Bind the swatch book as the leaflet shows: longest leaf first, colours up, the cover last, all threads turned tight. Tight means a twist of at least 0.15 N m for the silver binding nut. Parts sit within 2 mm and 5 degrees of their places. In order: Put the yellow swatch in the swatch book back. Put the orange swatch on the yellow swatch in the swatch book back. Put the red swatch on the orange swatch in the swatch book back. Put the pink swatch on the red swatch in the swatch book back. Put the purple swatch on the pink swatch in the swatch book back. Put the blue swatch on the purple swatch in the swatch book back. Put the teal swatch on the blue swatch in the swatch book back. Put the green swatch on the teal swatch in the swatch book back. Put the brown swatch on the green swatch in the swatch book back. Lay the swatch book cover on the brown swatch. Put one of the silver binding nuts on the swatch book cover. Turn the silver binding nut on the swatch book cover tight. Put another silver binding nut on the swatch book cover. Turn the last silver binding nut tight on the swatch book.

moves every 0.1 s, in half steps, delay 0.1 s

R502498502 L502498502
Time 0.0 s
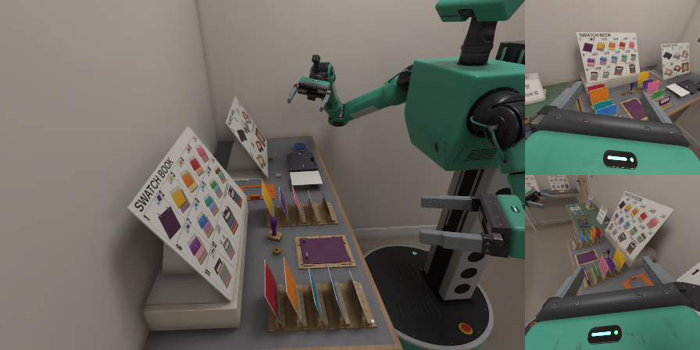C530 R531569495459535416409480536110e588614599 L560577343412519544547512588110e654643347

B495500500
B482500500
B467500500
B454501501
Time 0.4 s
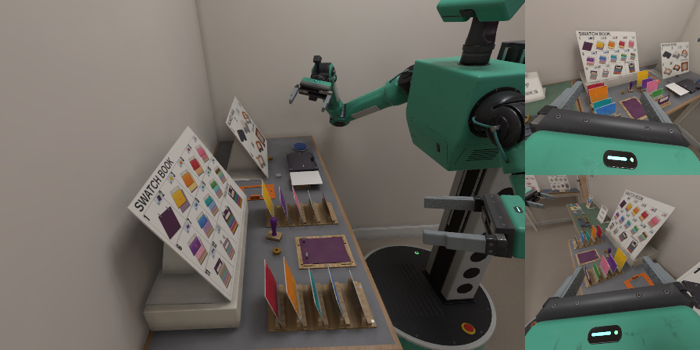C530 R534570496460536416409481536110e591614599 L563578343412519544547511588110e657643347

B450501501
B452500501
B462500500
R492504501 B477500500
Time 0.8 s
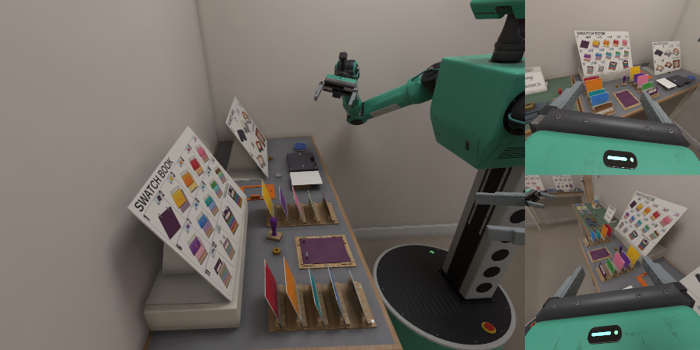C530 R557568496459535416409480535110e611614599 L587577343412518544546512588110e677643347

hold
L494502500
hold
hold
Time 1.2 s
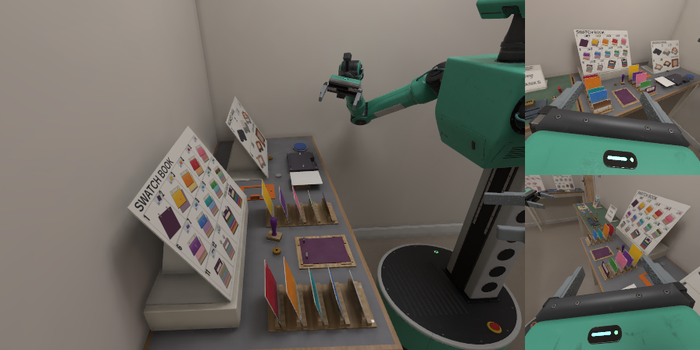C530 R559569496460535416409480535110e616614599 L588577344412519544546511588110e682643347

hold
hold
hold
hold
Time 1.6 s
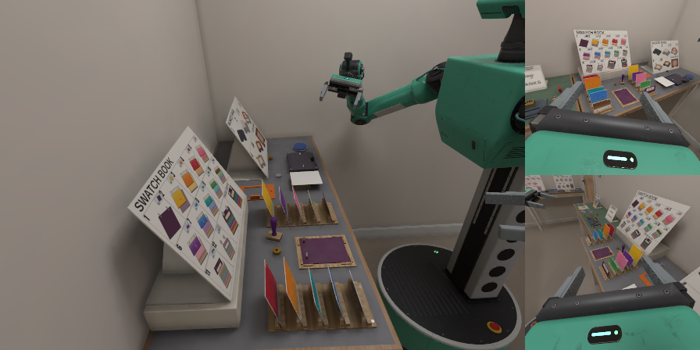C530 R560569496460535416409480535110e616614599 L589577344412519544546512588110e683643348

L502498502
L502498504498500500500
L495502512492500501500
L486504521482502503500
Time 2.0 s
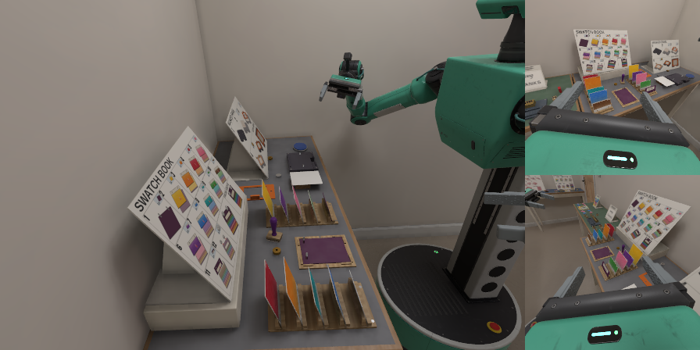C530 R560569496460535416409480535110e616614599 L589577344412519544546512588110e683643347

L475510532467504505500
L464514543453506508500
L453520560441510509500
L442522572433514509500
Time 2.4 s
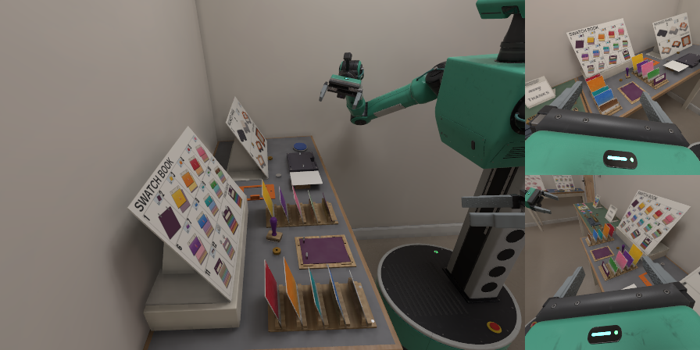C530 R560569496460535416409480535110e616614599 L582580352413527540548538579110e682642346

L433526581431516507500
L429528589431518507500
L426530592431522507500e442436443
L424530594433524505500e420426446
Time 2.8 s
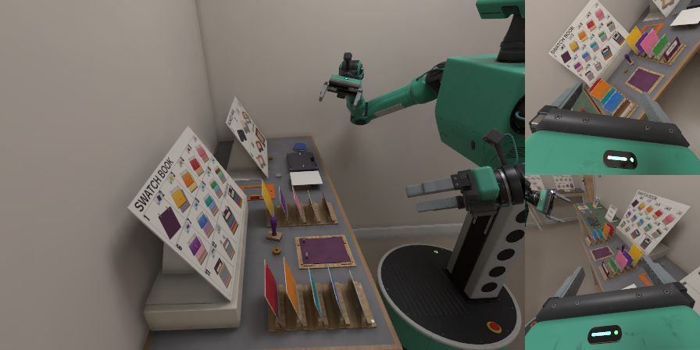C530 R560569496459535416409480535110e616614599 L567586369416542533553572544110e676633336

L426528594436526503500e401424454
L429528591436528501500e383448485
L427528590436530501500e364470519
L424528594438532499500e358482543
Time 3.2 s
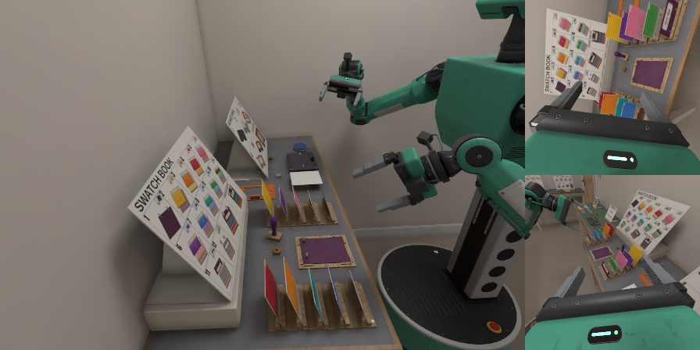C530 R560569496459535416409480535110e616614599 L550593388421556525556583494110e656619328

L422528594438534497500e361482555
L422528594438538495500e366478566
L424528596440540493500e374474574
L424528596442542493500e383468579
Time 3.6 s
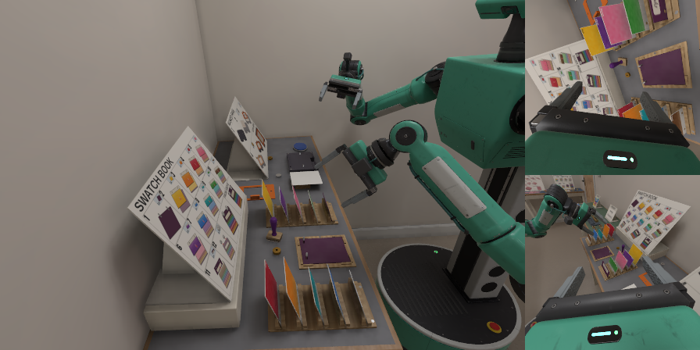C530 R560569496460535416409480535110e616614599 L533600408428568517550567445110e627614338

L424526596442544491500e391460584
L426526592445544490500e399454586
R504498500 L431524587447546488500e411452585
L440522577449546488500e425454582
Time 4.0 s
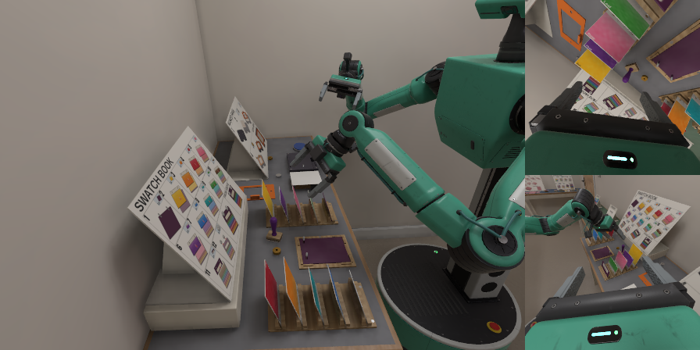C530 R560569496459535416409480535110e616614600 L517606428438578508530533411110e604606355

L449518564457540489500
L458516553467532489500
L471512538479522492500
L482508525488514495500
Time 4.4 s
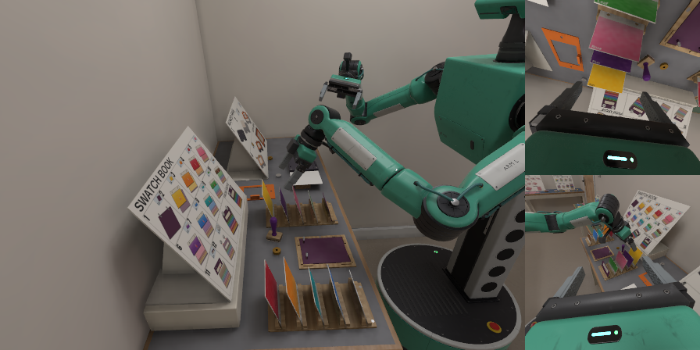C530 R560569496460535416409480535110e617614600 L506611440446584499506503400110e591597370

L489504513
L496502506
L500500502
hold
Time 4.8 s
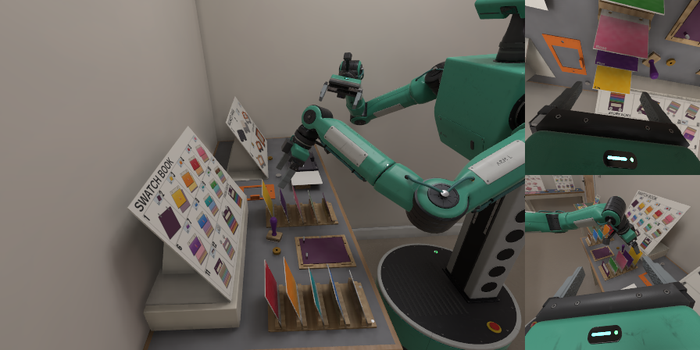C530 R560569496460535416409480535110e617614600 L504612443447585499502500400110e588595375

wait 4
L504496496
hold
hold
hold
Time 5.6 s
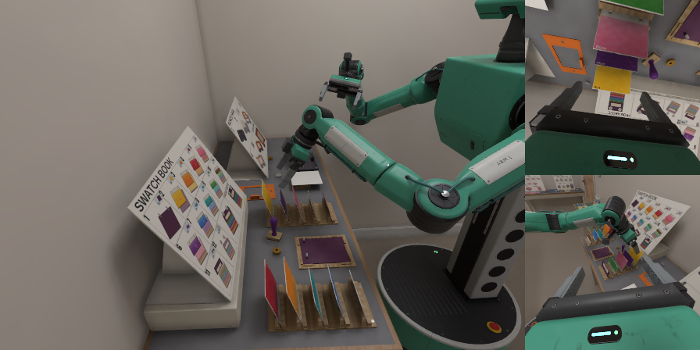C530 R560569496460535416409480535110e617614600 L504612443447585499502500400110e588595375

L476524494500502500500
L455548490
L455554490
L470542496
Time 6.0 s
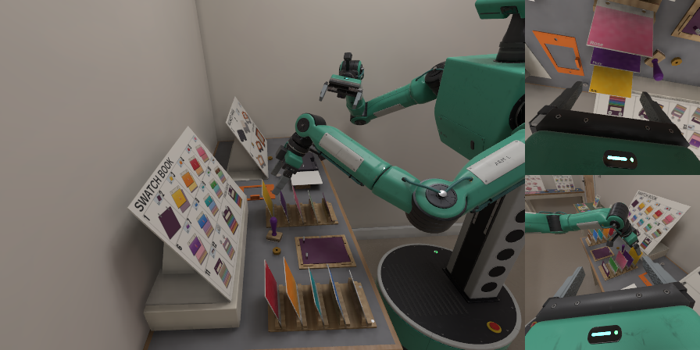C530 R560569496460535416409480535110e617614600 L497618442447585499501500400110e588596376

L480534498
L486526499
L490518499e501512514
L494510500502500500497
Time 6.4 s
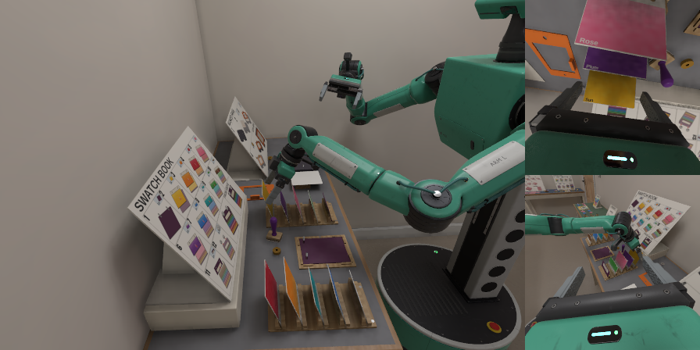C530 R560569496460535416409480535110e617614600 L493625441447585499501500400110e588598378

L498504500
L500500498500500500497
hold
L502498498500500502497
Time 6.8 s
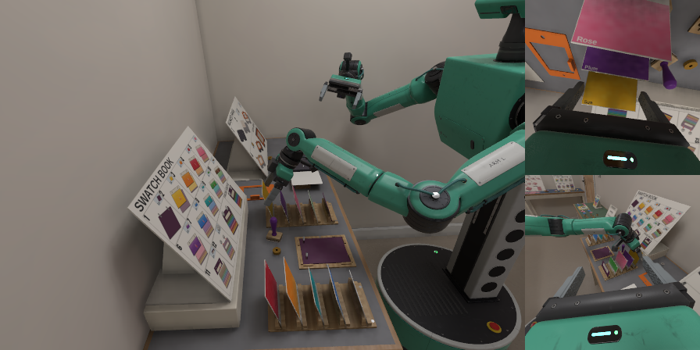C530 R560569496460535416409480535110e617614600 L492627441447585500501500400104e588599379

hold
L504498498500500500497
hold
L502498500500500500497
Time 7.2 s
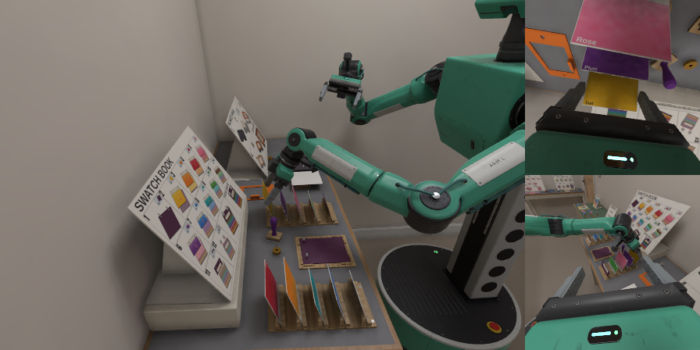C530 R560569496460535416409480535110e617614600 L492627441447585500501500400099e588599379

hold
L502496498
L498480498
L492460497
L486428499
L482402499
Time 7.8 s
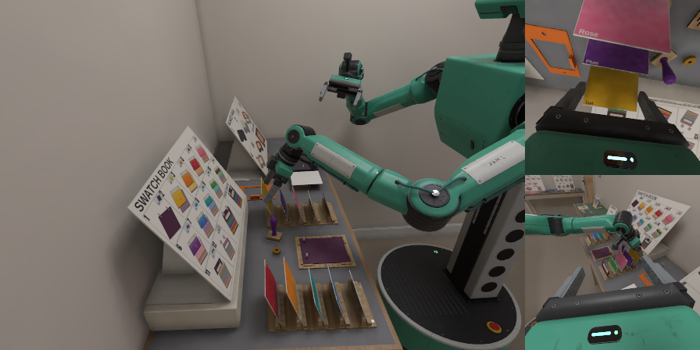C530 R560569496460535416409480535110e617614600 L491624441447585500501500400099e587597380

L486388495502496500500e478446518
L495392486506490500500e485454511
L518414477516474501500e494472494
L541436469528456502500e508500475
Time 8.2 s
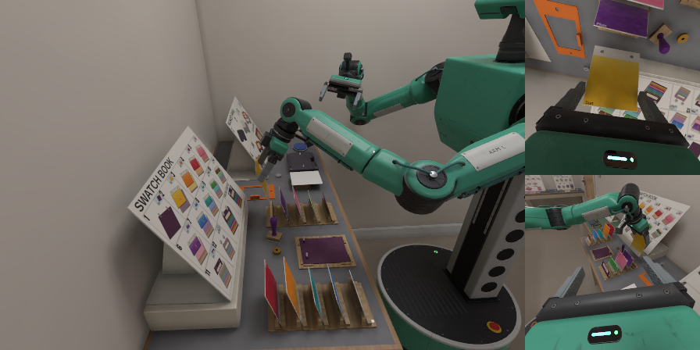C530 R560569496460535416409480535110e617614600 L488602440447585500504502400099e583586382

L565468459542436503500e521536460
L584490451550422504500e534554447
L601502444556416502500e544544425
L609504440556414502500e551528412
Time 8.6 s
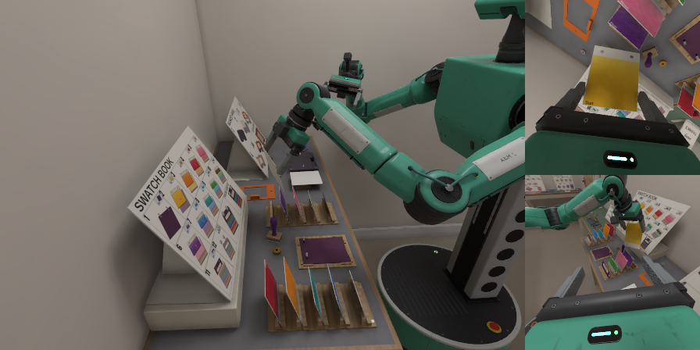C530 R560569496460535416409480535110e617614600 L500593433445584500545529415099e588591373

L611506439556414502500e558518406
L611512441558416503500e563516411
L605526442558416503500e571528419
L599544442560416503500
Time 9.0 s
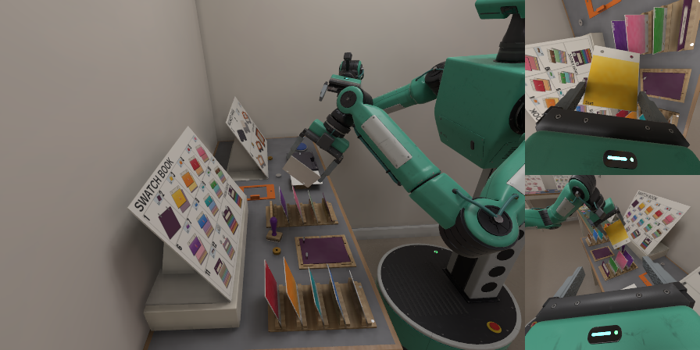C530 R560569496460535416409480535110e617614600 L523594420442582499579556474099e600596354

L587566441560418503500
L577586442560418501500
L560602447560418501500
L546610453560418503500e610590485
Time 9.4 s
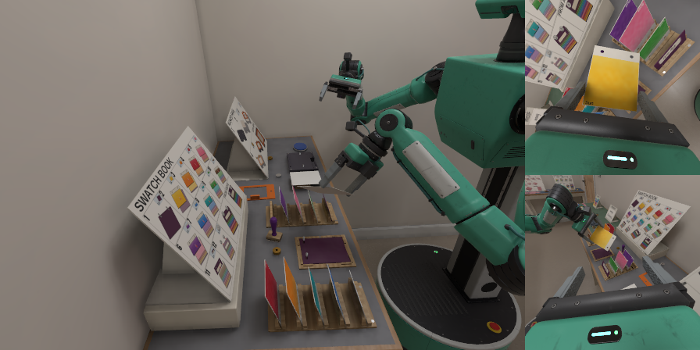C530 R560569496460535416409480535110e617614600 L542607408440580500571553547099e619609341

L531608462560418503500e600590504
L516594473558422503500e583582521
L505574482550432504500
L501552490540448503500
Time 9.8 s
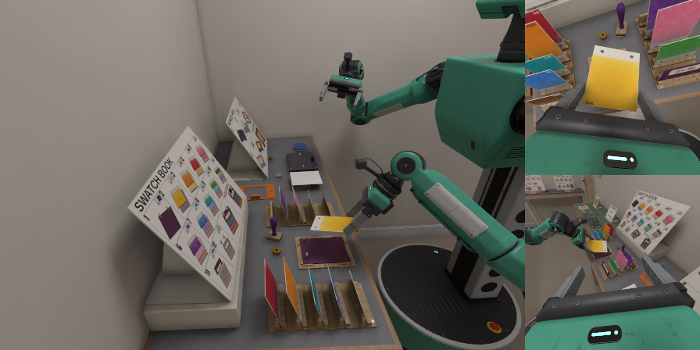C530 R560569496460535416409480535110e617614600 L548630400439579499525520595099e640628341

L498532496524468502500
L498514498512484501500
hold
hold
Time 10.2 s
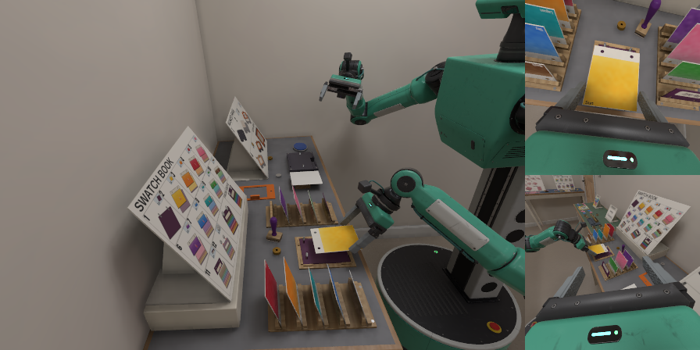C530 R560569496460535416409480535110e617614600 L548638398438578499499500600099e647635346

hold
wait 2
L502498502
L502498504
hold
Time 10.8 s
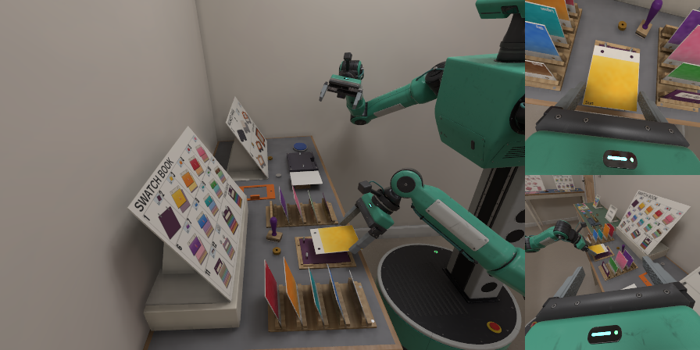C530 R560569496460535416409480535110e617614600 L548638399438578499498500600099e647636346

hold
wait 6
L480506498500502502500
L462512499
L462512499500502502500
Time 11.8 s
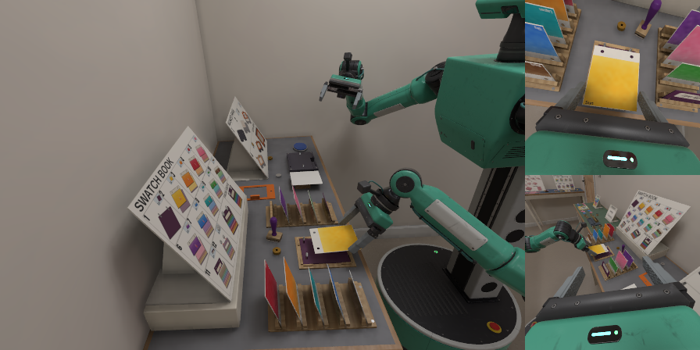C530 R560569496460535416409480535110e617614600 L546639399438578499499500600099e646636346

L476508500
L488506501
L496504502
L500508500
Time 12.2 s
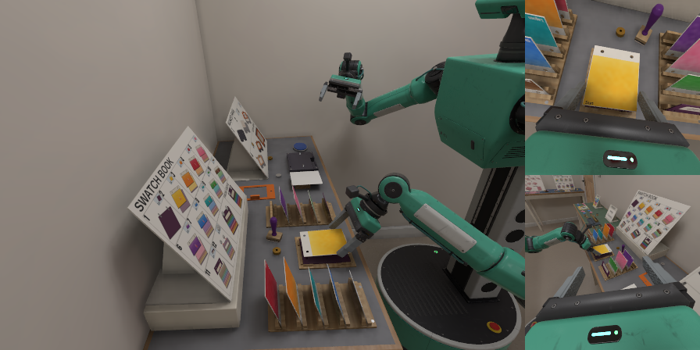C530 R560569496460535416409480535110e617614600 L540641399437578500500500600099e643636348

L502514500
L502522500
L502526500
L504520500
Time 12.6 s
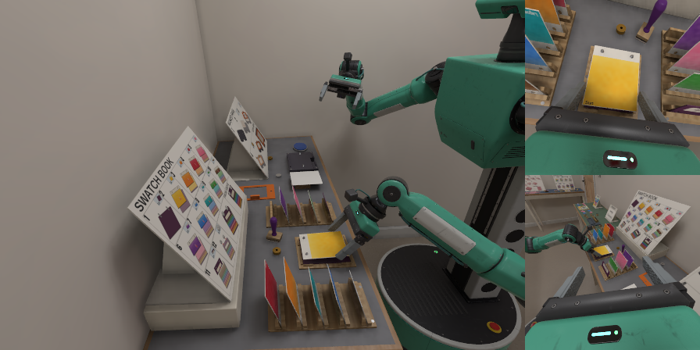C530 R560569496460535416409480535110e617614600 L540644399437578500500500600099e644637349

L502510500
hold
L502500500
hold
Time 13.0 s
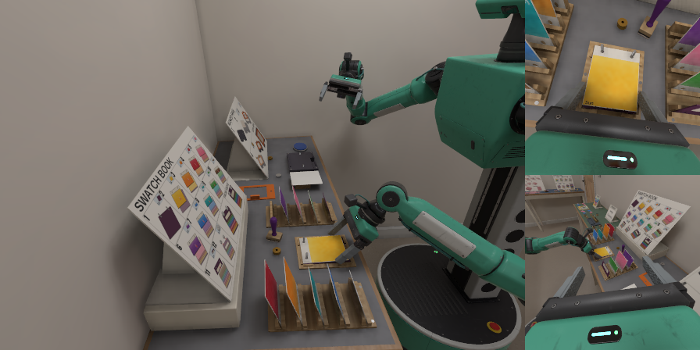C530 R560569496460535416409480535110e617614600 L540648399437578500500500600099e646638349

hold
L502498498500500500511
hold
hold
hold
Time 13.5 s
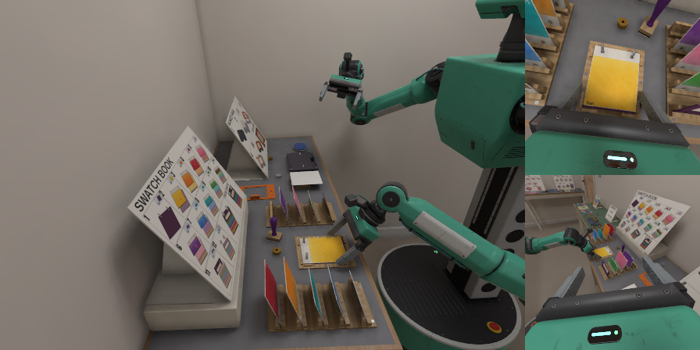C530 R560569496460535416409480535110e617614600 L540648399437578500500500600110e646638349

L502496500
L502484500
L502468500498502500500
L502448500492510501500
L502432500482522501500
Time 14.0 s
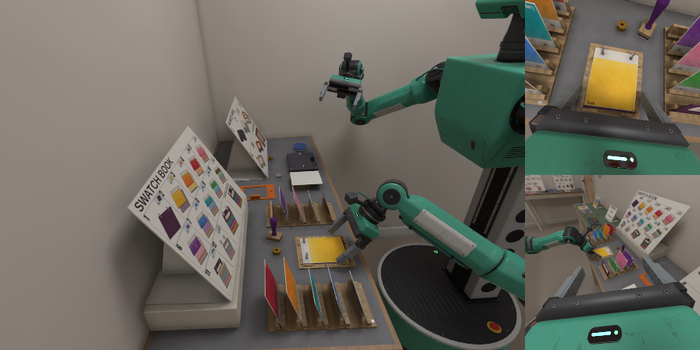C530 R560569496460535416409480535110e617614600 L540645399437578500500501600110e645637348

L500424500466542497500
L498428498450562496500
L495444488440574497500
L490460477438580497500e478428454
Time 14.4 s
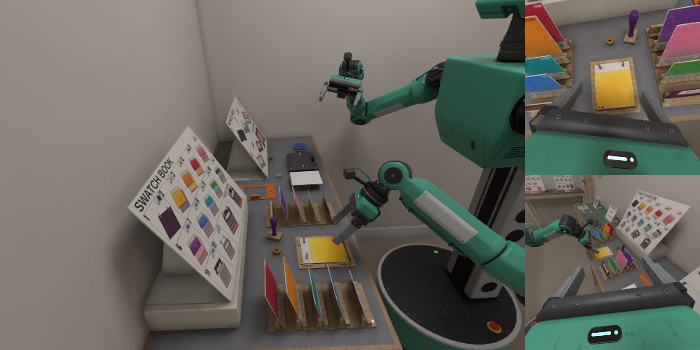C530 R560569496460535416409480535110e617614600 L539630399438578499529524593110e636625342

L481472462438584495500e487430457
L472474450436586495500
L463472435436586497500
L458468428438586497500
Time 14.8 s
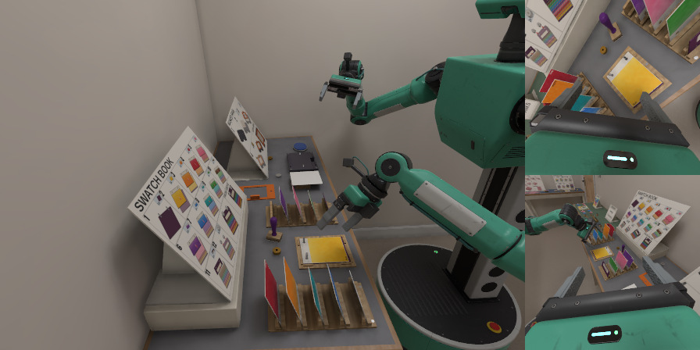C530 R560569496460535416409480535110e617614600 L535623391440580499573555541110e633609332

L456468424440586495500
L454470422440586495500
L452478422440588495500
L450488424440588497500
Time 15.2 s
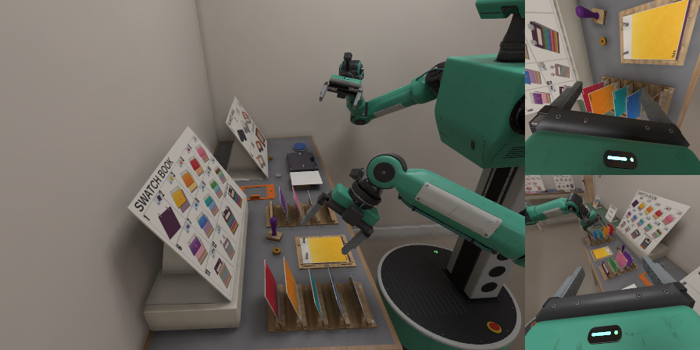C530 R560569496460535416409480535110e617614600 L526617375443582500577553465110e632596325

L449502430442588497500
L453514438442586495500
L462518453448578496500
L470518468456566499500
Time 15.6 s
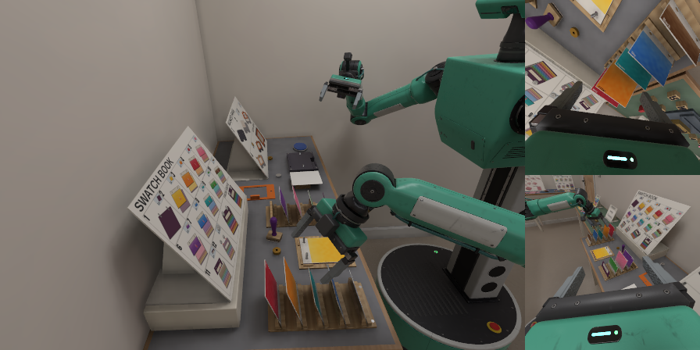C530 R560569496460535416409480535110e617614600 L515617360446584500536523410110e629589325

L485512483472544500500
L494506494484524501500
L500500498
L502498500498502500500
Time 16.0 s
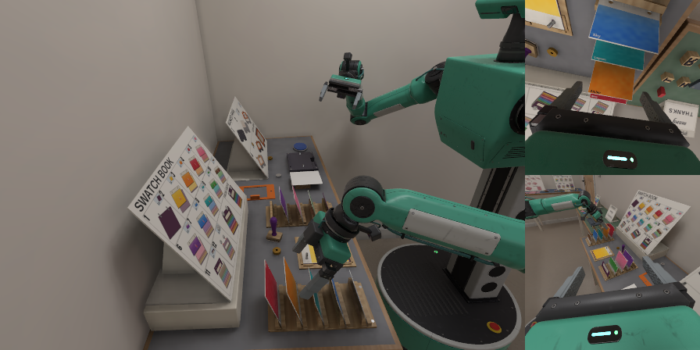C530 R560569496460535416409480535110e617614600 L510621355447585500502501400110e627588326

hold
hold
hold
L492510501
L480522500
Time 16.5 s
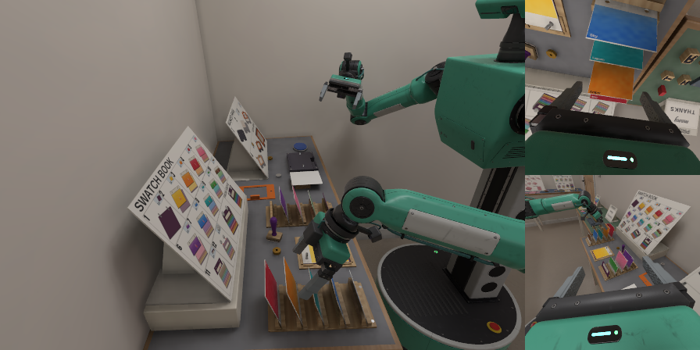C530 R560569496460535416409480535110e617614600 L510621354447585500501500400110e627588326

L478528500
L482524503
L490516501
L496508500500502500497
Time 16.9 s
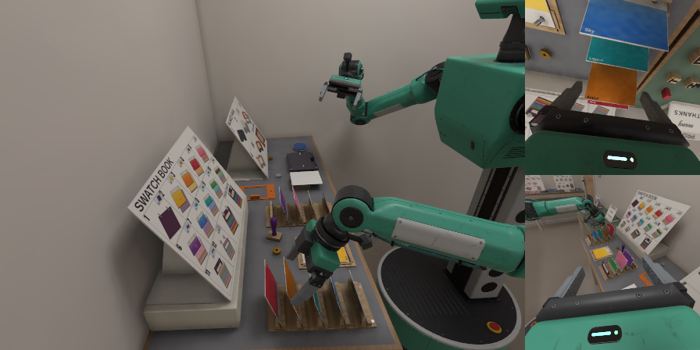C530 R560569496460535416409480535110e617614600 L506626354447585500501500400110e624590328

L500502502
L502500502500500500497
hold
L502498502500500502497
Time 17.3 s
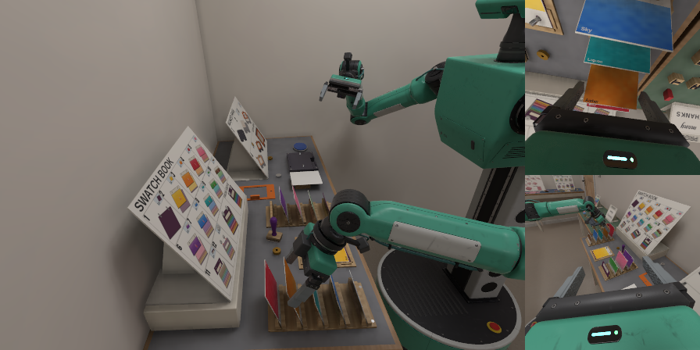C530 R560569496460535416409480535110e617614600 L505628354448585500501500400104e623591329

hold
L502496500500500500497
hold
L502498500500500500497
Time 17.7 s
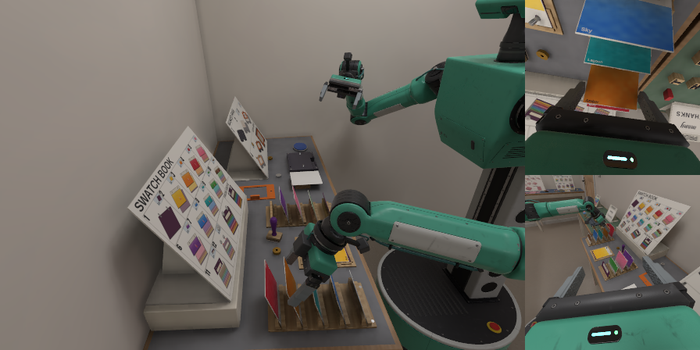C530 R560569496460535416409480535110e617614600 L505628354447585500501500400100e623591329

hold
L502496502
L500488502
L498478502
L492458501
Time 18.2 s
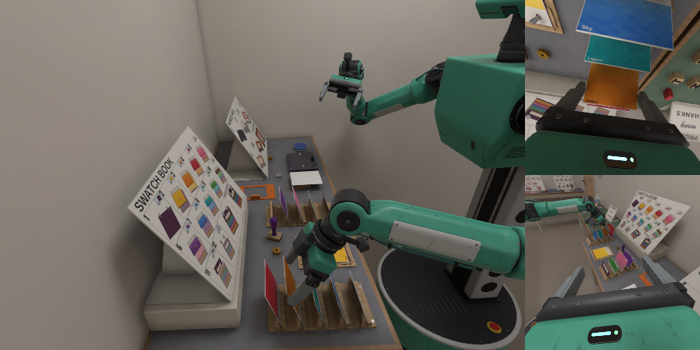C530 R560569496460535416409480535110e617614600 L505627354447585500501500400099e623590329

L488442501500498500500
L486432501504492500500
L484428501512480501500e475488516
L484426501524460502500
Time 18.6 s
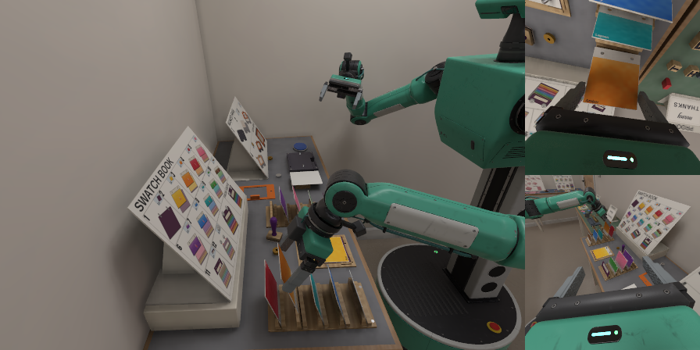C530 R560569496460535416409480535110e617614600 L502615354447585500505503400099e620587330

L486432501538440503500
L494446506548426504500
L505468512552418502500
L522494524554416502500
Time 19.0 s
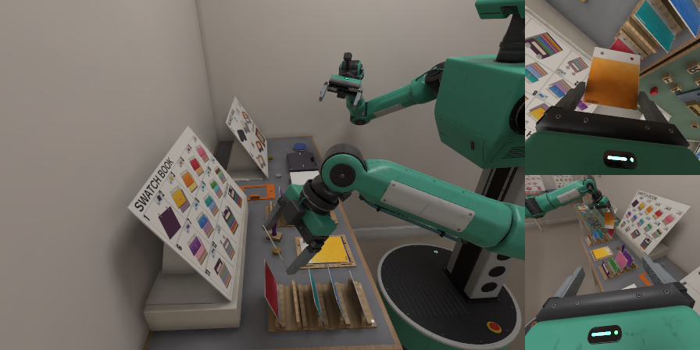C530 R560569496460535416409480535110e617614600 L499602355445584500548531418099e616585333

L539514535556414504500
L560528549558414505500
L573536560558416505500e539554491
L581542567558416505500
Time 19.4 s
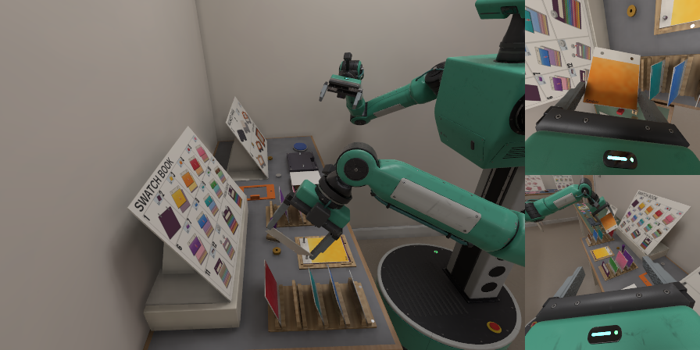C530 R560569496460535416409480535110e617614600 L508606364443582499580555479099e620591331

L585546571560416503500
L586548575560416503500
L584552575560418503500
L581558573560420505500
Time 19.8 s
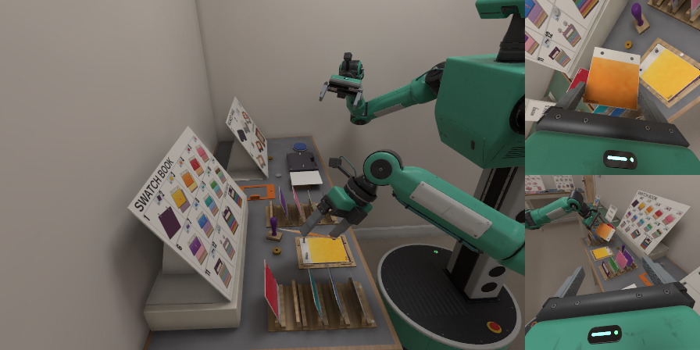C530 R560569496460535416409480535110e617614600 L526616379441581499569551551099e630603330

L577566572562418503500e538588533
L567570566562420503500e539596545
L554568556556428502500
L541560545544444501500
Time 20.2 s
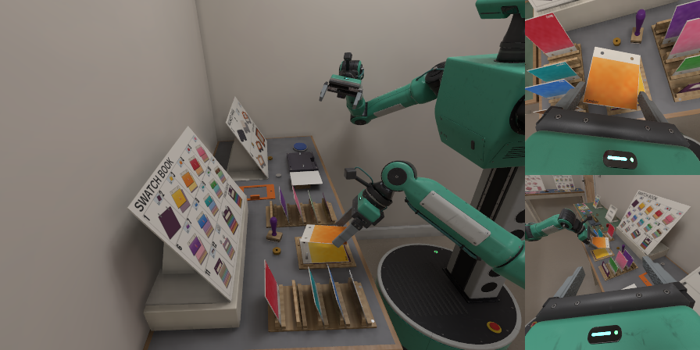C530 R560569496460535416409480535110e617614600 L541631393439579499523519596099e638620336

L528546532530462502500
L517528517514480501500
L509512509504492500500
hold
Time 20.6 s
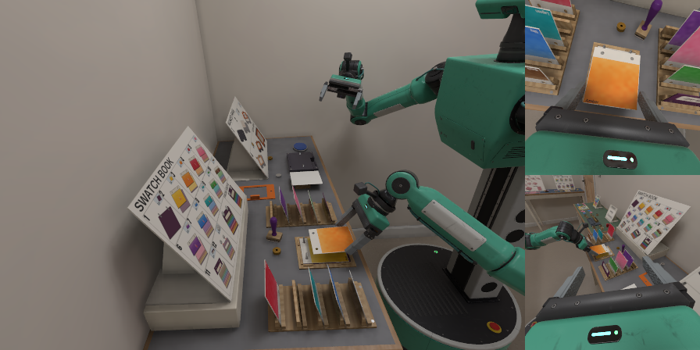C530 R560569496460535416409480535110e616614600 L545639399438578499499500600099e645632343

L502500502
hold
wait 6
L484498497
L468500495500500498500
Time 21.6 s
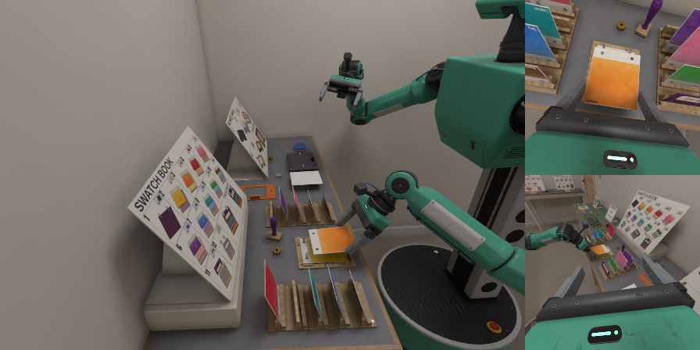C530 R560569496460535416409480535110e617614600 L546640399438578499499500600099e645633344

L468502497
L476504500
L488504501
L496504500
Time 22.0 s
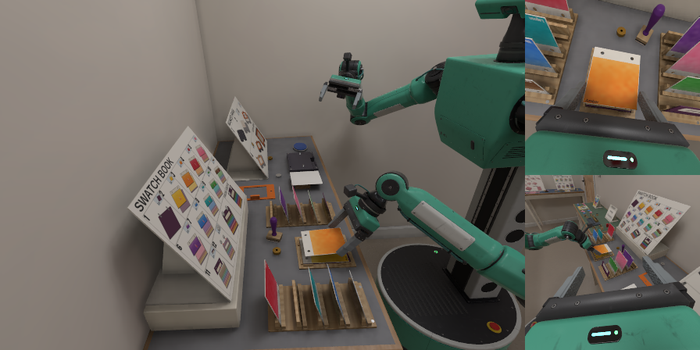C530 R560569496460535416409480535110e616614600 L539640399439579499499500600099e640632346

L502508500
L502514500
L502520500
L502524500
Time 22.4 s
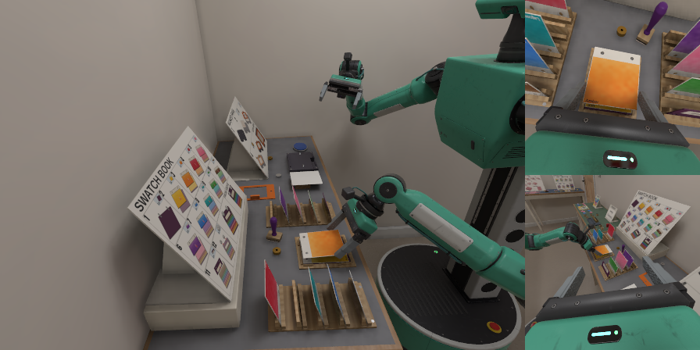C530 R560569496460535416409480535110e617614600 L538643399439579499499500600099e641633346

L502520500
L502510500
hold
hold
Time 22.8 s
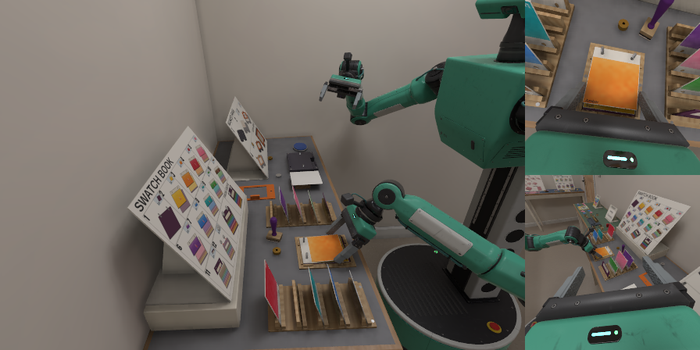C530 R560569496460535416409480535110e617614600 L538647399439579499499500600099e642634346

hold
L502498500500500500511
hold
hold
hold
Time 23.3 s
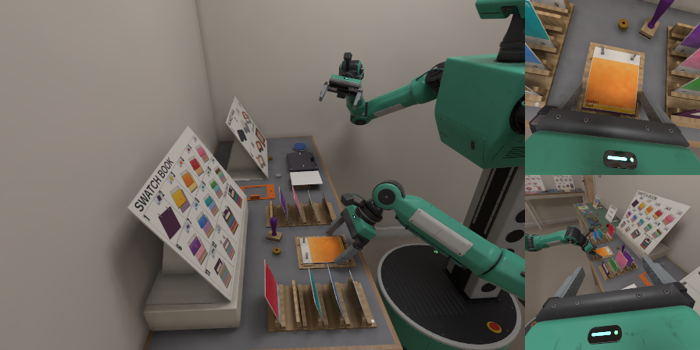C530 R560569496460535416409480535110e617614600 L539647399439579499499501600110e643634346

L502490500
L502476500
L502454500496506500500
L502434498488516499500
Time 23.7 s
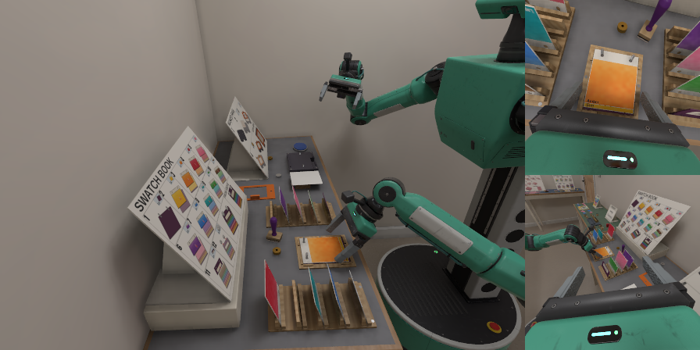C530 R560569496460535416409480535110e617614600 L539644399439579499499501600110e642634346

L500422498474534500500
L496418494458556499500
L491430485446570496500
L482448472440580495500
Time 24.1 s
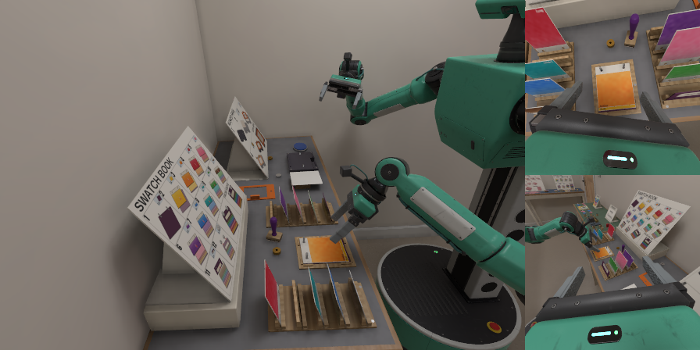C530 R560569496460535416409480535110e617614600 L538628398439579499529524593110e634623341

L471462460438584495500
L460466447440584495500e487434467
L453462436440586497500e488438473
L447460432440586497500
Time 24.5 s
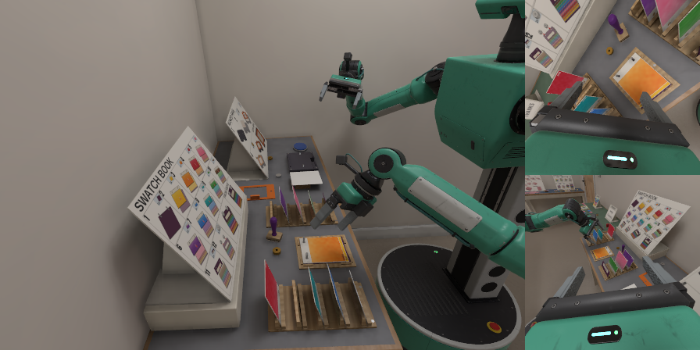C530 R560569496460535416409480535110e617614600 L531620388442582499574553541110e629607332

L444464427440586497500
L440470425440588495500
L436484427440588495500
L431502428442588497500
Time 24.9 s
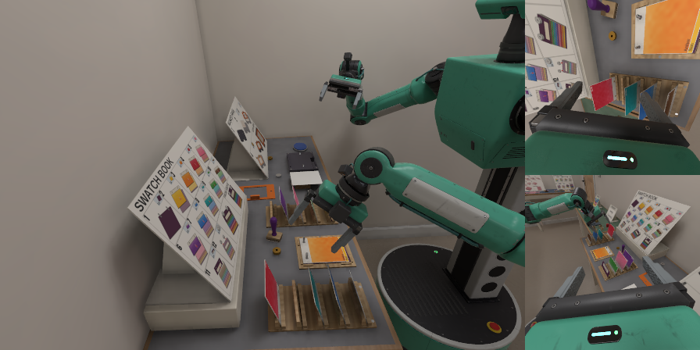C530 R560569496459535416409480535110e616614600 L518613373445583499578552465110e627594328

L431518432442588497500
L435530439442590497500
L446532452446584498500
L461530465452574498500
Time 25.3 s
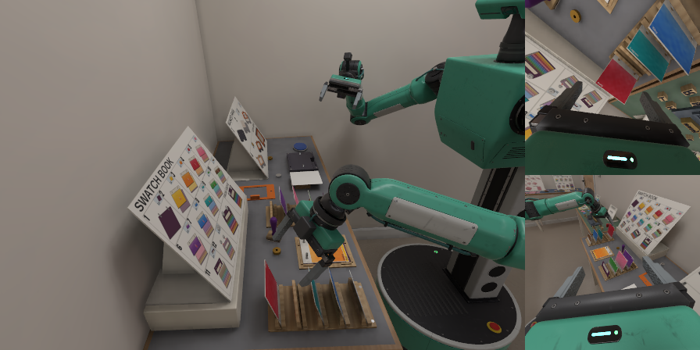C530 R560569496460535416409480535110e616614600 L503618358447585500536523410110e621589330

L476522480464556499500
L489512491478534500500
L498504498490514501500
hold
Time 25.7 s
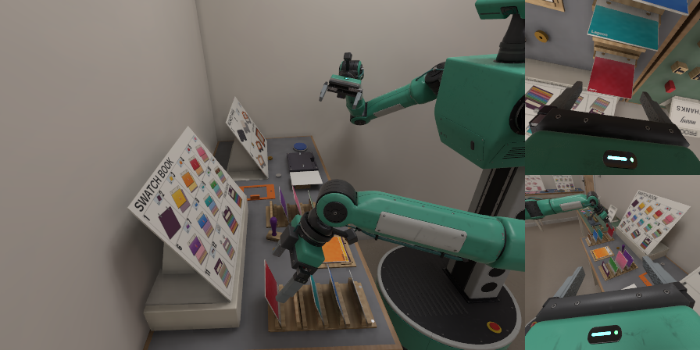C530 R560569496460535416409480535110e616614600 L498622354447585499503501400110e618587332

hold
L502498500500500500500
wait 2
L502498502
L498506502
L490518503498502500500
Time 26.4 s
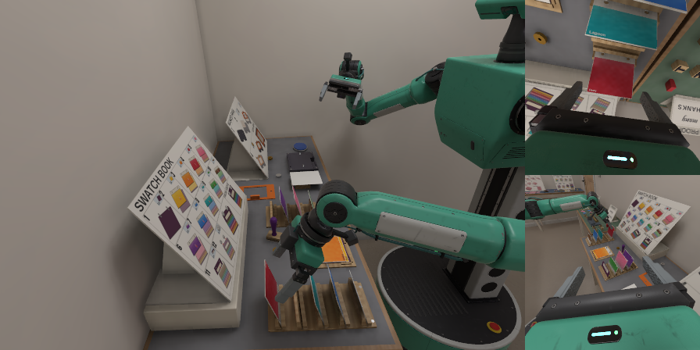C530 R560569496460535416409480535110e616614600 L498622354447585499502500400110e618588332

L484528503
L482528503
L486522501
L492512501
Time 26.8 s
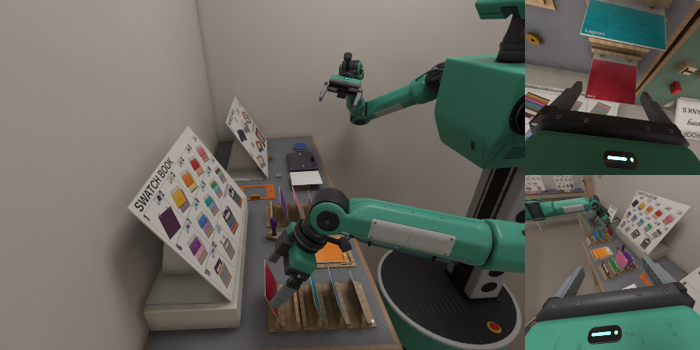C530 R560569496460535416409480535110e616614600 L495628354448585499501499400110e615589335

L498506502500500500497
hold
L502498500500500500497
L502496500500500500497
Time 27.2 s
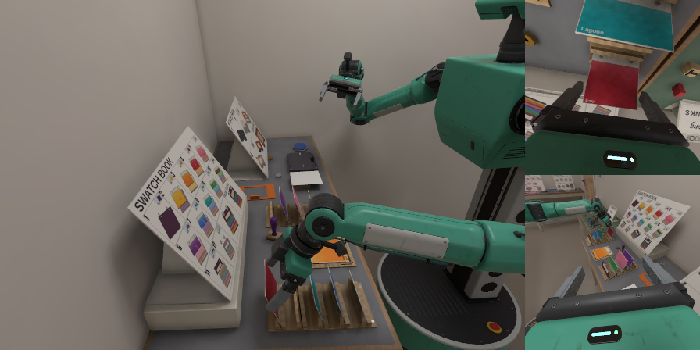C530 R560569496460535416409480535110e616614600 L494630354448585499501499400107e614590336

L502496500500500500497
L502498500500500502497
L502498500500500502497
L502498500500500500497
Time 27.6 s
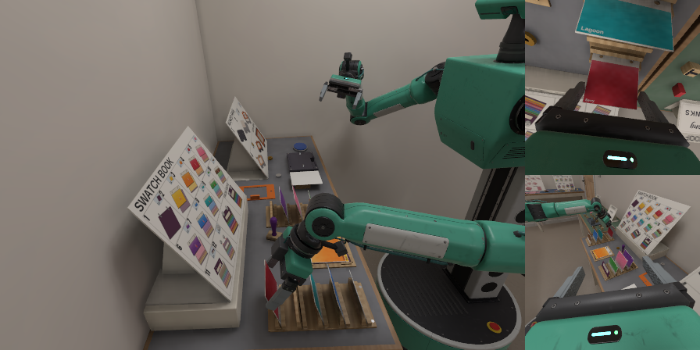C530 R560569496460535416409480535110e616614600 L494630354447585499501500400101e614590336

L502498502500500500497
hold
L500490502500500500497
L496478500
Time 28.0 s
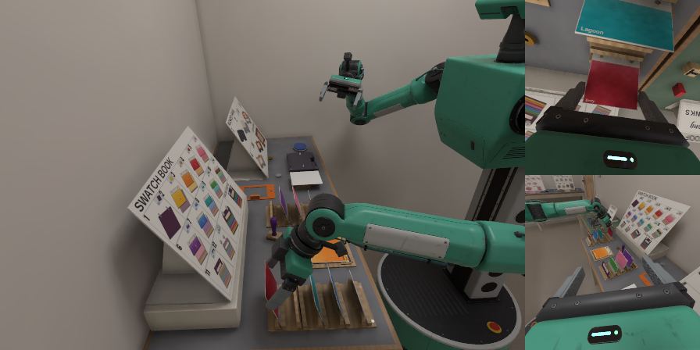C530 R560569496460535416409480535110e616614600 L494630354447585499501499400099e614590336

L492458501
L488440501
L486426501504492500500
L484422503512480501500
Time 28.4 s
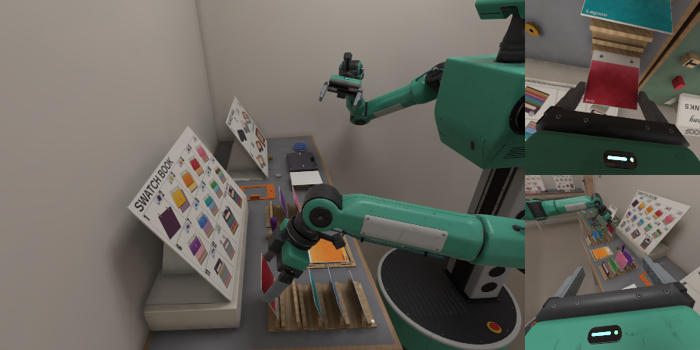C530 R560569496460535416409480535110e616614600 L492624354447585499501500400099e612587337

L492438505526460502500
L503462508540438503500e493508509
L521486518548422504500
L540502529554416504500
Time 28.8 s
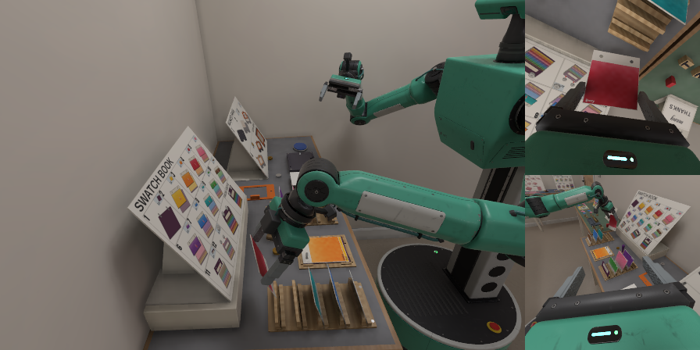C530 R560569496460535416409480535110e616614600 L489610355447585499522513403099e609584339

L561510543558414505500
L580518556560412505500
L591522565560412503500
L599524570560414503500
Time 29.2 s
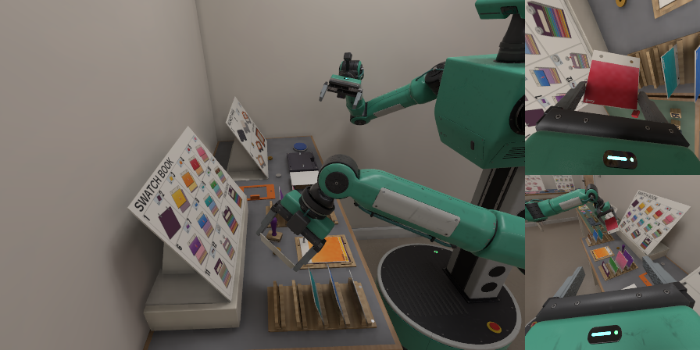C530 R560569496460535416409480535110e617614600 L501612364444583499574550455099e617591334

L602526574560414503500
L604528574562414503500e546556496
L600532574562414503500e542564505
L594542574562416503500
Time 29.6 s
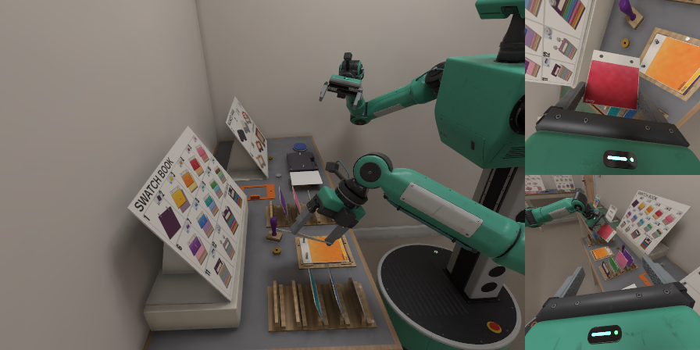C530 R560569496460535416409480535110e617614600 L522618379442581499577556530099e628601330

L581554569564416503500
L567566564564414503500
L548568550560422503500
L531562537552432502500
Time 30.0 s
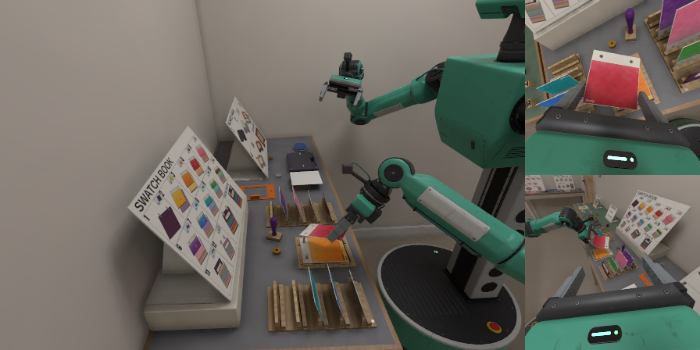C530 R560569496460535416409480535110e617614600 L539629393439580499537529588099e637617334

L518546524538450501500
L509526513522472502500
L504510504508488501500
hold
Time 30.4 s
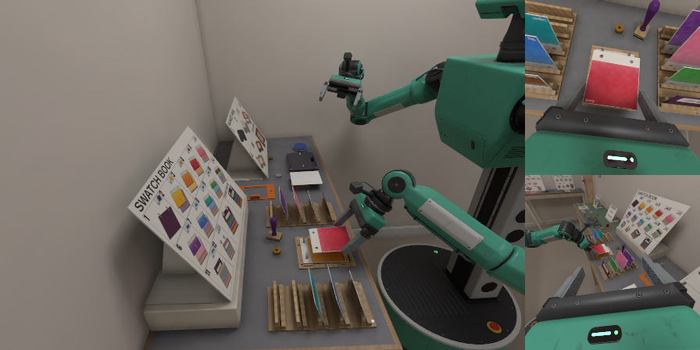C530 R560569496460535416409480535110e617614600 L543639399438579500501501600099e643630342

L502498500500500500500
hold
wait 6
L486500499
L470502498500500498500
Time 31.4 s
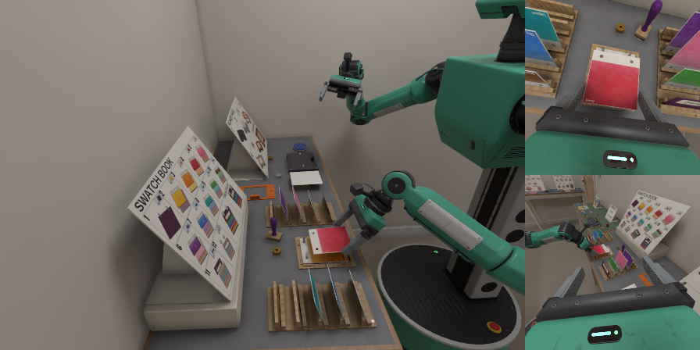C530 R560569496460535416409480535110e617614600 L543640399438579499499500600099e643630342

L468504497
L476504500
L488504501
L496504500
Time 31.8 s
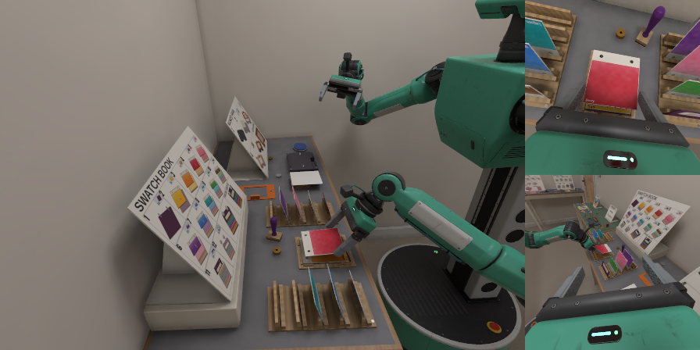C530 R560569496460535416409480535110e617614600 L538641399439580499499500600099e639630344

L502508500
L502514500
L502518500
L502520500
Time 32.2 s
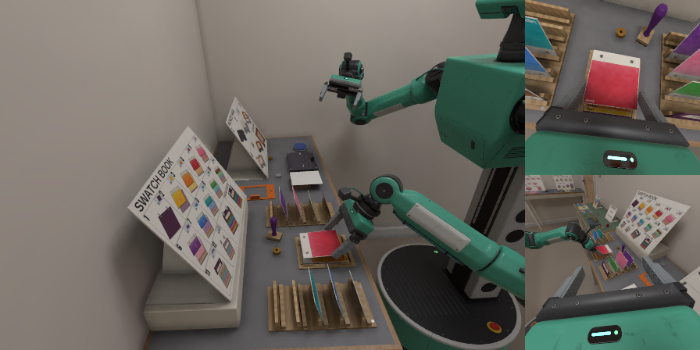C530 R560569496460535416409480535110e617614600 L537643399439579499499500600099e639631345

L502516500
L502510500
hold
hold
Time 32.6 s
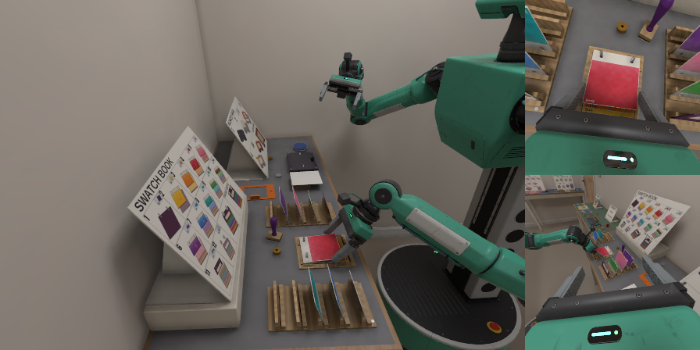C530 R560569496460535416409480535110e617614600 L537647399439579499499500600099e640632345

hold
L502498500500500500511
hold
hold
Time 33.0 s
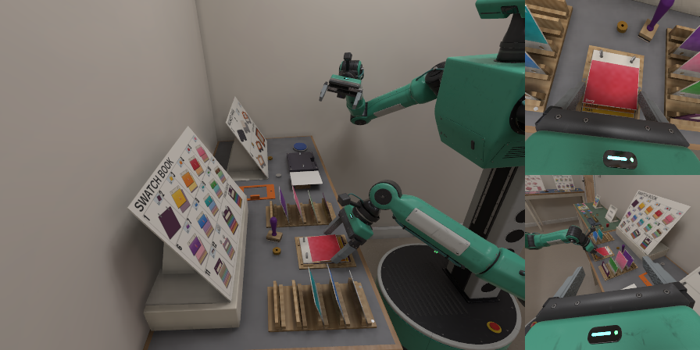C530 R560569496460535416409480535110e617614600 L537647399439579499499500600101e641632345

hold
L500490500
L502480500
L502464500496506500500
L502452498488516499500
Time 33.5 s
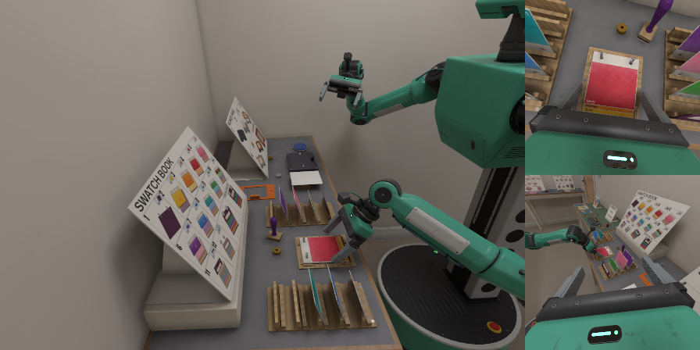C530 R560569496460535416409480535110e617614600 L537645399439579499499500600110e640631345

L502450500474532498500
L502456506460554499500
L499466514448572498500
L496478522442580497500e461452487
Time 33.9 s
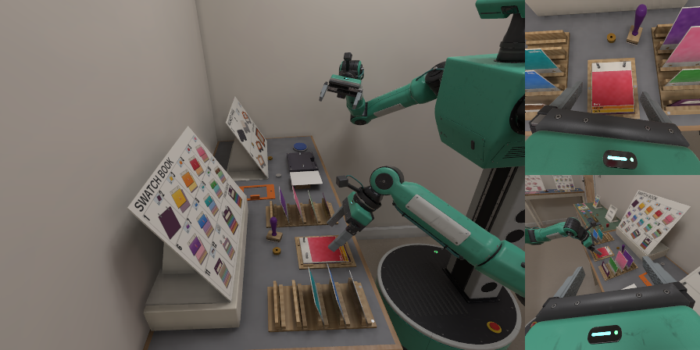C530 R560569496460535416409480535110e617614600 L537636399440580499523518596110e634623341

L491480535438584497500
L488476551438586497500
L483470563440586497500
L482468569440586497500
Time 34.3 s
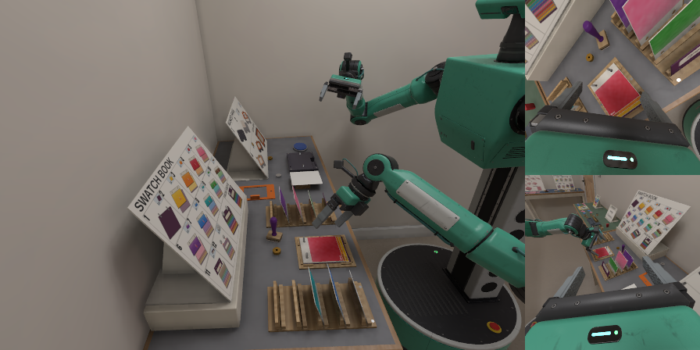C530 R560569496460535416409480535110e616614600 L534631406442581499570551549110e624613339

L482466573440586497500
L482464575440586497500
L480464575442588495500
L480466573442588495500
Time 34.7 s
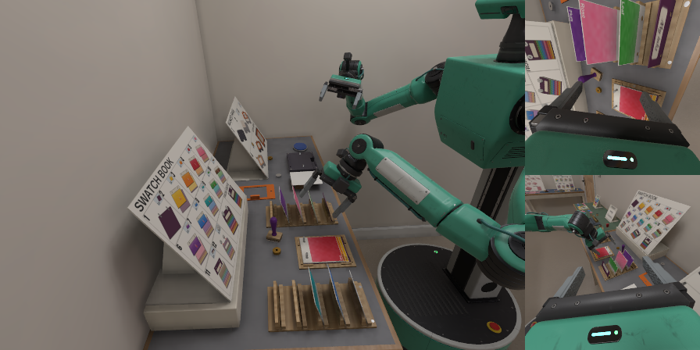C530 R560569496460535416409480535110e616614600 L530624422443582499580554474110e609603346

L481474569442588497500
L481490561442588497500e452456544
L480506549448582496500e463466539
L481518535454574496500e474472528
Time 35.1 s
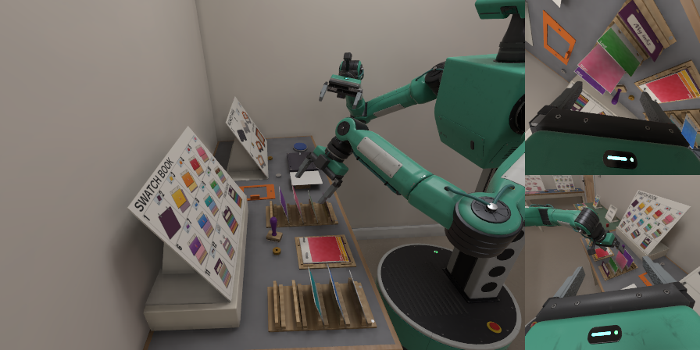C530 R560569496460535416409480535110e617614600 L525620436446584499543527414110e597591356

L486520523466558499500e485482517
L493514509480534500500
L500506504492514499500
L502502500498504500500
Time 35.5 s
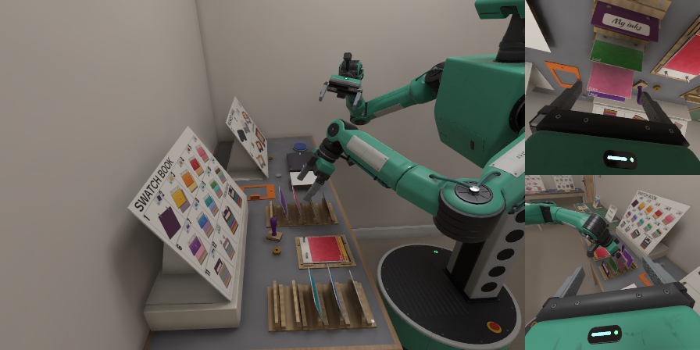C530 R560569496460535416409480535110e617614600 L522624442447585499504501400110e593587360

hold
L502498500500500500500
hold
hold
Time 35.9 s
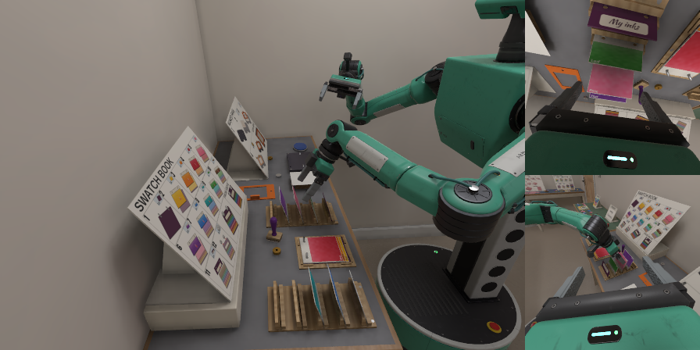C530 R560569496460535416409480535110e617614600 L522624442447585499502500400110e593587360

L502498498
hold
hold
L502498496
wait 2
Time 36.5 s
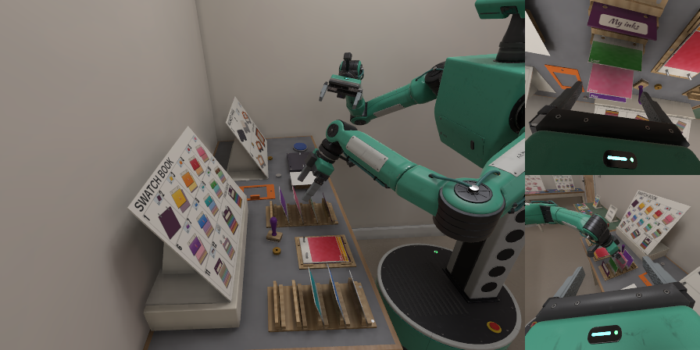C530 R560569496460535416409480535110e617614600 L521624442447585499502500400110e593586360

hold
L494512502
L484526503
L482532501
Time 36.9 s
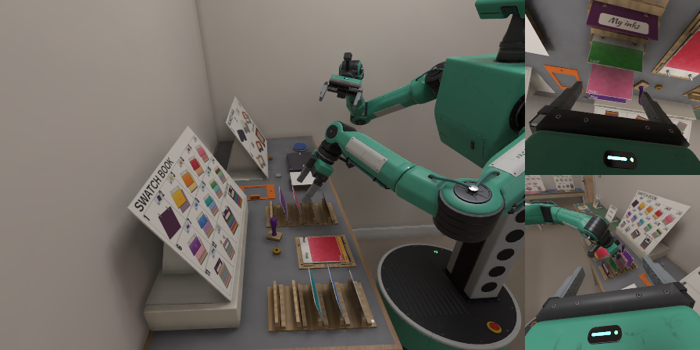C530 R560569496460535416409480535110e617614600 L520626442447585499502500400110e593587360

L484526499
L490518499
L494510498500500500497
L498504498
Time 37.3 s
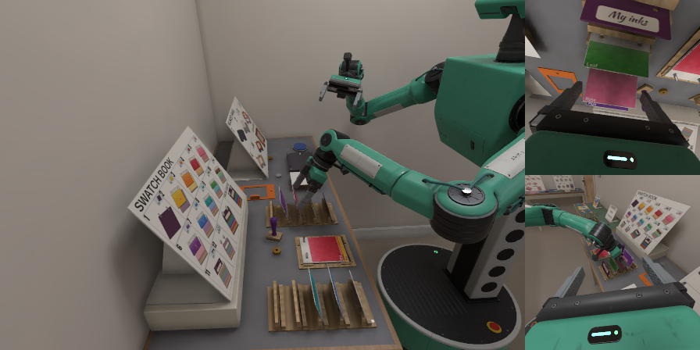C530 R560569496460535416409480535110e617614600 L517631442447585499502500400109e593589362

L500500500500500500497
L502498500
L502498498500500500497
hold
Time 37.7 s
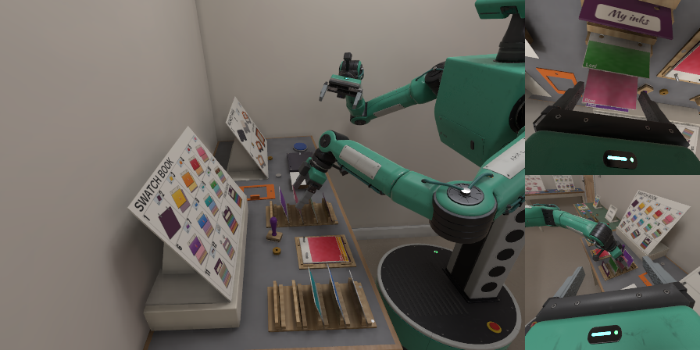C530 R560569496460535416409480535110e617614600 L517632442447585499502500400101e592589362

L502498498500500500497
hold
L502498500500500500497
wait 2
L500490498
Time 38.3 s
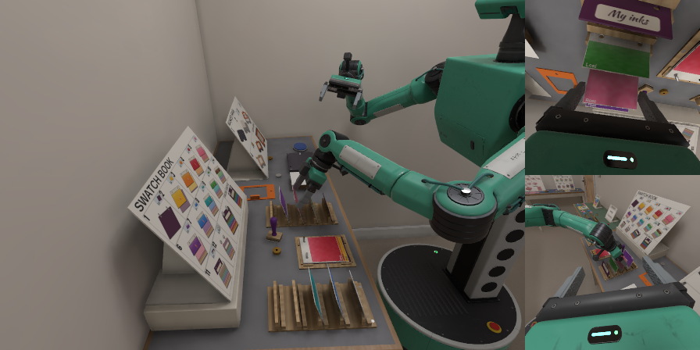C530 R560569496460535416409480535110e617614600 L517632442447585499502500400099e592589362

L498478500
L492454499
L486434499502498500500
L486424495508488501500
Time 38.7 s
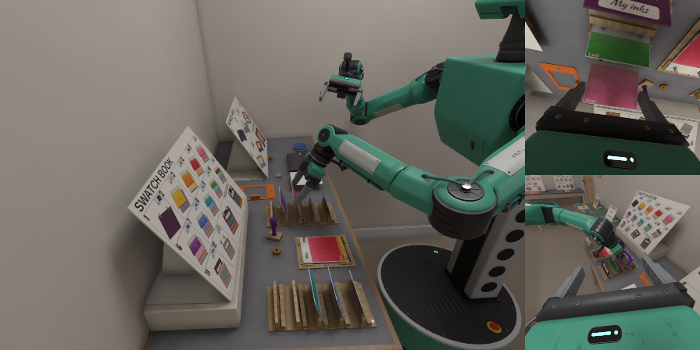C530 R560569496460535416409480535110e617614600 L515625442447585499502500400099e592587362

L493422491516476501500
L506422480528452502500
L517426467542432503500e509506485
L536442453552418504500e522524470
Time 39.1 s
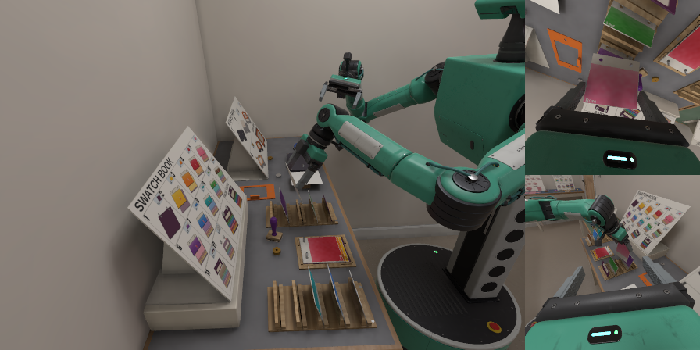C530 R560569496460535416409480535110e617614600 L514609439447584499527516405099e591582362

L551464440556414504500
L564486433558412505500
L570508429558412503500
L570528427558412503500
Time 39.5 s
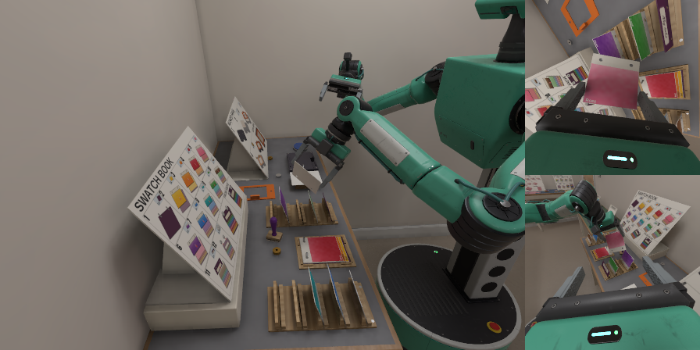C530 R560569496460535416409480535110e617614600 L525603427444583499573549452099e598588353

L564544427560412503500
L556562428560414503500e586574451
L548576432560414503500
L537586437560414503500
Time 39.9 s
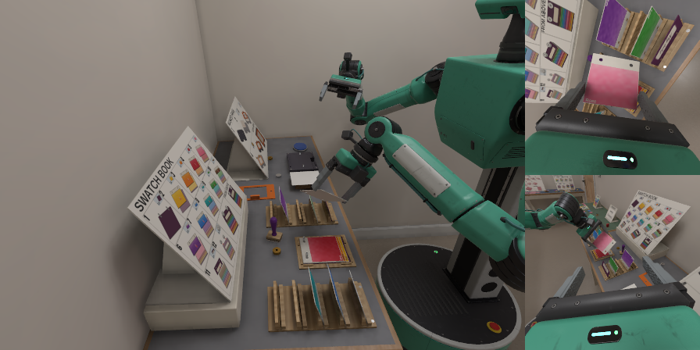C530 R560569496460535416409480535110e617614600 L538614412442582500578555528099e614601340

L527588444560414503500
L515582459562416503500
L507574468562416505500
L499556482554426504500
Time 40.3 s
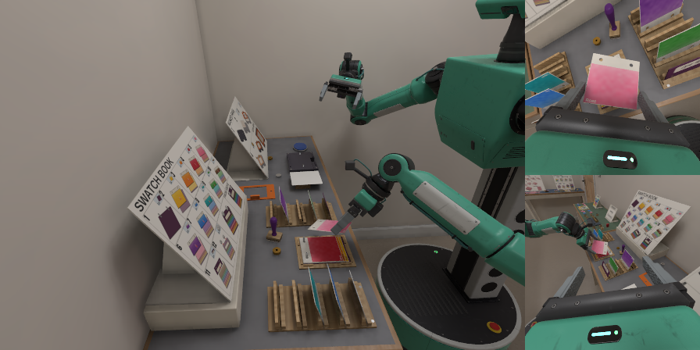C530 R560569496460535416409480535110e617614600 L543632401441580500539529588099e633615335

L495538492546438502500
L494520498530458502500
L498508500516478501500
L502502502506492500500
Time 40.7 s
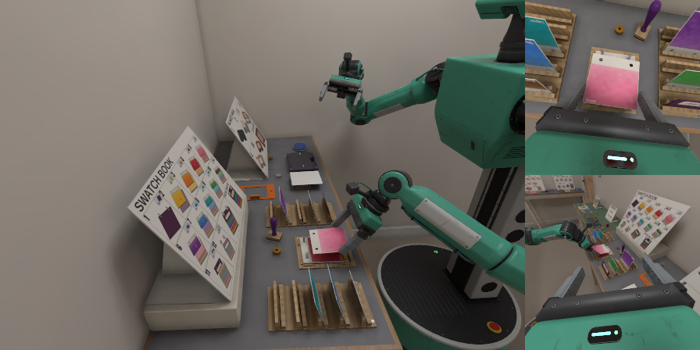C530 R560569496460535416409480535110e616614600 L542640399439579499501501600099e640626340

L502498500
hold
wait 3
L502498502
hold
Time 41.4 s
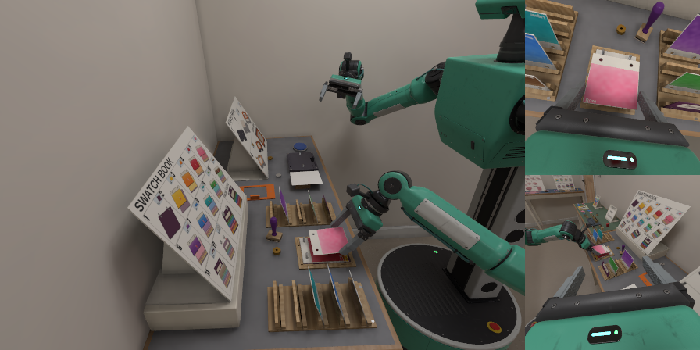C530 R560569496460535416409480535110e616614600 L542640399439579499499500600099e640627340

hold
hold
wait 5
L484498499
L468498497500500502500
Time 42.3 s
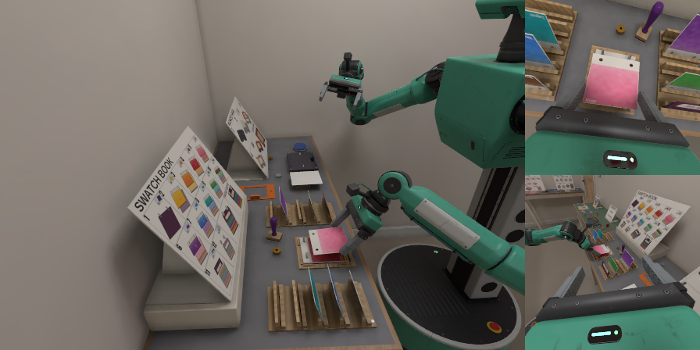C530 R560569496460535416409480535110e616614600 L541640399439579499499500600099e640627340

L466500499
L478504500
L490504499
L496506500
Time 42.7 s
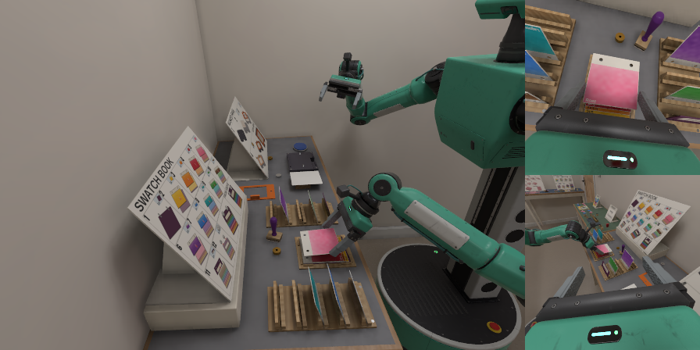C530 R560569496460535416409480535110e616614600 L535641399439579499499500600099e637627343

L500510500
L502514500
L502516500
L502518500
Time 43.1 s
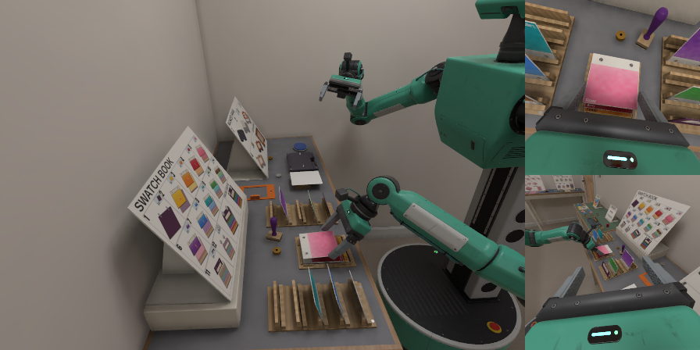C530 R560569496460535416409480535110e616614600 L534643399439579499499500600099e637628343

L502514500
L502508500
L502504500
hold
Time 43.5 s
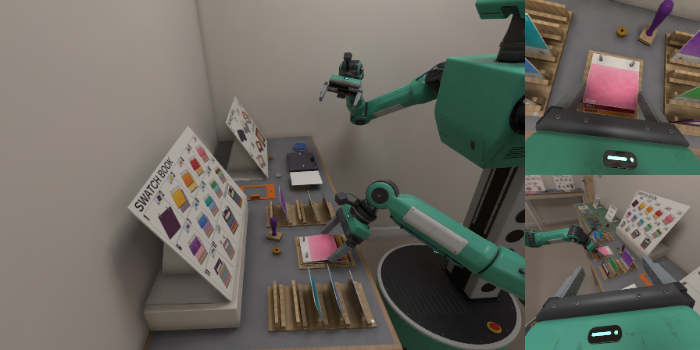C530 R560569496460535416409480535110e616614600 L534646399439579499499500600099e638629343

L502498500
hold
L502498500500500500511
L502498500
hold
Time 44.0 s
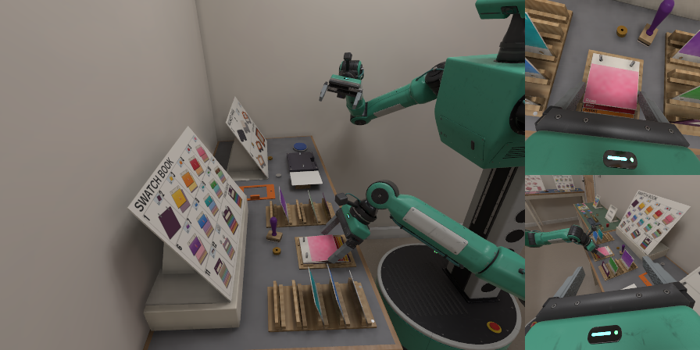C530 R560569496460535416409480535110e616614600 L535646399439579499499500600110e638629343

hold
L502496500
L502482500
L502466500498502500500
L502450500492512499500
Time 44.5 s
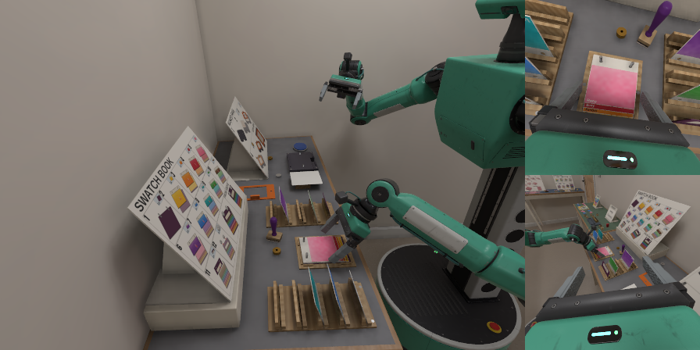C530 R560569496460535416409480535110e616614600 L535644399439579499499500600110e638629343

L502444500482524499500
L502454500464546499500
L502470502450566498500
L500484504442578497500
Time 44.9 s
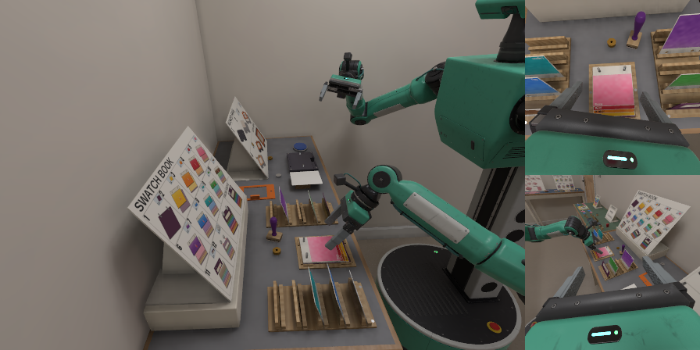C530 R560569496460535416409480535110e616614600 L535635399439580499524520595110e633622340

L497490512440580495500
L490488525438584495500
L483482541440586497500
L473474558440586497500
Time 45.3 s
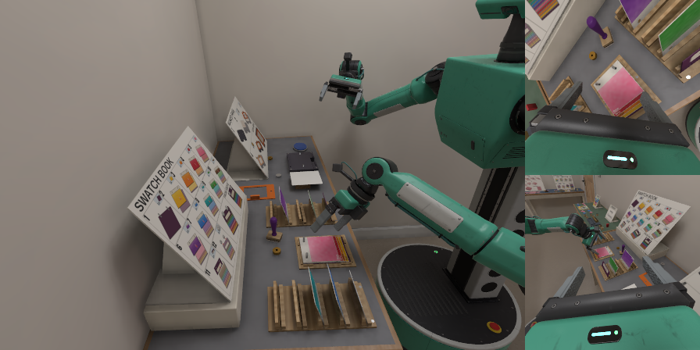C530 R560569496460535416409480535110e616614600 L533632401441581499566549557110e627611336

L466468572440586497500
L464466579440586495500
L463466581442586495500
L461466583442588497500
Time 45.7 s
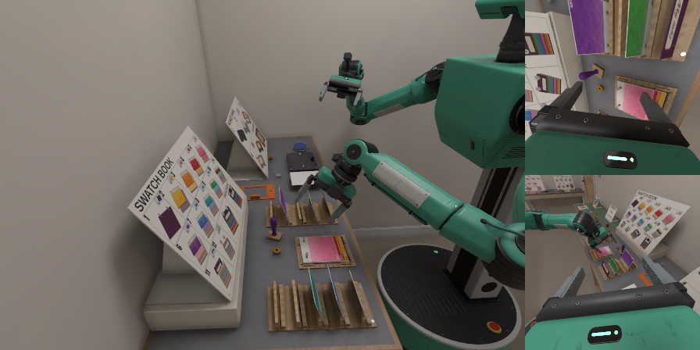C530 R560569496460535416409480535110e616614600 L525626418444583499580554474110e612602343

L459472581442586497500
L458486577442588497500e436458567
L460502569444586496500
L466514553452578496500
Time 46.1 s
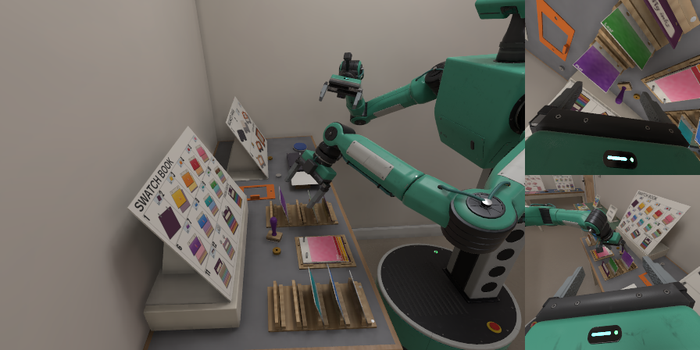C530 R560569496460535416409480535110e616614600 L516622435446584499543526413110e596591356

L473516536460566499500
L484514519474544500500
L495508510486522499500
L500502502496508500500
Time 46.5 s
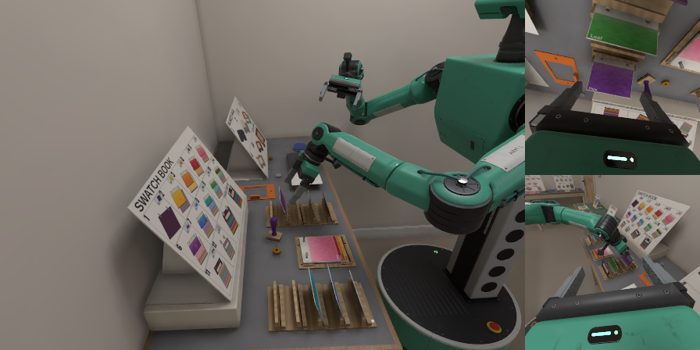C530 R560569496460535416409480535110e617614600 L510625442447585499504501400110e590585364

hold
hold
L502500498500500500500
hold
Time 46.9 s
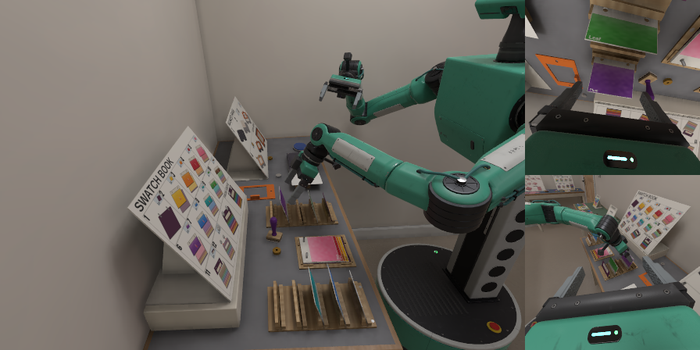C530 R560569496460535416409480535110e617614600 L510626442447585499502500400110e590585364

L502498500
L502500500
L494512500
L486526499
L482532501498502500500
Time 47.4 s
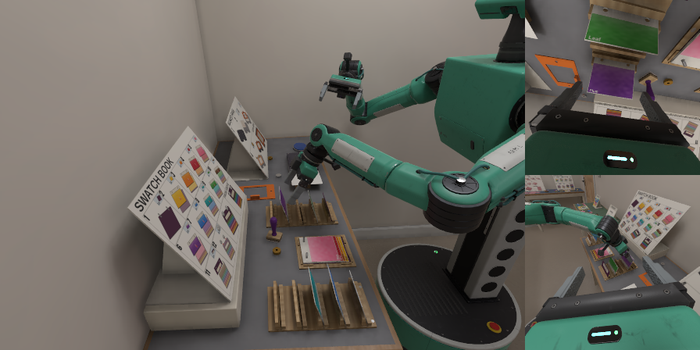C530 R560569496460535416409480535110e617614600 L510627442447585499502500400110e590585365

L484526501
L490516499
L494510500502500500497
hold
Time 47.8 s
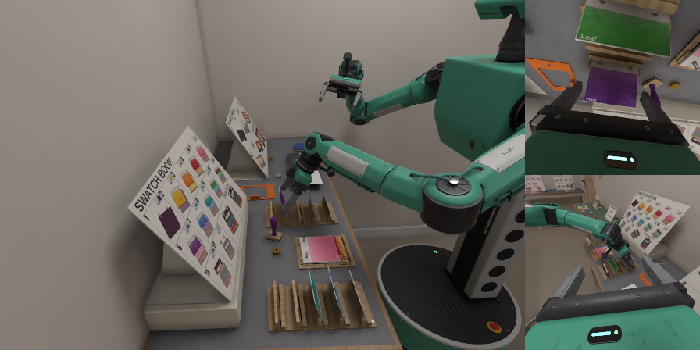C530 R560569496460535416409480535110e617614600 L506633442448585499501499400110e589588367

L502500498500500502497
L502498498500500502497
L502498498500500500497
L502498498500500500497
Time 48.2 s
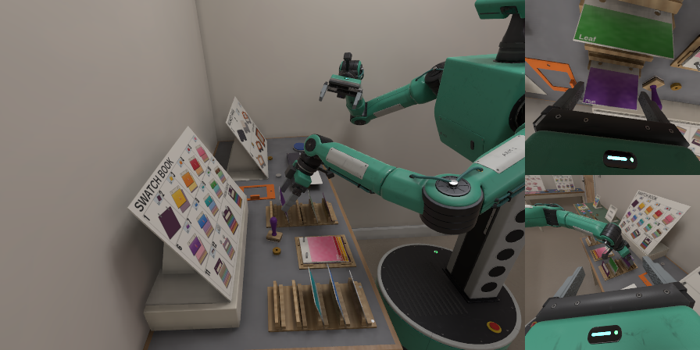C530 R560569496460535416409480535110e617614600 L505634442447585499501500400104e589588367

L502498500500500500497
L502498500500500500497
L502498498500500500497
hold
L502494498500500500497
L498478500
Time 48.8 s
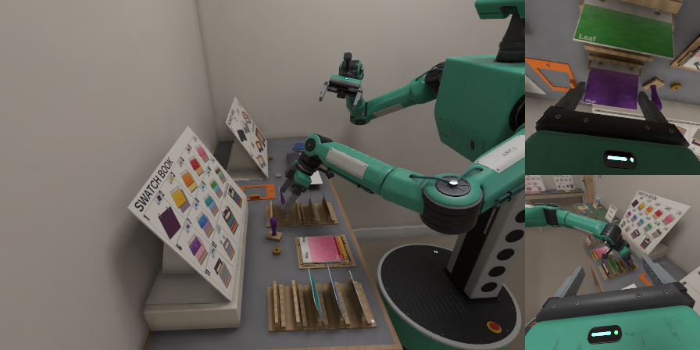C530 R560569496460535416409480535110e617614600 L505634442447585499501500400099e589588367

L492456499
L486432499502498500500
L484416497504492500500
L493418491514476501500
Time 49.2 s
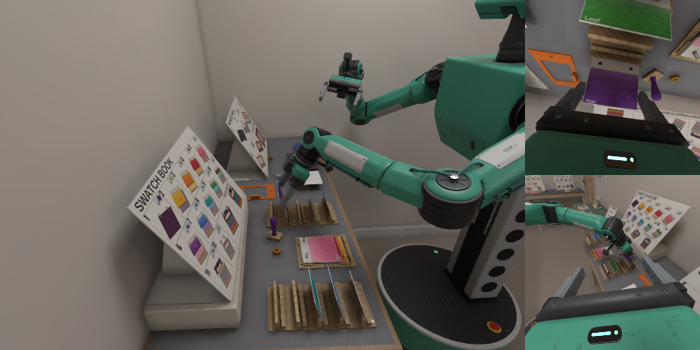C530 R560569496460535416409480535110e617614600 L503626442447585499502500400099e588584368

L507430485526458502500e503492492
L530450470540438503500e514516477
L551468458550422502500e527534460
L569474445556414502500
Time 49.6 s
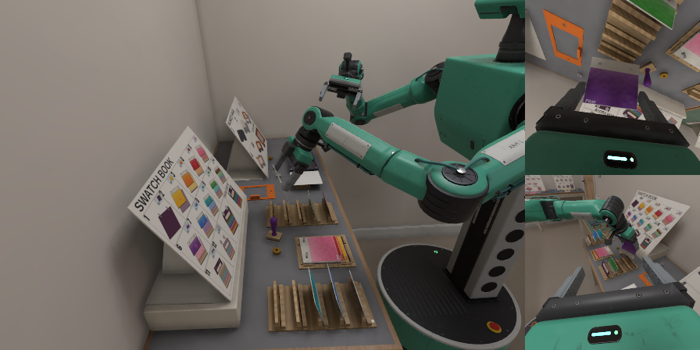C530 R560569496460535416409480535110e617614600 L505611439446584499530518406099e589581365

L579476438558410505500
L583486434558412505500
L582500432558414503500
L574518430558412503500
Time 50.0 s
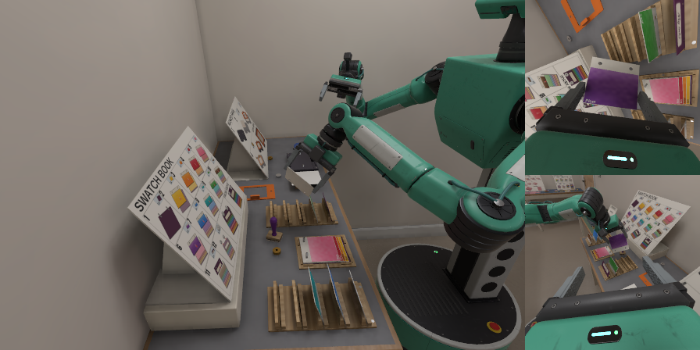C530 R560569496460535416409480535110e617614600 L520607427444583499575550457099e599590352

L566536429558412503500
L558556430560414503500
L551568434560414503500
L541576441560414503500e587570471
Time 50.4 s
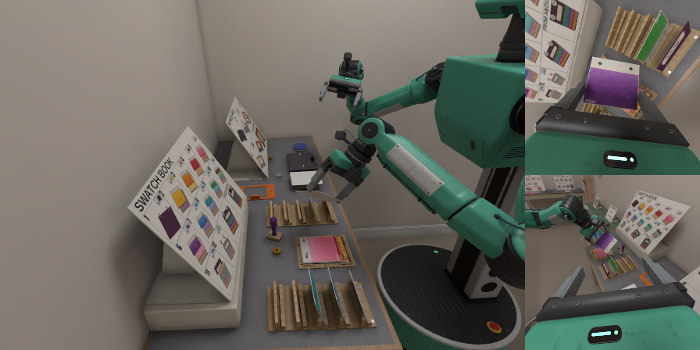C530 R560569496460535416409480535110e617614600 L533612414443582499579556523099e615602340

L528578450560416503500
L515576461560418503500
L504566472558420503500
L499550486548434502500
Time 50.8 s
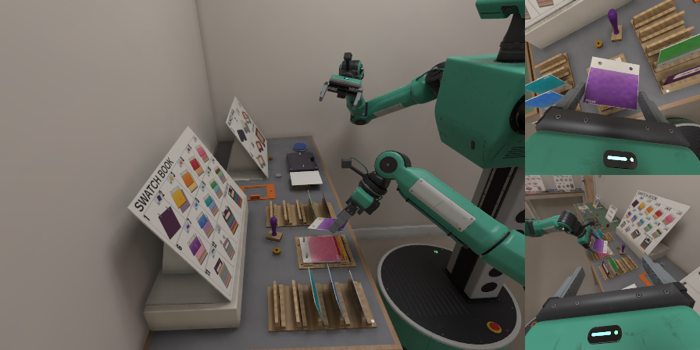C530 R560569496460535416409480535110e617614600 L541630401441581500536527589099e632616336

L496534494536452503500
L496520498520472502500
L498510500508488501500
hold
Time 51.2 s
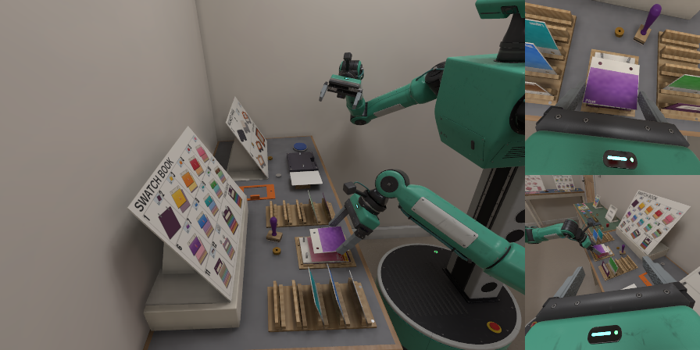C530 R560569496460535416409480535110e617614600 L540639399440580500500501600099e638625339

hold
hold
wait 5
L484500501
L468502499
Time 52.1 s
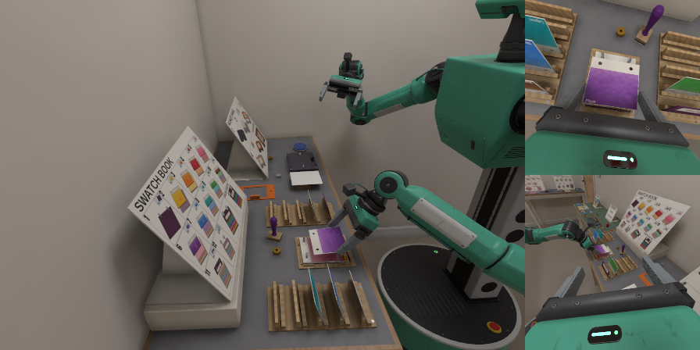C530 R560569496460535416409480535110e617614600 L540639399440580499499500600099e638625340

L466504499
L476504500
L490504501
L498504500
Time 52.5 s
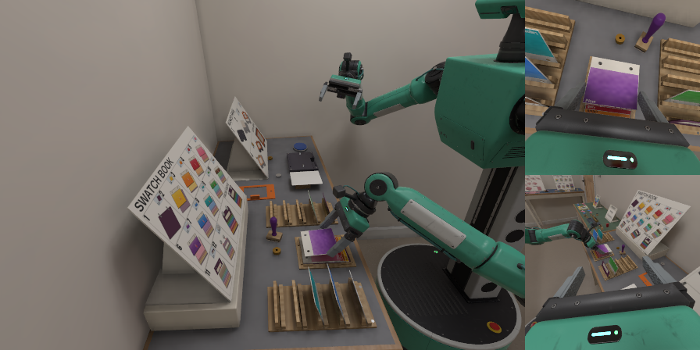C530 R560569496460535416409480535110e617614600 L533641399440580499499500600099e634625342

L500508500
L502514500
L502516500
L502516500
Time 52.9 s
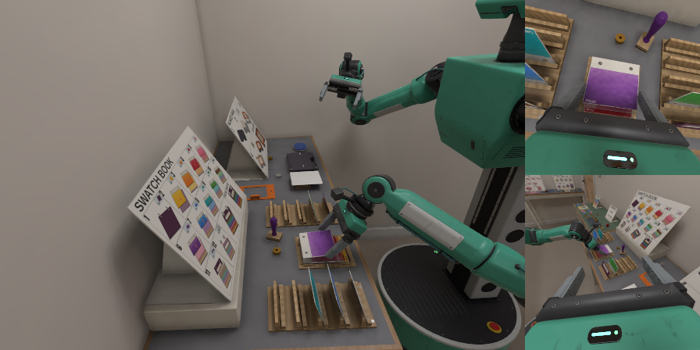C530 R560569496460535416409480535110e617614600 L532643399440580499499500600099e635626343

L502512500
L502508500
hold
hold
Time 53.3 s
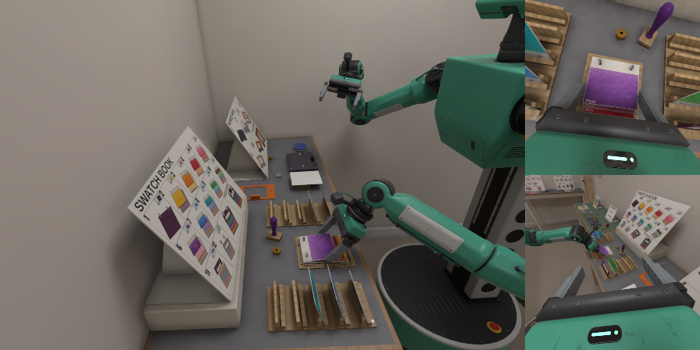C530 R560569496460535416409480535110e617614600 L532646399440580499499500600099e636627343

hold
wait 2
L502498500500500500511
hold
hold
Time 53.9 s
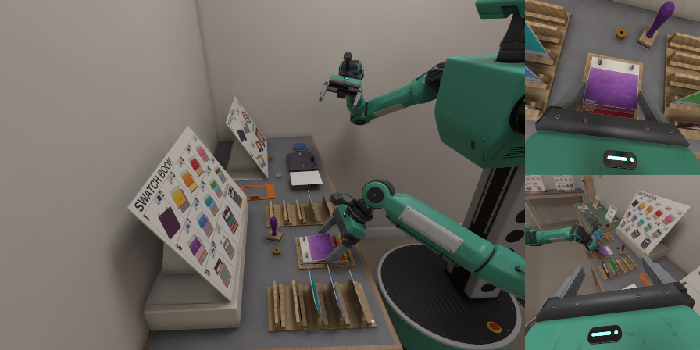C530 R560569496460535416409480535110e617614600 L532646399440580499499500600101e636627343

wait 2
L502488500
L502474500498500500500
L502460500492510499500
L502452500484522499500
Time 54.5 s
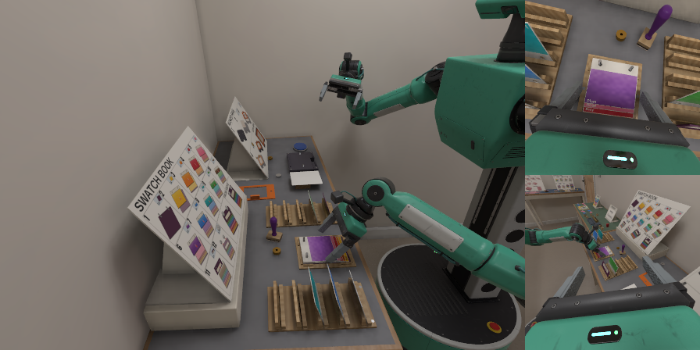C530 R560569496460535416409480535110e617614600 L532644399440580499499501600110e635626343

L502458496470542500500
L503468490454562498500
L506478478444576498500
L507480468440584497500
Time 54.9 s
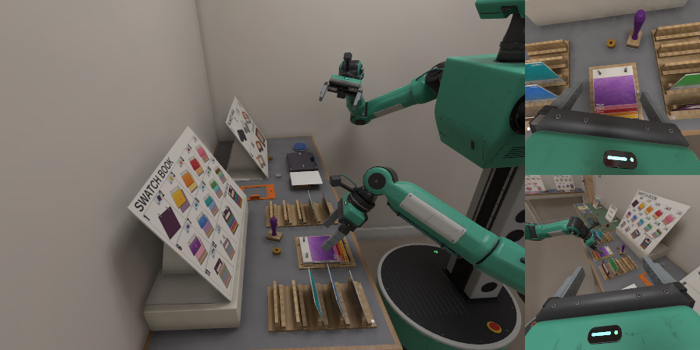C530 R560569496460535416409480535110e617614600 L533636398441580499528522594110e631618338

L508476452438586497500
L511472441440586497500
L511468433440586497500
L512466429440588497500
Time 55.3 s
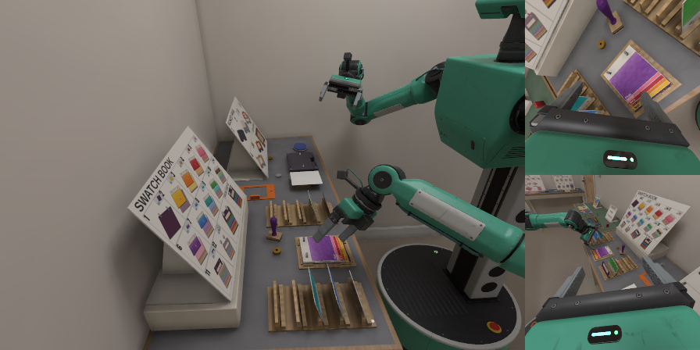C530 R560569496460535416409480535110e617614600 L534631388442581499573553543110e634603328

L512466427440588495500
L512466427440586495500
L510470427442588497500
L508478428442588497500
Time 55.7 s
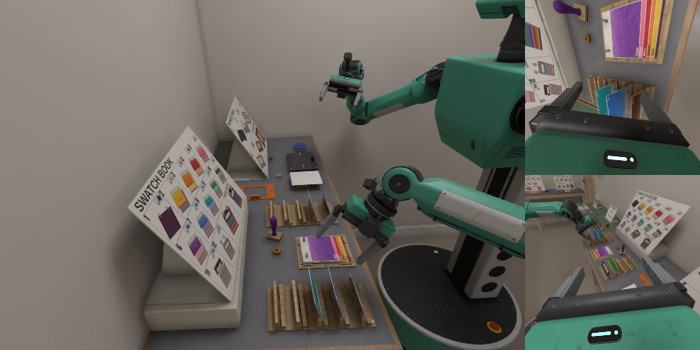C530 R560569496460535416409480535110e617614600 L536624373444583499578553467110e642589319

L503494436442588497500
L498510446444588498500
L495524461448580496500
L494530471454568496500
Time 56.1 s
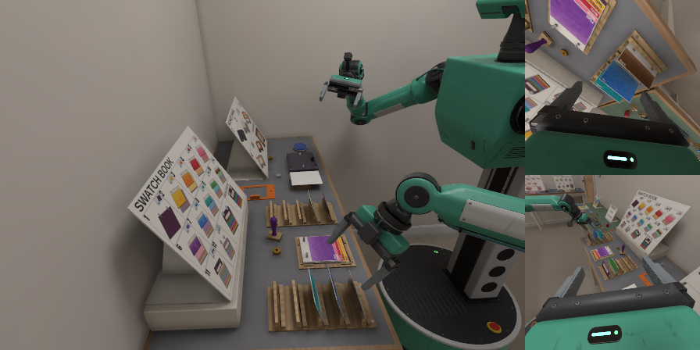C530 R560569496460535416409480535110e617614600 L537623359446584500538524411110e649582315

L495524486470546498500
L498512494484526501500
L500504500
L502498502498502500500
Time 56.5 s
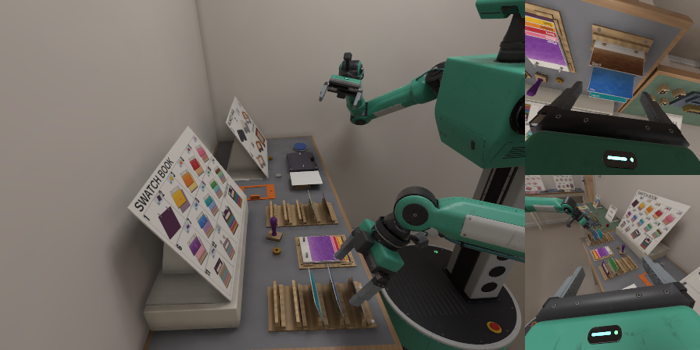C530 R560569496460535416409480535110e617614600 L535628355447585500503501400110e649581315

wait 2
L502498500
hold
L502500500
L494510502
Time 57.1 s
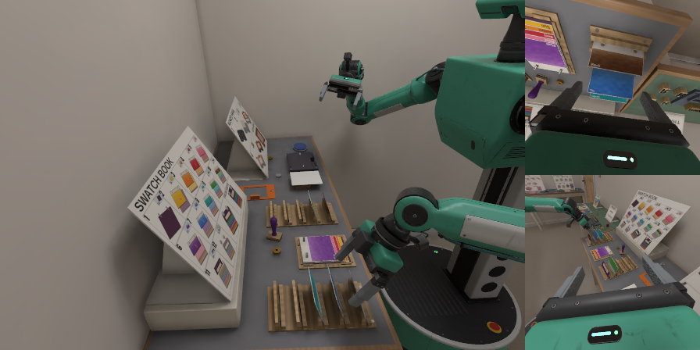C530 R560569496460535416409480535110e617614600 L535628355447585499502500400110e649582315

L486522503
L482528503
L484526501
L490518501
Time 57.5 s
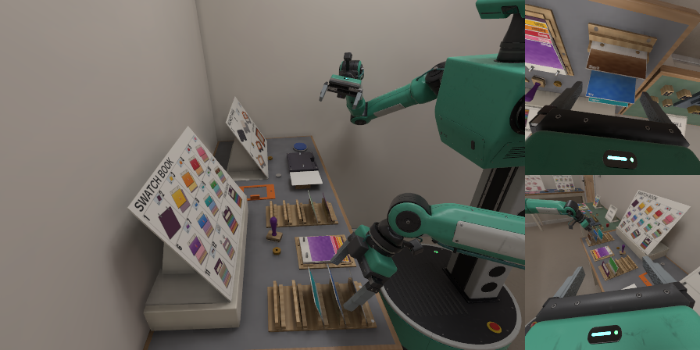C530 R560569496460535416409480535110e617614600 L533632355447585499502500400110e646584316

L494510500498500500497
hold
L500500502
hold
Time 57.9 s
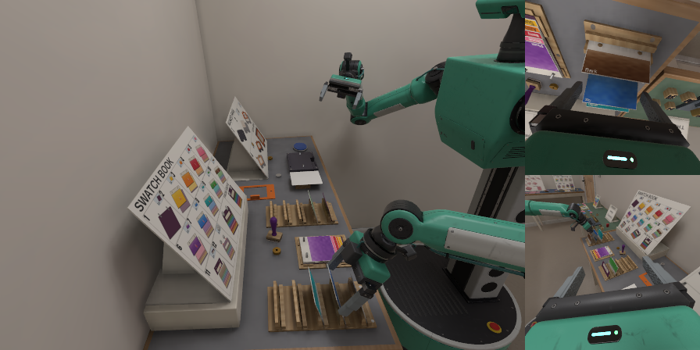C530 R560569496460535416409480535110e617614600 L531635355448585499502500400110e645585317

hold
hold
L502496502500500502497
hold
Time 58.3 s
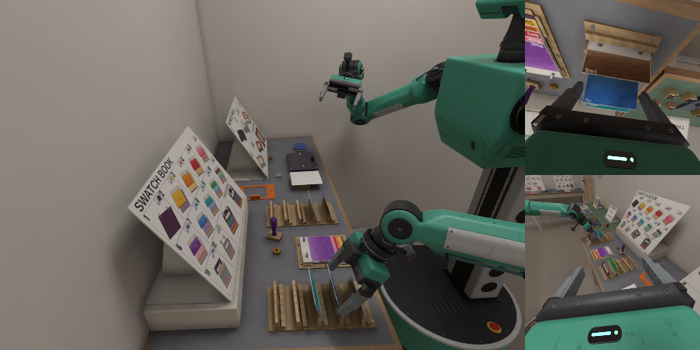C530 R560569496460535416409480535110e617614600 L530636355448585499502500400107e644585317

L502498500500500500497
L502498500
L502498500500500500497
hold
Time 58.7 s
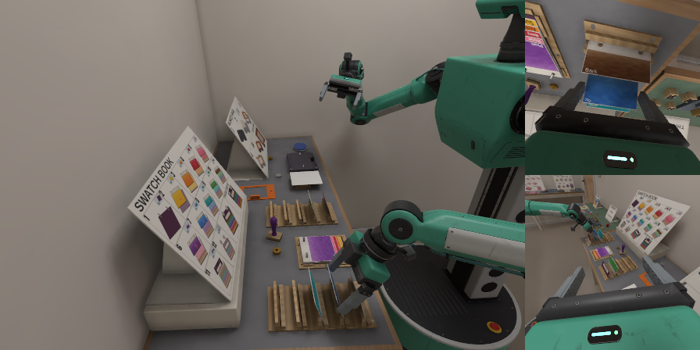C530 R560569496460535416409480535110e617614600 L530636355447585499502500400101e645585317

L502498502500500500497
hold
L502496502
L500484500
L496470502
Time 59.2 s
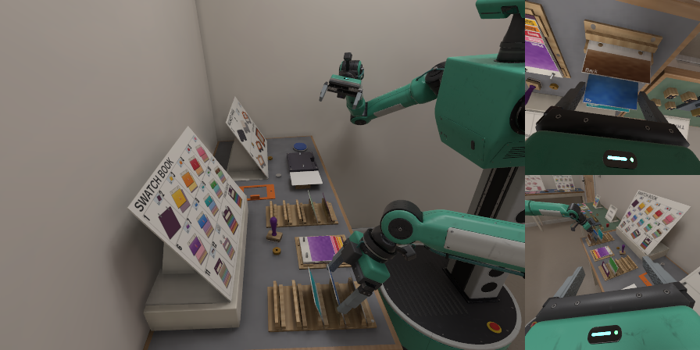C530 R560569496460535416409480535110e617614600 L530635355447585499502500400099e645585317

L488444501
L482424503502498500500
L480412500510484501500
L482412503522466502500
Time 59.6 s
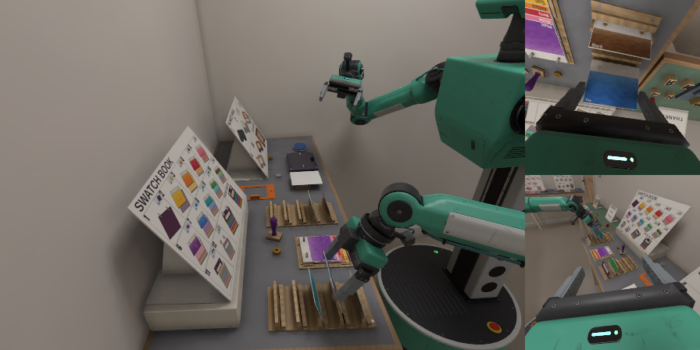C530 R560569496460535416409480535110e617614600 L527623355447585499503501400099e642583317

L485426507536444503500
L493450515546426502500
L504480526552416502500
L515504539556412504500
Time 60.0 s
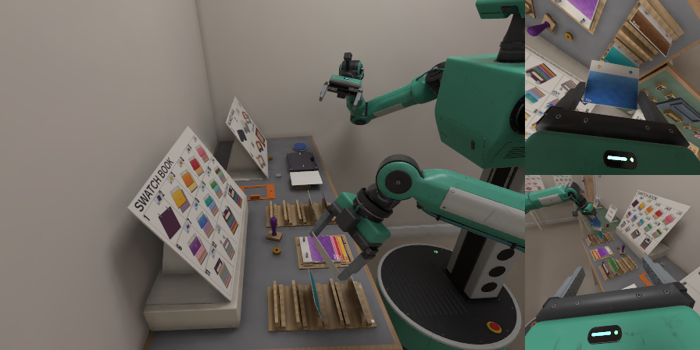C530 R560569496460535416409480535110e617614600 L525610356446584499539524411099e638582319

L522522552558410505500
L527526560558412503500
L529530568560414503500
L531532571558414503500
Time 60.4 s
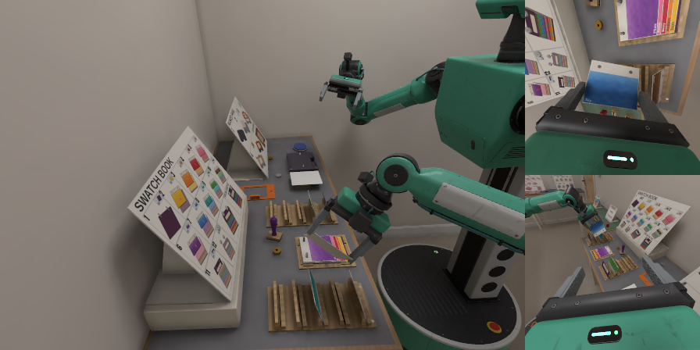C530 R560569496460535416409480535110e617614600 L529615368444583499581554478099e637587320

L530538573560412503500
L528540572560412503500
L526548572562414503500
L523554570562414503500
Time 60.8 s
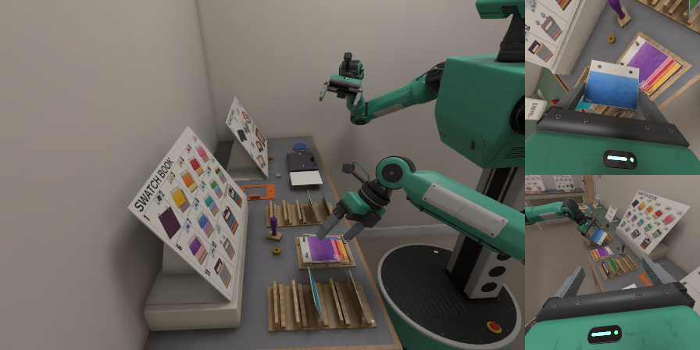C530 R560569496460535416409480535110e617614600 L535623383443582499570549552099e636597324

L515556561560414503500
L512554555560416503500
L507546543552428502500
L506536529540444501500
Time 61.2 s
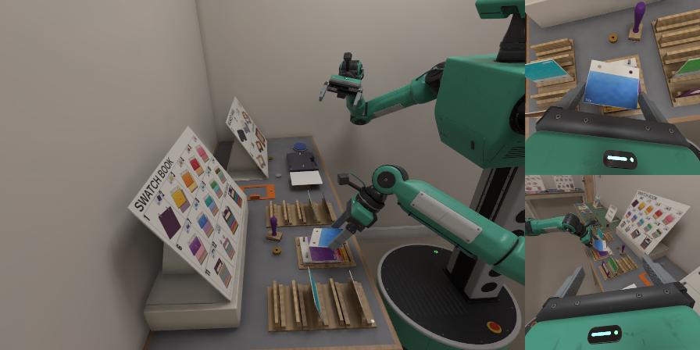C530 R560569496460535416409480535110e617614600 L537635396441581500521516597099e635613333

L503520516524466502500
L501510508510484501500
hold
hold
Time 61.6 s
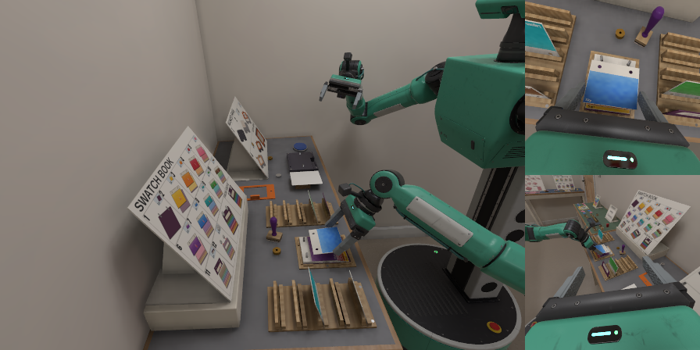C530 R560569496460535416409480535110e617614600 L537640399441581499499501600099e636622338

hold
L502498500502500500500
hold
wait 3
L486498499498500502500
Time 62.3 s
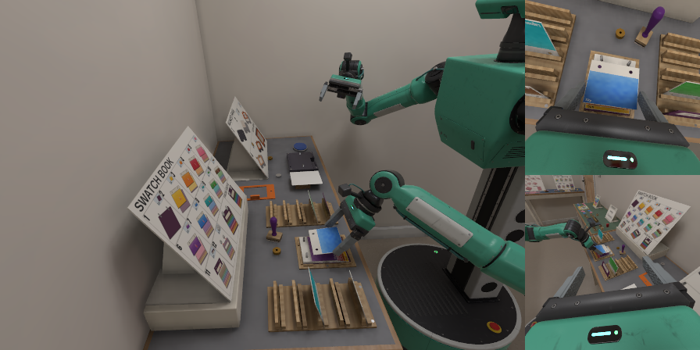C530 R560569496460535416409480535110e617614600 L537640399441581500499500600099e636622338

L470500498498498502500
L468502499
L478504502
L488504501
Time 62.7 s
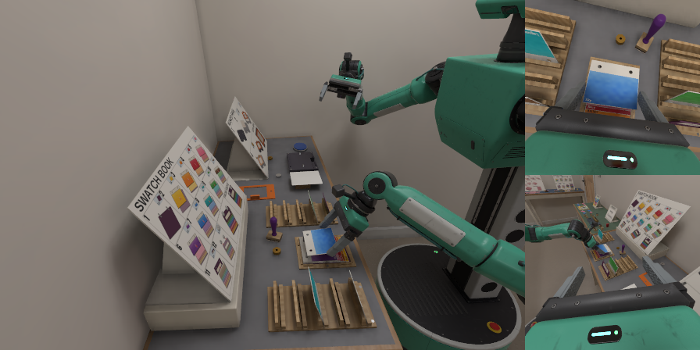C530 R560569496460535416409480535110e617614600 L532640399441580498498501600099e633622341

L496506500
L500510500
L502512500
L502514500
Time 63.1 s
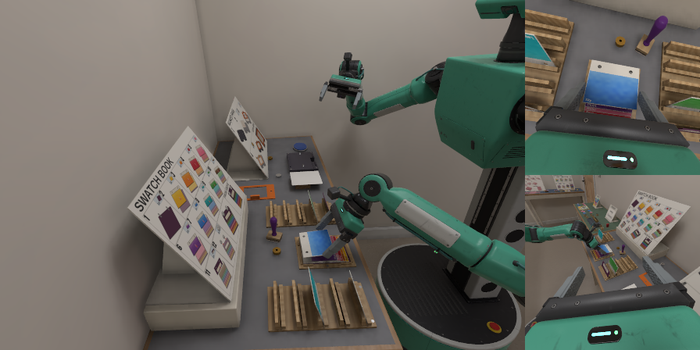C530 R560569496460535416409480535110e617614600 L531642399441580498498501600099e632623342

L502512500
L502510500
L504508500
hold
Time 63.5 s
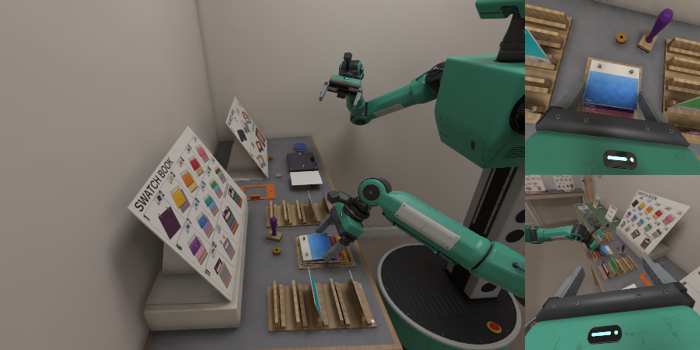C530 R560569496460535416409480535110e617614600 L530645399440580498498501600099e633624342

L502500500
hold
hold
L502498500500500500511
hold
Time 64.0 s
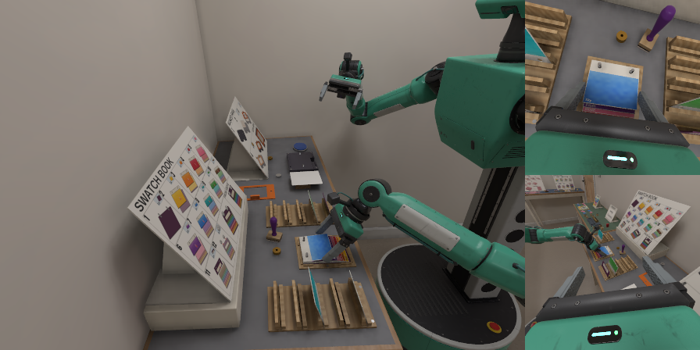C530 R560569496460535416409480535110e617614600 L531646399440580498498501600099e633624342

hold
hold
L502496500
L502482500
L502466500498502500500
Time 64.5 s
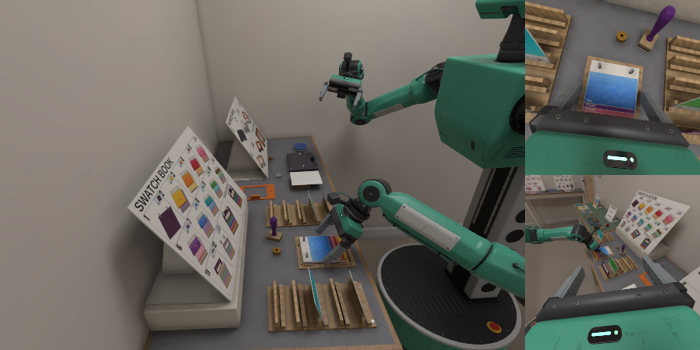C530 R560569496460535416409480535110e617614600 L531646399441580498498501600110e633624342

L502448500492512499500
L502436500482524499500
L502436498466546499500
L502444494454566498500
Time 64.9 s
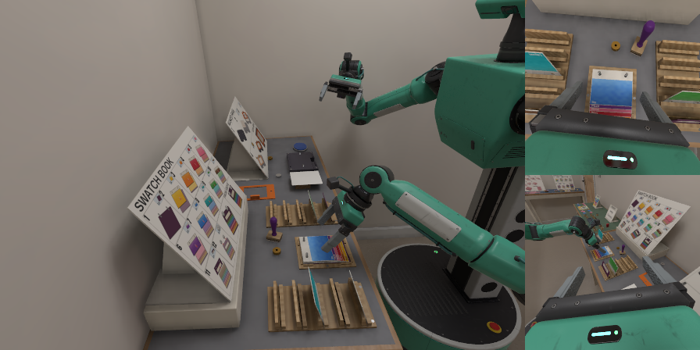C530 R560569496460535416409480535110e617614600 L531634399441581498511510599110e630619340

L501462484444578496500
L500478472440582495500
L499482456440584497500
L501476442442586497500
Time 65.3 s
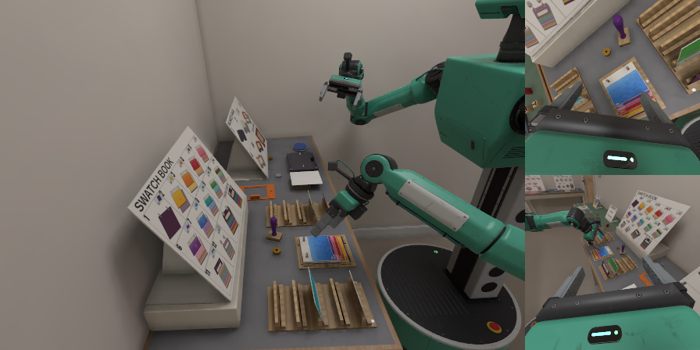C530 R560569496460535416409480535110e617614600 L531627394442582498561545565110e627606333

L502470430440588495500
L500468426440588495500
L496470421442588497500
L494474421442588497500
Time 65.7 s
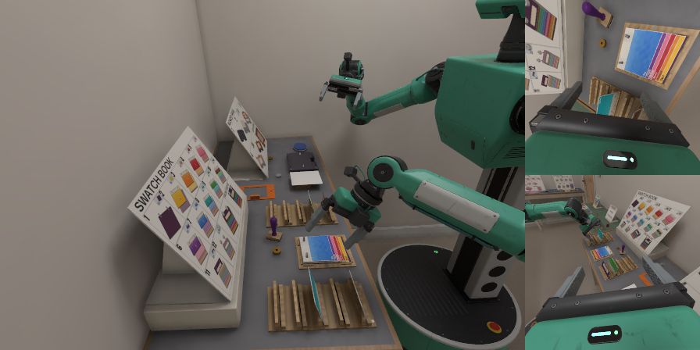C530 R560569496460535416409480535110e617614600 L530621379444583499583556493110e632593324

L492488421442588497500
L490504425442590497500
L485522431442590497500
L482536444444586498500
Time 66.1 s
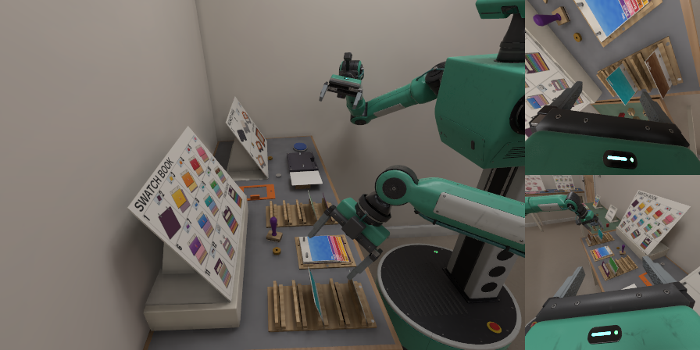C530 R560569496460535416409480535110e617614600 L528621363445584500556536425110e639584319

L483540461450578498500
L486536475456566499500
L493522487470544498500
L498510496484522499500
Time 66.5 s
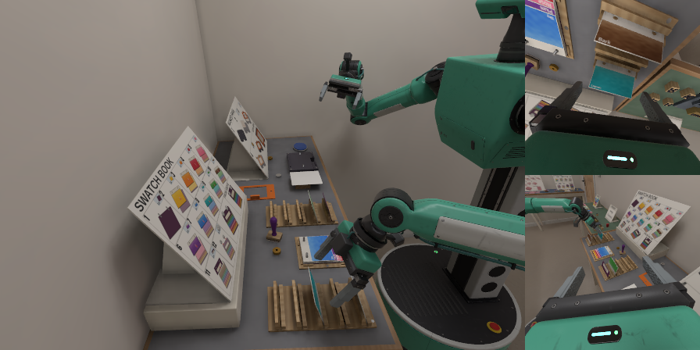C530 R560569496460535416409480535110e617614600 L524629355447585499508504400110e640583318

L502502500494508500500
hold
hold
L494514502500502500500
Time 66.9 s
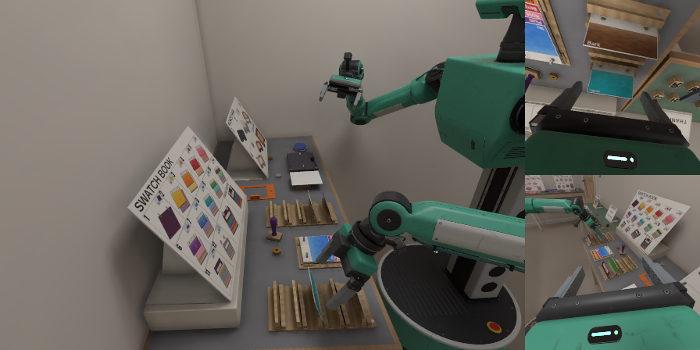C530 R560569496460535416409480535110e617614600 L524630354447585499502500400110e639584319

L486528501498504500500
L484532501
L484526503500502502500
L490518501
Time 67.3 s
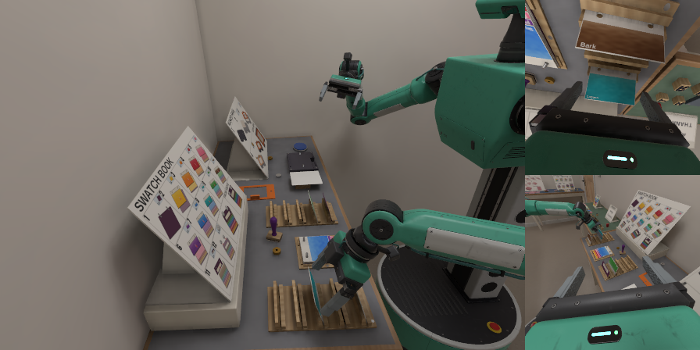C530 R560569496460535416409480535110e617614600 L521636354448585499500499400110e637586320

L494510500500500500497
hold
hold
L502498502500500502497
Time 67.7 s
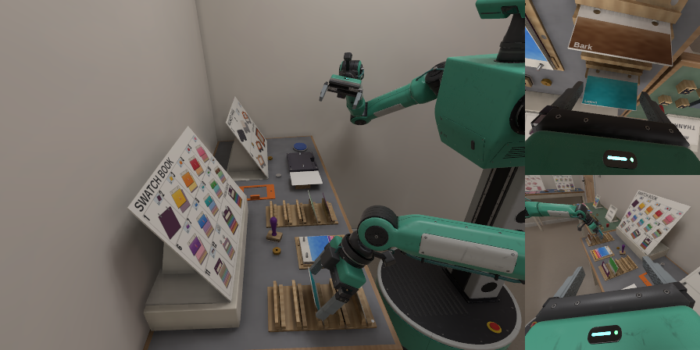C530 R560569496460535416409480535110e617614600 L519638354447585500500499400107e636587321

hold
L502498502500500500497
hold
L502498502500500500497
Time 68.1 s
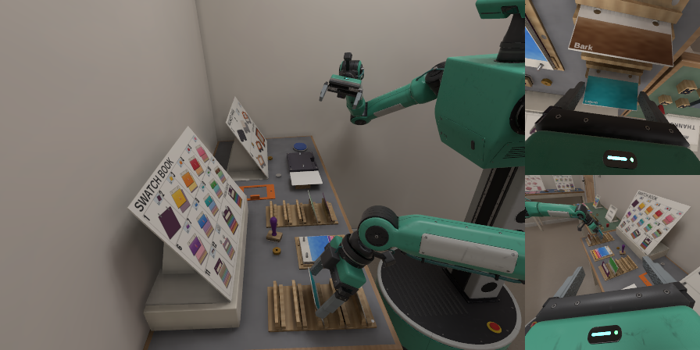C530 R560569496460535416409480535110e617614600 L519638354447585500500499400101e636587321

hold
L502498500500500500497
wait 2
L502494500
L500482502
L494464502
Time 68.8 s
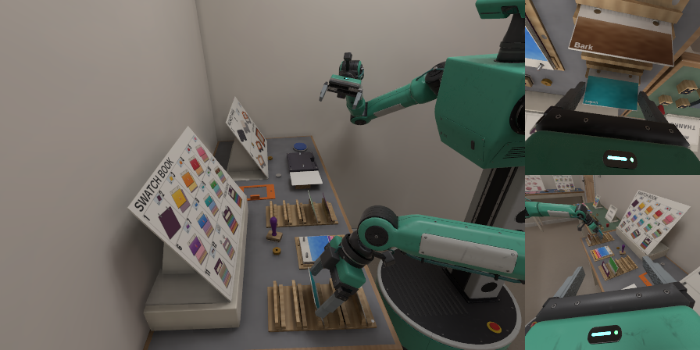C530 R560569496460535416409480535110e617614600 L519638354447585500500499400099e636587321

L490448501
L488440501502496500500
L490450503510482501500
L492466501520466502500
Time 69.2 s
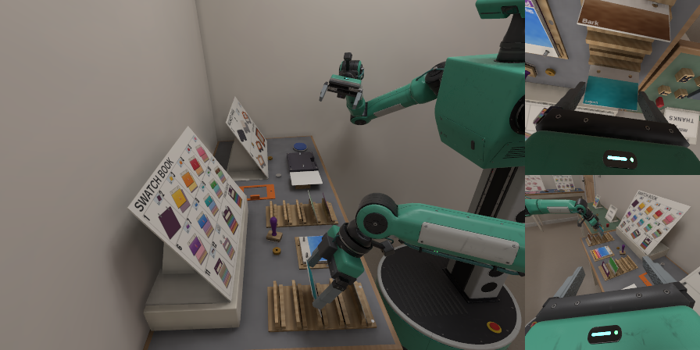C530 R560569496460535416409480535110e617614600 L517629354447585500501500400099e634585321

L498484500534444501500
L500492500546426502500
L502498502554416504500
L506496506556412504500
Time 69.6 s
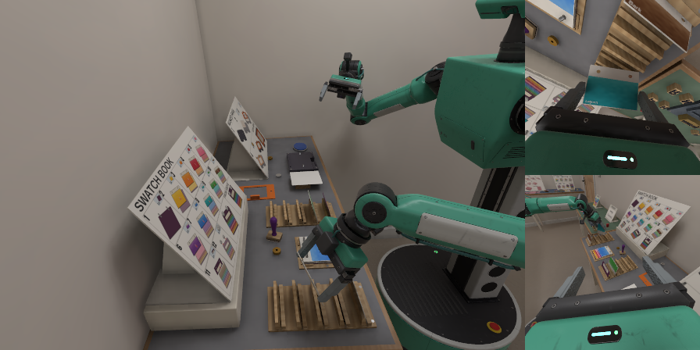C530 R560569496460535416409480535110e617614600 L516624354447585499537523410099e633586322

L517490519556412502500
L525482534558412503500
L540480555558412503500
L550484572558414503500
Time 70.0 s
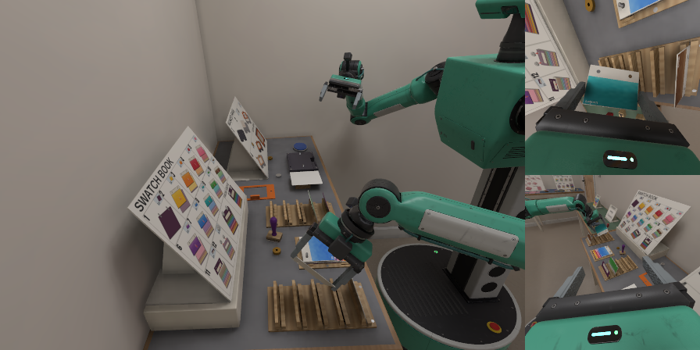C530 R560569496460535416409480535110e617614600 L518623357445584499576549458099e634589322

L553498588558412503500
L551516594560412503500e493536515
L542536598560412503500
L537548593560414503500
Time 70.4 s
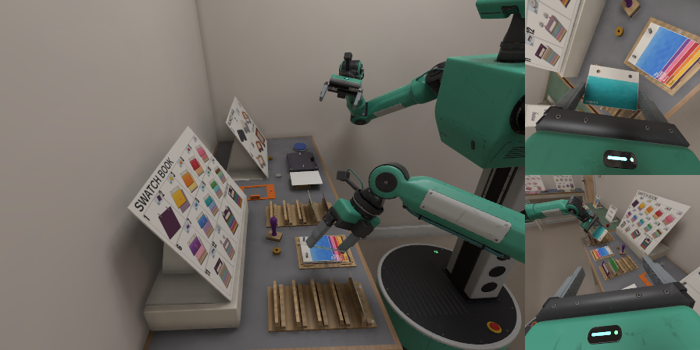C530 R560569496460535416409480535110e617614600 L529623376443582499575552542099e635594323

L529554589562414503500
L524554576560416503500
L516544555552426502500
L509536535542440501500
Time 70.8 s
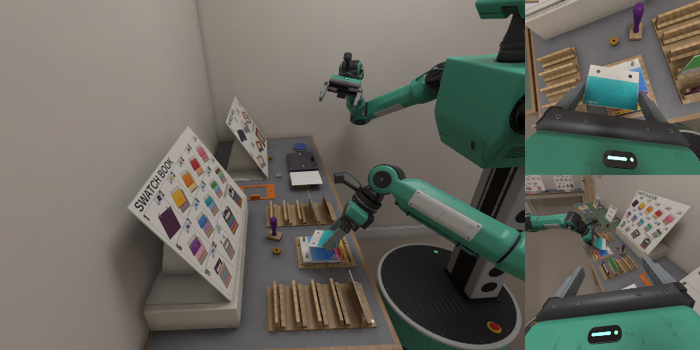C530 R560569496460535416409480535110e616614600 L535634394442581499529522593099e633609332

L503522516526462502500
L500510506512482501500
hold
L502500500502500500500
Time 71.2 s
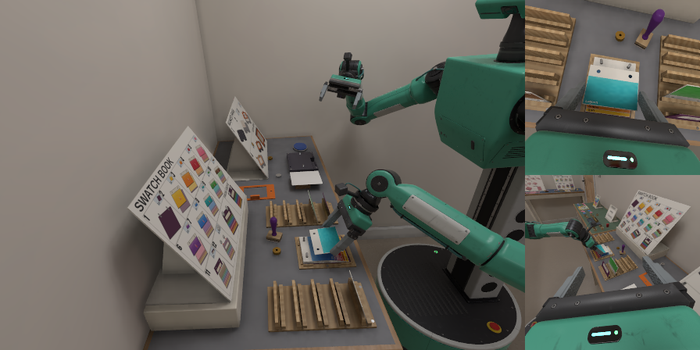C530 R560569496460535416409480535110e616614600 L536639399441581498500502600099e633618337

hold
L502498500
hold
hold
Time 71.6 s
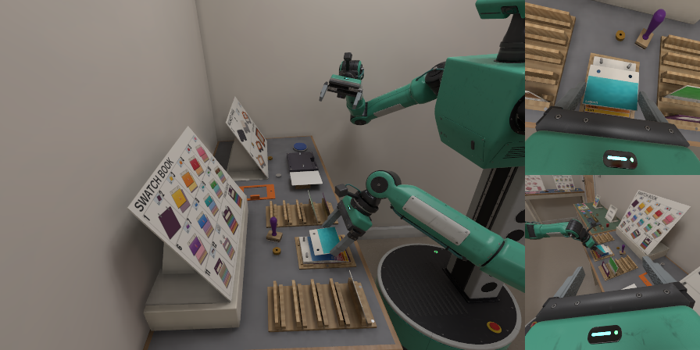C530 R560569496460535416409480535110e617614600 L536640399441581499499500600099e633618337

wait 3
L482498501498500500500
L464500499496500500500
L464502501
L478504500
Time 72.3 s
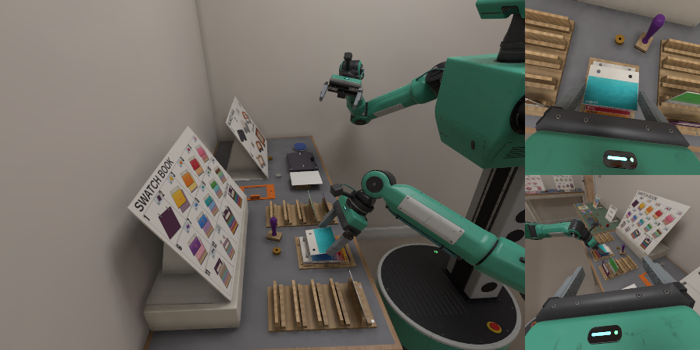C530 R560569496460535416409480535110e617614600 L532640399442581498499502600099e630618339

L490504499
L498506500
L500508500
L502512500
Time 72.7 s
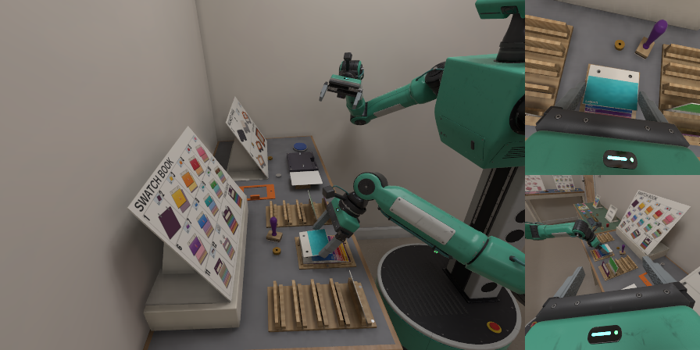C530 R560569496460535416409480535110e616614600 L528641399442581498499502600099e629618340

L502514500
L502514500
L502508500500500502500
hold
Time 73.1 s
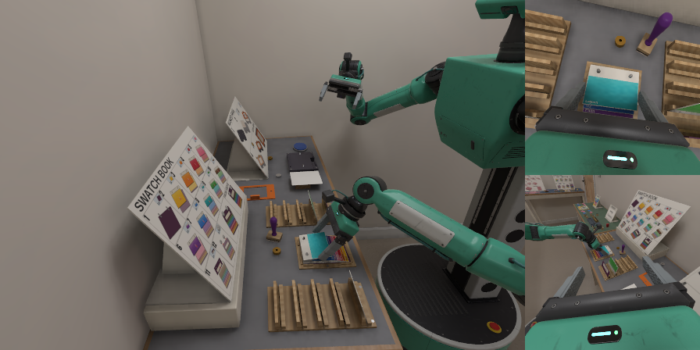C530 R560569496460535416409480535110e617614600 L528645399442581498499502600099e629620341

hold
hold
L502498500500500500511
hold
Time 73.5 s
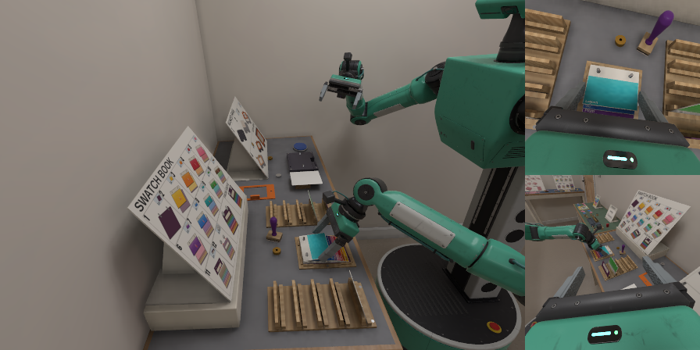C530 R560569496460535416409480535110e617614600 L528645399441581498499502600099e630620341

hold
hold
L500490500
L500474500500502500500
L502454500496508500500
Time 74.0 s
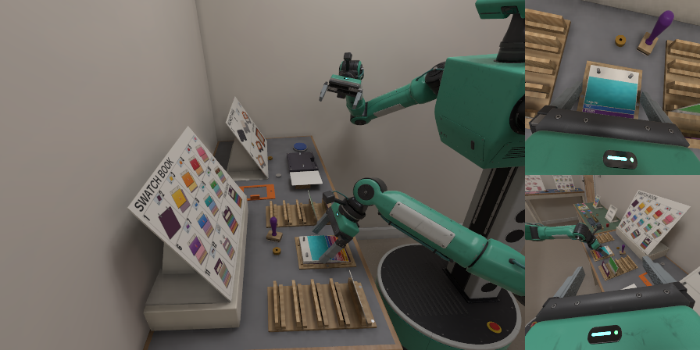C530 R560569496460535416409480535110e617614600 L528645399441581498499502600110e630620341

L502438498486518499500
L502438500474536498500
L502446500458558497500
L504466500448574498500
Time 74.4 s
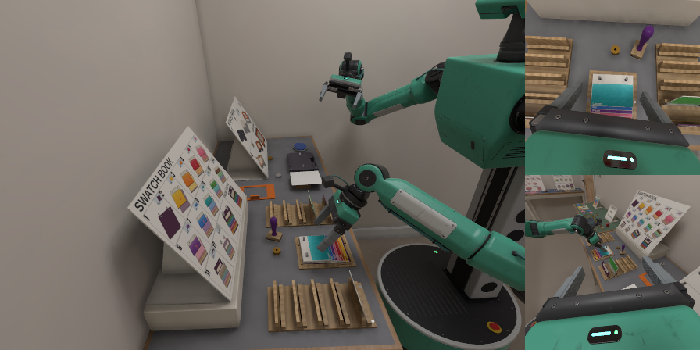C530 R560569496460535416409480535110e617614600 L528633399442581498513512598110e626614339

L502484500442582497500
L502496500440586495500
L502498500440588495500
L506496506442588495500
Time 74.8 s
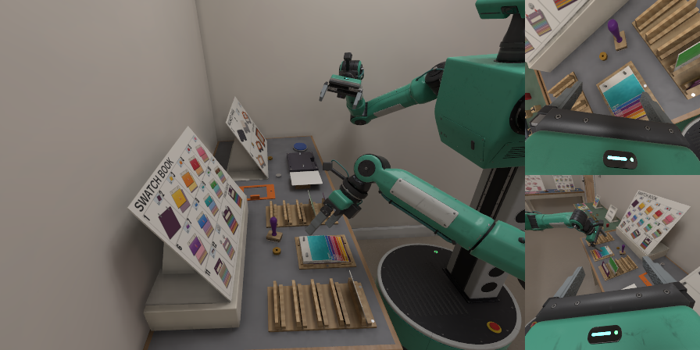C530 R560569496460535416409480535110e617614600 L528629399443582498563545563110e623603334

L509490517442588497500
L513480537442588497500
L521470564442588497500
L525472588442588495500
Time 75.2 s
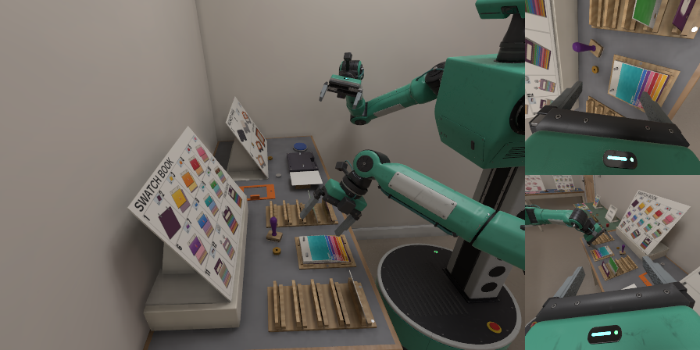C530 R560569496460535416409480535110e617614600 L529627402444583498583555490110e620595333

L526482606442588495500
L519500610444588498500
L515518612444590498500
L512526599448582498500
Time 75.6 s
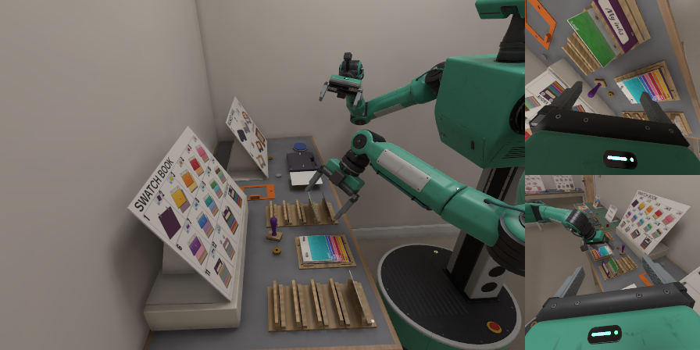C530 R560569496460535416409480535110e617614600 L534624423446584498554534423110e607589342

L510526581456570497500
L506522555468552497500
L504514528482530499500
L501506508494512500500
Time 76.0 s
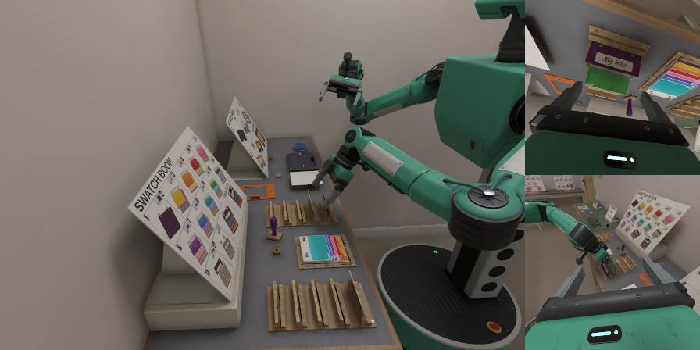C530 R560569496460535416409480535110e616614600 L535630441447585498507503400110e596586355

L502500502
L502498500
hold
hold
L494512500
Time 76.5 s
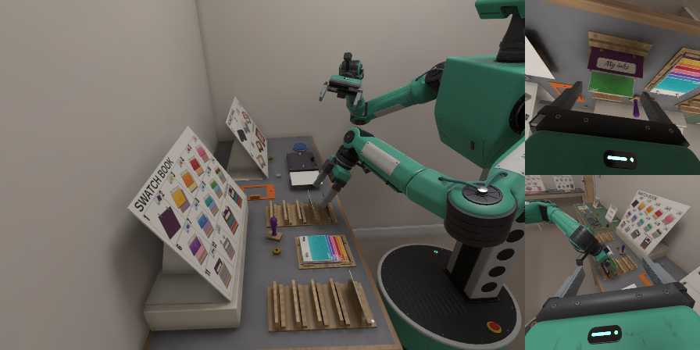C530 R560569496460535416409480535110e617614600 L535631442447585499502500400110e595586356

L486524501500502500500
L482530501
L484526499
L490518499
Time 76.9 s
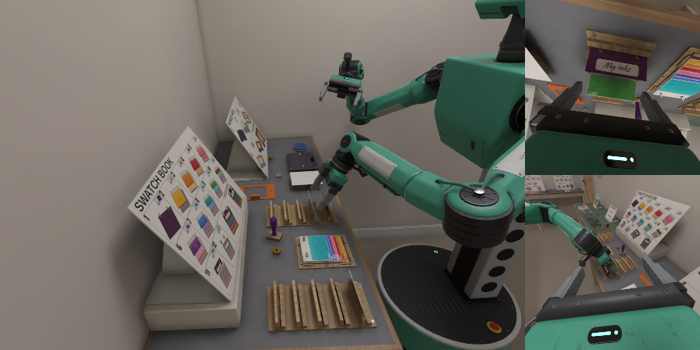C530 R560569496460535416409480535110e617614600 L533634443447585499501500400110e595588357

L494510500502500502497
L498504500
L500500498500500500497
L502498498
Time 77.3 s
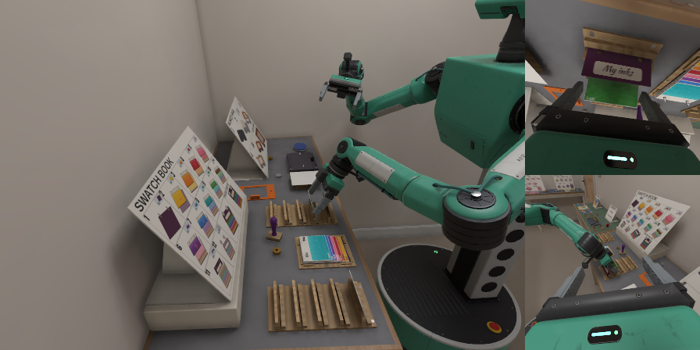C530 R560569496460535416409480535110e617614600 L530638443447585500501500400107e595589357

L502498500500500500497
hold
L502498500500500500497
hold
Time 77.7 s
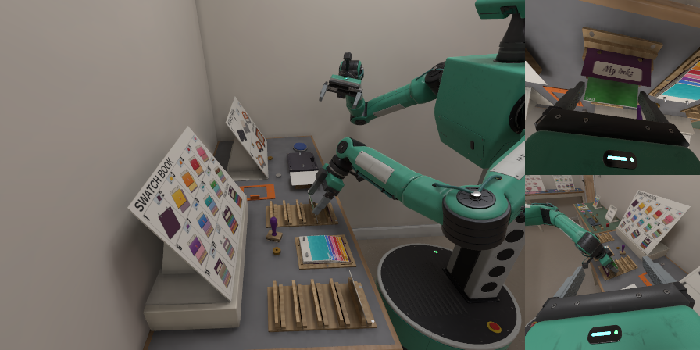C530 R560569496460535416409480535110e617614600 L530639443447585500501500400101e595589357

L502498500500500500497
hold
L502494498
L498478498
L492456499
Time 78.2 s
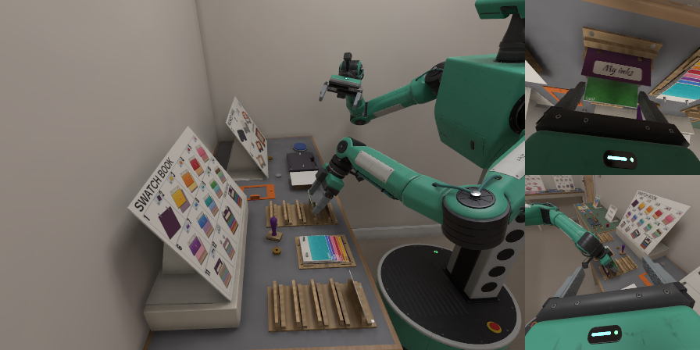C530 R560569496460535416409480535110e617614600 L530638442447585499501500400099e595589357

L486432501502498500500
L482418501506492500500
L482422499516474501500
L486438499528454502500
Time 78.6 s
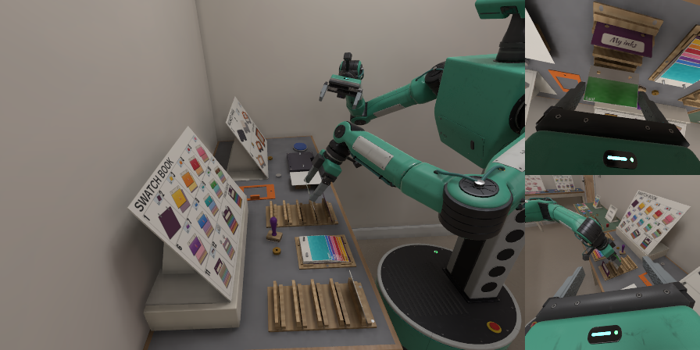C530 R560569496460535416409480535110e617614600 L527623443447585500506503400099e593583357

L492464499540434501500
L498488498550422502500
L502496494554414502500
L507494491556412504500
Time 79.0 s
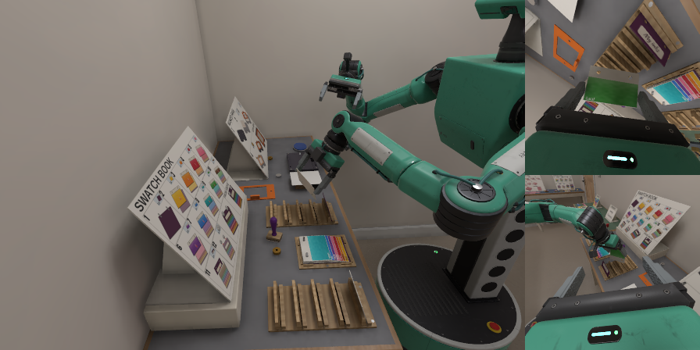C530 R560569496460535416409480535110e617614600 L525617442446584499552533421099e593585359

L514490477558412505500
L523490460558412503500e531556482
L529496436558412503500
L530508420558412503500
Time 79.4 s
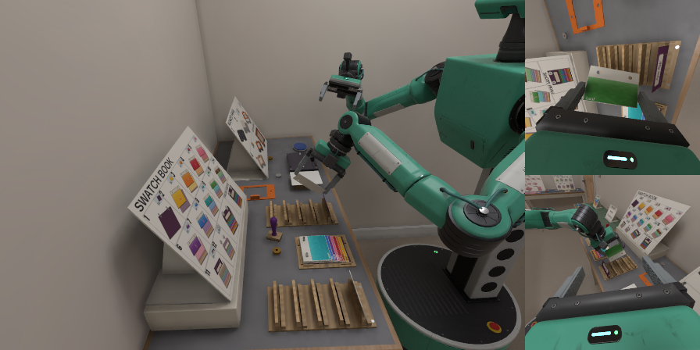C530 R560569496460535416409480535110e617614600 L528616436445583499582555486099e597595358

L525528410558412503500
L521544407560412503500
L517556407560414503500
L513562409560414503500
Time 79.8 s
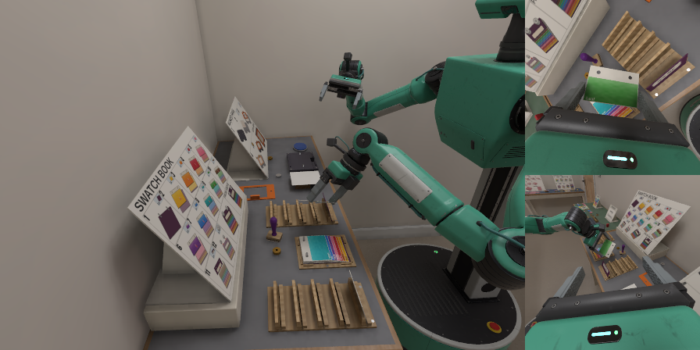C530 R560569496460535416409480535110e617614600 L533623418443582499566546560099e612608347

L510562419558416503500
L507554432556420502500
L504544452546434504500
L498534470532452503500
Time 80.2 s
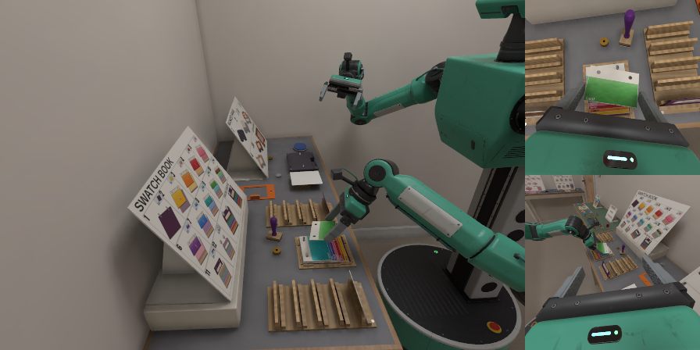C530 R560569496460535416409480535110e617614600 L535635401442581500516512598099e629619340

L497522486518474501500
L498510496508490501500
hold
hold
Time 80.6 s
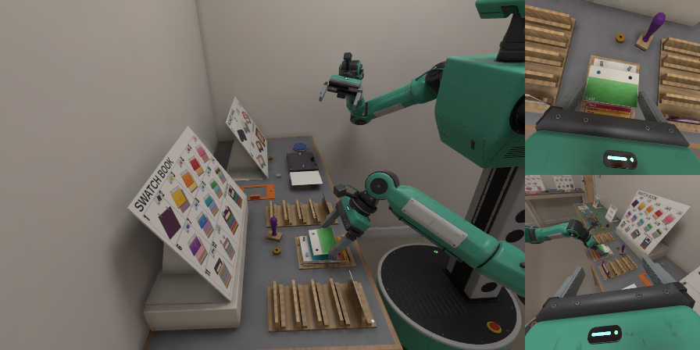C530 R560569496460535416409480535110e617614600 L534640398441581500499499600099e634624341

L502498500498500500500
hold
hold
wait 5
L486498503
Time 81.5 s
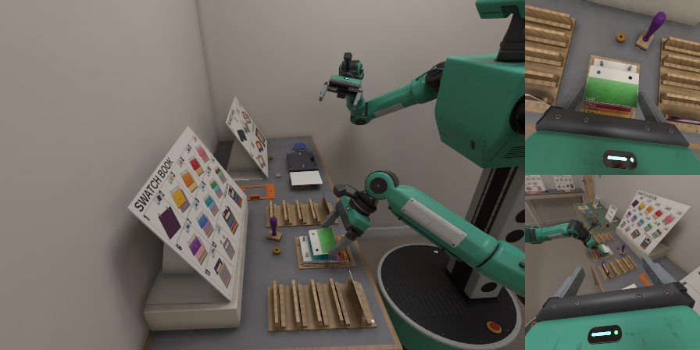C530 R560569496460535416409480535110e617614600 L534640398441581499499500600099e634624341

L470500504
L468502501498500498500
L478504500
L488504501500500500500
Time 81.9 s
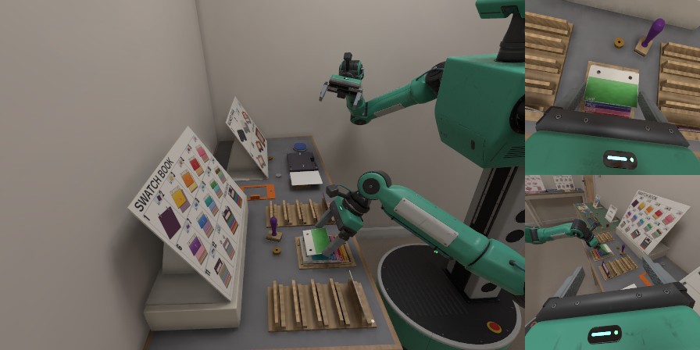C530 R560569496460535416409480535110e617614600 L529640399442581499499501600099e631624344

L496506500
L500508500
L502512500
L502516500
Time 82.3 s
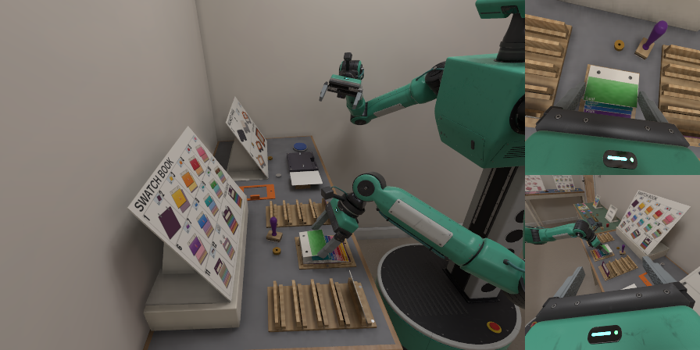C530 R560569496460535416409480535110e617614600 L527642399442582499499501600099e630624345

L502516500
L502508500
hold
hold
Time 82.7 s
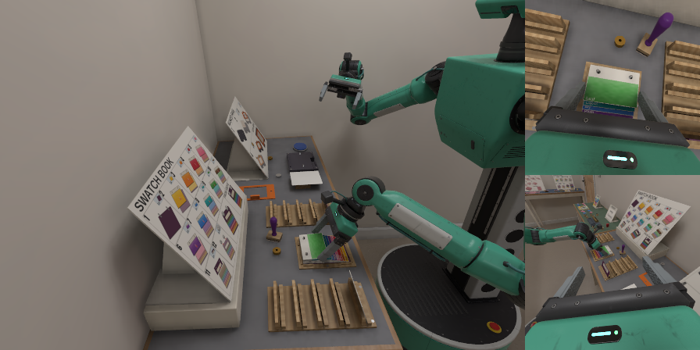C530 R560569496460535416409480535110e617614600 L528645399442582499499501600099e631625345

L502496498500500500511
hold
L502498500
hold
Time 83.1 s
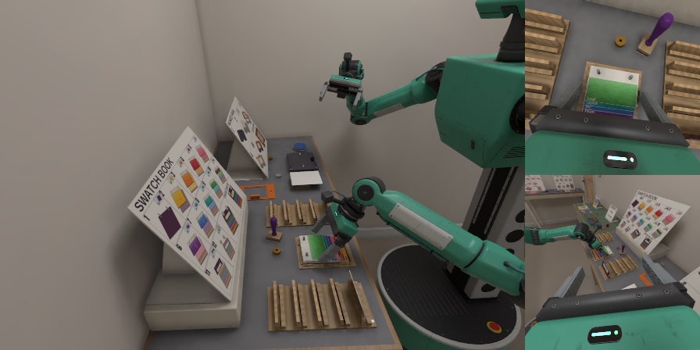C530 R560569496460535416409480535110e617614600 L528645399442582499499501600110e631625345

L502496500
L502484500
L502472500498502500500
L502456500492510501500
L502448498484524501500
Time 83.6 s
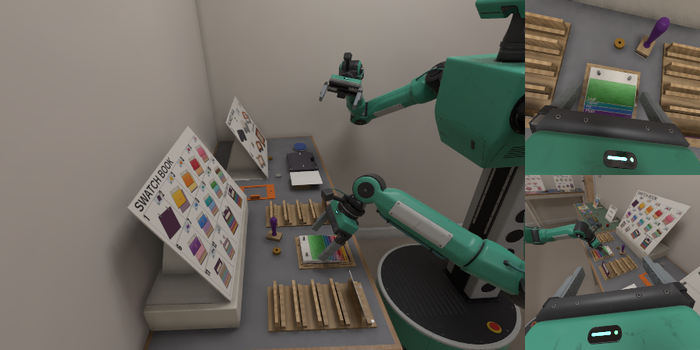C530 R560569496460535416409480535110e617614600 L528642399442582498499501600110e630624345

L507448492468546497500
L509458485454564496500
L516470473446578498500e503444456
L523482462442586497500
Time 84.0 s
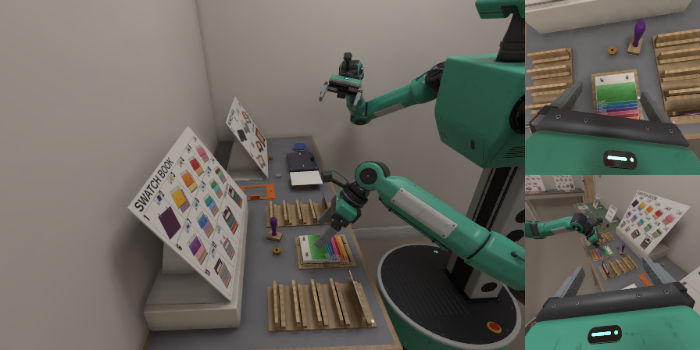C530 R560569496460535416409480535110e617614600 L528632397443582498529523593110e627615339

L532486448442586497500
L537482439442588497500
L539482433442588497500
L540484431442588497500
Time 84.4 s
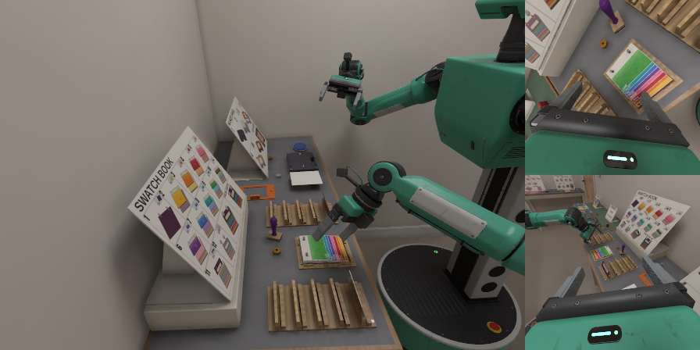C530 R560569496460535416409480535110e617614600 L534629387444583499575552541110e634601327

L538488429442588497500
L538496431442588495500
L534504430442588497500
L529512434444588498500
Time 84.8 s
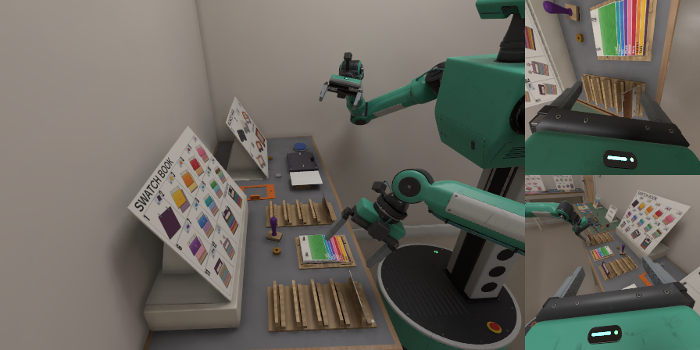C530 R560569496460535416409480535110e617614600 L542627372445584499578551465110e647587317

L525520440442590497500
L520520449444588498500
L515518461450578498500
L510514473458566499500
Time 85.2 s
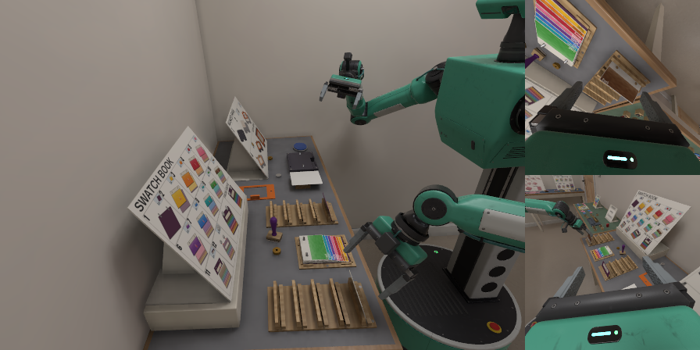C530 R560569496460535416409480535110e617614600 L547630359446584499536523410110e657579312

L505510486472544498500
L502504494484524499500
hold
L504498500498502500500
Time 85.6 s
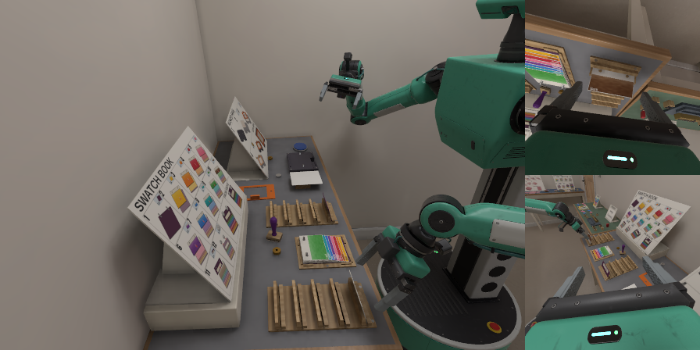C530 R560569496460535416409480535110e616614600 L548633355447585499503501400110e660578312

hold
hold
hold
L492510503
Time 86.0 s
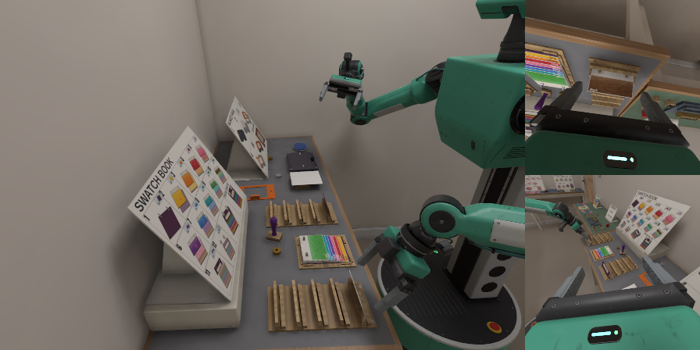C530 R560569496460535416409480535110e616614599 L549633355447585499502500400110e660578311

L484522503500502502500
L482528503
L484526501
L490518501
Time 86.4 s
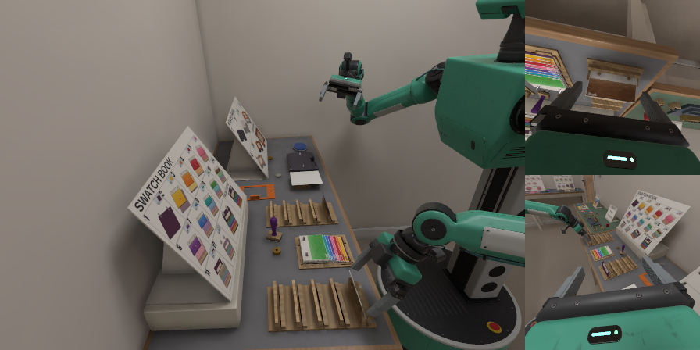C530 R560569496460535416409480535110e616614600 L545638355447585500501500400110e657580312

L494510502500500500497
hold
L500498500500500500497
hold
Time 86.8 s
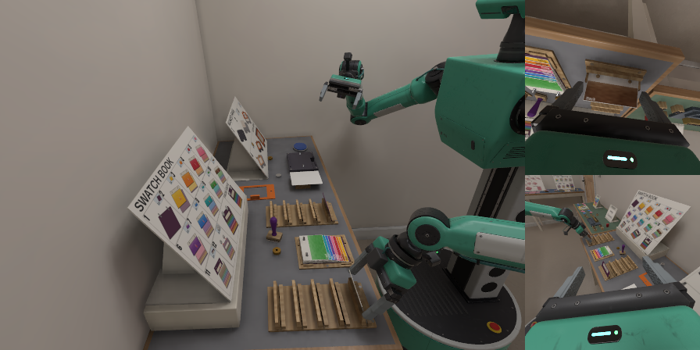C530 R560569496460535416409480535110e616614600 L544640355447585500501500400104e656582313

L502498500500500500497
hold
L502498502500498500497
hold
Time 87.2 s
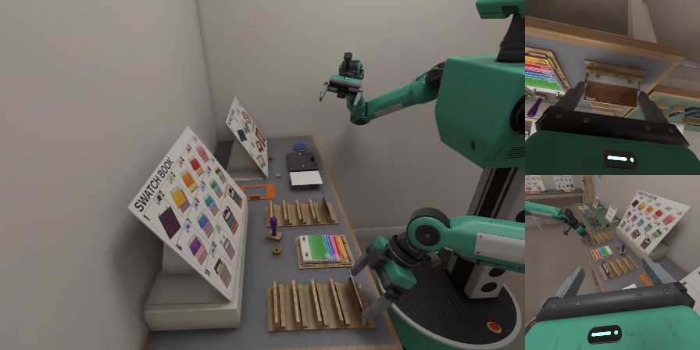C530 R560569496460535416409480535110e617614600 L544640355447585500501500400100e656582313

L502498502500500500497
hold
L500494500
L496476500
L492454501
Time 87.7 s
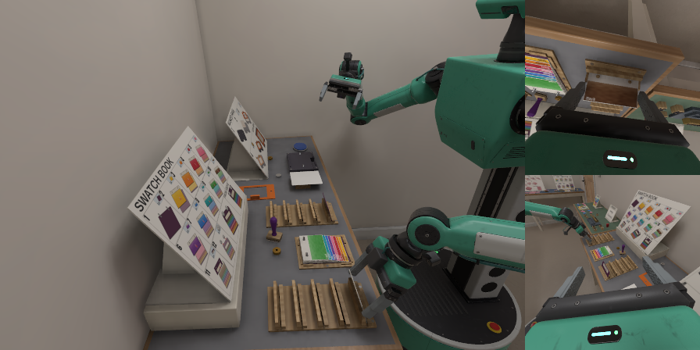C530 R560569496460535416409480535110e617614600 L544640355447585500501500400099e655582313

L490446503500496502500
L490450501504492502500
L494468502516476501500
L498486500528456500500
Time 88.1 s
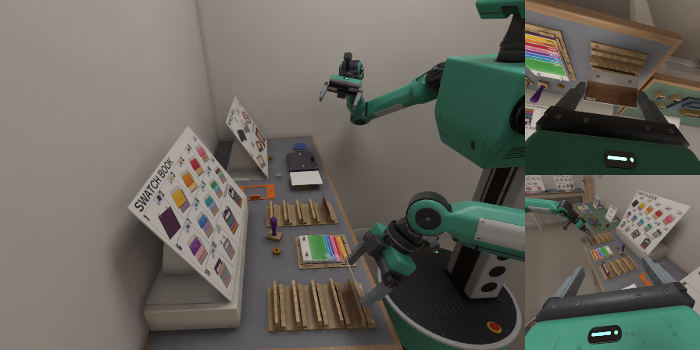C530 R560569496460535416409480535110e617614600 L542631355447585499503502400099e654581313

L500498502540434501500
L502496504550420502500
L505488512554414502500
L508480523556414502500
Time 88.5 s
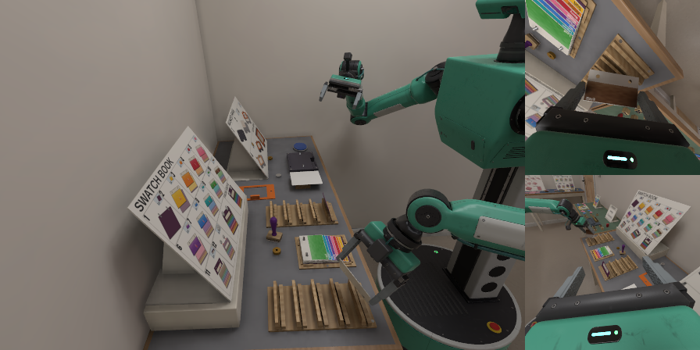C530 R560569496460535416409480535110e617614600 L541629355446584499552533421099e654582313

L511468543556412502500
L511460561558412503500e477514508
L508460575558414505500e465522515
L503472585558414503500e452534522
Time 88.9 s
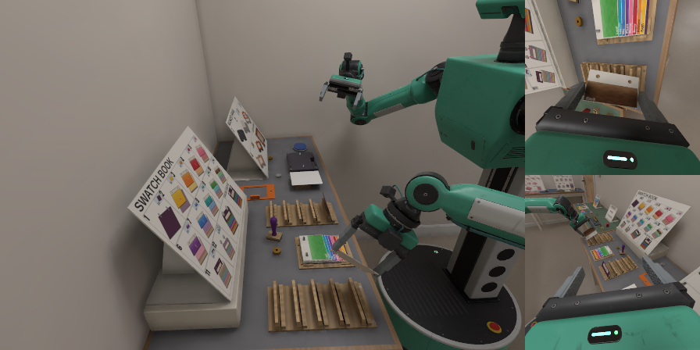C530 R560569496460535416409480535110e617614600 L543622365444583499582555486099e652584314

L495496588558414503500e439552535
L485518587558414503500
L479538587560414503500
L475548582560414503500
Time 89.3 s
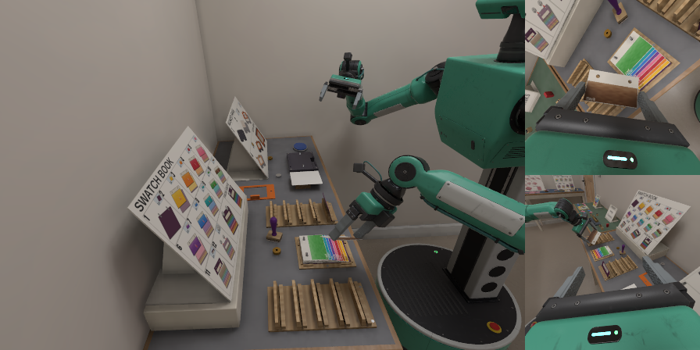C530 R560569496460535416409480535110e616614600 L541623383443582499567547558099e641594321

L474554572560414503500
L473554556556420502500
L479548536546434504500
L484538521536450503500
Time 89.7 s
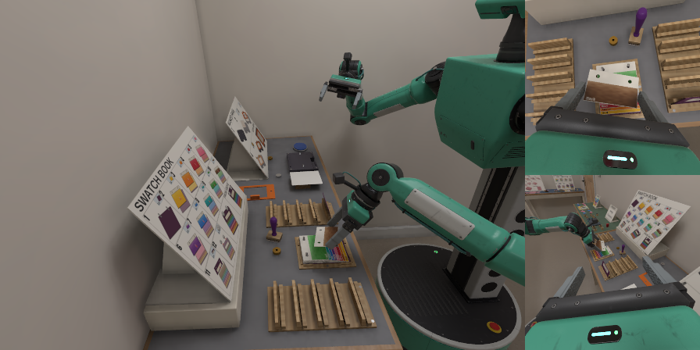C530 R560569496460535416409480535110e616614600 L535635397442582499517513598099e632612334

L491524507520472502500
L496512502508488501500
hold
hold
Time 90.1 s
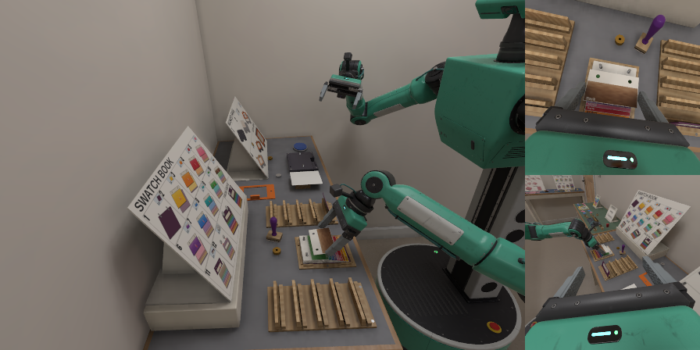C530 R560569496460535416409480535110e617614600 L532640399442581499498500600099e631619339

hold
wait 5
L484498501500500502500
L468500499
L468502499498500502500
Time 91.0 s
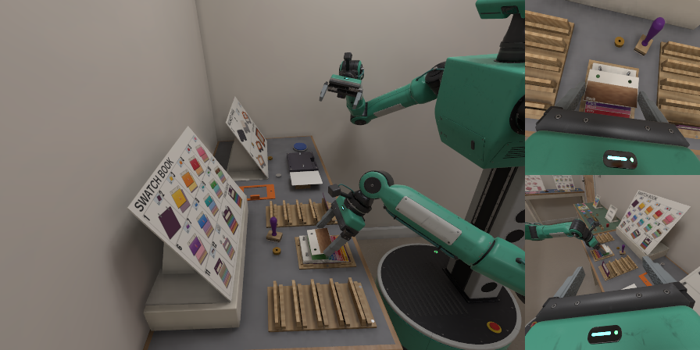C530 R560569496460535416409480535110e617614600 L530640399441581499499500600099e631619340

L476504500
L488504501
L496504500
L500508498
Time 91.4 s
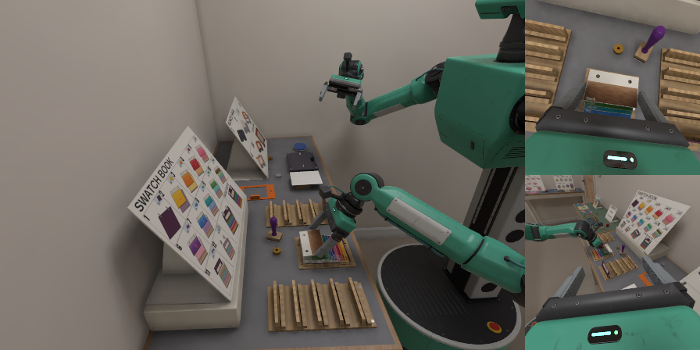C530 R560569496460535416409480535110e617614600 L525641399441581498499501600099e628620342

L502512500
L502512500
L502510500
hold
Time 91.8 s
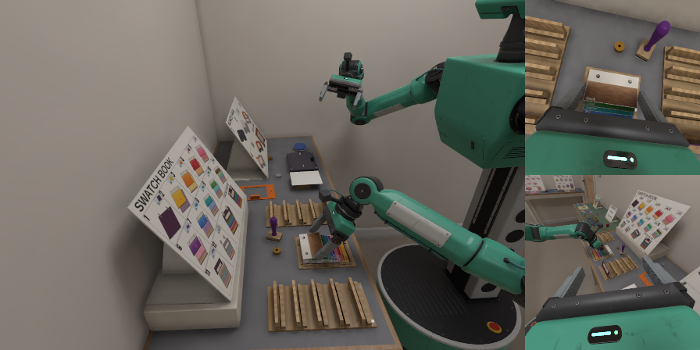C530 R560569496460535416409480535110e617614600 L525644399441580498499501600099e628621342

hold
hold
L502498500500500500511
hold
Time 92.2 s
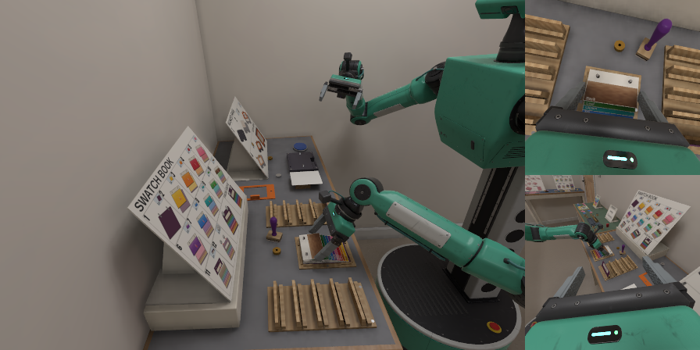C530 R560569496460535416409480535110e617614600 L525644399441580498499501600100e629621342

hold
hold
L502488500
L502472500
L502458500494508500500
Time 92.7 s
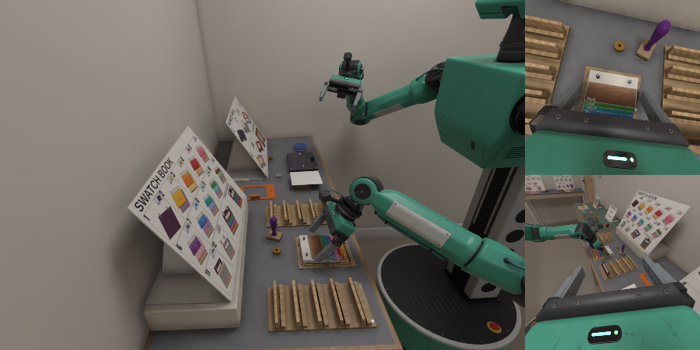C530 R560569496460535416409480535110e617614600 L525643399441581498499501600110e628621342

L504450502486520499500
L507454509474538498500
L515466517458558499500
L524472530446574498500
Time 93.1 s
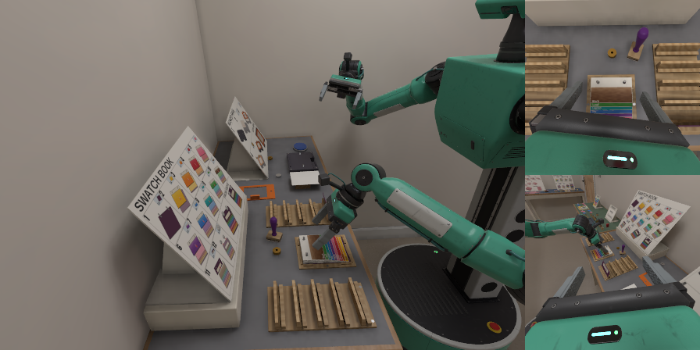C530 R560569496460535416409480535110e617614600 L526634400441581499519516597110e625615340

L533470543442580497500
L540468555440584497500
L545472564440586497500
L545478570440586495500
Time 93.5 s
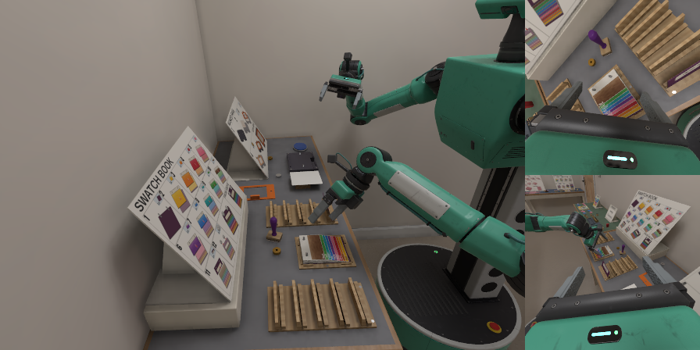C530 R560569496460535416409480535110e617614600 L533628410442581498567550555110e620606338

L542488572442584495500
L538500571442584495500
L536510571442586497500
L534516571442586497500
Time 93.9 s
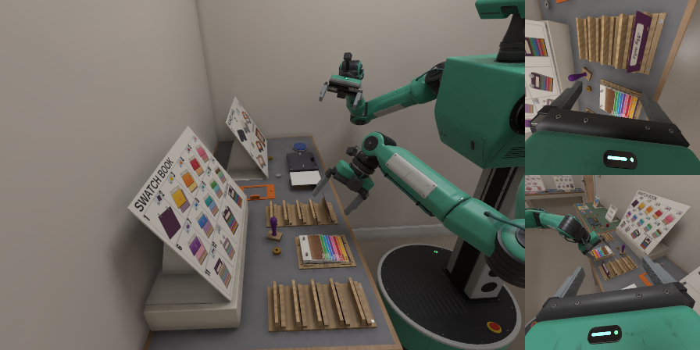C530 R560569496460535416409480535110e617614600 L541627425443582498581555482110e611599342

L531518567444586498500
L525520560444586496500
L520520548444586496500
L515518533446582498500
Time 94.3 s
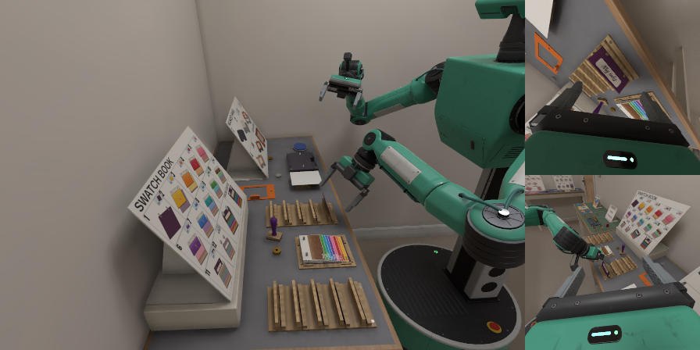C530 R560569496460535416409480535110e617614600 L546631437444583499555536425110e602593349

L510514521454572498500
L505510510466554497500
L502506504480532498500
L502502500492514499500
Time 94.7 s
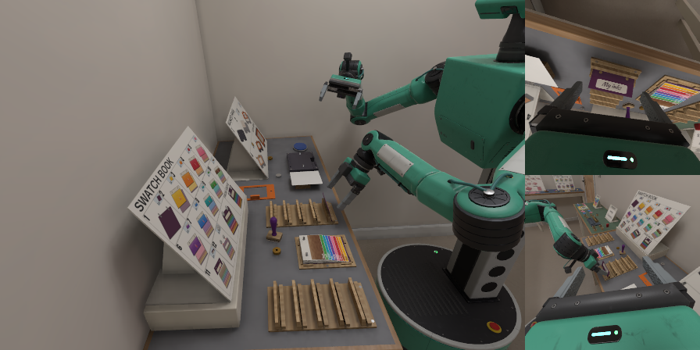C530 R560569496460535416409480535110e617614600 L548634443445584499508504400110e597586353

L502498500498504500500
hold
hold
L494512498500502500500
L484526497500504498500
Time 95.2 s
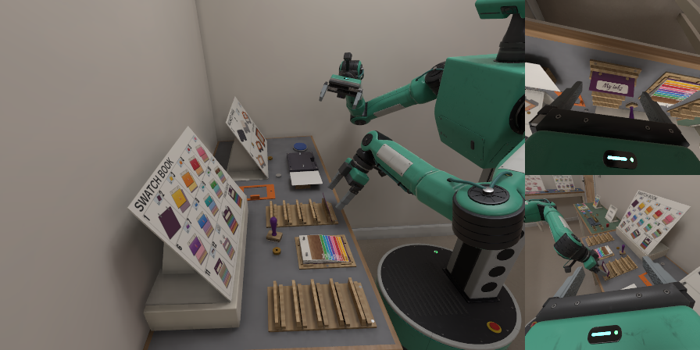C530 R560569496460535416409480535110e617614600 L548635443446584499502500400110e597585353

L482530497
L484526499500502500500
L490518499
L494512500500500500497
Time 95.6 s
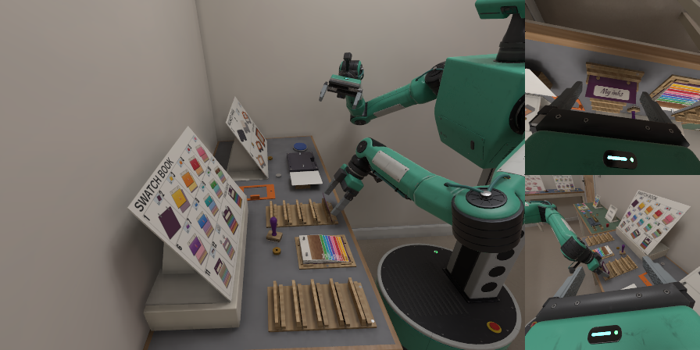C530 R560569496460535416409480535110e617614600 L544640443446584500500500400110e597587353

hold
L500500500500500500497
hold
L502498498500500502497
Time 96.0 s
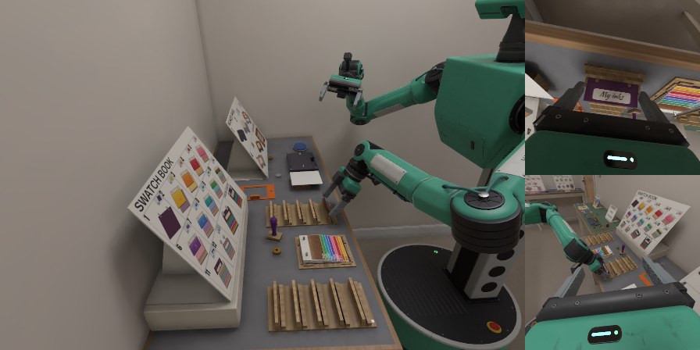C530 R560569496460535416409480535110e617614600 L543642443446584500500500400104e597588353

L502498498
L502498498500500500497
hold
L502498500500500500497
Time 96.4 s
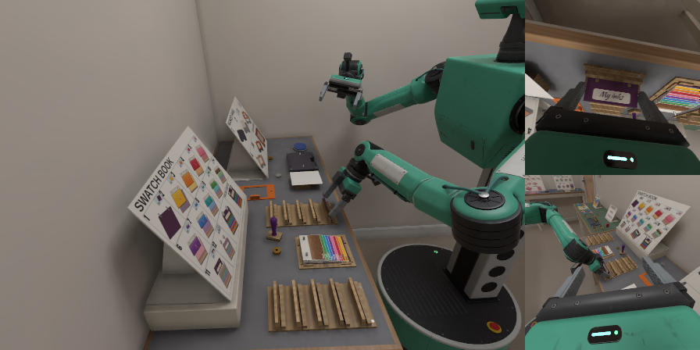C530 R560569496460535416409480535110e617614600 L543642443446584500500500400100e597588353

hold
L500494500
L496480500
L492460499
L488438499502498500500
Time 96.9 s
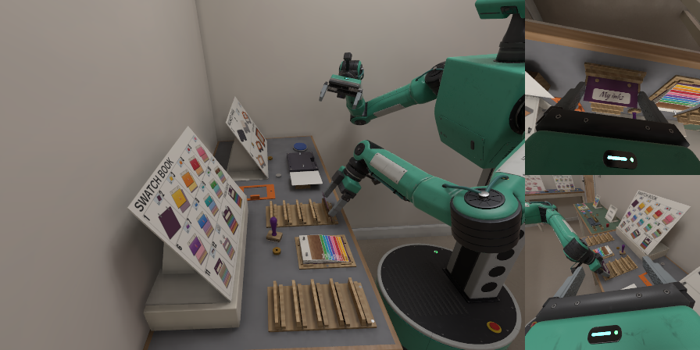C530 R560569496460535416409480535110e617614600 L543642443446584500499499400099e597587353

L486426499506492500500
L486432497516476501500
L491450493526458500500
L497468484540438501500
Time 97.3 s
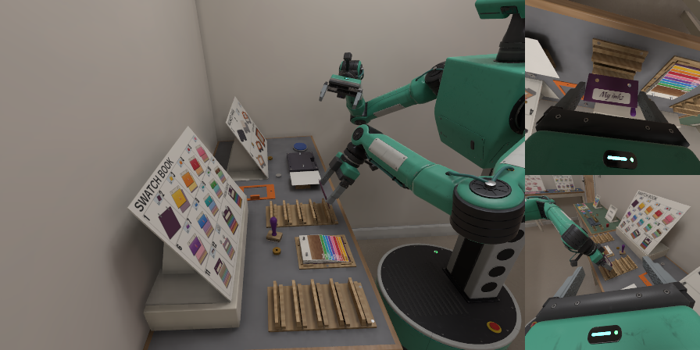C530 R560569496460535416409480535110e617614600 L540627443446584500507505400099e596582353

L502482472550422502500
L503484456556414502500
L506480444556412500500
L507474432558412501500
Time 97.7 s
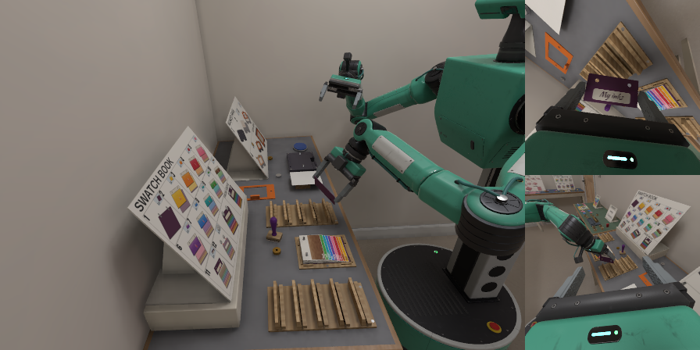C530 R560569496460535416409480535110e617614600 L540622437445583500555537425099e600587350

L508474426558412503500
L504480422558412503500
L500490422558414503500
L494508423558412503500
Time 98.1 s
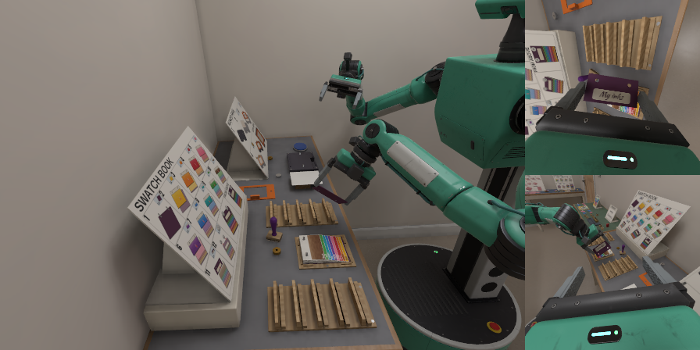C530 R560569496460535416409480535110e617614600 L541617422444583500583556494099e610593340

L486526425560412503500
L477546432560412503500
L475560442560414501500
L473566458558416503500
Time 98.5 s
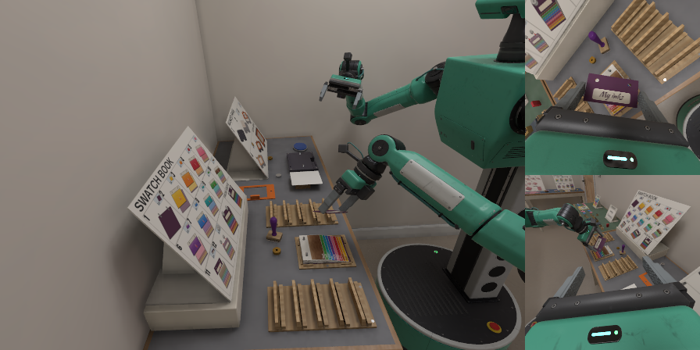C530 R560569496460535416409480535110e617614600 L538623406443582500561543566099e623601334

L472566470556420502500
L477556484546434502500
L484542495534452503500
L492524501520472502500
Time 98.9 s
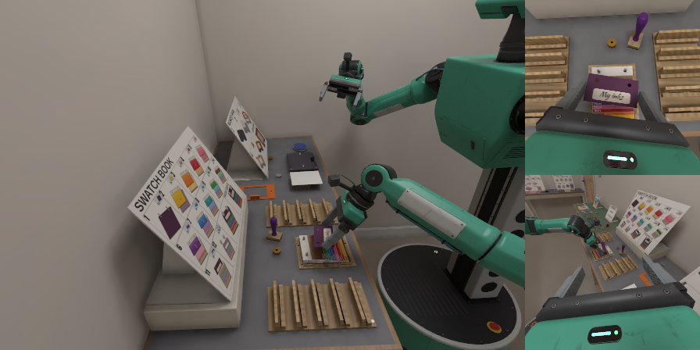C530 R560569496460535416409480535110e617614600 L532637399442582500512509599099e629612336

L498510500508488501500
L500500500
hold
hold
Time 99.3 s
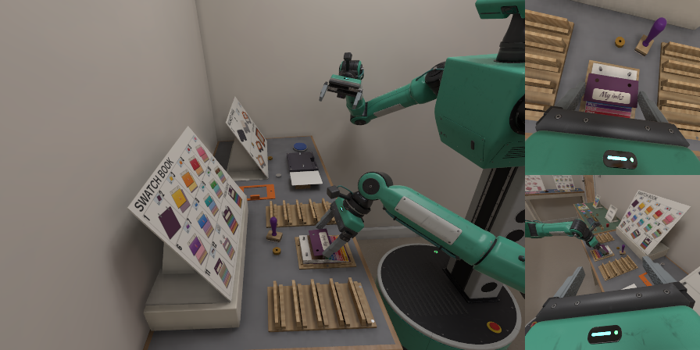C530 R560569496460535416409480535110e617614600 L531640398442581499499500600099e630616337

hold
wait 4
L484498501498500498500
L468498501496502496500
L468500503
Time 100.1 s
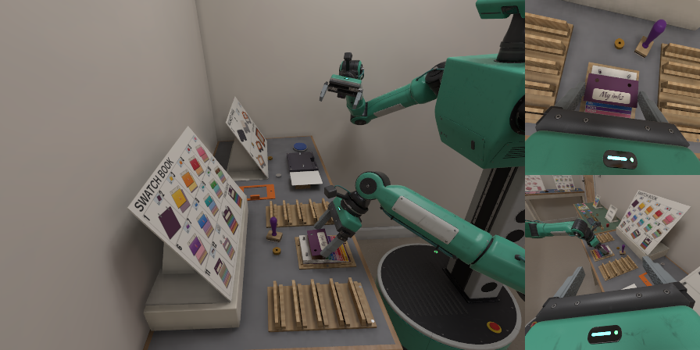C530 R560569496460535416409480535110e617614600 L528640399442582499499501600099e629616338

L476502502
L488502499
L498504498
L502510500
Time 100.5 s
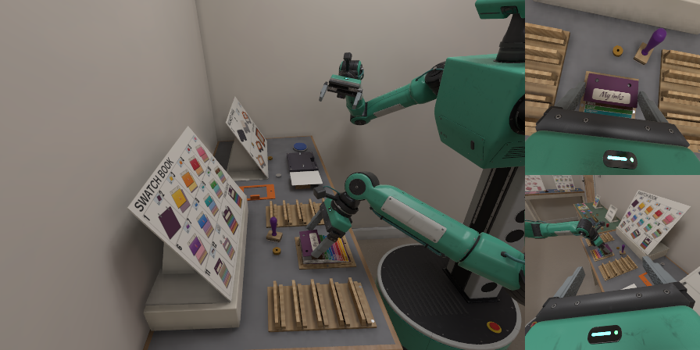C530 R560569496460535416409480535110e617614600 L523641399443582499500501600099e625616341

L502512500
L502510500
L502506500
hold
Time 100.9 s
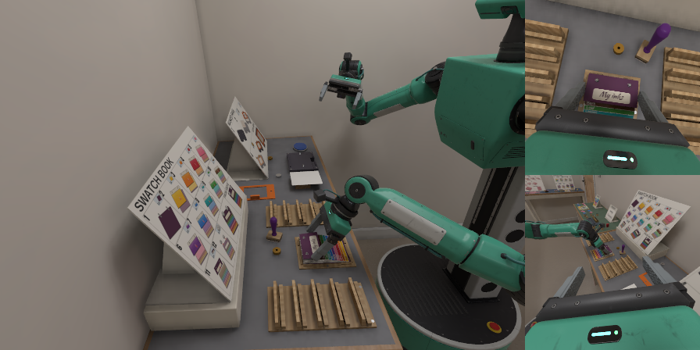C530 R560569496460535416409480535110e617614600 L523644399443582499500502600099e625617341

hold
hold
L502498500500500500511
hold
hold
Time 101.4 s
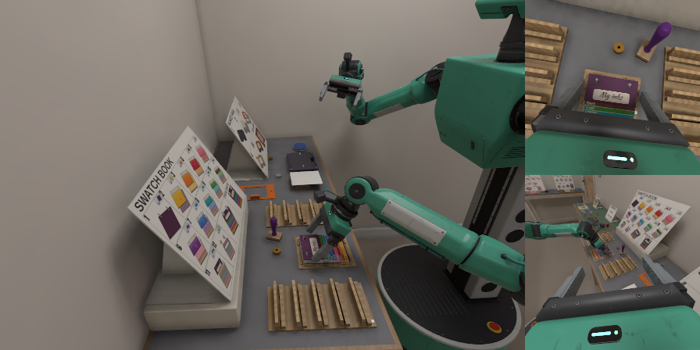C530 R560569496460535416409480535110e617614600 L523644399443582499500501600107e626617341

hold
L500482500
L500456500
L502430500
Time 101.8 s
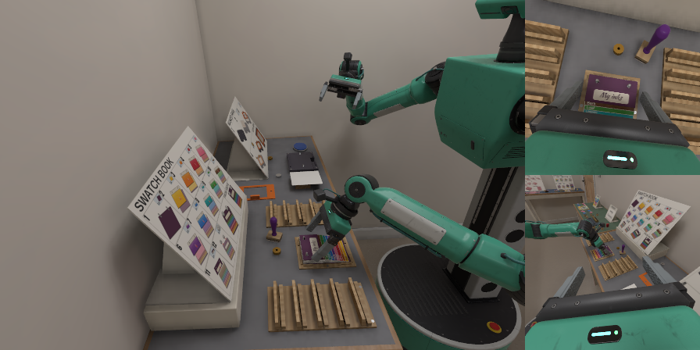C530 R560569496460535416409480535110e617614600 L523642399443582499500501600110e625617341

L502412500
L502408500
L502418500
L502440500
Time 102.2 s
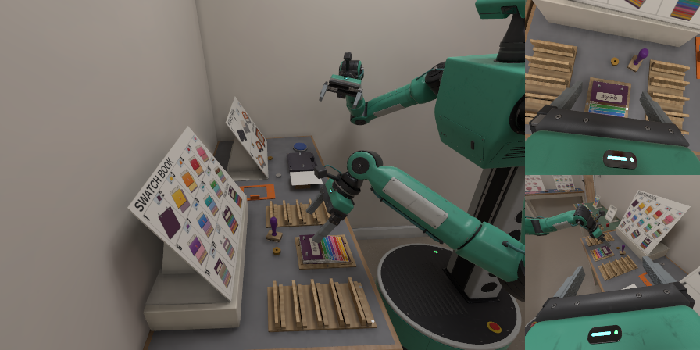C530 R560569496460535416409480535110e617614600 L523624399443582499500501600110e621611341

L502466500
L502484500
hold
hold
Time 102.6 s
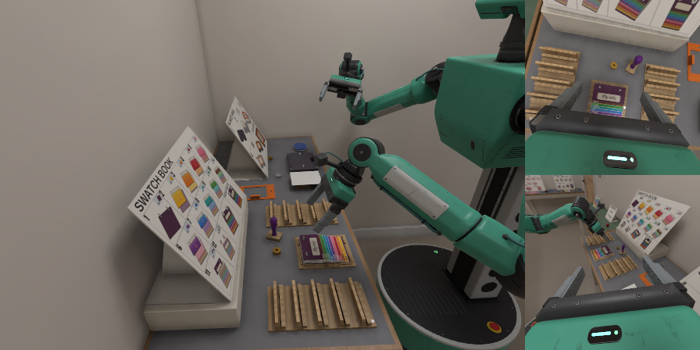C530 R560569496460535416409480535110e617614600 L523618399443582499500501600110e618608341

hold
B503500500
B511500500
B524500500
B536499500
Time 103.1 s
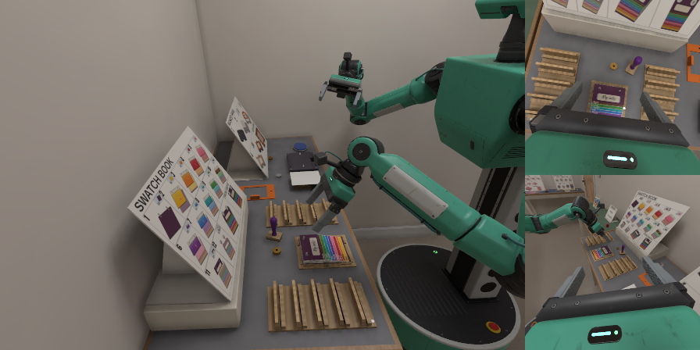C530 R559568496459535416409480535110e615614599 L522617399443582499500501600110e616608341

L494504500 B545499501
B551499501
B553499500
B552499500
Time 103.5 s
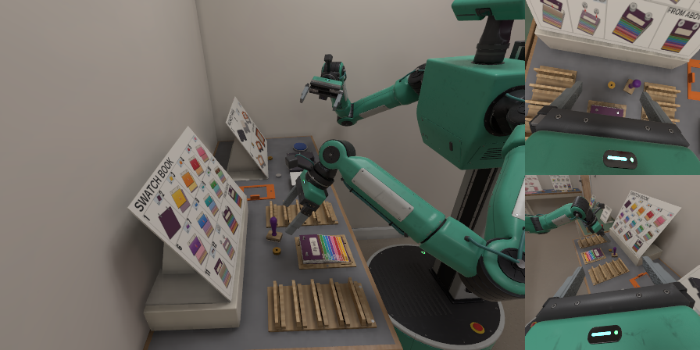C530 R540569495460535416409480535110e596614599 L503618398443582499500501600110e598608341

B547500501
B540500501
B529499500
B518499500
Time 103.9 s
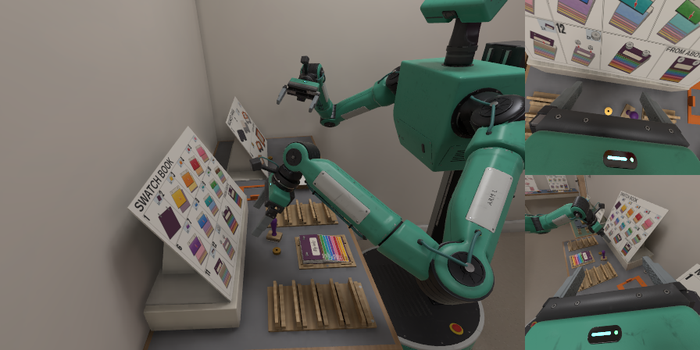C530 R519569495460535415408480535110e576614599 L483618398444583499500501600110e579608340

hold
hold
hold
hold
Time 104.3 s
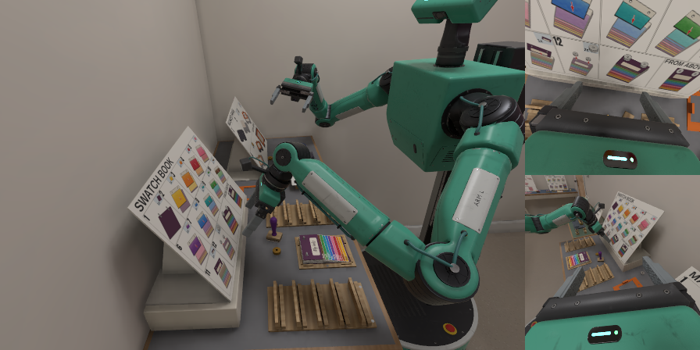C530 R516569495460535415409480535110e572614599 L480618398443582499500501600110e574608340

hold
hold
hold
hold
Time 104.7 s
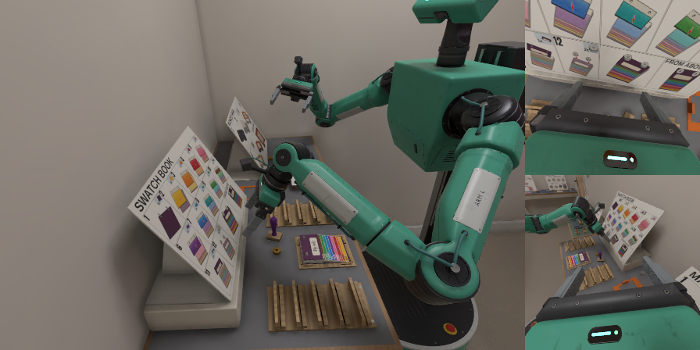C530 R515569495460535415409480535110e572614599 L479618398443582499500501600110e574608340

L504496502500500500497
L504494506
L503488518500498500497
L504482530500496502500
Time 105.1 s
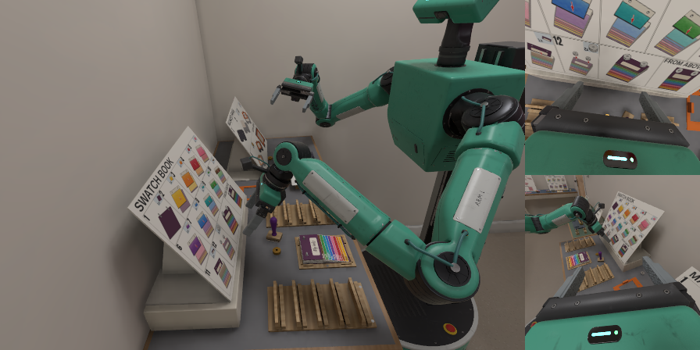C530 R516569495460535415409480535110e572614599 L480617398443582499500501600107e574608340

L500478550500490502497
L497474568500486502500
L491468590498484502497e430484569
L488466603498484502500e421452566
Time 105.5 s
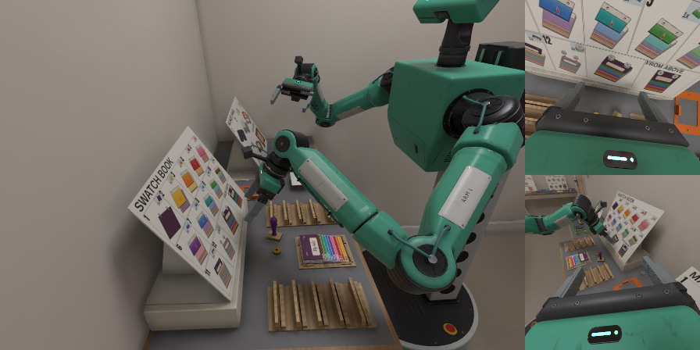C530 R516569495460535416409480535110e572614599 L479614406443582496494501600101e566608348

L483464613500484504497e414420567
L481468617500482504500e418404570
L477472617500482504497e423404584
L473478616500484504500e432412597
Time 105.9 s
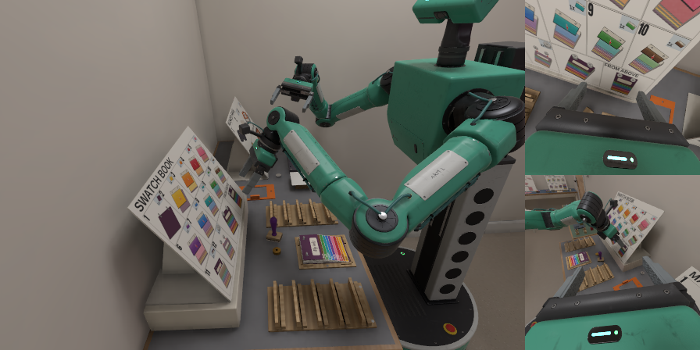C530 R516569495460535415409480535110e572614599 L475607432442580487480502598095e549593362

L467492614500484504497e445434606
L461508607500484504500e457452613
L454534597500484504497e471486614
L449556582500484506500e483514611
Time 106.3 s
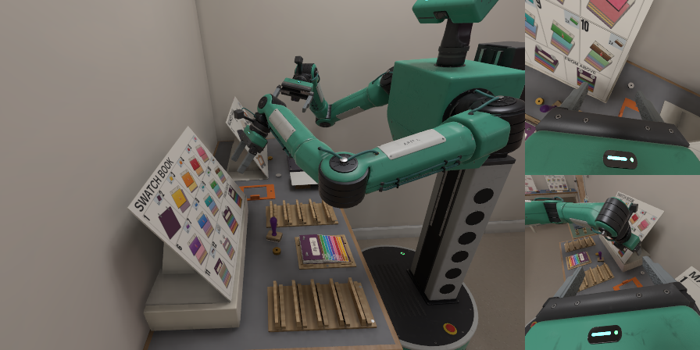C530 R516569495460535415409480535110e572614599 L467605456442579478468502595089e537578384

L449582562502484506497e494536598
L453594540502484506500e501542584
R502498496 L458598519500486506497e503530568
L466592503500488506500e504520550
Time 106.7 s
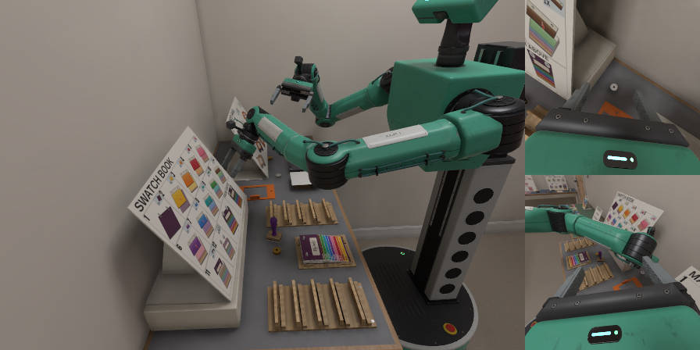C530 R516569495460535415409480535110e572614599 L456621470443576470456501590083e535583405

L474574494502490504497e505522537
L483554491502494502500
L493534489502498502497
L498516494
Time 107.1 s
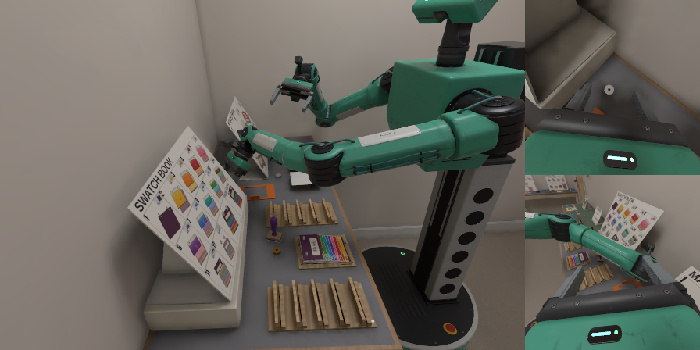C530 R516569495460535415409480535110e572614599 L450636470443574465449500586077e536586413

L500504496500500500497
L502500498
L502498498500500500497
hold
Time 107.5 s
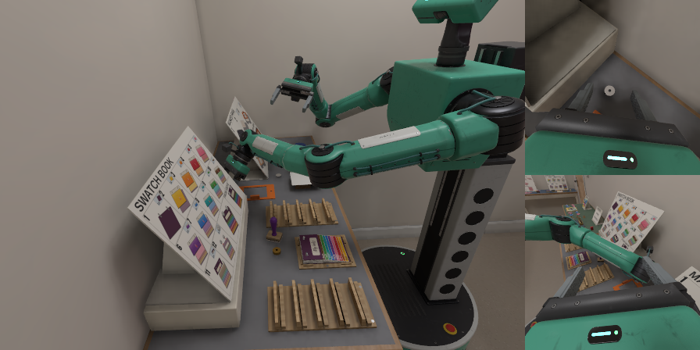C530 R516569495460535415409480535110e572614599 L449639470443574465449500586071e536588414

L502498496500500500497
hold
L504498498500500500497
hold
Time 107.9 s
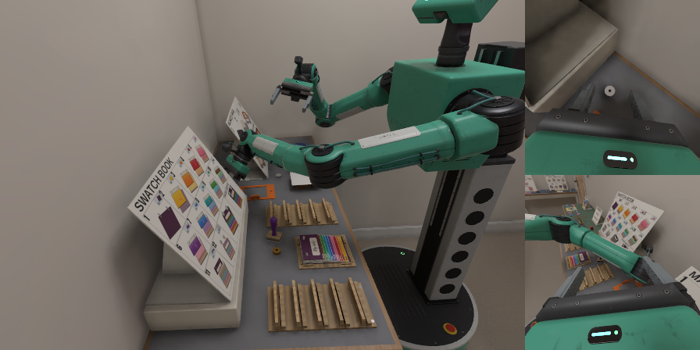C530 R516569495460535415409480535110e572614599 L449639469443574465449500586065e536588414

L502498498500500500497
hold
L502500498500500500480
L498512494
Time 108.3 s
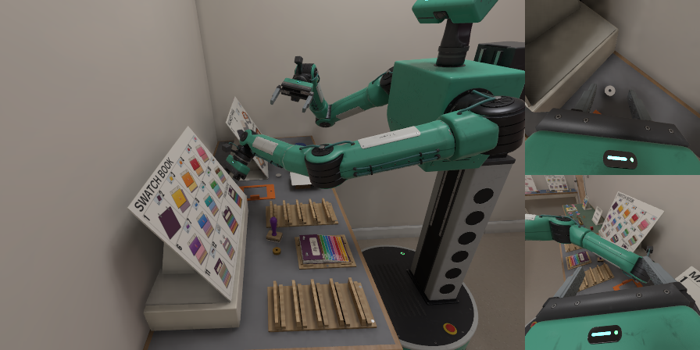C530 R516569495460535415409480535110e572614599 L449639469443574465449500586059e536588414

L493528487502502500500
L489536487
L491534489e503510510
L494524494e499498514
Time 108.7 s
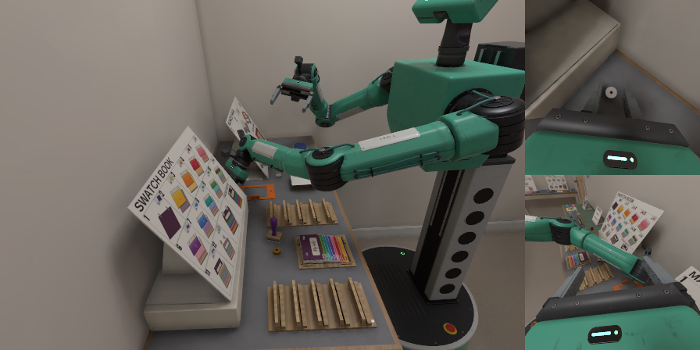C530 R516569495460535415409480535110e572614599 L447644468443575466449500586039e536590414

L496514496e499494512
Le499496510
L502500496
hold
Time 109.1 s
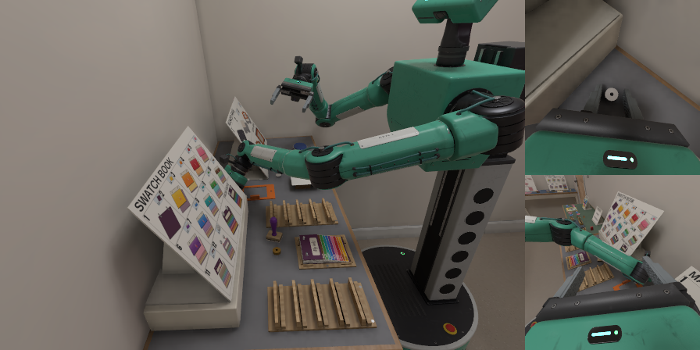C530 R516569495460535415409480535110e572614599 L446648467442574466449500586039e536589415

L502498498500500500461
hold
hold
hold
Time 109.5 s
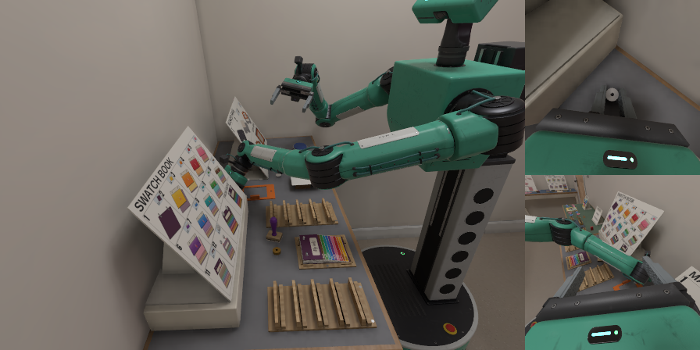C530 R516569495460535415409480535110e572614599 L446648467442574466449500586022e536589415

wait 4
L502498496
hold
L502498496
hold
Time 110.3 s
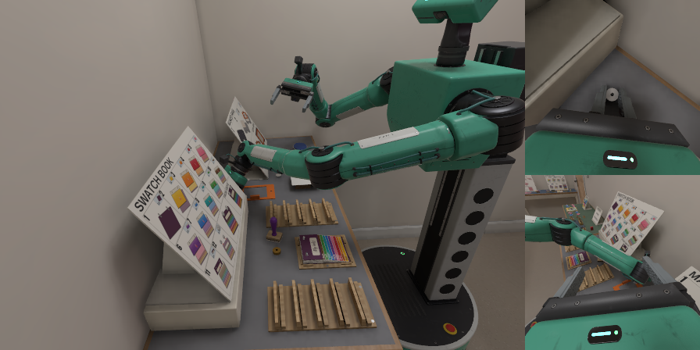C530 R516569495460535415409480535110e572614599 L446648467442574466449500586022e536589415

hold
L512470503
L521440508
L533406511
L543390511
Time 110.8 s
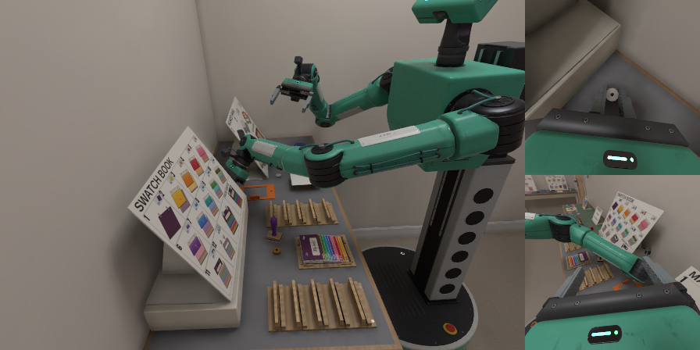C530 R515569495460535415409480535110e572614599 L449640468442574466449500586022e536587412

L550394502
L553412488
L555442464
L556464446
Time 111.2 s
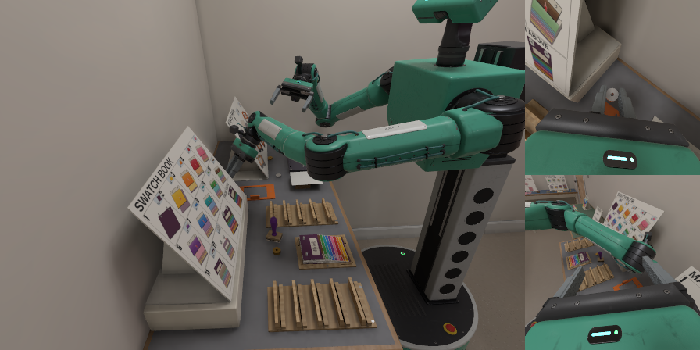C530 R516569495460535415409480535110e572614599 L459620468442574467450499586022e534577405

L568474431
L576474424
L585480416498502500500e520472401
L589490415498506498500e526464398
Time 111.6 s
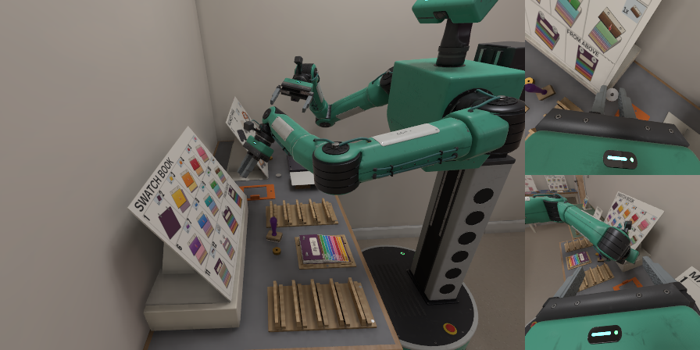C530 R516569495460535415409480535110e572614599 L473615454442574467450499587022e536575387

L591506413500514496500e539482389
L589522415500520496500e552506382
L587534415500524498500e561516384
L589546415500526498500e573518383
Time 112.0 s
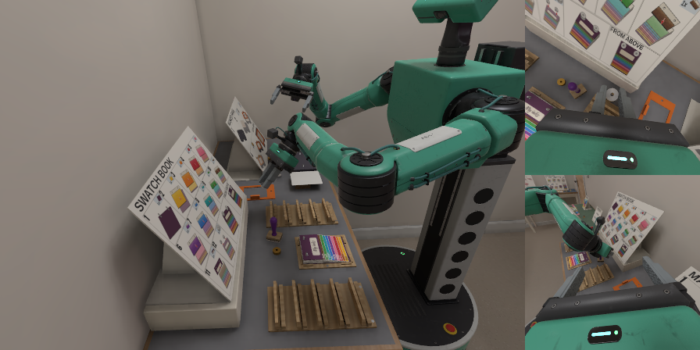C530 R516569495460535415409480535110e572614599 L492617437439575474461500592022e544570363

L589552417500526498500e583520386
L589554419500526498500e593520393
L580552426500526498500e598518401
L573548434500526500500e601512412
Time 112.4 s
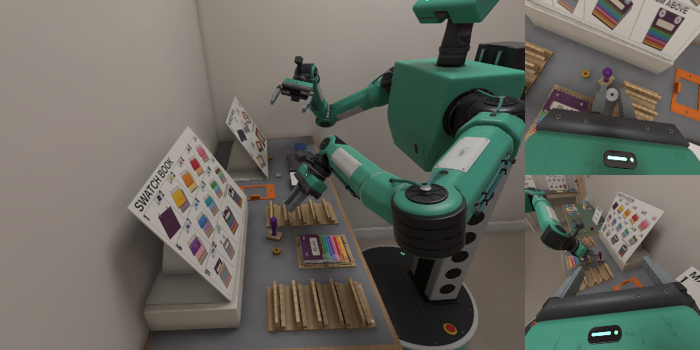C530 R516569495460535415409480535110e572614599 L508626421436575485477500597022e561574339

L560542447500524502500e596516427
L549534458500522502500
L534524471500514500500
L524516482500506500500
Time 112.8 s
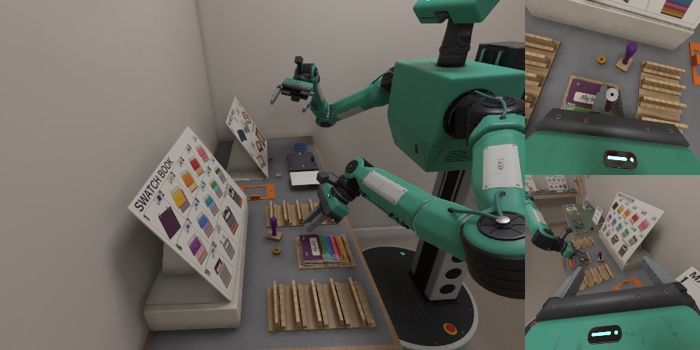C530 R516569495460535415409480535110e572614599 L522636408433574497496500600022e582577324

L513510491
L506504496
L502500498
hold
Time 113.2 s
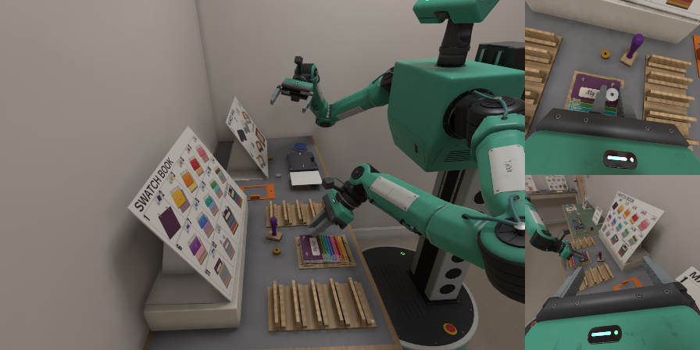C530 R516569495460535415409480535110e572614599 L524638407433574498497500600022e587578321

hold
hold
hold
L502498502
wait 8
L478506500500502500500
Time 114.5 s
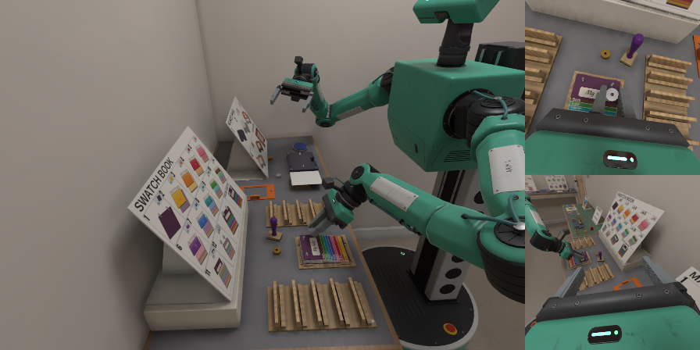C530 R516569495460535415409480535110e572614599 L524638407433574498497500600022e587578321

L458512501
L464512501
L484508501
L496506500
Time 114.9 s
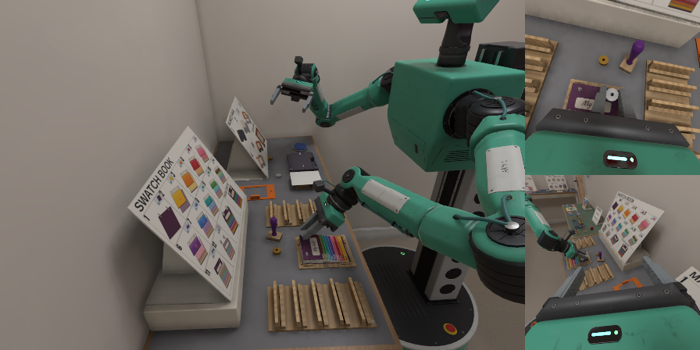C530 R515569495460535416409480535110e572614599 L518640407433575499498500600022e585579322

L502506500
L502510500
L500510500
hold
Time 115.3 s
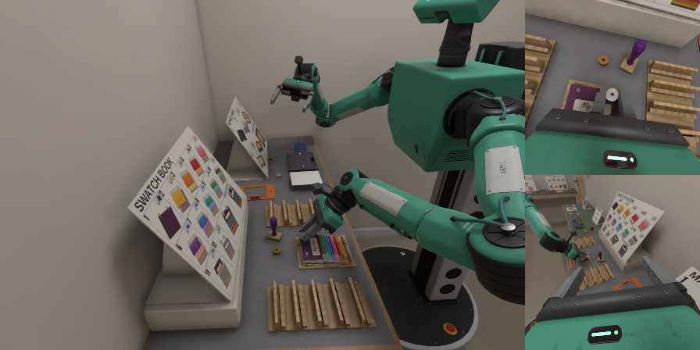C530 R516569495460535415409480535110e572614599 L517642407433574499498500600022e584579322

L502508500
hold
hold
L502508500502500500517
hold
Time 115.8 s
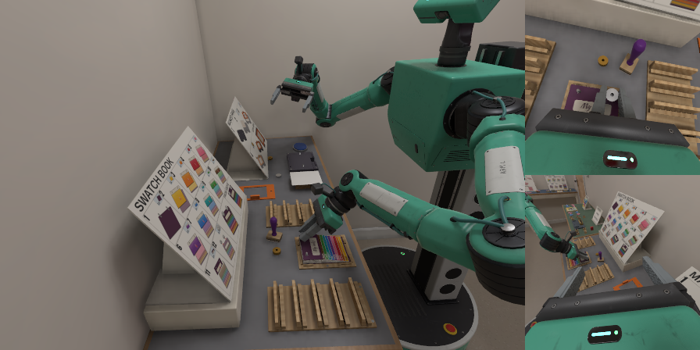C530 R516569495460535415409480535110e572614599 L517642407432574499498500600022e584580322

hold
hold
L502496500498500494500
L500494500499500482500e483478507
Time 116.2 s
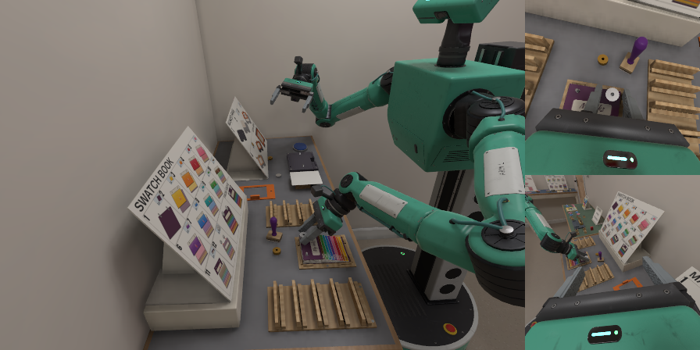C530 R516569495460535415409480535110e572614599 L517643407433574499499500600039e585580322

L500498500501500464500
L502502500500500446500
L506502500503490434500
L510500499506472428500
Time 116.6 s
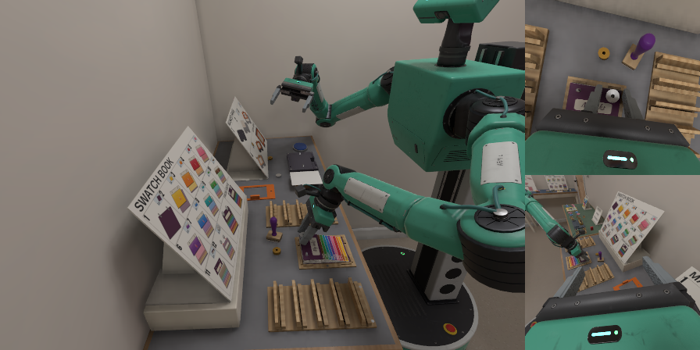C530 R516569495460535416409480535110e572614599 L517644406458591499497500600039e580575324

L512498501509450439500e451488534
L510498503511428457500e466494525
L508498503508416475494
L504500500505410488500
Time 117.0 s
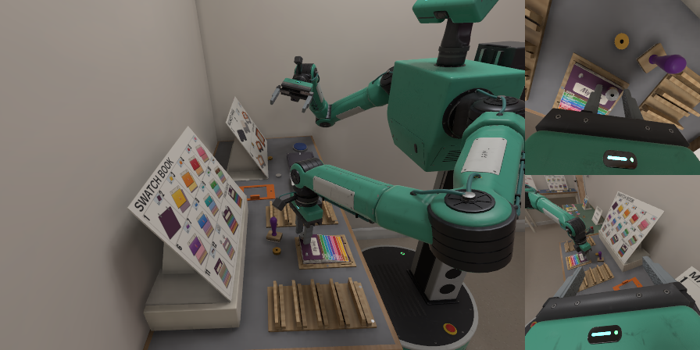C530 R515569495460535415409480535110e572614599 L518644407496600499456499590035e571572330

L502500500502410496500
L502500498500410500500
L502500500498410500500
L502502500498410500500e496504504
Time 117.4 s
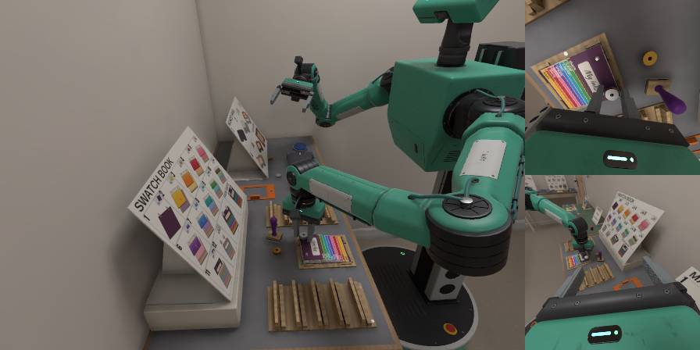C530 R516569495460535415409480535110e572614599 L519644407500600500410500544033e571574331

L502502500500430500500
L502498500500464500500
L502498500
hold
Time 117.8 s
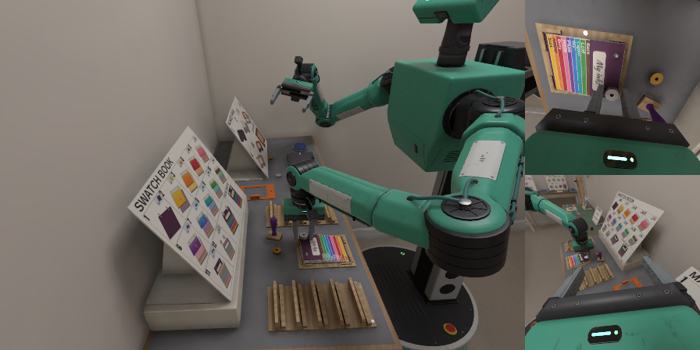C530 R516569495460535415409480535110e572614599 L519644407500600500400500504033e571575331

hold
L502498500500500502467
hold
hold
hold
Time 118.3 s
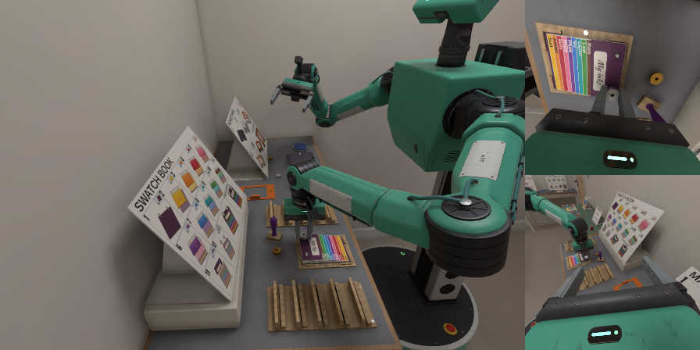C530 R516569495460535415409480535110e572614599 L519644407499600500400499505022e571575331

L500500500500528500500
L502502500500576500500
L502502500500608500500e496490502
L502502500500620500500
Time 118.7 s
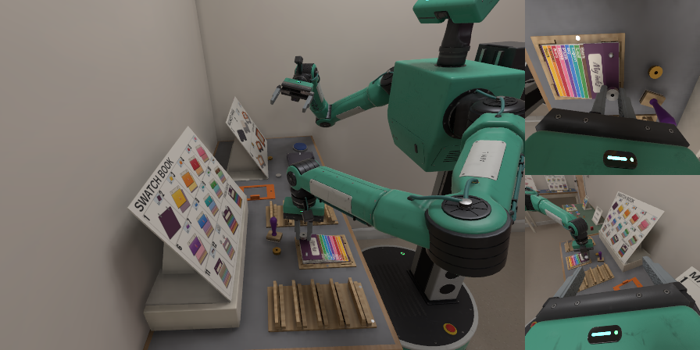C530 R516569495460535415409480535110e572614599 L519644407499600500402499520021e571575331

L502502500500622500500
L502502500500622500500
L502502500500622500500e496490502
L502502500500622500500
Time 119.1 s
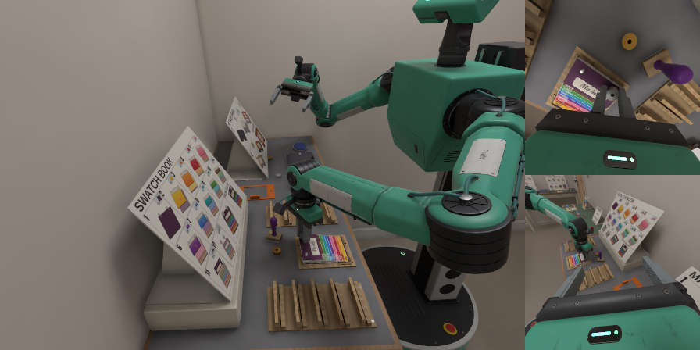C530 R516569495460535415409480535110e572614599 L519644407499600500462500593021e571573331

L502502500500624500500
L502502500500624500500
L502502498500622500500e494492506
L502502498500622500500
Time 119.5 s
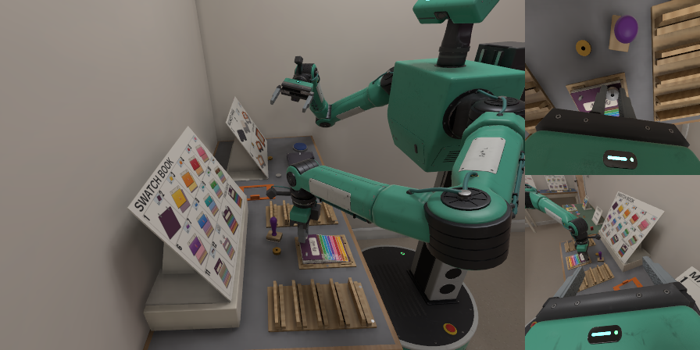C530 R516569495460535415409480535110e572614599 L519644407500600500549500587021e570572331

L502502498500622500500
L502502498500622500500
L502502498502622500500e496492504
L502502498502624500500
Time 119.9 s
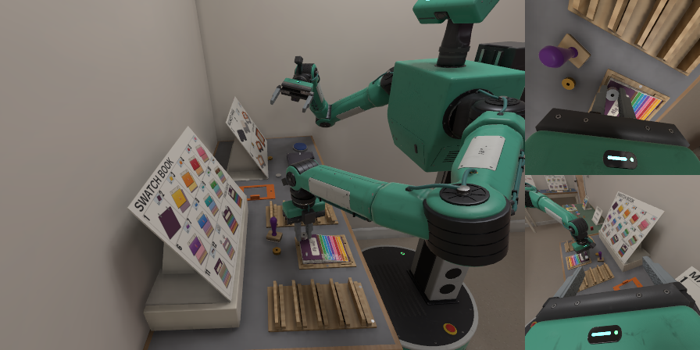C530 R516569495460535415409480535110e572614599 L519644407500600500599500517021e570570331

L502502498500624500500
L500502498500622500500
L500502498500622500500e494494506
L500502498500622500500
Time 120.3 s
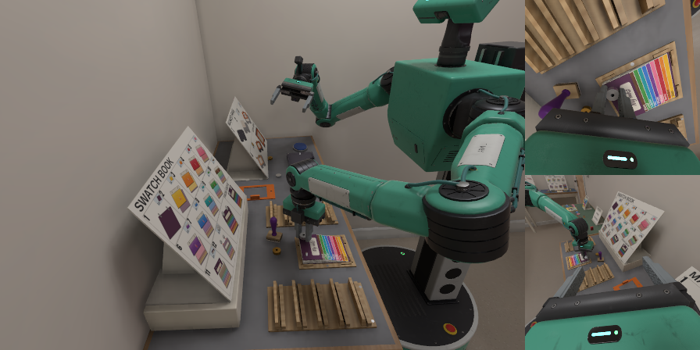C530 R516569495460535415409480535110e572614599 L519644407501600500575500433021e569569332

L500502498500622500500
L500502498500622500500e494494506
L500502498502622500500
L500502500502622500500
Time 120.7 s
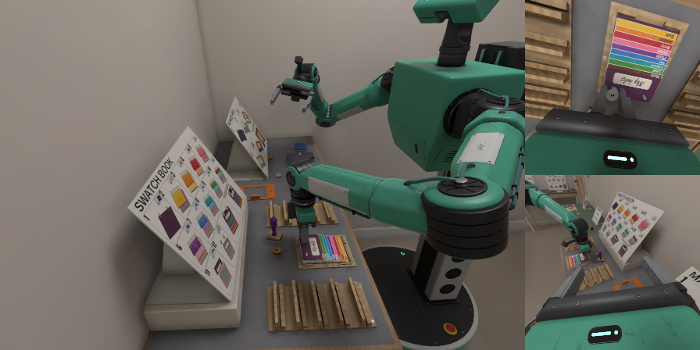C530 R516569495460535415409480535110e572614599 L519645407501600499494499400021e569567332

L500502500500596502500
L500502500500546502500
hold
L500502500500502500500
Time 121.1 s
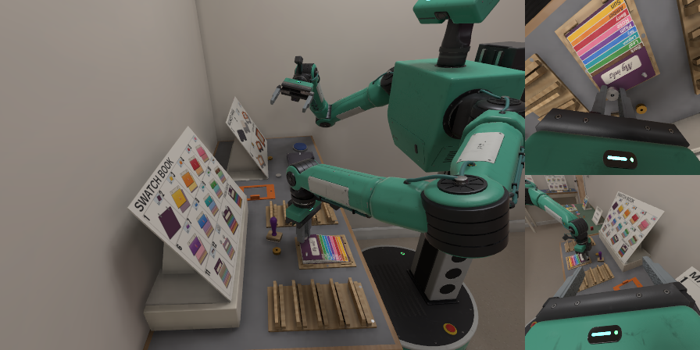C530 R516569495460535415409480535110e572614599 L519645407500600499435500424021e569567332

hold
hold
L500502500500500502512
hold
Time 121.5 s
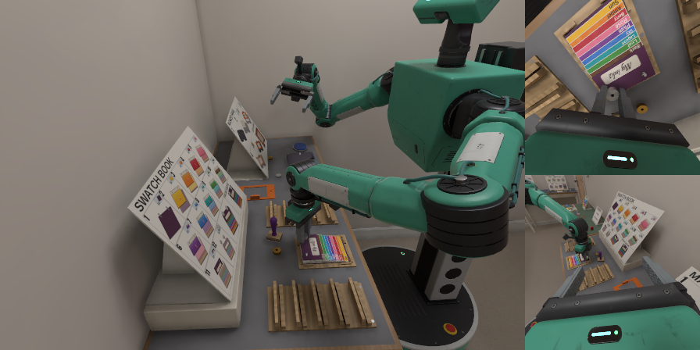C530 R516569495460535415409480535110e572614599 L519645407501600499434500425021e568567332

hold
hold
L504496500500472500500e496494504
L504496500500424500500
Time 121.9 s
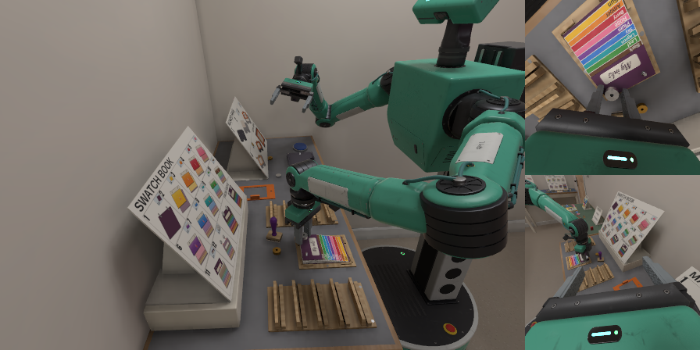C530 R516569495460535415409480535110e572614599 L518645407500600499434499425033e568567332

L502494500500390500500
L502496500500380500500
L500498500500378500500e498502502
L502500500500380500500
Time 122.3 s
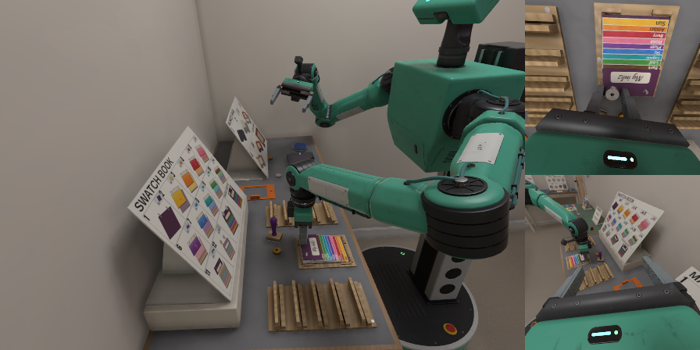C530 R516569495460535415409480535110e572614599 L519644407500600499486499401033e569567332

L502498500500380500500
L502500500500378500500
L502498500500378500500e500504500
L502498500500380500500
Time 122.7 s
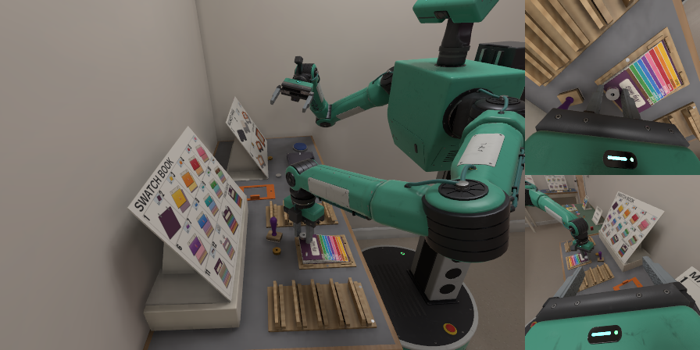C530 R516569495460535415409480535110e572614599 L519645407501600500576500436033e569569332

L502498500500378500500
L502500500498378500500
L502498500498376500500e498506502
L502498500500378500500
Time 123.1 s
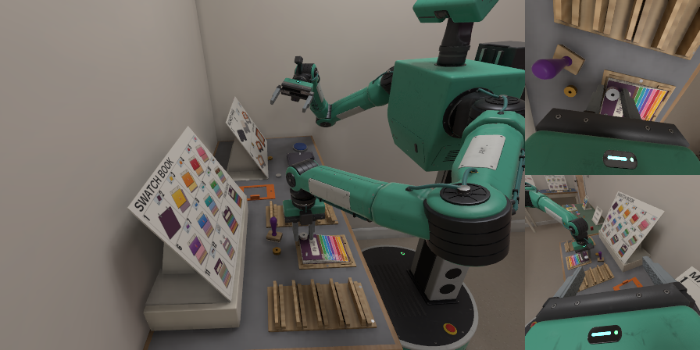C530 R516569495460535415409480535110e572614599 L519645407501600500598499519033e570570331

L502498500500378500500
L502498500500378500500e498506504
L502498500498380500500
L500498500498378500500
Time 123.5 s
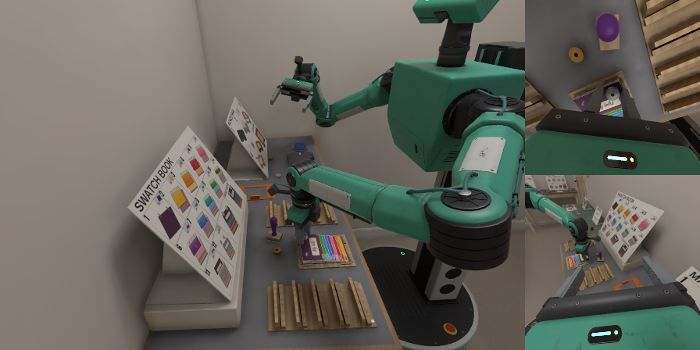C530 R516569495460535415409480535110e572614599 L519645407500600501546499589033e570571331

L502500500500378500500e498510504
L502498500500378502500
L502498500498378500500
L502498500498378500500e496504504
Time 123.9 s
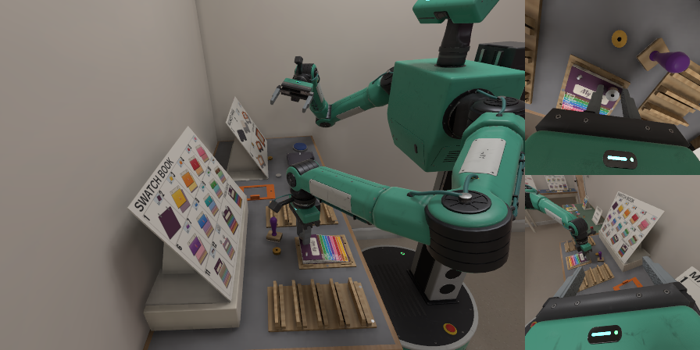C530 R516569495460535415409480535110e572614599 L519645407500600501470499596033e571573331

L502498500500378500500
L502498500500378500500
L502498500500406500500
L502498500500454500500
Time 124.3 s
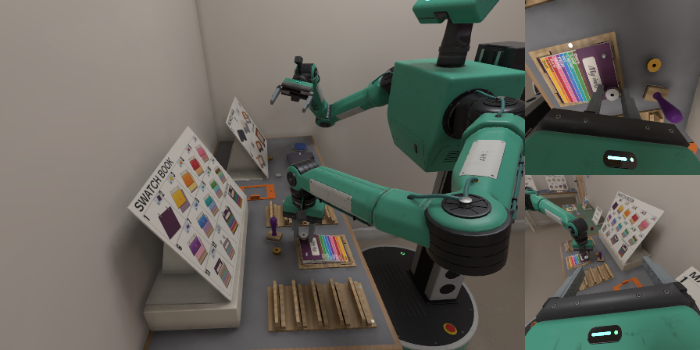C530 R516569495460535415409480535110e572614599 L519644407500600500403500525033e571575331

hold
hold
L502500500500500500467
hold
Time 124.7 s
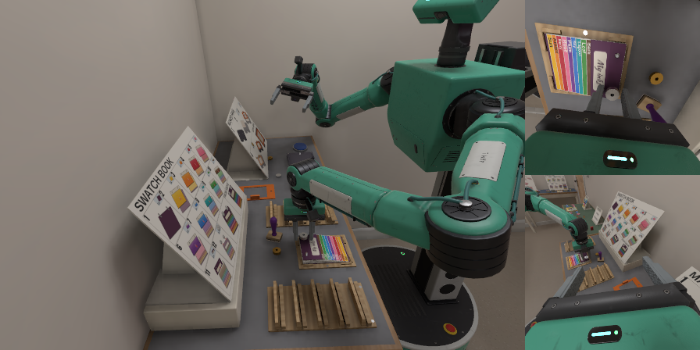C530 R516569495460535415409480535110e572614599 L519644407500600500400500505033e571575331

hold
hold
L500498500500508500500
L500498500500550500500e494494506
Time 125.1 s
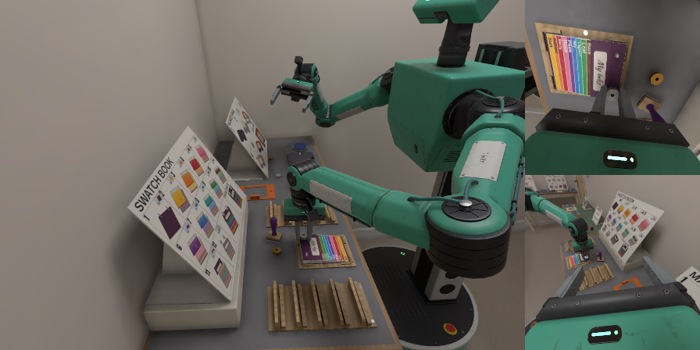C530 R516569495460535415409480535110e572614599 L519645407500600500400500505022e571575331

L500498500500596502500
L502498500500616502500
L502498500500622500500e496490502
L502498500500622500500
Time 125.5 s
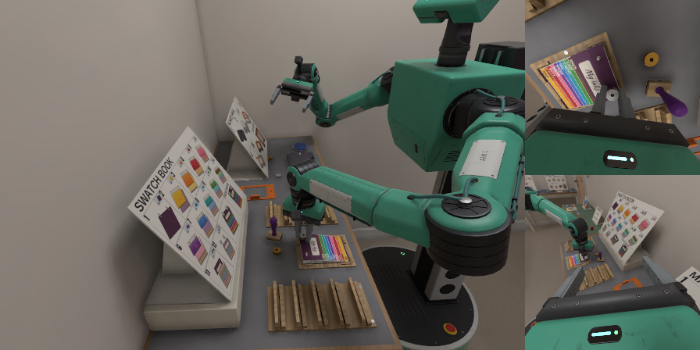C530 R516569495460535415409480535110e572614599 L519645407500600500419500558021e571574331

L502498500502622500500
L502498500502622500500e496494504
L502498500502622500500
L502500500500622500500
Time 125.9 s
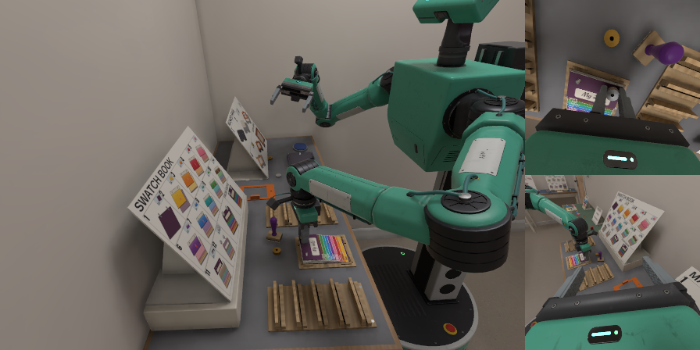C530 R516569495460535415409480535110e572614599 L519645407500600500495500600021e570572331

L502500500502622500500e494490506
L502498500502622500500
L502500500502622500500
L502500500502620500500
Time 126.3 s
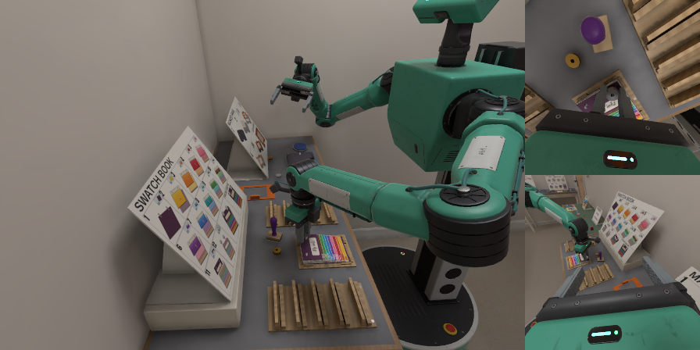C530 R516569495460535415409480535110e572614599 L519645407500600500575500566021e570570331

L502500500502622500500e496494504
L502500500500622500500
L502500500500622500500
L502500498500622500500e496496504
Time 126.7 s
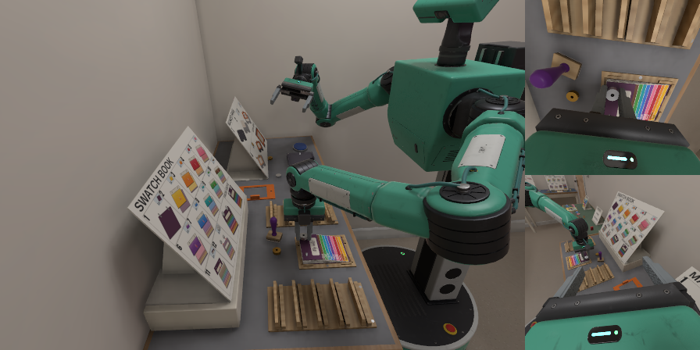C530 R516569495460535415409480535110e572614599 L519645407500600500599500483021e569569331

L500500498500622500500
L500500500500622500500
L500500500500622500500e491492507
L500500500500622500500
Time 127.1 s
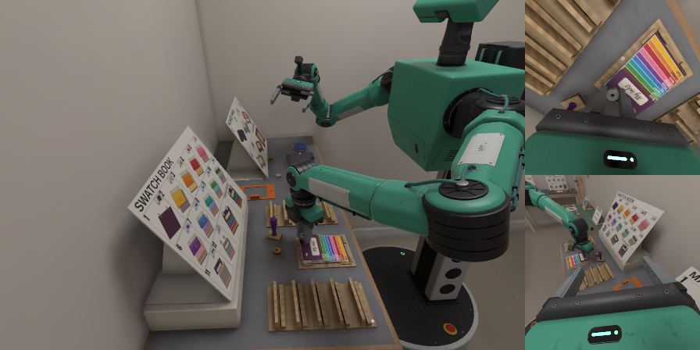C530 R516569495460535415409480535110e572614599 L519645407501600500548500412021e569568332

L500500500500622500500
L500500500502622500500
L500500500502614500500e496494504
L500500500500574502500
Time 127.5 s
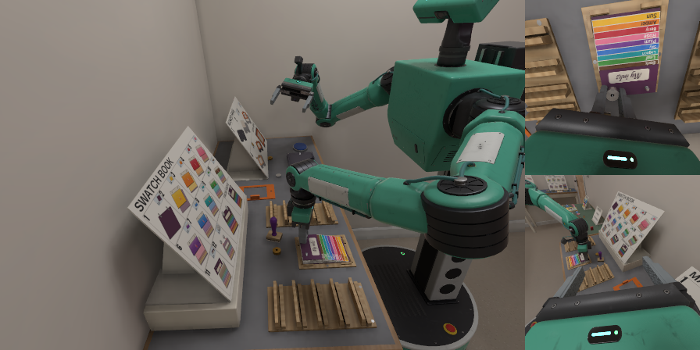C530 R516569495460535415409480535110e572614599 L519645407501600499462500408021e569567332

L500500500500528502500
hold
hold
L500500502500500500512
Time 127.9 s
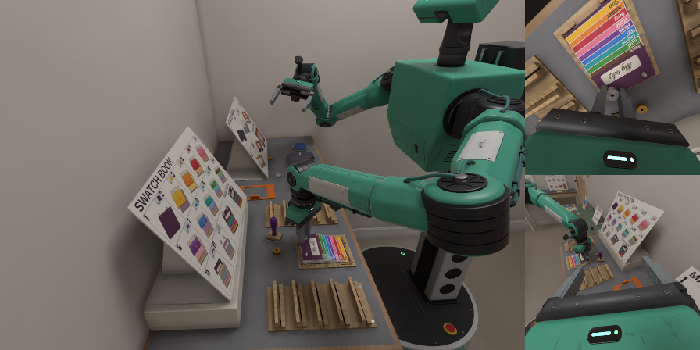C530 R516569495460535415409480535110e572614599 L519645407500600499434500425021e569566332

hold
hold
hold
L504496500500490500500
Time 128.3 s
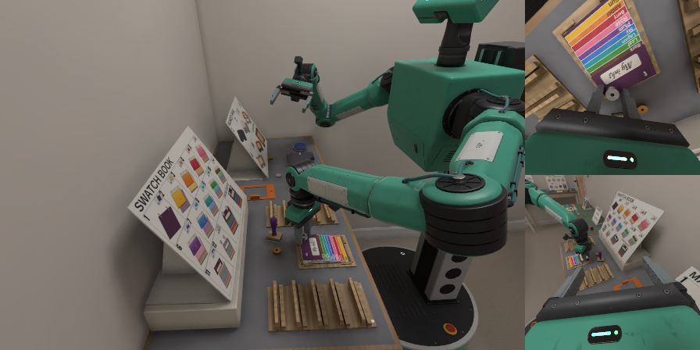C530 R515569495460535415409480535110e572614599 L518645407500600499434500425033e568566332

L502496500500450500500
L502498500500406500500
L502498500500384500500e500506500
L502498500500378500500
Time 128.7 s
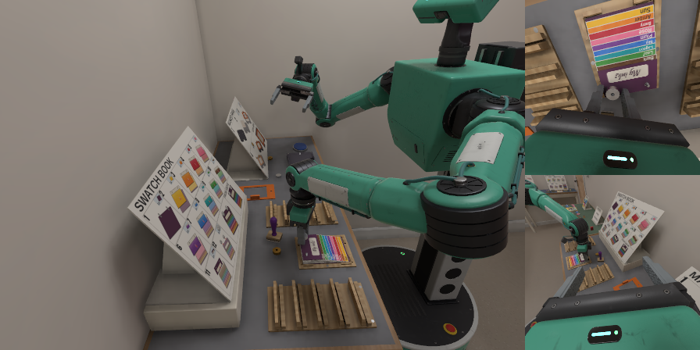C530 R516569495460535415409480535110e572614599 L519645407501600500474500403033e569567332

L502498500500378500500
L502500500498378500500e498506502
L502498500498378500500
L502498500500378500500
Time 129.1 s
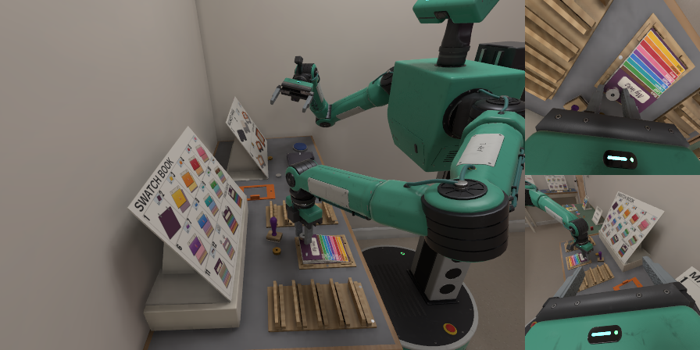C530 R516569495460535415409480535110e572614599 L519645407501600500560499420033e569568332

L502498500500378500500e500504500
L502498500500378500500
L502498500500378500500
L502500500500378500500
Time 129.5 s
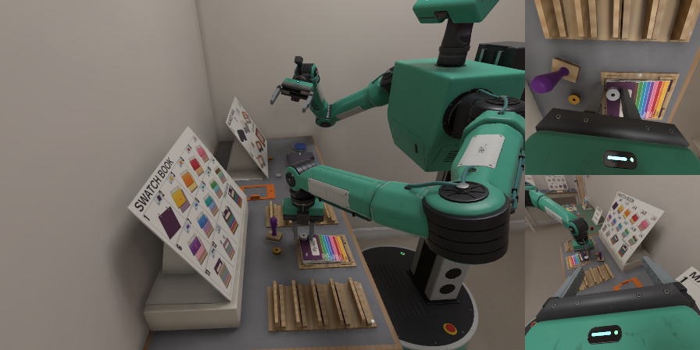C530 R516569495460535415409480535110e572614599 L519645407501600501600499497033e569569332

L502498500498378500500e498504502
L502498500498380500500
L502498500500380500500
L502498500500378500500e502506498
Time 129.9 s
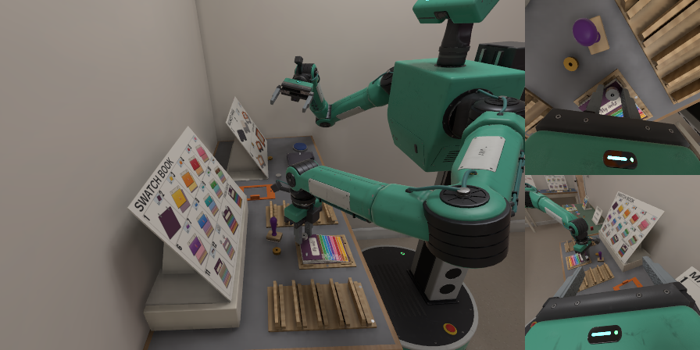C530 R516569495460535415409480535110e572614599 L519645407500600500573499568033e570571331

L502498500498378500500
L500498500498378500500
L502500500498378500500e498506502
L502500500500378500500
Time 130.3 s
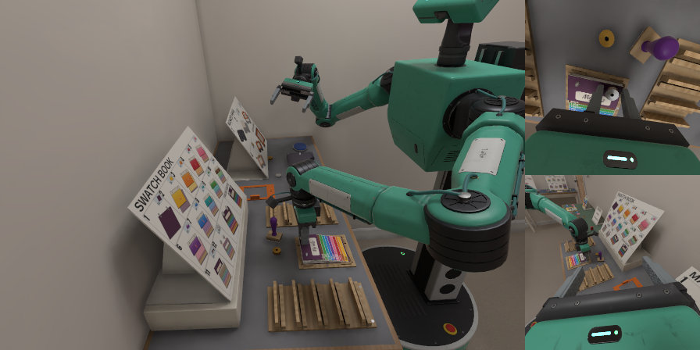C530 R516569495460535415409480535110e572614599 L519645407500600500492500600033e570572331

L502498500500378500500
L502498500498378500500
L502498500498378500500e498506502
L502498500500386500500
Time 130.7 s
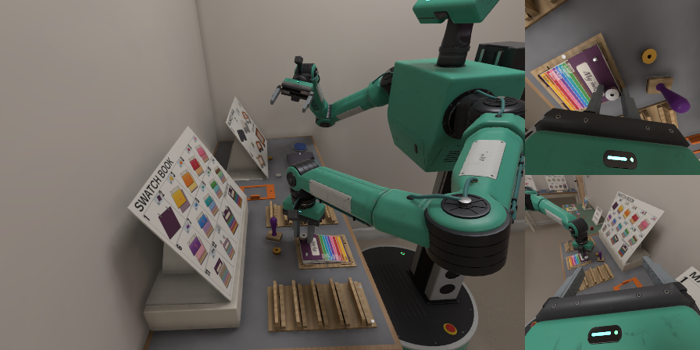C530 R516569495460535415409480535110e572614599 L519645407500600500411500546033e571574331

L502498500500428500500
hold
hold
hold
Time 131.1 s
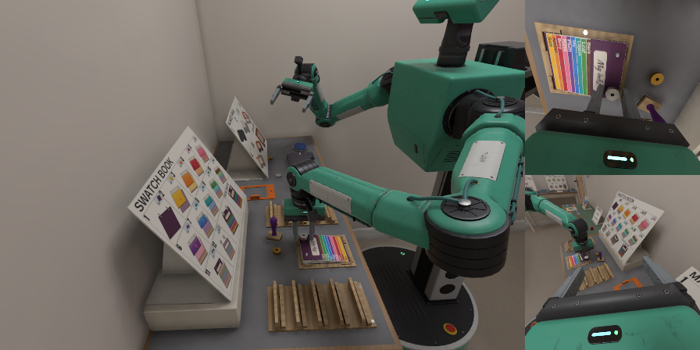C530 R516569495460535415409480535110e572614599 L519645407500600500400500505033e571575331

L500498500500500500467
hold
L502498500
hold
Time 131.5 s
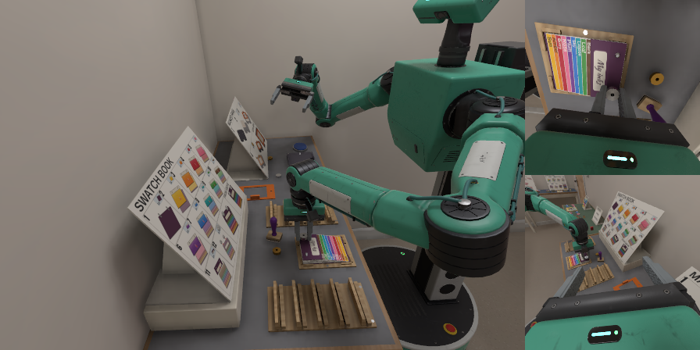C530 R516569495460535415409480535110e572614599 L519645407500600500400500505022e571575331

L500498500500528502500
L500498500500574502500
L500498500500608500500e496490502
L500498500500620500500
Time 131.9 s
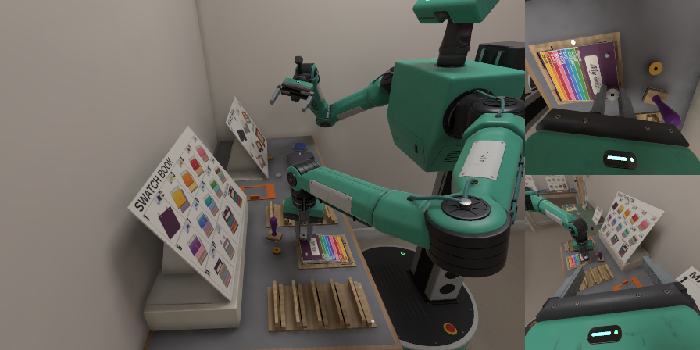C530 R516569495460535415409480535110e572614599 L519645407500600500408500539022e571575331

L500498500500622500500
L500498500502622502500e496490504
L500498500502622502500
L502498500502622502500
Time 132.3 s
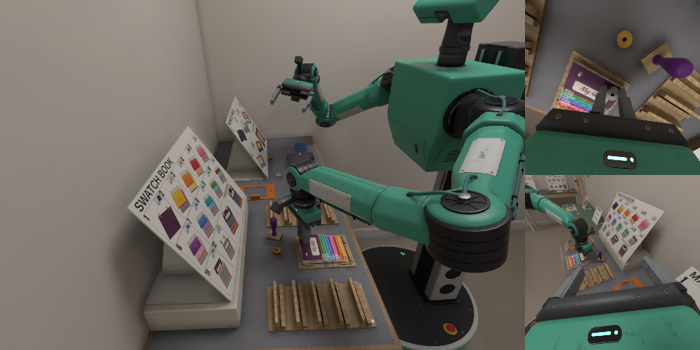C530 R516569495460535415409480535110e572614599 L519645407500600500473500596022e570573331

L502498500500622500500
L502498500500622500500e496490502
L502498500500622500500
L502498500500622500500
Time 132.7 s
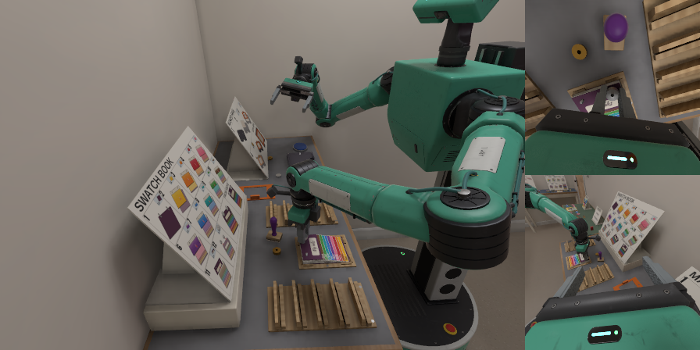C530 R516569495460535415409480535110e572614599 L519645407500600500558500581021e570571331

L502498500502622500500
L502498500502622500500e494490506
L502500500500622500500
L502500500500622500500
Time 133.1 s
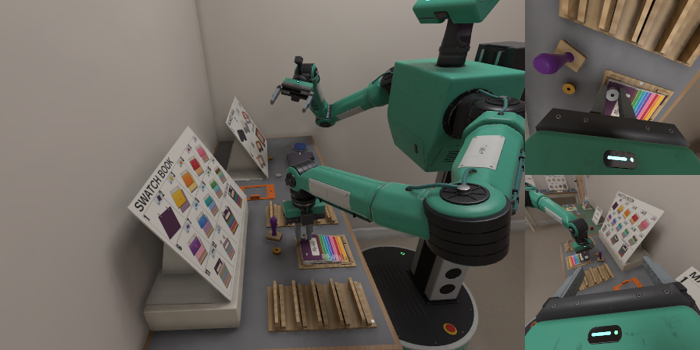C530 R516569495460535415409480535110e572614599 L519645407500600500600500505021e570570331

L502498500500622500500
L502500500500622500500e494492506
L500500500500622500500
L500500500502620500500
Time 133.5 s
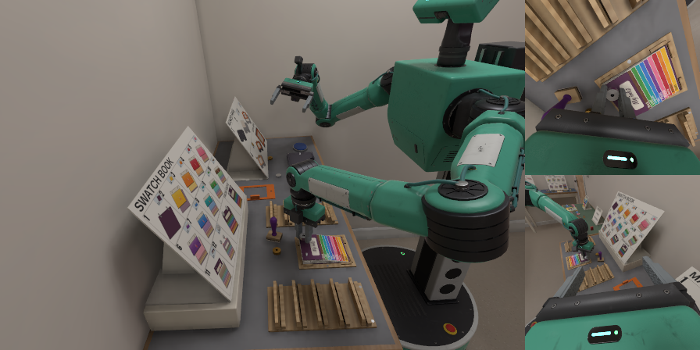C530 R516569495460535415409480535110e572614599 L519645407500600500566499425021e569568332

L500500500502622500500
L500500500500622500500e496490502
L500500500500620500500
L500500502502622500500
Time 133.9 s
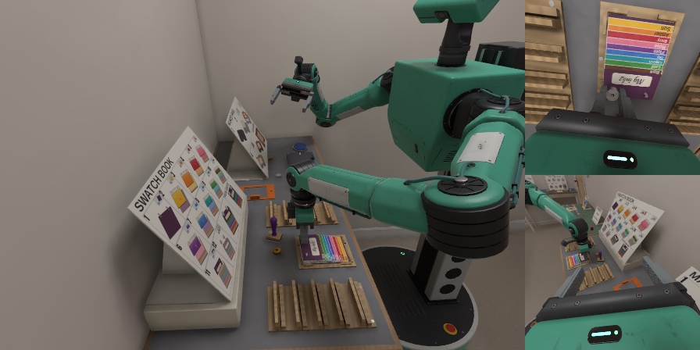C530 R516569495460535415409480535110e572614599 L519645407501600499483499401021e569567332

L500500502502596500500
L500500502500548500500
hold
hold
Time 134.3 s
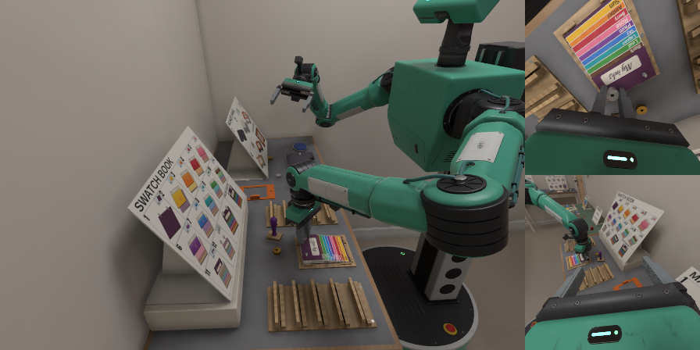C530 R516569495460535415409480535110e572614599 L519645406501600499434500425021e568566332

L500500502502500502512
hold
L502498500
hold
L502498500500490500500
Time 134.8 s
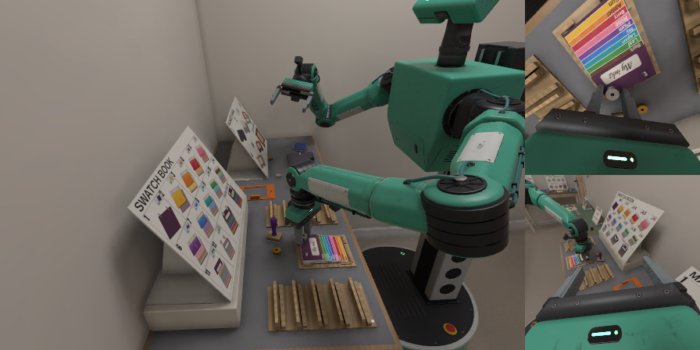C530 R516569495460535415409480535110e572614599 L518645407500600500434500425033e569567332

L502498500498450500500e494498506
L502498500498406500500
L502498500500384500500
L502498500500378500500e500506500
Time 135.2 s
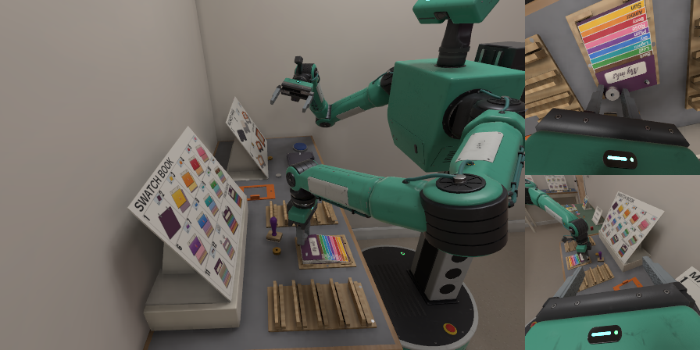C530 R516569495460535415409480535110e572614599 L519645407500600499464499407033e568566332

L502498500500376500500
L502498502500378500500
L502500500500378500500e500506500
L502498500500380500500
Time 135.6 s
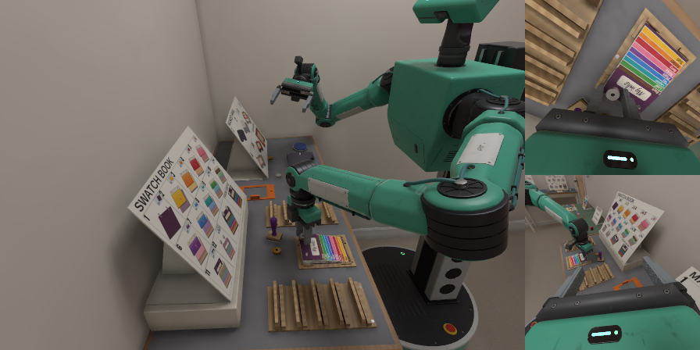C530 R516569495460535415409480535110e572614599 L519645407501600500551500414033e569568332

L502498500500380500500
L502498500500378500500
L502498500498378500500e498504502
L502498500498378500500
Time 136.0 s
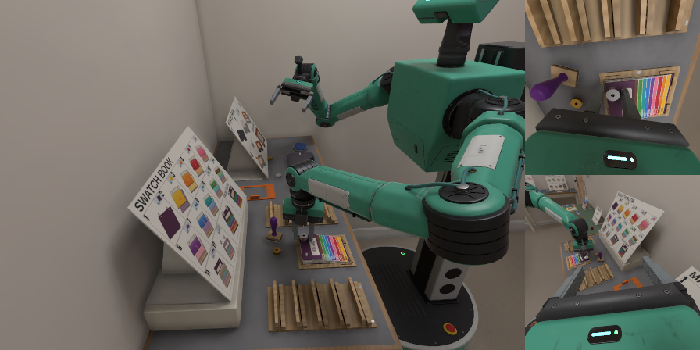C530 R516569495460535415409480535110e572614599 L519645407501600501599500485033e570570331

L502498500500378500500
L502500500500378500500e502508498
L502498500500378500500
L502498500498378500500
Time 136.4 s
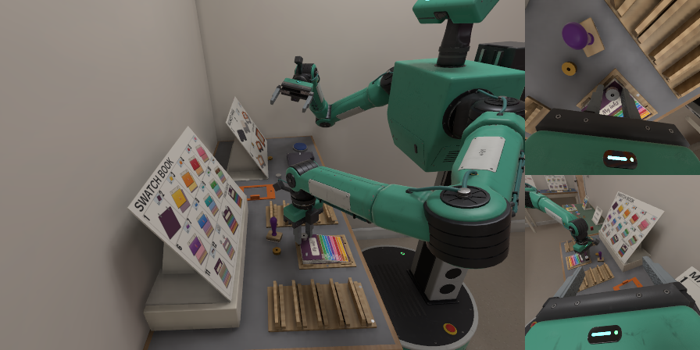C530 R516569495460535415409480535110e572614599 L519645407500600501573499568033e570571331

L502498500498380500500e498504502
L500498500498378502500
L500498500500380502500
L502500500500378500500
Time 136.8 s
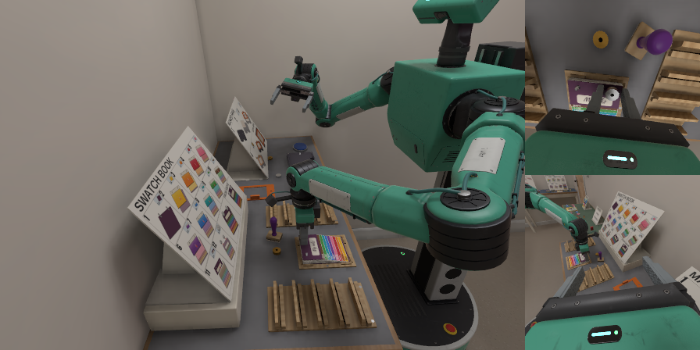C530 R516569495460535415409480535110e572614599 L519645407500600500504500600033e570572331

L502498500500378500500e500506500
L502498500500378500500
L502498500500378500500
L502500500500386498500e496510506
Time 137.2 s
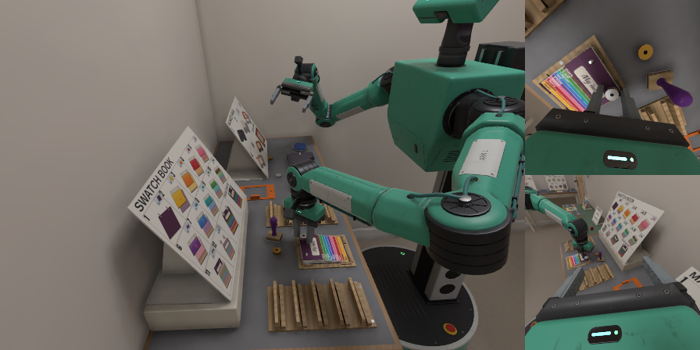C530 R516569495460535415409480535110e572614599 L518645407499600500417499556033e571574331

L502498500498428500500
L502498500498472500500
L502498500500496500500
hold
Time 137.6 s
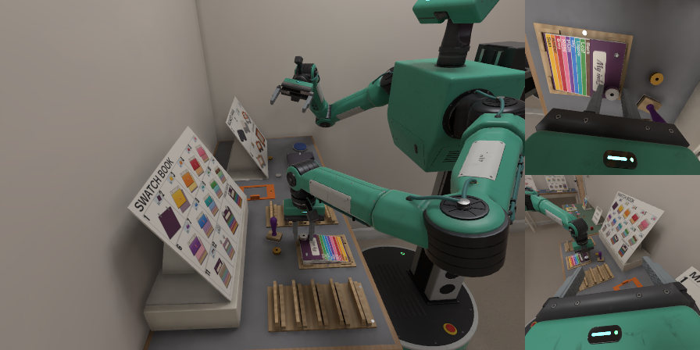C530 R516569495460535415409480535110e572614599 L519645407500600499400500505033e570575331

L502498500500502500467
hold
L502498500500500500500
hold
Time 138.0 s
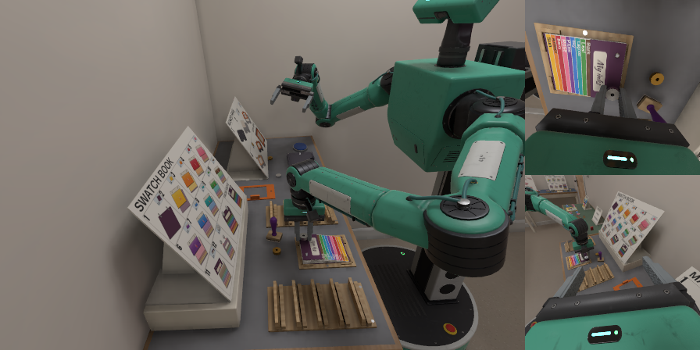C530 R516569495460535415409480535110e572614599 L519645407500600499400500505022e570575331

L500498500500508500500
L500498500500550500500
L500498500502594500500
L502498500502616502500e498492502
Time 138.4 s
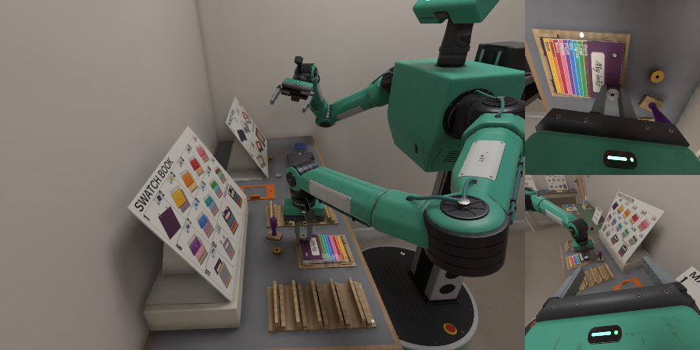C530 R516569495460535415409480535110e572614599 L519645407500600499402500520022e570575331

L502498500502622502500
L500498500500622502500
L500498500500622500500e494488504
L500498500500622500500
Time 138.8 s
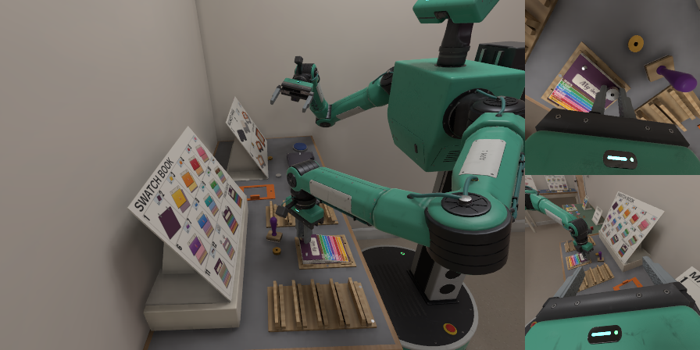C530 R516569495460535415409480535110e572614599 L519645407500600500452500588022e571574331

L500498502502622502500
L500498502502622502500
L502498502502622500500e496488502
L502498500500622500500
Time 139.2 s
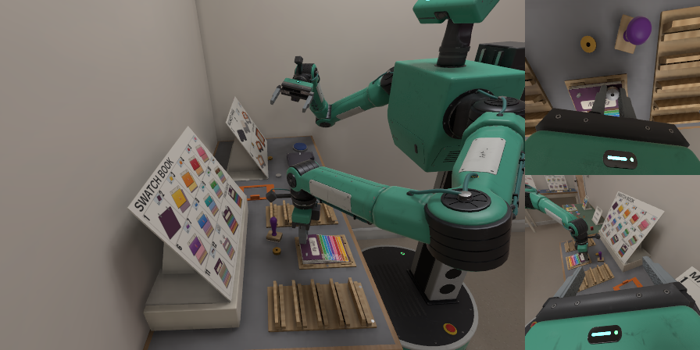C530 R516569495460535415409480535110e572614599 L519645407500600500539500592022e570572331

L502498500500622500500
L502498500502622500500
L502500500502622500500e496494504
L502500500500622500500
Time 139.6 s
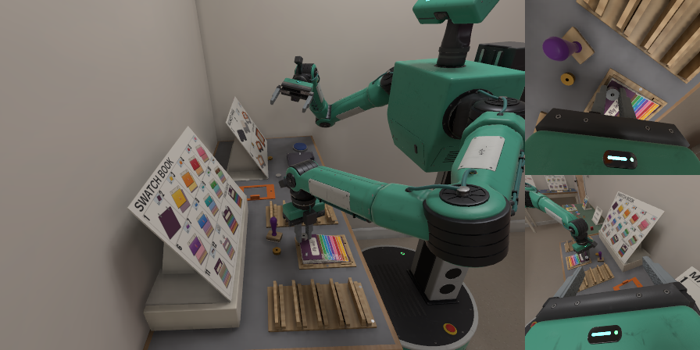C530 R516569495460535415409480535110e572614599 L519645407500600500596500528022e570570331

L502500500500622500500
L502500500502622500500e496494504
L502500500500622500500
L502500500500622500500
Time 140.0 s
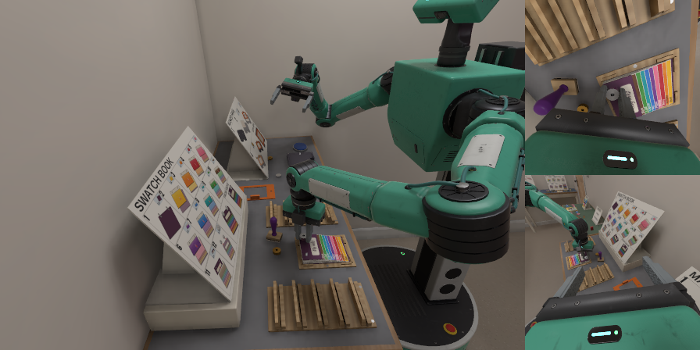C530 R516569495460535415409480535110e572614599 L519645407500600500581500442022e569568332

L502500500500624498500
L502500500500624498500e491492507
L502500500500622500500
L502500500500622500500
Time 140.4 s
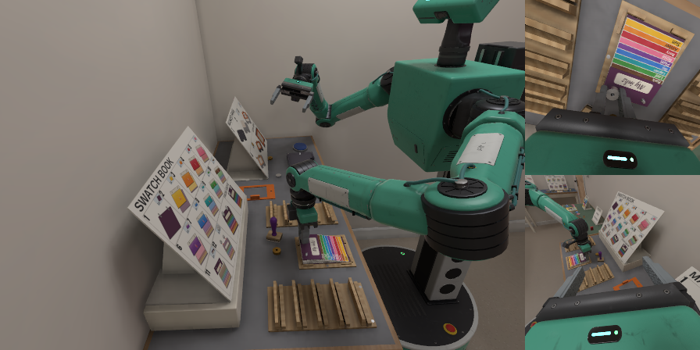C530 R516569495460535415409480535110e572614599 L519645407500600500505500400021e569567332

L502500500500614500500
L502500500500572500500e496496504
L500500500500528500500
hold
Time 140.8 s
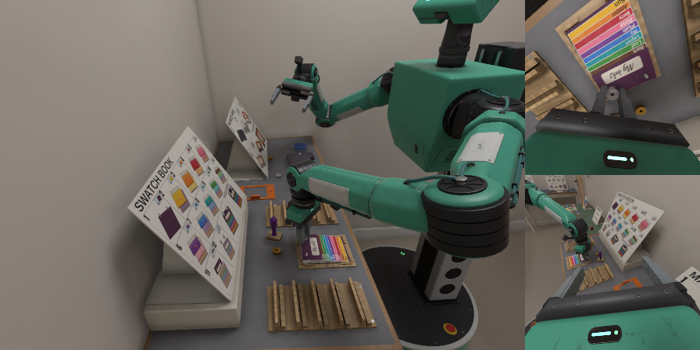C530 R516569495460535415409480535110e572614599 L519645407500600500436500423021e569566332

hold
L502500500500500500512
hold
hold
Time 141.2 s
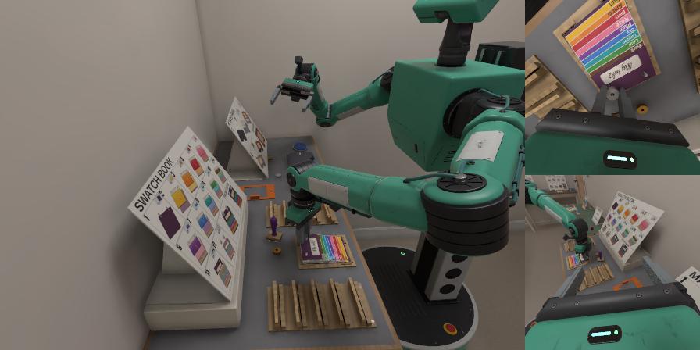C530 R516569495460535415409480535110e572614599 L519645407500600500434500425029e568566332

hold
L500500498500490500500
L500500498500450500500
L502500498498404500500
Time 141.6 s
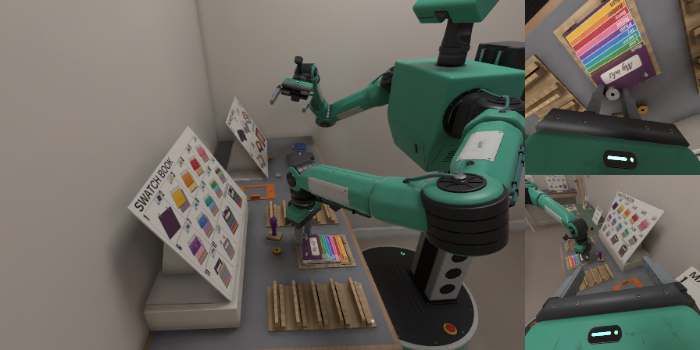C530 R516569495460535415409480535110e572614599 L519645407500600500436500423033e568566332

L504500500498382500500e496504504
L504500500500378500500
L500500500500376500500
L500500500500376500500e500506500
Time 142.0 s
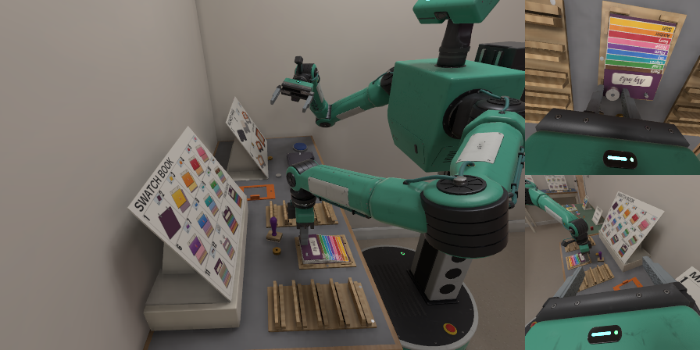C530 R516569495460535415409480535110e572614599 L519645407500600499507499400033e569567332

L500500500500378500500
L502500500500378500500
L502500500500378500500
L502498498498378500500e500506500
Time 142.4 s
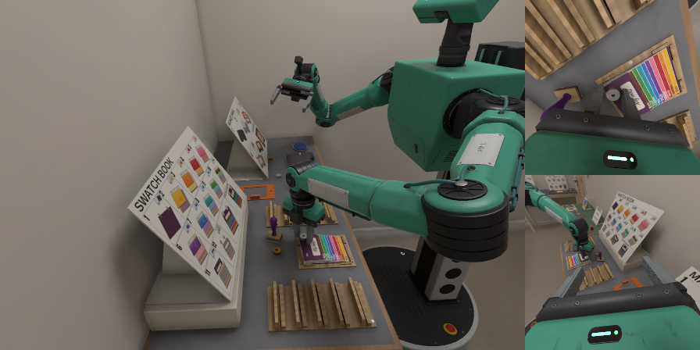C530 R516569495460535415409480535110e572614599 L519645407501600500583500444033e569569332

L502498498498376500500
L502498500500378500500e500502500
L502498500500380500500
L502498500500378500500
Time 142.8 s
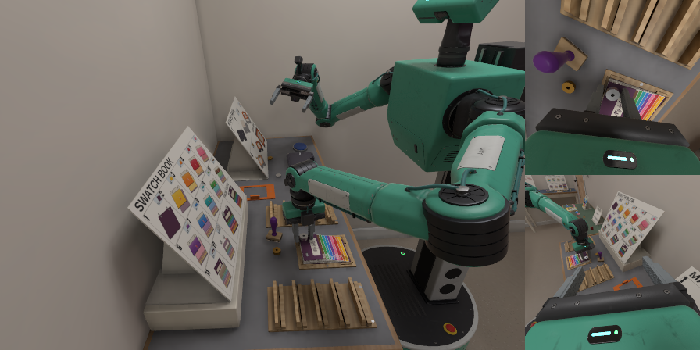C530 R516569495460535415409480535110e572614599 L519645407501600501595499530033e570570331

L502500500498378500500
L502500500498378500500e498506502
L502500500500378500500
L502500500500378500500
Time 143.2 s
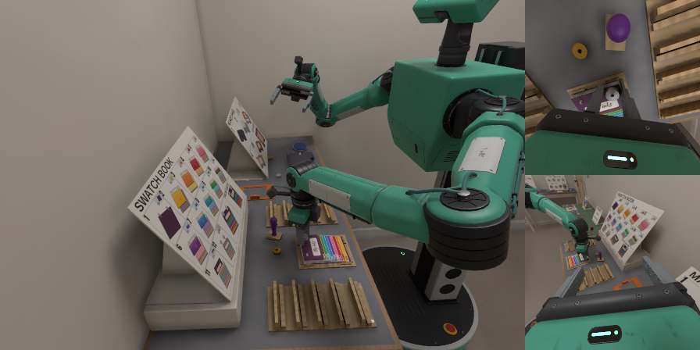C530 R516569495460535415409480535110e572614599 L518645407500600500536500593033e570572331

L502500500498376500500e498506502
L502500500498378500500
L504498500500378500500
L504498500500378500500
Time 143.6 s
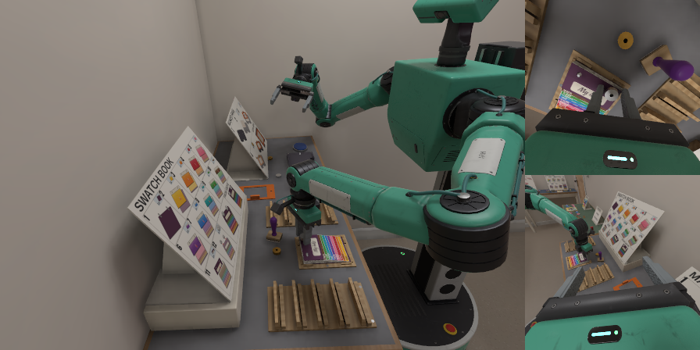C530 R516569495460535415409480535110e572614599 L518645407499600500450500586033e570573331

L502498500500378500500e498504502
L500500500500386500500
L500498500500428500500
hold
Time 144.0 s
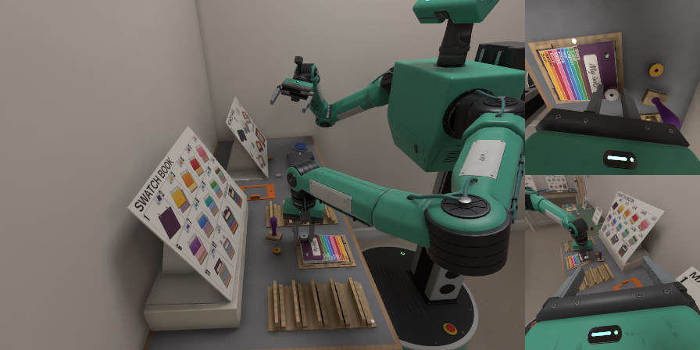C530 R516569495460535415409480535110e572614599 L519645407499600500401499517033e571575331

L502498500500496500500
hold
hold
L502498500500500500467
hold
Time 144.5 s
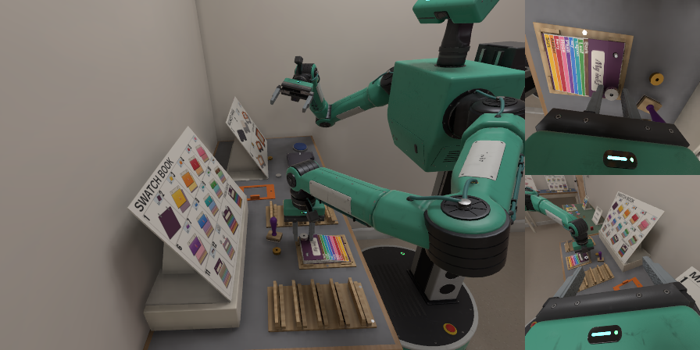C530 R516569495460535415409480535110e572614599 L519645407500600500400500505033e571575331

hold
hold
L502498500500508500500
L502500500500550500500
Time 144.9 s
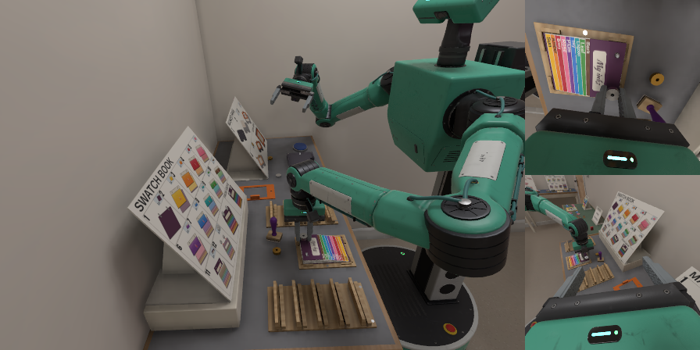C530 R516569495460535415409480535110e572614599 L519645407500600500400500505022e571575331

L500500500500594500500
L500500500500614500500e494488504
L502500500500618502500
L502500500500620502500
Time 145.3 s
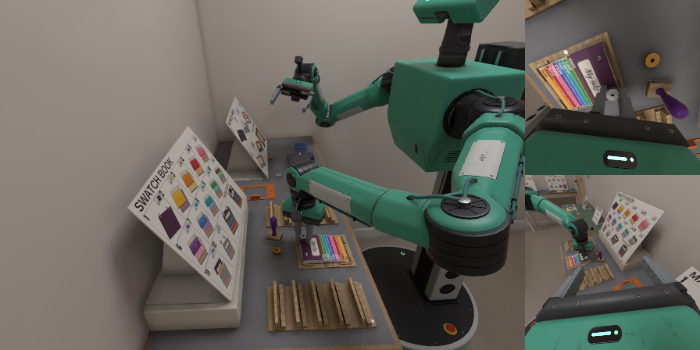C530 R516569495460535415409480535110e572614599 L519645407500600500418500557022e570574331

L502500500500622500500
L502500500502620500500
L502500500502620500500e496492504
L502500500502618500500
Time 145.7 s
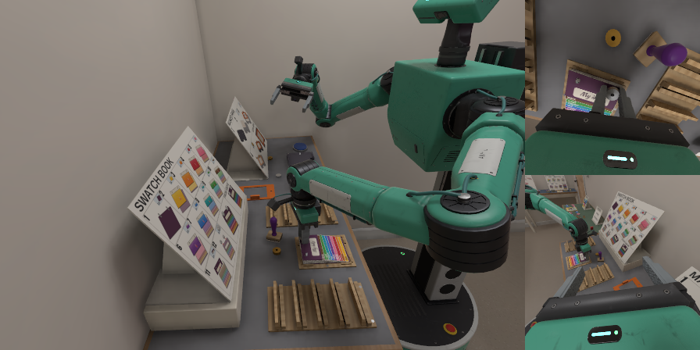C530 R516569495460535415409480535110e572614599 L519645407500600500492500600022e570573331

L500500500502620500500
L502500500502620500500e496494504
L500500500502620500500
L500500500502620500500
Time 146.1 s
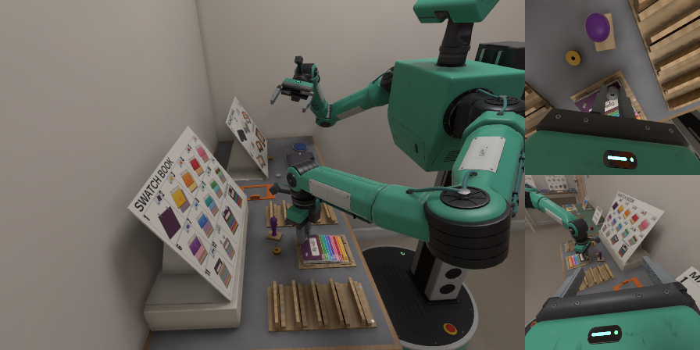C530 R516569495460535415409480535110e572614599 L519645407500600500571500570021e570571331

L500500500502616500500e494492506
L502500500502604500500
L502500500502588500500
L502500500502582500500
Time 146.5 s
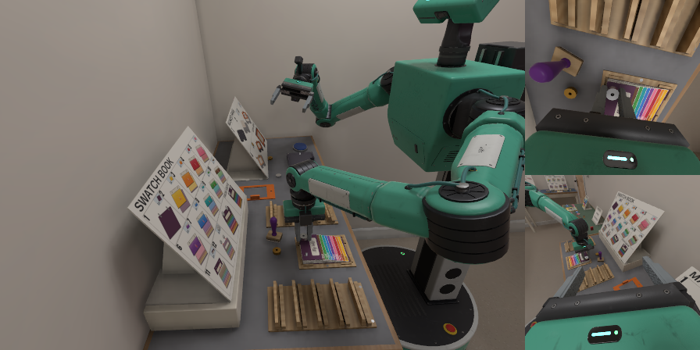C530 R516569495460535415409480535110e572614599 L519645407500600500600500496021e569569332

L500500500502580500500
L500500500500580500500
L502500500500580500500e494494506
L502500500502580500500
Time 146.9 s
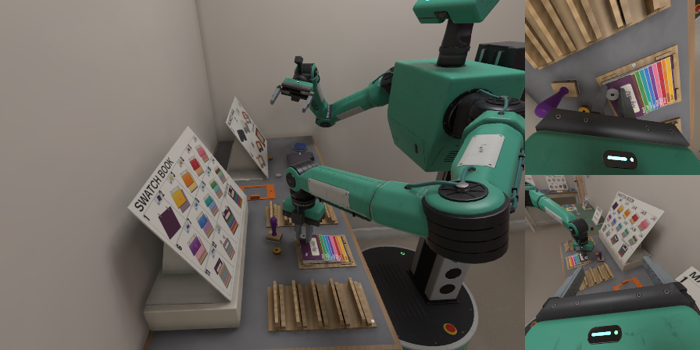C530 R516569495460535415409480535110e572614599 L519645407501600500585499447021e569569332

L500500500500574500500
L500500500500548500500
L500500500500520500500
hold
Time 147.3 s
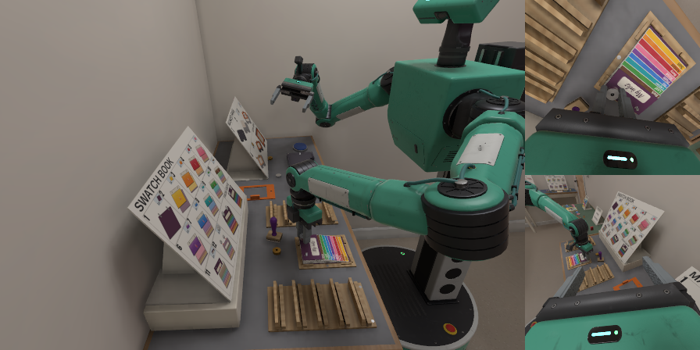C530 R516569495460535415409480535110e572614599 L519645407501600500545499411021e569568332

hold
R502492500 L500500500500502500518
R504482498 L500496500
R508468499 L502476500
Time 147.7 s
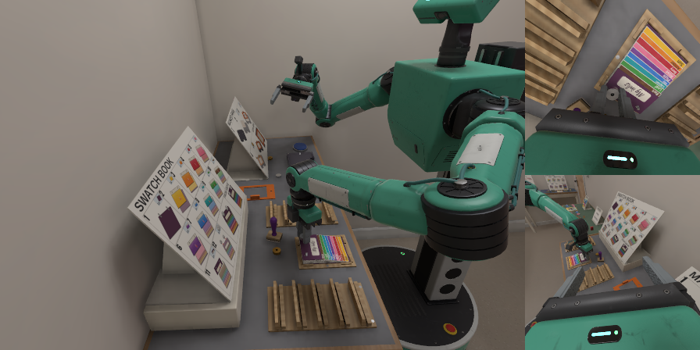C530 R516568495460535415409480535110e571614599 L519645407501600500543499410027e569568332

R510454497 L502452502
R512440497 L502440504
R514434497 L501444508
R514428497 L498464520
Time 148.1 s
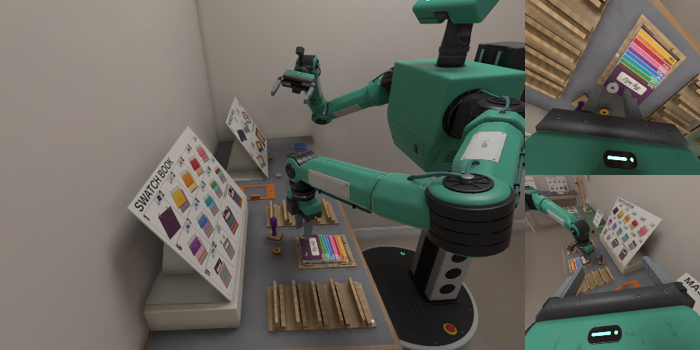C530 R517560494460535415409480535110e566609598 L519637407501600500542499409039e569565331

R514422495 L497484534
R514420495 L494492556
R514422497 L492492574e448490554
R514424497 L490490596500504500500
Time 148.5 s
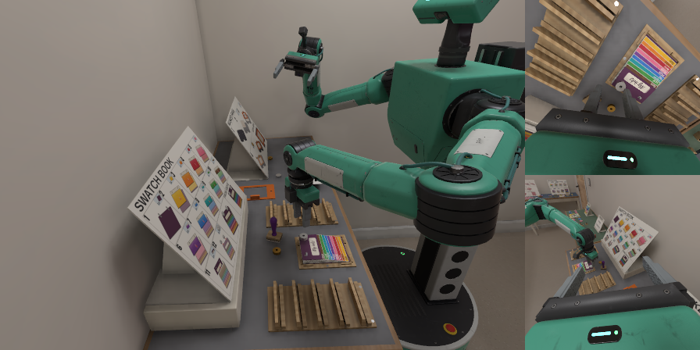C530 R520544493460536416409480535110e557598595 L517632414501600500542499409039e564563336

R514428497 L489488609500508500500
R512440497 L486490621502516500500
R512448497 L484488627502522502500
R508462499 L486488629502524502500e437494613
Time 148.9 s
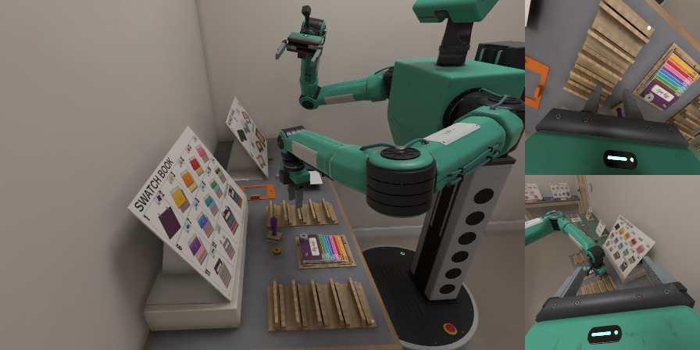C530 R522531493460536416408480535110e551586592 L515631433501600499539499408039e550562352

R508476499 L486486629502524502500
R506488498 L486486629502526500500
L486488629500526500500
L486492627500526502500
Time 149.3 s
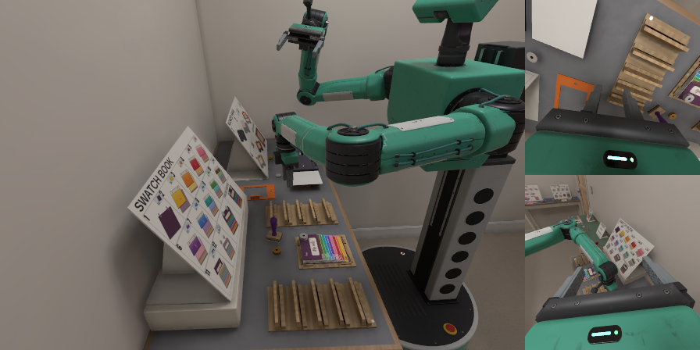C530 R523524493460536416409480535110e549581591 L511628464501600500519500402039e538561376

R502498500 L486500625502524502500
L487512619502518502500
L487524609502510502500
L489536591
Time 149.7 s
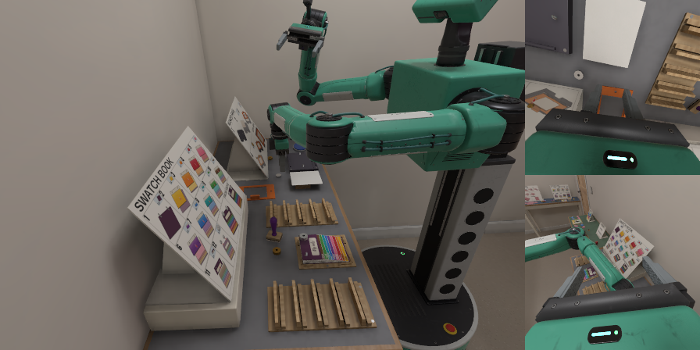C530 R523524493460535416409480535110e549581591 L507628491501600500503500400039e533563403

L490544573
L494540552
L497534532
L497520516
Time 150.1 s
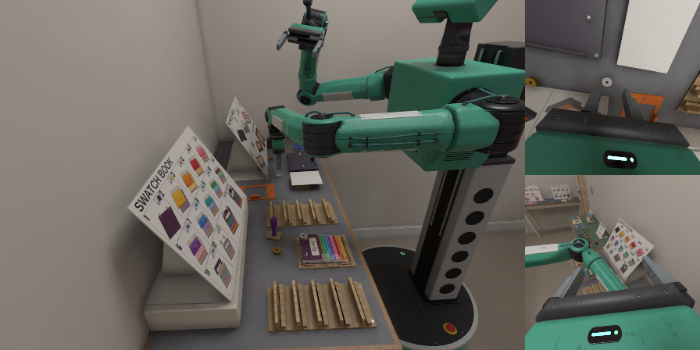C530 R523524493460535416409480535110e549581591 L505637508501600500501500400039e534569420

L500510506
hold
hold
hold
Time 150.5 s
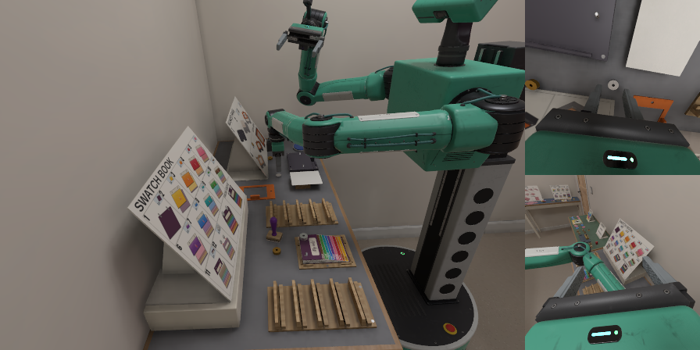C530 R523524493460535416409480535110e549581591 L504640511500600500501500400039e534571423

hold
R502498496
R504496494 L500498496
hold
L502498496
hold
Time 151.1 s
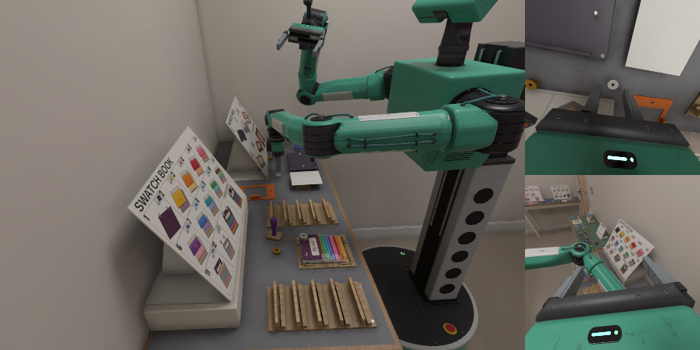C530 R523524493460535416409480535110e548581591 L504640510500600500501500400039e534571423

hold
L500514496
L500532496
L500540496
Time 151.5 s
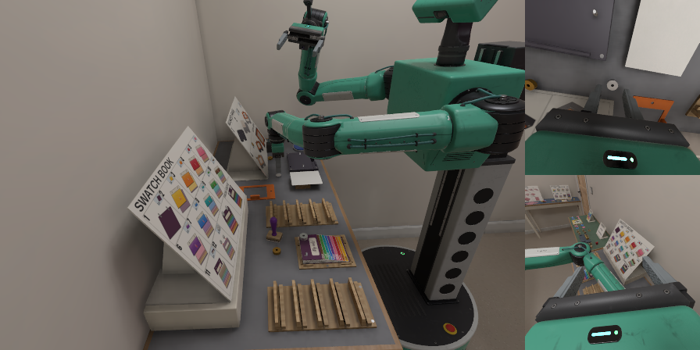C530 R523524493460535415409480535110e548581591 L504642510500600500501500400039e534571423

L502536498
L502526498
L502514498500500500500
L502506498
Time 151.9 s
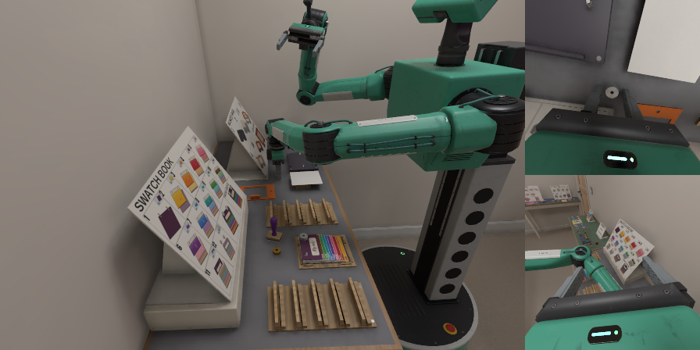C530 R523524493460535416409480535110e548581591 L504649510500600500501500400039e535576424

hold
hold
L502498498500500500461
hold
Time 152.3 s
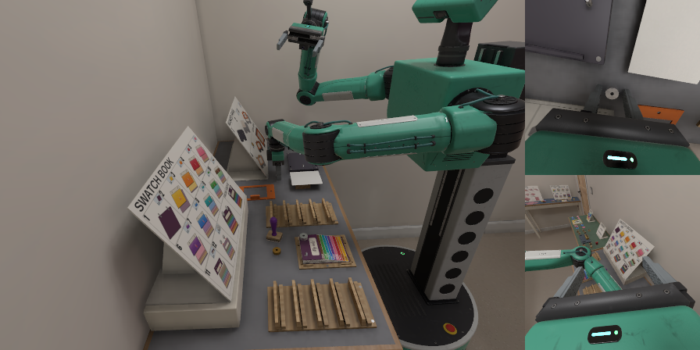C530 R523524493460535416409480535110e548581591 L504650510500600500501500400038e535576424

hold
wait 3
L502488498
L502478498
L502464496
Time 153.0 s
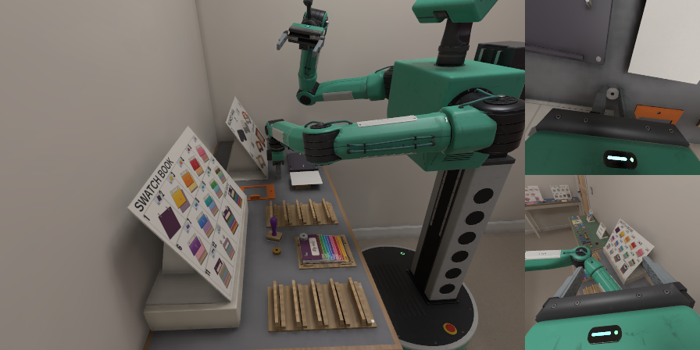C530 R523524493460535416409480535110e548581591 L504649510500600500501500400021e535576424

L502454496500496500500
L501448490500486500500
L503452484500474500500
L505460468500454500500
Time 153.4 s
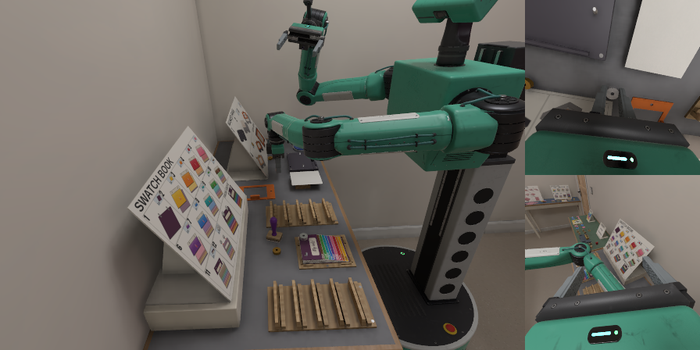C530 R523524493460535415409480535110e548581590 L504641509500600500505500400021e534571422

L508470454500434500500
L509482435500416500500
L512490421500404500500e496482425
L513494407500398498500e503484414
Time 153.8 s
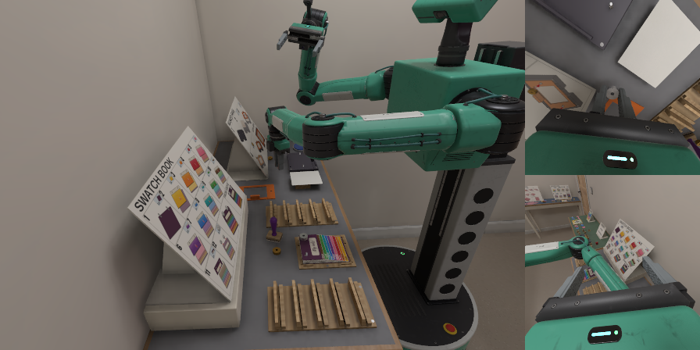C530 R523524493460535415408480535110e548581590 L505635500500600500549500413021e533567412

L514490401500396498500e505490408
L514490397498394500500
L514494395498394500500
L514492397498394500500
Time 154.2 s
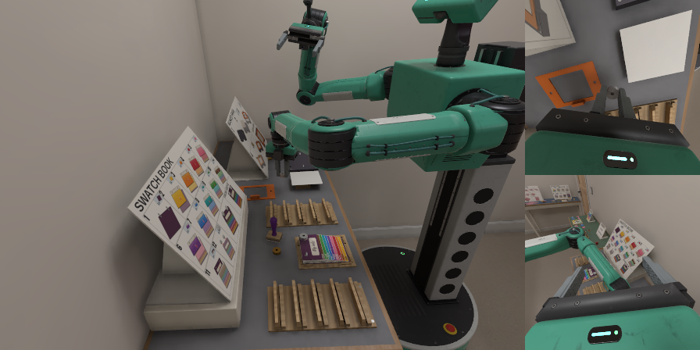C530 R523524493460535416409480535110e548581591 L508633480500600500596500471021e534564392

L514492397500394500500
L514492397500396500500
L514492395500394498500
L514492395498394498500
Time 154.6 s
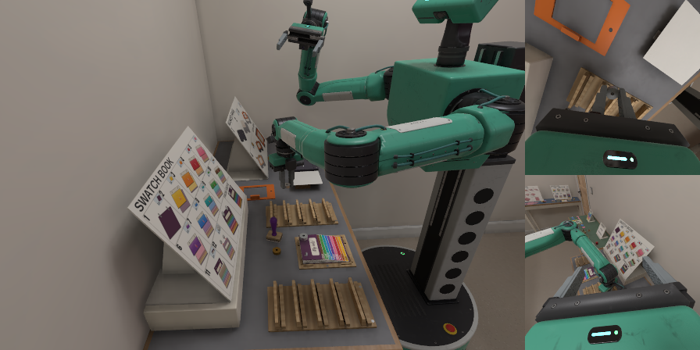C530 R523524493460535415409480535110e548581591 L510632461499600500593501537021e540562371

L514492397498396500500e545492417
L514494399498396500500e548488422
L514494397498394500500
L514496397498394500500
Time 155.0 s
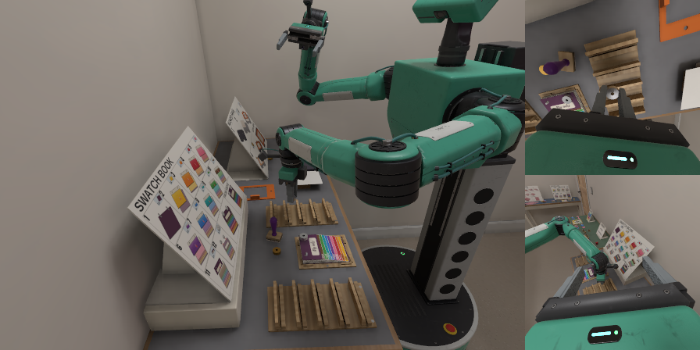C530 R523524492460535415409480535110e549581591 L513631436500600500531500595021e550561352

L512498397500396500500
L512506399500396500500
L514514403498394498500e559506444
L513520415498396498500e554506452
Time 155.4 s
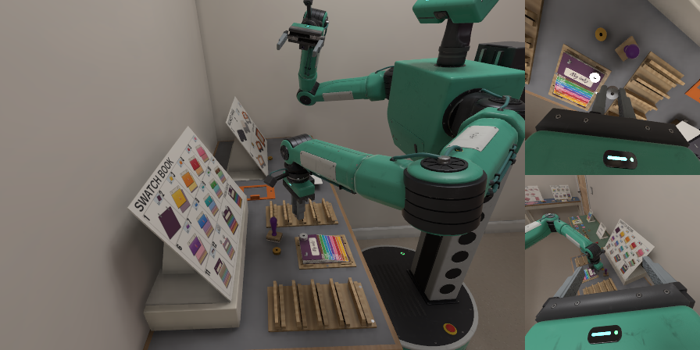C530 R523524492460535416409480535110e548581591 L516631414500600500455500589021e564562336

L510524427498398500500e545510463
L509526442498404500500e536514471
L507524458500414500500e526512482
L506520474500434500500
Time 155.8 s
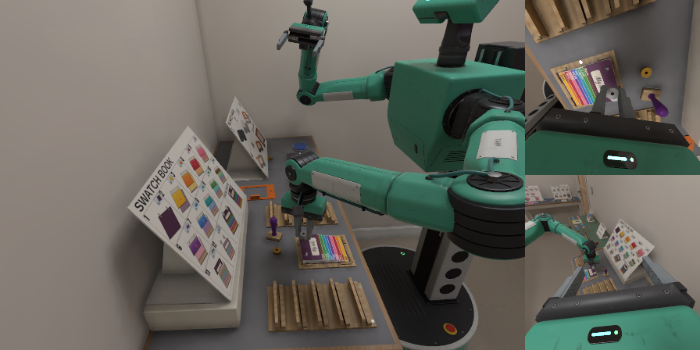C530 R523524492460535416409480535110e548581590 L518636398501600500406501535021e575563327

L503514488498452500500
L502506496498472500500
L502502500500488502500
L502500500500496502500
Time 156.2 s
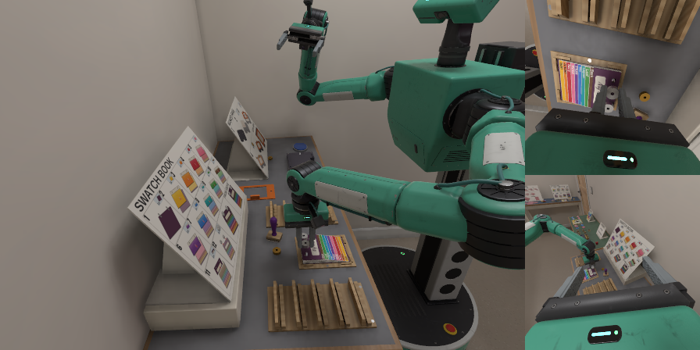C530 R523524492460535416409480535110e548581591 L519640394501600500400501498021e577565325

hold
hold
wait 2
L502498502
L502498504
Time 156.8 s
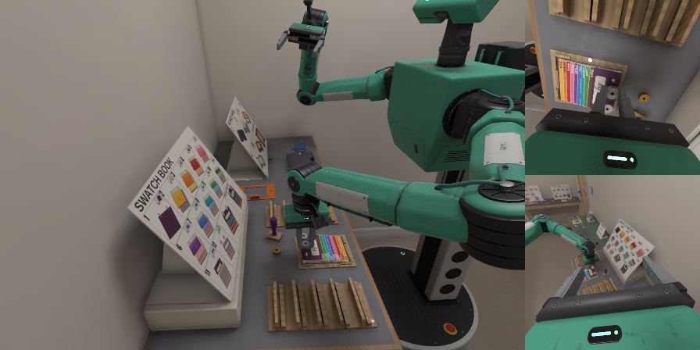C530 R523524492460535416409480535110e548581590 L519640394500600500400500496021e578565325

hold
hold
hold
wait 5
L503502492502500500500
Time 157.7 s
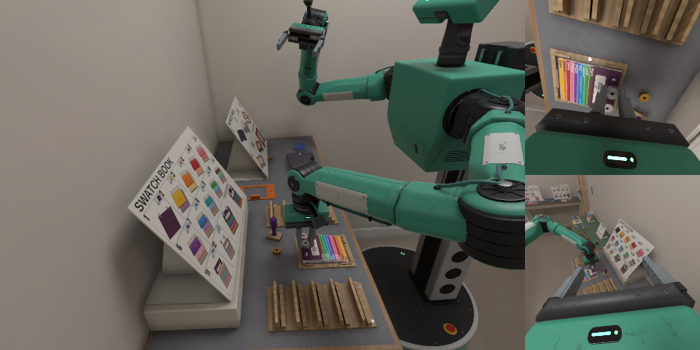C530 R523524492460535416409480535110e548581591 L519640395500600500400500496021e577565325

L503506482
L505506482
L503506488
L502506494
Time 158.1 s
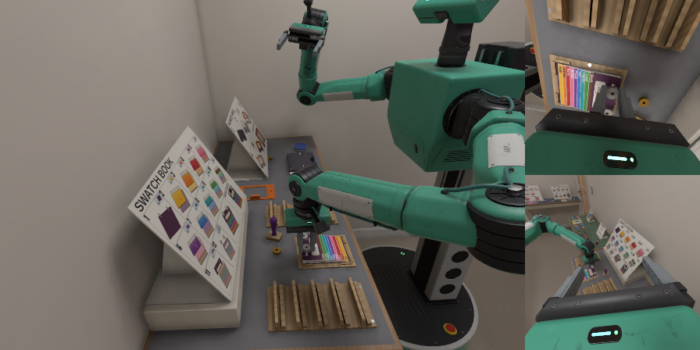C530 R523524492460535416409480535110e548581591 L519642392500600501400500496021e580566324

L502506498
L502508500
L502510500500508500500
L502506502500550500500
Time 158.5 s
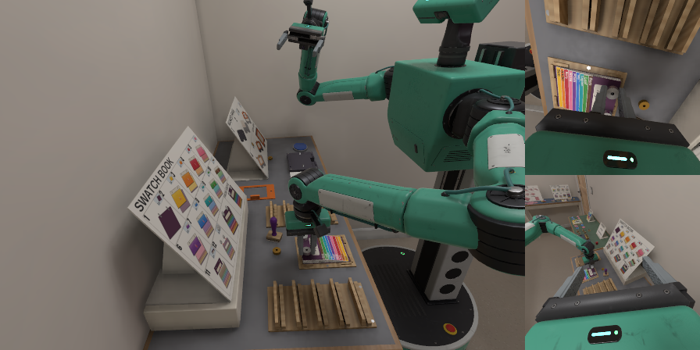C530 R523524492460535416409480535110e548581590 L519643391500600500400500496021e580566324

L502504502500594500500e492496505
L502504502502618500500
L502504502502624500500
L502504502500622500500e494498504
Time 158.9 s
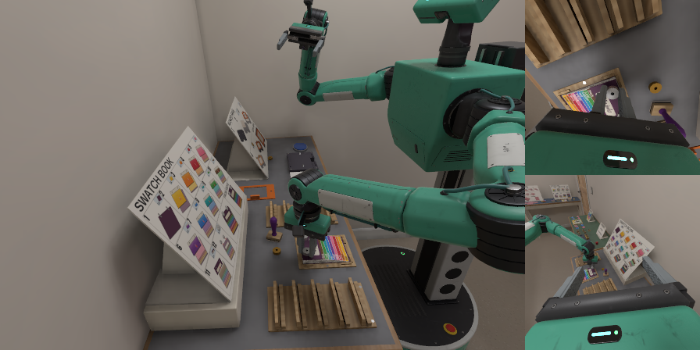C530 R523524492460535416409480535110e548581590 L519643391500600500420500560021e580566324

L502504502500622500500
L500504502502624500500
L500504502502624500500e494496504
L502504502500622500500
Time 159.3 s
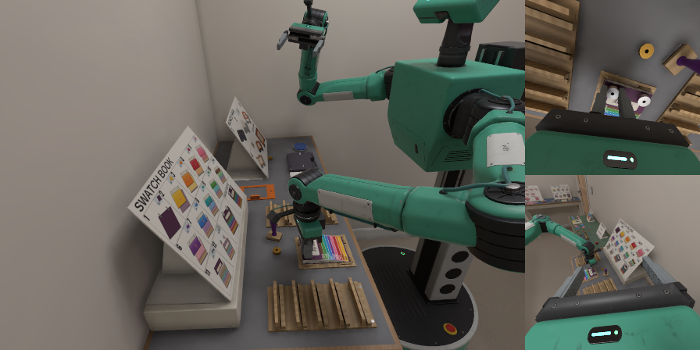C530 R523524492460535416409480535110e548581590 L519643391500600500497500600021e579565324

L502504504500622500500
L502504504502622500500
L502504504502624500500e494496504
L502504504500624500500
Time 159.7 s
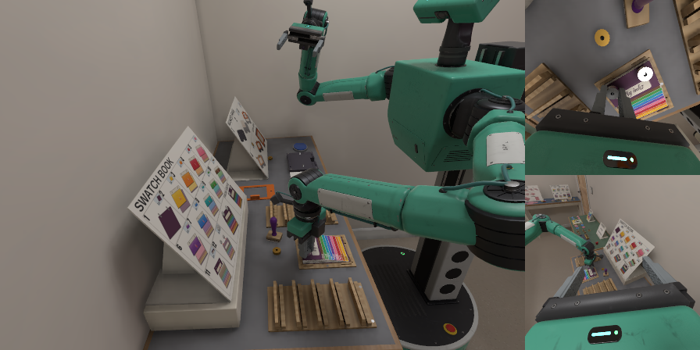C530 R523524492460536416409480535110e548581590 L519643391500600499575501566021e579565324

L502504504500624500500
L502504504502624498500
Re498502498 L502504504502624498500e494496504
L502504504500624500500
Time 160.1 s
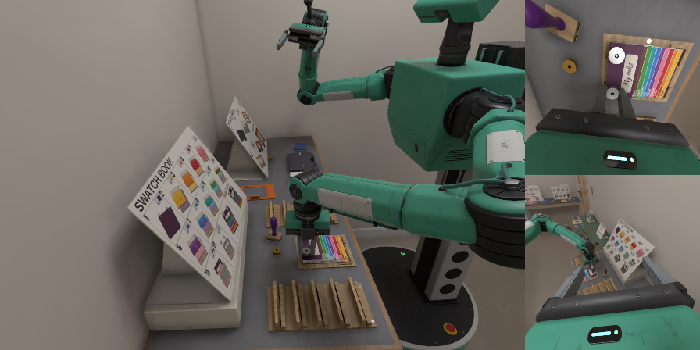C530 R523524492460535416409480535110e549581591 L519644391500600499598500482021e579564324

L502504504500624500500
L502504504502624498500e494498506
L502504504502622500500
L504504504500622500500
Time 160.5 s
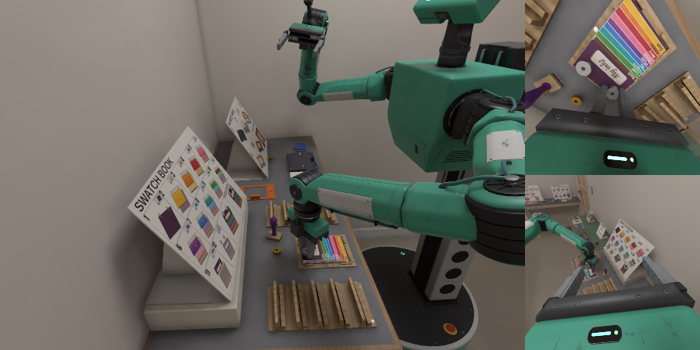C530 R523524492460536416409480535110e548581590 L519644391500600500547500412021e579563325

L504504502500624500500e494498506
L502504502502626500500
L502504502502616500500
L502504504500574500500
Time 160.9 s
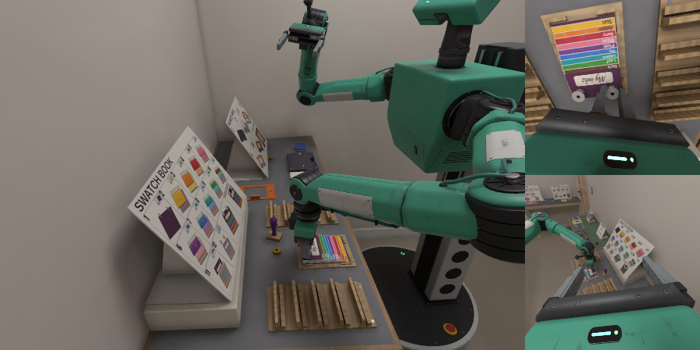C530 R523524492460535416409480535110e548581590 L519644391499600500461500408021e579562324

hold
hold
hold
L504504502500502500512
hold
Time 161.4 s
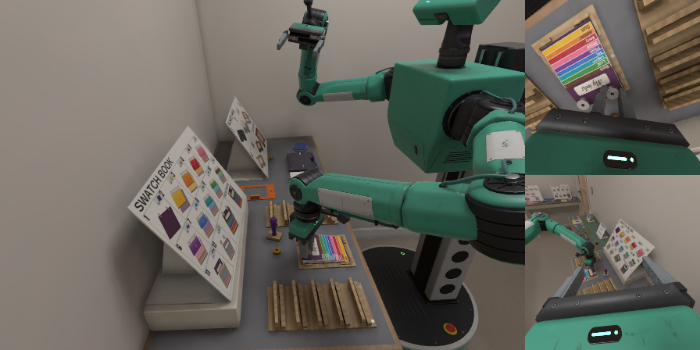C530 R523524492460535416409480535110e548581590 L519644391499600500442500418021e579562324

hold
L500498502
L502496502500492500500
L502496502500450500500
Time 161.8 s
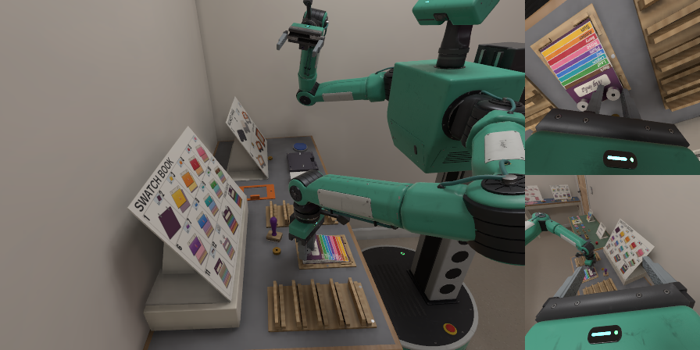C530 R523524492460536416409480535110e548581590 L519644391500600500441500419033e579562325

L502496500500404500500
L502496500500382500500e496502504
L502498500500380500500
L502498502500378500500
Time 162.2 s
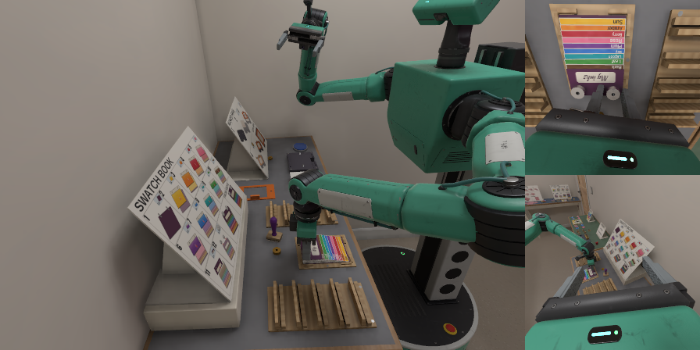C530 R523524492460536416409480535110e548581590 L519644391500600500495500400033e579563324

L502498500500378500500e498504502
L500496500500378500500
L500498502500378500500
L502500502498378500500e496502502
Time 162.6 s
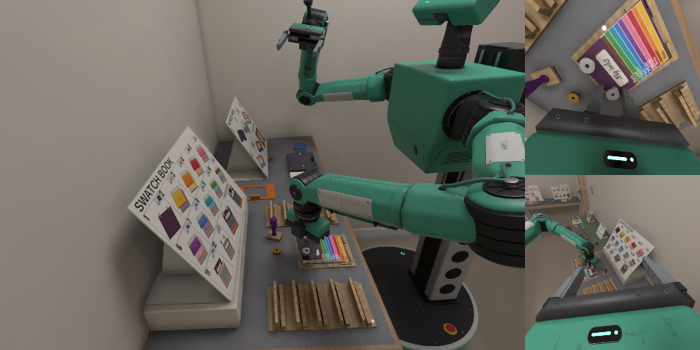C530 R523524492460535416409480535110e548581590 L519644391500600500575500433033e579564324

L502498500498378500500
L502498500500378500500
L502500500500376500500e500500502
L502498500498378500500
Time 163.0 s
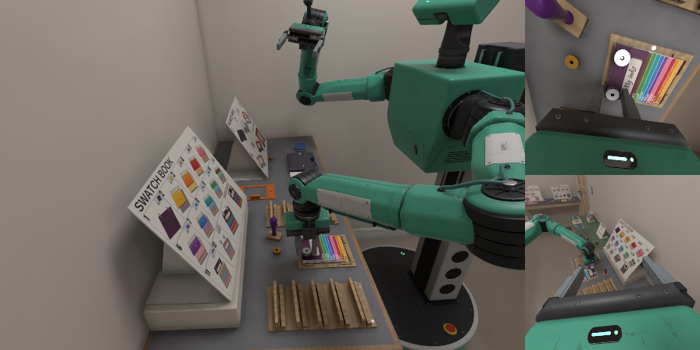C530 R523524492460535416409480535110e548581590 L519644391500600500598500517033e579565324

L500496500498378500500
L502498500500378500500
L502498500500380502500e498504500
L502498500498380500500
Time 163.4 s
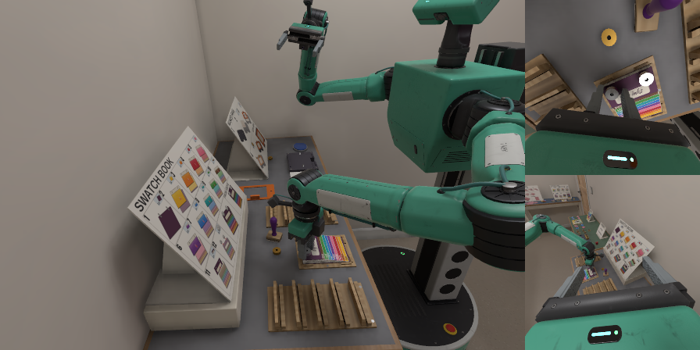C530 R523524492460535416409480535110e548581590 L519644391501600500548500588033e579565324

L502498500498378500500e496500502
L502500500500378500500
L502498500500378500500
L502498500500378500500e498500500
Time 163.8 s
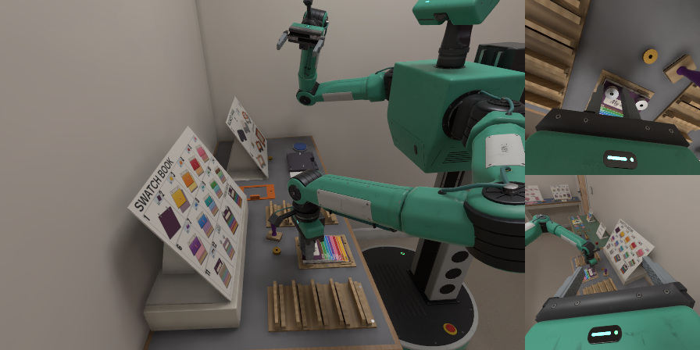C530 R523524492460535416409480535110e548581590 L519644391501600500472500596033e579566324

L502498500498378500500
L502498500498380500500
L502498500500386500500
L502498502500426500500
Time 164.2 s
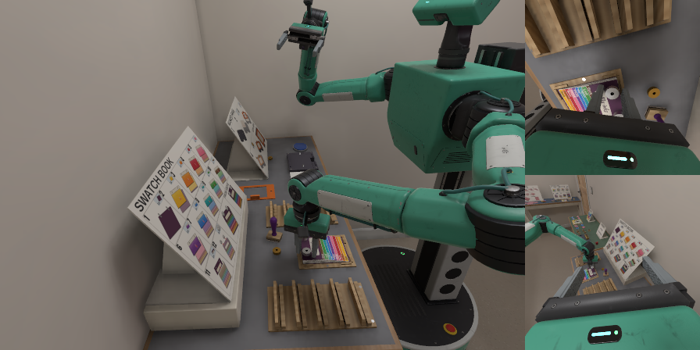C530 R523524492460535416409480535110e548581590 L519644391500600500404500528033e580566324

hold
L502498502500496500500
hold
L502498500500500500467
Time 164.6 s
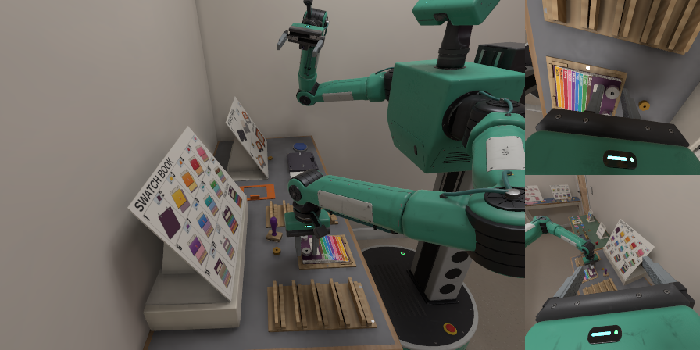C530 R523524492460535416409480535110e548581590 L519644391500600500400500495033e580567324

hold
L502498500
hold
L502498500500508500500
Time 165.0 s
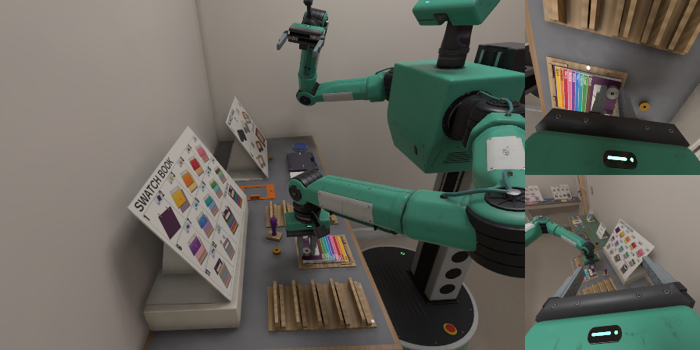C530 R523524492460535416409480535110e548581590 L519644391500600500400500495022e580567324

L502498500500550500500e494492504
L502498500500596500500
L502498500500618500500
L500498502500620500500
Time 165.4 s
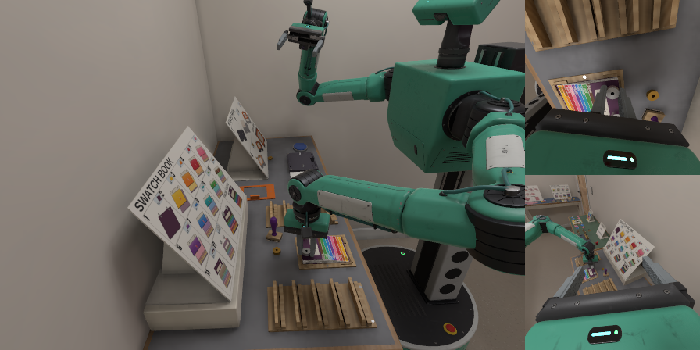C530 R523524492460535416409480535110e548581590 L519644391501600500409501541022e579566324

L500498502502620502500e494494504
L500498502502622502500
L500498502502624500500
L500498502500624500500e494498502
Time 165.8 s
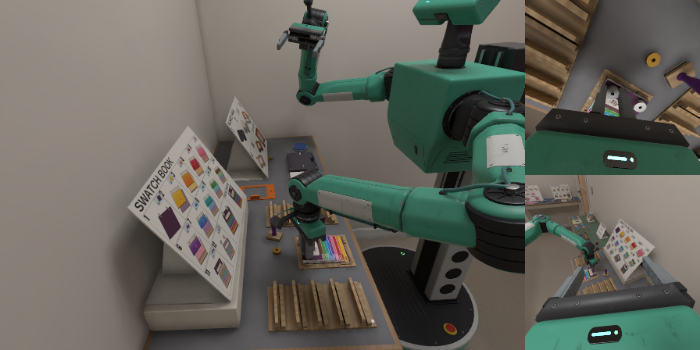C530 R523524492460535416409480535110e548581590 L519644391501600500475500597021e579565324

L500498502502622502500
L500498504502622502500e496496502
L500498504502622500500
L500498504502622500500
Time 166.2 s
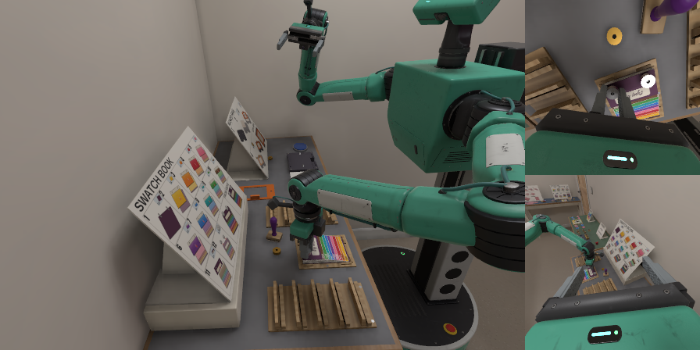C530 R523524492460536416409480535110e548581590 L519644391500600499560500580021e579565324

Re500502500 L502498504502622500500e496496504
L502500504502622502500
L502500504502624500500
L502498504502624500500e498496502
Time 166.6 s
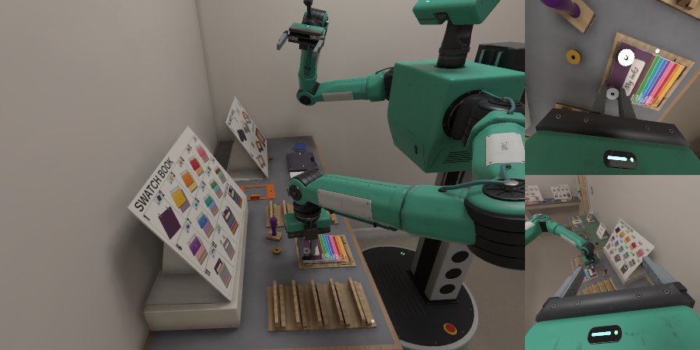C530 R523524492460536416409480535110e548581590 L519644391500600499600500504021e579564324

L502500504502622500500
L502500504500622500500
L504498504500622500500e494498506
L504500504502624500500
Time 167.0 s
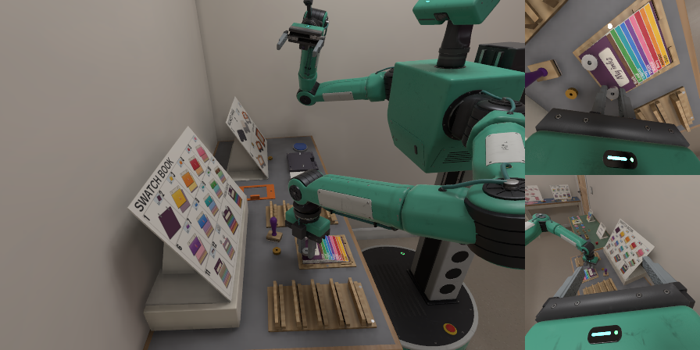C530 R523524492460536416409480535110e548581590 L519644391500600500565500424021e579564324

L504500504502622500500e494494506
L504500504502622500500
L504500504500622500500
L504500502500614500500
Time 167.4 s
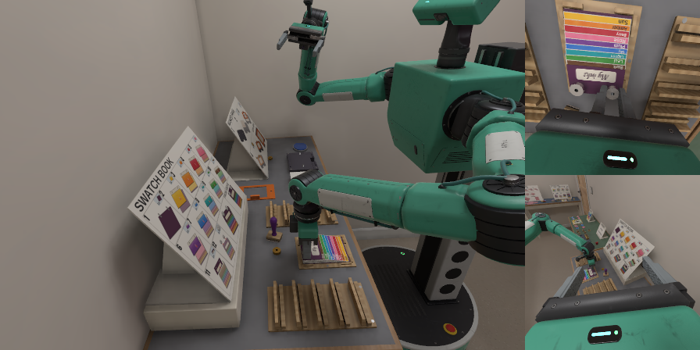C530 R523524492460536416409480535110e548581590 L519644391499600500481500402021e579563324

L504500502502572500500
L504500502500528500500
hold
hold
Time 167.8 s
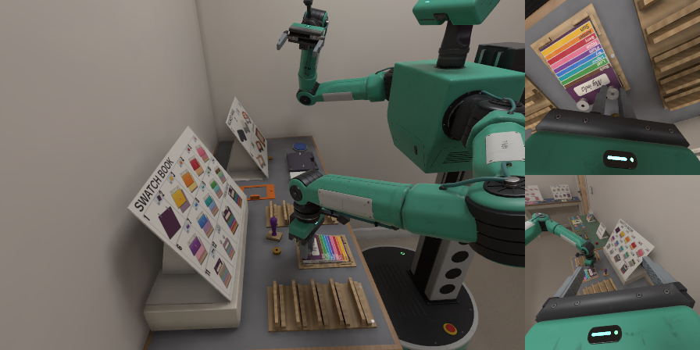C530 R523524492460536416409480535110e548581590 L519644391499600500441500419021e579563324

L502500502500500500512
hold
hold
hold
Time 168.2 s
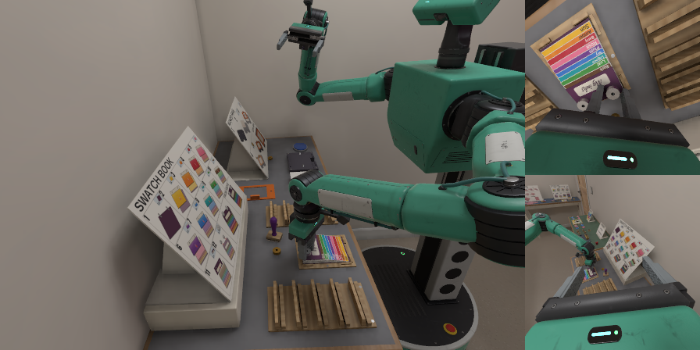C530 R523524492460535416409480535110e548581590 L519644391499600500441500419033e579563324

L502496500500472500500e494494506
L504496502500426500500
L502496502500392500500
L502498500500380500500
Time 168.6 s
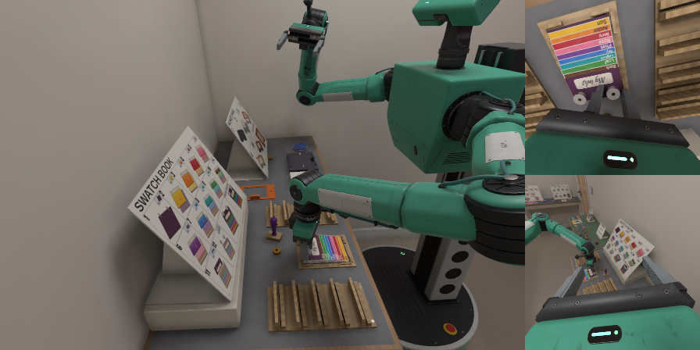C530 R523524492460535416409480535110e548581590 L519644391500600500473500404033e579563325

L502498500500378500500e494500506
L502498500500378500500
L500498502500378500500
L502500500500378500500
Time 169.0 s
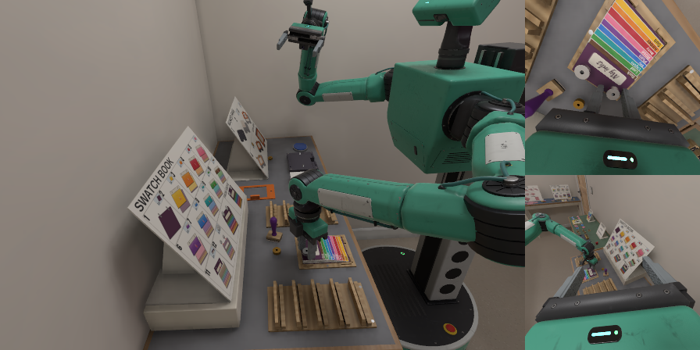C530 R523524492460535416409480535110e548581590 L519644391500600500558500419033e579563324

L502498500500378500500e494502506
L502498500500378500500
L500498502500378500500
L502498500500378500500e496504504
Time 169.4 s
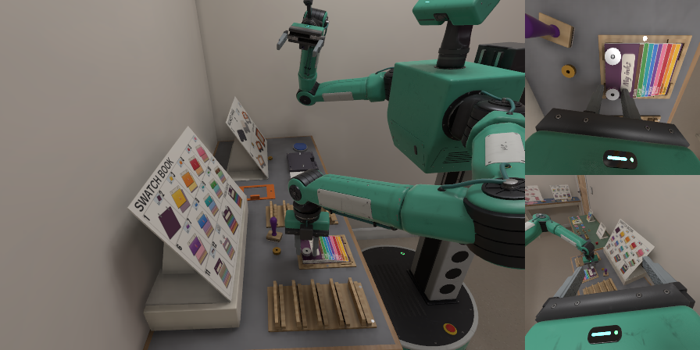C530 R523524492460535416409480535110e548581590 L519644391500600500600500495033e579564324

L502498500498378500500
L502498500498378500500
L502498500500378500500e496506500
L500498500500378500500
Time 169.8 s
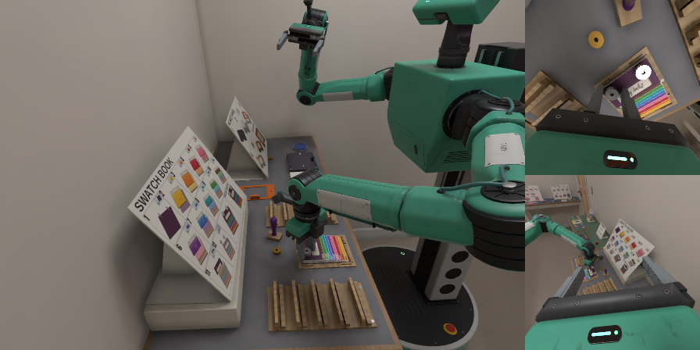C530 R523524492460535416409480535110e548581591 L519644391501600500566500575033e579565324

L502498500498378500500e496502502
L502498500498378500500
L502498500500378500500e496500502
L502498500500378500500
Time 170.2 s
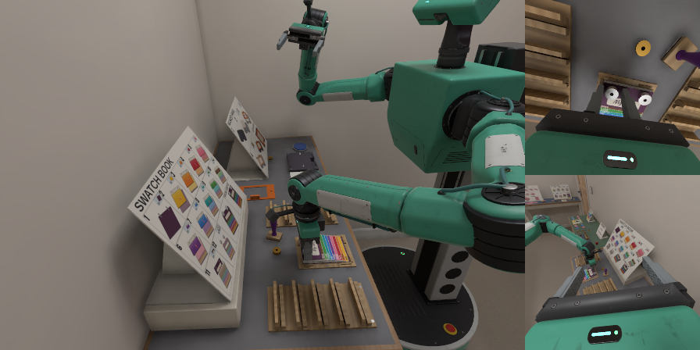C530 R523524492460535416409480535110e548581590 L519644391501600500483500599033e579566324

L502498500498378500500
L502498500498380500500
L502498500500380500500e496502504
L504498500500380500500
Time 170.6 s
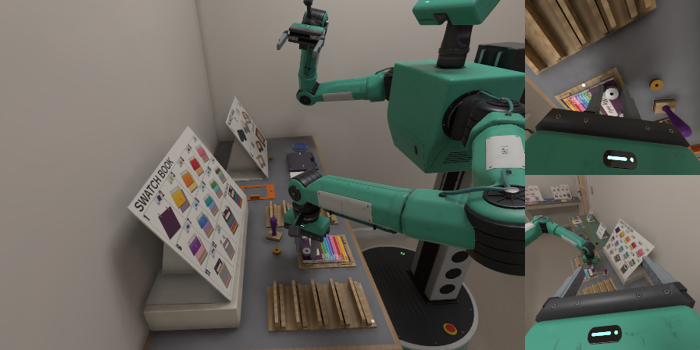C530 R523524492460536416409480535110e548581590 L519644391500600500412500548033e579567324

L504498500500404500500
L502500500500452500500
L500498502
hold
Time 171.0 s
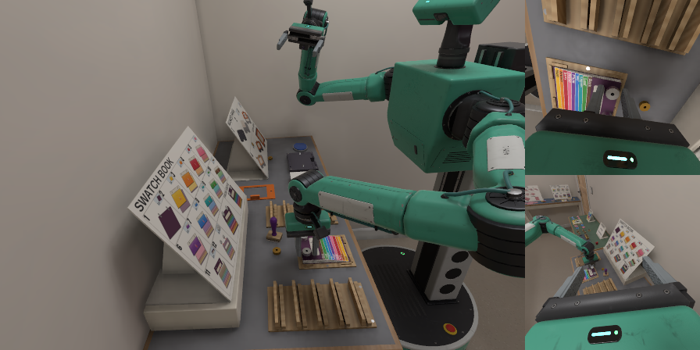C530 R523524492460535416409480535110e548581590 L519644391500600501400500495033e580567324

hold
L502498500500500500467
hold
hold
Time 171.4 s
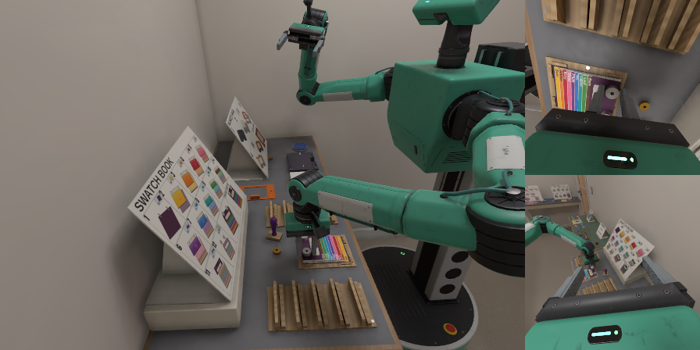C530 R523524492460535416409480535110e548581590 L519644391500600501400500496023e580567324

L502498500
L502498500500526500500
L502498500500574500500
L502498500500610500500e494496504
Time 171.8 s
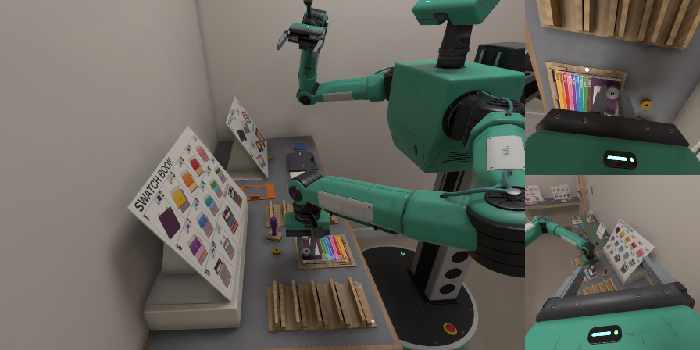C530 R523524492460535416409480535110e548581590 L519644391500600501400500510022e580567324

L502498500500620502500
L500498502500622502500e494494504
L500498502500622500500
L500498502502622500500
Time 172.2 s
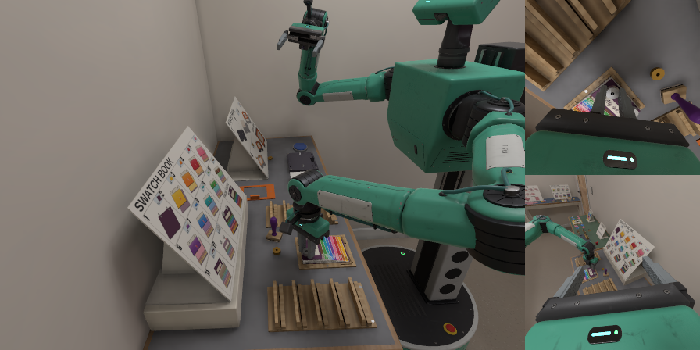C530 R523524492460535416409480535110e548581590 L519644391501600500444501583022e579566324

L500498502502622502500e496496502
L500498502502622502500
L500498502502622500500
L502498502500622500500e494496502
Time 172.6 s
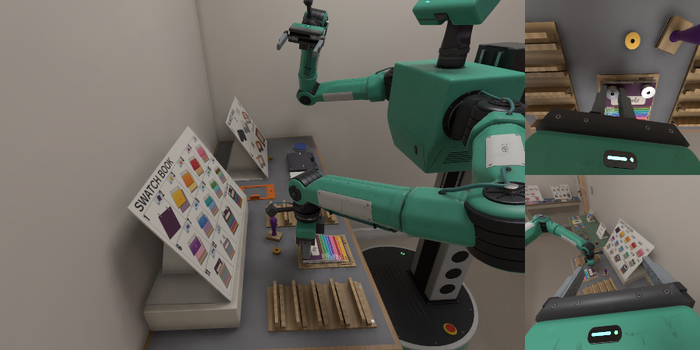C530 R523524492460536416409480535110e548581590 L519644391500600500530500596021e579565324

L502498504502624500500
L502498504502622500500
Re500500500 L502498504502622500500e496496504
L502500504502622500500
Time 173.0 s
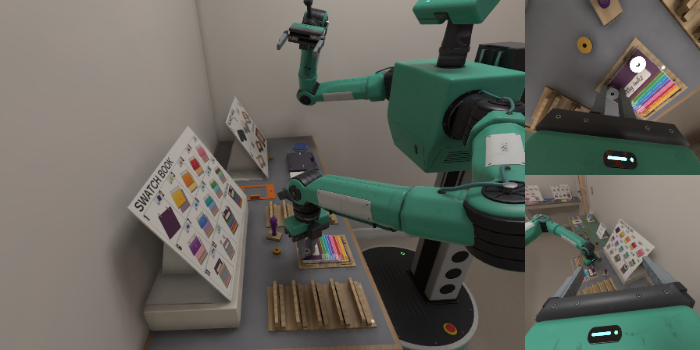C530 R523524492460536416409480535110e548581591 L519644391500600499589500546021e579565324

L502500504502622500500
L502500504502622500500e496496504
L502500504502622500500
L502500504500622500500
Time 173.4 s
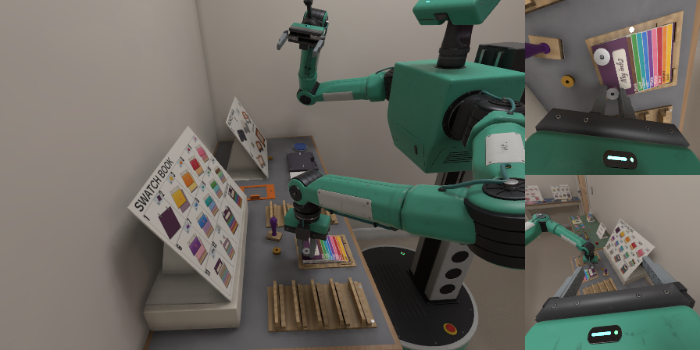C530 R523524492460536416409480535110e548581591 L519644391500600500586500449021e579564324

L504500504500620500500e494496506
L504500504502624500500
L504500504502624500500
L504500502502622500500
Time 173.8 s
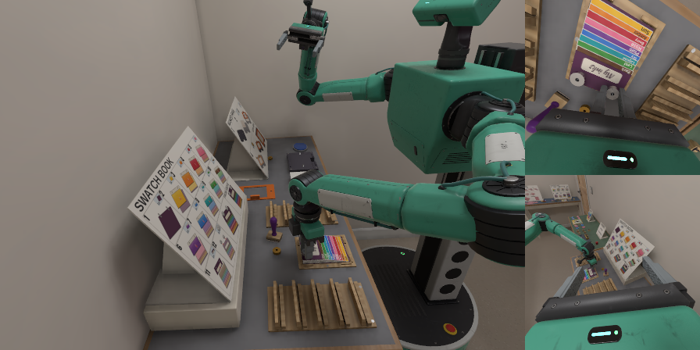C530 R523524492460536416409480535110e548581591 L519644391499600500515500401021e579563324

L504500502502622500500e494494506
L504500502500596500500
L504500502500548500500
hold
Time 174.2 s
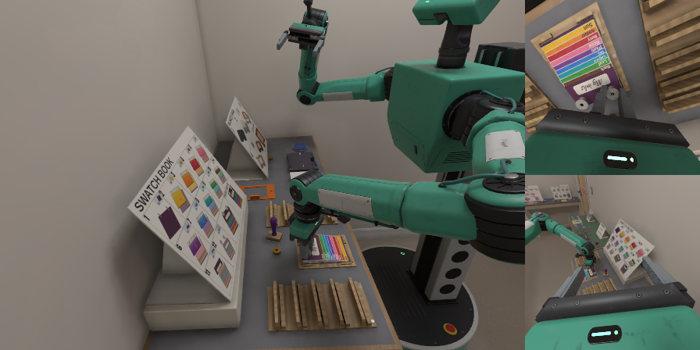C530 R523524492460535416409480535110e548581591 L519644391499600500443500418021e579562324

hold
L504500502500500498512
hold
L502498502
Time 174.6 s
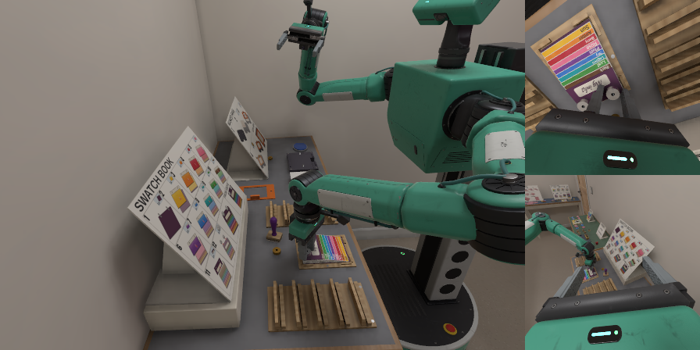C530 R523524492460535416409480535110e548581591 L519645391500600500441500419033e579562325

hold
L500498500500492502500
L502498500500450502500
L502496502500404500500
L502496502500382500500
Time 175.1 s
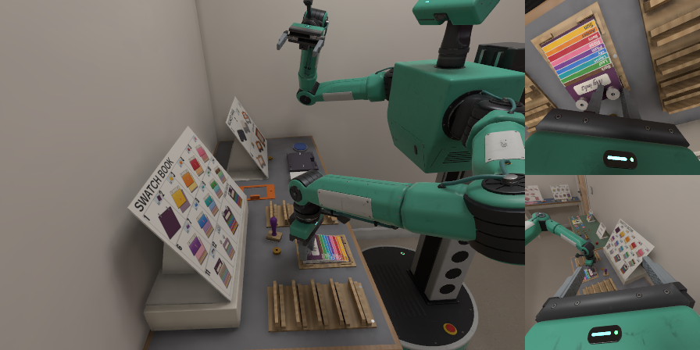C530 R523524492460535416409480535110e548581591 L519644391500600500454500411033e579563324

L502498500500380500500e496500504
L502500500500378500500
L502498502500378500500
L502498500500378500500e494504506
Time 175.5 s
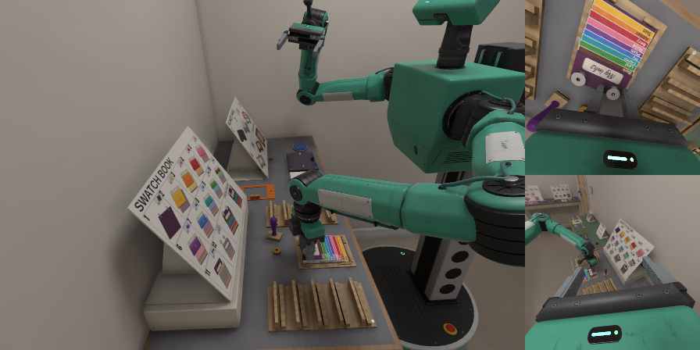C530 R523524492460535416409480535110e548581591 L519644391499600500539500408033e579563324

L500498500500376500500
L500498500500378500500
L502498500500378500500e496504504
L502498500500378500500
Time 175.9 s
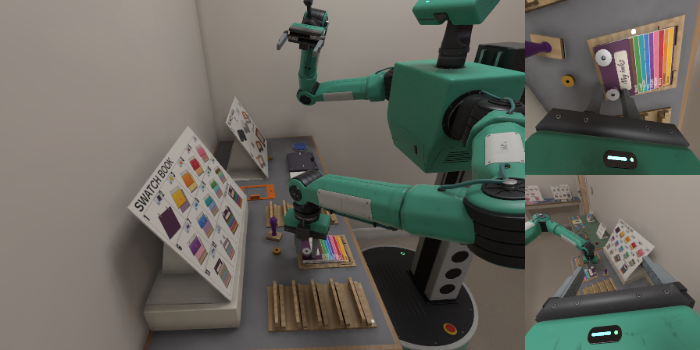C530 R523524492460535416409480535110e548581591 L519644391500600500596500473033e579564324

L502498502500378500500
L502500500498378500500e496504502
L502498500498378500500
L502498500500378500500e496502500
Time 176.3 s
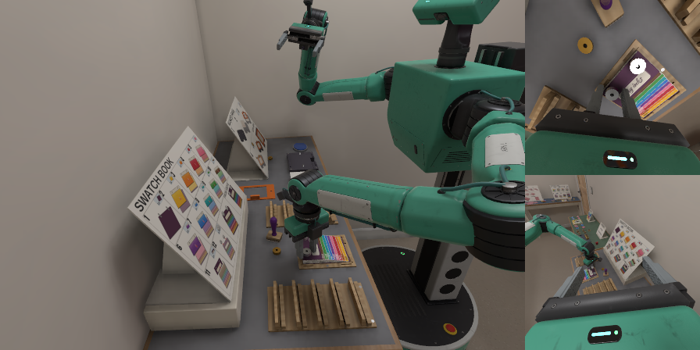C530 R523524492460535416409480535110e549581591 L519644391500600500581500558033e579565324

L502498500500378500500
L502498500500378500500
L502498500498376500500e498502500
L502498500498378500500
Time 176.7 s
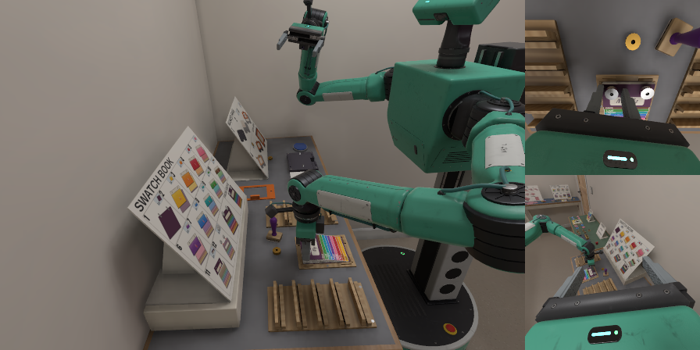C530 R523524492460535416409480535110e548581591 L519644391500600500505500600033e579566324

L502498500500378500500
L502498500500378500500e498504502
L502498500500380500500
L502498502498378500500
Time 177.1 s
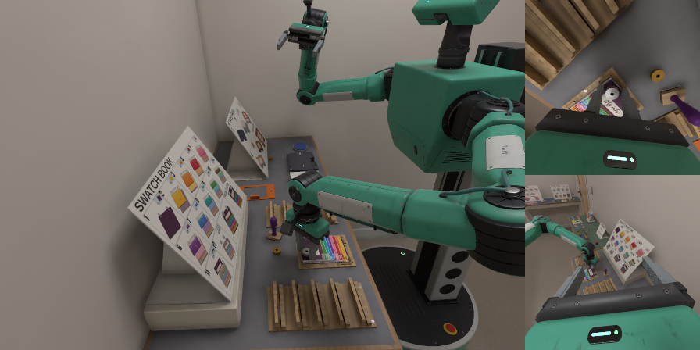C530 R523524492460536416409480535110e548581591 L519644391501600500425500566033e580567324

L504498500498386500500e496500502
L502498500500428500500
L502498500500474500500
hold
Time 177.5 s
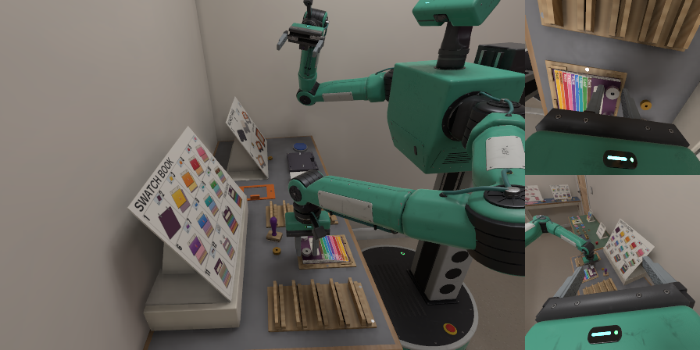C530 R523524492460536416409480535110e548581591 L519644391500600500400500498033e580567324

L502498502
L502498502500500500467
hold
L502498500
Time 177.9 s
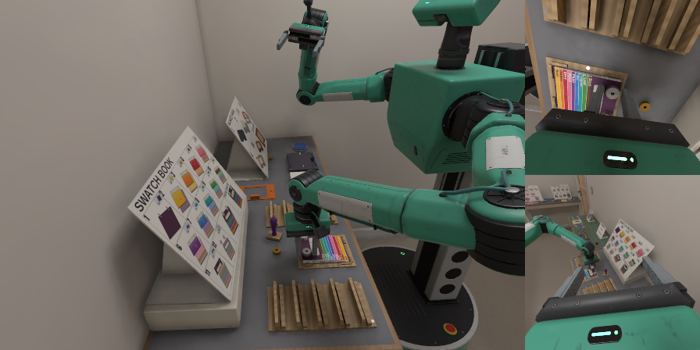C530 R523524492460535416409480535110e548581591 L519644391500600500400500495030e579567324

hold
L502498500500510500500
L502498500500550500500
L502498500500594500500
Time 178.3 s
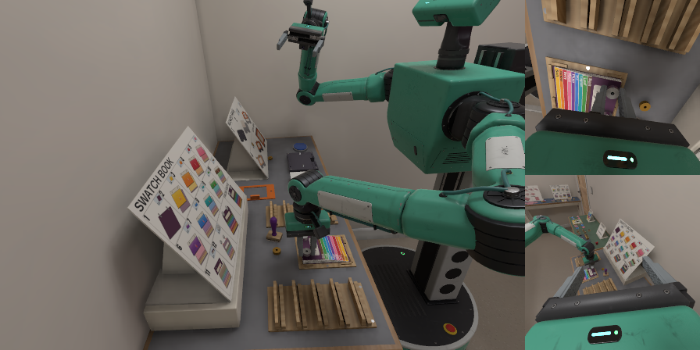C530 R523524492460535416409480535110e548581591 L519644391500600500400500498022e580567324

L500498500502618500500e496494502
L500498500502622500500
L500498500500622502500
L500498502500622502500
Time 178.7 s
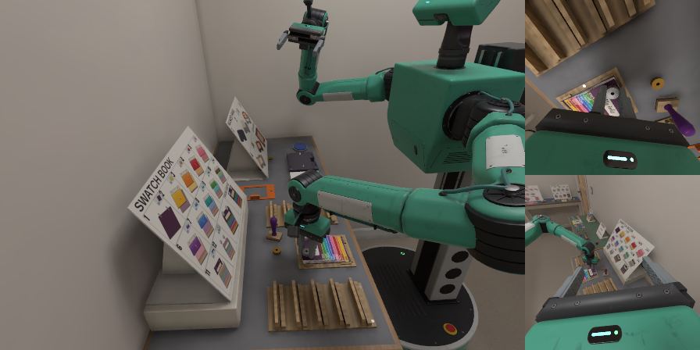C530 R523524492460535416409480535110e548581591 L519644391501600501427500569022e579566324

L500498502502622502500e494494504
L500498502502622500500
L500498502500622500500
L500498502500622500500
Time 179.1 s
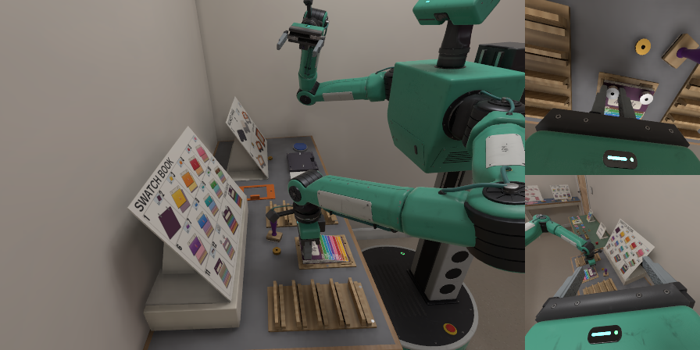C530 R523524492460535416409480535110e548581591 L519644391501600500508500600021e579565324

L500498504502622502500e496496502
L500498504502622502500
L500498504502622500500
Re498502498 L502498504502622500500e496496504
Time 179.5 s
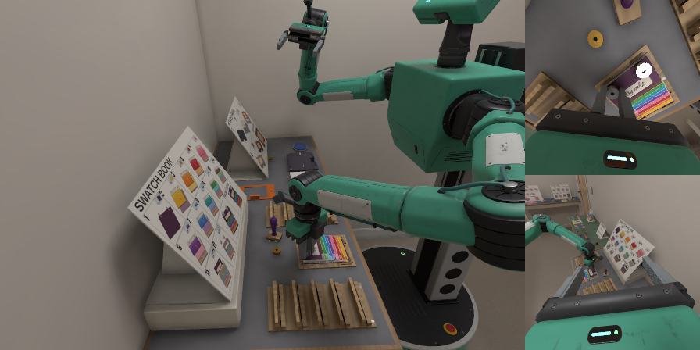C530 R523524492460535416409480535110e549581591 L519644391500600499583500556021e579565324

L502498504502622500500
L502498504502622500500
L502498504502622500500e494496506
L502500504502622500500
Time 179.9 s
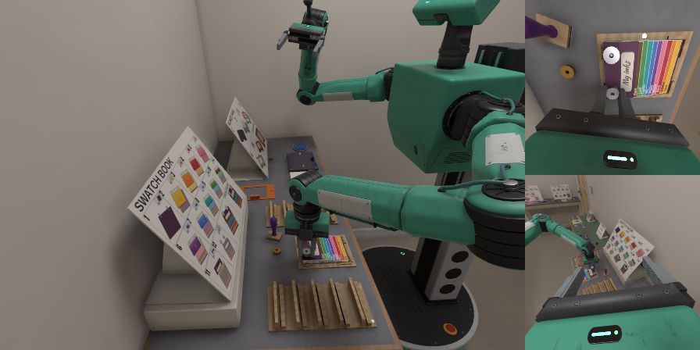C530 R523524492460536416409480535110e548581591 L519644391500600499598500481021e579564324

L504500504502624500500
L504500504502622500500e498498502
L504500504502622500500
L504500504500622500500
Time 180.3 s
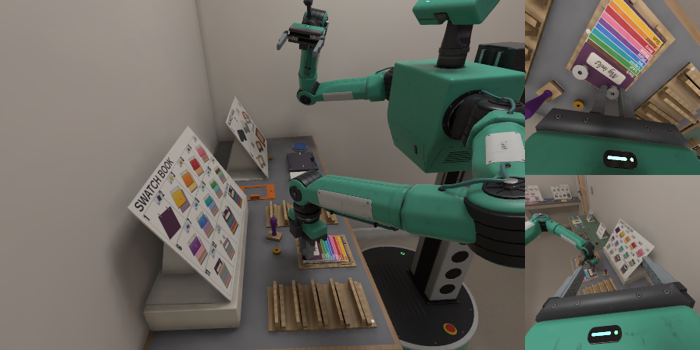C530 R523524492460535416409480535110e548581591 L519644391499600500536500407021e579563324

L504500504500624500500e496494502
Re498504496 L504500502502614500500
L504500502500574500500
hold
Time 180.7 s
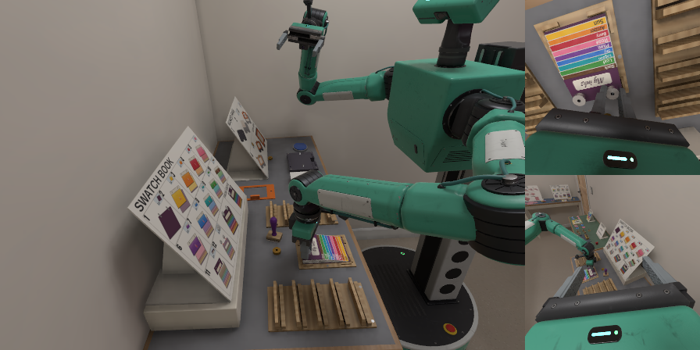C530 R523524492460535416409480535110e548581591 L519645391499600500452500412021e579562324

hold
hold
L504498502500500498512
hold
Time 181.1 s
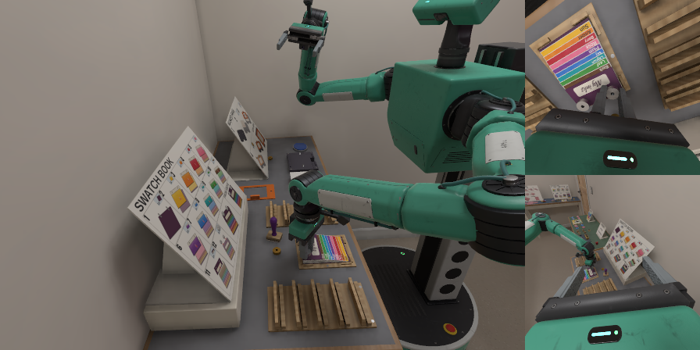C530 R523524492460536416409480535110e548581590 L519645391499600500441500419021e579563324

hold
hold
L502498500500492500500
L502498500500450500500
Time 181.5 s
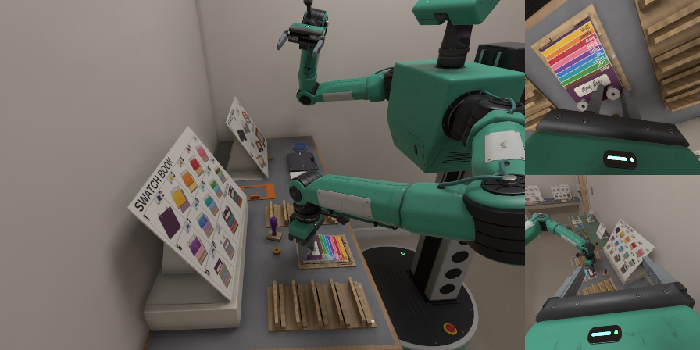C530 R523524492460535416409480535110e548581590 L519645391500600500442500419033e579563325

L502498502500404502500e496500504
L502498502500382500500
L500498500500378500500
L500498500498378500500
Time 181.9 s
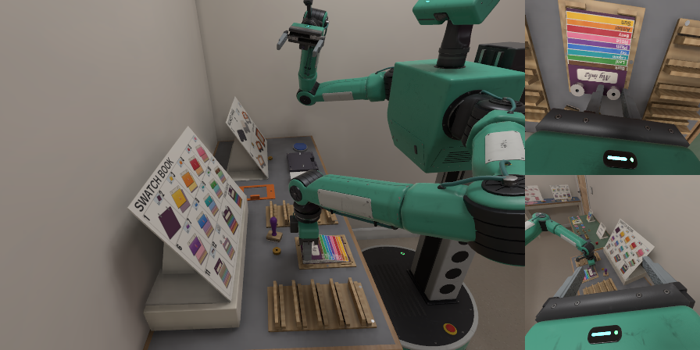C530 R523524492460535416409480535110e548581590 L519644391500600501506501400033e579563325

L502498500498378500500e494500506
L502498502500378500500
L502498502500378500500
L502498500500378500500e498502500
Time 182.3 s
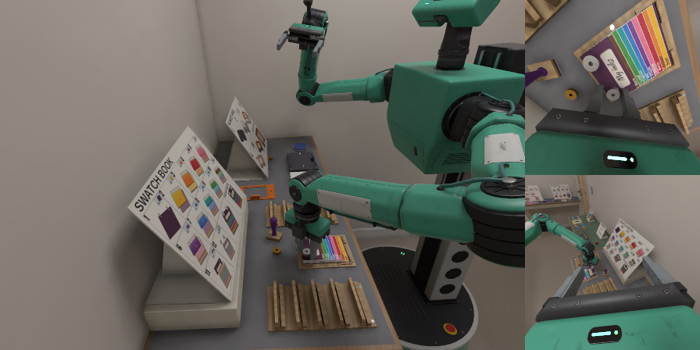C530 R523524492460536416409480535110e548581590 L519644391500600500582500443033e579564325

L502498500500378500500
L500498500498378502500
L502500500498378500500e496506502
L500498500500378500500
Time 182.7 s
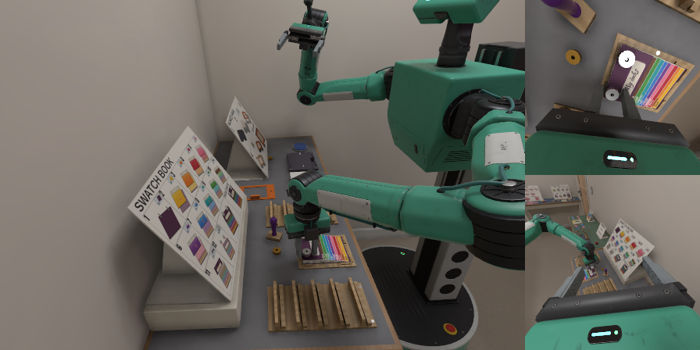C530 R523524492460535416409480535110e549581591 L519645391500600499598500517033e579565325

L500498500500378500500e496502500
L502498500500380500500
L502496500498380500500
L502498500498378500500e496502502
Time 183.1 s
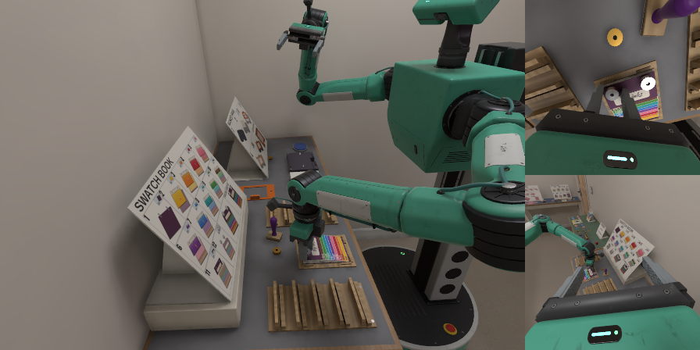C530 R523524492460536416409480535110e548581591 L519644391501600500538500592033e579565324

L504500500498378500500
L502498500500378500500
L502498500500378500500e500500498
L502498500498378500500
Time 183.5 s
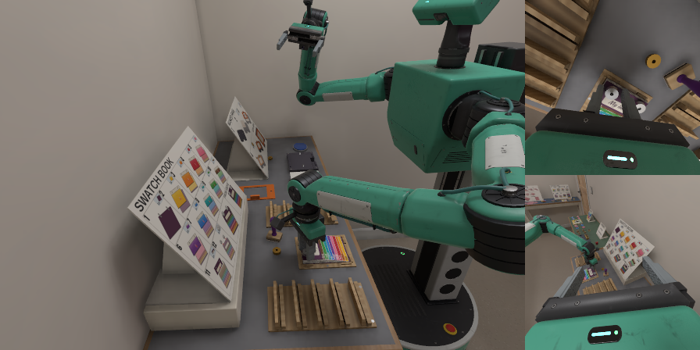C530 R523524492460535416409480535110e548581590 L519645391501600501451500587033e579566324

L502498500498380500500
L502498500498378500500
L504498500500386500500e498502502
L502498502500428500500
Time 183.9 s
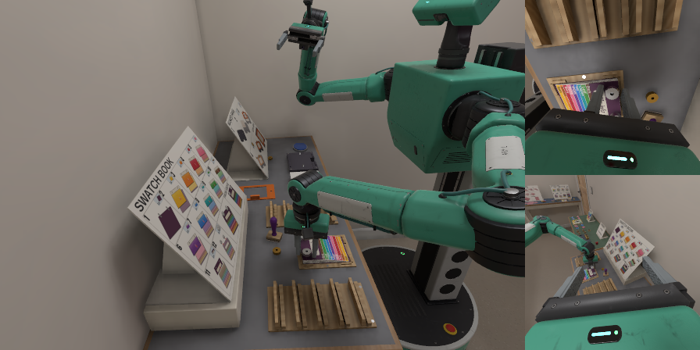C530 R523524492460535416409480535110e548581590 L519645391500600500404500527033e580567324

hold
L502498500500496500500
hold
L502498500500500500467
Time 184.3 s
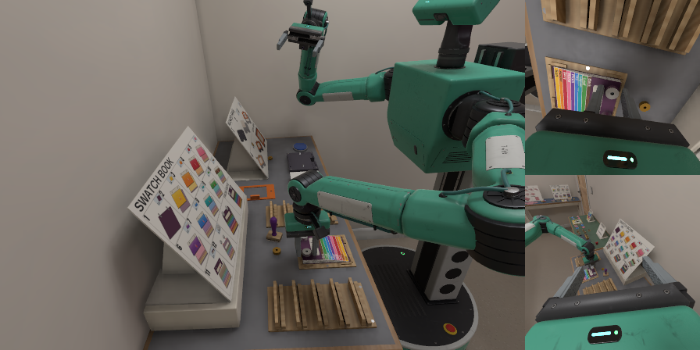C530 R523524492460535416409480535110e548581590 L519645391500600500400500495033e580567324

hold
hold
hold
L502498502500508500500
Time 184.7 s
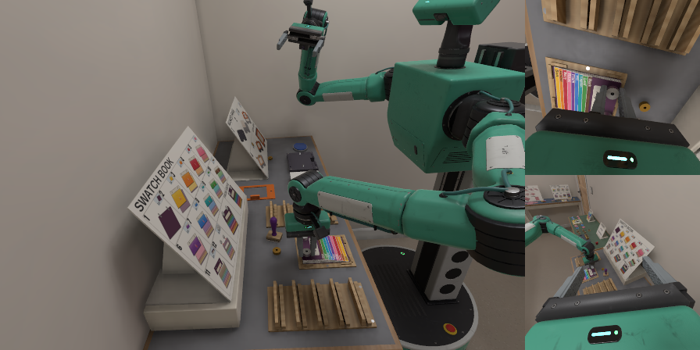C530 R523524492460535416409480535110e548581590 L519645391500600500400500496022e580567324

L502498502500550500500
L502498502500596500500
L502498502500618500500e496498502
L502498502502622500500
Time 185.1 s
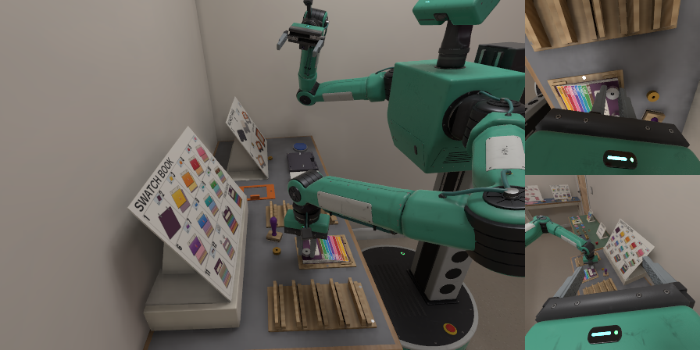C530 R523524492460536416409480535110e548581590 L519645391501600500409501541022e579567324

L500498502502622500500e494494504
L500498502502622502500
L500498502502622502500
L500500502502624502500e494496504
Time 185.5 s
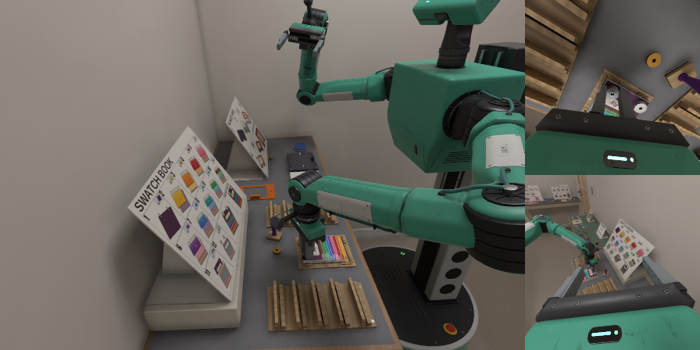C530 R523524492460535416409480535110e548581590 L519645391501600500474500597022e579566324

L500500502500622500500
L502500502500622500500
L502500502502624500500
L502500504502624500500e496496502
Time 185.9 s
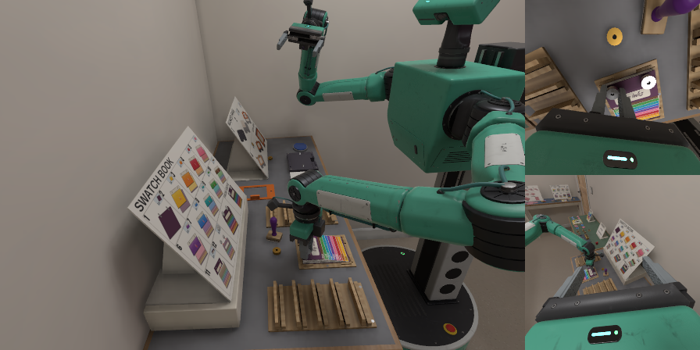C530 R523524492460535416409480535110e548581590 L519645391501600499559500581021e579565325

L502500504502624500500
L502500504502622500500
Re498502498 L502500502502608500500e496496502
L502498500500590500500
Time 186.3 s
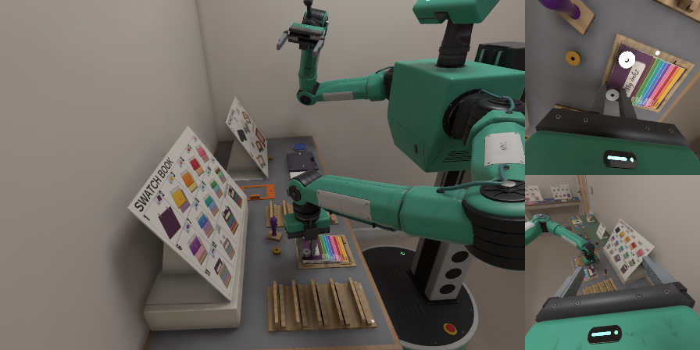C530 R523524492460535416409480535110e548581591 L519645391500600500600500507024e579565325

L502498500500582500500
L500498500500580500500
L500498500502580502500
L500498500502582502500e500494500
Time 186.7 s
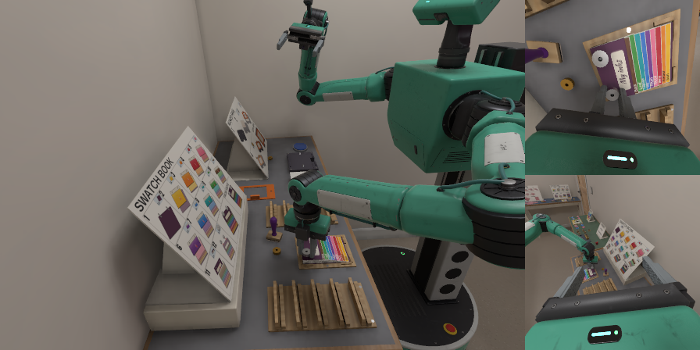C530 R523524492460536416409480535110e548581591 L519645391500600500587499450023e579564325

L500498502500582502500
L500498502500574500500
L500498502500548500500
L500498502
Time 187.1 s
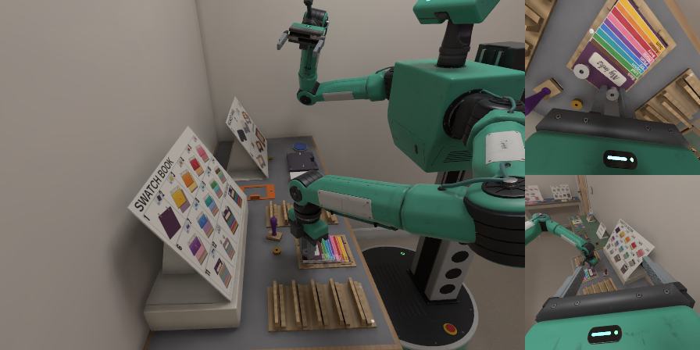C530 R523524492460535416409480535110e548581591 L519645391500600500548500412022e579563325

hold
hold
L500498502500524500500
L502498502500546500500
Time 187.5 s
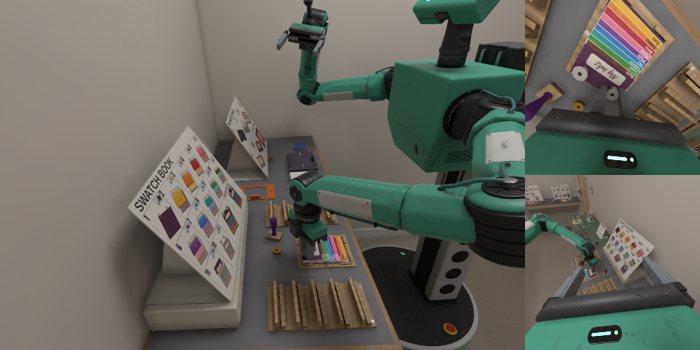C530 R523524492460536416409480535110e548581591 L519645391500600500543500410021e579563324

L502498504500556502500
L502498502502558502500
L502498504502560500500e496494504
L502498504500556500500
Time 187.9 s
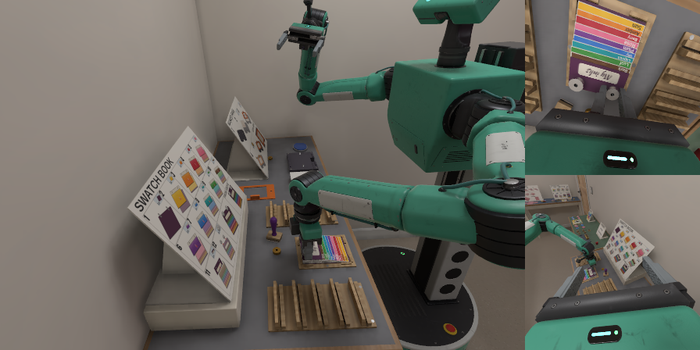C530 R523524492460536416409480535110e548581591 L519645391500600500506500400023e579564324

L502498504500536500500
hold
hold
hold
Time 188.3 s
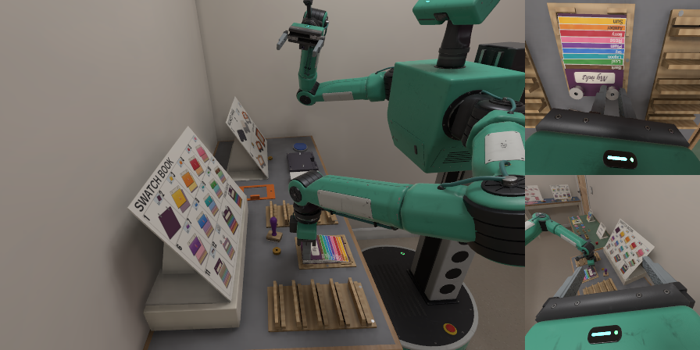C530 R523524492460536416409480535110e548581591 L519645391500600500484500401022e579563325

L502498504500500500517
hold
hold
L502498500
L502486500
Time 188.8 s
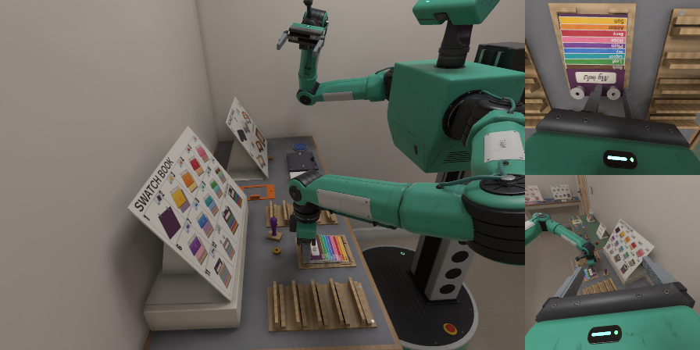C530 R523524492460535416409480535110e548581591 L519645391500600500484500401039e578563325

L502466500
L506448500500492504500
L510438501499480512500
L522434504500464520540
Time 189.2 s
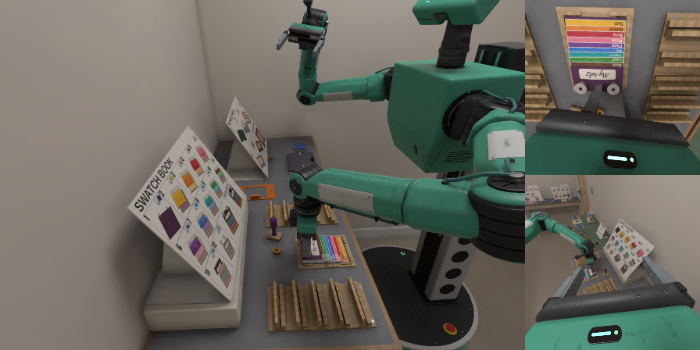C530 R523524492460536416409480535110e548581591 L519640391500600500485500401039e580561324

L538430507502446530540
L552430508505434539540
L558428509511430543539e562488473
L558434509515432541500
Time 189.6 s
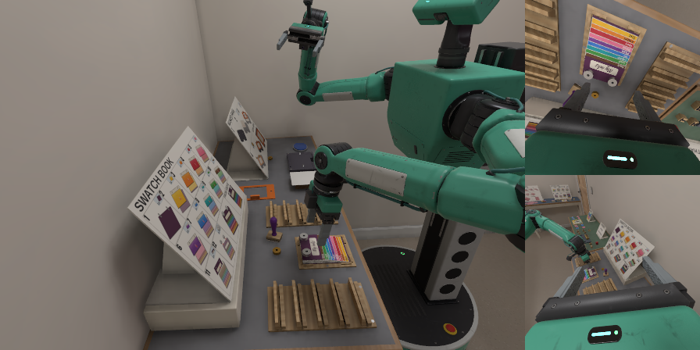C530 R523524492460535416408480535110e548581591 L526624392478598497522502402090e591558318

L552442508519436538500
L538456507518452529500
L522474504511474517500
L510490501
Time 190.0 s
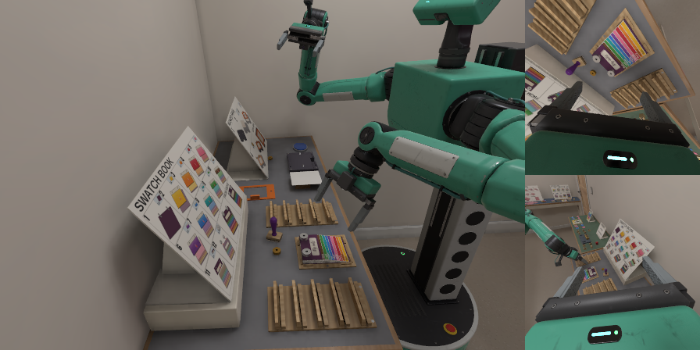C530 R523524492460535416409480535110e548581591 L537612394454589493558524422110e601558314

hold
L502498502500500500500
hold
hold
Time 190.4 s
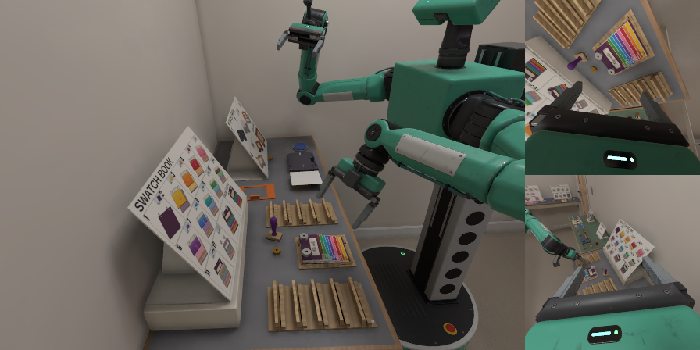C530 R523524492460536416409480535110e548581591 L537611394452588493561527425110e602558314

hold
hold
hold
hold
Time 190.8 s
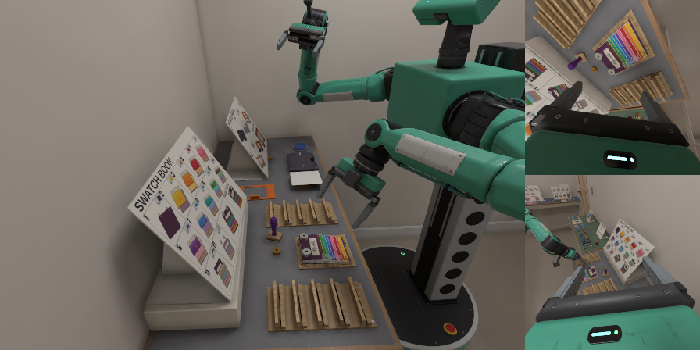C530 R523524492460535416409480535110e548581590 L538611394452588493561527425110e602558314

hold
hold
hold
hold
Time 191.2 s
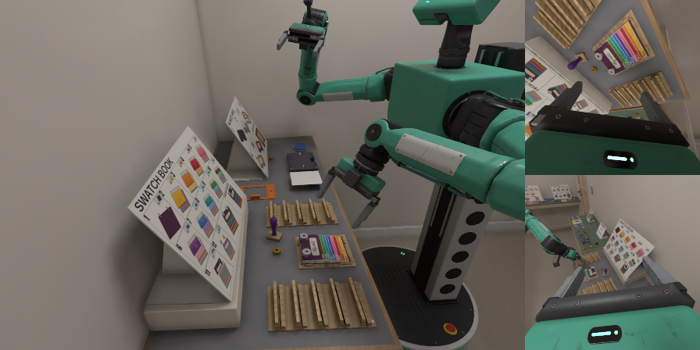C530 R523524492460535416409480535110e548581591 L538611394452588493561527425110e602558314

done
